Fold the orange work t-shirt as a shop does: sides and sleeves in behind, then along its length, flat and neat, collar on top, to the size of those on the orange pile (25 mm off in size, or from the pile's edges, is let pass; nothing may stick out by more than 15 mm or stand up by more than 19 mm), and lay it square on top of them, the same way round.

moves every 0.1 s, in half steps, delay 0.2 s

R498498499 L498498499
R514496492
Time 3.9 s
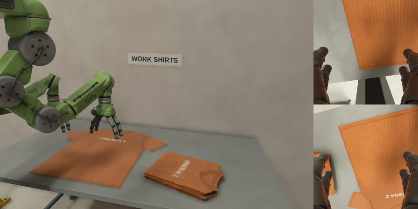C516 R440610501500600500409500541126t518426647i518574647m482574647r482426647e396573443 L363618537500600500591500459126t518574647i518426647m482426647r482574647e310579486

R538492484e507480507
R560486476e513468510 L499500497
R572484472e519466514
R583482469
R589480466
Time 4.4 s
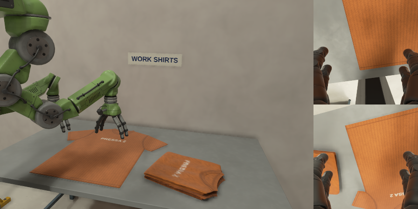C516 R451608497499600500409499541126t518426647i518574647m482574647r482426647e399568445 L363618537500600500591500459126t518574647i518426647m482426647r482574647e310579486

R595478465
R599476462
R599476462
R601476462
R599478462e569470514
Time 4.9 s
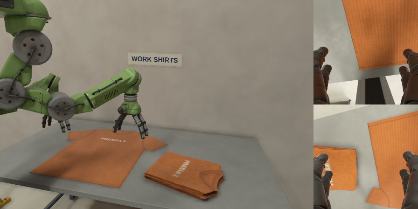C516 R476603488498600500409498541126t518426647i518574647m482574647r482426647e413562451 L363618537500600500591500459126t518574647i518426647m482426647r482574647e310579486

R596478463
R589478466
R583480469
R573482473
R566484477
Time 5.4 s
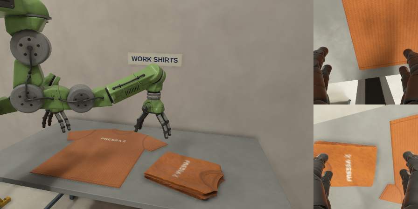C516 R501598479498600500409498541126t518426647i518574647m482574647r482426647e432554454 L363618537500600500591500459126t518574647i518426647m482426647r482574647e310579486

R546486484
hold
hold
hold
hold
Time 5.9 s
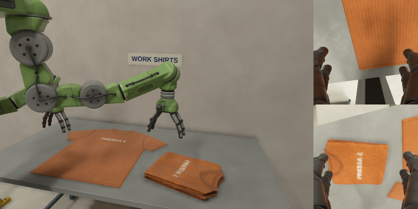C516 R511595476499600500409499541126t518426647i518574647m482574647r482426647e440551454 L363618537500600500591500459126t518574647i518426647m482426647r482574647e310579486

R498498499
R497500501t500501501i500498501m500498501r500502501 L499498502t500498501i500503501m500503501r500497501
R488504509t500501500i500499500m500499500r500501500 L498498511t500499500i500501500m500501500r500499500
R476508516 L498496522500498500500
R466510521t500506502i500491503m500491503r500509503 L497494531t500494502i500509503m500509503r500491503e513488517
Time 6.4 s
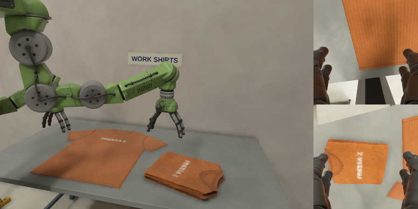C516 R510596477499600500409499541126t518427647i518573647m482573647r482427647e439552454 L363618538500600500591500459126t518573647i518427647m482427647r482573647e310579487

R463510522500498500500t500501500i500499500m500499500r500501500 L497494536t500499500i500501500m500501500r500499500e513484517
R461512525500498500500t500508502i500488503m500488503r500512503 L496494537501498498500t500492502i500512503m500512503r500488503e515488521
R458512526t500499498i500502498m500502498r500498498 L497492538t500501498i500498498m500498498r500502498
R455514526t500506501i500491502m500491502r500509502 L498492541502498501500t500494501i500510502m500510502r500490502
R453516527500498500500t500515503i500477503m500477503r500523503 L499492544502496501500t500484503i500523503m500523503r500477503
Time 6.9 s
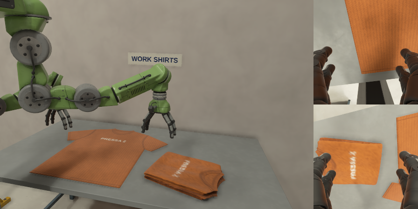C516 R501599483500600500408500540115t518433648i518564649m482564649r482436649e432556455 L363617548500600500592500460116t518567648i518435649m482435649r482565649e314576492

R449516529t500503500i500498500m500498500r500502500 L498492548t500497501i500503501m500503501r500497501
R444516529t500496498i500508497m500508497r500492497 L497492550501498498500t500505498i500491497m500491497r500509497
R440516529 L496492552501496498500t500510497i500485496m500485496r500515496
R439518530500498500500t500497498i500509497m500509497r500491497 L496490552t500503498i500492497m500492497r500508497
R435516533t500500499i500502498m500502498r500498498 L498490553500498500500t500492501i500507501m500507501r500493501
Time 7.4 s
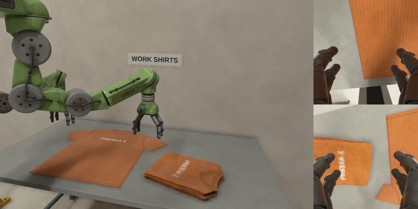C516 R488604491500600500408501539114t518434647i518564648m482564648r482436648e422561455 L363615561500600500593500463114t518566648i518436648m482436648r482564648e319574501

R433516532502498501500t500502499i500499499m500499499r500501499 L500490554500498500500t500497499i500501499m500501499r500499499
R431514532t500501500 L501492552503496499500i500501499m500501499r500499499
R429512531501498503500t500502500i500498500m500498500r500503500 L499492551503496499500t500501498
R424510531499496502500t500505501i500494501m500494501r500506501 L500492549t500497501i500504501m500504501r500496501
R422508531t500513502i500482503m500482503r500518503 L501492548501498498500t500485502i500521502m500521502r500479502
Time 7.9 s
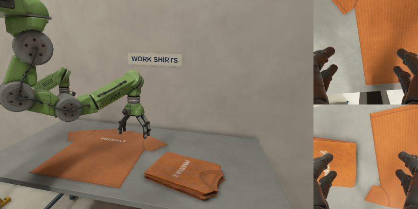C516 R471608500501600500407501538113t518435646i518565647m482565647r482435647e412566454 L363613575500600500594500466110t518563646i518437647m482437647r482563647e323570512

R422504531502498501500t500502501i500494501m500494501r500506501e467506489 L501494543501496498500t500496501i500505501m500505501r500495501
R418502529502498501500t500511501i500480501m500480501r500520501e470504488 L502492542t500487501i500518501m500518501r500482501
R412502528t500495499i500507498m500507498r500493498e469504485 L503492537502496501500t500506499i500492498m500492498r500508498
R407502525501498503500t500502500i500495500m500495500r500505500 L504494535t500499500i500506499m500506499r500494499
R405502521t500495498i500511498m500511498r500489498 L504496535501498498500t500506498i500491498m500491498r500509498
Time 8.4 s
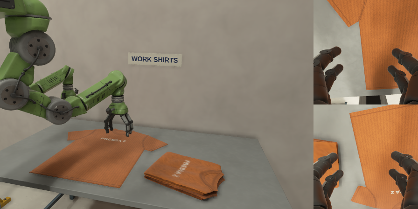C516 R450610508501600500407501536086t518446648i518548649m482548649r482452648e402568450 L364612587500600499595500468083t518551648i518452649m482452649r482548649e327566522

R401502516501498503500t500499499i500505499m500505499r500495499 L504496535501498498500t500499499i500497499m500497499r500503499
R398502512499496502500 L504496535503496499500t500501499i500495499m500495499r500505499
R396500508t500501500i500501499m500501499r500499499 L507494535t500498499i500500499m500500499r500500499
R396502504502498501500e485502474 L505494534t500499500
R396502501501498503500t500503500i500498500m500498500r500502500 L506494532501498498500t500497500i500502500m500502500r500498500
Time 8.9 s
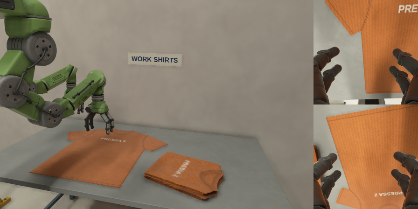C516 R424610513501600499406501534099t518442647i518557647m482557647r482443647e396570444 L366611597500600500596500471093t518555647i518445647m482445647r482555647e330562530

R398502498501496503500t500506500i500496501m500496501r500504501 L504496531500496500500t500495501i500505501m500505501r500495501
R402500495t500512500i500487501m500487501r500513501 L505496529t500487500i500516500m500516500r500484500
R406500491501498503500t500503500i500494500m500494500r500506500e500500486 L505496529503498499500t500499500i500503500m500503500r500497500
R411500487501498503500t500511500i500480499m500480499r500520499e503492488 L506494528t500489499i500519498m500519498r500481498
R413500484501496503500t500496500i500504499m500504499r500495499e504498490 L505494526501498498500t500504500i500495500m500495500r500505500
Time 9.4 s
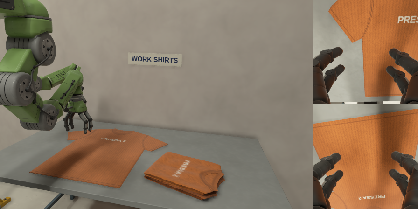C516 R398610512501600500405501532080t518452647i518548647m482548647r482452647e394571438 L368610606500600500596500473073t518545647i518456647m482456647r482544647e333557537

R420500481t500501500i500497500m500497500r500503500 L504496524i500496500m500496500r500504500
R427500478499498502500t500495500i500510500m500510500r500490500 L503496521500498500500t500504500i500491500m500491500r500509500
R430500476499498502500t500499500i500504500m500504500r500497500 L503496521t500499500i500498500m500498500r500502500
R434500471499496502500 L503496518503498499500t500498500
R434498466t500502500i500499500m500499500r500501500 L504496517503498499500t500498500i500502500m500502500r500498500
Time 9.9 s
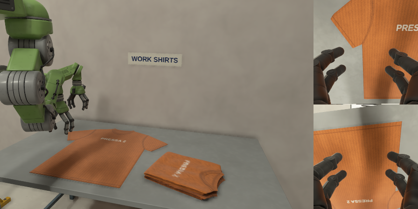C516 R377611507501600500404501529082t518451647i518548647m482548647r482452647e395571436 L369610612500600499597500474078t518547647i518453647m482453647r482547647e335552544

R437498461501498503500t500508499i500489499m500489499r500510499 L502496515t500493499i500510499m500510499r500490499
R436498458501496503500t500503500i500498500m500498500r500502500 L502498513500498500500t500498500i500502500m500502500r500498500
R440498456t500507500i500491500m500491500r500509500 L501498510t500491499i500512499m500512499r500488499
R443498455499498502500t500510499i500488499m500488499r500513499e508492498 L502498508t500501500i500498500m500498500r500502500
R447498453499498502500t500500499i500501500m500501500r500499500 L503496507501498498500t500501500
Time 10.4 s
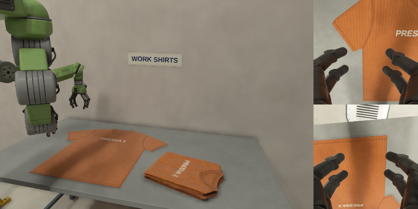C516 R361610498501600501404501527072t518456647i518544647m482544647r482457647e398573435 L370610617500600500597500476066t518542646i518459647m482459647r482541647e336547547

R449498454499496502500t500498500i500503500m500503500r500496500 L501496506t500503500i500496500m500496500r500504500
R451498453i500507500m500507500 L500500504t500501500i500498500m500498500r500502500
R455496455499498502500t500500501i500502500m500502500r500498500 L501496506t500499500r500500501
R459498456t500501500
R463498458499498502500i500499500m500499500r500501500e504496505 L500498500i500501500m500501500r500499500
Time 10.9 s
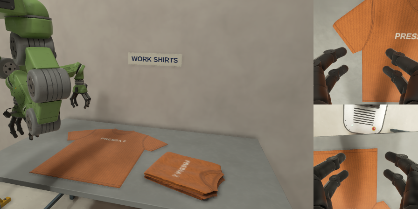C516 R348610486501600500403501525069t518457647i518543647m482542647r482458647e400572435 L370609619500600500597500477067t518542646i518459646m482459646r482542646e337544549

R468498461t500507499i500489499m500489499r500510499e502494504 L500498500t500495500i500508500m500508500r500492499
R471498463499498502500t500502500i500498500m500498500r500502500e500498504 Lt500499500i500501500m500501500r500499499
R473498464t500507499i500491499m500491499r500509499e499502506 L499498497500498500500t500494500i500508500m500508500r500493500
R477498469500498500500t500498500i500503500m500503500r500497500 Lt500501500i500497500m500497500r500503500
R487498483i500503500m500503500
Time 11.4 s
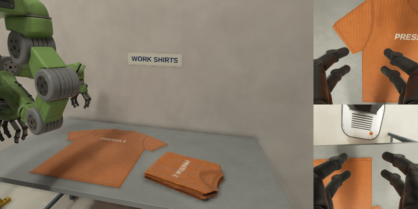C516 R339609476500600500403500523059t518462646i518537646m482537646r482463647e400572437 L371609620500600500597500477060t518539646i518462646m482462646r482538646e337543550

Lt500503500i500496500m500496500
L499498497
R499500497
hold
hold
L499496494
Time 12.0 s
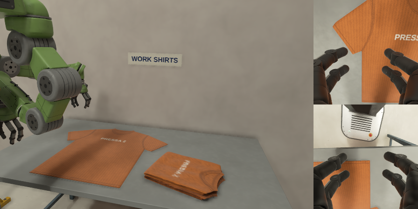C516 R338609474500600500403500523063t518460646i518540646m482540646r482460646e400572437 L371609620500600500597500478063t518540646i518460646m482460646r482540646e337543550

R498498496
L499496494
R499500497
hold
hold
B501498500
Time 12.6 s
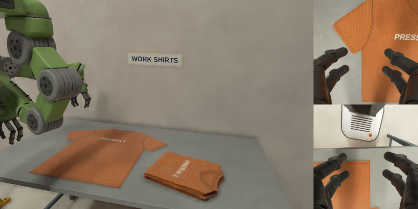C516 R337609474500600500403500523063t518460646i518540646m482540646r482460646e400572437 L371609619500600500597500478063t518540646i518460646m482460646r482540646e337543550

B505492500
B511483500
B517474500
R513500498499500502500 B522467500
B527460500
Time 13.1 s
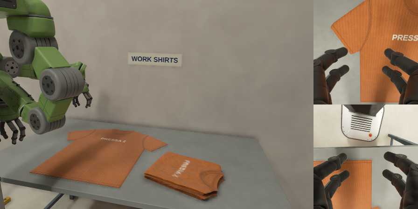C516 R343609475501600500403501523063t518460646i518540646m482540646r482460646e407572438 L376609620501600500597499478063t518540646i518460646m482460646r482540646e345543551

R506500499 B531454500
B534448500
B536445500
B538443500
B539441500
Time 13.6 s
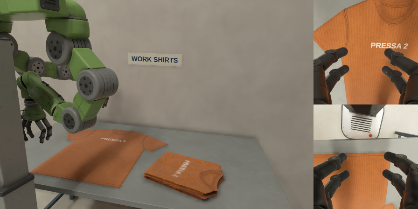C516 R374609480500600500403501523063t518460646i518540646m482540646r482460646e436572443 L407609625500600500597500478063t518540646i518460646m482460646r482540646e374543556

B539441499
B538442499
B536445500
B534449500
B531454500
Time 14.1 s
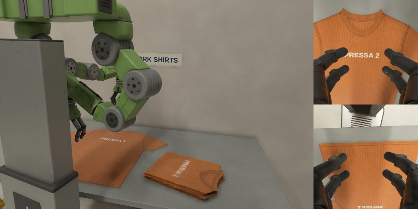C516 R411609486500600500403500523063t518460646i518540646m482540646r482460646e472572449 L444609631500600500597500477063t518540646i518460646m482460646r482540646e410543561

B527459500
B522466500
B517474500
B512482500
B506491500
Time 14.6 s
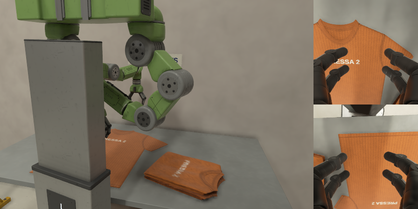C516 R435609490500600500403500523063t518460646i518540646m482540646r482460646e496572453 L468609635500600500597500477063t518540646i518460646m482460646r482540646e433544565

hold
hold
L493498496 B500500500
R500506500e501508498 L499506497e502502504
R506518499e500518500 L504518498e502514504
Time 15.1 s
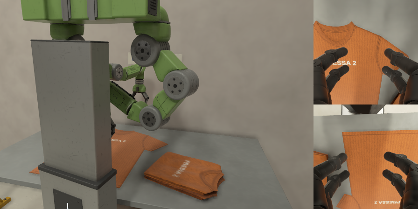C516 R436609490500600500403500523063t518460646i518540646m482540646r482460646e499572453 L469609635500600500597500477063t518540646i518460646m482460646r482540646e436543566

R506530499e500530500 L504530498e502528501
R504540498e500540500 L502538497e502536501
R499550497e500548500 L499548497e502542501
R497554498e501552498 L498552496e502546501
R497552498e500550500 L497550498e501546503
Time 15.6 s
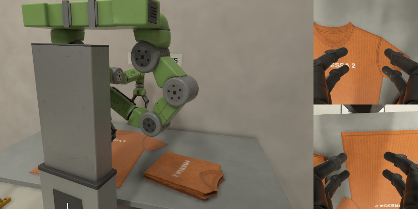C516 R437618490500600500403500523063t518460646i518540646m482540646r482460646e499581453 L470618635500600500597500477063t518540646i518460646m482460646r482540646e436551566

R499548497e500548500 L498548496e501546503
R499546497e500546500 L499544497e502544501
R501544498e500546500 L501542498e502542501
R501544498e500546500 L501540498e502544501
R499544497e500544500 L499540497e502544501
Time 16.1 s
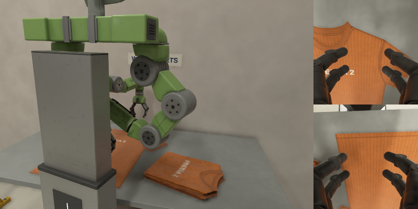C516 R437631490500600500403500523063t518460646i518540646m482540646r482460646e499593453 L470631636500600500597500477063t518540646i518460646m482460646r482540646e436564566

R499544497e500544500 L498540496e500542500
R499542497e500542500 L498542496e502540501
R499540497e500542500 L499540497e502540501
R499542497e500542500 L499540497e502540501
R500542500e500542500 L499540497e502540501
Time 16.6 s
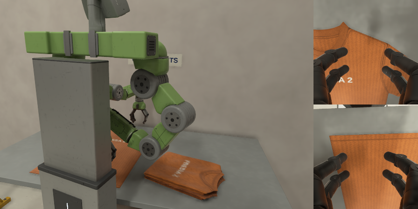C516 R436643490500600500403500523063t518460646i518540646m482540646r482460646e499605453 L470642635500600500597500477063t518540646i518460646m482460646r482540646e436575566

R500540500e500542500 L499540497e502540501
R499540497e500542500 L499540497e502540501
R499538497e500540500 L499536497e502538501
R499530497e500532500 L499526497e500536500
R501516498e500518500 L499512497e502524501
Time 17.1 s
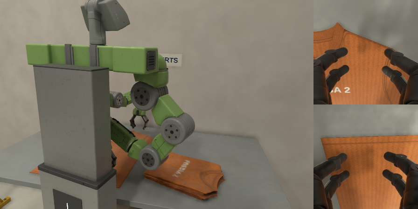C516 R437653490500600500403500523063t518460646i518540646m482540646r482460646e499616453 L470653635500600500597500477063t518540646i518460646m482460646r482540646e436586566

hold
R498500499
hold
hold
hold
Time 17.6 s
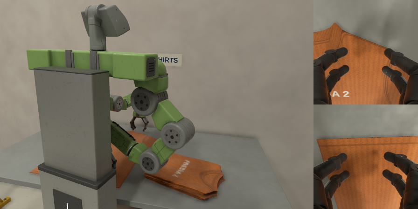C516 R437655490500600500403500523063t518460646i518540646m482540646r482460646e499618453 L470655635500600500597500477063t518540646i518460646m482460646r482540646e436589566

R499502497 L499504497
R499506494 L498506496
R497508493 L499508494
R498510492e506500499 L499510494e500504500
R498514492e507504497 L497514493
R496516491e507506497 L497514493
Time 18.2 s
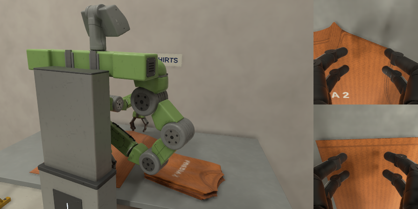C516 R436657489500600500403500523063t518460646i518540646m482540646r482460646e499619453 L470657635500600500597500477063t518540646i518460646m482460646r482540646e436590565

R496516491 L497514493
R497514489 L498512496
R496512491 L498514496
R498512492 L498512496
R497510493 L499510494
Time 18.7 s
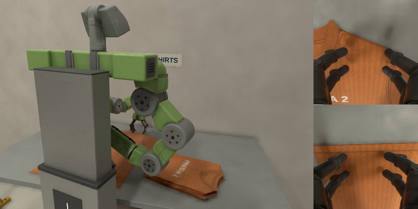C516 R436661487500600500403500523063t518460646i518540646m482540646r482460646e500621453 L469661634500600500597500477063t518540646i518460646m482460646r482540646e436593565

R499508494 L499508494
hold
hold
R499500497
hold
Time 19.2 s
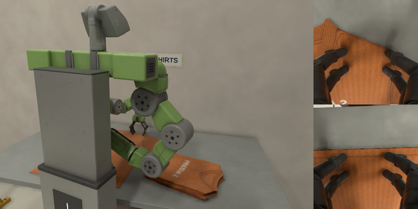C516 R435663486500600500403500523063t518460646i518540646m482540646r482460646e501622453 L469663634500600500597500477063t518540646i518460646m482460646r482540646e436594565

hold
R499502497
R499504497 L499500497
R500504500 L499502497
R500504500 L499502497
R499504497 L499502497
hold
R498502499
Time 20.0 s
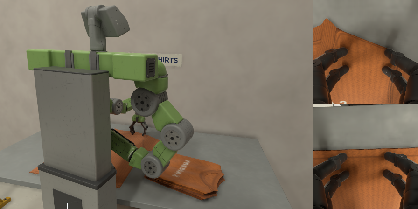C516 R435664486500600500403500523063t518460646i518540646m482540646r482460646e501622453 L469664634500600500597500477063t518540646i518460646m482460646r482540646e436594565

hold
hold
R501500498
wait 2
R499502497 L498502499
hold
R500504500 L498504496
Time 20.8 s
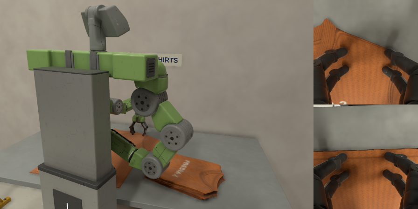C516 R435664486500600500403500523063t518460646i518540646m482540646r482460646e501622453 L469664634500600500597500477063t518540646i518460646m482460646r482540646e436594565

R500504500 Li500499501m500499501
L499504497500500500500
Lr500500501
Rt500499501i500500501
Rt500501500i500498500m500498500r500502500 Lt500498500i500501500m500502500r500498500
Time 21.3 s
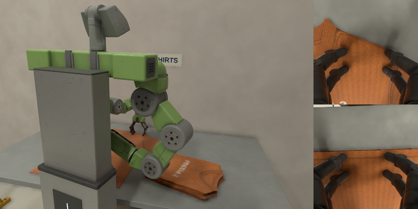C516 R435664486500600500403500523063t518460646i518540646m482540646r482460646e501623453 L469664634500600500597500478064t518540646i518460647m482460647r482540646e436593565

Rt500509499i500487499m500487499r500513499 Lt500490499i500514498m500514498r500486498
Rt500519496i500473494m500473494r500527494 Lt500480496i500528493m500528493r500472493
Rt500525494i500466490m500466490r500534490 Lt500476494i500535490m500535490r500466490
Rt500517496i500476493m500476493r500524493 Lt500483496i500524493m500524493r500477493
Rt500504500i500495499m500495499r500506499 Lt500497500i500505499m500505499r500495500
Rt500488504i500516506m500515506r500485506 L499496497t500512504i500484506m500484506r500516506
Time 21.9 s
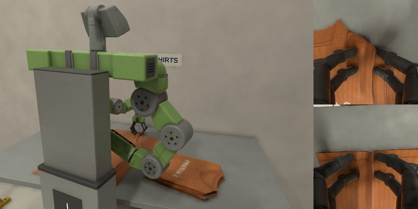C516 R435665486500600500403500523016t518481642i518513640m482513640r482487640e501623453 L469665634500600500597500478015t518518642i518488640m482488640r482512640e436594565

Rt500481505i500526508m500525507r500475507 Lt500520505i500473508m500475507r500525507
Rt500482503i500523505m500523505r500475505 Lt500517503i500476505m500477505r500525505
Rt500486502i500515502r500479502 Lt500512502i500484503m500484503r500521503
Rt500491501i500510501m500509501r500486501 Lt500504500i500489501m500489501r500515501
Rt500494501i500508501m500507501r500490501 Li500492501m500492501r500511501
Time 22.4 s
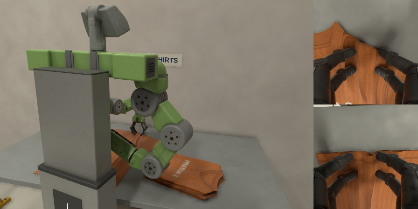C516 R435664486500600500403500523048t518466646i518531646m482531646r482468646e501623453 L469664634500600500597500477049t518534646i518469646m482469646r482532646e436594565

Rt500501500i500502500m500501500r500499500 Lt500497500i500498500m500497500r500502500
Rt500508499i500489499m500489499r500511499 Lt500491499i500514498m500514498r500486498
Rt500523495i500468491m500468491r500533492 Lt500479495i500533491m500532491r500466492
Rt500536487i500451478m500452478r500550479 Lt500468488i500546480m500547480r500453481
Rt500534486i500456477m500456477r500545478 Lt500507501i500490502m500489502r500507502
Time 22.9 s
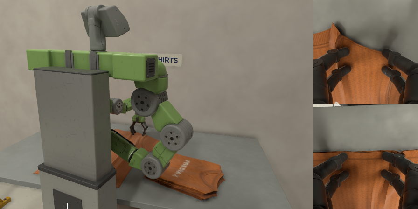C516 R435664486500600500403500523051t518465646i518532646m482531646r482464646e501623453 L469664634500600500597500477045t518531646i518470646m482470646r482533646e436594565

Rt500519493i500477490m500477490r500524490 Li500474507r500524506
Rt500509499i500492500m500488498r500512498 Lt500524506i500465509m500467508r500530507
Rt500503502i500499504m500496502r500505502 Lt500509502i500481503m500482503
Rt500501502i500502504m500499502r500501502 Lt500501500i500488501m500489501r500512501
Rt500501501i500503503m500500502r500500501 Lt500498500
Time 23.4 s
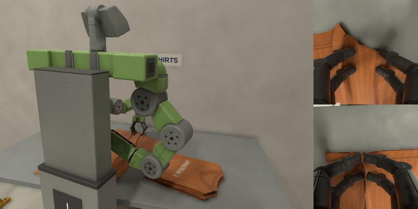C516 R435665486500600500403500523001t518487643i518504639m482506641r482489642e501623453 L469664634500600500597500477052t518535647i518467646m482467647r482534647e436594565

Rt500500501i500503502m500501502r500499501 Li500496501r500505501
Rt500499501i500504502m500503502r500498501 Lt500497500i500503500m500502500r500497500
Rt500492501i500512503m500511502r500491502 Lt500498500i500505500m500504500r500496500
Rt500484502i500521504m500521503r500484503 Li500505500m500505500r500495500
Rt500483501i500523502m500522502r500482502 Lt500496499i500505499m500505499r500495499
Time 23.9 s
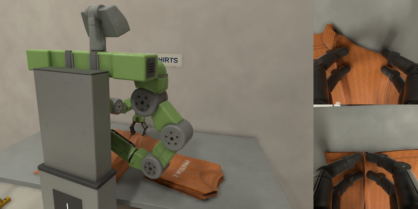C516 R435664486500600500403500523008t518485645i518509644m482510644r482486644e501623453 L469664634500600500597500477053t518533647i518464647m482465647r482536647e436593565

Rt500486501i500522502m500520502 Lt500487497i500517496m500517496r500482496
Rt500490500i500518501m500516501r500491500 Lt500498500i500503500m500502500r500497500
Ri500514501m500512500r500494500 Lt500504501i500499501m500498501r500501501
Ri500511501m500510500r500495500 Li500492503m500491503r500508503
R499504497500500500500t500501500i500502501m500501500r500502500 Li500493502m500492502r500507502
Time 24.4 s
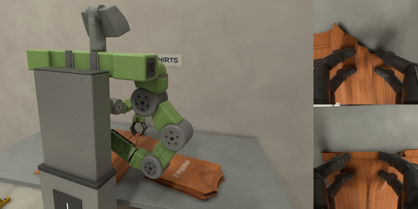C516 R435664486500600500403500523052t518465646i518533646m482534646r482468646e501623453 L469664634500600500597500477039t518528646i518473645m482473645r482527645e436594565

Rt500516497i500477495m500476495r500523494 Li500494501r500506501
Rt500530491i500457485m500455484r500542484 Lm500495501
Rt500537484i500448473m500448473r500549473 Li500496500r500504500
Rt500525490i500467484m500467484r500532484 Lm500497500
Rt500512497i500486496m500480493r500519493
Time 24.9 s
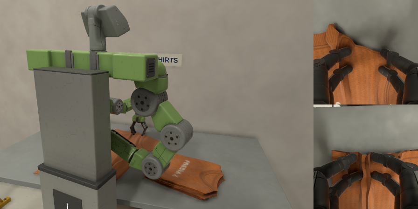C516 R435665486500600500403500523001t518488640i518505637m482509639r482493639e501623453 L469664634500600500597500477049t518532647i518467647m482467647r482533647e436593565

Rt500510498i500489497m500484495r500515495 Lt500499500i500501500m500501500r500499500
Rt500499502i500503503m500498501r500501501 Lt500490498i500515497m500515497r500486497
Rt500487503i500519506m500515504r500484504 Lt500498500i500502500m500502500r500498500
Rt500483503i500525506m500521504r500478505 Lt500492498i500511498m500511498r500489498
Rt500483503i500524505m500523504r500477504 Lt500504501i500496501m500496501r500503501
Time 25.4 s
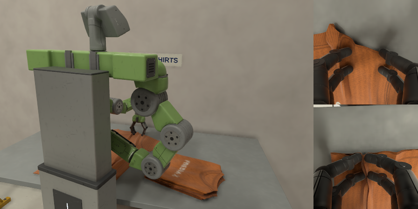C516 R435665486500600500403500523007t518485644i518508642m482510643r482490642e501623453 L469664634500600500597500477036t518526646i518474645m482474645r482527645e436594565

Rt500489502i500518503m500519503r500487502 Li500496501m500495501r500504501
Rt500494501i500513502m500515502r500493501 Li500493502m500493502r500506502
Rt500496501i500510502r500496501 Lm500494502r500506502
Rt500505499i500494499m500495499r500506499 Lt500497499i500503500m500503500r500497500
Rt500520494i500471491m500470491r500527491 Lt500490498i500514497m500514497r500486497
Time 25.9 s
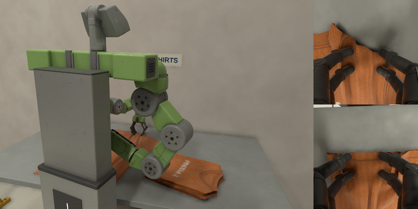C516 R435664486499600500403499523048t518468647i518532647m482534646r482470647e501623453 L469664634500600500597500477044t518530647i518470647m482470647r482530647e436594565

Rt500534487i500453478m500453479r500544479 Lt500497499i500505499m500505499r500495499
Rt500534484i500454474m500453475r500544475 Lt500502501i500498501m500498501r500502501
Rt500519492i500475488m500475488r500525488 Lm500492502r500508502
Rt500512497i500486496m500483495r500517495 Lt500503501i500492502m500492502r500508502
Rt500508499i500490498m500487497r500513497 Lt500500501i500498501m500498501r500502501
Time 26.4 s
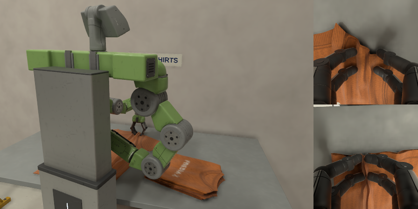C516 R435665486500600500403500523000t518489641i518505639m482508639r482492639e501623453 L469664634500600500597500477036t518527646i518475646m482475646r482525646e436594565

Rt500503500i500497500m500494499r500506499 Lt500494498i500508498m500509498r500491498
Rt500493502i500510503m500507502r500493502 Lt500487496i500519494m500519494r500481494
Rt500486503i500519505m500516504r500483504 Lt500481493i500527490m500527490r500473490
Rt500485503i500521505m500518504r500481504 Lt500489497i500516495m500516495r500484495
Rt500488503i500518504m500517504r500486503 Lt500510504i500485505m500485505r500515505
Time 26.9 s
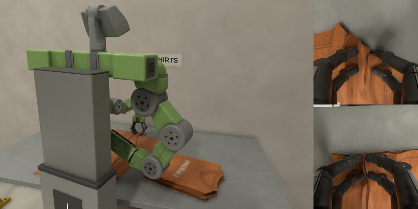C516 R435665486500600500403500523013t518483645i518512643m482513644r482487644e501623453 L469665634500600500597500477012t518516643i518488642m482488642r482512642e436594565

Rt500492501i500513502m500513502r500492501 Lt500517505i500476507m500480506r500521506
Ri500510502m500511502 Lt500516504i500476506m500478505r500523505
Ri500508501r500497500 Lt500505501m500483503r500517503
Rt501500500i500501500m500502500r500501500 Lt500499500m500488502r500511502
Rt500512497i500484496m500484496r500516496
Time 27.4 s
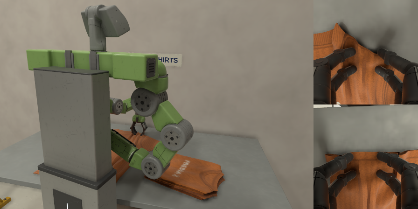C516 R435664486499600500403499523042t518471647i518528647m482529647r482473646e501623453 L469664634500600500597500477042t518529647i518471647m482471647r482530647e436594565

Rt500524492i500467487m500467487r500532487 Li500499501m500496501r500503501
Rt500533485i500455476m500455476r500543476 Lm500498500r500501500
Rt500522491i500470485m500470485r500529485 Li500501500m500500501r500499500
Rt500510498i500488497m500484495r500515495 Li500502500m500501500r500498500
Rt500503501i500496501m500493500r500507500 Li500503500m500502500r500497500
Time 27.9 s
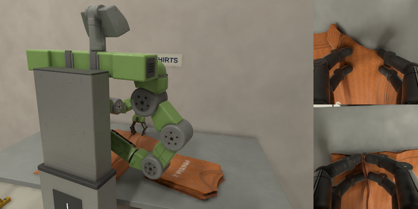C516 R435665486500600500403500523000t518489641i518505639m482509640r482492640e501623453 L469664634500600500597500477041t518527647i518469648m482468647r482533648e436593565

Rt500502501i500498501m500495500r500505500 Lt500497500i500504500m500503500
Rt500499500i500502501m500499500r500500501 Li500506499m500506499r500494499
Rt500493501i500511503m500508502r500491502 Lt500498500m500507499r500493499
Rt500488502i500516504m500514503r500485503 Lt500494498i500510497m500510497r500490497
Ri500517504m500515503r500485503 Lt500481493i500527490m500527490r500473490
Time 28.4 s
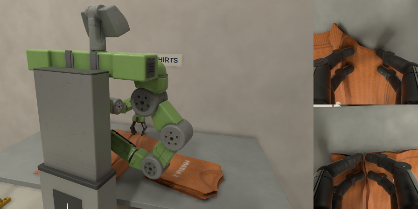C516 R435665486500600500403500523006t518487644i518509643m482510643r482490643e501623453 L469664634500600500597500477034t518524647i518474647m482473647r482528647e436593565

Rt500492502i500514503m500514503r500490502 Lt500472488i500537482m500536483r500464483
Rt500495501i500511502m500511502r500494501 Lt500482493i500524489m500524490r500476490
Rt500496501i500509502m500508502r500496501 Lt500493499i500508498m500507499r500493499
Rt500504499i500495499m500495499r500506499 Lt500495499i500506499m500505500r500495500
Rt500519493i500473490m500474490r500526490 Lt500502501i500498502m500498502r500501502
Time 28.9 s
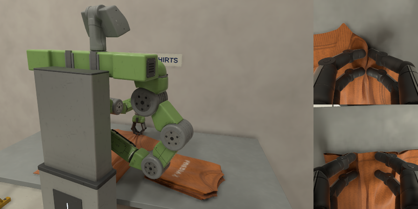C516 R435664486500600500403500523034t518475646i518525646m482525646r482476646e501623453 L469665634500600500597500477001t518509642i518492641m482492641r482509641e436594565

Rt500532486i500456477m500457478r500542477 Lt500510503i500490504m500490504r500510504
Rt500531484i500457473m500457474r500542473 Lt500512503i500486504m500487504r500512504
Rt500519491i500474486m500472485r500527485 Lt500511503i500487504m500486504r500513504
Rt500513495i500482492m500480491r500520491 Lt500505501i500490503m500489503r500511503
Rt500507498i500490497m500488496r500513496 Li500493502m500491502r500508502
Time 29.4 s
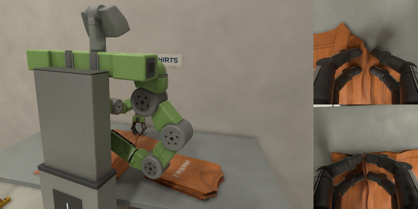C516 R435665486500600500403500523000t518490642i518506640m482508641r482492641e501623453 L469664634500600500597500477023t518520646i518481646m482481645r482519646e436594565

Rt500503500i500497500m500495499r500506499 Lr500506501
Rt500502500i500498500m500496500r500504499 Lt500495499i500506499m500505499r500494499
Rt500498501i500504502m500502501r500498501 Lt500485495i500522492m500523492r500477492
Rt500493502i500511503m500508503r500491503 Lt500475488i500537481m500538481r500462481
Rt500491502i500513503m500511503r500489503 Lt500474487i500537479m500538479r500462479
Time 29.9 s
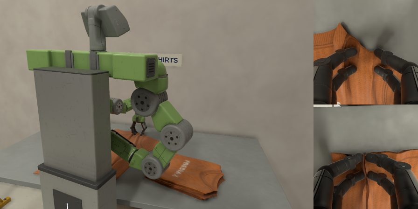C516 R435664486500600500403500523003t518489644i518507643m482509643r482491643e501623453 L469664634500600500597500477018t518517645i518483645m482481645r482518646e436594565

Rt500491502i500513503m500512503r500490502 Lt500486494i500520490m500522490r500478489
Rt500493502i500510503m500510503r500493502 Lt500492498i500512496m500513496r500487496
Ri500508502m500508502r500495501 Lt500496500i500506499m500507499r500493499
Rt500504499i500496499m500496499r500506498 Lt500497499i500505499m500505498r500494498
Rt500519493i500475490m500475490r500526489 Lt500502501i500499501m500500501r500499500
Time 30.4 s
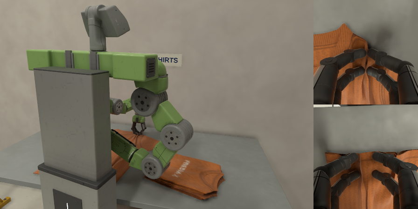C516 R435664486500600500403500523026t518479647i518520646m482520646r482480647e501623453 L469664634500600500597500477001t518510644i518493643m482491643r482509644e436594565

Rt500531484i500458476m500459476r500541476 Lt500506502i500492503m500493502r500506502
Rt500530482i500458472m500458472r500540472 Lt500508503i500489504m500491503r500509503
Rt500521489i500472483m500469482r500530482 Lt500507502i500488503m500491503r500510503
Rt500514494i500480490m500477489r500522489 Li500490502m500492502r500509502
Rt500510496i500486494m500483493r500517493 Lt500499500i500495502m500496502r500504502
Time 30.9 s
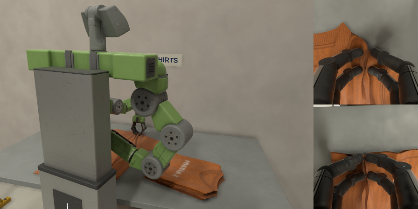C516 R435665486500600500403500523000t518490643i518506641m482508642r482492642e501623453 L469664634500600500597500477016t518517647i518485646m482485646r482515646e436594565

Rt500509496i500487494m500484493r500516493 Lt500494499i500506499m500505499r500494499
Rt500507498i500491497m500489496r500511496 Lt500486495i500520493m500519493r500480493
Rt500504499i500495499m500493498r500507498 Lt500479490i500532484m500531485r500469484
Rt500509497i500487495m500485494r500515494 Lt500476487i500534479m500534480r500466479
Rt500512495i500483492m500481491r500519491 Lt500484492i500523487m500524487r500476486
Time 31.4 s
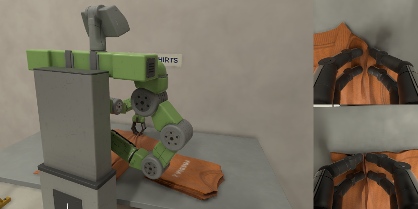C516 R435664486500600500403500523001t518490644i518507643m482509644r482492644e501623453 L469664634500600500597500477001t518509644i518492643m482491644r482509644e436594565

Rt500515493i500480490m500478489r500522489 Lt500483492i500524487m500525487r500475486
Rt500522488i500472482m500470481r500530481 Lt500479488i500531481m500530481r500469480
Rt500525485i500468478m500465476r500534477 Lt500475485i500536476m500535476r500464475
Rt500530481i500462471m500459469r500540470 Lt500472481i500540470m500539470r500460470
Rt500530479i500461469m500458467r500541468 Lt500471480i500540468m500540469r500459468
hold
Rt500530479r500542468
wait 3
R500496500 L499496497
R500484500e500484500 L499482497e502478501
R498468499e500466500 L499464497e501458503
R498452496e500452500 L498448499e501446503
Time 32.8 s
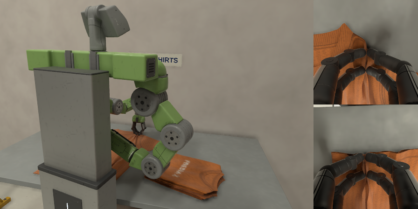C516 R435663486500600500403500523000t518491644i518506643m482508644r482492644e501622453 L469663634500600500597500477000t519508644i518493643m482492644r482508644e436593565

R499444497e500448500 L498444496e500450500
R501444498e500448500 L499442497e502450501
R499450497e500452500 L499448497e502450501
R499464497e501458498 L499462497e502450504
R498480499 L499478497
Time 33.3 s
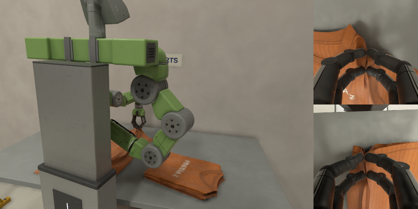C516 R435650486500600500403500523000t518491644i518506643m482508644r482492644e501609453 L469649634500600500597500477000t519508644i518493643m482492643r482508644e436580564

L499492497
hold
R501498498
hold
hold
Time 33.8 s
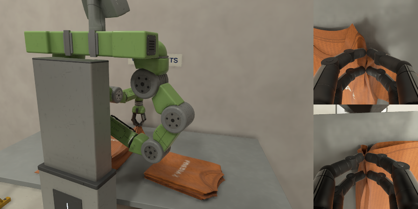C516 R435647486500600500403500523000t518491644i518506643m482508644r482492644e501606453 L469647634500600500597500477000t519508644i518493643m482492644r482508644e436576565

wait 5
L499498497
R499496497e500496500 L499494497e501492503
R499484497e500484500 L499482497e501480503
R499468497e500470500 L499466497e501466503
R499454497e500458500 L499454497e502458501
R499448497e499452502 L499446497e502456501
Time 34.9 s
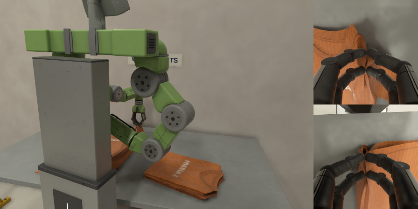C516 R435644486500600500403500523000t518491644i518506643m482508644r482492644e501602453 L469644634500600500597500477000t519508644i518493643m482492644r482508644e436573565

R499450497e500454500 L499446497e502454501
R499456497e500456500 L498452496e502454501
R498456499e500456500 L498454496e502452501
R501454498e500454500 L499454497e501450503
R501452498e500454500 L499452497e501450503
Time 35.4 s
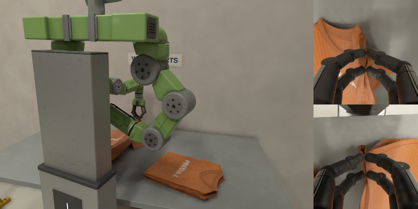C516 R435631486500600500403500523000t518491644i518506643m482508644r482492644e501590453 L469631634500600500597500477000t519508644i518493643m482492644r482508644e436562564

R499452497e500454500 L499452497e502452501
R499454497e500454500 L499452497e501452503
R499464497e501460498 L499462497e502454504
R499478497e501472498 L499476497e502462504
hold
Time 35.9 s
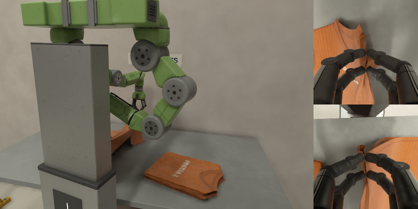C516 R435619486500600500403500523000t518491644i518506643m482508644r482492644e501578453 L469619634500600500597500477000t519508644i518493643m482492644r482508644e436549565

hold
hold
hold
hold
hold
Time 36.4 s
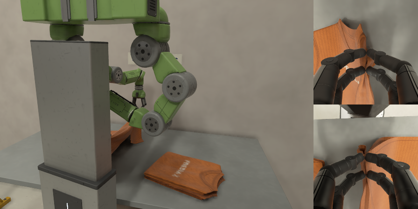C516 R435619486500600500403500523000t518491644i518506643m482508644r482492644e501577453 L469619634500600500597500477000t519508644i518493643m482492644r482508644e436547565

hold
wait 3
B499506501
B498516504
R496500500 B497528506
B496538508
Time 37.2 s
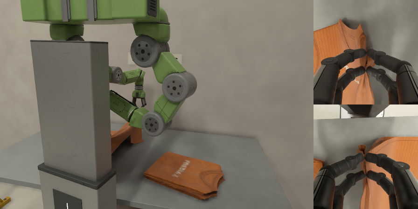C516 R435619486499600500403499523000t518491644i518506643m482508644r482492644e498577454 L468619634500600500597500478000t519508644i518493643m482492644r482508644e433547565

B495547510
B494553512
L495498497 B493557512
B493559512
B493559513
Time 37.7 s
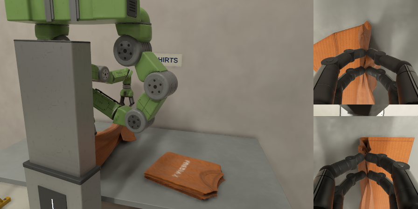C516 R410619494500600500402500519000t518491644i518506643m482508644r482492644e475577463 L439619643500600500598500481000t519508644i518493643m482492644r482508644e405548572

B493557513
B494553511
B495546510
B496538508
B497529506
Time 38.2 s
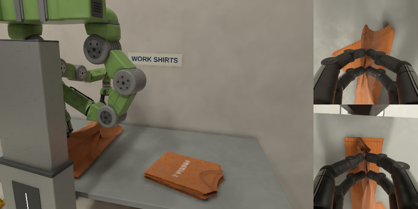C516 R380619501500600500401500515000t518491644i518506643m482508644r482492644e447577473 L402619651500600500599500485000t518508644i518493643m482492643r482508644e373548579

B498518504
hold
hold
hold
hold
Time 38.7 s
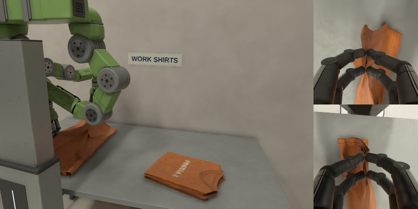C516 R369619503500600500401500513000t518491644i518506643m482508644r482492644e439577476 L389619653500600500599500487000t518508644i518493643m482492643r482508644e363548581

hold
hold
hold
hold
hold
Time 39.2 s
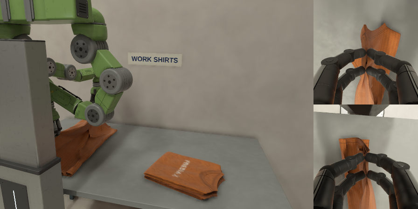C516 R370619503500600500401500513000t518491644i518506643m482508644r482492644e439577476 L390619653500600500599500487000t518508644i518493643m482492643r482508644e363548581

hold
hold
hold
hold
R511496502501494498500 L482492506500494500500
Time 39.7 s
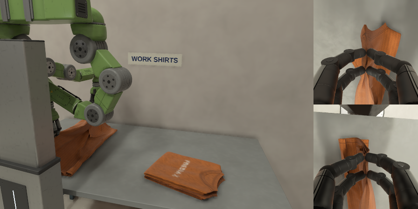C516 R370619503500600500401500513000t518491644i518506643m482508644r482492644e439577476 L390619653500600500599500487000t518508644i518493643m482492643r482508644e363548581

R525494509501488498500 L467486515501488498500
R535494512499486497500 L460482520499486497500
R537492513499484497500 L458482519499486497500
R538492514500484496500 L457480520499484497500
R539492517502484497500 L453482518501484498500
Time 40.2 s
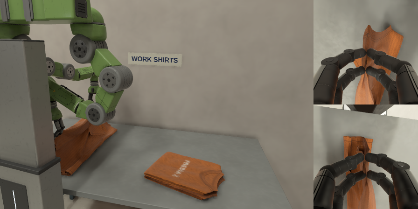C516 R376618505501600499400501505000t518491644i518506643m482508644r482492644e443575473 L383616657501600500600499495000t518508644i518493643m482492643r482508644e359545584

R541492518500484496500 L451480519502484497500
R542490519500482496500 L450480516500482496500
R543490522501482494500 L448478515500482496500
R542490526501482494500 L449480513500482496500
R543488529501482494500e500490481 L448480512502482497500
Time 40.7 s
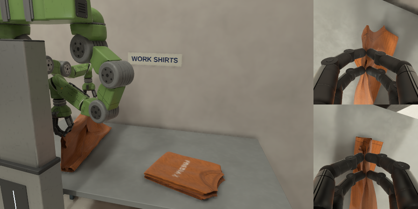C516 R386615511504600500401504490000t518491644i518506643m482508644r482492644e446570468 L371612662505600500599495510000t518508644i518493643m482492643r482508644e352542587

R547488531503480495500e494496482 L447478514502480497500
R547490534503480495500e492498483 L446480511500480496500
R548488537501480494500e485498486 L447478510500480496500
R548488539501480494500e480498490 L448478508502480497500
R550488541504480493500e479500492 L451478507502480497500
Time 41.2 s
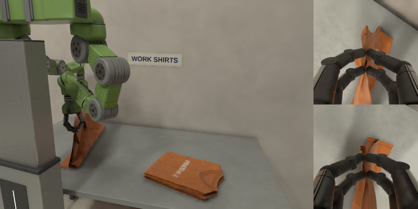C516 R398613520507600502404507473000t518491644i518506643m482508644r482492644e445569464 L357607667508600502596491527000t518508644i518493643m482493643r482508644e344541588

R552486542504480493500e479500496 L453478504501480494500
R553484544504480493500 L456476503503480495500i500540469
R554482545504480493500 L461476499503480495500
R556482542504482490500e477502507 L465478495503482495500
R558482543505482492500e477504511 L469474493504482493500
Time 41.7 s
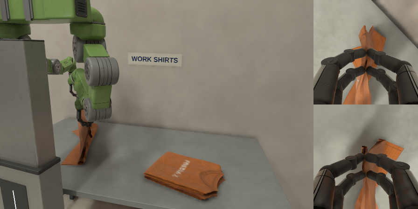C516 R412609531511599506411512456000t518491644i518506643m482508644r482492644e439568462 L345602669512599506589487544000t518508644i518493643m482493643r482508644e337542587

R557480545506482490500e479506515 L474474493504482493500
R560476544506482490500e479506518 L479472492504482493500
R560476544506482490500 L483474489505482492500
R561474545508482491500 L486472489505482492500
R561474545509482489500 L490470486505482492500
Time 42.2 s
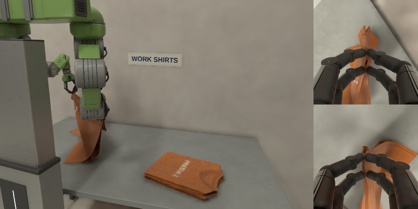C516 R427604544516598512420520443000t518491644i518506643m482508644r482492644e434569466 L338595668517598512579479557000t518508644i518493643m482493643r482508644e332546583

R562472543509482489500 L493468484507484493500
R562470543509484489500 L494468482508484491500
R561468542511484490500 L495468481508484491500
R561466542511484490500 L498466477508484491500
R560464540511484490500 L501464472508484491500
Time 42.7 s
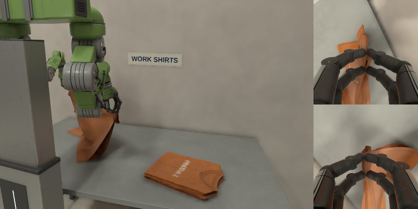C516 R443597556521595521432530433000t518491644i518506643m482508644r482492644e431569473 L335588665522595522568469567000t519508644i518493643m482493643r482508644e330552577

R561460538512482491500 L504464472510482492500
R561458538514482490500 L507464469510484492500
R561456538514484490500 L508462468511484490500
R558454536514486490500 L510460469511484490500
R555452536512486491500e512488533 L512462472510486492500e501512487
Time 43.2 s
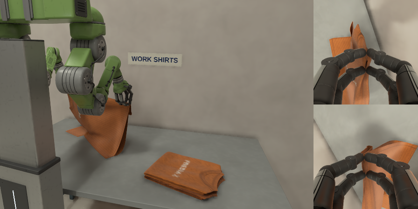C516 R459587567524591533446541427000t518491644i518506643m482508644r482492644e431568481 L336579659525591534554458573000t519508644i518493643m482493643r482508644e329559569

R552452537511486493500e516490538 L515462479510488495500
R551454539511488493500e519498545 L517462484510488495500
R548454539511490493500e523500550 L519462488509488494500e504506498
R546452540510490495500r500542467 L519458493509490494500e508494495
R543452541510490495500 L519460495508492495500t500470480
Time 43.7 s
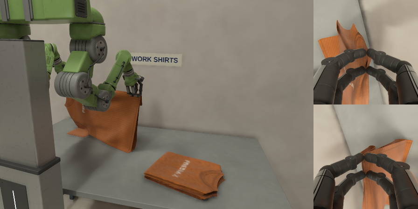C516 R474575578526586545458552425000t518491644i518506643m482508644r482492644e436566492 L339569654525585546542448574000t519508644i518493643m482493643r482508644e331564565

R541454540510490495500 L519460495509492496500
R540456539510492495500 L520462498509492496500
R537454539509492496500 L521460501508492495500
R535454538509492496500 L521460504507492497500
R533454537509494496500 L519462507507494497500
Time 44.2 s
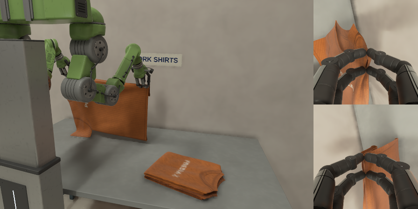C516 R485563590525581554466559427000t518491644i518506643m482508644r482492644e443561504 L345559654525580554534440573000t519508644i518493643m482493643r482508644e333562565

R529454537507494497500 L518462509506494499500
R526454535506494499500 L515462509504494498500
R524454534506496499500 L514460511504496498500
R522456533 L514462511504496498500r500458468
R519458533504498498500 L513462513503496499500
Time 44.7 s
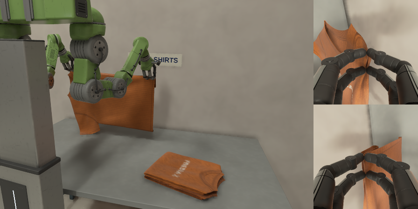C516 R493552600523578559472563428000t518491644i518506643m482508644r482492644e451553514 L349549657523577559528437572000t519508644i518493643m482493643r482508644e336557568

R517460529504496498500 L512464515503496499500
R516460527 L512462515m500540469
R516460527503498499500 L510464514503498499500
R515460526503498499500 L510464514i500540469
R512462522 L509466512503498499500
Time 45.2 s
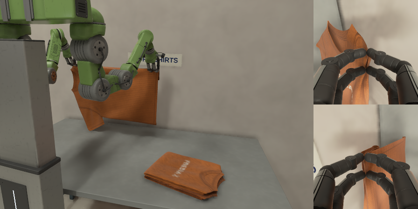C516 R498541609522576561474565428000t518491644i518506642m482508644r482492644e456545522 L353540661522576561526435571000t519508644i518493643m482493643r482508644e338550573

R511464521501498498500 L509468512r500458467
R509466520 L506468513500498500500
R508468517503498499500 L506470513500498500500
R507472516 L505472510
R505482508 L504482505
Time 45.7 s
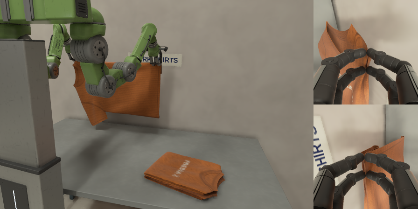C516 R501532616521576562475565428000t518491644i518506642m482508644r482492644e460536528 L355532666521576562525435572000t519508644i518493643m482493643r482508644e340543578

hold
R500498496
hold
hold
hold
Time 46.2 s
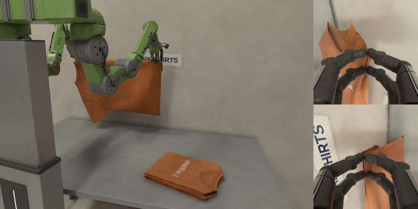C516 R502529618521575562476566429000t518491644i518506642m482508644r482492644e460534530 L356529667521575562524434571000t519508644i518493643m482493643r482508644e340541579

L498498499
hold
L498498496
hold
L498498496
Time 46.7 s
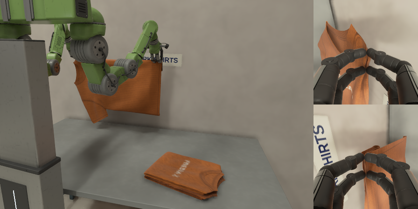C516 R502530618521575562476566429000t518491644i518506642m482508644r482492644e460534530 L356529668521575562524434571000t519508644i518493643m482493643r482508644e340541579

hold
hold
hold
hold
hold
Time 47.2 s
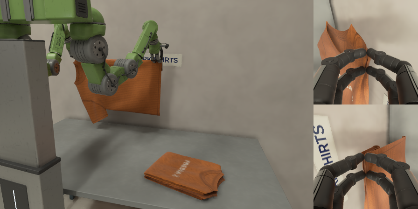C516 R502529618521575562476566429000t518491644i518506642m482508644r482492644e460535530 L356529668521575562524434571000t519508644i518493643m482493643r482508644e340541579

hold
hold
hold
hold
hold
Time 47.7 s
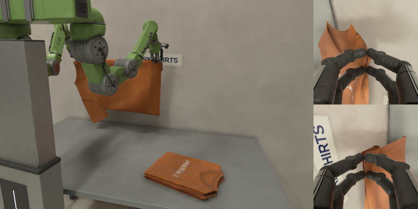C516 R502529618521575562476566429000t518491644i518506642m482508644r482492644e460534530 L356529668521575562524434571000t519508644i518493643m482493643r482508644e340541579

hold
hold
R504498509 L504498509
R508498521 L508498521
R511498528 L509498527
R510500530 L511500528
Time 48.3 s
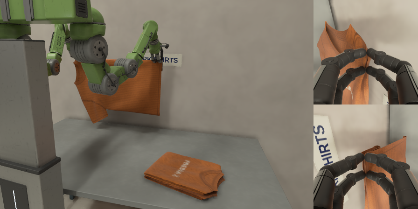C516 R503529621521575562476566429000t518491644i518506642m482508644r482492644e461533531 L357529670521575562524434571000t519508644i518493643m482493643r482508644e341540580

R509500527 L509500527
R510498525 L509500527
R509498524 L509498524
R508500526 L509500524
R508502526 L509500524
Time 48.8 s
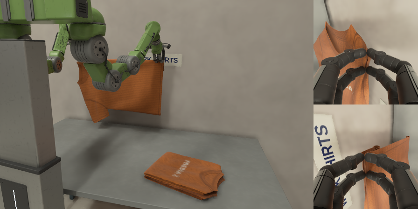C516 R506530629521576562476565428000t518491644i518506643m482508644r482492644e463530536 L360530678521576562525435572000t519508644i518493643m482493643r482508644e342536584

R510502525 L509502527
R510502525 L509502527
R511504528 L509504527
R511504528 L509504527
R509506527 L509506527
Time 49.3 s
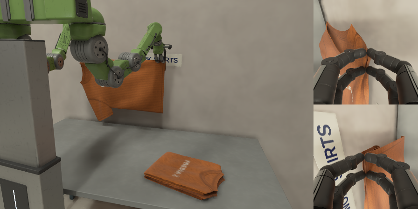C516 R508531637521576562476565428000t518491644i518506643m482508644r482492644e464526541 L362531686521576562525435572000t519508644i518493643m482493643r482508644e344532587

R509508524 L509508524
R507510519 L507510519
R504512509 L504512509
R501516503 L500516500
R499524494 L499524494
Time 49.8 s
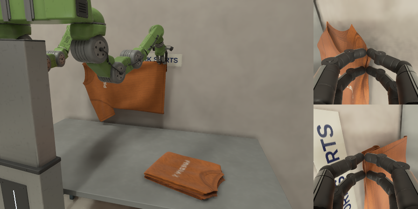C516 R511534644521576562476565428000t518491644i518506643m482508644r482492644e466524544 L365534693521576562524435572000t519508644i518493643m482493643r482508644e345529589

R496530491 L496528491
R496532488 L496532488
R495530485 L495530485
R495528481 L493530481
R492528474 L491528476
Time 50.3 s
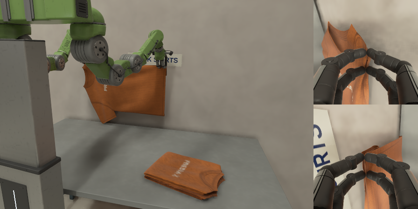C516 R510542642521575562476566429000t518491644i518506642m482508644r482492644e465531542 L364542691521575562524434571000t519508644i518493643m482493643r482508644e344536587

R490526468 L490526468
R488524462497500501500 L488524462
R488524459 L488524459497500501500
R488524459 L486524458
R488528459 L487526461
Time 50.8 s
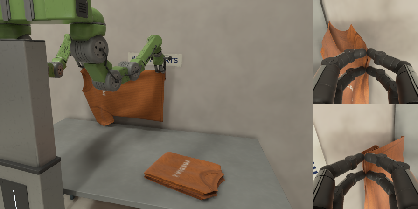C516 R507549635521576562476565428000t518491644i518506643m482508644r482492644e462540536 L362549684521576562524435572000t519508644i518493643m482493643r482508644e343547582

R488528462497500501500 L487526464497500501500
R489528465 L489526465
R491526466497500501500 L488526467497500501500
R489528465497500501500 L489528465497500501500
R489528465497500501500 L489528465497500501500
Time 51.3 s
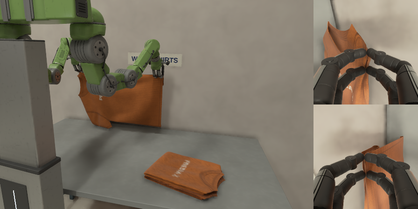C516 R504557625521577561475564427000t518491644i518506643m482508644r482492644e459549529 L358557675521577561525436573000t519508644i518493643m482493643r482508644e341555575

R489528465497498501500 L489528465497500501500
R490528468496498502500 L488528467497500501500
R490528468496500502500 L490526468496500502500
R490526468 L488526469
R491526469497500501500 L488526469497500501500
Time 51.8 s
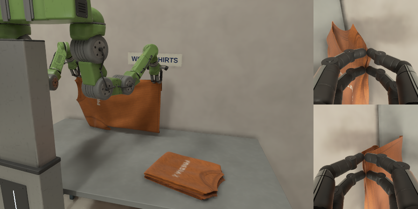C516 R502565617519578559475562426000t518491644i518506643m482508644r482492644e456555523 L356564666520578559525438574000t519508644i518493643m482493643r482508644e340563568

R490526470497500501500 L488526469497500501500
R490524470497500501500 L490524470497500501500
R490524470497500501500 L492524471497500501500
R492524471497500501500 L492522471497500501500
R491524473497500501500 L491522473497500501500
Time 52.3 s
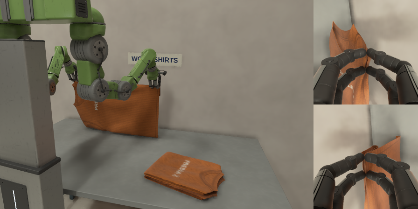C516 R499572610519580557474560424000t518491644i518506643m482508644r482492644e453561516 L353572659519580557526440576000t519508644i518493643m482493643r482508644e339569562

R492520474497500501500 L492522474497500501500
R492520474497500501500 L491522476497500501500
R493520477497500501500 L491520476497500501500
R493520477497500501500 L493518477
R493518477 L493518477497500501500
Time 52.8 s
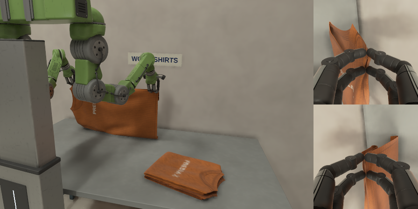C516 R497578603519581555474558423000t518491644i518506643m482508644r482492644e450565511 L351578653519581555526442577000t519508644i518493643m482493643r482508644e338573556

R492518479497498501500e492502483 L492516479e500508493
R494516480 L494516480497500501500
R494514482497500501500 L494514482
R496508488 L496508488
R497502493 L497502493
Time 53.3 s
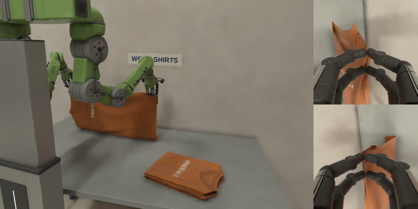C516 R495583599518582554474557422000t518491644i518506643m482508644r482492644e448567506 L349582648518582554527443578000t519508644i518493643m482493643r482508644e337576552

hold
hold
R501498498
hold
hold
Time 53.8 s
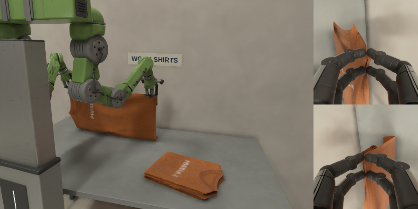C516 R495583598518583553474556422000t518491644i518506643m482508644r482492644e448567506 L349583647518582553527443578000t519508644i518493643m482493644r482508644e337577551

hold
hold
hold
hold
hold
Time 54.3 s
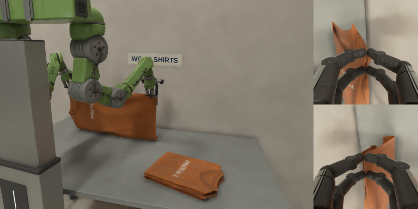C516 R495583598518583553474556422000t518491644i518506643m482508644r482492644e448567506 L349583647518582553527443578000t519508644i518493643m482493644r482508644e337577551

hold
hold
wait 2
B492500500
B477500500
B461500501
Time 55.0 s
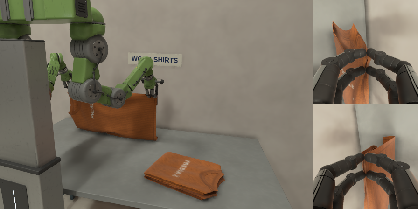C516 R495583598518583553474556422000t518491644i518506643m482508644r482492644e447567505 L349583647518582553527443578000t519508644i518493643m482493644r482508644e337576550

B452500501
B451500501
B458500500
B473500500
hold
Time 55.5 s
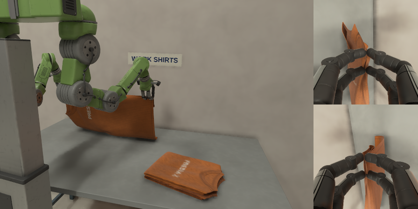C516 R487582576518582554474557422000t518491644i518506643m482508644r482492644e440567484 L341582625519582554526443578000t519508644i518493643m482493644r482508644e330577529

hold
hold
hold
hold
hold
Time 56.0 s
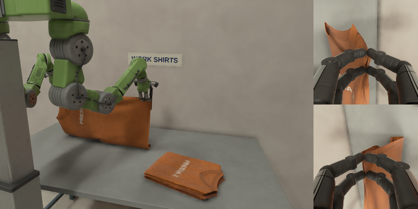C516 R487584576518583553474556421000t518491644i518506643m482508644r482492644e440567483 L341584625518583553527444579000t519508644i518493643m482493644r482508644e329576527

hold
hold
hold
hold
hold
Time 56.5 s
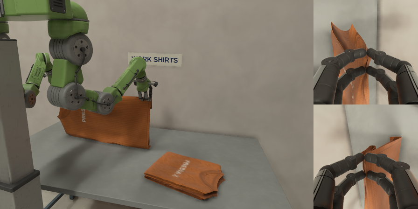C516 R486582573518582554474557422000t518491644i518506643m482508644r482492644e440567482 L340582622518582554526443578000t519508644i518493643m482493644r482508644e329576527

hold
hold
hold
hold
L500498500
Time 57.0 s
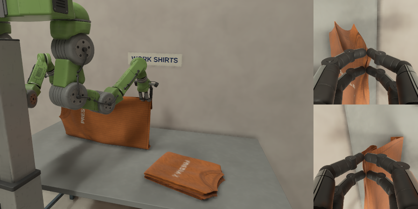C516 R487583574518583553474556422000t518491644i518506643m482508644r482492644e439567482 L341583623518582554526443578000t519508644i518493643m482493644r482508644e329577527

Re503504507 Le500504507
R500498500e503508507 Le501508510
Re505512508 Le501512510
Re505512508 Le502512513
Re505514510 Le500514514
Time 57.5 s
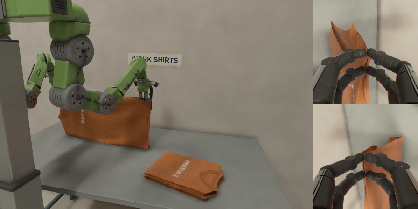C516 R487583574518583553474556422000t518491644i518506643m482508644r482492644e440568483 L341583623518583553527444578000t519508644i518493643m482493644r482508644e329578528

Re507514511 Le501514517
Re507514511 L498496499e499512516
Re505512510 Le502510513
Re505508508 Le501506510
Re503506507 Le502506508
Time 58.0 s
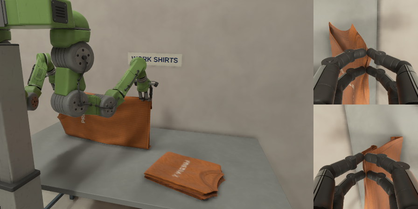C516 R487583574518583553474556422000t518491644i518506643m482508644r482492644e441572485 L340583623518582554526443578000t519508644i518493643m482493644r482508644e329582531

Re503504507 Le500504507
Re503504507 Le501504506
Re503502507 Le501502506
Re502502504 Le501502506
Re502502504 Le501502506
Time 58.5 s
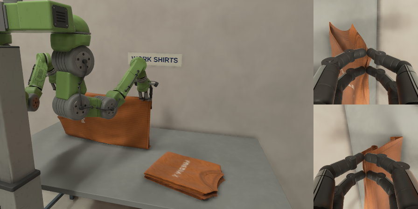C516 R487583574518583553474556422000t518491644i518506643m482508644r482492644e442574486 L340583623518582554526443578000t519508644i518493643m482493644r482508644e329583532

hold
hold
Re501500503 Le501500503
hold
hold
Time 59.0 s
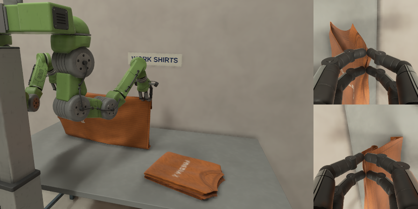C516 R487583574518583553474556422000t518491644i518506643m482508644r482492644e442574486 L340583623518582553526443578000t519508644i518493643m482493644r482508644e329583533

Re501500503 Le501500503
hold
hold
hold
hold
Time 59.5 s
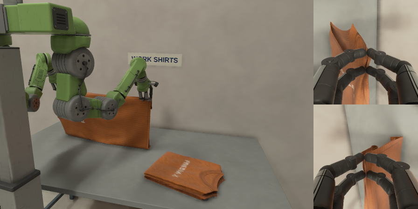C516 R487583574518583553474556422000t518491644i518506643m482508644r482492644e442574486 L340583623518582553526443578000t519508644i518493643m482493643r482508644e329584533

hold
hold
hold
hold
hold
hold
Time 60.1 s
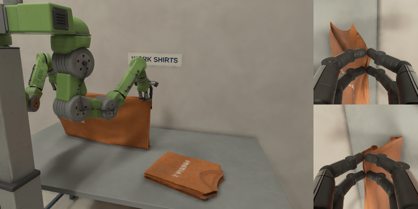C516 R487583574518583553474556422000t518491644i518506643m482508644r482492644e442574486 L340583623518582553526443578000t519508644i518493643m482493643r482508644e329584533

hold
R497506489 L497506489
R494514482 L494514482
R491520476 L493520477500498500500
R492522474 L492522474
R492526471 L491526473499500502500
R490528470499500502500 L490528470
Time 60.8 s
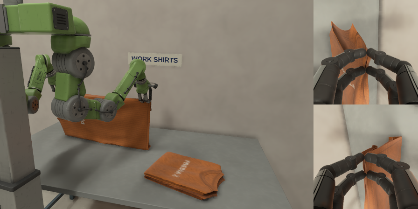C516 R485586571518583553474556422000t518491644i518506643m482508644r482492644e440577482 L339586620518582554526443578000t519508644i518493643m482493643r482508644e329587528

R490530468 L490532468497500501500
R490532468497500501500 L488532467
R489534465 L489534465497500501500
R488536462497500501500 L488536462
R487538461497500501500 L487538461497500501500
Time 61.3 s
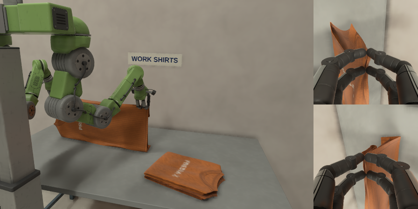C516 R483594563518583552473555421000t518491644i518506643m482508644r482492644e435582474 L337594612517583553526445579000t519508644i518493643m482493643r482508644e328592519

R487538461497500501500 L487538461497500501500
R488540459497500501500 L488538459497500501500
R488540459496500502500 L488540459497500501500
R486540458496500502500 L486542458494500501500
R486540458494500501500 L486540458
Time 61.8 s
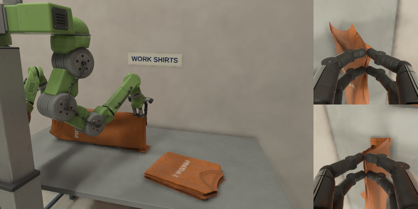C516 R480605553517585550473553420000t518491644i518506643m482508644r482492644e429587464 L334605602517585551527447580000t519508644i518493643m482493644r482508644e327598507

R488542459 L488540459496500502500
R488540459494498501500 L487540461494500501500
R488538462494498501500 L487538461494500501500
R488536462493500503500 L487536464493500503500
R489534465493500503500 L489536465493500503500
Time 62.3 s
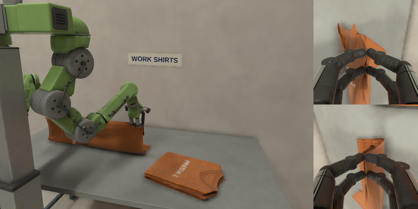C516 R476616543516587547473549417000t518491644i518506643m482508644r482492644e423590455 L330616592516587547528450582000t519508644i518493643m482493644r482508644e328601496

R489534465494500501500 L489532465494500501500
R490532468494500501500e482512479 L490530468494500501500
R488528469494500501500 L490528468494500501500
R499498497500500500500 L499498497500500500500
hold
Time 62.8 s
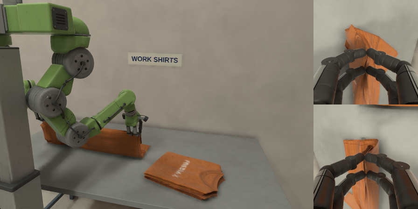C516 R473625534514589542472545415000t518491644i518506643m482508644r482492644e418592449 L327625583515589542529455585000t519508644i518493643m482493644r482508644e329603488

hold
R500502500
hold
hold
hold
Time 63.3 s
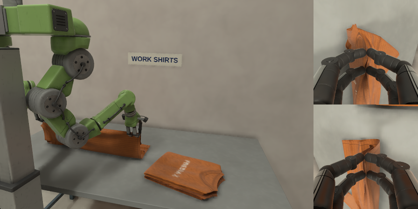C516 R473624535514589543472545415000t518491644i518506643m482508644r482492644e419592450 L327624584515589543529455585000t519508644i518493643m482493644r482508644e329603489

hold
hold
hold
hold
Re502506501 Le500508504
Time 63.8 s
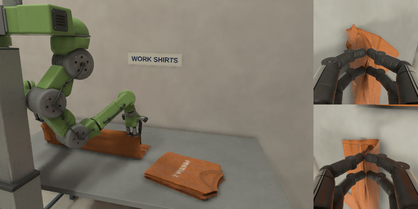C516 R473624535514589543472545415000t518491644i518506643m482508644r482492644e419592450 L327624584515589543529455585000t519508644i518493643m482493644r482508644e329603489

Re502510504 Le499514506
hold
hold
hold
hold
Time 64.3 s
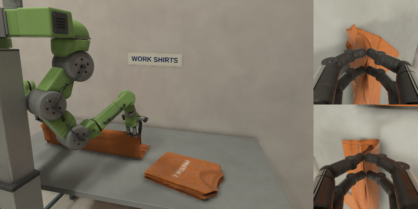C516 R473624535514589543472545415000t518491644i518506643m482508644r482492644e419593451 L327624584515589543529455584000t519508644i518493643m482493644r482508644e329604490

hold
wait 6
R500498500 L500500500
R501498503 L501500503 B498500500
R502498504 L501498506 B496500500
R503498507 L503498507 B495500500
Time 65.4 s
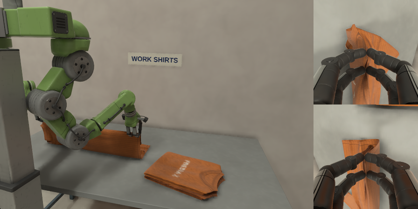C516 R473624535514589543472545415000t518491644i518506643m482508644r482492644e420593451 L327624584515589543529455585000t519508644i518493643m482493644r482508644e328604490

R504498509 L504498509 B494500500
R504500512 L504498512 B492500500
R505500515 L504498517 B490500500
R506498518 L506498518 B489500500
R507498519 L506498520 B488500500
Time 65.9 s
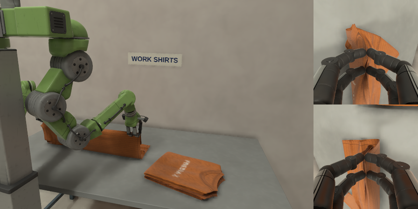C516 R473624535514589543472545415000t518491644i518506643m482508644r482492644e420593450 L328624584515589543529455585000t519508644i518493643m482493644r482508644e327604490

R508498521 L508498521 B487500500
R509498524 L509498524 B486500500
R509498527 L508498526 B485500500
R509500527 L509498527 B485500500
R511498528 L509498527 B484500500
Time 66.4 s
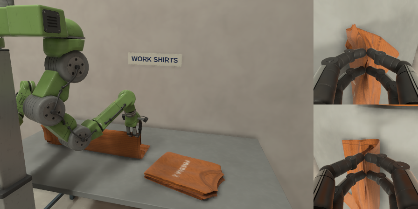C516 R473624535514589543472545415000t518491644i518506643m482508644r482492644e422593449 L327624584515589543529455585000t519508644i518493643m482493644r482508644e324604489

R511498528 L510498530 B483500500
R510498530 L510498530 B483500500
R510498530 L510498530 B483500500
R510498530 L510498530 B483500500
R510498530 L510498530 B482500500
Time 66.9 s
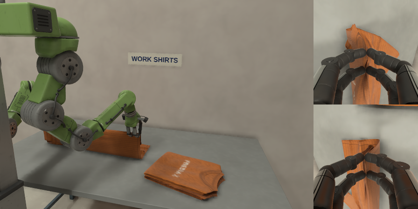C516 R473624535514589543472545415000t518491644i518506643m482508644r482492644e424593447 L327624584515589542529455585000t519508644i518493643m482493644r482508644e322602489

R511498528 L510498530 B483500500
R511498528 L510498530 B483500500
R511498528 L509498527 B484500500
R509498527 L509498527 B484500500
R509498524 L508498526 B485500500
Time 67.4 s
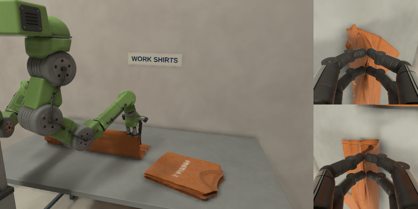C516 R473624535514589543472545415000t518491644i518506643m482508644r482492644e425592446 L327624584515589542529455585000t519508644i518493643m482493644r482508644e319600487

R509498524 L507498523 B486500500
R508496521 L506496520 B487500500
R506498520 L506496520 B488500500
R506500518 L507498519 B490500500
R505498515 L507498516 B491500500
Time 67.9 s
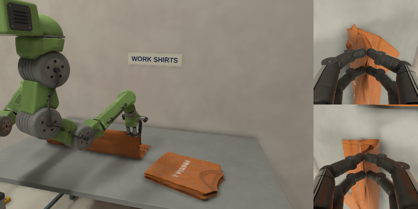C516 R473624535514589543472545415000t518491644i518506643m482508644r482492644e426590445 L327624584515589542529455585000t519508644i518493643m482493644r482508644e318598486

R506498513 L506500513 B492500500
R505498510 L504498509 B493500500
R503498507 L501498506 B495500500
R501498506 L501498503 B496500500
L501498503
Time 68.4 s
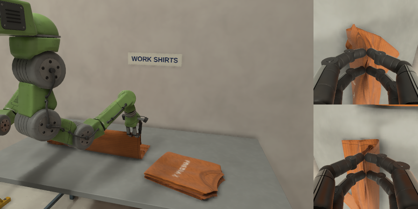C516 R473624535514589543472545415000t518491644i518506643m482508644r482492644e426589444 L327624584515589543529455585000t519508644i518493643m482493644r482508644e317597485

hold
hold
hold
hold
hold
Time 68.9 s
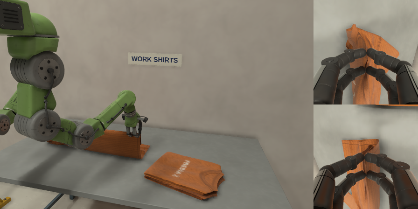C516 R473624535514589543472545415000t518491644i518506643m482508644r482492644e426589444 L327624584515589543529455585000t519508644i518493643m482493644r482508644e317597485

L499498497
hold
hold
hold
hold
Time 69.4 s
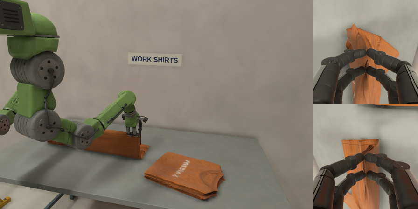C516 R473624535514589543472545415000t518491644i518506643m482508644r482492644e426589444 L327624584515589543529455585000t519508644i518493643m482493644r482508644e317597485

R497504493 L498504492
R496510488 L497508486499500502500
R494514482497500501500 L494514482
R494516480 L493516481497500501500
R493520477497500501500 L492520479
R492524474 L491522476497500501500
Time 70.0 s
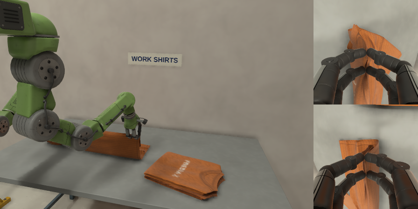C516 R472627532514590542472544415000t518491644i518506643m482508644r482492644e425590442 L326627581514590542529456585000t519508644i518493643m482493644r482508644e317598483

R492522474497500501500 L491526473497500501500
R489526472496500502500 L492526471497500501500
R490528470 L491528469496500502500
R490530468497500501500 L490528470496500502500
R491530466496500500500 L490532468494500501500
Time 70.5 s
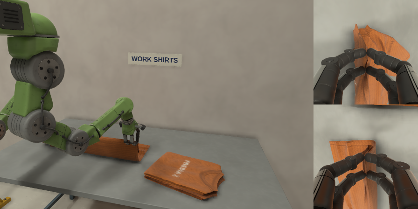C516 R470634525513591539471542414000t518491644i518506643m482508644r482492644e422593436 L324634574513591539529459586000t519508644i518493643m482493644r482508644e316601476

R489532465494500501500 L489532465
R489532465496500502500 L487534464497500501500
R488532462496500502500 L487532464496500502500
R488534462494500501500 L489532465496500502500
R487534464 L490532463494500501500
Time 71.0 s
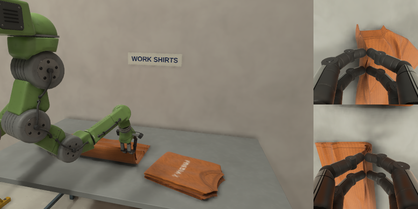C516 R467643516512593536470538412000t518491644i518506643m482508644r482492644e418596429 L321643566512592536530462587000t519508644i518493643m482493644r482508644e316604468

R487532464497500501500 L488532462
R487532464496500502500 L487532464496498502500
R488530467494500501500 L489532465496498502500
R490530468 L491530466496500502500
R488528469497500501500 L491528469497500501500
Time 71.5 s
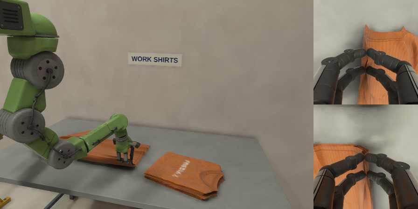C516 R464652507511594532470534411000t518491644i518506643m482508644r482492644e414598423 L318652556511594533530466589000t519508644i518493643m482493644r482508644e316606460

R488526469496500502500 L493524470496500500500
R489524472 L492524471
R490522475497500501500 L491522473497500501500
R490520478497500501500 L492520474497500501500
R490518478497500501500 L495516478
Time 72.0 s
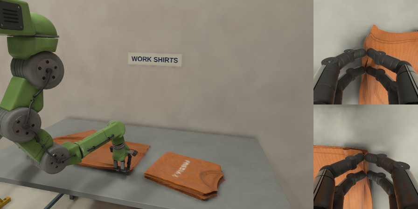C516 R461659500510595530470532410000t518491644i518506643m482508644r482492644e411599418 L316659549510595530530469590000t519508644i518493643m482493644r482508644e316607454

R493514481497500501500 L495514481499500502500
R495510485 L496512483499500502500
R496506491
hold
R499500497
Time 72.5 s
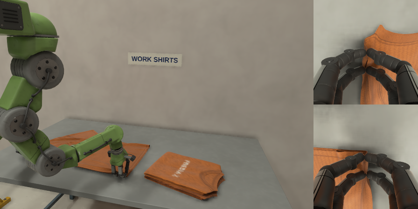C516 R459662496510595528469530410000t518491644i518506643m482508644r482492644e409599415 L315662545510595528530470590000t519508644i518493643m482493644r482508644e316607450

L499500497
hold
hold
hold
L501500498
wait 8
Rt500530480i500462471m500459468r500541468 Lr500459468
Lt500471481i500540470m500539470
R499500497t500528482i500464474m500461471r500539471 L499500497t500472482i500538472m500538472r500461471
Rt500519490i500476486m500472484r500527484 Lt500482490i500526485m500526485r500473484
Rt500502499i500497499m500495498r500505498 L498500496t500498499i500504499m500504499r500495498
R499500497t500494502i500509503m500507502r500493502 Lt500507502i500492503m500492503r500507502
Rt500494502i500510503m500508502r500491502 Lt499507502i500491503m500491502r500508502
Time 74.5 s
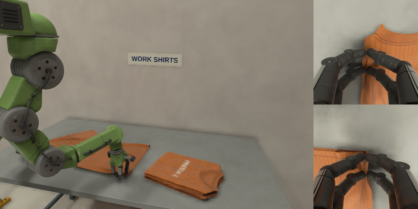C516 R459662496510595528469530410000t518490645i518506643m482508645r482492644e409599415 L315663545510595528530470590000t519509644i518493644m482492644r482509645e316607450

Rt500494502i500511503m500508502r500491502 Lt499508502i500489503m500491502r500508502
R499498497t500495501i500508502m500507501r500493501 Lm500493501r500506501
Rt500497500i500503501m500503501r500497501 L499500497i500497500m500497500
Rt500496500i500503500m500504500r500497500 Lt500503500i500497500m500497500r500504500
R498500496 Lm500498500
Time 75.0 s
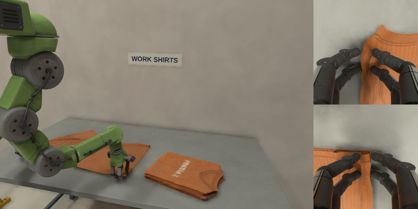C516 R459663495510595528469530410020t518482647i518518647m482518647r482482647e409599415 L315663544509595528531470590019t518518647i518482647m482482647r482518647e316607450

Rr500498500 L498498496r500502500
Rm500501500
Rt500498500i500503500m500503500r500497500 L499498497t500503500i500497500m500497500r500502500
R499498497
R500496496t500496500i500504500m500504500r500496500 L499496497t500504500i500496500m500496500r500504500
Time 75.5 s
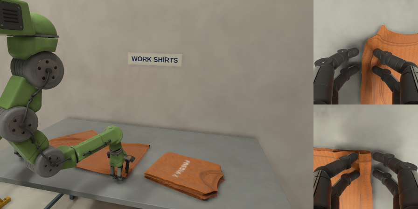C516 R459663495510595528469530410025t518479647i518520647m482520647r482480647e408599415 L315663544510595528530470590024t518520647i518480647m482480647r482520647e316607450

R499496494t500496500i500504500m500503500r500496500 L498496496t500503500i500496500m500496500r500504500
R498494496m500503500r500496500 L499496494t500504500i500496500m500496500r500504500
R498494496t500496500i500504500m500504500r500496500 L499494494t500504500i500496500m500496500r500504500
R499494494r500496500 L499492494i500496500m500496500r500504500
R499494494t500497500i500504500m500504500 L499492494t500503500
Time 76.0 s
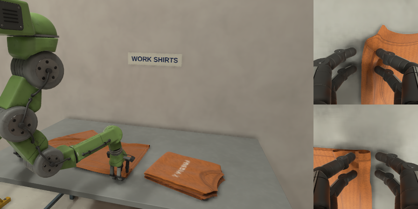C516 R459662495510595528469530410035t518474647i518525647m482525647r482474647e408599414 L315662543509595528531470590036t518526647i518474647m482474647r482526647e316607449

R499492494t500497500i500503500m500503500r500497500 L499494494t500503500i500497500m500497500r500503500
R498492496 L498492496
R498490496t500498500i500502500m500502500r500498500 L498490496i500498500m500498500r500502500
R498486496r500498500 L498486496
R499484494t500498500i500502500m500502500r500498500 L498484496t500501500i500498500m500498500r500502500
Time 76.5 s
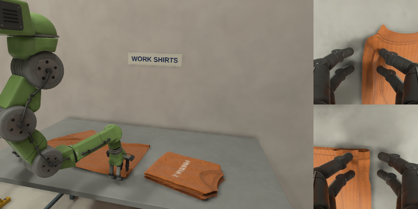C516 R458660494510595528469530410043t518470647i518529647m482529647r482471647e407599413 L314660543510595528531470590043t518530647i518471647m482471647r482530647e316607448

R500482496 L498482496
R499480497i500502500m500502500r500498500 L498480496t500502500i500498500m500498500r500502500
R498480496 L499478497
R498478496t500499500 L499476497
R499474497i500501500 L500476496m500499500r500501500
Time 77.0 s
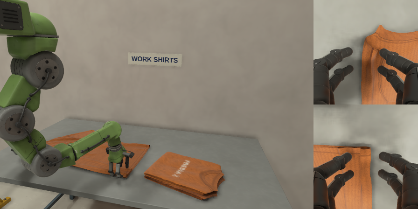C516 R458655493510595528469530410047t518468647i518532647m482532647r482468647e407598413 L314655542509595529530470590047t518532647i518468647m482468647r482532647e316607448

R499472497 L499474494
R499472494 L498472496
R499470494i500501500m500501500r500499500 L498470496t500501500i500499500m500499500
R498468496 L499468497
R499472497 L499472497
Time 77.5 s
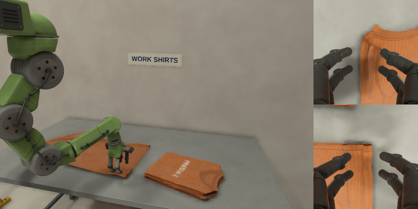C516 R458648492510595528469530410049t518467647i518532647m482532647r482468647e407596412 L314649541509595529531470590048t518532647i518468647m482468647r482532647e316606449

R499486497 L499484497
hold
hold
R502496504499500502500 L510496506497500501500
R505492510497500501500i500499500m500499500r500501500 L519492514t500499500m500501500
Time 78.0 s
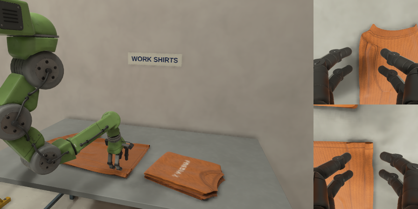C516 R458645492510595528469530410049t518467647i518533647m482533647r482467647e407596413 L314645541509595528531470590049t518533647i518467647m482467647r482532647e316606450

R509490515496500502500 L528490522496500502500
R510488518494500501500t500502500 L534490526494500501500i500502500r500499500
R511488521494500501500t500501500 L539486529494500501500i500501500
R512484522494500501500t500502500i500499500m500498500r500501500 L542484531494500501500i500502500m500501500
R513484525493500503500m500499500 L546482536494500501500t500499500i500501500r500499500
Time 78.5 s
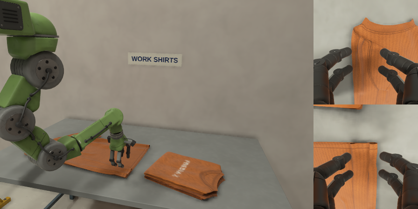C516 R460643497508597524469526409047t518469647i518532647m482532647r482468647e411595419 L321643547508597524531474592048t518532647i518468647m482468647r482532647e316605458

R515482526493500503500 L550482538493500503500
R515480528492500502500i500499500m500499500r500501500 L553482540492500502500t500495499i500508498m500508498r500492498
R517480529492500502500t500501500i500498500m500498500r500502500 L555480544492500502500t500498500i500502500m500502500r500498500
R516480531492500502500 L557478545492500502500t500494499i500510498m500509498r500491498
R518480532493500503500t500502500i500498500m500498500r500502500 L559478546492502502500t500501501i500499501m500499501r500501501
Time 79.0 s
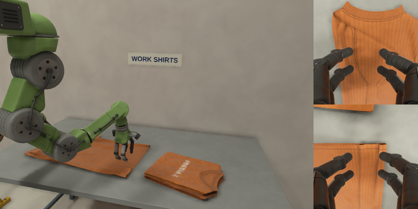C516 R464638504506598518468519407045t518470647i518531647m482531647r482469647e418592430 L335638558506598518531482593040t518529646i518473646m482473646r482527646e320601474

R518478532493500503500 L559478546492502502500t500501500i500498500
R516478531491500504500i500498500r500502500 L560478544493500503500t500501501i500496501m500497501
R516478531492500502500m500499500 L558478543494500501500
R517480529492500502500t500501500i500498500m500498500r500502500 L556480542493500500500t501500500i500501500m500501500r500499500
R515482528493500503500 L554480543493500500500t500499500i500501500m500501500r500499500
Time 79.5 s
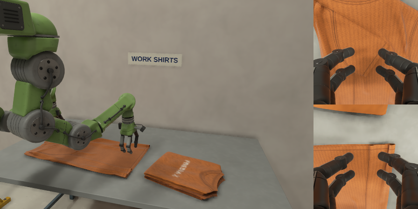C516 R468633513503599510468511406041t518471647i518529647m482529647r482471647e426586442 L350633570503599510532490594040t518528647i518472647m482472646r482528647e328592492

R514482527493500503500 L551480539493500503500
R513482525494500501500t500501500i500499500r500501500 L546482536494500501500
R511482523494500501500t500502500i500499500m500499500r500501500 L543482534496500502500r500499500
R511486521494500501500t500501500 L537484528497500501500t500499500i500501500m500501500
R508486517494500501500 L535484524497500501500
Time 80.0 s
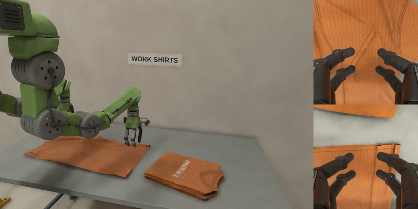C516 R473629520501600504468504405038t518473647i518527647m482527647r482473647e432580452 L364629580501600503532497595038t518527647i518473647m482473646r482527647e337579506

R506488513 L528488520497500501500
R505490510497500501500 L522490518497500501500
R503494507 L511494509
L503494502
hold
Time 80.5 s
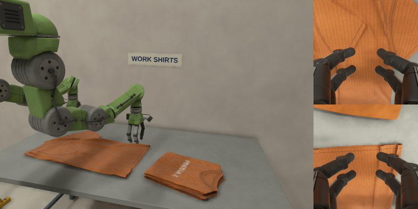C516 R475627524500600500468500405037t518474647i518527647m482526647r482473647e435576458 L371627586499600500532500595037t518527647i518474647m482474646r482526647e342569514

hold
hold
hold
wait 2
L497498498
hold
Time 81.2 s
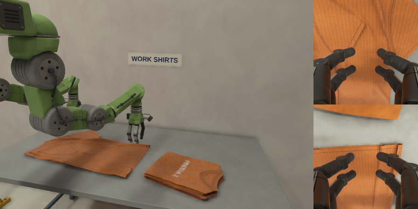C516 R475627524500600500468500405037t518474647i518527647m482526647r482473647e435576458 L371627586500600500532500595037t518527647i518474647m482474646r482526647e342569514

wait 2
B502500500
B508501501
B517501501
B526502502
B534503503
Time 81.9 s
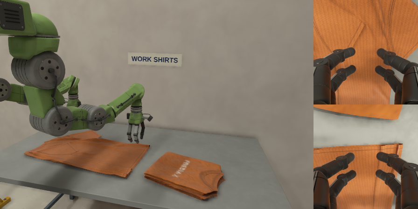C516 R475626525500600501468501405037t518474647i518527647m482526647r482473647e436576462 L371626587500600500532500595037t518527647i518474647m482474646r482526647e343569517

R500502504 B540504503
B545503503
B548504504
B549504504
B548504504
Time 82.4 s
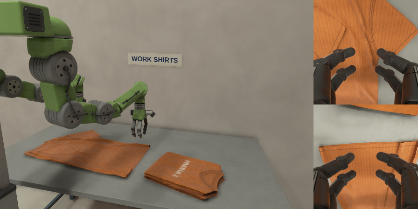C516 R479627547500600500469500405037t518474647i518527647m482526647r482473647e440576483 L374627608500600500531500595037t518527647i518474647m482474646r482526647e347569538

B545503504
B541503503
B535503502
B529503502
B520502502
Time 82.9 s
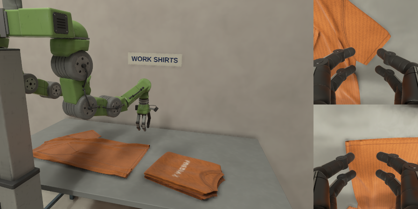C516 R483627571500600500470500405037t518474647i518527647m482526647r482473647e445576506 L377627631500600500530500595037t518527647i518474647m482474646r482526647e351570559

B511501501
hold
hold
hold
hold
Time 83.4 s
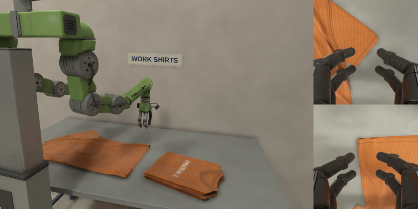C516 R483627579500600500471500404037t518474647i518527647m482526647r482473647e445576511 L378627638500600500529500596037t518527647i518474647m482474646r482526647e351570565

hold
hold
hold
hold
hold
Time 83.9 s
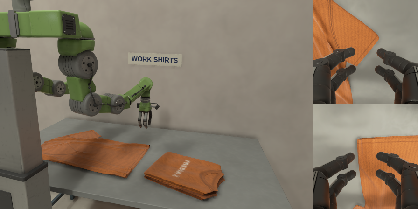C516 R483627579500600500471500404037t518474647i518527647m482526647r482473647e446576512 L378627638500600500529500596037t518527647i518474647m482474646r482526647e351569565

hold
hold
R498508499e501506506 L498508499e502502504
R498520499e502520504 L498520499e501518503
R498536499e502536504 L498536496e501534503
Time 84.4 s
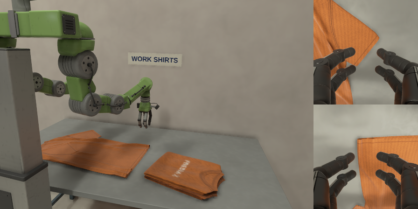C516 R483627579500600500471500404037t518474647i518527647m482526647r482473647e446576512 L378627638500600500530500596037t518527647i518474647m482474646r482526647e351570565

R498546499e502544504 L498546496e501540503
R499552497e501548503 L499552497e501540503
R499550497e501548503 L498548499e501542503
R499546497e502546504 L498546496e501542503
R498538499e502540504 L498538496e501540503
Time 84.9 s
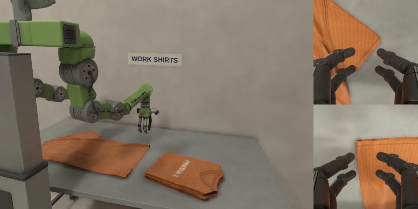C516 R483638579500600500471500404037t518474647i518527647m482526647r482473647e446588512 L378638638500600500529500596037t518527647i518474647m482474646r482526647e351581565

R497538498e502540504 L499538497e501538503
R497538498e501542503 L498538499e502538504
R499542497e502544504 L498542496e501540503
R499540497e502542504 L498540496e501538503
R499532497e502536504 L499532497e501536503
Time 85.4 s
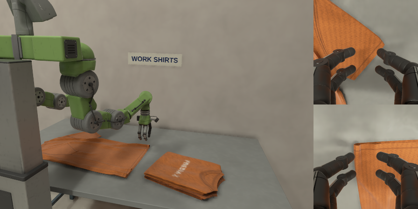C516 R483649579500600500471500404037t518474647i518527647m482526647r482473647e445599512 L378650638500600500529500596037t518527647i518474647m482474646r482526647e351592565

R498518499e502524504 L498516499e501526506
hold
L498498496
hold
hold
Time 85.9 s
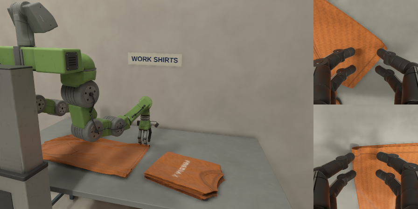C516 R483655579500600500471500404037t518474647i518527647m482526647r482473647e446605512 L378655638500600500530500596037t518527647i518474647m482474646r482526647e351598565

hold
R497504498 L497504498
R497508498 L497508498
R495510497 L495510497
R497510498 L495512497
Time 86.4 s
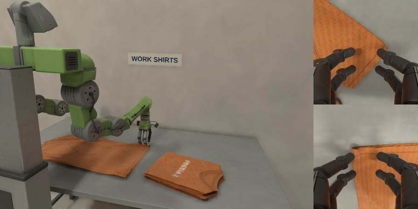C516 R483656579500600500471500404037t518474647i518527647m482526647r482473647e445605512 L378656638500600500529500596037t518527647i518474647m482474646r482526647e351598565

R494514499 L493514496
R494514499 L494514494
R496514500 L496514495
R497512498 L497512498
R497512498 L497510498
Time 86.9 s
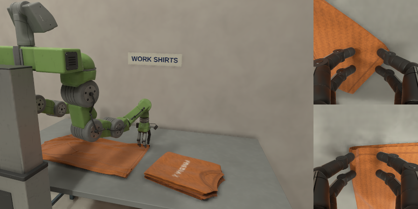C516 R482660579500600500471500404037t518474647i518527647m482526647r482473647e445607511 L377660637500600500530500596037t518527647i518474647m482474646r482526647e351600564

R498512496 L497510498
R499510497 L498510496
R499508497 L499508497
R498506499 L499508497
R498506499 L499506497
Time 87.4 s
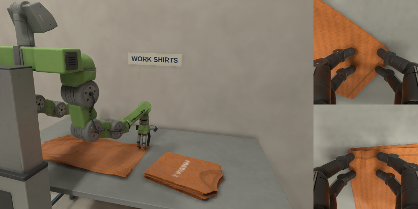C516 R482663579500600500471500404037t518474647i518527647m482526647r482473647e445608511 L376663637500600500529500596037t518527647i518474647m482474646r482526647e351600564

L498504496
R499502497 L498504496
hold
Lt501500500
hold
Lr500501500
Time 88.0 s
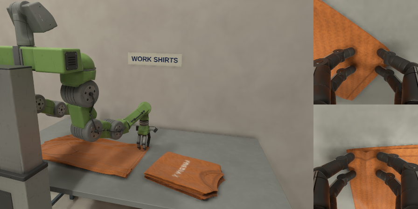C516 R482664579500600500471500404037t518474647i518526647m482526647r482474647e445609511 L377664637500600500529500596036t519526647i518474647m482474646r482526646e351600564

Ri500499500r500501500
Rt500502500i500497500m500498500r500503500 Lt500498500i500502500m500502500r500499500
Rt500510497i500487496m500487496r500513496 L498504496t500490497i500514496m500514496r500486496
R498502496t500520493i500474490m500473490r500526490 L497504493t500479493i500529489m500529489r500471489
R499502494t500530486i500460479m500459479r500540479 L497504493t499468484i500543476m500543476r500457476
Rt500527487i500465480m500464480r500535480 Lt500472485i500538477m500537477r500462477
R499496494t500516494i500479491m500477489r500522490 L498496496t500482492i500524488m500525487r500474487
R497498493t500509497i500487496m500485495r500514495 L497498493t500488496i500516494m500518493r500482493
Rt500506499i500491498m500490497r500510498 L497498493t500492498i500510497m500512496r500489496
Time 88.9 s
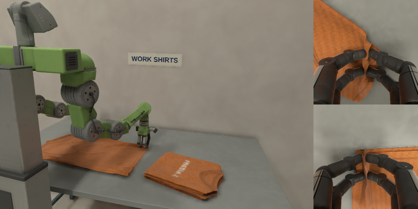C516 R482665578500600500471500404000t518491642i518507640m482508641r482492640e444609510 L376665637500600500530500596000t519510642i518494640m482492640r482507640e350601564

R498500496t500505499i500494499m500492498r500508498 Lt500493498i500508498m500510497r500491497
R499500494t500503500i500497500m500496499r500505500 L499500494t500495499i500504499m500506498r500494498
R497500493t500495503i500509505m500508504r500493504 L499500494i500506499m500508498r500493498
Rt500494503i500511505m500509504r500491504 L497500493t500492497i500509496m500511496r500489496
R498500496t500496502i500507504m500506503r500494503 L497500493t500489496i500512495m500514494r500486494
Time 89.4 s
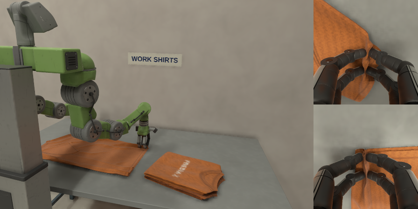C516 R482664577500600500471500404002t518489645i518507643m482508644r482491644e444609509 L376664636500600500529500596001t519511644i518493643m482491643r482508643e350602563

R499500494t500504499i500494498m500494498r500506498 Lt500483492i500521489m500523488r500477488
R497502493t500512495i500483493m500483493r500518493 L499500494t500479489i500525485m500528484r500472484
Rt500522489i500470483m500470483r500530483 Lt500473483i500534476m500536475r500464475
R498500496t500527483i500463474m500463474r500537474 L497502493t500471481i500536473m500538472r500462472
Rt500530480i500459468m500459468r500541468 L497502493t500469480i500538471m500540469r500460469
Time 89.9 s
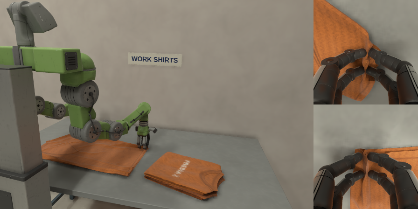C516 R481664576500600500471500404001t518490645i518508645m482509645r482492644e444610509 L376664635500600500529500596000t519510645i518494643m482492644r482508644e350603562

R499500494t500531479i500459467m500458467 L497500493
R497500493r500541467 Lt500469479i500538470
L499502494
hold
L498500496
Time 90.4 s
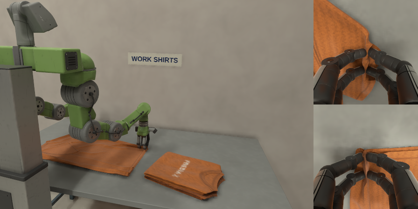C516 R481664575500600500471500404000t518491645i518507644m482507644r482492644e443610508 L376664635500600500530500596000t519509645i518494643m482492644r482507643e350604562

hold
hold
hold
hold
hold
hold
hold
hold
hold
hold
hold
hold
hold
hold
hold
hold
hold
hold
hold
hold
hold
hold
hold
hold
hold
hold
hold
hold
hold
hold
hold
hold
hold
hold
hold
Li500538471
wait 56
R498496496 L498494496
R498494496503500499500 L497486493501500498500
R498492496 L496480491504500498500
R499490494503500499500 L496476491
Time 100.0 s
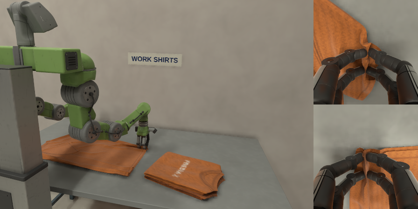C516 R481664575500600501471501404000t518491645i518507644m482507644r482493644e443610507 L376663634500600500529500596000t519510645i518495642m482492644r482507643e349605561

R499488494503500499500 L496476488503500499500
R499490494504500498500 L496474488503500499500
R499490494504500498500 L495476485503500499500
R497490493503500499500 L495474485503500499500
R497488493503500499500 L494474482503500499500
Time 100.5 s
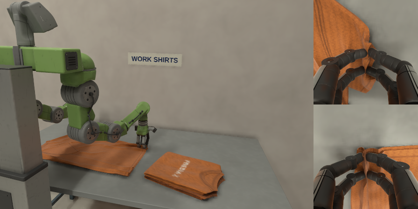C516 R481662574501600504471504405000t518491645i518507644m482507644r482493644e442611505 L375657632501600504529496595000t519510645i518495642m482492644r482507643e348607557

R497488493506500499500 L494472482504500498500
R496488491506500499500 L494472480504500498500
R496488491506500499500 L492472479504500500500
R496488491 L492472479504500500500
R498488492504500498500 L493470477504500498500
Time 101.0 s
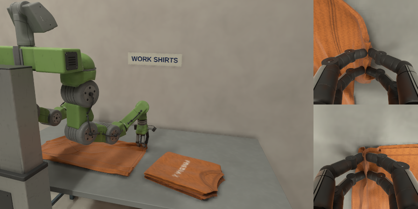C516 R480659573502600508471508405000t518491645i518507644m482507644r482492644e441612502 L373650627502600508529492595000t519510645i518495642m482492644r482507643e347610553

R496488491504500498500 L494470475504500498500
R495488490506500499500 L492470474503500499500
R496488488506500499500 L491470473503500499500
R497486489506500499500 L490470470506500499500
R497486489506500499500 L490472468506500499500m500540469
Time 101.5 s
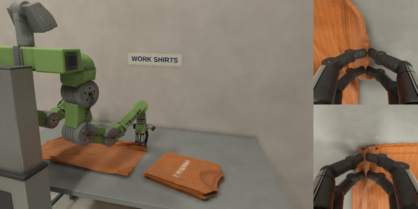C516 R479656571504599512471512405000t518491645i518507644m482507644r482492644e439613499 L372643621504599512529488595000t519510645i518495642m482492644r482507643e345612547

R496488488506500499500 L490472468506500499500
R495488485506500499500 L490470468504500498500
R494488487506500499500 L490472468504500498500
R496488488506500499500 L489474465503500499500
R495488485506500499500 L488474462504500500500
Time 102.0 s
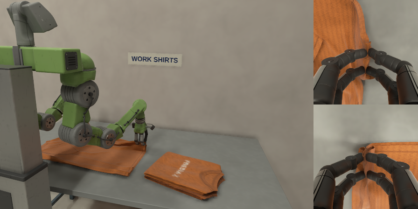C516 R479653568505598517471518406000t518491645i518507644m482507644r482492644e437614494 L369635613506598517529482594000t519510645i518495642m482493644r482507643e342612540

R495488485507500497500 L488474462506500499500
R495490485507500497500 L487476461506500499500
R495490485506500499500 L486480458506500499500
R495492485506500499500 L487484457506500499500
R495496485506500499500 L487494457504500498500
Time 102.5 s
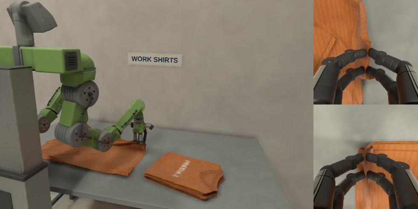C516 R478650565507597522471523407000t518491645i518507644m482507644r482492644e434615489 L366629603507597523528476593000t519510645i518495642m482493644r482507644e339612530

R494500482506500499500 L486504458504500498500
R496502483507500497500 L486514458506500499500
R495504485507500497500 L488518459506500499500
R494506487506500499500 L488520462504500498500
R495506485506500499500 L487520464506500499500
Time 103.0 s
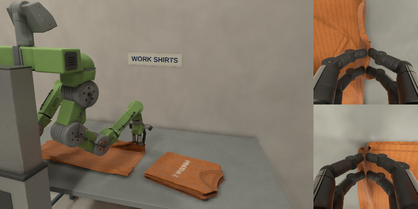C516 R477651561509596527472529408000t518491645i518507644m482507644r482492644e431618484 L363630593509596528528471591000t519510645i518495642m482493644r482507644e335618518

R495506485506500499500 L489522465506500499500
R497506486507500497500 L489522465
R496506488506500499500 L491524466504500498500
R496506488506500499500 L491524466506500499500
R496508488506500499500 L491524469506500499500
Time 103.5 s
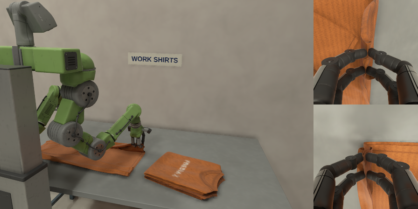C516 R476652558510594532472534410000t518491645i518507644m482507644r482492644e428620479 L360636584510594532527466590000t519510645i518495642m482493644r482507644e331625508

R497508489507500497500 L490526470506500499500
R496506491507500497500 L491526473
R495508490506500499500 L491526473504500498500r500460468
R496508491 L492526474
R499508490 L492524474
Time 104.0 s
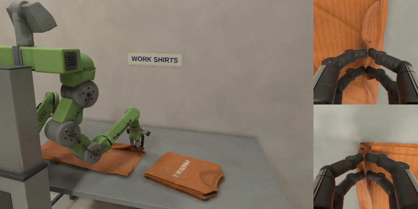C516 R475655556511592537473539412000t518491645i518507644m482507644r482492644e425622474 L358643577511592537527462588000t519510645i518495642m482493644r482507644e327631497

R498506492 L493524477
R495508492 L494524480
R497508493 L493524481
R497508493 L493524481
R498506492 L494522482
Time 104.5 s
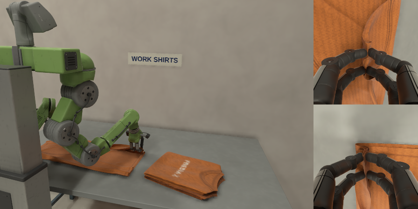C516 R474657554511592537473539412000t518491645i518507644m482507644r482492644e423623472 L356650571512592537527461588000t519510645i518495642m482493643r482507644e323633488

R497506493 L495522485
R499506494 L497522486
R499506494 L496522488
R499506494 L496520491
R498506496 L496518491
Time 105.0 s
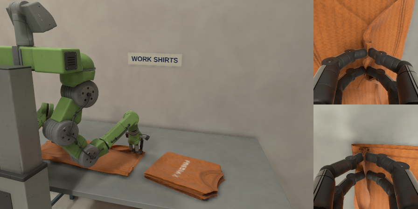C516 R474659553511592537473539412000t518491645i518507644m482507644r482492644e422623471 L355656568512592537527461588000t519510645i518495642m482493643r482507644e320633482

R499506497 L498518492
R498504499 L499516494
R498502499 L498510496
hold
hold
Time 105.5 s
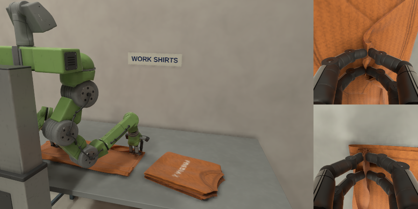C516 R474660552511592537473539412000t518491645i518507644m482507644r482492644e422624470 L355660566512592537527461588000t519510645i518495642m482493643r482507644e318633479

hold
hold
hold
R500498500 L502500501
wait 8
R500496500 L498494499
R499492497 L497488498499500502500
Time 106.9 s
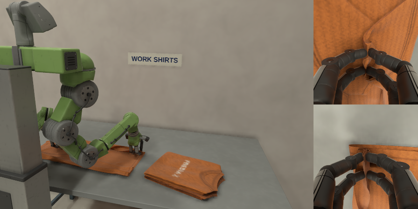C516 R474660552511592537473539412000t518491645i518507644m482507644r482492644e422624470 L355660566512592537527461588000t519510645i518495642m482493643r482507644e318633479

R499490497497500501500 L497486498
R500490496 L498484496497500501500
R499488497497500501500 L496484495497500501500
R500486496496500502500 L496484495494500501500
R499488494494500501500 L496484495
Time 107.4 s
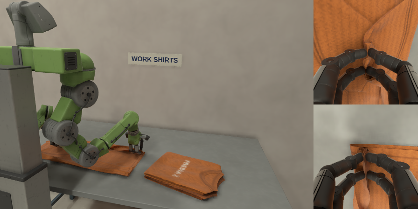C516 R474658552511593536473537411000t518491645i518507644m482507644r482492644e423623471 L354657566511593536527463589000t519510645i518495642m482493643r482507644e319633481

R500490493494500501500 L494484494494500501500
R498492492494500501500 L494486494493500503500
R500492493494500501500 L494488494493500503500
R500494493493500503500 L495492492494500501500
R499496490492500502500 L495496490492500502500
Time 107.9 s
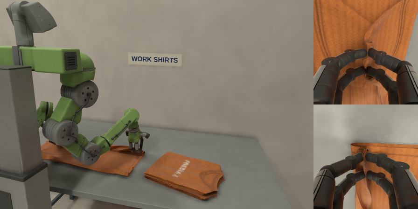C516 R474656550510595531472532410000t518491645i518507644m482507644r482492644e424621473 L353653565509595531528468591000t519510645i518495642m482493644r482507644e321632484

R498500487492500502500 L493500489492500502500
R497504486492500502500 L491504488492500502500
R497508486491500504500 L492510486491500504500
R497508486489500503500 L494510487491500504500
R498506487491500504500 L496512488491500504500
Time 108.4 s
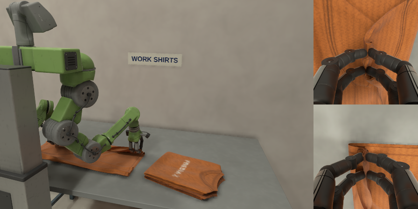C516 R473657547507597524472525407000t518491645i518507644m482507644r482492644e425620474 L351654562507597524528475593000t519510645i518495642m482493644r482507644e322631485

R497508489492500502500 L496512491492500502500
R498508492492500502500 L495512492492500502500
R497508493492500502500 L496510495493500503500
R498506496494500501500 L498510496493500503500
R498508496494500501500 L498510496494500501500
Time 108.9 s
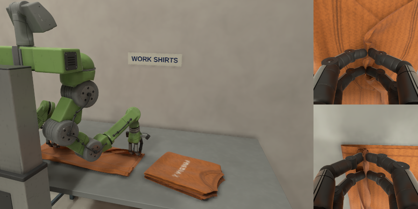C516 R473659545505599516471517406000t518491645i518507644m482507644r482492644e426619475 L350657559505599516528483594000t519510645i518495642m482493644r482507644e322630485

R499506497494500501500 L498510496494500501500
R499506497494500501500 L499510497494500501500
R499506497496500502500 L499508497e500494500
R499504497 L499508497497500501500e500494500
R499504497497500501500 L499508497497500501500
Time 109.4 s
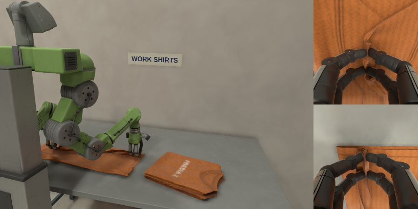C516 R473661544503599511471512405000t518491645i518507644m482507644r482492644e427618477 L350660559504599511529488595000t519510645i518495642m482493644r482507644e323629486

L499506497
hold
hold
hold
hold
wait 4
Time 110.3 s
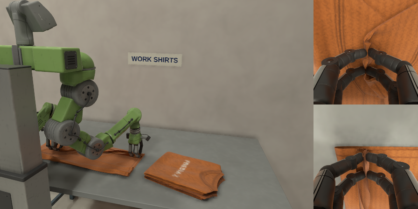C516 R473662544503599510471510405000t518491645i518507644m482507644r482492644e427618477 L350661559503599510529489595000t519509644i518494643m482493644r482507644e323629486

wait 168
Rt500529481i500461470m500460470r500540470 L500500500499500502500t500470480i500538471r500460469
Rt500527483i500463473m500462473r500538473 Lt500471481i500537472m500538471r500461471
R500502500497500501500t500521488i500471482m500471482r500529482 Lt500478488i500529482m500530481r500470481
Rt500506497i500491496m500491496r500509496 L498500499498500499500t500494497i500508497m500510496r500490496
R498500499497500501500t500494502i500507502m500506502r500494502 L498502499497500501500t500505502i500492503m500494502r500506502
Rt500493502i500509502m500509502r500492502 L499500497497500501500t500507503i500489504m500491503r500509503
R499500497497500501500t500490502i500513502m500512502r500488502 L499500497497500501500t500510502i500486503m500488502r500513502
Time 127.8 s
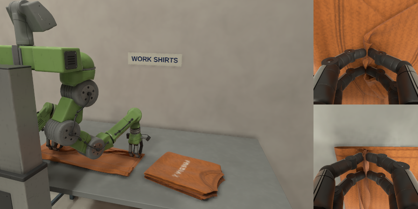C516 R473662544503600508471509405001t518490645i518507644m482508645r482492645e428617478 L350661559503600509529491595000t519510645i518493643m482492644r482508644e323629487

R500500496494500501500t500495501i500508502m500507502r500493502 L498500496494500501500t500505501i500493502m500493502r500508502
R499500494493500503500t500496501i500506501m500505501r500494501 L497500493492500502500t500505499i500495500m500494500r500506500
R497498493492500502500t500498500 L498500492492500502500t500502500m500498500r500502500
R496498491492500502500t500498500i500502500m500502500r500497500 L496500491493500503500t500503500i500497500m500497500r500502500
R496500488493500503500r500499500 L497498489493500503500r500502500
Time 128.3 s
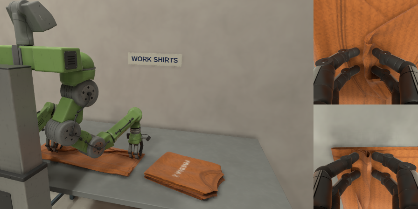C516 R472662543501600504471504404022t518481647i518519647m482519647r482481647e429616479 L350661558501600504529496596022t519519646i518481647m482481647r482519647e324627489

R496500488494500501500t500498500i500502500m500502500r500498500 L497498489494500501500
R497500489494500501500 L497500489494500501500t500501500i500499500m500498500
R497500489 L496500488i500499500
R496500488496500502500m500501500 L496500488497500501500t500501500i500499500r500501500
R496500488494500501500 L496500488496500500500i500499500
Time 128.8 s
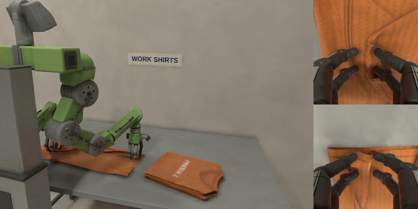C516 R472662541500600498471498404027t518478647i518522647m482521647r482478647e429615480 L349661555499600498529502596027t519522647i518479647m482479647r482522647e323625488

R496500488 L496500488494500501500
R496500488497500501500t500499499m500501499 L496500488
R495498485497500501500i500501499r500499499 L497498486497502501500t500501500i500499500
R495498485497500501500 L495500485497500501500
R495500485497500501500i500501500 L495500485497500501500
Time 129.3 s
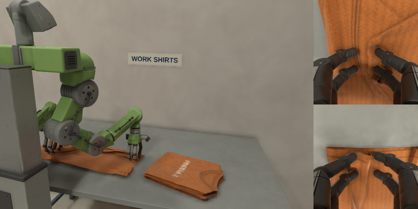C516 R471662538499600495471495404028t518477647i518522647m482522647r482478647e428614478 L348661552499600495529505596029t519523647i518478647m482478647r482523647e323623487

R495500485 L495500485t499500500
R497500486i500499500m500498500r500502500 L497500486
R496500491t500506498i500490497m500490497r500510497 L497500489
Rt500512496i500482494m500482494r500518494 L499500494
Rt500513496i500481493m500481493r500519493 Lt500499499
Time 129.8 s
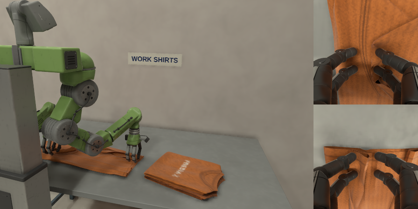C516 R470662534498600494471494405030t518477646i518523646m482522646r482477646e427614476 L347661549498600494529506595031t518524647i518477647m482478647r482523647e322622484

Rt500507498i500491497m500491497r500509497
Rt500501501i500499501m500500501r500501501 Lt501499499
Rt500499502i500503503m500502503r500498503
Rt500498502i500504503m500503503r500497503 Lt501499500
Ri500504502m500503502
Rt500499501m500502501r500498501
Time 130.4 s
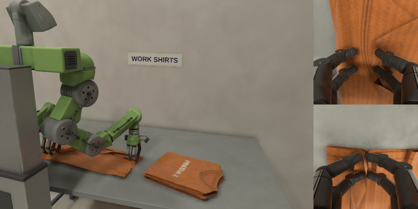C516 R470662534498600494471494405006t518487644i518509643m482509644r482490643e427613476 L347661549498600494529507595030t519523646i518477647m482478647r482523647e322622484

Ri500502501m500502501r500498501 Lt500500501
Rt500499501i500502501m500502501r500498501
Rr500498501
hold
Lt499500500
hold
R500498500r500499501 Lt499501500
R501498503m500501501
R501500506
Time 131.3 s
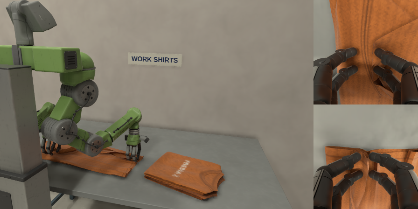C516 R470662534498600494471494405012t518485646i518513646m482513646r482487646e427613477 L347661549498600494529507595029t518522647i518477647m482478647r482523647e322622484

R501500506
R501500506 Lt501500500
R502500508503500499500
R502500508
R502498508503500499500
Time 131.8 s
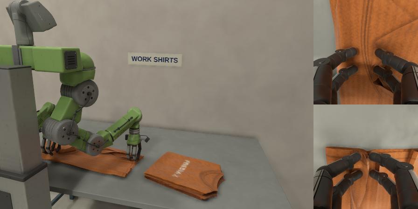C516 R470662536498600494471494405012t518485646i518513646m482514647r482486646e428614478 L347661549498600494529507595030t518523647i518477647m482478647r482523647e322622484

R502498508503500499500
R502500508
R502500508503500499500
R502498508
R502498508503500499500
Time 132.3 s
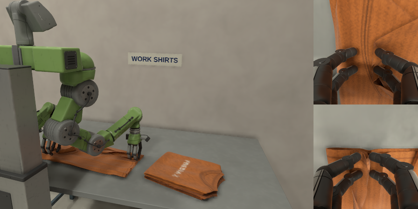C516 R471662539499600496471496404012t518485646i518513646m482514647r482486646e428614479 L347661549498600494529507595030t519523647i518477647m482478647r482523647e322622484

R503500507
R501500506
R501498506501500498500
hold
Lt499500499
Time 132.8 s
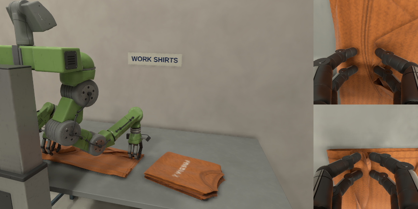C516 R471662541499600497471497404012t518485646i518513646m482514647r482486646e429614480 L347661549498600494529507595030t519523647i518477647m482478647r482523647e322622484

R500500500
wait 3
R499498497503500499500t500499501i500502501m500501500r500499500 Lt501500501
R499496497t500498501i500503501m500502500r500498500
R499494497t500492501i500509501m500509500r500491500
R500494500503500499500t500498500i500503500m500504500r500496500
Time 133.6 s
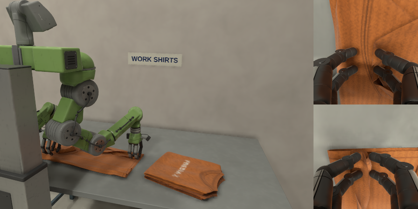C516 R472662541500600499471499404013t518484646i518514646m482514647r482486646e429615480 L347661549498600494529507595030t518523646i518477647m482478647r482523647e322622484

R500494500t500494500i500507500m500508500r500492500
R498494499t500499500i500502500m500502500r500498500
R498494499t500494500i500506500m500506500r500494500
R498494499t500498500i500502500m500502500r500498500
Rt500496500i500505500m500505500r500495500
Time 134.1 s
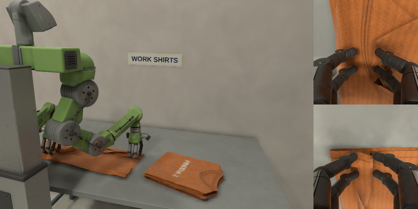C516 R472661541500600500471500404027t518478647i518521647m482522647r482478646e429615480 L347661549498600494529507595030t519523647i518477647m482478647r482523647e322622484

R499496497i500502500m500502500r500498500
R499494497t500497500i500503500m500503500r500497500
Ri500502500m500502500r500498500
R498494499t500498500i500502500m500502500r500498500 Lt499500500
R500494500i500502500
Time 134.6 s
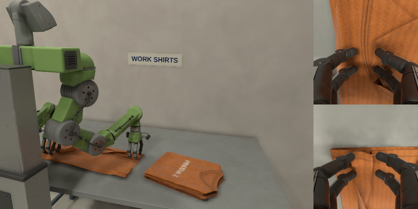C516 R472660541500600500471500404036t518473647i518526647m482526647r482474647e429614480 L347661549498600494529507595030t519523647i518477647m482478647r482523647e322622484

hold
hold
hold
R498494499 L498496499
R498484499e500486500 L498486499t501500500e500482500
R499470497e500470500 L499470497e500468500
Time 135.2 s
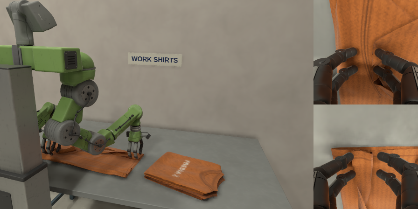C516 R472659541500600500471500404040t518472647i518528647m482528647r482472647e429614480 L347661549498600494529507595030t518523647i518477647m482478647r482523647e322622484

R499456497e500458500 L501454498500500500500e501456503
R499446497e500450500 L500446500e501448503
R498444499e502448501 L498444499e501446503
R498450499e500452500 L498450499e500450500
R498452499e500454500 L498452499e500454500
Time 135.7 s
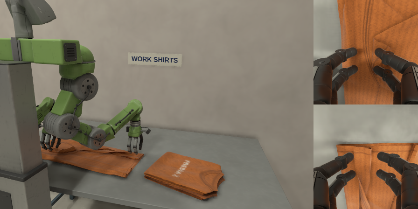C516 R472648541500600500471500404040t518472647i518528647m482528647r482472647e429603480 L347651549498600494529507595030t519523647i518477647m482478647r482523647e322610484

R501454498e500454500 L499456497e500456500
R501454498e500454500 L499456497e500456500
R498454499e500454500 L500454500e500454500
R498460499e500458500 L500458500e500458500
R498472499e498466499 L498472499e499468497
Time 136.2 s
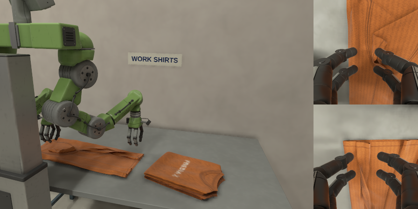C516 R472636541500600500471500404040t518472647i518528647m482528647r482472647e429590480 L347639549498600493529507595030t519523647i518477647m482478647r482523647e322598484

Le500486500
Re501494498 L499496497e500496500
Le500500500
R501496498
hold
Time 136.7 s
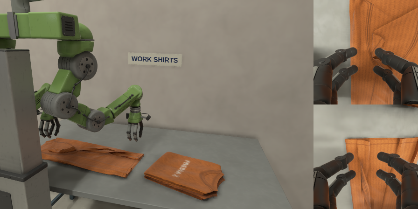C516 R472632541500600500471500404040t518472647i518528647m482528647r482472647e429586480 L347634549498600493529507595030t519523647i518477647m482478647r482523647e322594484

L500500500t500501500i500499500m500498500r500501500
L502500504500504500500
L502502508500510500500t500502500i500498500m500497500r500502500
L504502512500514500500t500502500i500498500r500502500
L506504513503516499500t500502500i500498500m500498500r500502500
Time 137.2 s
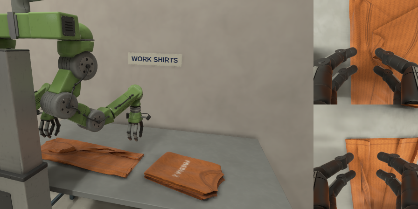C516 R472631541500600500471500404040t518472647i518528647m482528647r482472647e429586480 L348634549498600493531507595031t519524647i518476647m482476647r482523647e322594485

L507506516503518499500t500503500i500497500m500498500r500503500e503496511
Re500498500 L508506517501520498500m500498500e504488512
Re500502500 L510506518501524498500t500503500i500497500m500497500r500504500e504488512
L509510520503524499500r500502500
L509512520503526499500t500504500i500496500m500496500r500504500
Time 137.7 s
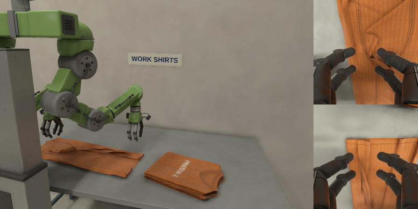C516 R472631541500600500471500404040t518472647i518528647m482528647r482472647e429586480 L350636554497600494546506588038t519527647i518473647m482473647r482527647e323593489

L508512521503528499500t500502500i500498500m500498500r500502500
L508514521502528497500t500504500i500495500m500495500r500505500
L509514520502528497500t500502500i500498500m500498500r500502500
L509516520501530498500t500505500i500495500m500495500r500505500
L511518521503532499500t500502500i500498500m500498500r500502500
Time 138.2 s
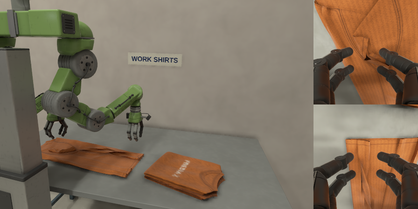C516 R472631541500600500471500404040t518472647i518528647m482528647r482472647e429586480 L352640560497600496567505574047t519532647i518469647m482469647r482531647e325594493

L509520520504532498500t500505500i500495500m500495500r500505500
L509520520502532497500t500502500i500498500m500498500r500502500
L507522519501532498500t500505500i500495500m500495500r500505500
L508522517501532498500t500502500i500498500m500497500r500502500
L510526518502536497500t500505500i500495500m500495500r500505500
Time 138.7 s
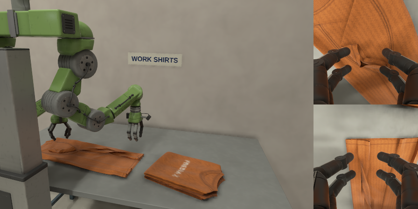C516 R472631541500600500471500404040t518472647i518528647m482528647r482472647e429586480 L355645566498600498585503552056t519536647i518464647m482464647r482536647e327596497

L510528518502538497500t500502500i500497500m500497500r500503500
L509530515502536497500t500504500i500495500m500495500r500505500
L508528514502534497500t500502500i500497500m500497500r500503500
L506528509501526498500t500503500i500497500m500497500r500503500
L504524505503516499500
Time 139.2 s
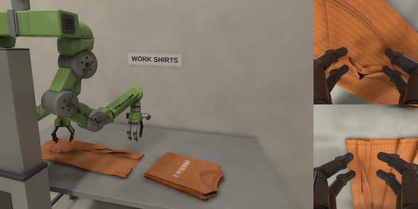C516 R472631541500600500471500404040t518472647i518528647m482528647r482472647e429586480 L358653570499600499598501522066t519541647i518459647m482459647r482541647e328598501

L502520501
L500516500501502498500
L499512497
L499510497
L499510497
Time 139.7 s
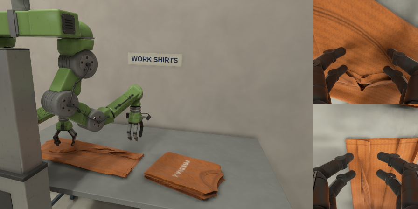C516 R472631541500600500471500404040t518472647i518528647m482528647r482472647e429586480 L359659572500600500599500511070t519543647i518457647m482457647r482543647e328599501

L498508496
L498506496
L498504496
L499502497
hold
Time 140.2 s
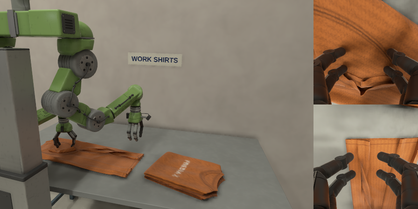C516 R472631541500600500471500404040t518472647i518528647m482528647r482472647e429586480 L359661571500600500599500512070t519543647i518457647m482457647r482543647e328599501

hold
hold
L499500494
L499500490
L501498487
L502498485
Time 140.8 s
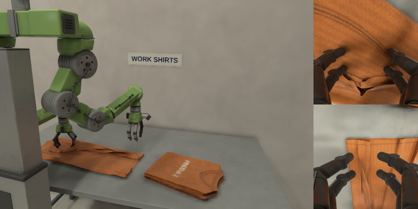C516 R472631541500600500471500404040t518472647i518528647m482528647r482472647e429586480 L359661570500600500599500512070t519543647i518457647m482457647r482543647e328599500

L502498485
L501500484
L501500484
L501500484
L501498484
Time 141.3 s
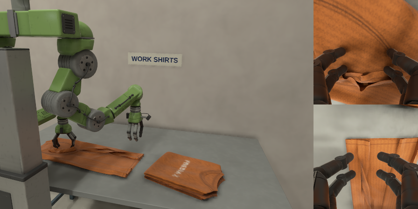C516 R472631541500600500471500404040t518472647i518528647m482528647r482472647e429586480 L359661567500600500599500512070t519543647i518457647m482457647r482543647e327599497

L501498484
L501500484
L501500484
L501500484
L500498486
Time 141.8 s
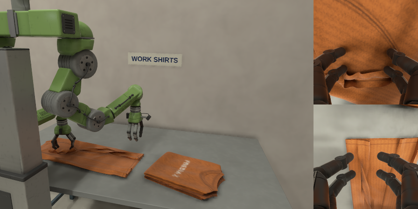C516 R472631541500600500471500404040t518472647i518528647m482528647r482472647e429586480 L360661563500600500599500512070t519543647i518457647m482457647r482543647e325599494

L501498487
L500498488
L500500493
hold
L499500497
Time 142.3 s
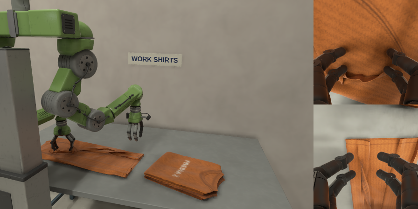C516 R472631541500600500471500404040t518472647i518528647m482528647r482472647e429586480 L360661560500600500599500512070t519543647i518457647m482457647r482543647e324599492

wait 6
R494500499500504500500 L498490499
R490500501500508500500 L500482500t500499500i500501500m500501500r500499500
R487502502500510500500 L500478500
R486502500500510500500i500499500 L501478498
R483502501500512500500 L501476498t500494499i500508499m500508499r500491499
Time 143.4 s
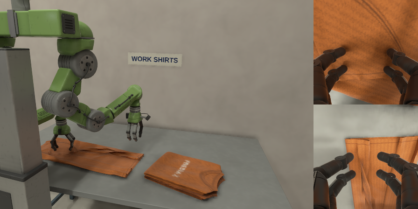C516 R471632542500600500468500405040t518472647i518528647m482528647r482472647e428586479 L360659560500600500599500512070t519543647i518457647m482457647r482543647e324598492

R482502503502512501500 L502476501t500498500i500502500m500502500r500498500
R480504502502514501500 L502476501t500492499i500511499m500511499r500489499
R480504502500516500500t500501500m500499500 L503478502t500500501i500499500m500499500r500502500
R479504503500516500500 L512478507
R476504504500516500500 L521478515500498500500t500501500i500497500m500497500r500503500
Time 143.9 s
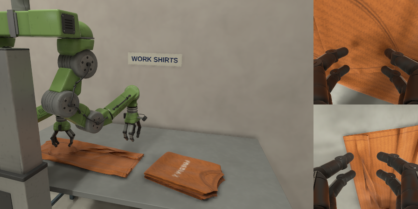C516 R466633542500600500457500410039t518472647i518527647m482528647r482472647e427588478 L361653560500600500599500512057t519537646i518464646m482464646r482536646e324597493

R476506504500518500500 L532478524
R474504505500520500500i500499500r500501500 L541478533t500498499i500502500m500502500r500498500
R474506505500520500500 L550480538500498500500t500493499i500510499m500510499r500490499
R474506505502520501500 L558480543t500498500i500502500m500502500r500498500
R474506505502520501500 L562480548500498500500t500494500i500509499m500509499r500491499
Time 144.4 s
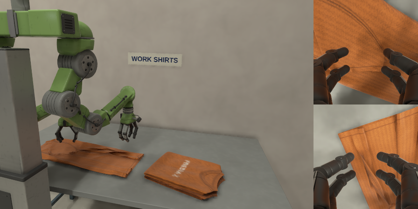C516 R460634544500600500442500418038t518473647i518527647m482527647r482473647e426590477 L369647567500600500599500513058t519537646i518463646m482462646r482538646e330596503

R472504504500522500500t500502500i500499500m500499500r500501500 L563482546t500488498i500517497m500516497r500484497
R472506504500522500500t500501500 L561486542501498498500t500498500i500504500m500504500r500496500
R471506505500522500500t500501500i500499500 L557488538501498498500t500501501i500497501m500497501r500503501
R469506504501522503500 L553492533i500491502
R469504504501522503500 L549494528t500501501i500496501m500496501r500504501
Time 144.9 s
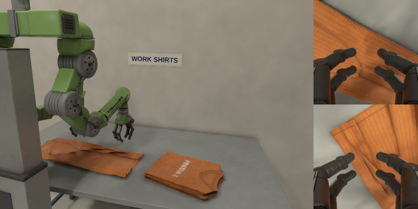C516 R453636546501600500428501431036t518474647i518526647m482526647r482474647e424592476 L385644579499600499599501515035t519528645i518476645m482476645r482524645e342593518

R472506504500522500500 L545494526501498498500
R472506504500522500500t500501500m500499500r500501500 L544496525t500498500i500501500m500501500r500499500
R471506505500520500500 L545496523t500494499i500508499m500508499r500492499
R471506505502520501500 L543496522t500498500i500502500m500502500r500498500
R474506505502520501500 L541496521503498499500t500494499i500508499m500507499r500493499
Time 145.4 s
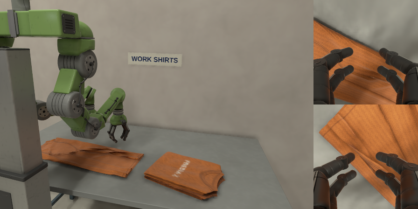C516 R446638547500600500415500447035t518475647i518526647m482526647r482474646e424594476 L398643586499600499599501516043t519530647i518470647m482470646r482530646e351589528

R475504503500520500500i500499500r500501500 L539496520t500501500i500499500m500499500r500501500
R475504503500518500500 L539496517t499500500
R475504503500518500500 L537496516t500501501i500498501m500499501r500501501
R477504502500516500500 L535498515501498498500
R479504503502516501500t500501500m500499500 L532498513t500499500i500501500
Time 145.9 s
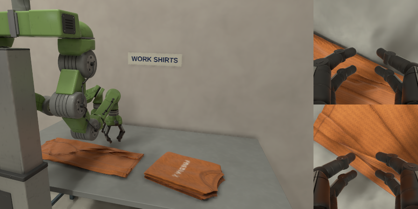C516 R439640549501600500407501463034t518475647i518525647m482525647r482475646e423596475 L409642592499600500599501517036t518527646i518474646m482474646r482526646e359585535

R480504502501514503500 L531498510t500494498i500508498m500508498r500493498
R482502503499512502500 L529496511t500498500i500502500m500502500r500498500
R483502501500512500500 L527496510t500496499i500505499m500505499r500495499
R485502502500512500500 L525498506t500501501i500499501m500499501r500501501
R485502502500510500500 L523498505i500498501m500498501
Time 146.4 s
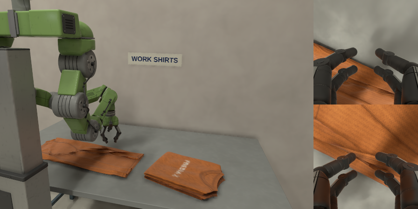C516 R434641550500600500403500475033t518476647i518525647m482524647r482475646e423597476 L418642596499600500598501517029t518523646i518478646m482478646r482523646e366581540

R487502502500508500500 L518498504
L511496502
L503498499r500501500
hold
L497498498500498500500
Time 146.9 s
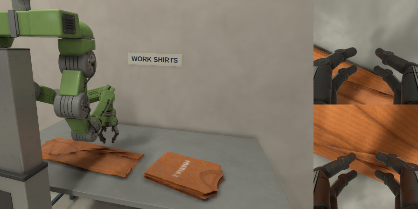C516 R432642551500600500402500482033t518476647i518525647m482524647r482475646e423598476 L423642597499600500598500517032t518524647i518476647m482476647r482523646e369578541

hold
hold
B500500499
B499500492
B498500479
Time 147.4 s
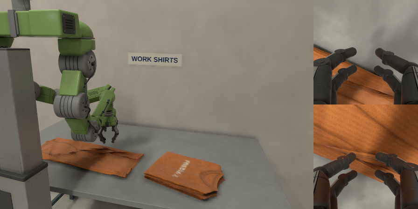C516 R432642550500600500402500482033t518476647i518525647m482524647r482475646e423598476 L423642597499600500598501518032t518524647i518476647m482476647r482524646e369578541

B496500463
B495501448
B494501437
L499498497 B493501431
B493501428
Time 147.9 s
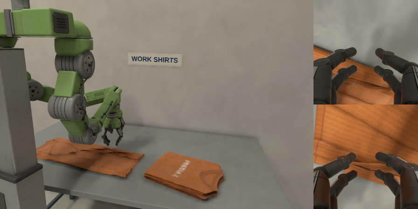C516 R442641539500600500400500497033t518476647i518525647m482524647r482475646e423598466 L441642586500600500600500504032t518524647i518476647m482476647r482524646e379578539

B493501427
B493501431
B494500440
B495500451
B497500464
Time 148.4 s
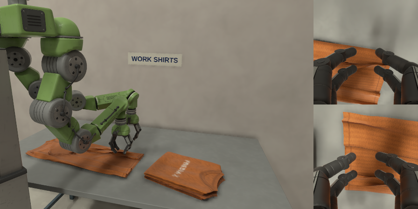C516 R457642515500600500402500522033t518476647i518525647m482524647r482475646e420598450 L467642561499600500598501479032t518524647i518476647m482476647r482524646e396578531

B498501480
hold
hold
hold
hold
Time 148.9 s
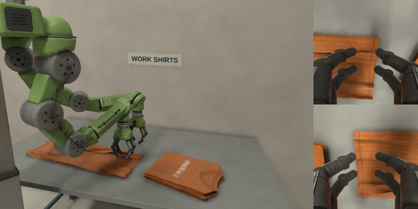C516 R460642508500600500404500528033t518476647i518525647m482524647r482475646e418598445 L473642553499600500596501472032t518524647i518476647m482476647r482524646e400578528

hold
R499508497 L499506497
R498516499 L498516499
R498522499 L498524499
R498526499 L500524500
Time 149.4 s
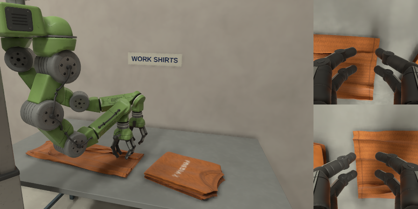C516 R460643508500600500404500528033t518476647i518525647m482524647r482475646e418599445 L473644553499600500596501472032t518524647i518476647m482476647r482524646e400578528

R498528499 L501526498
R499528497 L499528497501502498500
R498530496501502498500 L499528497
R498530496 L498528499
R498528499 L498528499
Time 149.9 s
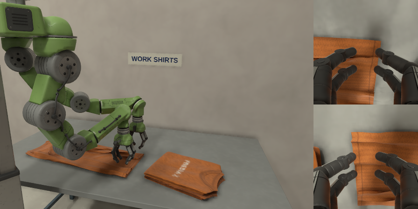C516 R460651507500600500404500529032t518476647i518525647m482524647r482475646e417601444 L473651553500600501596501471032t518524647i518476647m482476647r482524646e401579528

R500526500 L498528499
R498524499 L501524498
R498522499 L498520499
R498518499 L498516499
R498516499 L497516498
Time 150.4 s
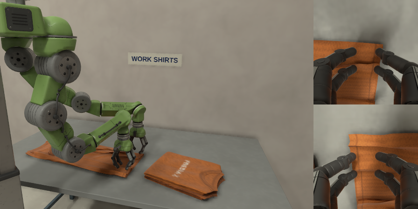C516 R460658507500600500404500529032t518476647i518525647m482524647r482475646e417603443 L474658553500600501596501471032t518524647i518476647m482476647r482524646e402579528

R497514498 L497512498498502499500
R498512499 L497510501
R498510499 L497510501
R498508499 L497508501
R497506501 L498504499
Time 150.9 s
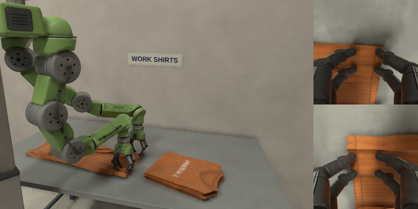C516 R460662507500600500404500529032t518476647i518525647m482524647r482475646e417603443 L474662553500600500596500470032t518524647i518476647m482476647r482524646e403579529

R497504501 L496504500
hold
R498502499 L497502501
hold
hold
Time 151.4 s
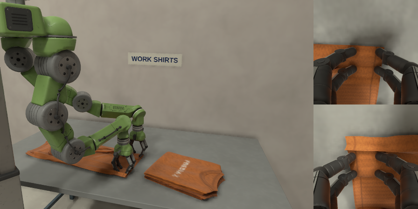C516 R460663507500600500404500529032t518476647i518525647m482524647r482475646e416604443 L474663553500600500596500470032t518524647i518476647m482476647r482524646e404578529

Lm500501500r500500501
Lm500501499
Rt500502500i500498500m500498500r500502500 Lt500499500i500502500m500502500r500499501
Rt500509498i500488497m500488497r500512497 L496502500t500493498i500511497m500510497r500491498
R497502501t500518494i500475491m500475491r500524491 Lt500486496i500520493m500520494r500482494
Rt500522491i500470487m500470487r500530487 Lt500483494i500524490m500524491r500477491
Rt500512496i500483494m500483494r500516494 Lt500491497i500513495m500514495r500487495
Rt500504500i500496500m500494499r500506500 Lt500498500i500502501m500504500r500497500
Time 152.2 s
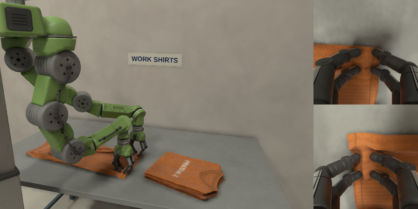C516 R460664507500600500404500529000t518490643i518507641m482508642r482492641e416604443 L474663553500600500596500470003t518511643i518493641m482491642r482509642e403579529

Rt500502500i500497500m500495499r500504500 Lt500501502i500497503m500501501r500499501
Rt500497501i500504502m500502501r500498502 Lt500505502i500492504m500496502r500504502
R496500500t500491502i500511504m500509503r500491503 L496500500t500509503i500487504m500490503r500510503
Rt500490502i500513504m500512503r500488503 Lt500510503i500486504m500488504r500511504
Rt500491503i500513504m500511503r500489503 Lt500507502m500489503r500509503
Rt500493502i500510502 Lm500490502r500507502
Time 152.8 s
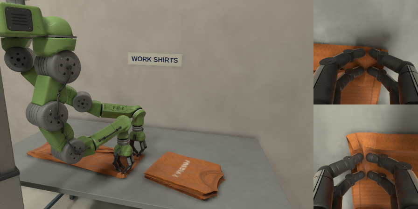C516 R460664507500600500404500529010t518485645i518512644m482512645r482488645e416604443 L473663553500600500596500470013t518516645i518487645m482487644r482513644e403579529

Rt500497501i500503501m500502501r500497501 Lt500499500i500500501m500493502r500505502
Rt500506498i500491497m500491497r500508497 Li500501500
Rt500514495i500479492m500481493r500519493 Lt500495498i500506498m500504499r500496499
Rt500521491i500470486m500471486r500529487 Lt500490497i500514495m500514496r500487496
Ri500476489m500478489r500523489 Lt500489496i500516494m500516494r500484494
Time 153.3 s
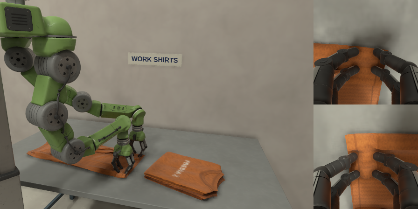C516 R459664507500600500404500529019t518482646i518517645m482515645r482484645e416604443 L474663553500600500596500470022t518519647i518481647m482481646r482518646e403579529

Rt500510496i500486494m500485493r500515493 L496500500t500491497i500514495m500515495r500485495
Rt500506498i500492497m500490496r500510496 Lt500491496i500512495m500514494r500486494
R496498500t500499501i500502502m500500501r500500501 Lt500497499i500504499m500509497r500492497
Rt500494503i500510504m500508504r500492504 L496498500t500500501i500499501m500505499r500495499
Rt500500501i500499501m500498501r500502501 Li500498501m500504499r500496499
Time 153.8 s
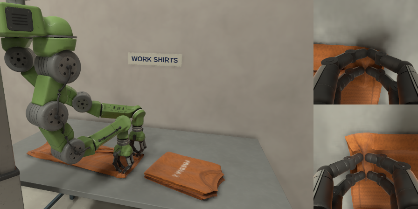C516 R459664507500600500404500529001t518489644i518506642m482508643r482491643e416604443 L473663553500600500596500470000t518508643i518496641m482491643r482508643e403579529

Rt500508497i500488495m500488495r500512495 Lt500502502i500495503m500500501r500501501
R497500501t500512495i500481492m500482492r500518492 Lt500505502i500492504m500496502r500505502
Rt500516492i500477487m500477487r500524487 L496500500m500496503r500506503
Rt500514494i500481490m500480489r500521489 Lm500496502r500506502
Rt500512495i500483492m500482491r500518491 Lt500501501m500496502r500505502
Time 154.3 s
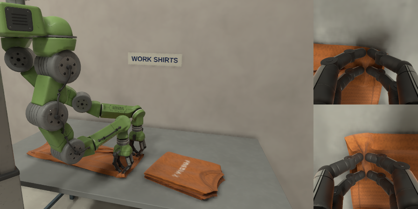C516 R459664507500600500404500529001t518489644i518506644m482508644r482491644e416604443 L473663553500600500596500470006t518512645i518490645m482489645r482510645e403579529

Rt500511496i500485493m500484493r500516493
R497500501t500518491i500474485m500474485r500527485 L496500500i500501500m500500501r500500501
R496500500t500523487i500469479m500468479r500533479 Lt500488495i500517493m500517493r500483493
Rt500522488i500470481m500469481r500531481 Lt500477488i500532482m500532481r500468481
Rt500520489i500472483m500471483r500529483 Lt500475486i500535478m500535477r500464477
Rt500523487i500468479m500467479r500532479 Lt500481489i500527483m500532479r500467479
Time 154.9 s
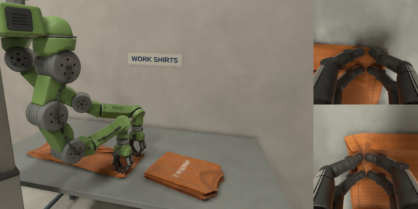C516 R459664507500600500404500529000t518490645i518506644m482508644r482492644e416604443 L473663553500600500596500470000t518507644i518496643m482492645r482509645e402580529

Rt500530481i500460469m500459469r500541469 L496500500t500480488i500528482m500534478r500466478
R497500501t500531479i500459467m500458467r500542467 Lt500476484i500532476m500539472r500461472
Rr500542466 Lt500472481i500536471m500542467r500457467
R496500500 Lt500472480i500537469m500543465r500457465
hold
Lr500457465
hold
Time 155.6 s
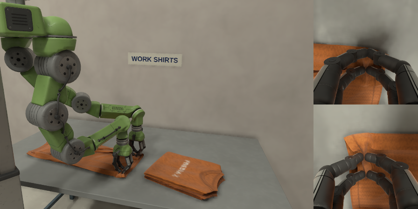C516 R458664507500600500404500529000t518490645i518505644m482507644r482492644e416604442 L473663553500600500596500470000t519506644i518497643m482493645r482508645e402580529

hold
R497494501 L496494500
R497482501e501482503 L496482500e500484500
R498464499t500531479e502466501 L497464501e500464500
R500450500e501456503 L498448499e502454501
R498448499e502456504 L497446498e500456500
R497452501e502456504 L497450498t500505503i500495504m500496502r500503502e502456501
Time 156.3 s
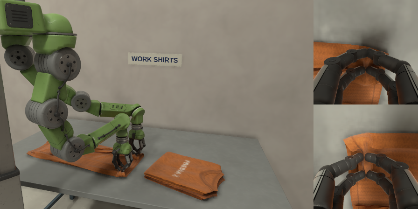C516 R458659507500600500404500529000t518490645i518505644m482507644r482492644e416598442 L472658553500600500596500470000t519506643i518497643m482492645r482508645e401575528

R497464501e501458503 L498464499t500502503i500498504e504454500
R498480499e502470501 L497480501e506464501
Lt500497501i500502502
Lt500495500i500504500
Lt500494500i500505500r500501500
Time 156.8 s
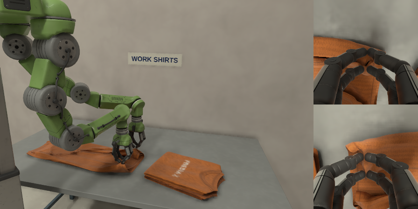C516 R458650507500600500404500529000t518490645i518505644m482507644r482492644e416589442 L472649553500600500596500470000t519509647i518495646m482489646r482510646e402566529

Lt500493499i500505499
L498498499t500489495i500514493m500513495r500487495
Lt500476485i500533477m500532481r500467481
Lt500465474i500546459m500544466r500455465
Lt500464473i500547457m500542465r500458465
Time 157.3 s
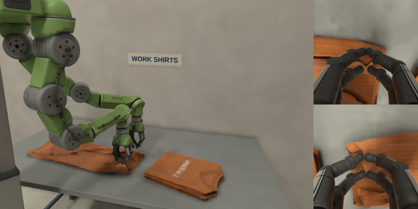C516 R458650507500600500404500529000t518490645i518505644m482507644r482492644e416590442 L472649553500600500596500470000t519506648i518495648m482493645r482506645e402566529

hold
Lm500541466
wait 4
R497502501 Lt500466474i500546458
R497506501 L496500500t500472481i500539469m500534476r500466476
R498508499 Lt500490493i500517489m500515493r500486493
R498508499 L496502500t500502499i500499498m500499501r500502501
R498510499 Lt500508500i500493499m500493502r500508502
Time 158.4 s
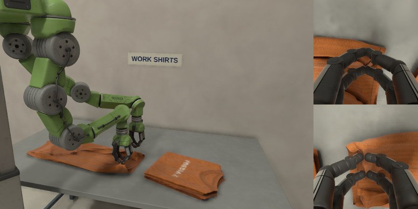C516 R458651507500600500404500529000t518490645i518505644m482507644r482492644e416590442 L472650553500600500596500470000t519504646i518495647m482495644r482504644e402566529

R497512501 L497500498t500504501i500495501m500496502r500505502
R497514501 L497500498t500506501i500493501m500493501r500506501
R498514499 Lm500496501
R498514499502500501500 L496502500t500504500i500495500m500495500r500505500
R498516499 Lt500502500i500498500m500498500r500502500
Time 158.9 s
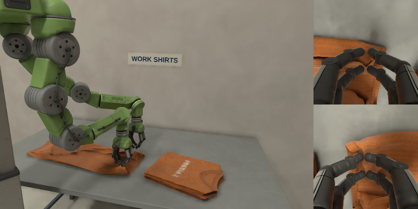C516 R458654507500600500404500529000t518490645i518505644m482507644r482492644e416590442 L472650553500600500596500470007t519512647i518489647m482489647r482511647e402566529

R498516499 L496500500t500503500i500497500m500497500r500504500
R498516499 L497500498r500502500
R497514501 Lt500503500i500496500m500496500r500504500
R497512501 L497500498i500498500m500498500r500502500
R498510499 L496502500t500503500i500497500m500497500r500503500
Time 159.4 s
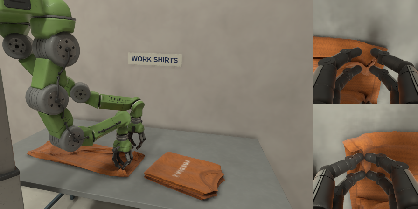C516 R458659507500600500404499529000t518490645i518505644m482507644r482492644e416591443 L472651553500600500596500470016t519516647i518484647m482484647r482516647e401567528

R498510499
R498508499 Lt500503500i500497500m500497500r500503500
R498506499r500542467 L497500501
Rt500524486i500469478m500467478r500533478 L496502500t500503500i500497500m500497500r500503500
R497500501t500508496i500490495m500489494r500512494
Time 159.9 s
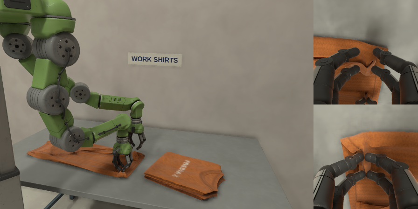C516 R458661507500600500404500529000t518490645i518505644m482507644r482492644e416591443 L472651553500600500596500470023t519520647i518481647m482481647r482520647e401567529

Rt500494501i500510502m500508501r500493501 L497500498t500503500i500497500m500497500r500503500
Rt500494502i500511503m500509502r500492502 L497500498
R498498499t500488503i500517503m500514503r500486503 Lt500503500i500497500m500497500r500503500
R498496499t500494502i500509502m500508502r500492502 L496502500
Rt500494500i500507500m500507500r500492500 Lt500503500i500497500m500497500r500503500
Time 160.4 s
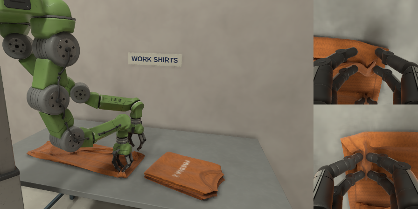C516 R458662507500600501404500529012t518485646i518513646m482514645r482487646e416591443 L471652553500600500596500470030t519524647i518477647m482477647r482523647e401567528

Rt500499500i500501500m500502500r500498500 L496502500
R498498499t500495500i500505500m500505500r500495500 Lt500503500i500497500m500497500r500503500
Rt500498500i500502500m500502500r500498500 L497500498
Rt500494500i500506500m500506500r500494500 L497500498t500503500i500497500m500497500r500503500
Rt500499500i500501500m500502500r500498500
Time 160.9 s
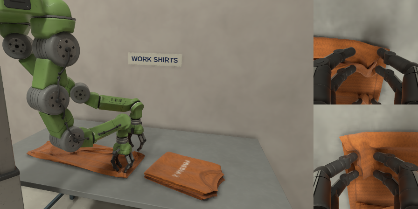C516 R459661507500600501404500529029t518477647i518522647m482522647r482478647e416591443 L471653553500600500596500470038t519527647i518473647m482473647r482527647e401567528

Rt500494500i500506500m500506500r500494500 L496502500t500502500i500497500m500497500r500503500
R497498501t500499500i500502500m500502500r500498500
R496494500t500494500i500506500m500506500r500494500 L496500500503498499500t500503500i500497500m500497500r500503500
R494490501t500499500i500502500m500502500r500498500 L497500501t500502500
R493488500t500494500i500506500m500506500r500494500 L497502498500500500500t500503500i500497500m500497500r500503500
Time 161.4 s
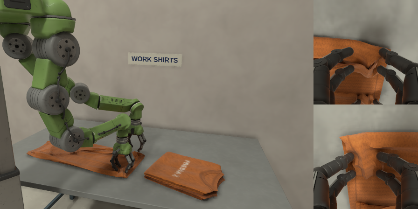C516 R458661507500600501404500529040t518472647i518528647m482527647r482472647e416591443 L471654553500600500596500471044t519530647i518470647m482470647r482530647e401567528

R494488501t500499500i500502500m500502500r500498500
R496488500t500494500i500506500m500506500r500494500 L496500500t500503500i500497500m500497500r500503500
R496486500t500499500i500502500m500502500r500498500 L496500500t500502500
R494486501t500494500i500506500m500506500r500495500 L496500500t500503500i500496500m500496500r500503500
R494488501r500496500 L497500498i500498500m500498500
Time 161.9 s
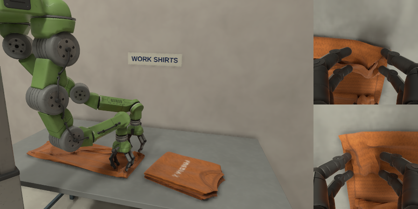C516 R457658508500600501404500529051t518466647i518533647m482533647r482466647e416591442 L470654553500600500596500471051t519534647i518467647m482467647r482534647e401568528

R494488501 L497502498t500503500i500496500m500496500r500504500
R496488500 Lr500503500
R496492500 Lm500498500
hold
hold
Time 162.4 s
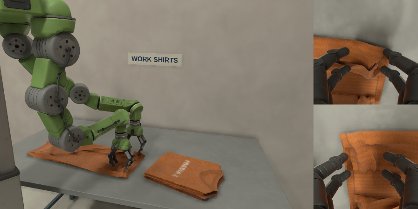C516 R457655508500600501404500529060t518462647i518538647m482538647r482462647e416590442 L470655552500600500596500471059t519537647i518462647m482462647r482537647e401568528

hold
hold
L496498500
hold
L496498500
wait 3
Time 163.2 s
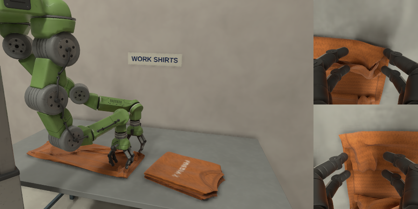C516 R456655508500600501404500529060t518462647i518538647m482538647r482462647e416590442 L470655553500600500596500471060t519538647i518462647m482462647r482538647e400568528

L494498506t500503500i500498500m500497500r500502500
R498498499m500501500 L489498514
L485498517t500504500i500496500m500496500r500504500
R498498499 L486498515t500502500i500498500r500503500
L489498514t500504500i500495500m500496500r500505500
R499498497t500499500i500501500r500499500 L489498514t500502500i500497500r500503500
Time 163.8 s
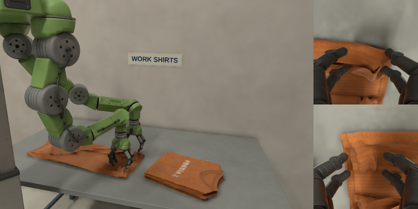C516 R457655508500600501404500529060t518462647i518538647m482538646r482462647e416590442 L468655556500600500596500471066t519541647i518459647m482459647r482541647e399569529

L487498513t500505500i500495500m500495500r500505500
L488498511t500502500i500497500m500497500r500503500
R498498499 L489500510t500505500i500495500m500495500r500505500
R499498497i500501500m500501500r500499500 L489502510t500503500i500497500m500497500r500503500
L488506509t500505500i500496500m500496500r500504500
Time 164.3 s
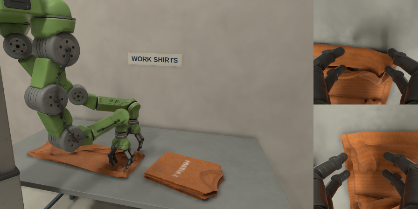C516 R457655508500600501404500529061t518461647i518539647m482538646r482462647e416590442 L466655559500600500596500471076t519546647i518454647m482454647r482546647e397570531

R498498496 L488508509t500502500
L489510507t500503500i500496500m500496500r500504500
Rt500499500m500501500r500499500 L491510504
R499498497 L494510501t500503500
L497512498i500498500m500498500r500502500
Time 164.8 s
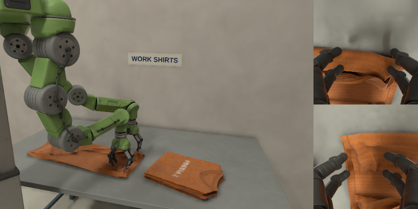C516 R457655507500600501404500529062t518461647i518539647m482539646r482461647e415590441 L463657561500600500596500471086t519551647i518449647m482449647r482551647e396571531

R498498496 L497512498
R498498496 L498510496
R498498496 L498506496
R498500496 L495504492
R498500496 L494500487
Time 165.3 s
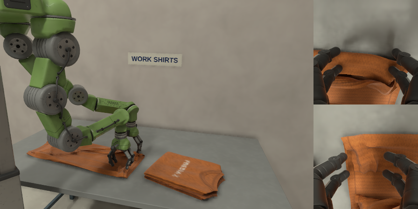C516 R457655506500600501404500529063t518460647i518539647m482540646r482460647e415590441 L463660561500600500596500471089t519553647i518447647m482447647r482553647e397570532

R497498493 L492498483
R497498493 L491498480
R497498493 L491500480
R495500492 L493498481
R496500491 L494498482
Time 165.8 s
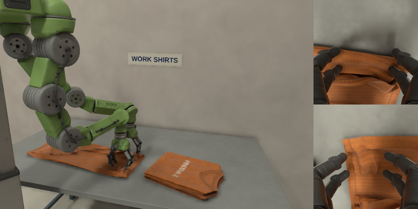C516 R457655505500600501404500529063t518460647i518539647m482540646r482460647e414590440 L462661557500600500596500471089t519553647i518447647m482447647r482553647e394573529

R495498490 L493500481
R495498490 L494498482
R496500488 L492498483
R494500487 L492500483
R494498487 L493500484
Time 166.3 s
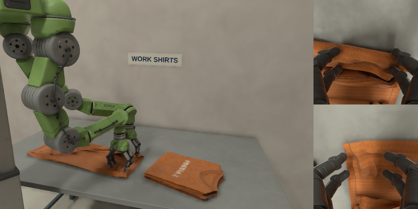C516 R456655502500600501404500529063t518460647i518539647m482540646r482460647e413590438 L460661552500600500596500471090t519553647i518447647m482447647r482553647e391576526

R496498488 L493498484
R494500487 L493498484
R494500487 L493500484
R494498487 L493500484
R495498490 L494498487
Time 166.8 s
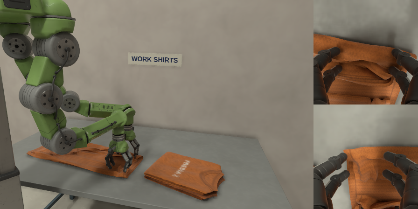C516 R455655499500600501404500529063t518460647i518539647m482540646r482460647e411590435 L459661548500600500596500471090t519553647i518447647m482447647r482553647e389578524

R495500492 L495498492
L498498496
hold
hold
L501498503
L500498507
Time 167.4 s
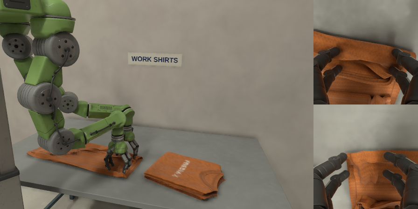C516 R454655498500600501404500529063t518460647i518539647m482540646r482460647e410590434 L459661547500600500596500471090t519553647i518447647m482447647r482553647e388578523

L501498510
L501500510
L502500513
L502500513
L502498513
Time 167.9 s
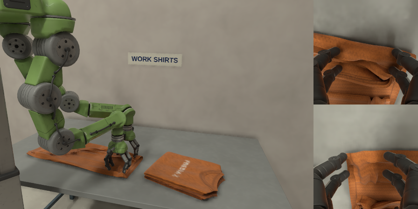C516 R454655498500600501404500529063t518460647i518539647m482540646r482460647e410590434 L459661549500600500596500471090t519553647i518447647m482447647r482553647e389577524

L502498513
L502498513
L502500513
L502500513
L502498513
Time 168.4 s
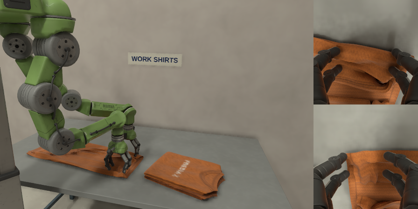C516 R454655498500600501404500529063t518460647i518539647m482540646r482460647e410590434 L460661552500600500596500471090t519553647i518447647m482447647r482553647e391576526

L502498513
L502500513
L503498511
L501498510
L501500510
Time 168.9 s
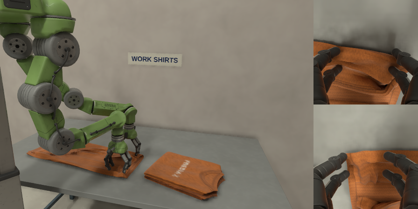C516 R454655498500600501404500529063t518460647i518539647m482540646r482460647e410590434 L462661556500600500596500471090t519553647i518447647m482447647r482553647e394574528

L502498508
L500498504
hold
hold
hold
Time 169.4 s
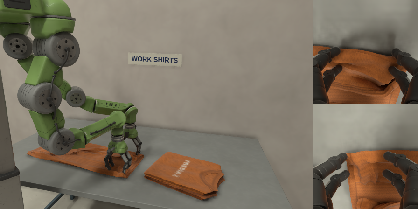C516 R454655498500600501404500529063t518460647i518539647m482540646r482460647e410590434 L462661558500600500596500471090t519553647i518447647m482447647r482553647e395572530

R499494502 L498494499
R500490504 L498488499t500499500i500501500m500501500r500499500
R500488507 L498484499t500495500i500503500m500504500r500496500
R500488507 L498484499t500490500i500512500m500512500r500487500
R500486507499500502500 L500482500t500499500i500500499m500501500r500499500
R501484510 L501478498t500491499i500514499m500514499r500486499
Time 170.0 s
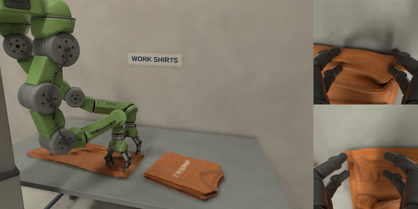C516 R455653499500600501404500529063t518460647i518539647m482540646r482460647e411590435 L462659558500600500596500471082t519548647i518450647m482451647r482549647e394573529

R503482511 L499476497t500503500i500497500m500497500r500504500
R501480510 L501474494i500499500m500499500r500501500
R501480510502500501500 L508468491501500503500t500503500i500495500
R503480511 L510466487t500498500i500500499m500500499r500500499
R503480511 L514464485501500503500t500493499i500511499m500511499r500489499
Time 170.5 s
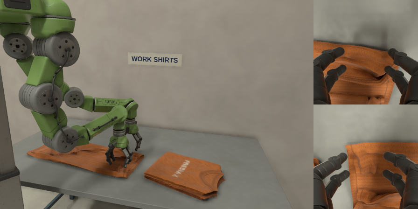C516 R455648502499600501404499529063t518460647i518539647m482540646r482460647e413589437 L463652557499600501596501471079t519548647i518453647m482454647r482546647e394573528

R503480511499500502500 L513466482502500504500t500498500i500502500m500501500r500498500
R501480510501500503500 L513466482502500504500t500494500i500509500m500508500r500492500
R503478511 L512468484500500504500t500499500i500499500m500498500r500502500
R501480510 L511472486r500501500
R501480510 L510476487501500503500t499500500i500499500m500499500r500502500
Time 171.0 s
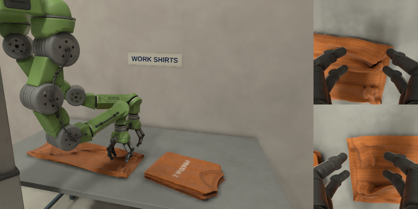C516 R457643505497600501404497529063t518460647i518539647m482540646r482460647e415589440 L467644553496600502596504471064t519541647i518461646m482460647r482539646e397569527

R501482510499500502500 L507480488t500499500
R500482507501500503500 L509480489t500499500r500499500
R500484507 L506482490t500495500i500508500m500508500r500492500
R500486507 L505486492t500499500i500501500m500501500r500499500
L501492494502500501500
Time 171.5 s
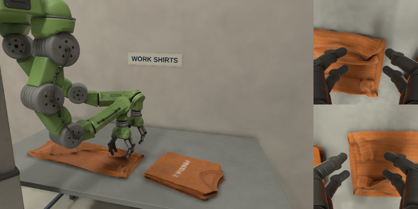C516 R457639507496600502404496529063t518460647i518539647m482540646r482460647e416588443 L470639550495600502596505471064t518540646i518460646m482460647r482540647e400567526

R497496501 Li500497500
hold
hold
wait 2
R498502499 L498502499
R498516499e502516504 L498516499e503514502
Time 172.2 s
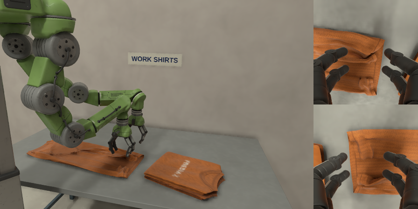C516 R457638508496600502404496529063t518460647i518539647m482540646r482460647e417587443 L471638549495600503596506471063t518540646i518461646m482460646r482540646e400566525

R498534499e502534504 L497532501e503532502
R498548499e502546501 L497546501e503544502
R498552499e502546501 L500550500e503544502
R498550499e502546501 L498550499e503544502
R497544501e502546501 L498544499e502544501
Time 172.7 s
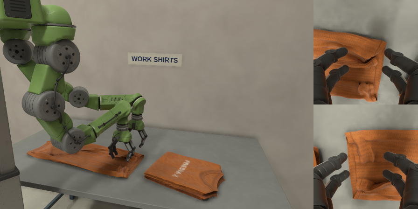C516 R457647508496600501404496529063t518460647i518539647m482540646r482460647e417596443 L471647549494600503596506471063t518540646i518461646m482460646r482540646e401574525

R497534501e502544504 L496534500e501544503
R496518500e502530504 L496518500e501532503
R498504499 Le502512501
L498498499
hold
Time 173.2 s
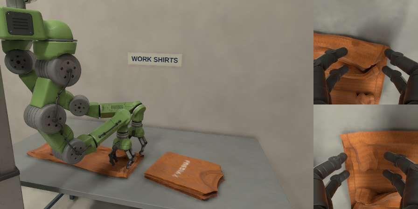C516 R457655508496600502404496529063t518460647i518539647m482540646r482460647e417604443 L471655549495600503596506471063t518540646i518461646m482460646r482540646e400583525

hold
R497506501 L497506498
R496510500 L497510498497500501500
R496514500 L496512495
R498514499 L498510496
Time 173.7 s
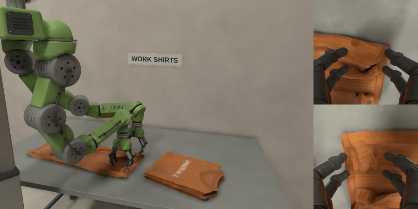C516 R457656508496600501404496529063t518460647i518539647m482540646r482460647e417604443 L471656549494600502596506471063t518540646i518461646m482460646r482540646e401583525

R498514499 L496514495
R497514498 L495514497
R497514501 L495512497
R497512501 L497512498
R497510501 L498510499
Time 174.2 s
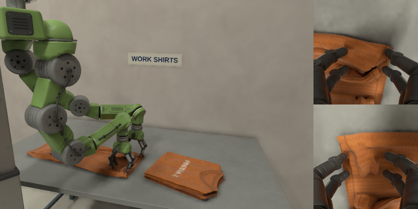C516 R457660508496600501404496529063t518460647i518539647m482540646r482460647e417605443 L470660548494600501596506471063t518540646i518461646m482460646r482540646e401583525

R498510499 L498510499
R498508499 L498508499
R498508499 L498508499
R498508499 L496506500
R498506499 L496504500
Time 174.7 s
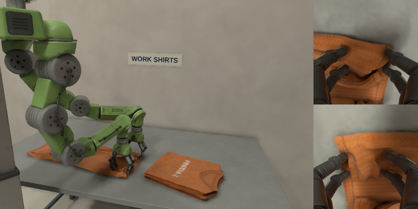C516 R457663508496600501404496529063t518460647i518539647m482540646r482460647e416606443 L470663548494600501596506471063t518540646i518461646m482460646r482540646e402583525

R498504499 L497506501
R497504501
R497504501t500500499 L496506500
R498504499i500501500
R498504499 L496506500t500502500
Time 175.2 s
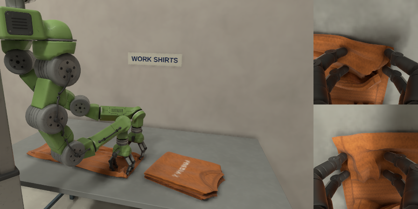C516 R457664508496600502404496529063t518460647i518539647m482540646r482460647e416606443 L470663548495600502596505471063t518539646i518460646m482460646r482540646e402583526

Lt500502501
hold
Lt501502501
Rt500502500i500499499m500498500r500502500 Lt501501500m500501500
Rt500509499i500487498m500487498r500513498 Lt500492499i500511499m500511499r500489499
Rt500518497i500474494m500474494r500526494 Lt500484497i500522496m500522496r500478496
Rt500523495i500467491m500467491r500533491 L496506500t500479496i500529493m500529493r500471493
Rt500516497i500479495m500480495r500520495 Lt500486498i500519496m500519496r500481496
Rt500508500i500492500m500493500r500507500 Lt500493500i500508499m500508499r500492499
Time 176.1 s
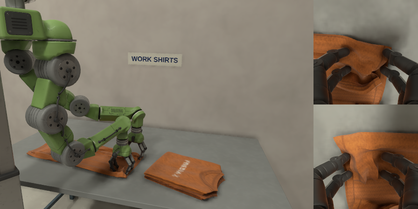C516 R457664508496600502404496529036t518472644i518524644m482524644r482476643e416606443 L471664548495600502596505471040t518529645i518473645m482473645r482527645e402584526

Rt500502502i500502504m500502504r500498504 Li500500502m500500502r500500502
Rt500499502i500504504m500504504r500496504 Lt500500502i500497503m500497503r500503503
Rt500492503i500512504m500511504r500489504 Lt500507502i500490503m500491503r500510503
Rt500484502i500520503m500520503r500481503 Lt500515503i500483503m500483503r500517503
Rt500482502i500522503m500521503r500479503 Lt500517502i500481502m500482502r500518502
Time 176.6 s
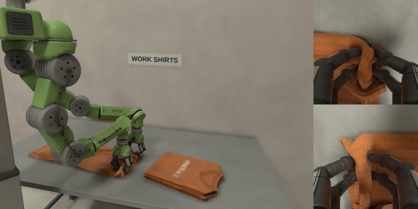C516 R457664508496600502404496529014t518483644i518513644m482514644r482486644e416606443 L471664548495600502596506471019t518519644i518484644m482483644r482517644e402583526

Rt500484501i500520501m500519501r500484501 Lt500516502i500483501m500483501
Rt500489501i500515501m500514501r500488501 Lt500513501i500487501m500487500r500510501
Rt500492500i500511500m500511500r500491500 Lt500510501i500496500m500494500r500507500
Lt500508501i500501500m500500501r500506500
Rt500504499i500493499m500493499r500507499 Lt500501501i500502500m500502500r500499500
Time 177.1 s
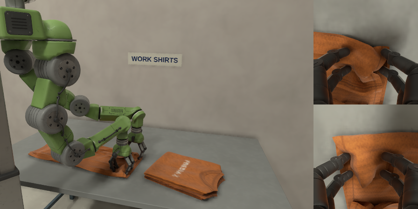C516 R457664508496600502404496529058t518463646i518538646m482537647r482466646e416606443 L470663548495600502596505471058t518536646i518462647m482462646r482535646e402583526

Rt500522495i500469493m500468492r500530492 Lt500485498i500520496m500521496r500478496
Rt500536489i500451482m500450481r500548481 Lt500471492i500538487m500539486r500459486
Rt500537485i500451476m500451475r500547475 Lt500460484i500551475m500551475r500448473
Rt500523492i500471487m500471487r500528487 Lt500471489i500535483m500535483r500464482
Rt500511498i500487497m500482495r500517495 Lt500487497i500514496m500518494r500481494
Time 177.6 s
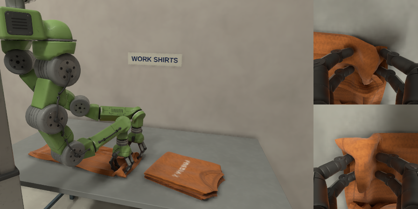C516 R457664508496600501404496529005t518487640i518508638m482511639r482492638e416606443 L471664548495600502596505471015t518518642i518487640m482487640r482511640e402584526

Rt500505501i500494501m500491500r500509500 Lt500493500i500506501m500510499r500489499
Rt500503500i500496500m500493499r500507499 Lt500496500i500505501m500508499r500492499
Rt500494502i500507503m500504501r500495502 Lt500506502i500494503m500497502r500504502
Rt500484504i500519505m500516504r500481505 Lt500516503i500482505m500484504r500518504
Rt500481504i500523505m500521504r500477505 Lt500519504i500477505m500480504r500523504
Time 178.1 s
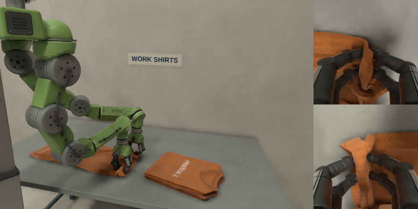C516 R457664508496600502404496529005t518487643i518509641m482511643r482492642e416606443 L470664548494600502596506471005t518512643i518491641m482489642r482509642e402583526

Rt500485502i500519503m500521503r500477503 Lt500519503i500478503m500479503r500522503
Rt500489501i500514502m500517502r500486501 Lt500515502i500483501m500484501r500512501
Rt500493500i500510500m500512500r500491500 Lt500512502i500488501m500489501r500507501
R498504499t500495500i500507500m500507500r500494500 Lt500509501m500496500
Rt499500500i500499500m500499500r500501500 Lt500502500i500500501m500501500r500499500
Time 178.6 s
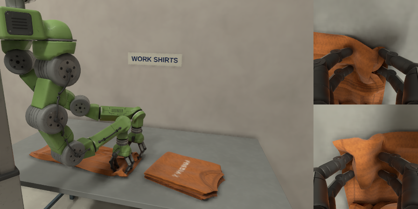C516 R457664508496600502404496529048t518467646i518532647m482534647r482468646e416606443 L470663548495600502596505471050t518532646i518466646m482466646r482531646e402583526

Rt500515497i500477495m500477495r500521495 Lt500485497i500524495m500524495r500478495
Rt500530491i500458485m500457485r500540485 Lt500469490i500545483m500543484r500459483
Rt500539483i500448472m500447473r500551473 Lt500461484i500554472m500552473r500450472
Rt500527488i500465481m500464482r500535482 Lt500472488i500536481m500535481r500465481
Rt500515495i500481492m500479492r500520492 Lt500485496i500517494m500522491r500478491
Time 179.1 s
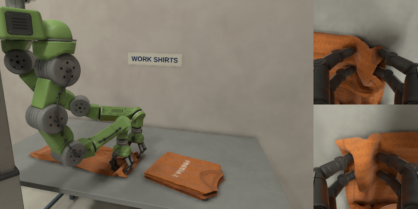C516 R457665508496600501404496529007t518485642i518509640m482511640r482490639e416606443 L470664548494600502596506471008t518514641i518490639m482489640r482509640e402583526

Rt500512497i500484495m500483494r500517495 Lt500488497i500514496m500519493r500481493
Rt500501501i500497501m500496500r500503501 Lt500500501i500502501m500506500r500496500
Rt500488504i500514505m500512504r500487505 Lt500513504i500486505m500489504r500513504
Rt500484504i500520505m500517505r500481505 Lt500517504i500480506m500483505r500519505
Rt500484503i500522504m500519504r500479504 Lt500518504i500478505m500481504r500521504
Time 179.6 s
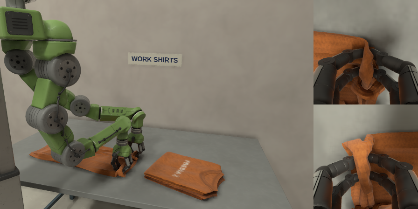C516 R457664508496600502404496529005t518487643i518508642m482511642r482491642e416606443 L470664548494600502596506471004t518512643i518491641m482489643r482509642e402583526

Rt500487502i500518503m500516503r500487502 Lt500515503i500482503m500484502r500513502
Rt500491501i500513501m500512501r500492501 Lt500511502i500488501m500489501
Ri500509501 Lt500509501m500492500
Rt500505499i500492498m500492498r500507498 Lt500497499i500508498m500507498r500493498
Rt500522493i500468490m500467489r500529490 Lt500480494i500531490m500531490r500473490
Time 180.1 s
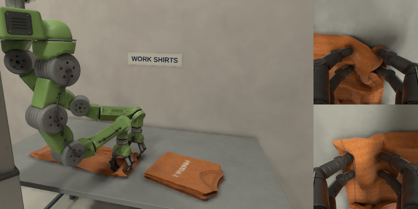C516 R457664508496600502404496529047t518469647i518532647m482532647r482471647e416606443 L470663548495600502596505471046t518529646i518467647m482468647r482528646e402583526

Rt500535485i500450476m500450476r500546477 Lt500466486i500548477m500548477r500456478
Rt500536482i500453471m500453471r500545472 Lt500465483i500547472m500547472r500456473
Rt500520491i500473485m500470484r500529484 Lt500479491i500526486m500529485r500472485
Rt500516494i500478490m500475488r500525488 Lt500484494i500521491m500525489r500476489
Rt500510498i500486496m500483494r500517495 Lt500491498i500513497m500516495r500484495
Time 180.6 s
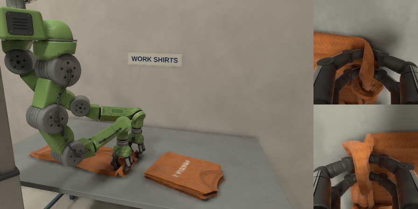C516 R457665508496600501404496529003t518489641i518507639m482510640r482491640e416606443 L470664548494600501596506471002t518510640i518493639m482490640r482508639e402583526

Rt500497502i500502502m500500501r500500501 Lt500504502i500498503m500500501r500501502
Rt500489504i500514505m500513504r500488504 Lt500513504i500486505m500487504r500513504
Rt500487503i500517504m500515504r500485504 Lt500514504i500483505m500485504r500516504
Rt500488503i500517504m500516504r500484504 Lt500514503i500482504m500484504r500517504
Rt500491502i500513503m500512503r500492502 Lt500510503i500486503m500488503r500508502
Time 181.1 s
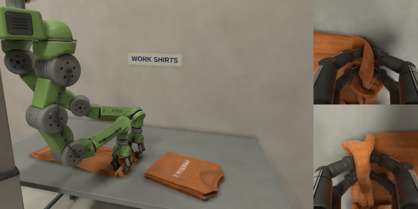C516 R457664508496600502404496529015t518483645i518514644m482515644r482485644e416606443 L470664548494600502596506471014t518516645i518486644m482485644r482514644e402583526

Rt500494502i500510502m500509502r500496501 Lt500508502m500492502r500504501
Rt500500501i500501501m500500501r500501501 Lt500501501i500500501m500500501r500499501
Rt500514496i500480494m500480494r500519494 Lt500487496i500521493m500521493r500482494
Rt500528488i500460481m500460481r500537482 Lt500472488i500541481m500540481r500463482
Rt500536480i500450469m500450468r500547469 Lt500464481i500549469m500549469r500454470
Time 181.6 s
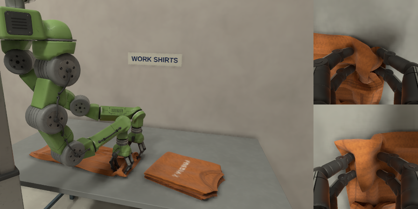C516 R457664508496600502404496529037t518474647i518527647m482527647r482476647e416606443 L470663548495600502596506471037t518525647i518472648m482473648r482524647e402583526

Rt500523488i500469482m500468481r500530482 Lt500478489i500530483m500530482r500470483
Rt500515494i500479490m500477489r500522490 Lt500487495i500518492m500522490r500478490
Rt500513495i500482492m500479491r500519492 Lt500489496i500516494m500519492r500481492
Rt500504499i500493498m500491497r500508498 Lt500497500i500505499m500508498r500492498
Rt500496503i500502503m500501502r500498503 Lt500509505i500488506m500490505r500510505
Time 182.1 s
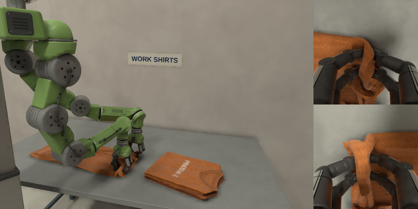C516 R457664508496600502404496529004t518489643i518509642m482511643r482490642e416606443 L470664548494600501596506471002t519510642i518492641m482490642r482509642e402583526

Rt500500501i500496500m500495499r500504500 Lt500510505i500485506m500488505r500512505
Rt500509497i500485494m500484494r500515494 Lt500500501i500500501m500502500r500498500
Rt500516492i500477488m500476488r500524488 Lt500490496i500516494m500515494r500484494
Rt500517492i500476487m500475487r500525487 Lt500484493i500525489m500524489r500475489
Rt500520490i500472484m500470483r500529484 Lt500478488i500531482m500531482r500469482
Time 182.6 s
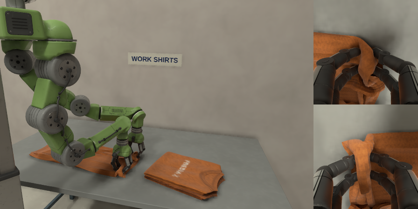C516 R457664508496600502404496529005t518488645i518509644m482511644r482490644e416606443 L471664548494600502596506471014t519515646i518485646m482486646r482515646e402583526

Rt500524487i500468479m500466478r500534479 Lt500477488i500532480m500533480r500467479
Rt500529482i500461471m500459470r500541471 Lt500472482i500539471m500540471r500460470
Rt500530480i500460469m500458468r500542469 Lt500471481i500540469m500541469r500459468
Ri500459469 Lt500471481r500458468
Li500541469m500541469
hold
hold
Rt500530481
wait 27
R498500499
R498492499e502490504 L497492501e502490501
R498476499e502474504 L497474501e502474501
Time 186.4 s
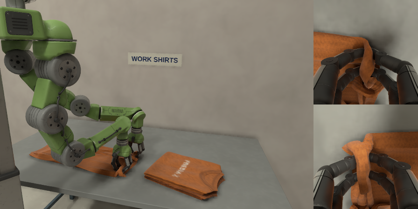C516 R457664508496600502404496529003t518489644i518508643m482510644r482491643e416606443 L470664548494600501596506471001t519510644i518492644m482492644r482509644e402583526

R497458501e502460504 L498456499e502460501
R497446501e502454504 L498446499e502454501
R497442498e502452504 L497444498e500452500
R498448499e502452504 L496446500e502452501
R498458499e502454504 L496456500e503450502
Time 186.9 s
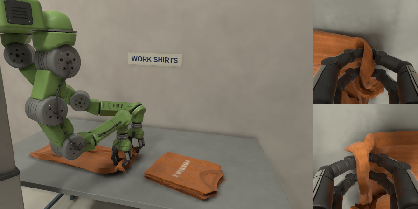C516 R457653508496600502404496529003t518489644i518508643m482510644r482491644e416597443 L470653548494600501596506471001t519510644i518492644m482492644r482509644e401574525

R498474499e502464504 L497474501e508458503
Le508478503
L498498499
hold
hold
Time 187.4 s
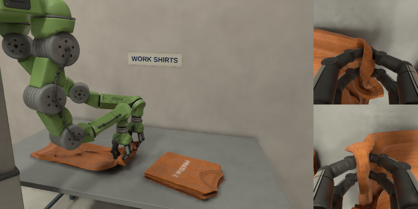C516 R457648508496600501404496529003t518489644i518508643m482510644r482491644e416589443 L470648548494600501596506471001t519510644i518492644m482492644r482509644e402566526

hold
hold
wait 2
R497486501498500499500 L497486501498500499500
R497472501498500496500 L497472501498500496500
R497460501499500494500 L496458500499500494500
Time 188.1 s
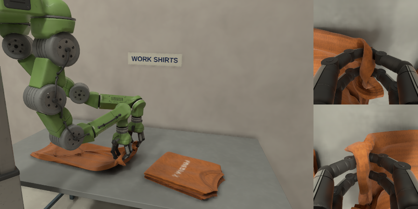C516 R457647508496600501404496529003t518489644i518508643m482510644r482491644e416589443 L470647548494600501596506471001t519510644i518492644m482492644r482509644e401567526

R497452498497500493500 L496452500500500493500
R497444498497500493500 L496444500498500492500
R496438500496500491500 L497438501496500491500
R497434501496500491500 L498432499496500491500
R497430501496500491500 L497430501496500491500
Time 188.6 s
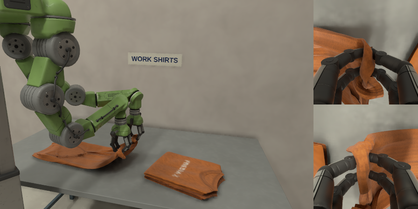C516 R457634508503600499404503529002t518489644i518508643m482509644r482491644e416587443 L470634548502600499596498471001t519510644i518493644m482492643r482509644e395569525

R497428501496500491500 L497430501496500491500
R497428501496500491500 L498430499496500491500
R497432501496500491500r500542468e503452507 L497432498498500492500
R496436500495500492500e500444504 L496436500498500492500t500470480r500458467
R497442498497500493500m500458468e501446503 L497440501498500492500
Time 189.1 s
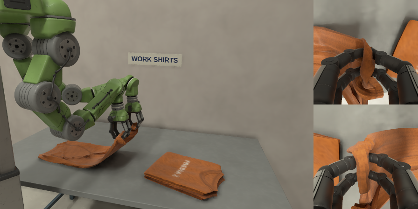C516 R457616508511599497405512529002t518489644i518508643m482509644r482490644e417579445 L470616548511599497595489471001t519510644i518493644m482492643r482509644e392568525

R498450499497500493500e501454503 L498448499497500493500
R498458499497500493500e501460503 L498456499496500495500
R497466501e499466502 L497468501498500496500
R497480501499500497500 L497482501
L498492499
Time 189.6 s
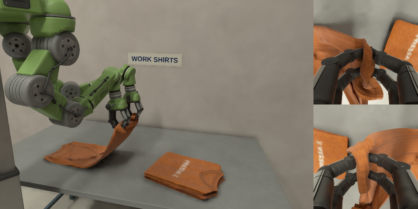C516 R457603508516598495406517529002t518489644i518507643m482509644r482490644e417567445 L470603548517598495594482471001t519510644i518493643m482492643r482509644e391565526

hold
hold
R498498499 L498498499
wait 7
B499503500
B494513500
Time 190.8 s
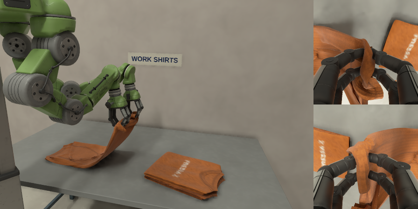C516 R457602508517598494406518529002t518489644i518507643m482509644r482490644e417566445 L470602548517598495594482471001t519510644i518493643m482492643r482509644e391564526

B486527500
B480539500
B476547500
B475550501
B476547501
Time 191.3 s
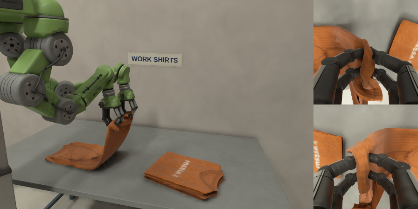C516 R442603512517598495406517529002t518489644i518507643m482509644r482490644e401566449 L455602552517598495594483471001t519510644i518493643m482492643r482509644e374565531

B481537500
B489523499
hold
hold
hold
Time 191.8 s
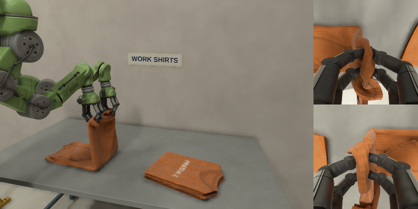C516 R422602519518598494406519529002t518489644i518507643m482509644r482490644e383566455 L435602559518598494594482471001t519510644i518493643m482492643r482509644e358564536

hold
hold
hold
hold
hold
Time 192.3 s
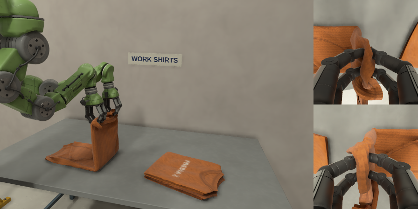C516 R424602518517598494406518529002t518489644i518507643m482509644r482490644e384566455 L437602558517598495594482471001t519510644i518493643m482492643r482509644e358565536

hold
hold
hold
hold
hold
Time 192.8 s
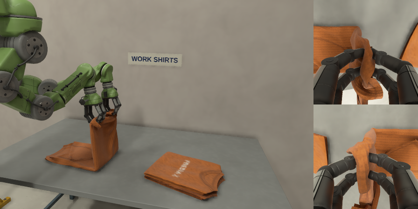C516 R425603518517598494406518529002t518489644i518507643m482509644r482490644e384566455 L438603558517598495594483471001t519510644i518493643m482492643r482509644e358564536

hold
hold
hold
hold
hold
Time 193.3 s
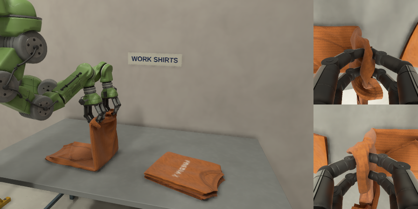C516 R424602518517598494406518529002t518489644i518507643m482509644r482490644e384566455 L437602558517598495594482471001t519510644i518493643m482492643r482509644e358564536

hold
hold
hold
hold
hold
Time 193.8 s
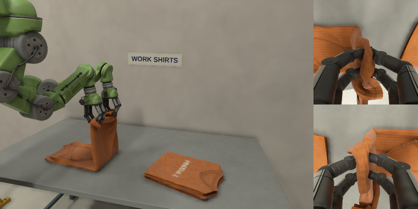C516 R424602518517598494406518529002t518489644i518507643m482509644r482490644e384566455 L437602558517598495594482471001t519510644i518493643m482492643r482509644e358565536

hold
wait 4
R487500502 L487500502
R478508505502500501500 L478508505
R468516506 L469516509498500499500
R464522508503500502500e495508492 L463522510
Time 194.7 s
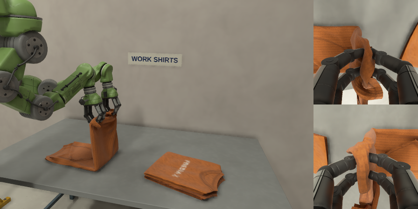C516 R423603518517598495406518529002t518489644i518507643m482509644r482490644e383567454 L436603558517598495594482471001t519510644i518493643m482492643r482509644e356566536

R459528510e495508490 L459526510498500499500
R455530512503500502500 L455532512498500499500
R453534511502500504500 L452536513498500499500
R450538512504500505500 L449538513498500499500
R449544513504500505500 L447544514498500499500
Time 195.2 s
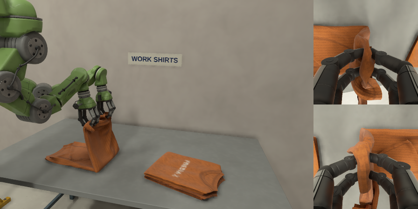C516 R413610521515599497406516529002t518489644i518507643m482509644r482490644e382570452 L426610561518598493594481471001t519510644i518493643m482492643r482509644e347572535

R448546515506500506500 L447546514497500498500
R447548514506500506500 L447548514
R447548514504500505500 L448550515498500499500
R449550513504500505500 L448550515498500499500
R449550513504500505500 L449550513
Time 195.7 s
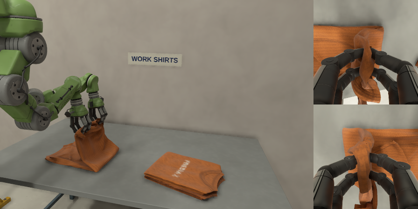C516 R400622525511599500405511530002t518489644i518507643m482509644r482490644e382578451 L413622565519598491594479472001t519510644i518493643m482492643r482509644e335579533

R452548513504498505500 L452548513
R455546512 L453548511499500502500
R459542510502500504500 L458544511
R461540509 L460540511
R467536508503500502500 L466536509
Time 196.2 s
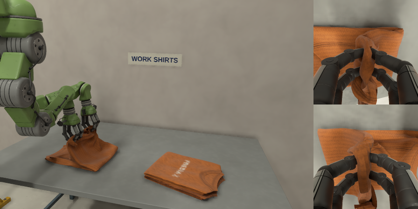C516 R387635529508600502405507529002t518489644i518507643m482509644r482490644e382583452 L401635569519598490594479472001t519510644i518493643m482492643r482510644e326584530

R470532507503500502500 L470532507500498500500
R475526506 L474528505
R479522503 L481520505
R487512502 L487512502
hold
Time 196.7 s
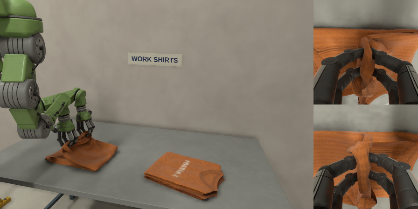C516 R379644531507600503405506530002t518489644i518507643m482509644r482490644e381586453 L393644572519598489594479473001t519510644i518493643m482492643r482510644e322586528

hold
R501498498502500501500
hold
hold
hold
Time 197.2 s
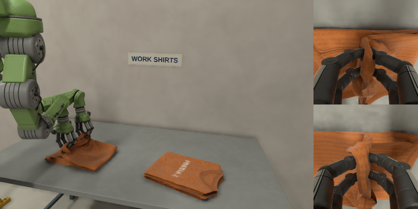C516 R378645532506600504405505530002t518489644i518507643m482509644r482490644e381586453 L392645572519598489594479473001t519510644i518493643m482492643r482510644e321586528

hold
R497502498 L499502497
R498504496 L499504497
hold
hold
hold
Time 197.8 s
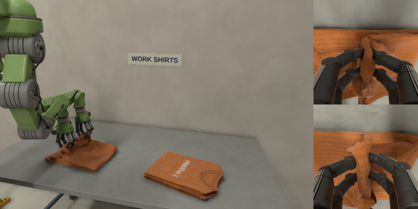C516 R378646532506600504405505530002t518489644i518507643m482509644r482490644e381586452 L392646572519598489594479473001t519510644i518493643m482492643r482510644e321586528

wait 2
R498500499 L498500499
R492502502 L494502501498500499500
R485506505 L488506504499500497500
R479508508 L481508507
R476510509 L479512508
R473514509 L476516509499500497500
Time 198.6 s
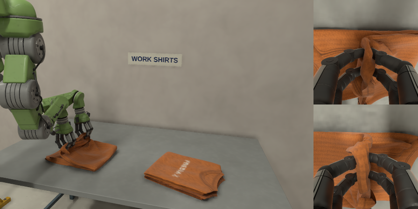C516 R376647533506600503405505530002t518489644i518507643m482509644r482490644e381586454 L390647573520597489594478473001t519510644i518493643m482492643r482510644e320587528

R472518511498500499500 L476520509
R473520509 L476520509
R476522509501500498500 L480522506
R480524506 L481522507501500498500
R481520507 L483522504
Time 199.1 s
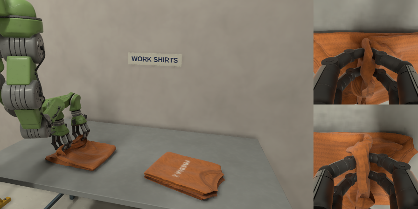C516 R369652535508600502405507530002t518489644i518507643m482509644r482490644e380587458 L384652575521597488593476473001t519510644i518493643m482492643r482510644e318588526

R485518502 L486518503
R489514503 L490514501
R493510500500500500500 L494506501
hold
hold
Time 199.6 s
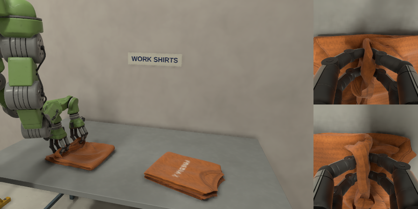C516 R366657537508600503405507530002t518489644i518507643m482509644r482490644e379588461 L381657577522597489593476472001t519510644i518493643m482492643r482510644e317588526

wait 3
L499500497498500499500
hold
R497498498t500528483i500463474m500462473r500539473 L498498499t500475485i500535476m500535476r500463474
Rt500525485i500466477m500464476r500536476 L497498501t500478488i500531481m500530481r500467479
R496498500t500523487i500469480m500467479r500534479 L496498500t500480490i500528484m500528484r500470482
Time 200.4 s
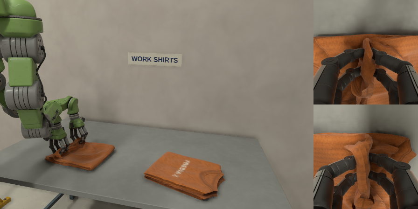C516 R366657537508600503405507530002t518489644i518507643m482509644r482490644e379588461 L381657577522597488593475473001t519510644i518493643m482492643r482510644e317588526

Rt500513495i500483492m500481491r500520491 L496498500t500490496i500515493m500515494r500483492
R496498500t500498501i500503501m500502500r500499500 L496498500t500503501i500496501m500496501r500502500
R496498500t500493502i500511503m500509502r500492502 L496498500t500508502i500489503m500489503r500508502
R496498500t500491502i500514503m500512502r500489502 L494498499t499509502i500487503m500487503r500510502
R494498499t500490501i500514502m500512502r500488502 L494498499t499510501i500487502m500486502r500512501
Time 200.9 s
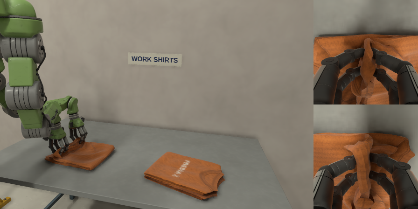C516 R365656537508600503405507530007t518487645i518510645m482511645r482489645e379588461 L380657577522597488593475473004t519512645i518491645m482490645r482511645e316588526

R493498500t500495501i500507501m500507501r500493501 L493498500t500504500i500494500m500494500r500506500
R492498502t500496500i500504500m500504500r500495500 L493496500t500505500i500495500m500495500r500505500
R492498502t500497500i500502500m500503500r500497500 L493496500i500497500r500503500
R490496501t500496500i500503500m500504500r500496500 L490496501t500505500i500495500m500496500r500505500
R490496501501500503500i500503500 L490496501t500504500i500495500m500496500
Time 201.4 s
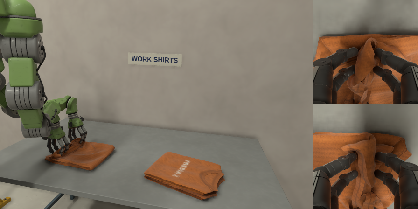C516 R363656538508600503405507530031t518477647i518524647m482523647r482477647e378588462 L378656577522597488593475473029t518523647i518478647m482477647r482523647e316588525

R491496499t500496500i500504500m500504500r500496500 L490496501t500504500i500495500m500496500r500505500
R494494499i500504500m500504500r500496500 L493494500t500504500i500496500m500496500r500504500
R497492498502500501500t500496500i500504500m500504500r500496500 L493492500t500504500i500496500m500496500r500504500
R498488499501500503500m500503500r500497500 L496488500502500501500t500504500i500496500m500496500r500504500
R497484498501500503500t500496500i500504500m500504500r500496500 L496484500t500504500i500496500m500496500r500504500
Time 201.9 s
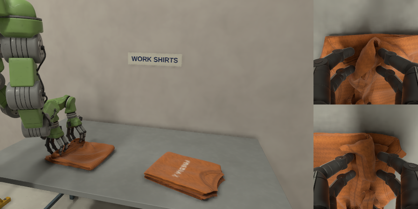C516 R361655538507600503405506530041t518471647i518529647m482529647r482471647e378588462 L376655578522597488593475473041t518529647i518471647m482471647r482529647e315588525

R498476496501500503500t500496500m500504500r500496500 L497476498501500503500t500504500i500495500m500496500r500504500
R499472494501498503500t500496500i500504500m500504500r500496500 L497472498m500496500r500504500
R499470494501500503500t500497500i500504500m500503500r500496500 L497468498501500503500t500503500i500496500m500496500r500504500
R499468497502500504500t500497500m500503500 L497466498501500506500
R499466497t500496500i500504500m500504500r500496500 L498464499t500503500i500497500m500496500r500503500
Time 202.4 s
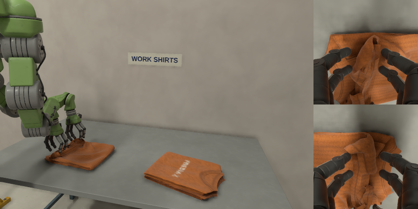C516 R361650538504600504404503529051t518466647i518533647m482534647r482466647e379587461 L375650578521597489593477473053t518534647i518466647m482466647r482534647e315587524

R499464497501500503500 L498466499500500504500
R498472496 L498472499501500503500t500502500i500498500m500498500r500502500
R499486497
L499496497
hold
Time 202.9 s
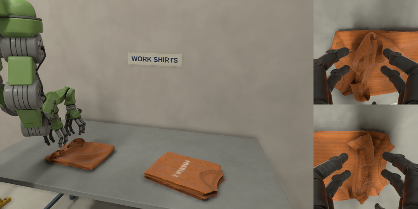C516 R360642538501600505404500529059t518462647i518537647m482538647r482462647e379586460 L374642579518598490594480472059t518538647i518463647m482462647r482537647e315586525

hold
B500496497
B501485489
B503472479
B504466475
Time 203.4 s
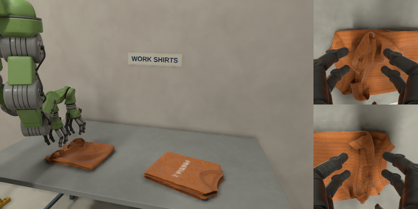C516 R362642537502600504405501531060t518462647i518538647m482538647r482462647e381586458 L377642577518598489594479471059t518538647i518462647m482462647r482538647e318586524

B503472480
hold
hold
hold
hold
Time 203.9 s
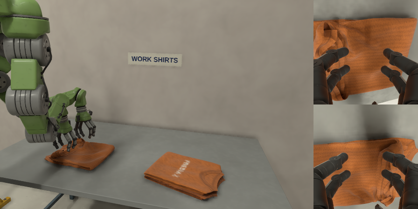C516 R377642526501600505407499536060t518462647i518538647m482538647r482462647e388586449 L394642565516598489592481466059t518538647i518462647m482462647r482538647e329586517

hold
hold
hold
hold
hold
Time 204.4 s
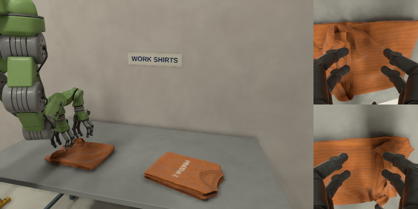C516 R375642528502600505407500536060t518462647i518538647m482538647r482462647e388586449 L391642568517598489592480466059t518538647i518462647m482462647r482538647e329586518

hold
R496500502 L496500502500500500500
R514498500499498502500 L513498501502498504500
R535498493498496503500m500501500 L533498499505498508500t500501500i500499500r500501500
R554500489498496503500 L552498499508496510500
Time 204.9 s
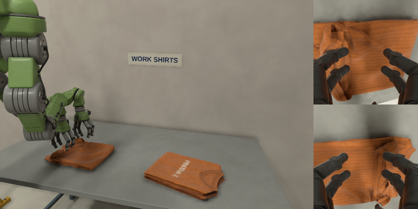C516 R376642528502600504406500535060t518462647i518538647m482538647r482462647e388586449 L392642568516598489592481467060t518538647i518462647m482462647r482538647e330585518

R565502486498494503500 L560502497510496514500m500499500
R571504485499494506500 L566504496511494516500
R571506485499494506500t500499500i500501500r500499500 L569504496509494515500
R572508483499496506500 L570506494509496515500
R570510482499498506500 L566508492508498514500
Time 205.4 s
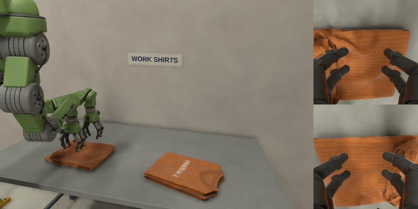C516 R392643525496600503405495530060t518462647i518538647m482538647r482462647e391586447 L408643568504600497595496470061t518539647i518462647m482462647r482538647e343583525

R567516480501498506500 L562516487506498513500
R560524479501500506500 L556524485504500512500
R553534479501500506500 L547532485505500510500
R545540481502500504500 L540536485505500508500
R533538485502500504500 L532536487501500506500
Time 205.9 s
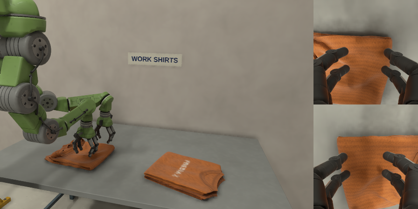C516 R409648520489599503405489529061t518461647i518538647m482538647r482461647e392586445 L424649565490600503595510471061t518539647i518462647m482461647r482538647e360578530

R523532489 L522528490501500503500
R513516494 L510516495502500501500
hold
hold
hold
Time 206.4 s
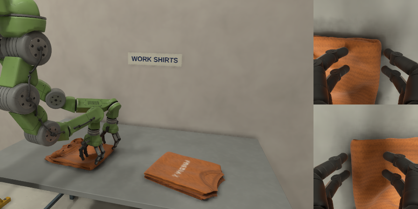C516 R415655518487599504405486529061t518461647i518538647m482538647r482461647e393587445 L429655563486599504595514471061t518539647i518462647m482461647r482538647e368576531

R498500499
hold
L500496500
L501496498
hold
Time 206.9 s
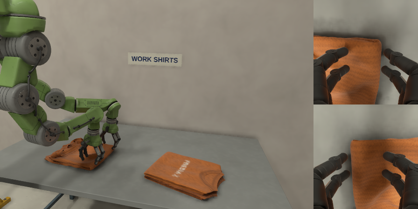C516 R415655518487599504405487529061t518461647i518538647m482538647r482461647e393588445 L429655563487599504595514471061t518539647i518462647m482461647r482538647e368576531

L498498499
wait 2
R498502499 L498500499
R498506499 L499504497
R500510500 L499508497
R501512498 L499512497
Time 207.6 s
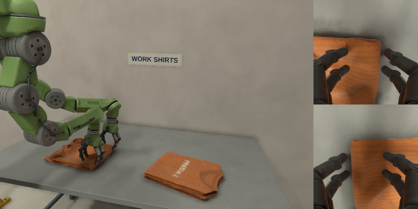C516 R415656518487599504405487529061t518461647i518538647m482538647r482461647e393588445 L429655563487599504595514471061t518539647i518462647m482461647r482538647e368576531

R501514498 L499514497
R501516498 L500516496
R501518498 L500516496
R501518498 L499516497
R501516498 L499514497
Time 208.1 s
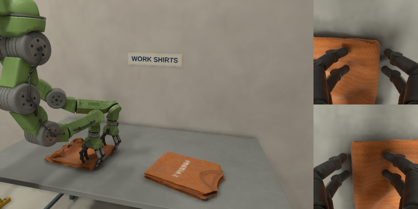C516 R415660518487599504405487529061t518461647i518538647m482538647r482461647e393588445 L429659563487599504595514471061t518539647i518462647m482461647r482538647e369576531

R501512498 L498514496
R498510499 L499510497
R498508499i500500499 L498506499
hold
Ri500500499
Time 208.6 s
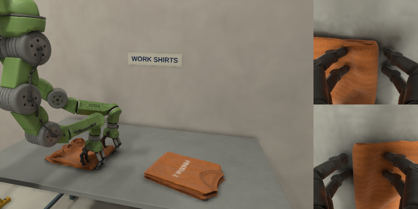C516 R416663518487599504405486529062t518461647i518539647m482539647r482462647e393589445 L430662562487599504595514471062t518539647i518461647m482461647r482538647e371575531

hold
Rm500501500
hold
Rr500499500
Rt500502500i500498501m500498500r500501500 Lt500498500i500502500m500502500r500499500
R499502497t500509498i500487499m500487498r500513498 L501502498500500500500t500494499i500508499m500508499r500492499
R501504498501500503500t500520495i500472494m500472493r500528493 L501502498501500503500t500498500i500502500m500502500r500498500
R502504497t500532489i500455483m500455482r500545482 L501502498t500494499i500510499m500509499r500491499
R504502498501500503500t500498501i500501501m500501501r500498501 L503502499501500503500t500485497i500522495m500521495r500479495
Rt500486505i500519506m500520506r500479506 L501502498t500498500i500504500m500503500r500497500
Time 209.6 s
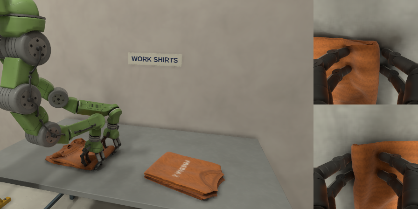C516 R416664518486599504405485529020t518480642i518516642m482516641r482486641e393589446 L430663562485599504595515471054t518535646i518464646m482466646r482534646e372574532

R501500498501500503500t500486506i500523508m500521508r500478508 L501500498t500491499i500512498m500512498r500488498
Rt500493502i500520504m500519504r500486503 L501500498502500501500t500506502i500492503m500490503r500509503
R499502497t500497502i500510502m500510502r500497501 L501500498501500503500t500501501i500494502m500493502r500505501
R502504497501500503500t500497501m500506501 Li500492502m500491502
Rt500501500i500498499m500498499r500502500 L501500498501500503500i500498501m500498501r500501500
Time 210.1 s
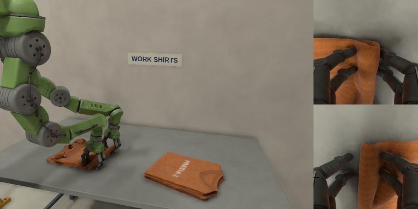C516 R417663518484599505406483529051t518470647i518537648m482536648r482470647e393589446 L431663562483598505594518472040t518528646i518472646m482472646r482527646e375572532

R502504497501500503500t500501500i500495499m500494499r500503500 Lt500493499i500512498m500512498r500488498
Rt500503500i500491498m500493498r500504500 L501500498501500503500t500484495i500526492m500526492r500475492
R499504497501500503500i500494499m500494499 L501500498t500472488i500542480m500542480r500460481
R499504497t500503500i500494499m500494499r500504500 L502500497501500503500t500467483i500545472m500545472r500457473
R499504497502500504500i500495500m500495500 L501500498501500503500t500479491i500529485m500531483r500470484
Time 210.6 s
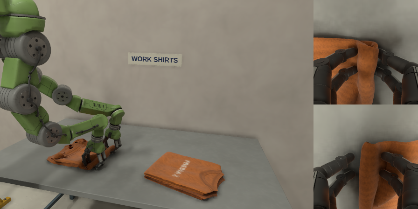C516 R418663517482598505406482529041t518474647i518532647m482532647r482473647e394589446 L431663562481598506594520472010t518515642i518489641m482487642r482512641e377571533

R499504497501500506500t500504500i500495500m500495500r500504500 L501500498501500503500t500487496i500519493m500522491r500478491
R499502497501500506500i500495500m500495500 L501500498501500503500t500494499i500512497m500514496r500486496
R499502497t500504500i500495500m500495500r500504500 L501502498501500503500t500494499i500511497m500514496r500488497
R501502498501500503500i500495500m500495500 L499502497500500504500t500496499i500508498m500511497r500491497
R501502498502500504500t500503500i500495500m500495500r500504500 L499502497501502506500t500494499i500509498m500512497r500489497
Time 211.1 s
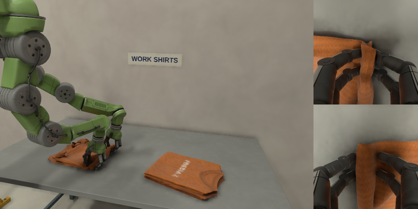C516 R418663517479598506407478529030t518479646i518525647m482525647r482478647e394589446 L432663562478597507593523472007t518513643i518490642m482487644r482511643e381567533

R501502498502500504500i500495500m500495500 L499504497t500490496i500514494m500518493r500483493
R501502498501500503500t500499501i500498500m500498500r500501500 L499502497501500503500t500491497i500513495m500516494r500485494
R501502498501500503500t500513495i500479492m500480492r500520492 Lt500494498i500509497m500512496r500489496
Rt500525488i500462480m500463480r500536480 Lt500497499i500505499m500508497r500493498
Rt500530483i500458474m500458474r500541474 Lt500499500i500503500m500506499r500495499
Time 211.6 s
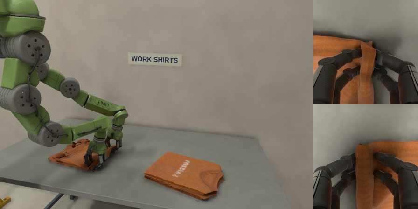C516 R418664517476597507407475528020t518483646i518519646m482519646r482484646e395589447 L433663561475596508592526472007t518512644i518489643m482487645r482512644e388560535

Rt500522488i500468481m500468481r500531481 Lt500497499i500504499m500507498r500494498
R498500499t500520490i500470483m500470483r500530483 Lt500492497i500512496m500515495r500486495
Rt500523487i500465479m500465479r500534479 Lt500484493i500521490m500525488r500476488
Rt500527483i500461473m500461473r500538473 Lt500474486i500534478m500537476r500463476
Rt500528482i500459471m500459471r500540471 Lt500470482i500540472m500543469r500458469
Lt500470480i500541470m500544467r500457467
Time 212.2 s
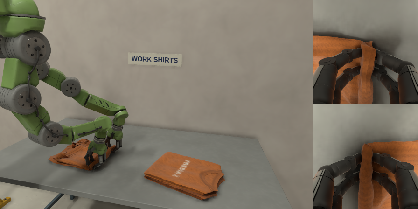C516 R419664517476597508408475528005t518491643i518511643m482511643r482491643e395589447 L433663561475596508592526472005t518511645i518490644m482488645r482511645e388560535

hold
Rt500528482
hold
Li500542470
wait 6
R498490499498500496500 L497494501499500497500
R498476499497500493500 L497480501497500493500e447558486
R497464501497500489500 L494466499497500489500
R496456500496500488500 L495454497497500486500
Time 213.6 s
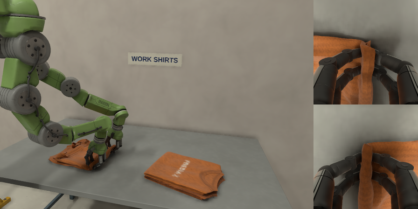C516 R419662517477597507407476529004t519491643i518511643m482511643r482491643e394589446 L433662562476597507593525472004t519510644i518490643m482489644r482510644e383566533

R497448498497500486500 L497448498495500485500i500541470
R498444499495500485500 L500442500495500485500
R503442499493500484500r500540470 L504438498494500482500
R507440500493500484500 L507438497494500482500
R509442496493500484500 L508440498494500482500
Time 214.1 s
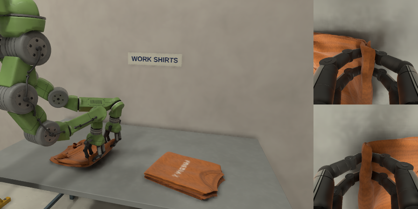C516 R419650517489599504405488529004t519491643i518511643m482511643r482491643e393586444 L433649561488599504595512471004t519510644i518490643m482489644r482511644e369575530

R512444496496500483500 L511442497494500482500
R511448493495500485500 L512446496494500482500
R510454495494500487500 L512452496495500485500
R509464496495500490500 L510462495496500488500i500540471r500456467
R509472496496500491500 L508472495496500491500
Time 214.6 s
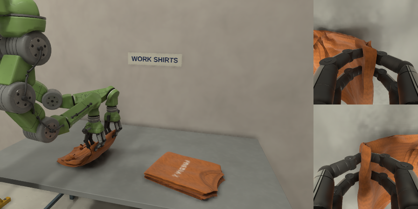C516 R422635515503600500405503530004t519490644i518511643m482511643r482491643e392583445 L437635560504600499596496471003t519510644i518491643m482489644r482511645e363577529

R507484497 L504484498
R501494498t500529481r500541470 Lr500456466
L498498499
hold
hold
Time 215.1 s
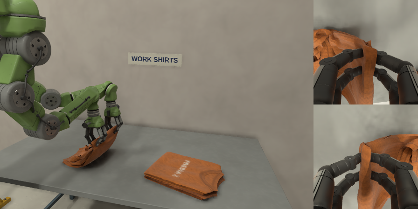C516 R424630515507600498405508530004t519490644i518511643m482511643r482490644e393582445 L439630560509600497595490471003t519511644i518491642m482490644r482511645e363577529

Rr500541469
R498496499
R499496497
hold
R498498499
hold
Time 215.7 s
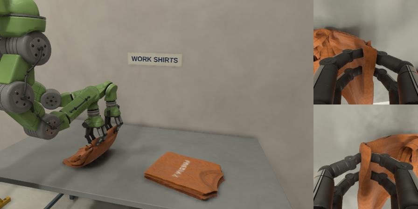C516 R424630515507600498405508529004t519490644i518511643m482511643r482490644e393581445 L439630560509600497595490471003t519511644i518491642m482490644r482511645e363576529

L498498499499502497500
hold
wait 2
R502492497499500497500 L501492498
R505486496499500494500 L504486498499500497500
R508478495498500492500 L507478497498500492500
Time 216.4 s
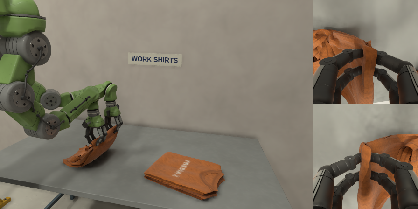C516 R424630515508600497405508529004t519490644i518511643m482511643r482490644e393581445 L439630560510599497595489471003t519511644i518491642m482490644r482511645e363577530

R508474495498500492500 L509474496496500491500
R510468495497500489500 L512468496496500491500
R516464493496500488500 L516462493497500489500
R519458493494500487500 L519458493497500486500
R521454492495500485500 L521454492497500486500
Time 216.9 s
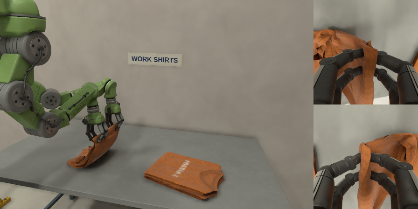C516 R427623514515599496406516529004t519490644i518511643m482511643r482490644e393579446 L442623559517598495594483471003t519511644i518491642m482490644r482511645e362576530

R522450490494500482500 L524448491497500486500t500470480
R525446490494500482500 L525446490495500485500
R528444489494500482500 L528444489495500485500m500542469
R530444490494500482500 L531442491494500487500i500539472
R532444490493500481500 L533442488496500488500
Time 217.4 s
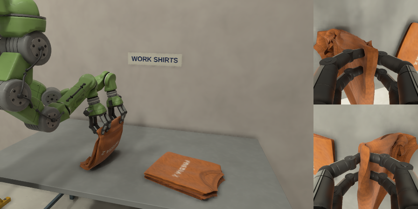C516 R434611512528596492409529528004t519490644i518510643m482510643r482490644e393573447 L449611557529595491591470472003t519511644i518492642m482490644r482512645e364574531

R535442489494500480500 L535442489497500486500
R536442487494500480500 L536442487497500486500
R535442486494500480500 L536440487496500488500
R535444486493500481500 L536442487496500488500
R536444487494500482500r500542468 L536444487497500489500
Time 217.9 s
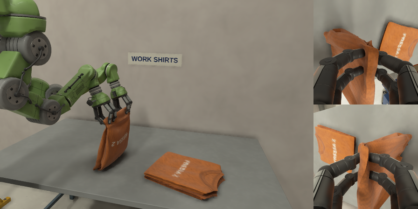C516 R444596509543589487414545526004t519490644i518510642m482510643r482490644e394566449 L459596554539591488587459473003t519511645i518492642m482490644r482512645e370568532

R535446489496500483500 L535446489499500490500r500455465
R533450488495502485500e504492512 L533450488498500492500
R531454488495502485500e506498513 L531454488497500493500
R528456489497500486500e507500511 L528456489497500493500
R525460490497500489500i500461473 L527458491498500492500
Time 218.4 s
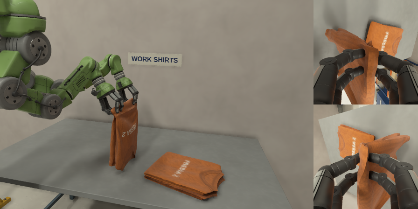C516 R454582506555582483422557524004t519489644i518510642m482510643r482490644e395563451 L469582550546588486584452474003t519511645i518492642m482491644r482512646e377562533

R522464490496500491500 L522464490
R519470493496500491500 L519468493499500494500
R516474493498500492500 L516474493
R511480493499500494500 L512480496i500538473
R508484495499500494500t500531480 L509484496499500497500
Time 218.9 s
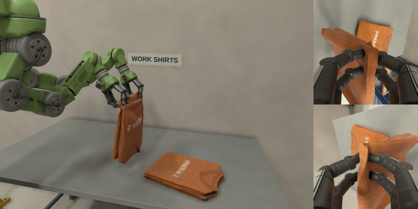C516 R461573504561577481427564522004t519489644i518509642m482510643r482489645e396561453 L476573548549586485582448475003t519511645i518492641m482491644r482512646e382557534

Re506512513
R498496499 L498494499
Rm500461472
hold
Rr500543467
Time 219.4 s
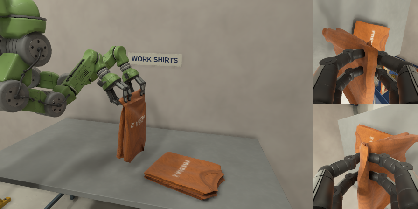C516 R463570503563575481428566522004t519489645i518509642m482509643r482489645e397562454 L478570548550585484581447475003t519511645i518492641m482491643r482512646e383555534

hold
L496498500
hold
L496498500
hold
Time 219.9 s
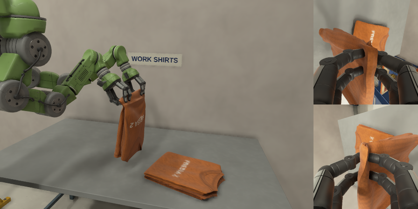C516 R463570503563575481428566522004t519489645i518509642m482509643r482489645e397562454 L478570548550585484581447475003t519511645i518492641m482491643r482512646e383556534

hold
hold
hold
B501498499
B505493498
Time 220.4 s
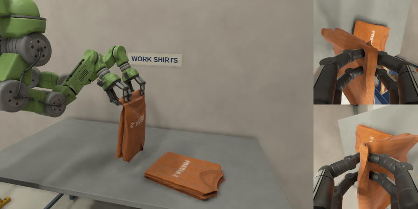C516 R463570503563575481428566522004t519489645i518509642m482509643r482489645e397562454 L477570548550585484581447475003t519511645i518492641m482491643r482512646e383556534

B512486496
B518478494
B523470492
B528464490
B533458488
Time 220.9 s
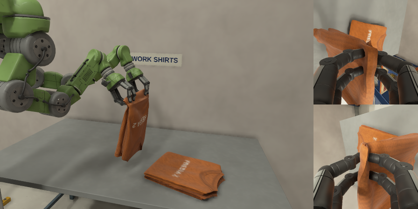C516 R474570500563575479429567523004t519489645i518509642m482509643r482489645e407562451 L488570544550585483581447474003t519511645i518492641m482491643r482512646e395555532

B537454487
B540450486
B542447485
B544444484
B544444484
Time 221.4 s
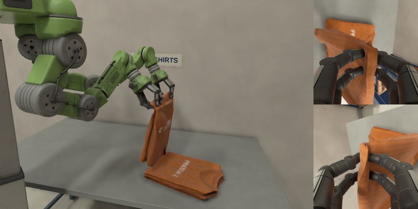C516 R507570488562575476430566526004t519489645i518509642m482509643r482489645e438562443 L524570531549585481579447470003t519511645i518492641m482491643r482512646e430556524

B544444484
B543446485
B541448486
B538452487
B534457488
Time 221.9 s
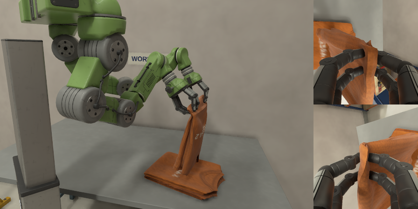C516 R546571471560575473431566530004t519489645i518509642m482509643r482489645e473562431 L565571514548585478578448466003t519511645i518492641m482491643r482512646e469556512

B530462489
B525468491
B520475493
B514483495
B508490497
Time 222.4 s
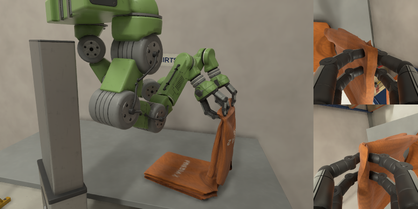C516 R570571460559575471432566533004t519489645i518509642m482509643r482489645e495562422 L591571502547585477577448463003t519511645i518492641m482491643r482512646e494556503

hold
hold
hold
hold
hold
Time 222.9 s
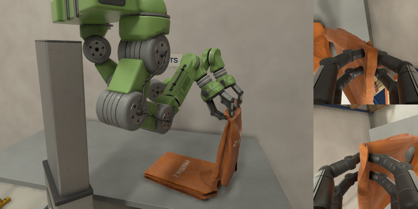C516 R571570459559575471433566533004t519489645i518509642m482509643r482489645e498562421 L593570501547585476576447462003t519511645i518492641m482491643r482512646e498556502

hold
hold
hold
L493496500501500498500
hold
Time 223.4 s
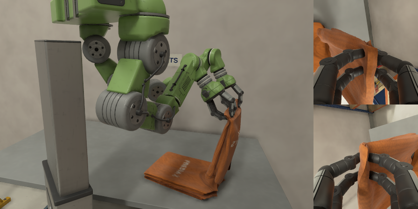C516 R573571458559575471433566533004t519489645i518509642m482509643r482489645e498562421 L594571500547585476576447462003t519511645i518492641m482491643r482512646e498556502

hold
hold
hold
hold
hold
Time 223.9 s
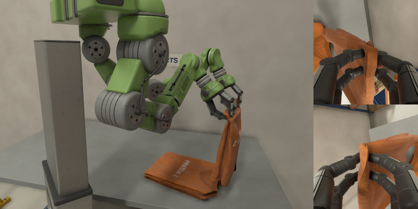C516 R572570459559575471433566533004t519489645i518509642m482509643r482489645e498562421 L593570500547585477576447462003t519511645i518492641m482491643r482512646e498556502

hold
hold
hold
hold
hold
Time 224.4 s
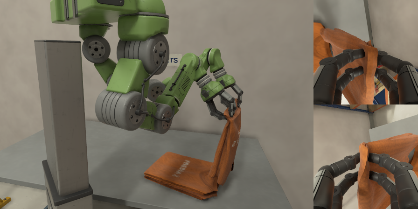C516 R572570458559575471433566533004t519489645i518509642m482509643r482489645e498562421 L593570500547585477576447462003t519511645i518492641m482491643r482512646e498556502

hold
hold
hold
hold
hold
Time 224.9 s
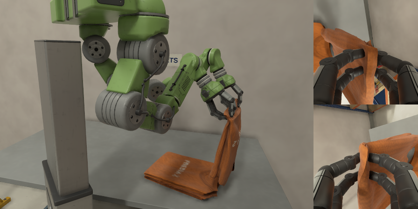C516 R572570458559575470433566533004t519489645i518509642m482509643r482489645e498562421 L593570500547585477576447462003t519511645i518492641m482491643r482512646e498556502

hold
hold
hold
hold
hold
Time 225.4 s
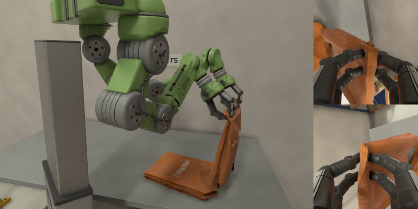C516 R572570458559575471433566533004t519489645i518509642m482509643r482489645e498562421 L593570500547585477576447462003t519511645i518492641m482491643r482512646e498556502

hold
R508500498 L508500498
R518502497502502501500 L518500497502502501500
R525504497 L525502497501502503500
R526506495502502501500 L528506496501502503500
R526510495502500504500 L526510495502502501500
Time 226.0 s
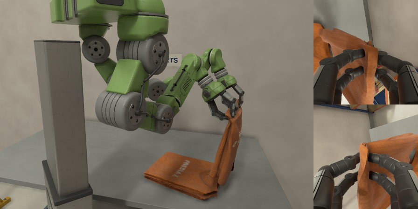C516 R575571458558576470433566534004t518489645i518509642m482509643r482489645e500563422 L596571500546586477576448461003t519511645i518492641m482491643r482512646e501553502

R524510496502500504500 L525510494503500502500
R517514496 L518512494503500502500
R510516495503502502500 L512516496502500504500
R506524494504500505500 L507524497502500504500
R505530496504500505500 L505530496502500504500
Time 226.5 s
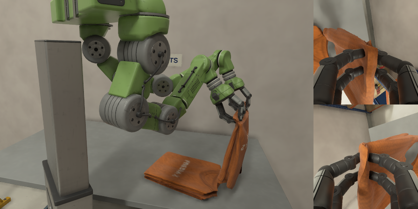C516 R582575457556578471431563535004t518489645i518509642m482509643r482489645e503564424 L603574499543587478578452460003t519511645i518492641m482491644r482512646e505549501

R504538498504500505500 L502538497504500505500
R501542498503500507500 L501542498504502505500
R496542500505500508500 L497542501504502505500
R492542502505500508500 L492542502504500505500
R485542505503500507500 L485542505504500505500
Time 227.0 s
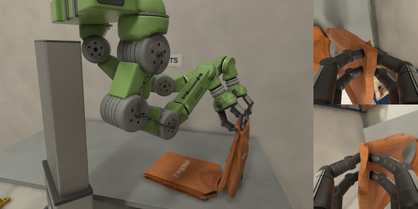C516 R583585456551582474427557537004t518489645i518510642m482510643r482489644e504569423 L605584498538590480580457458003t519511645i518492641m482491644r482512646e507549500

R479540508503500507500 L478542510502500504500
R474532512504500505500i500461472 L473534514502500504500
R470524514504500505500 L470524514
R466516517 L466516517
R461510518 L461512518
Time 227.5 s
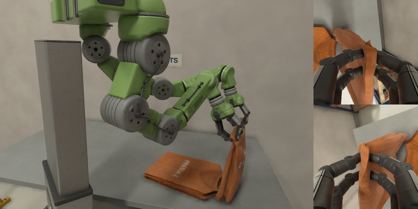C516 R579595459546586477424551539004t518489645i518510642m482510643r482490644e502572421 L601595500534592483582461458003t519511645i518492642m482491644r482512646e503555500

R458506519501500503500 L458506519
R457504520 L457504520498500499500
R460504520501502503500 L460504520
R462502519502502501500 L462504519
R466502517502500501500 L465502518
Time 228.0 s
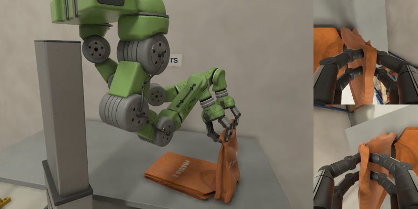C516 R569598464544587477422550539004t518489645i518510642m482510643r482490644e499572420 L591598505535592482582460458003t519511645i518492642m482491644r482512646e495563502

R467502515 L467502515500502500500
R468502513501500503500 L468500513
R469500512 L468500513499500497500
R471500513 L471500513
R474500512502500501500 L474500512
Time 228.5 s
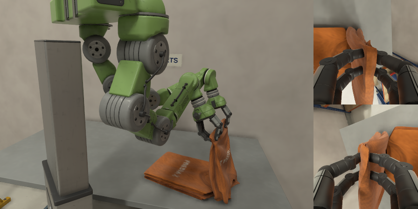C516 R561599468543588478422548540004t518489645i518510642m482510643r482490644e497572420 L582599510536592482581460458003t519511645i518492642m482491644r482512646e488568503

R478498510 L477498511
R480498509 L480500509
Rm500460471 L488500504
hold
hold
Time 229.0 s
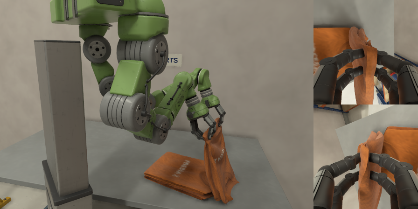C516 R555599471542588479422547540004t518489644i518510642m482510643r482490644e496571420 L577599513537591482581459459003t519511645i518492642m482491644r482512646e484570504

R497498498
hold
hold
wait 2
R491504504 L491502504
R484508507502500501500 L482508506
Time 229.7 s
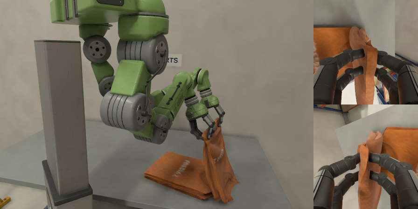C516 R555599471542588479421547540004t518489644i518510642m482510643r482490644e496571420 L577599513536591482581459458003t519511645i518492642m482491644r482512646e484570504

R477512507502500504500 L476512509
R473512509504502505500 L473514509499502502500
R472516511504502505500e497502498 L472516511
R468518513504500505500e497502498 L469520512499500502500
R465522514504500505500e496506495 L465522514
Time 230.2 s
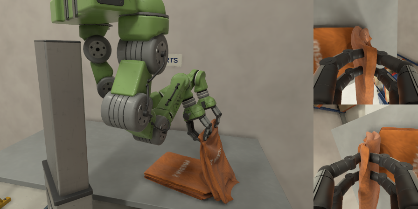C516 R551602473540590480421544541004t518489644i518510643m482510643r482490644e495572419 L572602515536591481581459458003t519511645i518492642m482491644r482512646e480573504

R465524514506500506500 L463524515499500502500
R463526515506500506500 L462526516
R462526516506500506500i500460472 L462528516501502503500
R460530515505500508500 L461530518501502503500
R460534515506500509500 L461534518500500504500
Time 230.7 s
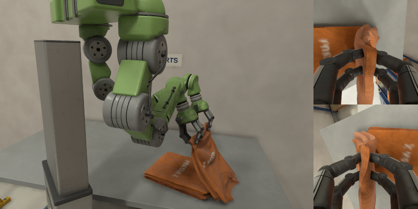C516 R542608477535592483418539543004t518490644i518510643m482510643r482490644e493574418 L563608519535592480582460459003t519511645i518492642m482491644r482512646e473577505

R459536517506500509500 L459536517500500504500
R461538518507500507500i500460471 L459538517501500506500
R461540518507500507500 L461540518
R462540516506500509500 L461540518501502506500
R462540516505498508500r500542468 L461540518501502506500
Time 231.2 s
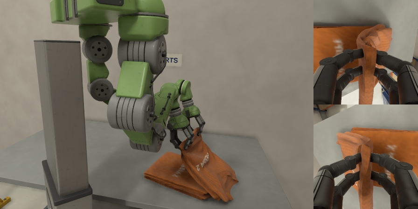C516 R532618482529595488416531544004t518490644i518510643m482510643r482490644e492580418 L553618524531593481583463459003t519511645i518492642m482491644r482512646e465581504

R462540516506498506500 L462540516501500506500
R462538516506500506500 L462540516502500504500
R462536516505500508500 L462538516502500504500
R463536517505500508500m500459470 L463536517502500504500
R464536516505500508500 L464534516502500504500
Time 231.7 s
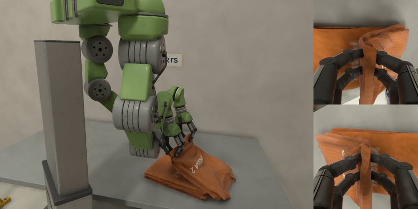C516 R522629487523597492414524545004t518490644i518510643m482510644r482490644e492585418 L543629529528594481585467458003t519511645i518492642m482491644r482512646e459585503

R467532515504500505500 L467532515
R468530513504500505500 L470530514
R472528511504500505500 L471530513501502503500
R475526510504500505500 L472528511502502504500
R476522509 L476522509
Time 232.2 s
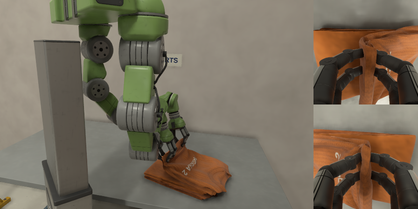C516 R513638491518598495413519546004t518490644i518510643m482511644r482490644e491588419 L535638533526595482585469458003t519511645i518492642m482491644r482512646e454587502

R478520510502500504500 L479520508502500501500
R481518507 L481516507502500501500
R485514505 L482514506
R489506503502500501500 L489508503
hold
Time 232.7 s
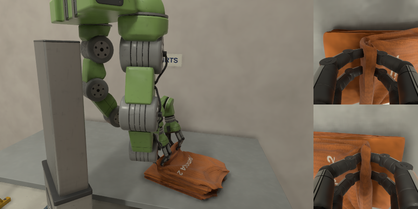C516 R508644494516599496413516546004t518490644i518511643m482511644r482490644e491589420 L529644536524596483586471457003t519511645i518492642m482491644r482512646e451588501

Ri500459470
hold
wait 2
L501498498
R501498498
hold
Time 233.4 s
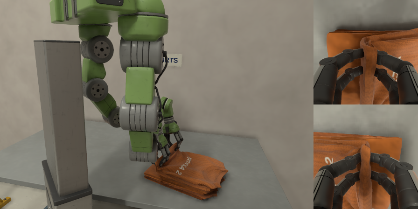C516 R507645495515599496412515546004t518490644i518511643m482511644r482491644e490589420 L528645536524596483586471457003t519511645i518492642m482491644r482512646e451588501

hold
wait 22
R494502501 L496502500
R489506503 L492506502
R485510505 L485510505
R482514506502500501500 L481512507
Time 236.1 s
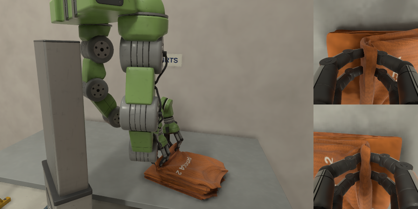C516 R506645495515599496412515546004t518490644i518511643m482511644r482491644e490589421 L528646537524596483586471457003t519511645i518492642m482491644r482512646e451588501

R480516509 L481514507502500501500i500539472
R478516510 L480516509
R479516508 L479516508
R481516507 L480514506
R482512506 L485512505501500503500
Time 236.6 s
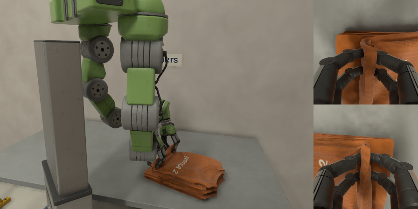C516 R501650497515599497412515546004t518490644i518511643m482511644r482491644e490590422 L523650539524596484586471457003t519511645i518492642m482490644r482512646e448589500

R488508504502500501500 L488510504
L492506502
R497502498 Lm500542468
hold
hold
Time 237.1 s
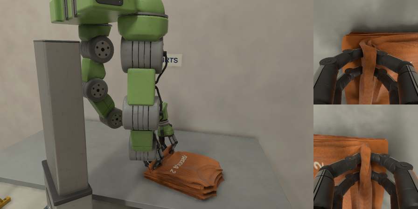C516 R499652499515599497412515546004t518490644i518511643m482511644r482491644e489590423 L521651540523596484586472457003t519511645i518492642m482490644r482512645e448589500

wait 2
R498498499 L497502498
L497500498
R498496499 L497498498
R498496499t500528482i500461473m500461472r500539471 L497498498t500471482i500537475m500539472r500457469
R497496501t500523487i500468480m500468480r500533479 L497496498t500477487i500531482m500533479r500464477
R497496501t500520489i500471484m500471483r500529483 L497496501500500500500t500480489i500527486m500529483r500467481
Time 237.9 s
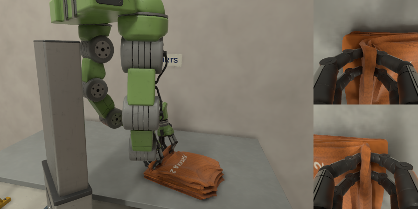C516 R499651499515599497412514546004t518490644i518511643m482511644r482491644e489590423 L521651540523596484586472457003t519511645i518492642m482490644r482512645e447589500

R497496501t500514493i500478490m500478489r500522489 L497498501t499485493i500520491m500522489r500475487
R497496501t500502499i500494498m500494498r500505498 L496498500t499497499i500504500m500506498r500492497
R496496500t500492502i500507502m500507502r500492502 L496496500t500507501i500490503m500492501r500506500
R494496501i500507502m500507502r500492502 L496496500t500505501i500491503m500493501r500505500
R493498500t500488502i500513502m500512502r500487502 L494496501t500510501i500485502m500487501r500511500
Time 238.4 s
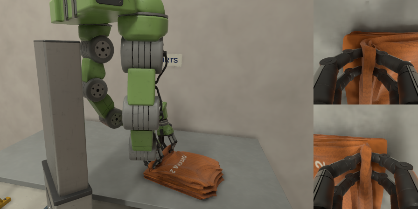C516 R498650499515599497412514546007t518488645i518512645m482512645r482489645e489590424 L520650541523596484586472457007t518513646i518490644m482488645r482513646e447589500

R493498500t500494501i500507501m500507501r500491501 L493498500t500506501i500491502m500492501r500507501
R493498500501500503500t500492500i500508500m500508500r500491500 L492496502t500510500i500491500m500491500r500509500
R492498502t500498500i500502500m500502500r500498500 L493496503501500503500t500503500i500498500m500498500r500503500
R494498501t500494500i500506500m500506500r500495500 L494496501t500506500i500495500m500495500r500506500
R493498500t500498500i500503500m500502500r500498500 L494496501t500502500i500497500m500498500r500503500
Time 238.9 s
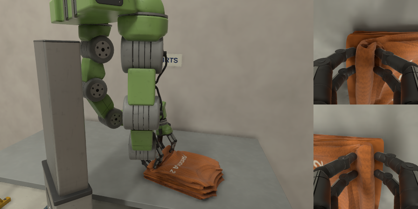C516 R497650500514599497412513546032t518476647i518524647m482524647r482475647e489589424 L518650542523596484586472457034t518525647i518475647m482475646r482524646e447589500

R493496500502500501500t500493500i500507500m500507500r500493500 L493496500502500501500t500506500i500493500m500493500r500507500
R493496500t500498500i500502500m500502500r500498500 L493496500t500502500i500497500m500497500r500502500
R494496501501500503500t500493500i500506500m500507500r500493500 L493496500501500503500t500506500i500493500m500493500r500507500
R494496501501500503500t500498500i500502500m500502500r500498500 L493496500501500503500t500502500i500498500m500498500r500502500
R494494501502500504500t500493500i500507500m500507500r500493500 L494496501t500506500i500494500m500494500r500507500
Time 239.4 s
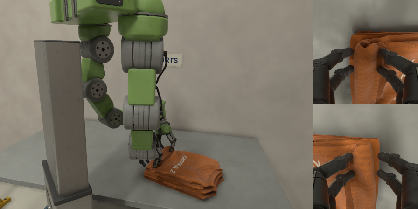C516 R495649501513599498412513546043t518470647i518530647m482530647r482470647e489589425 L517649542522596485586474457045t518531647i518470647m482470646r482530646e446589500

R493494500t500498500i500502500m500502500r500498500 L494494501502500504500t500502500i500498500m500498500r500502500
R494490501502500504500t500494500i500507500m500507500r500494500 L494490501t500506500i500494500m500494500r500506500
R496486500502500504500t500498500i500502500m500502500r500498500 L494486499502500504500t500502500i500498500m500497500r500502500
R496480500502498504500t500495500i500506500m500506500r500494500 L496480500502500504500t500505500i500495500m500495500r500505500
R496476500504498505500t500498500i500502500m500502500r500497500 L496476500502502504500t500502500i500498500m500498500r500503500
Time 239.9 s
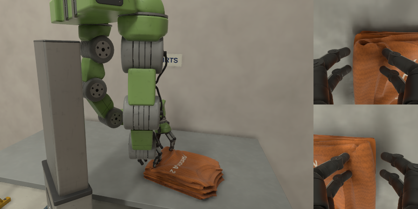C516 R494648502510600499412509546056t518463647i518536647m482536647r482464647e489589425 L515648543519597486587477457057t518537647i518464647m482464646r482536646e446588500

R496472500504500505500t500496500i500505500m500504500r500495500 L496472500502502504500t500504500i500496500m500496500r500504500
R497470498503500507500t500498500i500503500r500498500 L498470499503500507500t500502500
R497468498503500507500t500497500i500503500m500503500r500497500 L497468498503500507500t500503500i500497500m500497500r500503500
R498466499505500508500i500502500m500503500 L497468498501500506500i500497500m500497500
R497464501505500508500t500498500i500502500r500498500 L497466498501500506500m500498500r500502500
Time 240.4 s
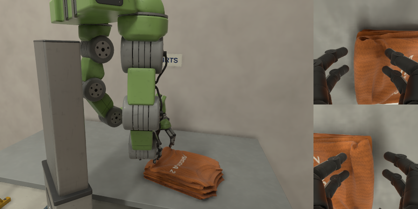C516 R492641502505600502411503546066t518459647i518541647m482540647r482459647e489588423 L514641544515598488588482456066t518541647i518459647m482459646r482541646e447587500

R498468499503500507500 L498466499503500507500
R497478498502500504500 L498478499
hold
hold
hold
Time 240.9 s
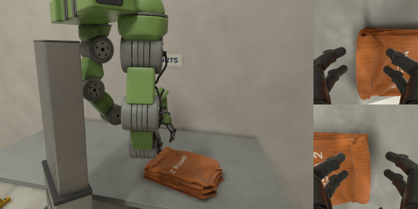C516 R492634502500600506411497546069t518457647i518543647m482543647r482458647e490587423 L514634544511599490588486456069t518543647i518457647m482457646r482543646e449585501

R506492494t500497500i500503500m500503500r500497500 L507490497t500503500i500497500m500497500r500503500
R512482489498500499500 L516480493502500501500
R518476483t500494500i500506500m500506500r500493500 L523474493503500502500t500506500i500494500m500494500r500506500
R522476480497500498500t500498500i500503500m500503500r500497500 L527474491503500502500t500502500i500498500m500498500r500503500
R524472480496500500500t500493500i500507500m500507500r500493500 L531472488503502502500t500507500i500493500m500493500r500507500
R526470476496500500500t500498500i500503500m500503500r500498500 L532470487503502502500t500502500i500498500m500498500r500502500
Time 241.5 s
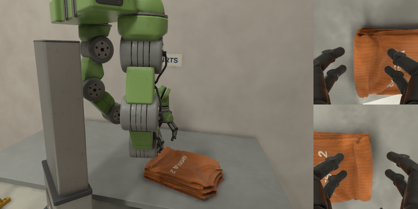C516 R495630500500600505411498546078t518453647i518547647m482547647r482453647e490586422 L517630543510599491589487456077t518547647i518453647m482453647r482547647e452583502

R529470476496500500500t500493500i500507500m500508500r500492500 L536468487504500500500t500507500i500492500m500492500r500507500
R531472472494500499500t500499500i500502500m500502500r500498500 L539470487506500501500t500501500i500498500m500498500r500502500
R534476472t500493500i500507500m500507500r500493500 L542472486506500501500t500507500i500493500m500493500r500507500
R537478471496500500500t500499500i500501500m500501500r500499500 L543476484505500503500t500501500i500499500m500499500r500501500
R540480470494500501500t500493500i500507500m500506500r500493500e505472492 L546478484505500503500t500506500i500494500m500494500r500506500e523492505
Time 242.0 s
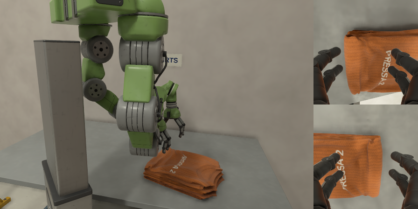C516 R503623494500600501411500546090t518447647i518553647m482553647r482447647e491583420 L527623540508600495589491454089t518553647i518447647m482447647r482553647e459580504

R540480470494500501500t500499500i500501500m500501500r500498500 L547480482506500501500t500501500i500499500m500499500r500501500
R540482470494500501500t500493500i500507500m500507500r500493500 L547480482506500501500t500506500i500493500m500493500r500507500
R540486470494500501500t500499499i500502499m500502499r500498499 L546484484506500501500t500501500i500499500m500499500r500502500
R538486472496500502500t500493499i500507499m500507499r500493499 L544484482506500501500t500506500i500493500m500493500r500507500
R535488474496500502500t500499500i500502500m500502500r500498500 L541488483506500501500t500502500i500499500m500498500r500502500
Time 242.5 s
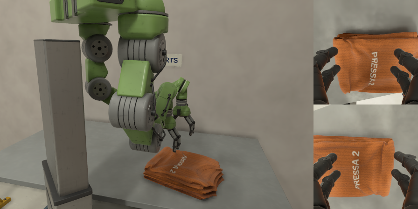C516 R513618486499600497411500545103t518440647i518559647m482559647r482440647e493577417 L539618536505600501589496454101t518559647i518441647m482441647r482559647e469576505

R533490478496500500500t500493500i500507500m500507500r500493500 L538490484504500500500t500507500i500493500m500493500r500507500
R531494477496500500500t500499500i500501500m500501500r500500501 L535490486506500499500t500502500i500498500m500499500r500501500
R529494480497500501500t500495500i500505500m500505500r500495500 L531492488506500499500t500506500i500493500m500494500r500506500
R522496483497500501500t500492500i500508500m500509500r500492500 L523496489504500500500t500509500i500491500m500491500r500509500
R511498490i500509500 L513496494
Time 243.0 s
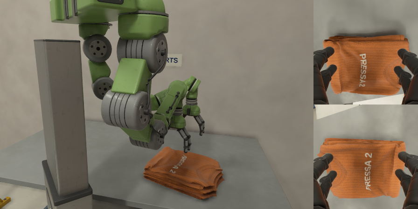C516 R523616480497600494411500545114t518435646i518565647m482565647r482435647e494574416 L550615533504600506589499454114t518565647i518435647m482436647r482565647e477573504

L504498498
Li500499500
hold
hold
hold
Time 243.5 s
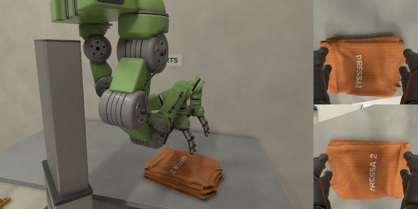C516 R525615478497600493411500545126t518426646i518574646m482575647r482426647e494573416 L553615532504600507589500454126t518574647i518426647m482426647r482574647e479572504

hold
L497500501
hold
R498498499
hold
L497498498
R498498499 L488496497
L472498496501498498500
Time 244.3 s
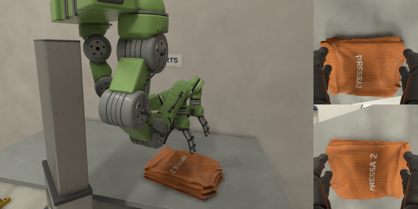C516 R525615479497600493411500546126t518426646i518574647m482575647r482426647e494573416 L552615532504600507589500454126t518574647i518426647m482426647r482574647e479572504

L453502497499496497500
L437504496
L424504493498496496500
L418504492
L417506493498496499500
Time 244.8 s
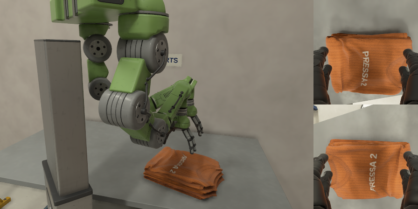C516 R525615479497600493411500546126t518426646i518574647m482575647r482426647e494573416 L540616531506600506590497456126t518574647i518426647m482426647r482574647e467577501

L422506494498496499500
L432506496498496499500
L445504494498498499500
L463504496
L482502498
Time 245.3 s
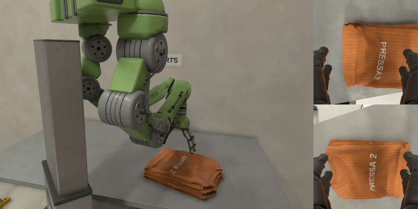C516 R525615479497600493411500546126t518426646i518574647m482575647r482426647e494573416 L521617530509599505591494459126t518574647i518426647m482426647r482574647e450581496

hold
hold
hold
hold
hold
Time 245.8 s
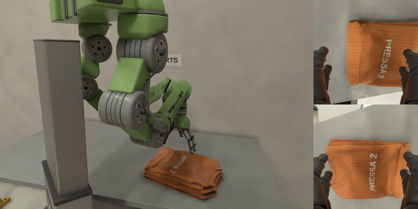C516 R525615479497600493411500546126t518426646i518574647m482575647r482426647e494573416 L519618530508600505591494459126t518574647i518426647m482426647r482574647e448582496

L498500496
hold
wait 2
B502498503
B507491513
B515482526
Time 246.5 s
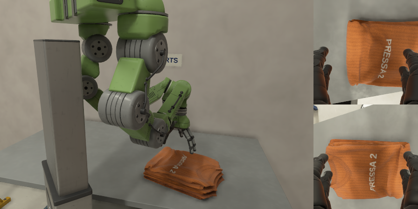C516 R525615479497600493411500545126t518426646i518574647m482575647r482426647e494573416 L519618529508600505591494459126t518574647i518426647m482426647r482574647e448582496

B523472540
B531465552
B537458562
R507502500499500502500 B542454569
B545451574
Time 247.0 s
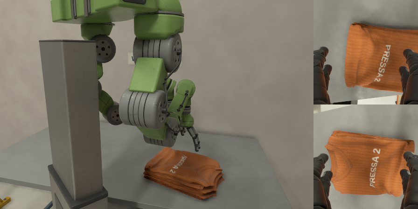C516 R534615484498600493406501533126t518426646i518574647m482575647r482426647e516573419 L522617534508599506596494472126t518574647i518426647m482426647r482574647e458582491

B545451575
B544452573
B541456568
B536460561
B530466551
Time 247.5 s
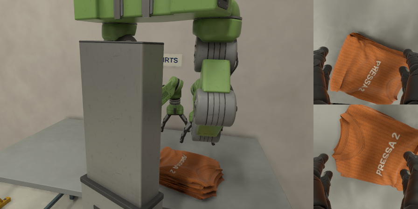C516 R554615500499600492400500507126t518426646i518574647m482575647r482426647e552573432 L529618544506600508600494498126t518574647i518426647m482426647r482574647e477582486

B523473540
B515483526
B506492512
hold
hold
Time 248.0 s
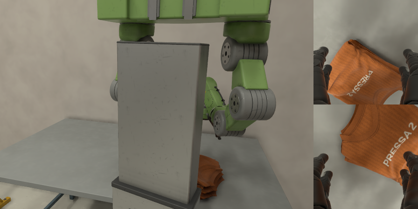C516 R562615511500600492400500492126t518426646i518574647m482575647r482426647e567573442 L531618551504600509599495513126t518574647i518426647m482426647r482574647e486582485

hold
hold
hold
hold
hold
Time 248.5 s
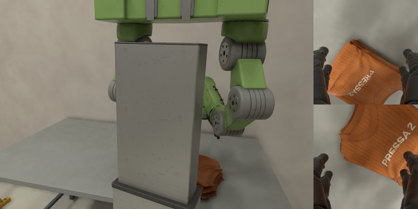C516 R560615511501600492400500492126t518426646i518574647m482575647r482426647e567573442 L529618551505600509599494513126t518574647i518426647m482426647r482574647e486582485

hold
hold
hold
R504502500499492502500t500503501i500497501m500496501r500503501
R511508505500482504500t500510503i500486504m500486504r500513504e502492504
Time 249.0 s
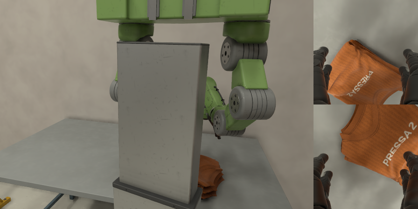C516 R561615511501600492400500492126t518426646i518574647m482575647r482426647e567573441 L529618551505600509599494513126t518574647i518426647m482426647r482574647e486582485

R515512507500476507500t500503501i500496501m500496501r500504501e502488504
R516512508499474509500t500512503i500482504m500482504r500518504e504488505
R516514508497472508500t500497498i500504497m500505497r500495497e504492509
R515516509497470508500t500500498i500502497m500502497r500498497
R515520509497468508500t500498497i500505496m500506496r500495496
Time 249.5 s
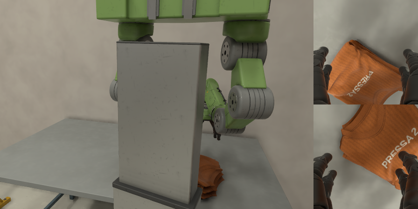C516 R564618513497599490404494474110t518436649i518562650m482562650r482438650e568570443 L530618551505600509599494513126t518574647i518426647m482426647r482574647e486581485

R515522509497468508500t500503499i500499498m500500498r500500498
R515524509496468510500i500496501m500497501r500503501
R514526511496468510500t500514502i500481503m500481503r500519503
R513528510495468508500t500502500i500498500m500498500r500502500
R511528509495470508500t500504501i500493501m500494501r500506501
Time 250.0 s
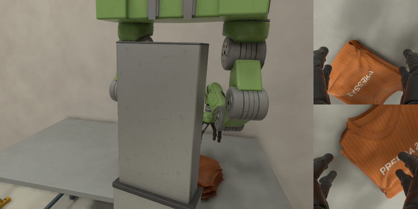C516 R568624515492599485416485448111t518436647i518563647m482565647r482435647e569570449 L530618551505600509599494513126t518574647i518426647m482426647r482574647e486581485

R511528509496470510500t500515501i500477500m500478500r500522500
R509528508496472510500t500500499i500502498m500501498r500499498
R508528510496474510500t500505500i500492500m500492500r500508500
R506528509496476510500t500491498i500515498m500513498r500487498
R507526507497478508500
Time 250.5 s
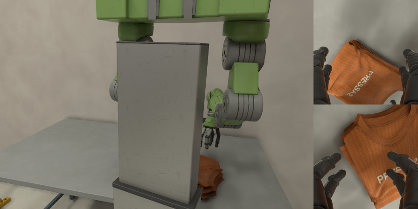C516 R571631518488597477435475428083t518448648i518547648m482548649r482452648e571570456 L530618551505600509599494513126t518574647i518426647m482426647r482574647e486581485

R506524506497480508500t500496499i500509499
R504524505497484508500i500504499r500496499
R502522504497486508500m500501499
R503520502499488506500
R502516501500490504500
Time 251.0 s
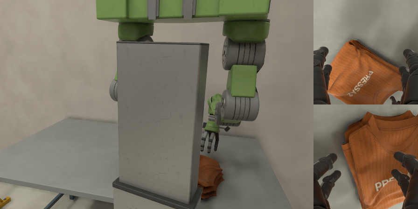C516 R572639520485595471451468419099t518442647i518558647m482558647r482442647e572570462 L530618551505600509599494513126t518574647i518426647m482426647r482574647e486581485

R500508500499494502500
hold
R499500497
hold
hold
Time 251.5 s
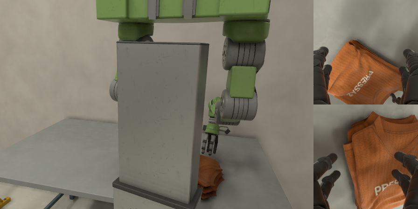C516 R573641521484594469457465417100t518442647i518558647m482558647r482442647e572570464 L530618551505600509599494513126t518574647i518426647m482426647r482574647e486581485

hold
hold
hold
R499500497
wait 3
R500506500
R500512500
R499516497
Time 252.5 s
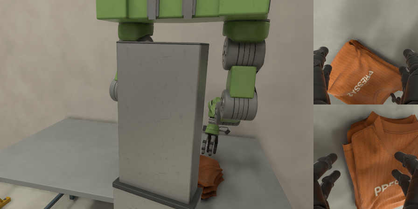C516 R573642521485594469457466417100t518442647i518558647m482558647r482442647e572571464 L530618551505600509599494513126t518574647i518426647m482426647r482574647e486581485

R499518497
R499518497502500501500
R499516497
R500516496
R499516494
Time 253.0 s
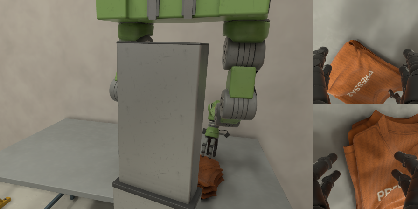C516 R573647521484594470457466416100t518442647i518558647m482558647r482442647e572573464 L530618551505600509599494513126t518574647i518426647m482426647r482574647e486581485

R496514491
R493510489
R492506486
R494500487
R496498488
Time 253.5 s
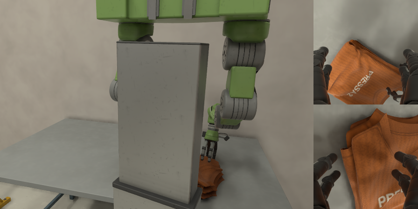C516 R572650519484594470457466416100t518442647i518558647m482558647r482442647e572574463 L530618551505600509599494513126t518574647i518426647m482426647r482574647e486581485

R496500488
R495500490
R495498490
R495498490
R495498490
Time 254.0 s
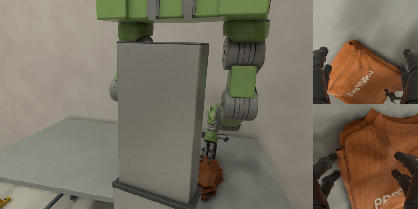C516 R570650516484594470457466416100t518442647i518558647m482558647r482442647e571575460 L530618551505600509599494513126t518574647i518426647m482426647r482574647e486581485

R496500491
R496500491
R495498492
R497498493
R497500493
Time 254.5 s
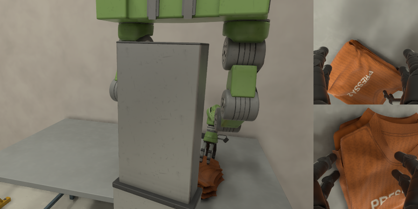C516 R569650514484594470457466416100t518442647i518558647m482558647r482442647e571575458 L530618551505600509599494513126t518574647i518426647m482426647r482574647e486581485

R497500493
hold
hold
hold
R497500493
R496500491
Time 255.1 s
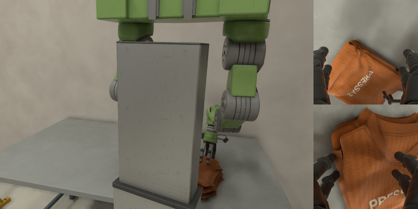C516 R569650514484594470457466416101t518441646i518558647m482558647r482442647e571576457 L530618551505600509599494513126t518574647i518426647m482426647r482574647e486581485

R496500491
R496500491
R496500491t500503500
R496502491
hold
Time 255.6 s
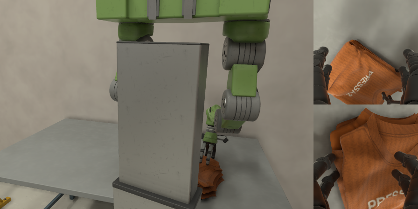C516 R568650512484594470457466416102t518440646i518558647m482558647r482442647e570576455 L530618551505600509599494513126t518574647i518426647m482426647r482574647e486581485

R498500496t500503501
R499494502t500503501
R501490506
R504484509t500503501
R505480510t500499500
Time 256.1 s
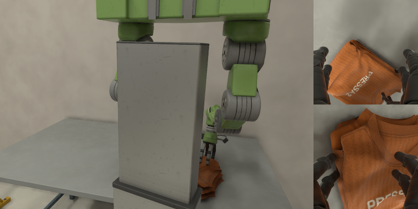C516 R568649512484594470457466416099t518443647i518558647m482558647r482442647e570576455 L530618551505600509599494513126t518574647i518426647m482426647r482574647e486582485

R507478511
R507476511t500497499m500501500
R509474512501500498500
R510474511504500498500t500498500i500502500m500502500r500498500
R508472510507500497500
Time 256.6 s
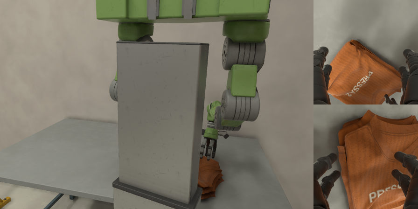C516 R570644515484594470457466416101t518441646i518558647m482558647r482442647e571573458 L530618551505600509599494513126t518574647i518426647m482426647r482574647e486581485

R508474510507500497500t500498500i500502500m500502500r500498500
R507476507507500497500i500502500m500502500
R506478506507500497500t500498500i500502500m500503500r500498500
R504480505507500497500m500502500
R505484503505500496500
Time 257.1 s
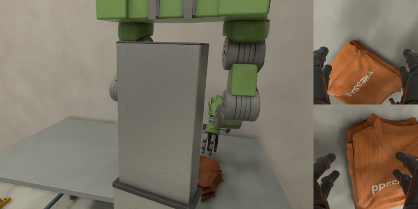C516 R572637518487596476456473414106t518439646i518561647m482561647r482440647e571571457 L530618551505600509599494513126t518574647i518426647m482426647r482574647e486581485

hold
R500496500
hold
hold
R493490489503500499500t500499500i500502500m500502500r500498500
R488482478506500499500t500498500i500503500
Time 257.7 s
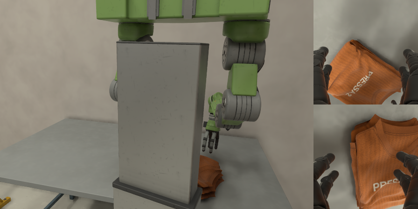C516 R573636519489597478456475414107t518438647i518561647m482562647r482438647e571571456 L530618551505600509599494513126t518574647i518426647m482426647r482574647e486581485

R482476468507500497500t500497500i500504500m500503500r500497500
R478472463508500495500i500502500e490490451
R474468458509500494500t500496500i500503500m500504500r500496500
R472468454510500495500t500498500i500501500m500502500r500498500
R469472448509500496500t500496500i500504500m500504500r500495500
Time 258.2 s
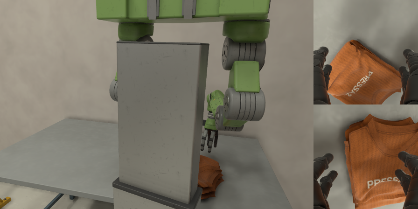C516 R569630513491598484455482413114t518435647i518565647m482565647r482435647e569570444 L530618551505600509599494513126t518574647i518426647m482426647r482574647e486581485

R467478444509500496500t500499500i500502500m500502500r500498500
R466486441510500495500t500497500i500504500m500504500r500496500
R464492437509500494500i500502500m500502500r500499500
R463498435509500494500t500497500i500503500m500503500r500497500e514508429
R463500435509500496500r500499500
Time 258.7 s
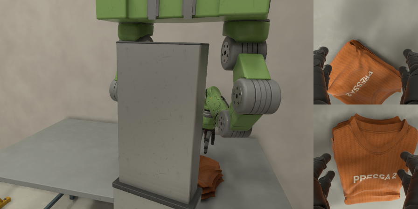C516 R561624499497600494454493411124t518430647i518570647m482570647r482430647e569570424 L530618551505600509599494513126t518574647i518426647m482426647r482574647e486581485

R465500436509500496500t500498500i500502500m500502500r500498500
R465500438509498496500t500498500i500502500r500498500
R467502439507498497500m500501500
R469500443507500497500
R472500447507500497500
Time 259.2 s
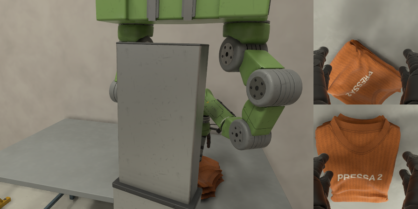C516 R552624483502600503455504411126t518427646i518574646m482573646r482426647e577571408 L530618551505600509599494513126t518574647i518426647m482426647r482574647e487582485

R475500454506500499500
R478500463503500499500
R483500471503500499500
R490500482
R495500492
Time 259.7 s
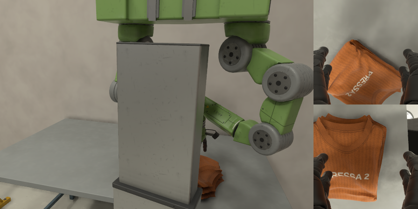C516 R545624471504600509455510411126t518426646i518574646m482574646r482426647e589570405 L530618551505600509599494513126t518574647i518426647m482426647r482574647e487582485

hold
Re492552509
Re492552509
hold
R498500499
R497500501
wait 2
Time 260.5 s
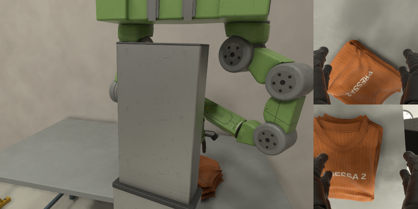C516 R545624470504599509455510412126t518426646i518574646m482574646r482426647e590570405 L530618551505600509599494513126t518574647i518426647m482426647r482574647e487582485

hold
R500508512e485514505
R502514527497500501500
R505518541
R506520551497500501500
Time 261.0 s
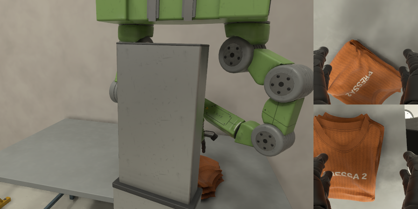C516 R545626473504600508455509411126t518426646i518574646m482574646r482426647e587572406 L530618551504600509599494513126t518574647i518426647m482426647r482574647e487583486

R505528557497500501500
R506530563
R507534561499500502500
R507536556498500503500
R508540547496500502500
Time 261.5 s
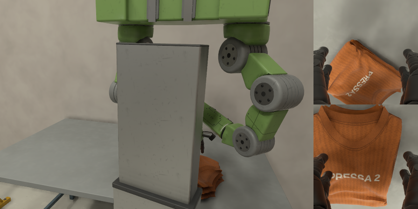C516 R546633488503600505454506411126t518426646i518574646m482574646r482426647e576577414 L530618551505600509599494513126t518574647i518426647m482426647r482574647e487582486

R506542539
R505544529499500502500
R505544522499500502500
R505540515
R502534508500500500500
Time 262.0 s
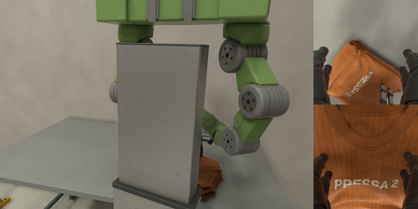C516 R548645498501600502455502411126t518426646i518574646m482574646r482426647e571582423 L530618551505600509599494513126t518574647i518426647m482426647r482574647e487582486

R501526503
R501518498
R499512497
R499510497
R499508497
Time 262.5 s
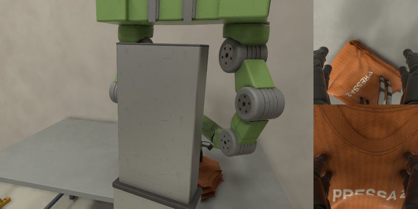C516 R549652499501600501455501411126t518426646i518574646m482574646r482426647e570584425 L530618551505600509599494513126t518574647i518426647m482426647r482574647e487582486

hold
R499502497
Rr500501500
Ri500499500
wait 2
Rm500500501
R502502497
R504502498t500501501r500501501
R505502496i500499501
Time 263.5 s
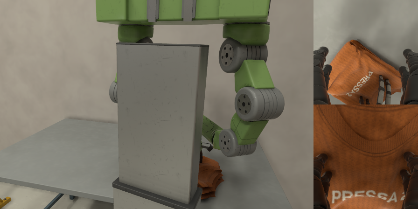C516 R549653499500600501454501411126t518426646i518574646m482574647r482426646e570584425 L530618551505600509599494513126t518574647i518426647m482426647r482574647e487582486

R507502497
R508502495m500499500
R508502495
R508502495m500498500r500501500
R508502495
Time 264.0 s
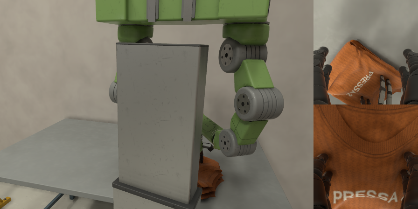C516 R550652499500600501454501411126t518427647i518574647m482575647r482426647e570584424 L529618551505600509599494513126t518574647i518426647m482426647r482574647e487582486

R509502496t500500499
hold
R507502497m500498501
R507502497i500498501
R505502496
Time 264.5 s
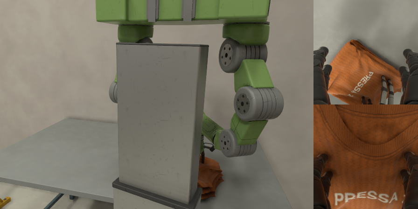C516 R551653499500600501454501411126t518427646i518574647m482574646r482427647e570584424 L529618551505600509599494513126t518574647i518426647m482426647r482574647e487582486

hold
R502502497m500497501r500499500
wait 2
Rt500499501
R502500497498500499500
R503498499496500502500i500498500
R503498499492500505500
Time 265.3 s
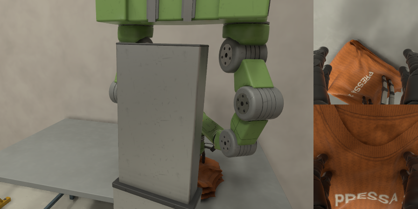C516 R552653499500600501454501411126t518426647i518574647m482574647r482426647e570584424 L529618551505600509599494513126t518574647i518426647m482426647r482574647e487582486

R503496499490500505500
R502496501488500504500i500501500r500501500
R502496501488500504500m500501500
R500496500487500506500t501501499
R501496498490500505500
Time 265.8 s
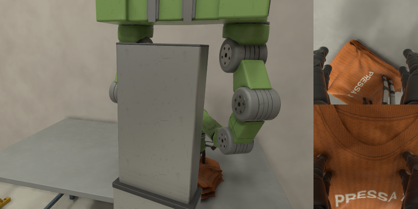C516 R552651499496600492455491411126t518426647i518573647m482572647r482426647e569583428 L530618551505600509599494513126t518574647i518426647m482426647r482574647e487582486

R501498498492500505500r500501500
hold
hold
hold
R500502496
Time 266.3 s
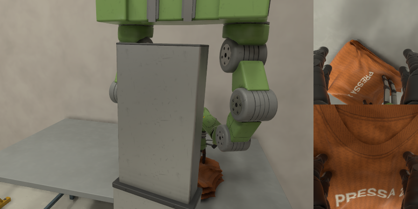C516 R552650499493599488455486412126t518426646i518573647m482573647r482426646e568583431 L530618551505600509599494513126t518574647i518426647m482426647r482574647e487582486

R502502497
R505502496t500501501
R505502496r500501501
R507502497t501501501r500501501
R507502497
R508502495r500501501
hold
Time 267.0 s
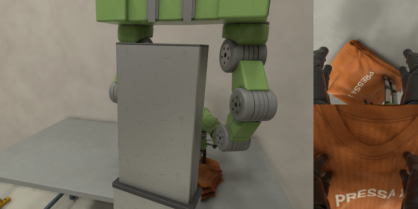C516 R553650499493599488456486412126t518427647i518573647m482573647r482427647e568583431 L529618551505600509599494513126t518574647i518426647m482426647r482574647e487582486

hold
hold
hold
R502492497
R502480497r500500499
R501468498
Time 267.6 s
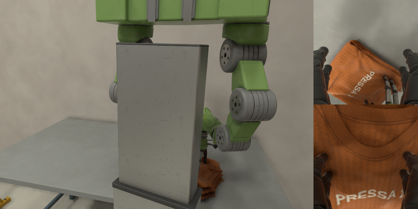C516 R554650499493599488455486412126t519427647i518573647m482573647r482427647e568582430 L529618551505600509599494513126t518574647i518426647m482426647r482574647e487583486

R500460500t499500500
R501454498t499499500r500499500
R505452496501500498500r500499500
R510450495504500498500
R516448493505500496500
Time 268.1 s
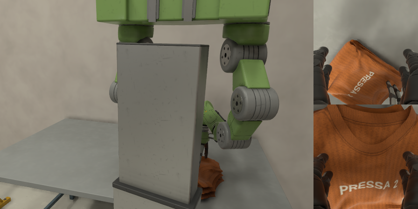C516 R555640499493599488455486412126t518426647i518573647m482573647r482426647e568579430 L530618551505600509599494513126t518574647i518426647m482426647r482574647e487582486

R521450492508500495500
R525452490509500494500
R525458490509500494500
R523462489509500494500
R521470489508500495500
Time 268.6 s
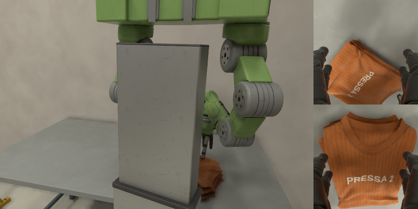C516 R561627497497600495454495411126t518426647i518573647m482573647r482426647e569575424 L530618551505600509599494513126t518574647i518426647m482426647r482574647e487582486

R517476492507500497500
R510488495504500498500
hold
hold
R498498499
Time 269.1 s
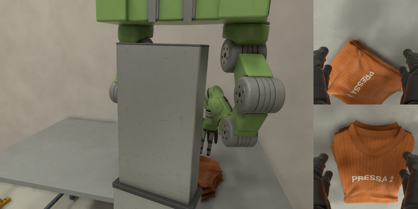C516 R565622496500600500454500411126t518426647i518573647m482573647r482426647e569573420 L530618551505600509599494513126t518574647i518426647m482426647r482574647e487582486

R500498500t500501500r500501500
R504502509497500501500
R508504521493500503500t500502500i500498500m500498500r500502500
R512506531492500505500t500507502i500489503m500489503r500511503
R513510539490500505500t500501500i500499500m500499500r500502500
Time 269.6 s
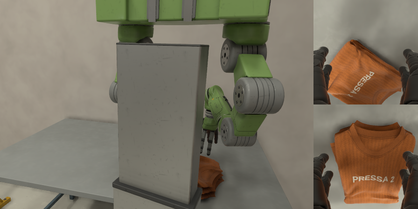C516 R566622498499600498454498411126t518427647i518573647m482573647r482428647e568573424 L530618551505600509599494513126t518574647i518426647m482426647r482574647e487582486

R518516544488500504500t500504501i500495502m500495502r500506502
R516520546487500506500t500515503i500478504m500478504r500523504
R516524543486500508500t500502499i500499499m500499499r500501499
R515528540486500508500t500500498i500503497m500503497r500498497
R515532537486500508500t500496497i500510496m500509496r500491496
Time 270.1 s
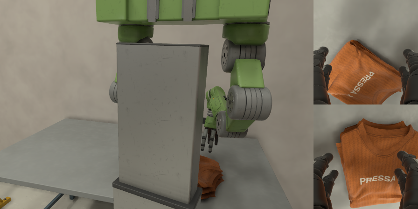C516 R570627509493599486455484412100t518440650i518556651m482556651r482445651e569573442 L530618551505600509599494513126t518574647i518426647m482426647r482574647e487583486

R512536533486500508500t500501498i500503497m500503497r500498497
R508536529489500507500t500505499i500498499m500498499r500503499
R507536523490500505500t500506500i500497500m500497500r500504500
R506532518492500505500i500496500m500496500r500504500
R504526512495500504500i500496500m500496500
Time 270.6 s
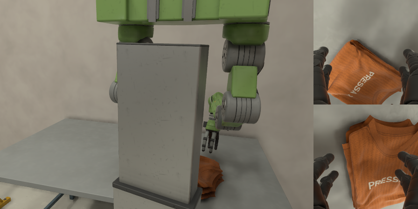C516 R573637518486595472457469415108t518439646i518563647m482563647r482439646e571573459 L530618551505600509599494513126t518574647i518426647m482426647r482574647e487583485

R502514504i500496500m500496500
R500504500500502500500t500503501i500492501m500492501r500510501
Rt500517501i500472501m500472501r500529500
R499498497500500500500t500501500i500497500m500497500r500503500
Rt500496499i500506499m500506499r500491499
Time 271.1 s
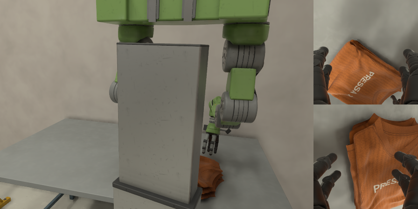C516 R573640520484594470457466417090t518446648i518552648m482552648r482451647e572573463 L530618551505600509599494513126t518574647i518426647m482426647r482574647e487583485

hold
hold
hold
R499498497
R500496496
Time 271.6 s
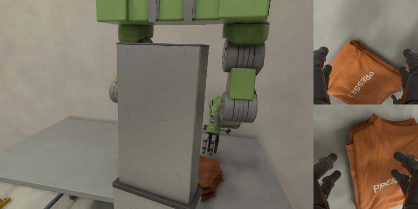C516 R573640520484594469457466416099t518442647i518558647m482557647r482442646e572573463 L530618551505600509599494513126t518574647i518426647m482426647r482574647e487582485

hold
hold
hold
R508496495502500501500 L510500492499500502500t500498500i500502500m500502500r500498500
R515492491503502502500 L524500484498502503500t500493502i500511503m500510503r500489503
R522490488503502502500 L532498480498502503500t500498500i500502500m500501500r500498500
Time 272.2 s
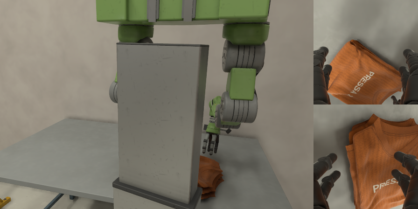C516 R574640519484594470457466416100t518442647i518558647m482558647r482442646e573573462 L530618551504600508599495513126t518574647i518427647m482427647r482573647e487582486

R524488484503502502500 L534500476495502504500t500496501i500505502m500506502r500494502
R527488484504502505500 L536502473495504504500t500484503i500523504m500524504r500476504
R529490483504502505500 L538504472495504504500t500498499i500500498m500501498r500499498
R532490482505502503500 L542504470497504505500t500500498i500496497m500497497r500503497
R533490481507502504500 L545506469496504507500t500504497i500491496m500491496r500509496
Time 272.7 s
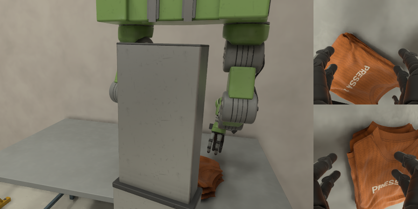C516 R580637516480594474457468416100t518442647i518558647m482558647r482442646e574573457 L539619545500600505599499510100t518560650i518444651m482445651r482555651e491581487

R534490479507502504500 L547508466494504506500t500499499i500498498m500499498r500501498
R537492478507502504500 L547508466496504507500t500495499i500504499m500505499r500495499
R538492477507502504500 L545512465496504507500t500493499i500509499m500509499r500496499e527488505
R539494475507502507500 L547512463496506507500t500491500i500510500m500505500r500495500
R539494475507502507500 L547514463497506508500t500491500i500510500m500505500r500495500
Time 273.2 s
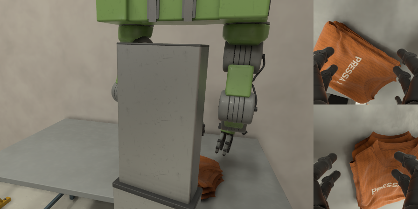C516 R590635511476595480456471415100t518442647i518558647m482558647r482442646e576572451 L552621536493600501600507506105t518560647i518439647m482441647r482560647e498579489

R539498475508502505500 L545516462499504506500t500493500i500505500m500505500r500492500
R538496477508502505500 L544516464499504506500t500494500i500504500r500489500
R539498475508502505500 L542520463500506507500t500495500i500506500m500507500r500494500
R539500475508502505500 L541522464500506507500t500494500i500509500m500510500r500495500
R536502475508502505500 L539526463500504507500t500494500i500506500m500507500r500493500
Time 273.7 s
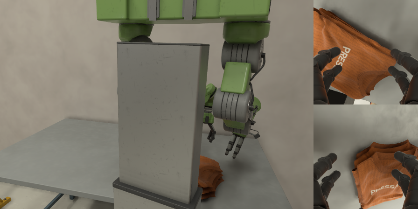C516 R601634505469595489456475414100t518442647i518558647m482558647r482442646e578572447 L564626527486599500599514501084t518549647i518449647m482448646r482549647e506577489

R536504475507502507500 L536530466500504507500t500494500i500504500m500505500r500495500
R534506476507502507500 L533532466500506507500t500494500i500506500m500507500r500493500
R533508478508502505500 L532534468499504506500t500494500i500510500m500505500r500495500
R531508477508502505500 L529534469499504506500t500492500i500507500m500507500r500493500
R530508478508502505500 L526534469501504506500t500496500i500505500m500505500
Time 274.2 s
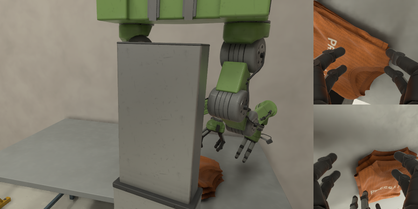C516 R610636499463593497456480413100t518442647i518558647m482558647r482442646e580572445 L574634518478597501597522497065t518540647i518459647m482459647r482542647e516577489

R526508481508502505500 L522532472501504506500t500495500i500505500m500507500r500493500
R523508481507502504500 L520530475500504504500t500495500i500505500
R521508482507502504500 L518528478501504503500i500505500m500505500r500495500
R518506486505502503500 L514526481501502503500t500495500i500506500m500505500r500495500
R515506488505502503500 L511522483501502503500t500496500i500505500m500505500r500495500
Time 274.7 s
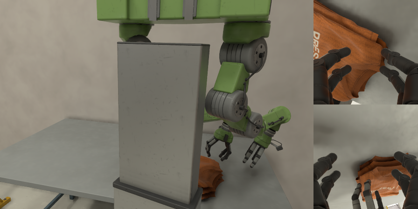C516 R618638494458591504455484412100t518442647i518558647m482558647r482442646e583573444 L580643511472596502596528494049t518532647i518467647m482466647r482534647e524576487

R507504493 L506512490m500505500r500495500
L500504496t500490498i500515496m500515497r500485497
R498498499 Lt500499500i500501500m500502500r500498500
Li500499500
hold
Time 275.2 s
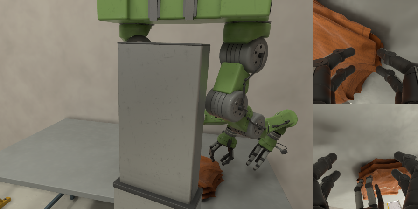C516 R620639493457590507455485412100t518442647i518558647m482558647r482442646e585573443 L582646509470595502595530493029t518523646i518478645m482478645r482522645e527576487

hold
R497498501 L497496501t500501500
hold
R496498500
hold
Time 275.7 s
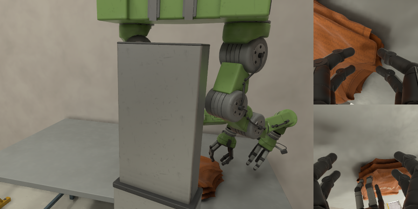C516 R620639493457590507455485412100t518442647i518558647m482558647r482442646e585573444 L582646509470596502595530493039t518527647i518473646m482473647r482528647e526576487

hold
hold
L497502501
L497508501
L498512499
L498516499
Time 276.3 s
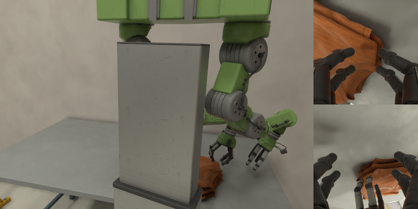C516 R620639493457590507455485412100t518442647i518558647m482558647r482442646e584573444 L582646509470596502595530493039t518528646i518473646m482473647r482528647e526576487

L497518498
L496518500
L497516498
L497516498
L498514499
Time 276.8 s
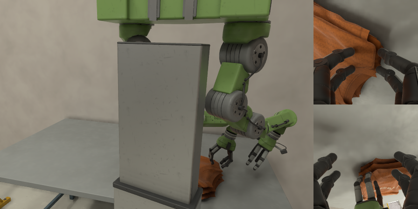C516 R620639493457590507455485412100t518442647i518558647m482558647r482442646e584573443 L582651509470595502595530493039t518528646i518473646m482473647r482528647e527576487

L497510501m500501500r500499500
L494508501t500494499i500508498m500508498r500493499
L491504499501500503500t500487496i500519494m500519494r500483495
L489502498501500506500t500476491i500534486m500533486r500469487
L491502499501500506500t500474489i500535483m500534483r500466483
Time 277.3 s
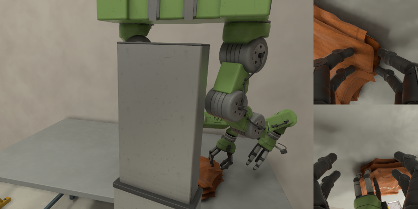C516 R620639493457590507455485412100t518442647i518558647m482558647r482442646e584573444 L582654509471596502595529493033t518525646i518476646m482476646r482523645e528576487

L493500500501500506500t500486495i500518493m500517493r500483493
L496498500500500504500t500494499i500508499m500511497r500489497
L497496498500500504500t500498501i500503501m500506500r500494500
L494498499501500506500t500504503i500494504m500496503r500504503
L496498500501500506500t500508503i500487505m500490504r500510504
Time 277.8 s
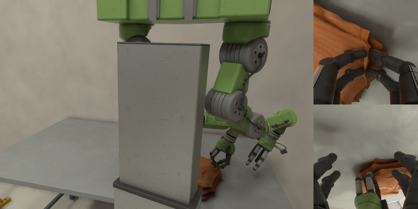C516 R620639493457590507455485412100t518442647i518558647m482558647r482442646e584573444 L581654509466594502594534493001t518511643i518495641m482492642r482508642e530575488

L494498501500500507500t500507503i500487505m500490504r500510504
L493500500500500507500i500488504
L494500499500500507500t500505503i500492503m500497501r500503501e515494502
Re502496501 L494502499t501505502
Lt501504502i500501500
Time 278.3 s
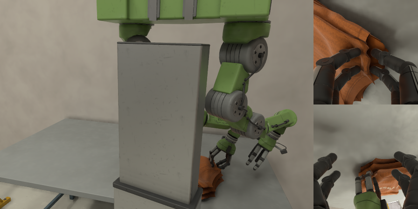C516 R620639493457590507455485412100t518442647i518558647m482558647r482442646e584574444 L580654509460592503592540493019t518516646i518481647m482482647r482517646e534572488

Lt501505502
Lt500505502i500503499
hold
Lt500505502
Lt500502501i500501500
L494502499t500497499i500507498m500506498r500494498
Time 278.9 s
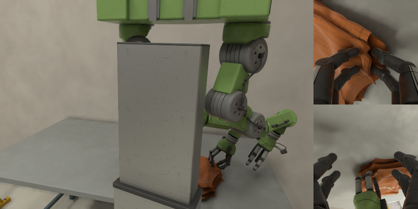C516 R620639493457590507455485412100t518442647i518558647m482558647r482442646e585573444 L580654509459591503591541493020t519517647i518481647m482482646r482518647e534572488

L492500497t500491497i500515495m500514495r500486495
L491500499t500482493i500526488m500525489r500475489
L493498500499500497500t500474486i500535478m500535479r500465479
Lt500473483i500536474m500536475r500464475
L494498499t500477486i500532479m500532479r500468479
L494498499499500497500t500478487i500531480m500531480r500469480
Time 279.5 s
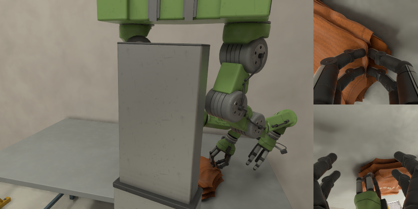C516 R620639493457590507455485412100t518442647i518558647m482558647r482442646e584573444 L579654509460592503591540493000t518508644i518493643m482492643r482508643e532573488

L494498499t500475484i500535476m500535476r500464476
L493498500500500496500t500472482i500538472m500538472r500461472
Lt500471481i500538471m500539471r500461471
Li500539471r500461470
hold
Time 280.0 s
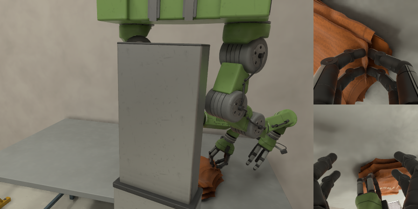C516 R620639493457590507455485412100t518442647i518558647m482558647r482442646e585573444 L578653509462593503592538493000t518508644i518493643m482492643r482508643e529575487

hold
hold
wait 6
L496492500499500497500
L493486500499500494500
L493482500499500490500
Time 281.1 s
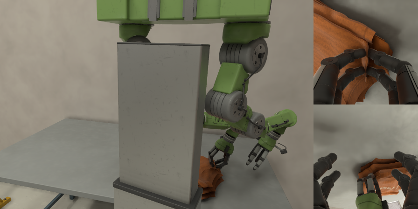C516 R620639493457590507455485412100t518442647i518558647m482558647r482442646e585573444 L578653509463593503592538493000t518508644i518493643m482492643r482508643e529576487

L491480499500500488500
L487476499498500487500
L485476498500500486500
L485476498499500483500
L482476498499500483500
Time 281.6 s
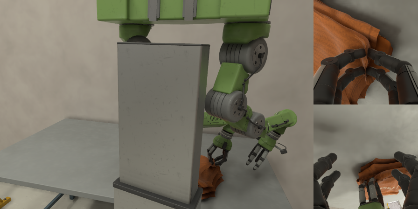C516 R620639493457590507455485412100t518442647i518558647m482558647r482442646e585573444 L576648509472596502596528493000t518508644i518493643m482492643r482508643e519580486

L478476498497500482500
L476476497497500482500
L479480496499500483500
L479484496500500486500
L480488497498500487500r500460470
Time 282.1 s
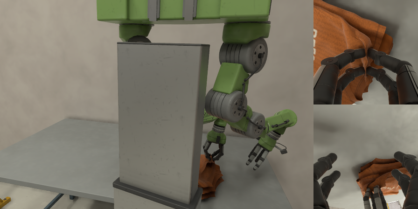C516 R620639493457590507455485412100t518442647i518558647m482558647r482442646e585573444 L572642509489599501599511492000t518508644i518494642m482492643r482508643e505585483

L485490498497500489500
L491494499500500493500
hold
L498500499
hold
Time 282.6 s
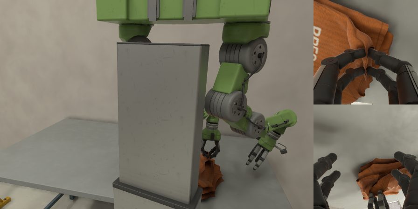C516 R620639493457590507455485412100t518442647i518558647m482558647r482442646e585573444 L569640508498600500600502492000t518509644i518494642m482492643r482508643e498587481

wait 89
Lm500540470
hold
hold
Lr500460469
hold
hold
R492498502t500501500i500499500m500499500r500501500 L494496499499500497500
R485498505499498497500t500503500i500498500m500498500r500503500 L492494497
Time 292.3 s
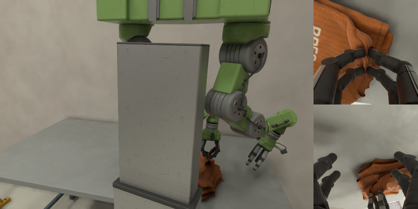C516 R620639493457590507455485412100t518442647i518558647m482558647r482442646e585573444 L569640508498600500600502492000t518509644i518494642m482492643r482508643e499587481

R478498505t500506500i500495500m500495500r500506501 L489492498499500494500
R475498506499500497500t500514500i500482501m500482501r500519501 L487490499498500492500
R472498506499500497500t500502500i500497500m500497500r500503500 L485490498496500491500
R470498510498500496500t500507500i500486500m500486500r500515500 L483490497496500491500
R468500510498500496500t500494500i500504499m500504499r500496499 L482488498495500490500
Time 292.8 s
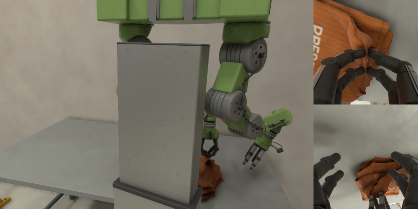C516 R615639495459591506455485412078t518452647i518547648m482546648r482454647e581574442 L567638508503600498600496492000t518509644i518494642m482492643r482508643e494588480

R466500509498500496500t500500499i500500499m500500499r500499499 L479486499495500490500
R463500510498500496500t500501499 L479486496495500490500
R461500513499498494500t500503500i500497500m500497500r500502500 L479486496495500490500t500470480
R461502513499498494500i500499500m500499500r500502500 L476486497493500489500
R462502512498500496500t500510500i500486499m500486499r500515499 L476484497494500487500
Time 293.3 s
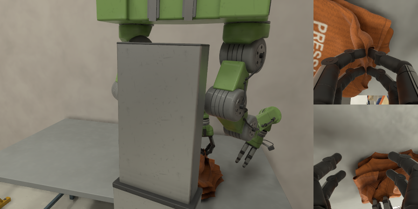C516 R606640498463593503455485412079t518452646i518547647m482547647r482453646e576575440 L563635507513599494599487493000t518509644i518494642m482492643r482508644e487589478

R460502511498500496500t500502500i500498500m500498500r500502500 L476484497494500487500
R459502512499500494500t500506500i500495500m500495500r500505500 L478486498493500489500
R461504513499500494500t500505500i500498500m500498500r500501500 L478486498490500489500
R462506512498498496500t500505500i500495500m500495500r500505500 L478486498490500489500
R465508511498498496500t500505500i500495500m500495500r500505500 L479486496492498490500
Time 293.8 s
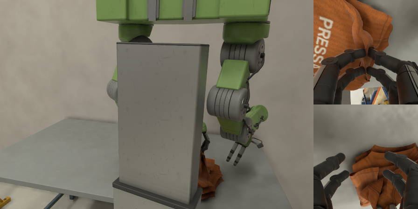C516 R596641502467595501455485412065t518459647i518540647m482540647r482461646e573577438 L557631507524596487597475494000t518509644i518494642m482492643r482508644e480589474

R466508509498500496500t500505500i500495500m500495500r500505500 L479488496494500491500
R469508509499500494500t500505500i500495500m500495500r500505500 L480490497493500493500
R471508508t500505500i500495500m500495500r500505500 L483490497493500493500
R474506508499500497500t500505500i500495500m500495500r500504500 L485490498494500494500
R477506507498500496500t500509498i500487497m500487497r500513497 L487492499496500495500
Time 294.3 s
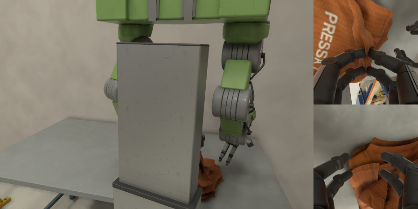C516 R588643504471596498455485412050t518467647i518533647m482533647r482468646e571578437 L552628506531593481595468497000t518509644i518494642m482492643r482508644e475589471

R481506505t500521493i500470490m500471490r500529490 L489496498495500497500
R483504504499498497500t500502500i500497500m500497500r500503500 L492496497495500497500
Ri500507503m500507503r500493503
R496500500t500490504
R499500497r500492502
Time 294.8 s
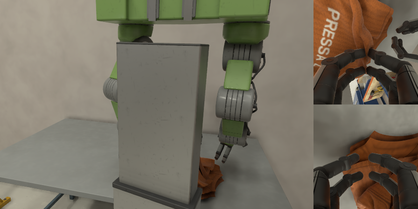C516 R584645506474597497455485412027t518476645i518520645m482520645r482480644e570579437 L550626506534591477593464498000t518509644i518494642m482492643r482508644e474589470

Ri500503500
hold
Rm500501500 L498498499
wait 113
R491500506t500503499i500497499m500496499r500503499
R482500514t500509498i500487497m500486497r500513497
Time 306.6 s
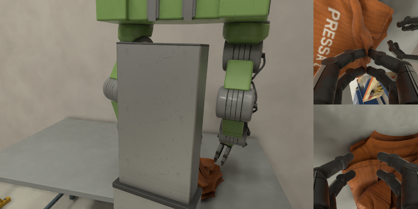C516 R584645506474596497455485412039t518472647i518528646m482528647r482472646e570579437 L550626506534591477593465498000t518509644i518494642m482492643r482508644e474589470

R478502520t500501500i500499500m500498500r500501500
R478502520t500511497i500485496m500484495r500516496
R478502520t500499501i500502502m500502501r500498502
R477504519t500506499i500492498m500491498r500508498
R476506516t500514495i500480492m500480492r500520492
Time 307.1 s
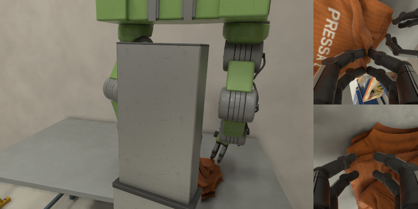C516 R579645511474597497455485412019t518482645i518516644m482515644r482484644e571579440 L550626506534591477593465498000t518509644i518494642m482492643r482508644e474589470

R479506515t500502501i500500501m500501502r500500501
R481508512t500503499i500495499m500496499r500505499
R482512506503502499500t500493504i500510506m500510505r500491505
R483514504508502498500t500500501i500500501m500499501r500500501
R483516501512500496500t500507498i500490497m500490497r500510497
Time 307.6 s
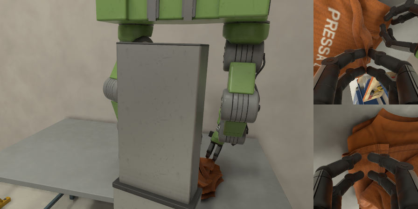C516 R574648515474597497455485412009t518486644i518511644m482511644r482489644e571581442 L550626506534591477593465498000t518509644i518494642m482492643r482508644e474589470

R487518499511500493500t500499501i500501501m500502501r500499501
R489518495510500495500t500507497i500489496m500490496r500511496
R491516492507500497500t500496502i500508503m500508503r500492503
R492512490
R494508487r500492503
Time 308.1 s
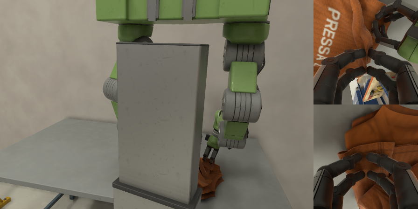C516 R571653515478597505454494411000t518490644i518506643m482507644r482493644e569583436 L550626506534591477593465498000t518509644i518494642m482492643r482508644e474589470

R493506484t500497502i500505502
R490506482t500497502i500504502
R490506482i500504501
R490508482i500504501
R490508482t500501500i500504501
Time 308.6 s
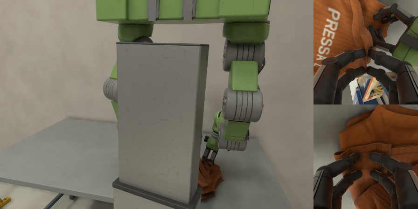C516 R570653512479598506454496411015t518483647i518514646m482515647r482485647e568583433 L550626506534591477593465498000t518509644i518494642m482492643r482508644e474589470

R490510482t500503500
R491510480t500504499
R491510480t500505499
R490510482
R492508483t501505499
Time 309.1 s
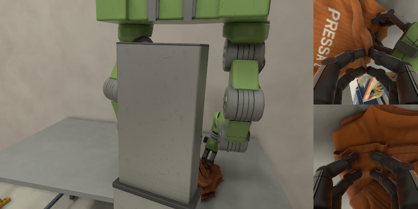C516 R568653510480598507454497411017t518482647i518515647m482515647r482485647e568583430 L550626506534591477593465498000t518509644i518494642m482492643r482508644e474589470

R493508484t501505499i500502501
R492508486
R494508487t500504499
Ri500501501
R496508491
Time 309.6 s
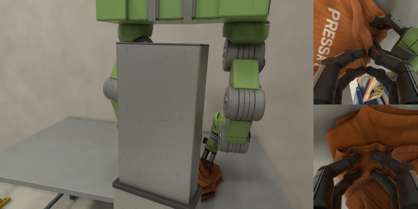C516 R567653508479598506454496411014t519485647i518516647m482515647r482485647e568583428 L550626506534591477593465498000t518509644i518494642m482492643r482508644e474589470

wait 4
Rt500502500
hold
hold
Rt500501499
Ri500503500
hold
hold
Ri500503501
Rt500501500
hold
R497506493499500502500t501501501
hold
hold
R497508493
Ri500502501
hold
Ri500501501
Rt499500500
hold
Ri500501501
hold
hold
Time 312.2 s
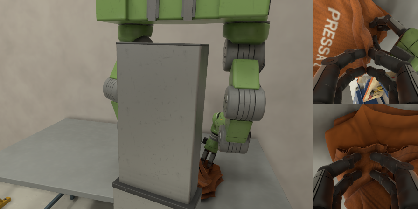C516 R567653508479598506454496411014t519485646i518515647m482515647r482485647e568583428 L550626506534591477593465498000t518509644i518494642m482492643r482508644e474589470

hold
hold
hold
hold
Rt501500500
hold
hold
Ri500502500
hold
hold
hold
Rt500500501
hold
hold
hold
hold
hold
Ri500501501
Rt499499500
hold
hold
hold
hold
Rt500500501
hold
hold
hold
Rt501500500
hold
hold
hold
hold
hold
hold
Rt500500501
Ri500502500
hold
hold
hold
Rt500499500
Ri500501501
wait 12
Rt499500501
hold
Ri500502501
hold
hold
Rt500499501
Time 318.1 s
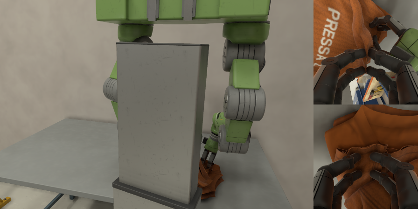C516 R567653508479598506454496411014t518485647i518515647m482515647r482485647e568583428 L550626506534591477593465498000t518509644i518494642m482492643r482508644e474589470

hold
Rt501499501
hold
hold
Rt500499500
hold
Ri500501500
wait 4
R499506494
R499504494
R498502496i500502501
R499500497
R499496497
R500494500t500500501
R502490501
R502488501t500499500m500502500r500498500
R503484502i500501499
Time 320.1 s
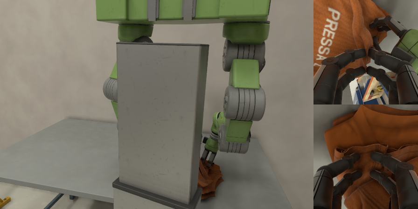C516 R567652508478597506454495411016t518484647i518516647m482515647r482485647e568583429 L550626506534591477593465498000t518509644i518494642m482492643r482508644e474589470

R506482501t500499499
R510478499t500497499i500503499m500504500r500496500
R513476498t500498500i500502500m500502500r500498500
R514476500t500494500i500506500m500507500r500493500
R514478500t500497500i500503500m500503500r500497500
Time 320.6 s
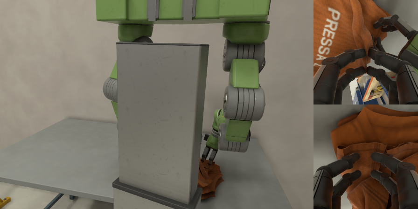C516 R569647508478597506454495411020t518482647i518518646m482518647r482482647e568581429 L550626506534591477593465498000t518509644i518494642m482492643r482508644e474589470

R517480499t500493500i500507500m500508500r500492500
R519480500497500501500t500498500i500502500m500502500r500498500
R522480499494500501500t500493500i500507500m500507500r500493500e504486517 Le500502500
R523480500494500501500t500498500i500503500m500502500r500498500e505484519 Le500504500
R524482499493500503500t500493500i500508500m500507500r500493500
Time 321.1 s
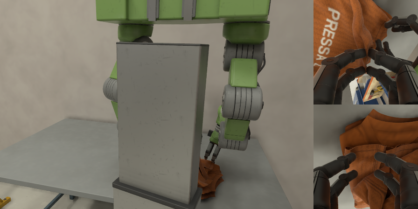C516 R573642508478597505454494411032t518476647i518524646m482524647r482476647e568579431 L550626506534591477593465498000t518509644i518494642m482492643r482508644e474589470

R524482499492500502500t500498500i500502500m500502500r500498500
R524484499492500502500t500493500i500507500m500507500r500493500
R525486497492500502500t500498500i500502500m500502500r500498500
R525486497492500502500t500493500i500507500m500507500r500493500
R524486499492498502500t500498500i500502500m500502500r500498500
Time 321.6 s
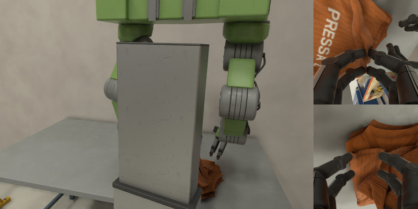C516 R580637508476597499454487412047t518468647i518531646m482531647r482469647e570576437 L550626506534591477593465498000t518509644i518494642m482492643r482508644e475589470

R523486498492498502500t500493500i500507500m500508500r500492500
R520488498493500503500t500490500i500511500m500511500r500489500
R511492497t500485500i500516500m500516500r500484500
hold
hold
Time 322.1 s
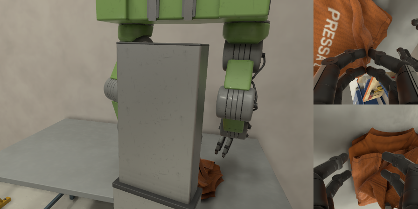C516 R586634508473596492455480413066t518458647i518541647m482541647r482459647e572574442 L550626506534591477593465498000t518509644i518494642m482492643r482508644e475589470

R498500499
Ri500501500
R501500498t500499500i500501500m500501500r500499500
R508500495 L501500498
R517500492502500501500t500498500i500502500m500502500r500498500 L501500498502500501500
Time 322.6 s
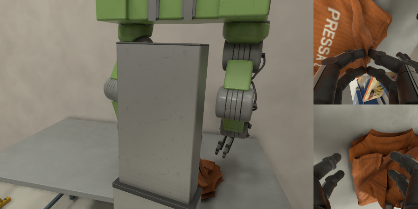C516 R586634508473596492455480413085t518449647i518550647m482550647r482450647e572574442 L550626506534591477593465498000t518509644i518494642m482492643r482508644e475589470

R523498489502500504500 L504500498503500502500
R526498485t500498500i500502500m500503500r500497500 L506500499
R527498486502502504500i500502500 L508502498503500502500
R529500487t500498500i500502500m500502500r500498500 L508504498504500505500
R532500487503502502500i500502500m500502500r500498500 L510504499504500505500
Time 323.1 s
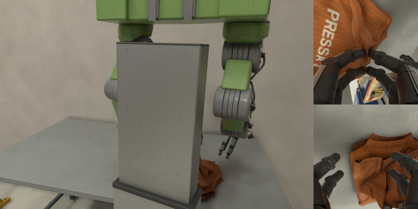C516 R591634505471595493456480413089t518447647i518552647m482553647r482447647e574573441 L551627506533592478594466497000t518509644i518494642m482492643r482508643e475589471

R533498485503500502500t500498500i500502500m500502500r500498500 L513504498506500506500
R531498484504500505500t500498500i500503500m500503500r500497500 L517506499507500507500
R531498484t500498500 L521508501509500508500
R531500484503500502500t500497500i500503500m500503500r500497500 L525510501510500511500
R528500485503500502500 L526512500510500514500
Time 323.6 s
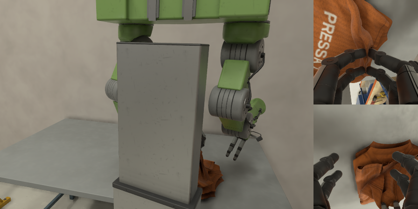C516 R600634502467594497455481412095t518445647i518555647m482556647r482444647e576573442 L555628507527595483596472496000t518509644i518494642m482492643r482508643e478589473

R527500486503502502500t500497500i500503500m500503500r500497500 L528514501510500514500
R527500486 L529514502510500514500
R528500485502500501500t500497500i500504500m500504500r500496500 L529516502509500515500
R528498485503500502500i500502500m500502500r500498500 L531518500510500518500
R528498485503500502500t500496500i500504500m500504500r500496500 L531522500509500520500
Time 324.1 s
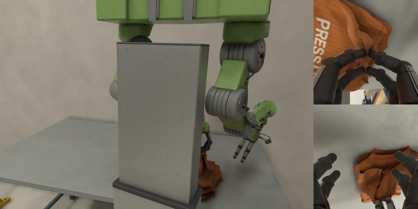C516 R608634499465594499455483412102t518441647i518559647m482559647r482441647e578572442 L562632507515599492599484493000t518509644i518494642m482492643r482508643e488589478

R526498485503500502500t500498500i500502500m500502500 L531522500509500520500
R525498487t500496500i500504500m500504500r500496500 L531522500507500519500
R522498488502502501500t500498500 L531522500507500519500
R518498490502502501500t500497500i500504500m500504500r500497500 L526522500505500519500
R512500491502500501500 L522520499503500518500m500540469
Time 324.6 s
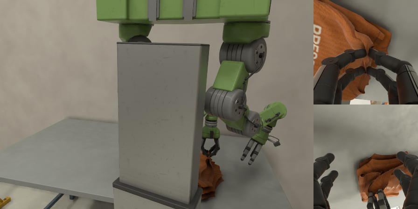C516 R615634495463593502455484412111t518436647i518563647m482564647r482436647e581571443 L571639508497600499600503493000t518509644i518494642m482492643r482508643e502586482

R509500494t500497500i500503500m500503500r500497500 L521520501502500515500
R505498496 L519520500500500514500
Rt500497500i500503500m500502500r500497500 L516518501500500514500
R499498497m500502500 L513516501502500513500
Rt500498500i500502500m500502500r500498500 L512516500503500511500
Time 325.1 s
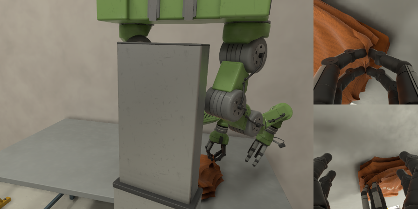C516 R619634494462593503455485412120t518432647i518568647m482568647r482432647e582571443 L576645508481598501598519493000t518509644i518494642m482492644r482507643e516582485

R498498499t500498500i500502500m500502500r500498500 L510516499501500510500
R498498499t500498500m500502500 L508514498502500508500
Rt500498500i500502500m500502500r500498500 L507512500500500507500
L504510500501500506500
R498498499t500498500i500502500m500501500r500498500 L503508499501500506500i500538471
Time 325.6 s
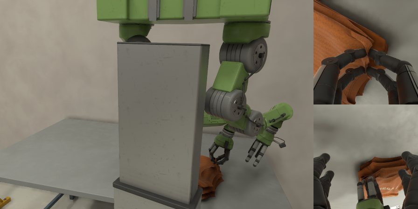C516 R619634494462593503455485412126t518428647i518571647m482572647r482429647e582571443 L579649508470595502595530493000t518509644i518494642m482492644r482507643e525577487

Rt500499500i500501500m500501500 L501508498
Rt500499500i500501500m500501500 L503508499501500503500
L501508498
L501506498501502503500
hold
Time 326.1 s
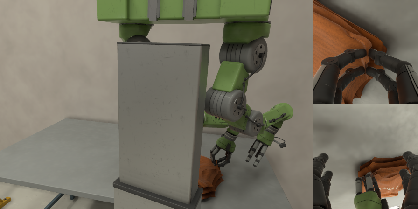C516 R619634493462593503455485412126t518426647i518574646m482574647r482426647e582571443 L581652509466594503594534493000t518509644i518494642m482492644r482507643e530575487

hold
hold
hold
hold
L502494501499500497500t500471481i500536473m500539471r500462472
L506492501500500493500t500473483i500535475m500537473r500464474
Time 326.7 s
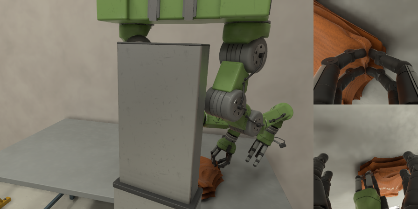C516 R619634494462593503455485412126t518426647i518574646m482574647r482426647e582571443 L581652509465594503593535493000t518509644i518494642m482492644r482507643e530575487

L507492500499500490500t500479489i500527484m500529482r500472483
L506496499498500492500t500495498i500507498m500509496r500492497
L503498499500500493500t500506502i500492504m500494502r500507503
L503498499500500493500t500508502i500489504m500491503r500510503
L503498499t500510502i500485504m500488503r500513503
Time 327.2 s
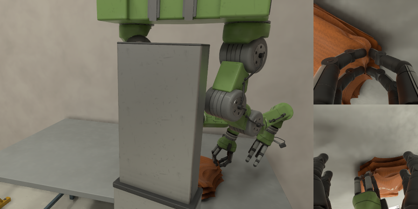C516 R619634494462593503455485412126t518426647i518574646m482574647r482426647e582571443 L583651509471596502595529493001t518510645i518493644m482491644r482508644e528576487

L503498499500500496500t500505501i500491502m500493502r500507502
L503498499500500496500t500505500i500494500m500495500r500505500
L504498498t500502500i500498500r500502500
L504498498499500497500t500504500i500497500m500496500r500504500
L503498499499500497500t500502500i500498500m500497500r500503500
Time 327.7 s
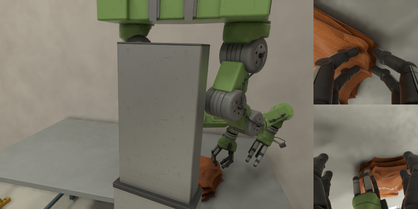C516 R619634494462593503455485412126t518426647i518574646m482574647r482426647e582571443 L585651509475597502596525493024t518520647i518480647m482480647r482519647e527577487

L503498499500500496500t500504500i500495500m500495500r500505500
L504498498t500502500i500498500m500498500r500502500
L504498498499500497500t500505500i500495500m500495500r500505500
L503496499t500502500i500498500m500498500r500502500
L500488500t500504500i500496500m500496500r500504500
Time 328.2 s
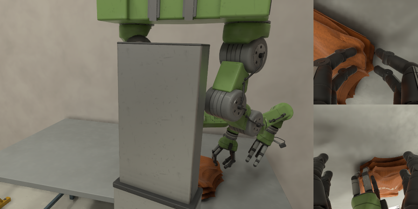C516 R619634494462593503455485412126t518426647i518574646m482574647r482426647e582571443 L586651508477597502597523492033t518524647i518476647m482476647r482524647e527577487

L498478499t500502500m500498500
L498470499t500504500i500496500m500496500r500504500
R497498498 L497470498t500502500i500498500m500498500r500502500
R488494493501502498500 L498468499t500504500i500496500m500496500r500504500
R480490487501506494500 L498468499t500502500i500498500m500498500r500502500
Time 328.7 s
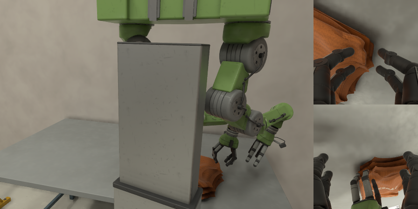C516 R619634493462593503455485412126t518426647i518574646m482574647r482426647e582571443 L587646508478598502597522492042t518529647i518471647m482471647r482529647e526576487

R475486484500508493500 L496468500500500500500t500505500i500495500m500495500r500505500
R472486485500508493500 L496472500r500504500
R480490490 L496482500
Re493510496 Lm500498500
R495498497498500499500 L499496502t500502500i500497500m500497500r500503500
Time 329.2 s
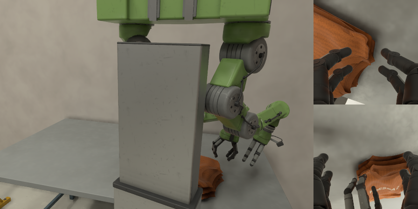C516 R614632490468594506449488415126t518426647i518574646m482574647r482426647e575571437 L587639508478598502597522492052t518535647i518466647m482466647r482534647e526576487

R486494492498504496500e484514488 L492488505501500498500t500503500i500496500m500496500r500504500
R473486486500508493500 L486478508501502498500
R475490487 L486484503
Re493514496 L493490500e502494501
R494498499498500499500 L493496500500502500500t500503500i500497500m500498500r500502500e497494501
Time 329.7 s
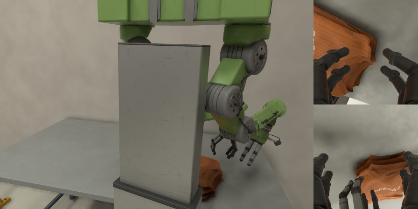C516 R611630488471596507446489417126t518426647i518574646m482574647r482426647e570574433 L585636510479598502597521492059t518537647i518463647m482463647r482537647e524577487

R484492492498504496500e486514489 L485488509499504497500t500504500i500496500m500496500r500504500e484498499
R471488487500508493500e471514475 L476480516500506496500
R472490488499506494500e478516479 L477484511
R485494493499502497500e494516494 L486492503501502498500e494500501
R492496497e500516500 L492496502t500503500i500497500m500497500r500503500e497498501
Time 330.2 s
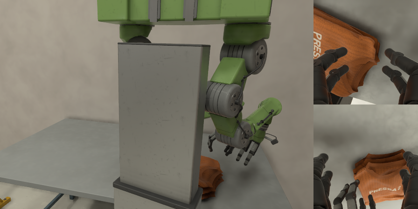C516 R607628486475597507442491419126t518426647i518574646m482574647r482426647e566578430 L582633512481598503598519489066t518541647i518459647m482459647r482541647e520577487

R482494491499504497500 L480490513501504498500t500504500i500496500m500496500r500504500e481504500
R469488485498508492500 L467482522501508494500
R472490488 L470484514
R483494494 L483492504
R497500498500500500500 L497498501
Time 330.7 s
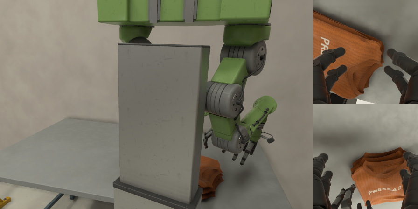C516 R603627485480598507439493421126t518426647i518574646m482574647r482426647e563580426 L577631515485599504598516485073t518545647i518456647m482455647r482545647e514578486

L500500500500500500500
hold
hold
hold
Lt500501500i500499500m500499500r500501500
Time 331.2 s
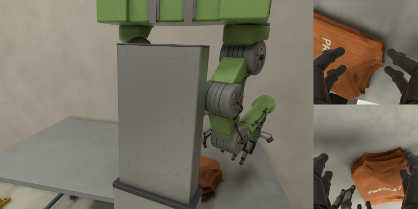C516 R603627485480598507439493421126t518426647i518574646m482574647r482426647e562580426 L577631515485599504598516485073t518545647i518455647m482455647r482545647e514578486

hold
hold
hold
hold
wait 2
Re503518502 Le500498500
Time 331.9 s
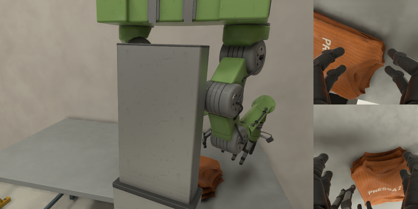C516 R603627485480598507439493421126t518426647i518574646m482574647r482426647e562580426 L577631515484599504598516485075t518546647i518455647m482455647r482545647e514578486

hold
hold
hold
hold
hold
R492498505497500498500 L492496502499502497500i500499500m500499500r500501500
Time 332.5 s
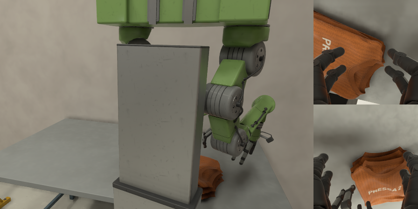C516 R603627484480598507439493421126t518426647i518574646m482574647r482426647e563582426 L577631515485599504598516485075t518546647i518455647m482455647r482545647e514578486

R487498513495498497500 L486492508499504494500t500502500i500498500m500498500r500502500
R483498520493498496500 L482490510500504493500
R482500522492498495500 L478488512500506493500t500503500i500497500m500497500r500503500
R479500522492498495500 L475488513498506492500
R476498523492498495500 L474486515498508492500t500502500i500497500m500497500r500503500
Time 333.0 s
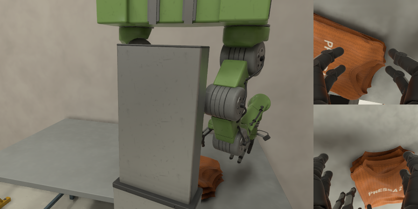C516 R600627488482598502440491421126t518426647i518574646m482574647r482426647e565582427 L574629517489599504598511482079t518548647i518453647m482453647r482547647e510579486

R470498522494498494500 L472486518498508492500t500503500i500497500m500497500r500503500
R467498519494496494500e505490503 L470484519498508492500e486504500
R463498517496494495500e503492502 L467486519498508492500t500504500i500496500m500496500r500504500e472502499
R460496515499494494500 L467486519498508492500t500502500i500498500m500498500r500502500
R457496513501494494500 L464486520499508494500t500505500i500494500m500494500r500506500
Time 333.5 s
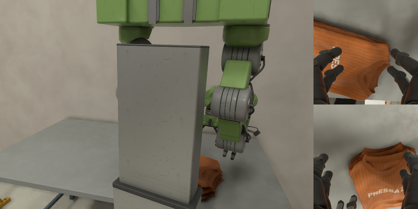C516 R593627494488599495442488420126t518426647i518574646m482574647r482426647e567581429 L567625522497600503597503475086t518551647i518449647m482449647r482551647e502580486

R455494512503494495500 L466482521499508497500t500501500i500498500m500498500r500502500
R455492512502492497500 L466484521499508497500t500506500i500493500m500493500r500507500
R456492510503492495500 L466486521501508498500t500502500i500498500m500498500r500502500
R457492509503492495500 L464488520500508500500t500507500i500493500m500493500r500507500
R457492504504494498500 L465486518502508501500t500501500i500499500m500499500r500501500
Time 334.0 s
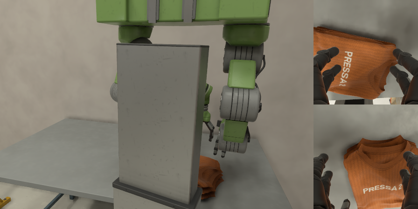C516 R582625497494600496446493416126t518426647i518574646m482574647r482426647e567582428 L559621528502600502595499468098t518557647i518443647m482443647r482557647e496579485

R460492501504494498500 L468488518503506499500t500506500i500493500m500494500r500506500
R462492497502494497500 L469490516504506500500t500502499i500498499m500498499r500502499
R464492494502494497500 L469490516506506499500t500507499i500493499m500493499r500507499
R466492493502494497500 L472490515t500502500i500498500m500498500r500502500
R469492493504496498500 L475492513503504499500t500507500i500493500m500493500r500507500
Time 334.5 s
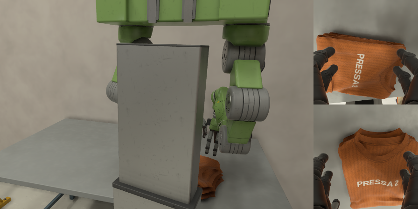C516 R572623498498600498451497413126t518426647i518574646m482574647r482426647e568582425 L550618533503600504592499462109t518563646i518437647m482438647r482562647e491578484

R472492492504496498500 L479492511503504499500t500501501i500499500m500499500r500501500
R477494491 L480494509503502499500t500505500i500495500m500495500r500505500
R481494493501498498500 L484496507503502499500t500506500i500494500m500493500r500507500
Lm500493500r500507500
L496498500
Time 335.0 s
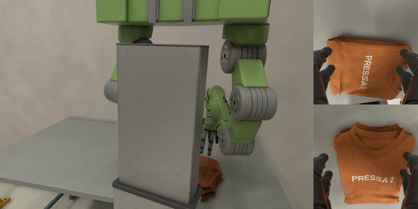C516 R565622496500600500454500411126t518426647i518574646m482574647r482426647e569582423 L545617536504600506591499459125t518570647i518429647m482430647r482570647e488578483

hold
R498500499
hold
hold
L499500497
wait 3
R495500492 L497504498
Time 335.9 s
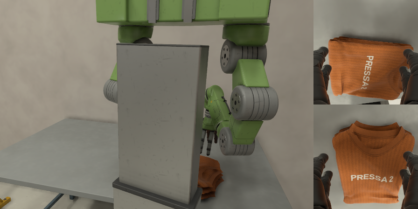C516 R565622496500600500454500411126t518426647i518574646m482574647r482426647e569582423 L545617536504600507591499459126t518574646i518426647m482426647r482574647e488578482

R490500486 L494510499
R486500482 L489516498
R483500478 L488518497499502502500
R480502476 L485522498
R479502473 L485524498497502501500
R477502472 L483528497
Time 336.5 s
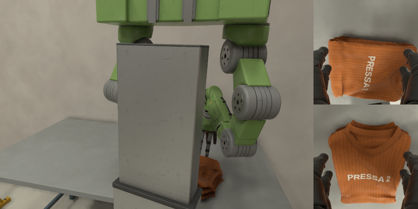C516 R562622492500600500454500411126t518426647i518574646m482574647r482426647e570583419 L543620536503600506591500458126t518574646i518426647m482426647r482574647e487580481

R477502469 L482530498497502501500
R475504468 L482532496
R474504465 L483532497499502502500
R473502464 L483532497499502502500
R472502466 L482532498497502501500
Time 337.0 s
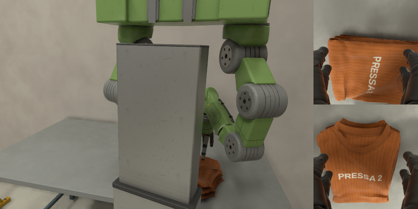C516 R556623485501600500454501411126t518426647i518574646m482574647r482426647e573583412 L538629536503600504590499457126t518574646i518426647m482426647r482574647e484582479

R473502467 L482532498497502501500
R475504468 L483532497
R478504470 L486528496499502502500
R479502473 L486526496
R481502474 L488524497499500502500
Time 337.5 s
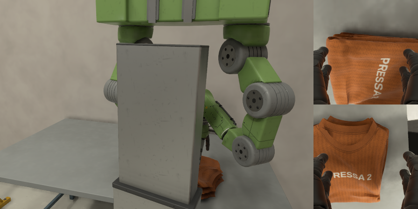C516 R549624476501600500454501411126t518426647i518574646m482574647r482426647e579583408 L534637535501600502589500455126t518574646i518426647m482426647r482574647e482585477

R483502478 L488522497497500501500
R486502482 L492518497
R488500485 L492514497
L494508499
R498500496
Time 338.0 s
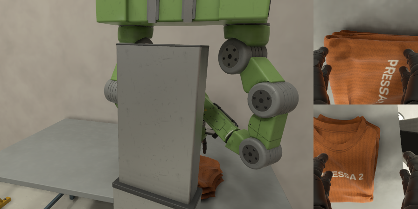C516 R545624471501600500454501411126t518426647i518574646m482574647r482426647e583584408 L532643535501600500589499455126t518574646i518426647m482426647r482574647e481586476

hold
hold
L501516498
L501534498
L498536499
L498528499
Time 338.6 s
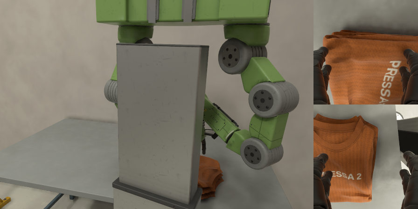C516 R544624470500600500454500411126t518426647i518574646m482574647r482426647e583583407 L531646535501600500589499455126t518574646i518426647m482426647r482574647e481587476

L500520500500500500500
L498514499
hold
hold
L498492499
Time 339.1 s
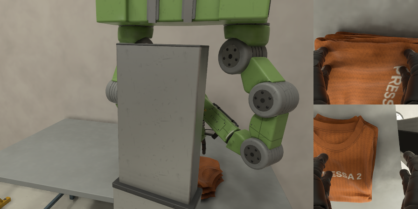C516 R544624470500600500454500411126t518426647i518574646m482574647r482426647e583583407 L531652535500600500589500455126t518575646i518426647m482426647r482574647e481588476

L498480499
L498468499r500499500
L501464498
L514468492
L527480484r500501500
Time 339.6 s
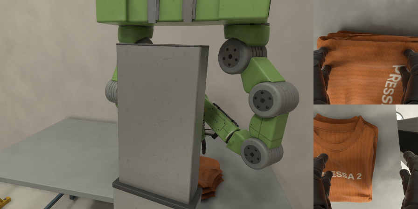C516 R544624470500600500454500411126t518426647i518574646m482574647r482426647e583584407 L531647535501600500589499455126t518574646i518426647m482426647r482574647e481587476

L536496480r500501500
L535510482
L521520489
L507526497
L498528499
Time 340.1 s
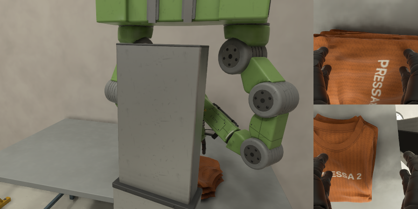C516 R544624470500600500454500411126t518426647i518574646m482574647r482426647e583583407 L538645531500600500589500455126t518574646i518426647m482426647r482574647e483587478

L498524499
L498520499
L498514499
hold
hold
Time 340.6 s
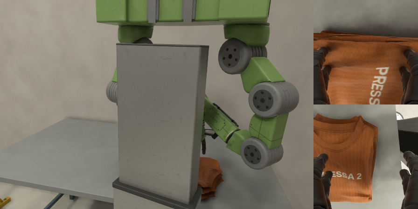C516 R544624470500600500454500411126t518426647i518574646m482574647r482426647e583583407 L539652531500600500589500455126t518574646i518426647m482426647r482574647e483588478

L498492499
L498478499r500499500
L498468499
L500464500
L501476498
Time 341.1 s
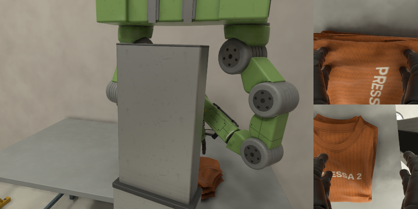C516 R544624470500600500454500411126t518426647i518574646m482574647r482426647e583584407 L539649531500600500589499455126t518574646i518426647m482426647r482574647e483587477

Lr500501500
L498498499
hold
L501498498
L515494491
L528488485
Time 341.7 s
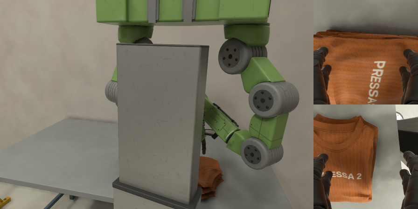C516 R544624470500600500454500411126t518426647i518574646m482574647r482426647e583583407 L539645531500600500589500455126t518574646i518426647m482426647r482574647e483586478

L535496482
L535510482
L522522488
L508526495
L498528499
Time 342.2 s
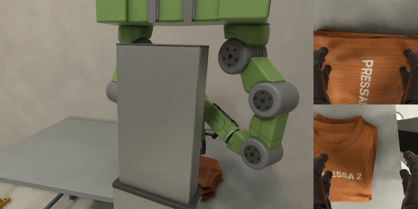C516 R544624470500600500454500411126t518426647i518574646m482574647r482426647e583583407 L546645527500600500589500455126t518574646i518426647m482426647r482574647e486587479

L497526498
L498518499
L498512499
L498506499
L498502499
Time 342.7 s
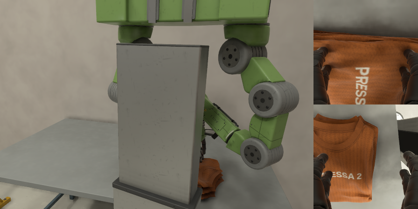C516 R544624470500600500454500411126t518426647i518574646m482574647r482426647e583583407 L547652527500600500589500455126t518574646i518426647m482426647r482575647e486588479

L498492499
L498478499r500499500
L498468499
L501462498
L514468492
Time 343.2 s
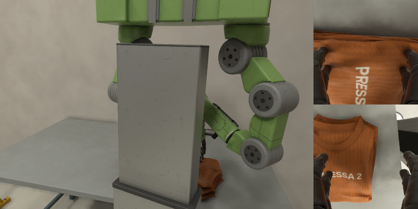C516 R544624470500600500454500411126t518426647i518574646m482574647r482426647e583584407 L546649527500600500589500455126t518574646i518426647m482426647r482574647e486587479

L528480485
L536496480
L535510482
L521522489
L507526497
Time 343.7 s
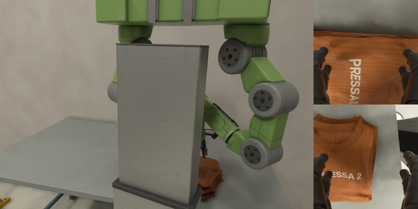C516 R544624470500600500454500411126t518426647i518574646m482574647r482426647e583583407 L552644524500600500589500455126t518574646i518426647m482426647r482573647e489586481

L498528499
L498524499
L498518499
L498514499
L498508499
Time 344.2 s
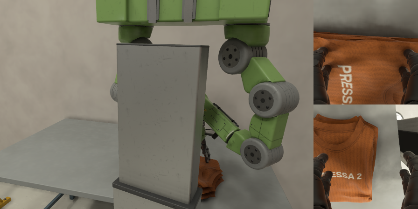C516 R544624470500600500454500411126t518426647i518574646m482574647r482426647e583583407 L554651523500600500589500455126t518574646i518426647m482426647r482573647e490588481

L498502499
L498490499
L498480499r500501500
L498468499
L501464498
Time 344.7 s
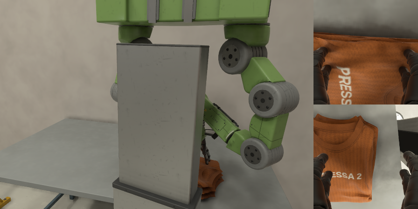C516 R545624470500600500454500411126t518426647i518574646m482574647r482426647e583584407 L554651523500600500589500455126t518574646i518426647m482426647r482573647e490588481

L514468492
L526480485
L533494481
L532508482
L519522488
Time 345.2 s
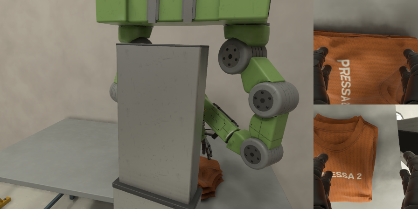C516 R544624470500600500454500411126t518426647i518574646m482574647r482426647e583583407 L558644521500600500589500455126t518574646i518426647m482426647r482575647e492586482

L508526495
L498528499
L497524501
L497520498
L498514499
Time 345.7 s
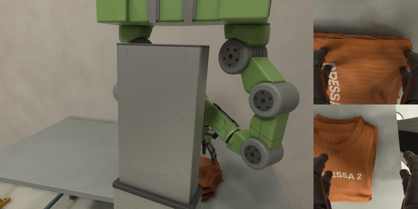C516 R545624470500600500454500411126t518426647i518574646m482574647r482426647e583583407 L562650519500600500589500455126t518574646i518426647m482426647r482575647e494587482

hold
L498500499
L498490499
L498478499
L497466501
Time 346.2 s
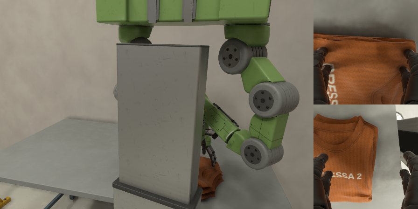C516 R545624470500600500454500411126t518426647i518574646m482574647r482426647e583583407 L562652519500600500589500455126t518574646i518426647m482426647r482575647e494588482

L497464501
L500476500
hold
hold
hold
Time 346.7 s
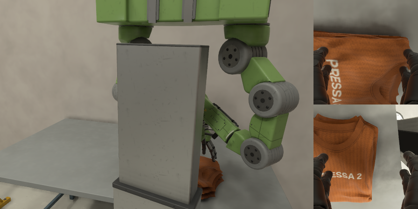C516 R544624470500600500454500411126t518426647i518574646m482574647r482426647e583583407 L562645519501600500589499455126t518574646i518426647m482426647r482575647e494586482

L492496497t500497502i500505502m500505502r500495502
L484494495t500487504i500520505m500520505r500480505
L472494492t500495500i500504500m500505500r500495500
L462494493i500500498
L451494491t500503497i500495496m500496496r500505496
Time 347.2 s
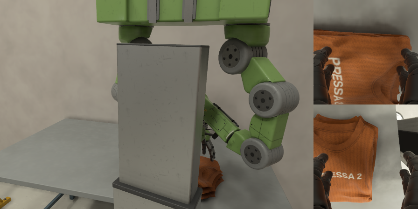C516 R545624470500600500454500411126t518426647i518574646m482574647r482426647e583583407 L559644518500600500589499455111t518565649i518438650m482438650r482562650e491586481

L444496489t500499499i500500498m500500498r500500498
L436498486t500496499i500503499m500503499r500497499
L431498486t500494501i500507502m500507502r500493502
L427500485t500480502i500527503m500528503r500473503
L427500485t500497500i500504500m500504500r500496500
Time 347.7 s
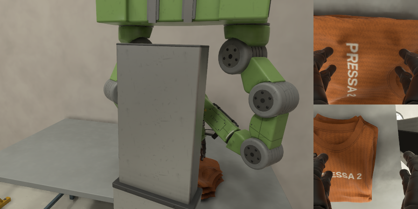C516 R544624470500600500454500411126t518426647i518574646m482574647r482426647e583583407 L544643516501600500589499455112t518564647i518436647m482436647r482564647e479587474

L429500486t500501499i500500498m500500498r500500498
R500500500 L430502487t500506498i500494497m500493497r500506497
R506500506 L435504488t500500499
R511502512 L440504486t500495500i500504500m500503500r500496500
R516504517 L448504489t500490501i500511501m500511501r500489501
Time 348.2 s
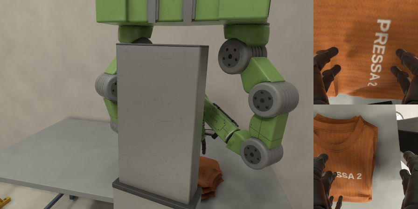C516 R545624470500600500454500411126t518426647i518574646m482574647r482426647e583584407 L525644512501600500589499455099t518559647i518444647m482444646r482556647e466585463

R521506520 L459506491t500480500i500525499m500526499r500475499
R523508524 L471506494t500496500i500503500m500503500r500497500
R525510525 L482508496
R527514529 L489516498t500505500i500490500m500490500r500510500
R529516530 L496524500t500502500i500494500m500494500r500505500
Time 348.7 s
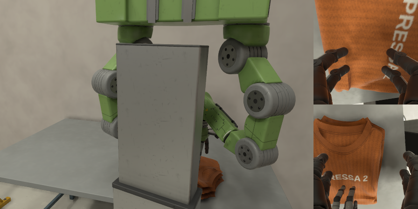C516 R550626476500600500454500411126t518426647i518574646m482574647r482426647e578584407 L516645510501600500589499455076t518548647i518456647m482456647r482545647e461583456

R527518529 L500528500
R525520527 L500526500
R524522526 L500520500
R524524526 L500514500
R522526525
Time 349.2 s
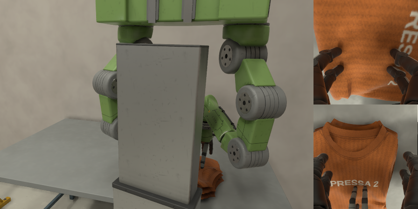C516 R557631483500600500454500411126t518426647i518574646m482574647r482426647e573586410 L515651510500600500589500455084t518550647i518450647m482450647r482549647e461584456

R519528523 L500500500
R516528519 L500490500t500500499m500501499r500501499
R514528518 L500478500
R513528517 L500468500
R510526514 L499464497
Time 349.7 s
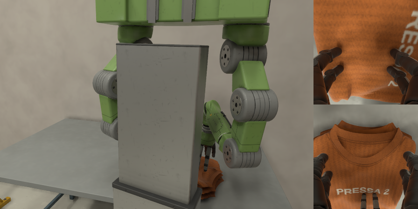C516 R562639489500600500454500411126t518426647i518574646m482574647r482426647e570589414 L515650510500600500589499455084t518550646i518450647m482450646r482550646e461584456

R508522510 L493468484m500499500
R505520508 L484480469
R502526504 L479496461e466496479
R502530501e499498497 L481510462e467506482
R501530498e500492496 L489522477
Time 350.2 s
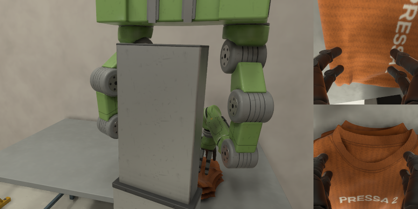C516 R564646492500600500454500411126t518426647i518574646m482574647r482426647e569591416 L512644505500600500589500455084t518550646i518450647m482450646r482550646e456581452

R500526500e500492496 L497526493
R501522498 L501530498
R500514500 L502526501
L500520500
R500500500 L498514499
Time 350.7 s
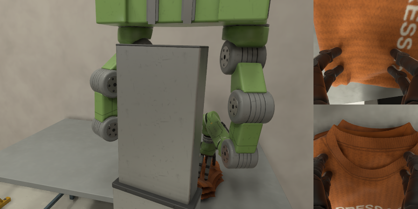C516 R564652492500600500454500411126t518426647i518574646m482574647r482426647e569590415 L511650502500600500589500455084t518550646i518450647m482450646r482550646e454583451

R501488498
R499476497 Lr500500501
R500468500 L500490500t500500501r500499501
R499464502 L500478500m500501501
R500470500 L500466500i500500499
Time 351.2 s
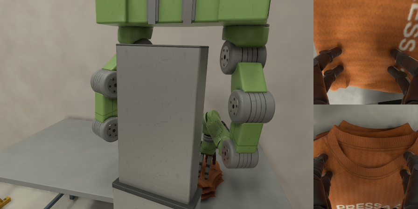C516 R564648492500600500454500411126t518426647i518574646m482574647r482426647e569590415 L511651502500600500589500455084t518550646i518450647m482450646r482551647e454583451

R500478500 L499464497
R502478501 L491470485
R501474503 L483480471e471490487
R501472503e500498504 L475496464e463496484
R500468504e499490509 L476510466e463498487
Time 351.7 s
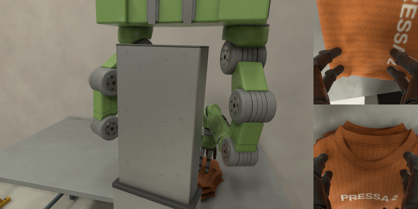C516 R564641492500600500454500411126t518426647i518574646m482574647r482426647e569588416 L509644499501600500589499455084t518550647i518450646m482451647r482550647e450581449

R500466504e500486512 L485522479e476500492
R501464506e499488513 L495528492m500499500
R503466507e499490513 L501530498
R502464508e499490513 L503526499
R501466506 L502520501
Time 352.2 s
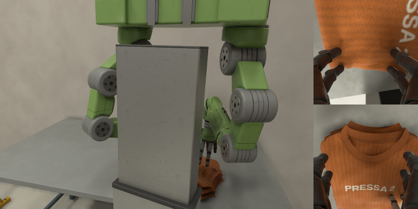C516 R564632494500600500454501411126t518426647i518574646m482574647r482426647e569586419 L506649495500600500589500455084t518550647i518450646m482450647r482550647e445581448

R501468506 L500514500
R500472504
R500474504 Li500500501
R500478504 L500490500t500500499m500500499
R501484506 L500480500r500500499
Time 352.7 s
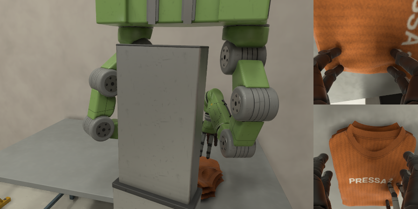C516 R564624495500600500454500411126t518426647i518574646m482574647r482426647e569583421 L506652495500600500589500455084t518550647i518449646m482450647r482550647e446581448

R501492503 L500484500i500501500
hold
Lr500501500
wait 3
R503500499
L502500501
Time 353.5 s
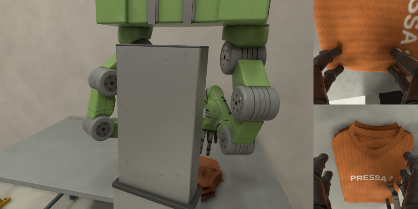C516 R564622496500600500454500411126t518426647i518574646m482574647r482426647e569582422 L506649495500600500589499455083t518550646i518451647m482450646r482550646e445581448

hold
L500500500
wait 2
R500500500 L500482500
L500468500t500501501i500498500m500499501
L505466503
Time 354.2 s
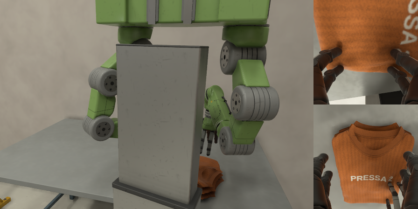C516 R565622496500600500454500411126t518426647i518574646m482574647r482426647e569582422 L506649495500600500589500455083t518550646i518451647m482450646r482550646e445581448

L507472507t500502500i500497500m500498500r500502500
L510472511t500502500m500498500
L511470512t500502500i500498500m500498500r500503501
L515466514t500503500i500497500m500497500r500503500
L517464518t500502500i500498500m500498500
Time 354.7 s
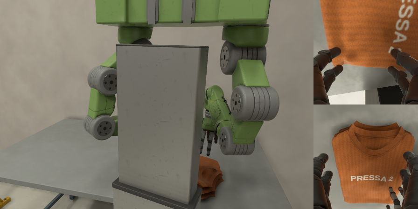C516 R565622496500600500454500411126t518426647i518574646m482574647r482426647e569582422 L508641497501600500589499455088t518552647i518448647m482448647r482552646e448580449

L521464523t500504500i500496500m500496500r500504500
L525466525t500502500i500498500m500498500r500502500
L529468530t500505500i500495500m500495500r500505500
L531470533t500501500i500498500m500498500r500502500
L535472538503500499500t500505500i500494500m500494500r500506500
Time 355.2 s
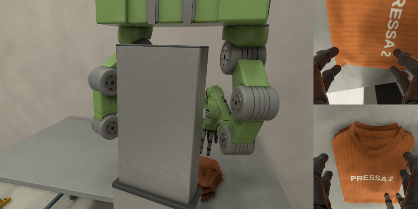C516 R565622496500600500454500411126t518426647i518574646m482574647r482426647e569582422 L513632502501600500589499455096t518556647i518444647m482444647r482556647e456582454

L539474540t500501500i500498500m500498500r500501500
L542474542504498498500t500506500i500494500m500494500r500506500
L544476544t500502500i500498500m500499500r500501500
L543480545504498498500t500506500i500494500m500494500r500506500
L543480545504498498500t500501500i500498500m500498500r500502500
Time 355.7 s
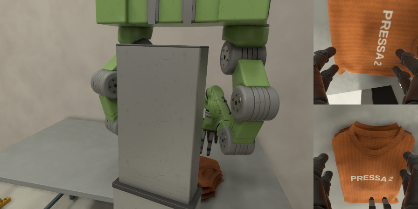C516 R565622496500600500454500411126t518426647i518574646m482574647r482426647e569582422 L523625513501600502590500455107t518562647i518438647m482438647r482562647e468582464

L542482542504498498500t500506500i500494500m500494500r500506500
L539484540504498498500t500501500i500499500m500499500r500502500
L537486539504498498500t500505500i500495500m500495500r500505500
L533486537t500501500i500499500m500498500r500502500
L533488534503498499500t500505500i500495500m500495500r500504500
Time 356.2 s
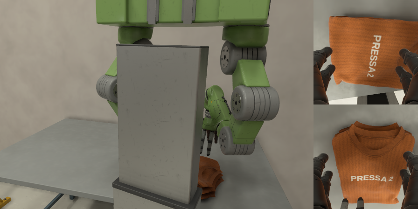C516 R565622496500600500454500411126t518426647i518574646m482574647r482426647e569582422 L534620524503600504590499457118t518567647i518433647m482433647r482567647e479582474

L529488532t500502500i500498500m500498500r500502500
L527490529504498498500t500504500i500497500m500497500r500503500
L523492524i500498500r500502500
L518494521m500498500r500502500
L516494517
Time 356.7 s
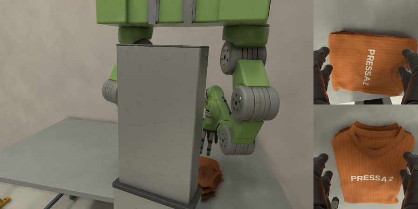C516 R565622496500600500454500411126t518426647i518574646m482574647r482426647e569582422 L542618533503600506591500459126t518573647i518428647m482427647r482573647e487581481

L508496510
hold
hold
hold
hold
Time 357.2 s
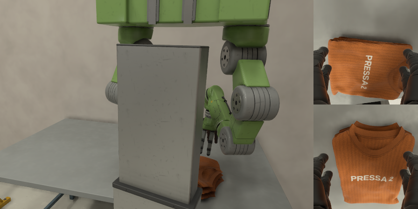C516 R565622496500600500454500411126t518426647i518574646m482574647r482426647e569582422 L545617536504600506591499459126t518574647i518426647m482426647r482574647e489581483

hold
R498498496 L498500496
hold
hold
L499498497
hold
Le500508500
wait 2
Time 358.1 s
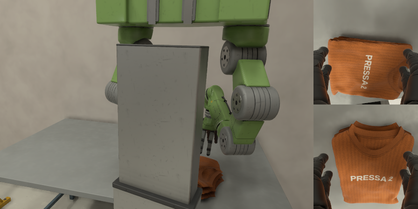C516 R565622496500600500454500411126t518426647i518574646m482574647r482426647e569582422 L545617536504600506591499459126t518574647i518426647m482426647r482574647e489581483

R496498495 L490498501
R492498490 L481498505
R491496485 L472496506
R490494482 L467496508
R488496481 L461496509499500502500
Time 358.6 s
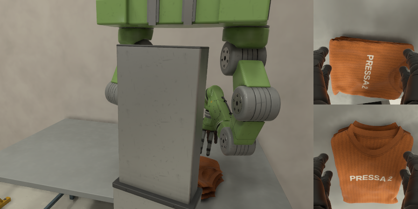C516 R564622495500600500454500411126t518426647i518574646m482574647r482426647e569582421 L542617537504600506591499459126t518574647i518426647m482426647r482574647e488581482

R485496479 L459496510
R484496476 L455496512499500502500
R483494475 L452496513499502502500
R481494474 L448496512497502501500
R479496473 L445496513
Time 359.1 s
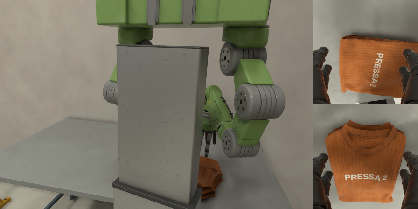C516 R561620490500600500454501411126t518426647i518574646m482574647r482426647e570581416 L532616540503600505591499458126t518574647i518426647m482426647r482574647e484580480

R480496471 L445496513499500502500
R480496471 L443498512498502503500
R480496471 L442498514
R480496471 L442498514498502503500
R481496474e515490483 L443496512
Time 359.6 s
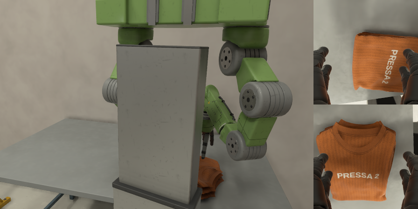C516 R555619483501600500454501411126t518426647i518574646m482574647r482426647e574581411 L517615544503600503590499457126t518574647i518426647m482426647r482574647e481578478

R481496474 L444496510e495496497
R481498474 L447498510499500502500e497502501
R481498474 L449500511498502503500e500502504
R483498478 L453498511
R485498479 L457498509499502502500
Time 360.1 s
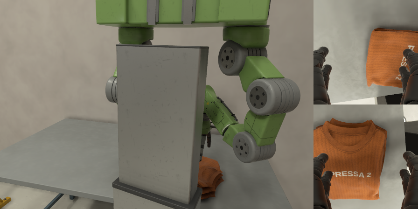C516 R550618476501600500454501411126t518426647i518574646m482574647r482426647e578580408 L503615547502600502590499456126t518574647i518426647m482426647r482574647e480577477

R486498482 L461498506
R487498483 L465498504499500502500
R488498485 L470500503
R491500488 L477500502499502502500
R495500492 L487500502
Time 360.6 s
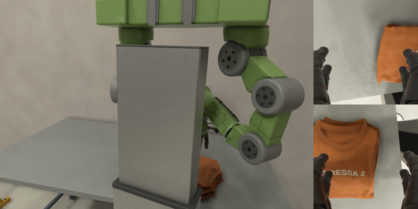C516 R547618471501600500454501411126t518426647i518574646m482574647r482426647e582580407 L492614549501600500589500455126t518574647i518426647m482426647r482574647e479576477

hold
hold
hold
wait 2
L500500500
hold
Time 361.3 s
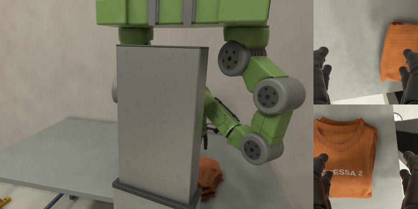C516 R546618470500600500454500411126t518426647i518574646m482574647r482426647e583580407 L490614550500600500589500454126t518574647i518426647m482426647r482574647e479575477

hold
L500498500
hold
R500500500
R502506504
R506512509
R510518514
R513524517
R514528518
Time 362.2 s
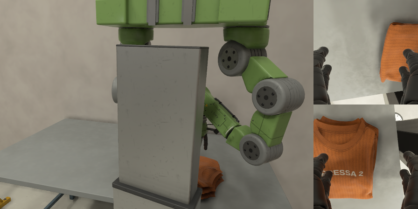C516 R547620471500600500454500411126t518426647i518574646m482574647r482426647e581581407 L490614550500600500589500454126t518574647i518426647m482426647r482574647e479575477

R516532519
R516534519
R513536520
R514538518
R513540517
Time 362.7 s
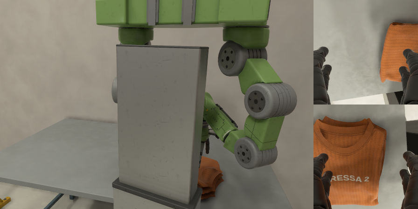C516 R551628477500600500454500411126t518426647i518574646m482574647r482426647e577585407 L490614550500600500589500454126t518574647i518426647m482426647r482574647e479575477

R512540515
R511538512
R510534511
R508530510
R506526506
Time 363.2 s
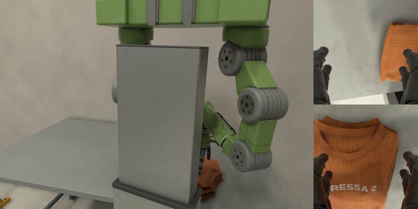C516 R554638481500600499454500411126t518426647i518574646m482574647r482426647e575588408 L490614550500600500589500454126t518574647i518426647m482426647r482574647e479575477

R505522503
R503526502
R500532500
R498532499
R500526500
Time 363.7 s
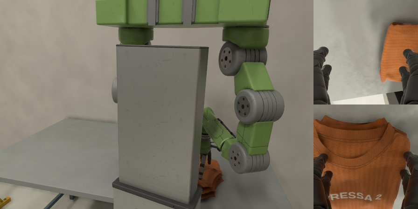C516 R555646482500600500454500411126t518426647i518574646m482574647r482426647e574590408 L490614550500600500589500454126t518574647i518426647m482426647r482574647e479575477

R501520498
R501512498
R499506497
hold
R500490500
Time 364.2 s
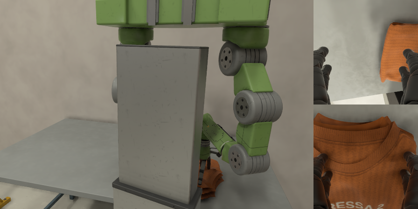C516 R555651482500600500454500411126t518426647i518574646m482574647r482426647e574590408 L490614550500600500589500454126t518574647i518426647m482426647r482574647e479575477

R500476500
R501468498
R499468497
R500480500
R500492500
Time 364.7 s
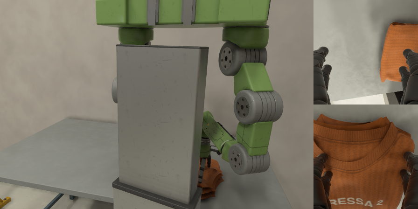C516 R555647482500600500454500411126t518426647i518574646m482574647r482426647e574590408 L490614550500600500589500454126t518574647i518426647m482426647r482574647e479575477

hold
hold
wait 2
R497490498
R496480495
R496472495
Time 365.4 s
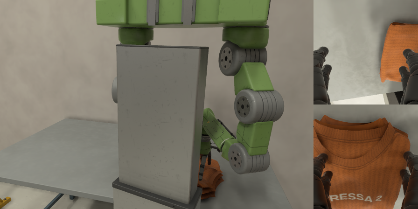C516 R555645482500600500454500411126t518426647i518574646m482574647r482426647e574589408 L490614550500600500589500454126t518574647i518426647m482426647r482574647e479575477

R495466492
R492462490
R490460489
R490458486
R487458483
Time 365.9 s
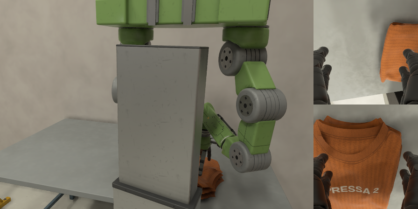C516 R554636481500600500454500411126t518426647i518574646m482574647r482426647e575587408 L490614550500600500589500454126t518574647i518426647m482426647r482574647e479575477

R486458482
R485460479
R483464475
R483466475
R483470475
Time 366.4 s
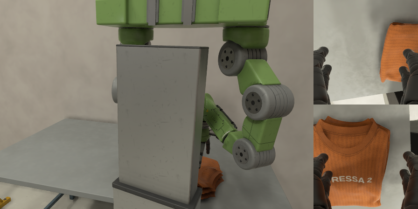C516 R550626476500600500454501411126t518426647i518574646m482574647r482426647e578584407 L490614550500600500589500454126t518574647i518426647m482426647r482574647e479575477

R484474476
R487480480
R491484485
R494492491
hold
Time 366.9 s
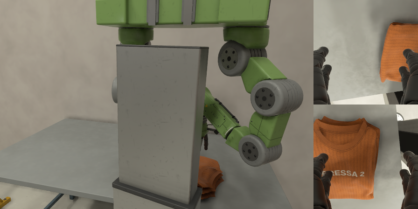C516 R546619471501600500454501411126t518426647i518574646m482574647r482426647e582580407 L490614550500600500589500454126t518574647i518426647m482426647r482574647e479575477

hold
hold
hold
hold
hold
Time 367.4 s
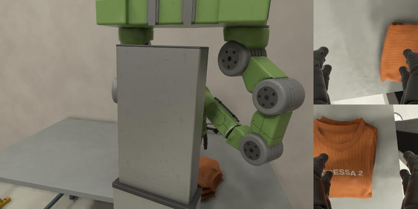C516 R546618470500600500454500411126t518426647i518574646m482574647r482426647e582580407 L490614550500600500589500454126t518574647i518426647m482426647r482574647e479575477

hold
hold
hold
hold
hold
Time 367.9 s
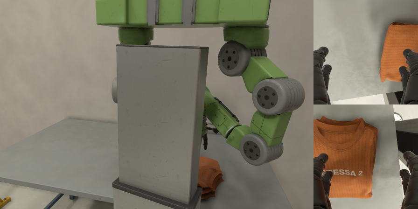C516 R546618470500600500454500411126t518426647i518574646m482574647r482426647e582580407 L490614550500600500589500454126t518574647i518426647m482426647r482574647e479575477

done
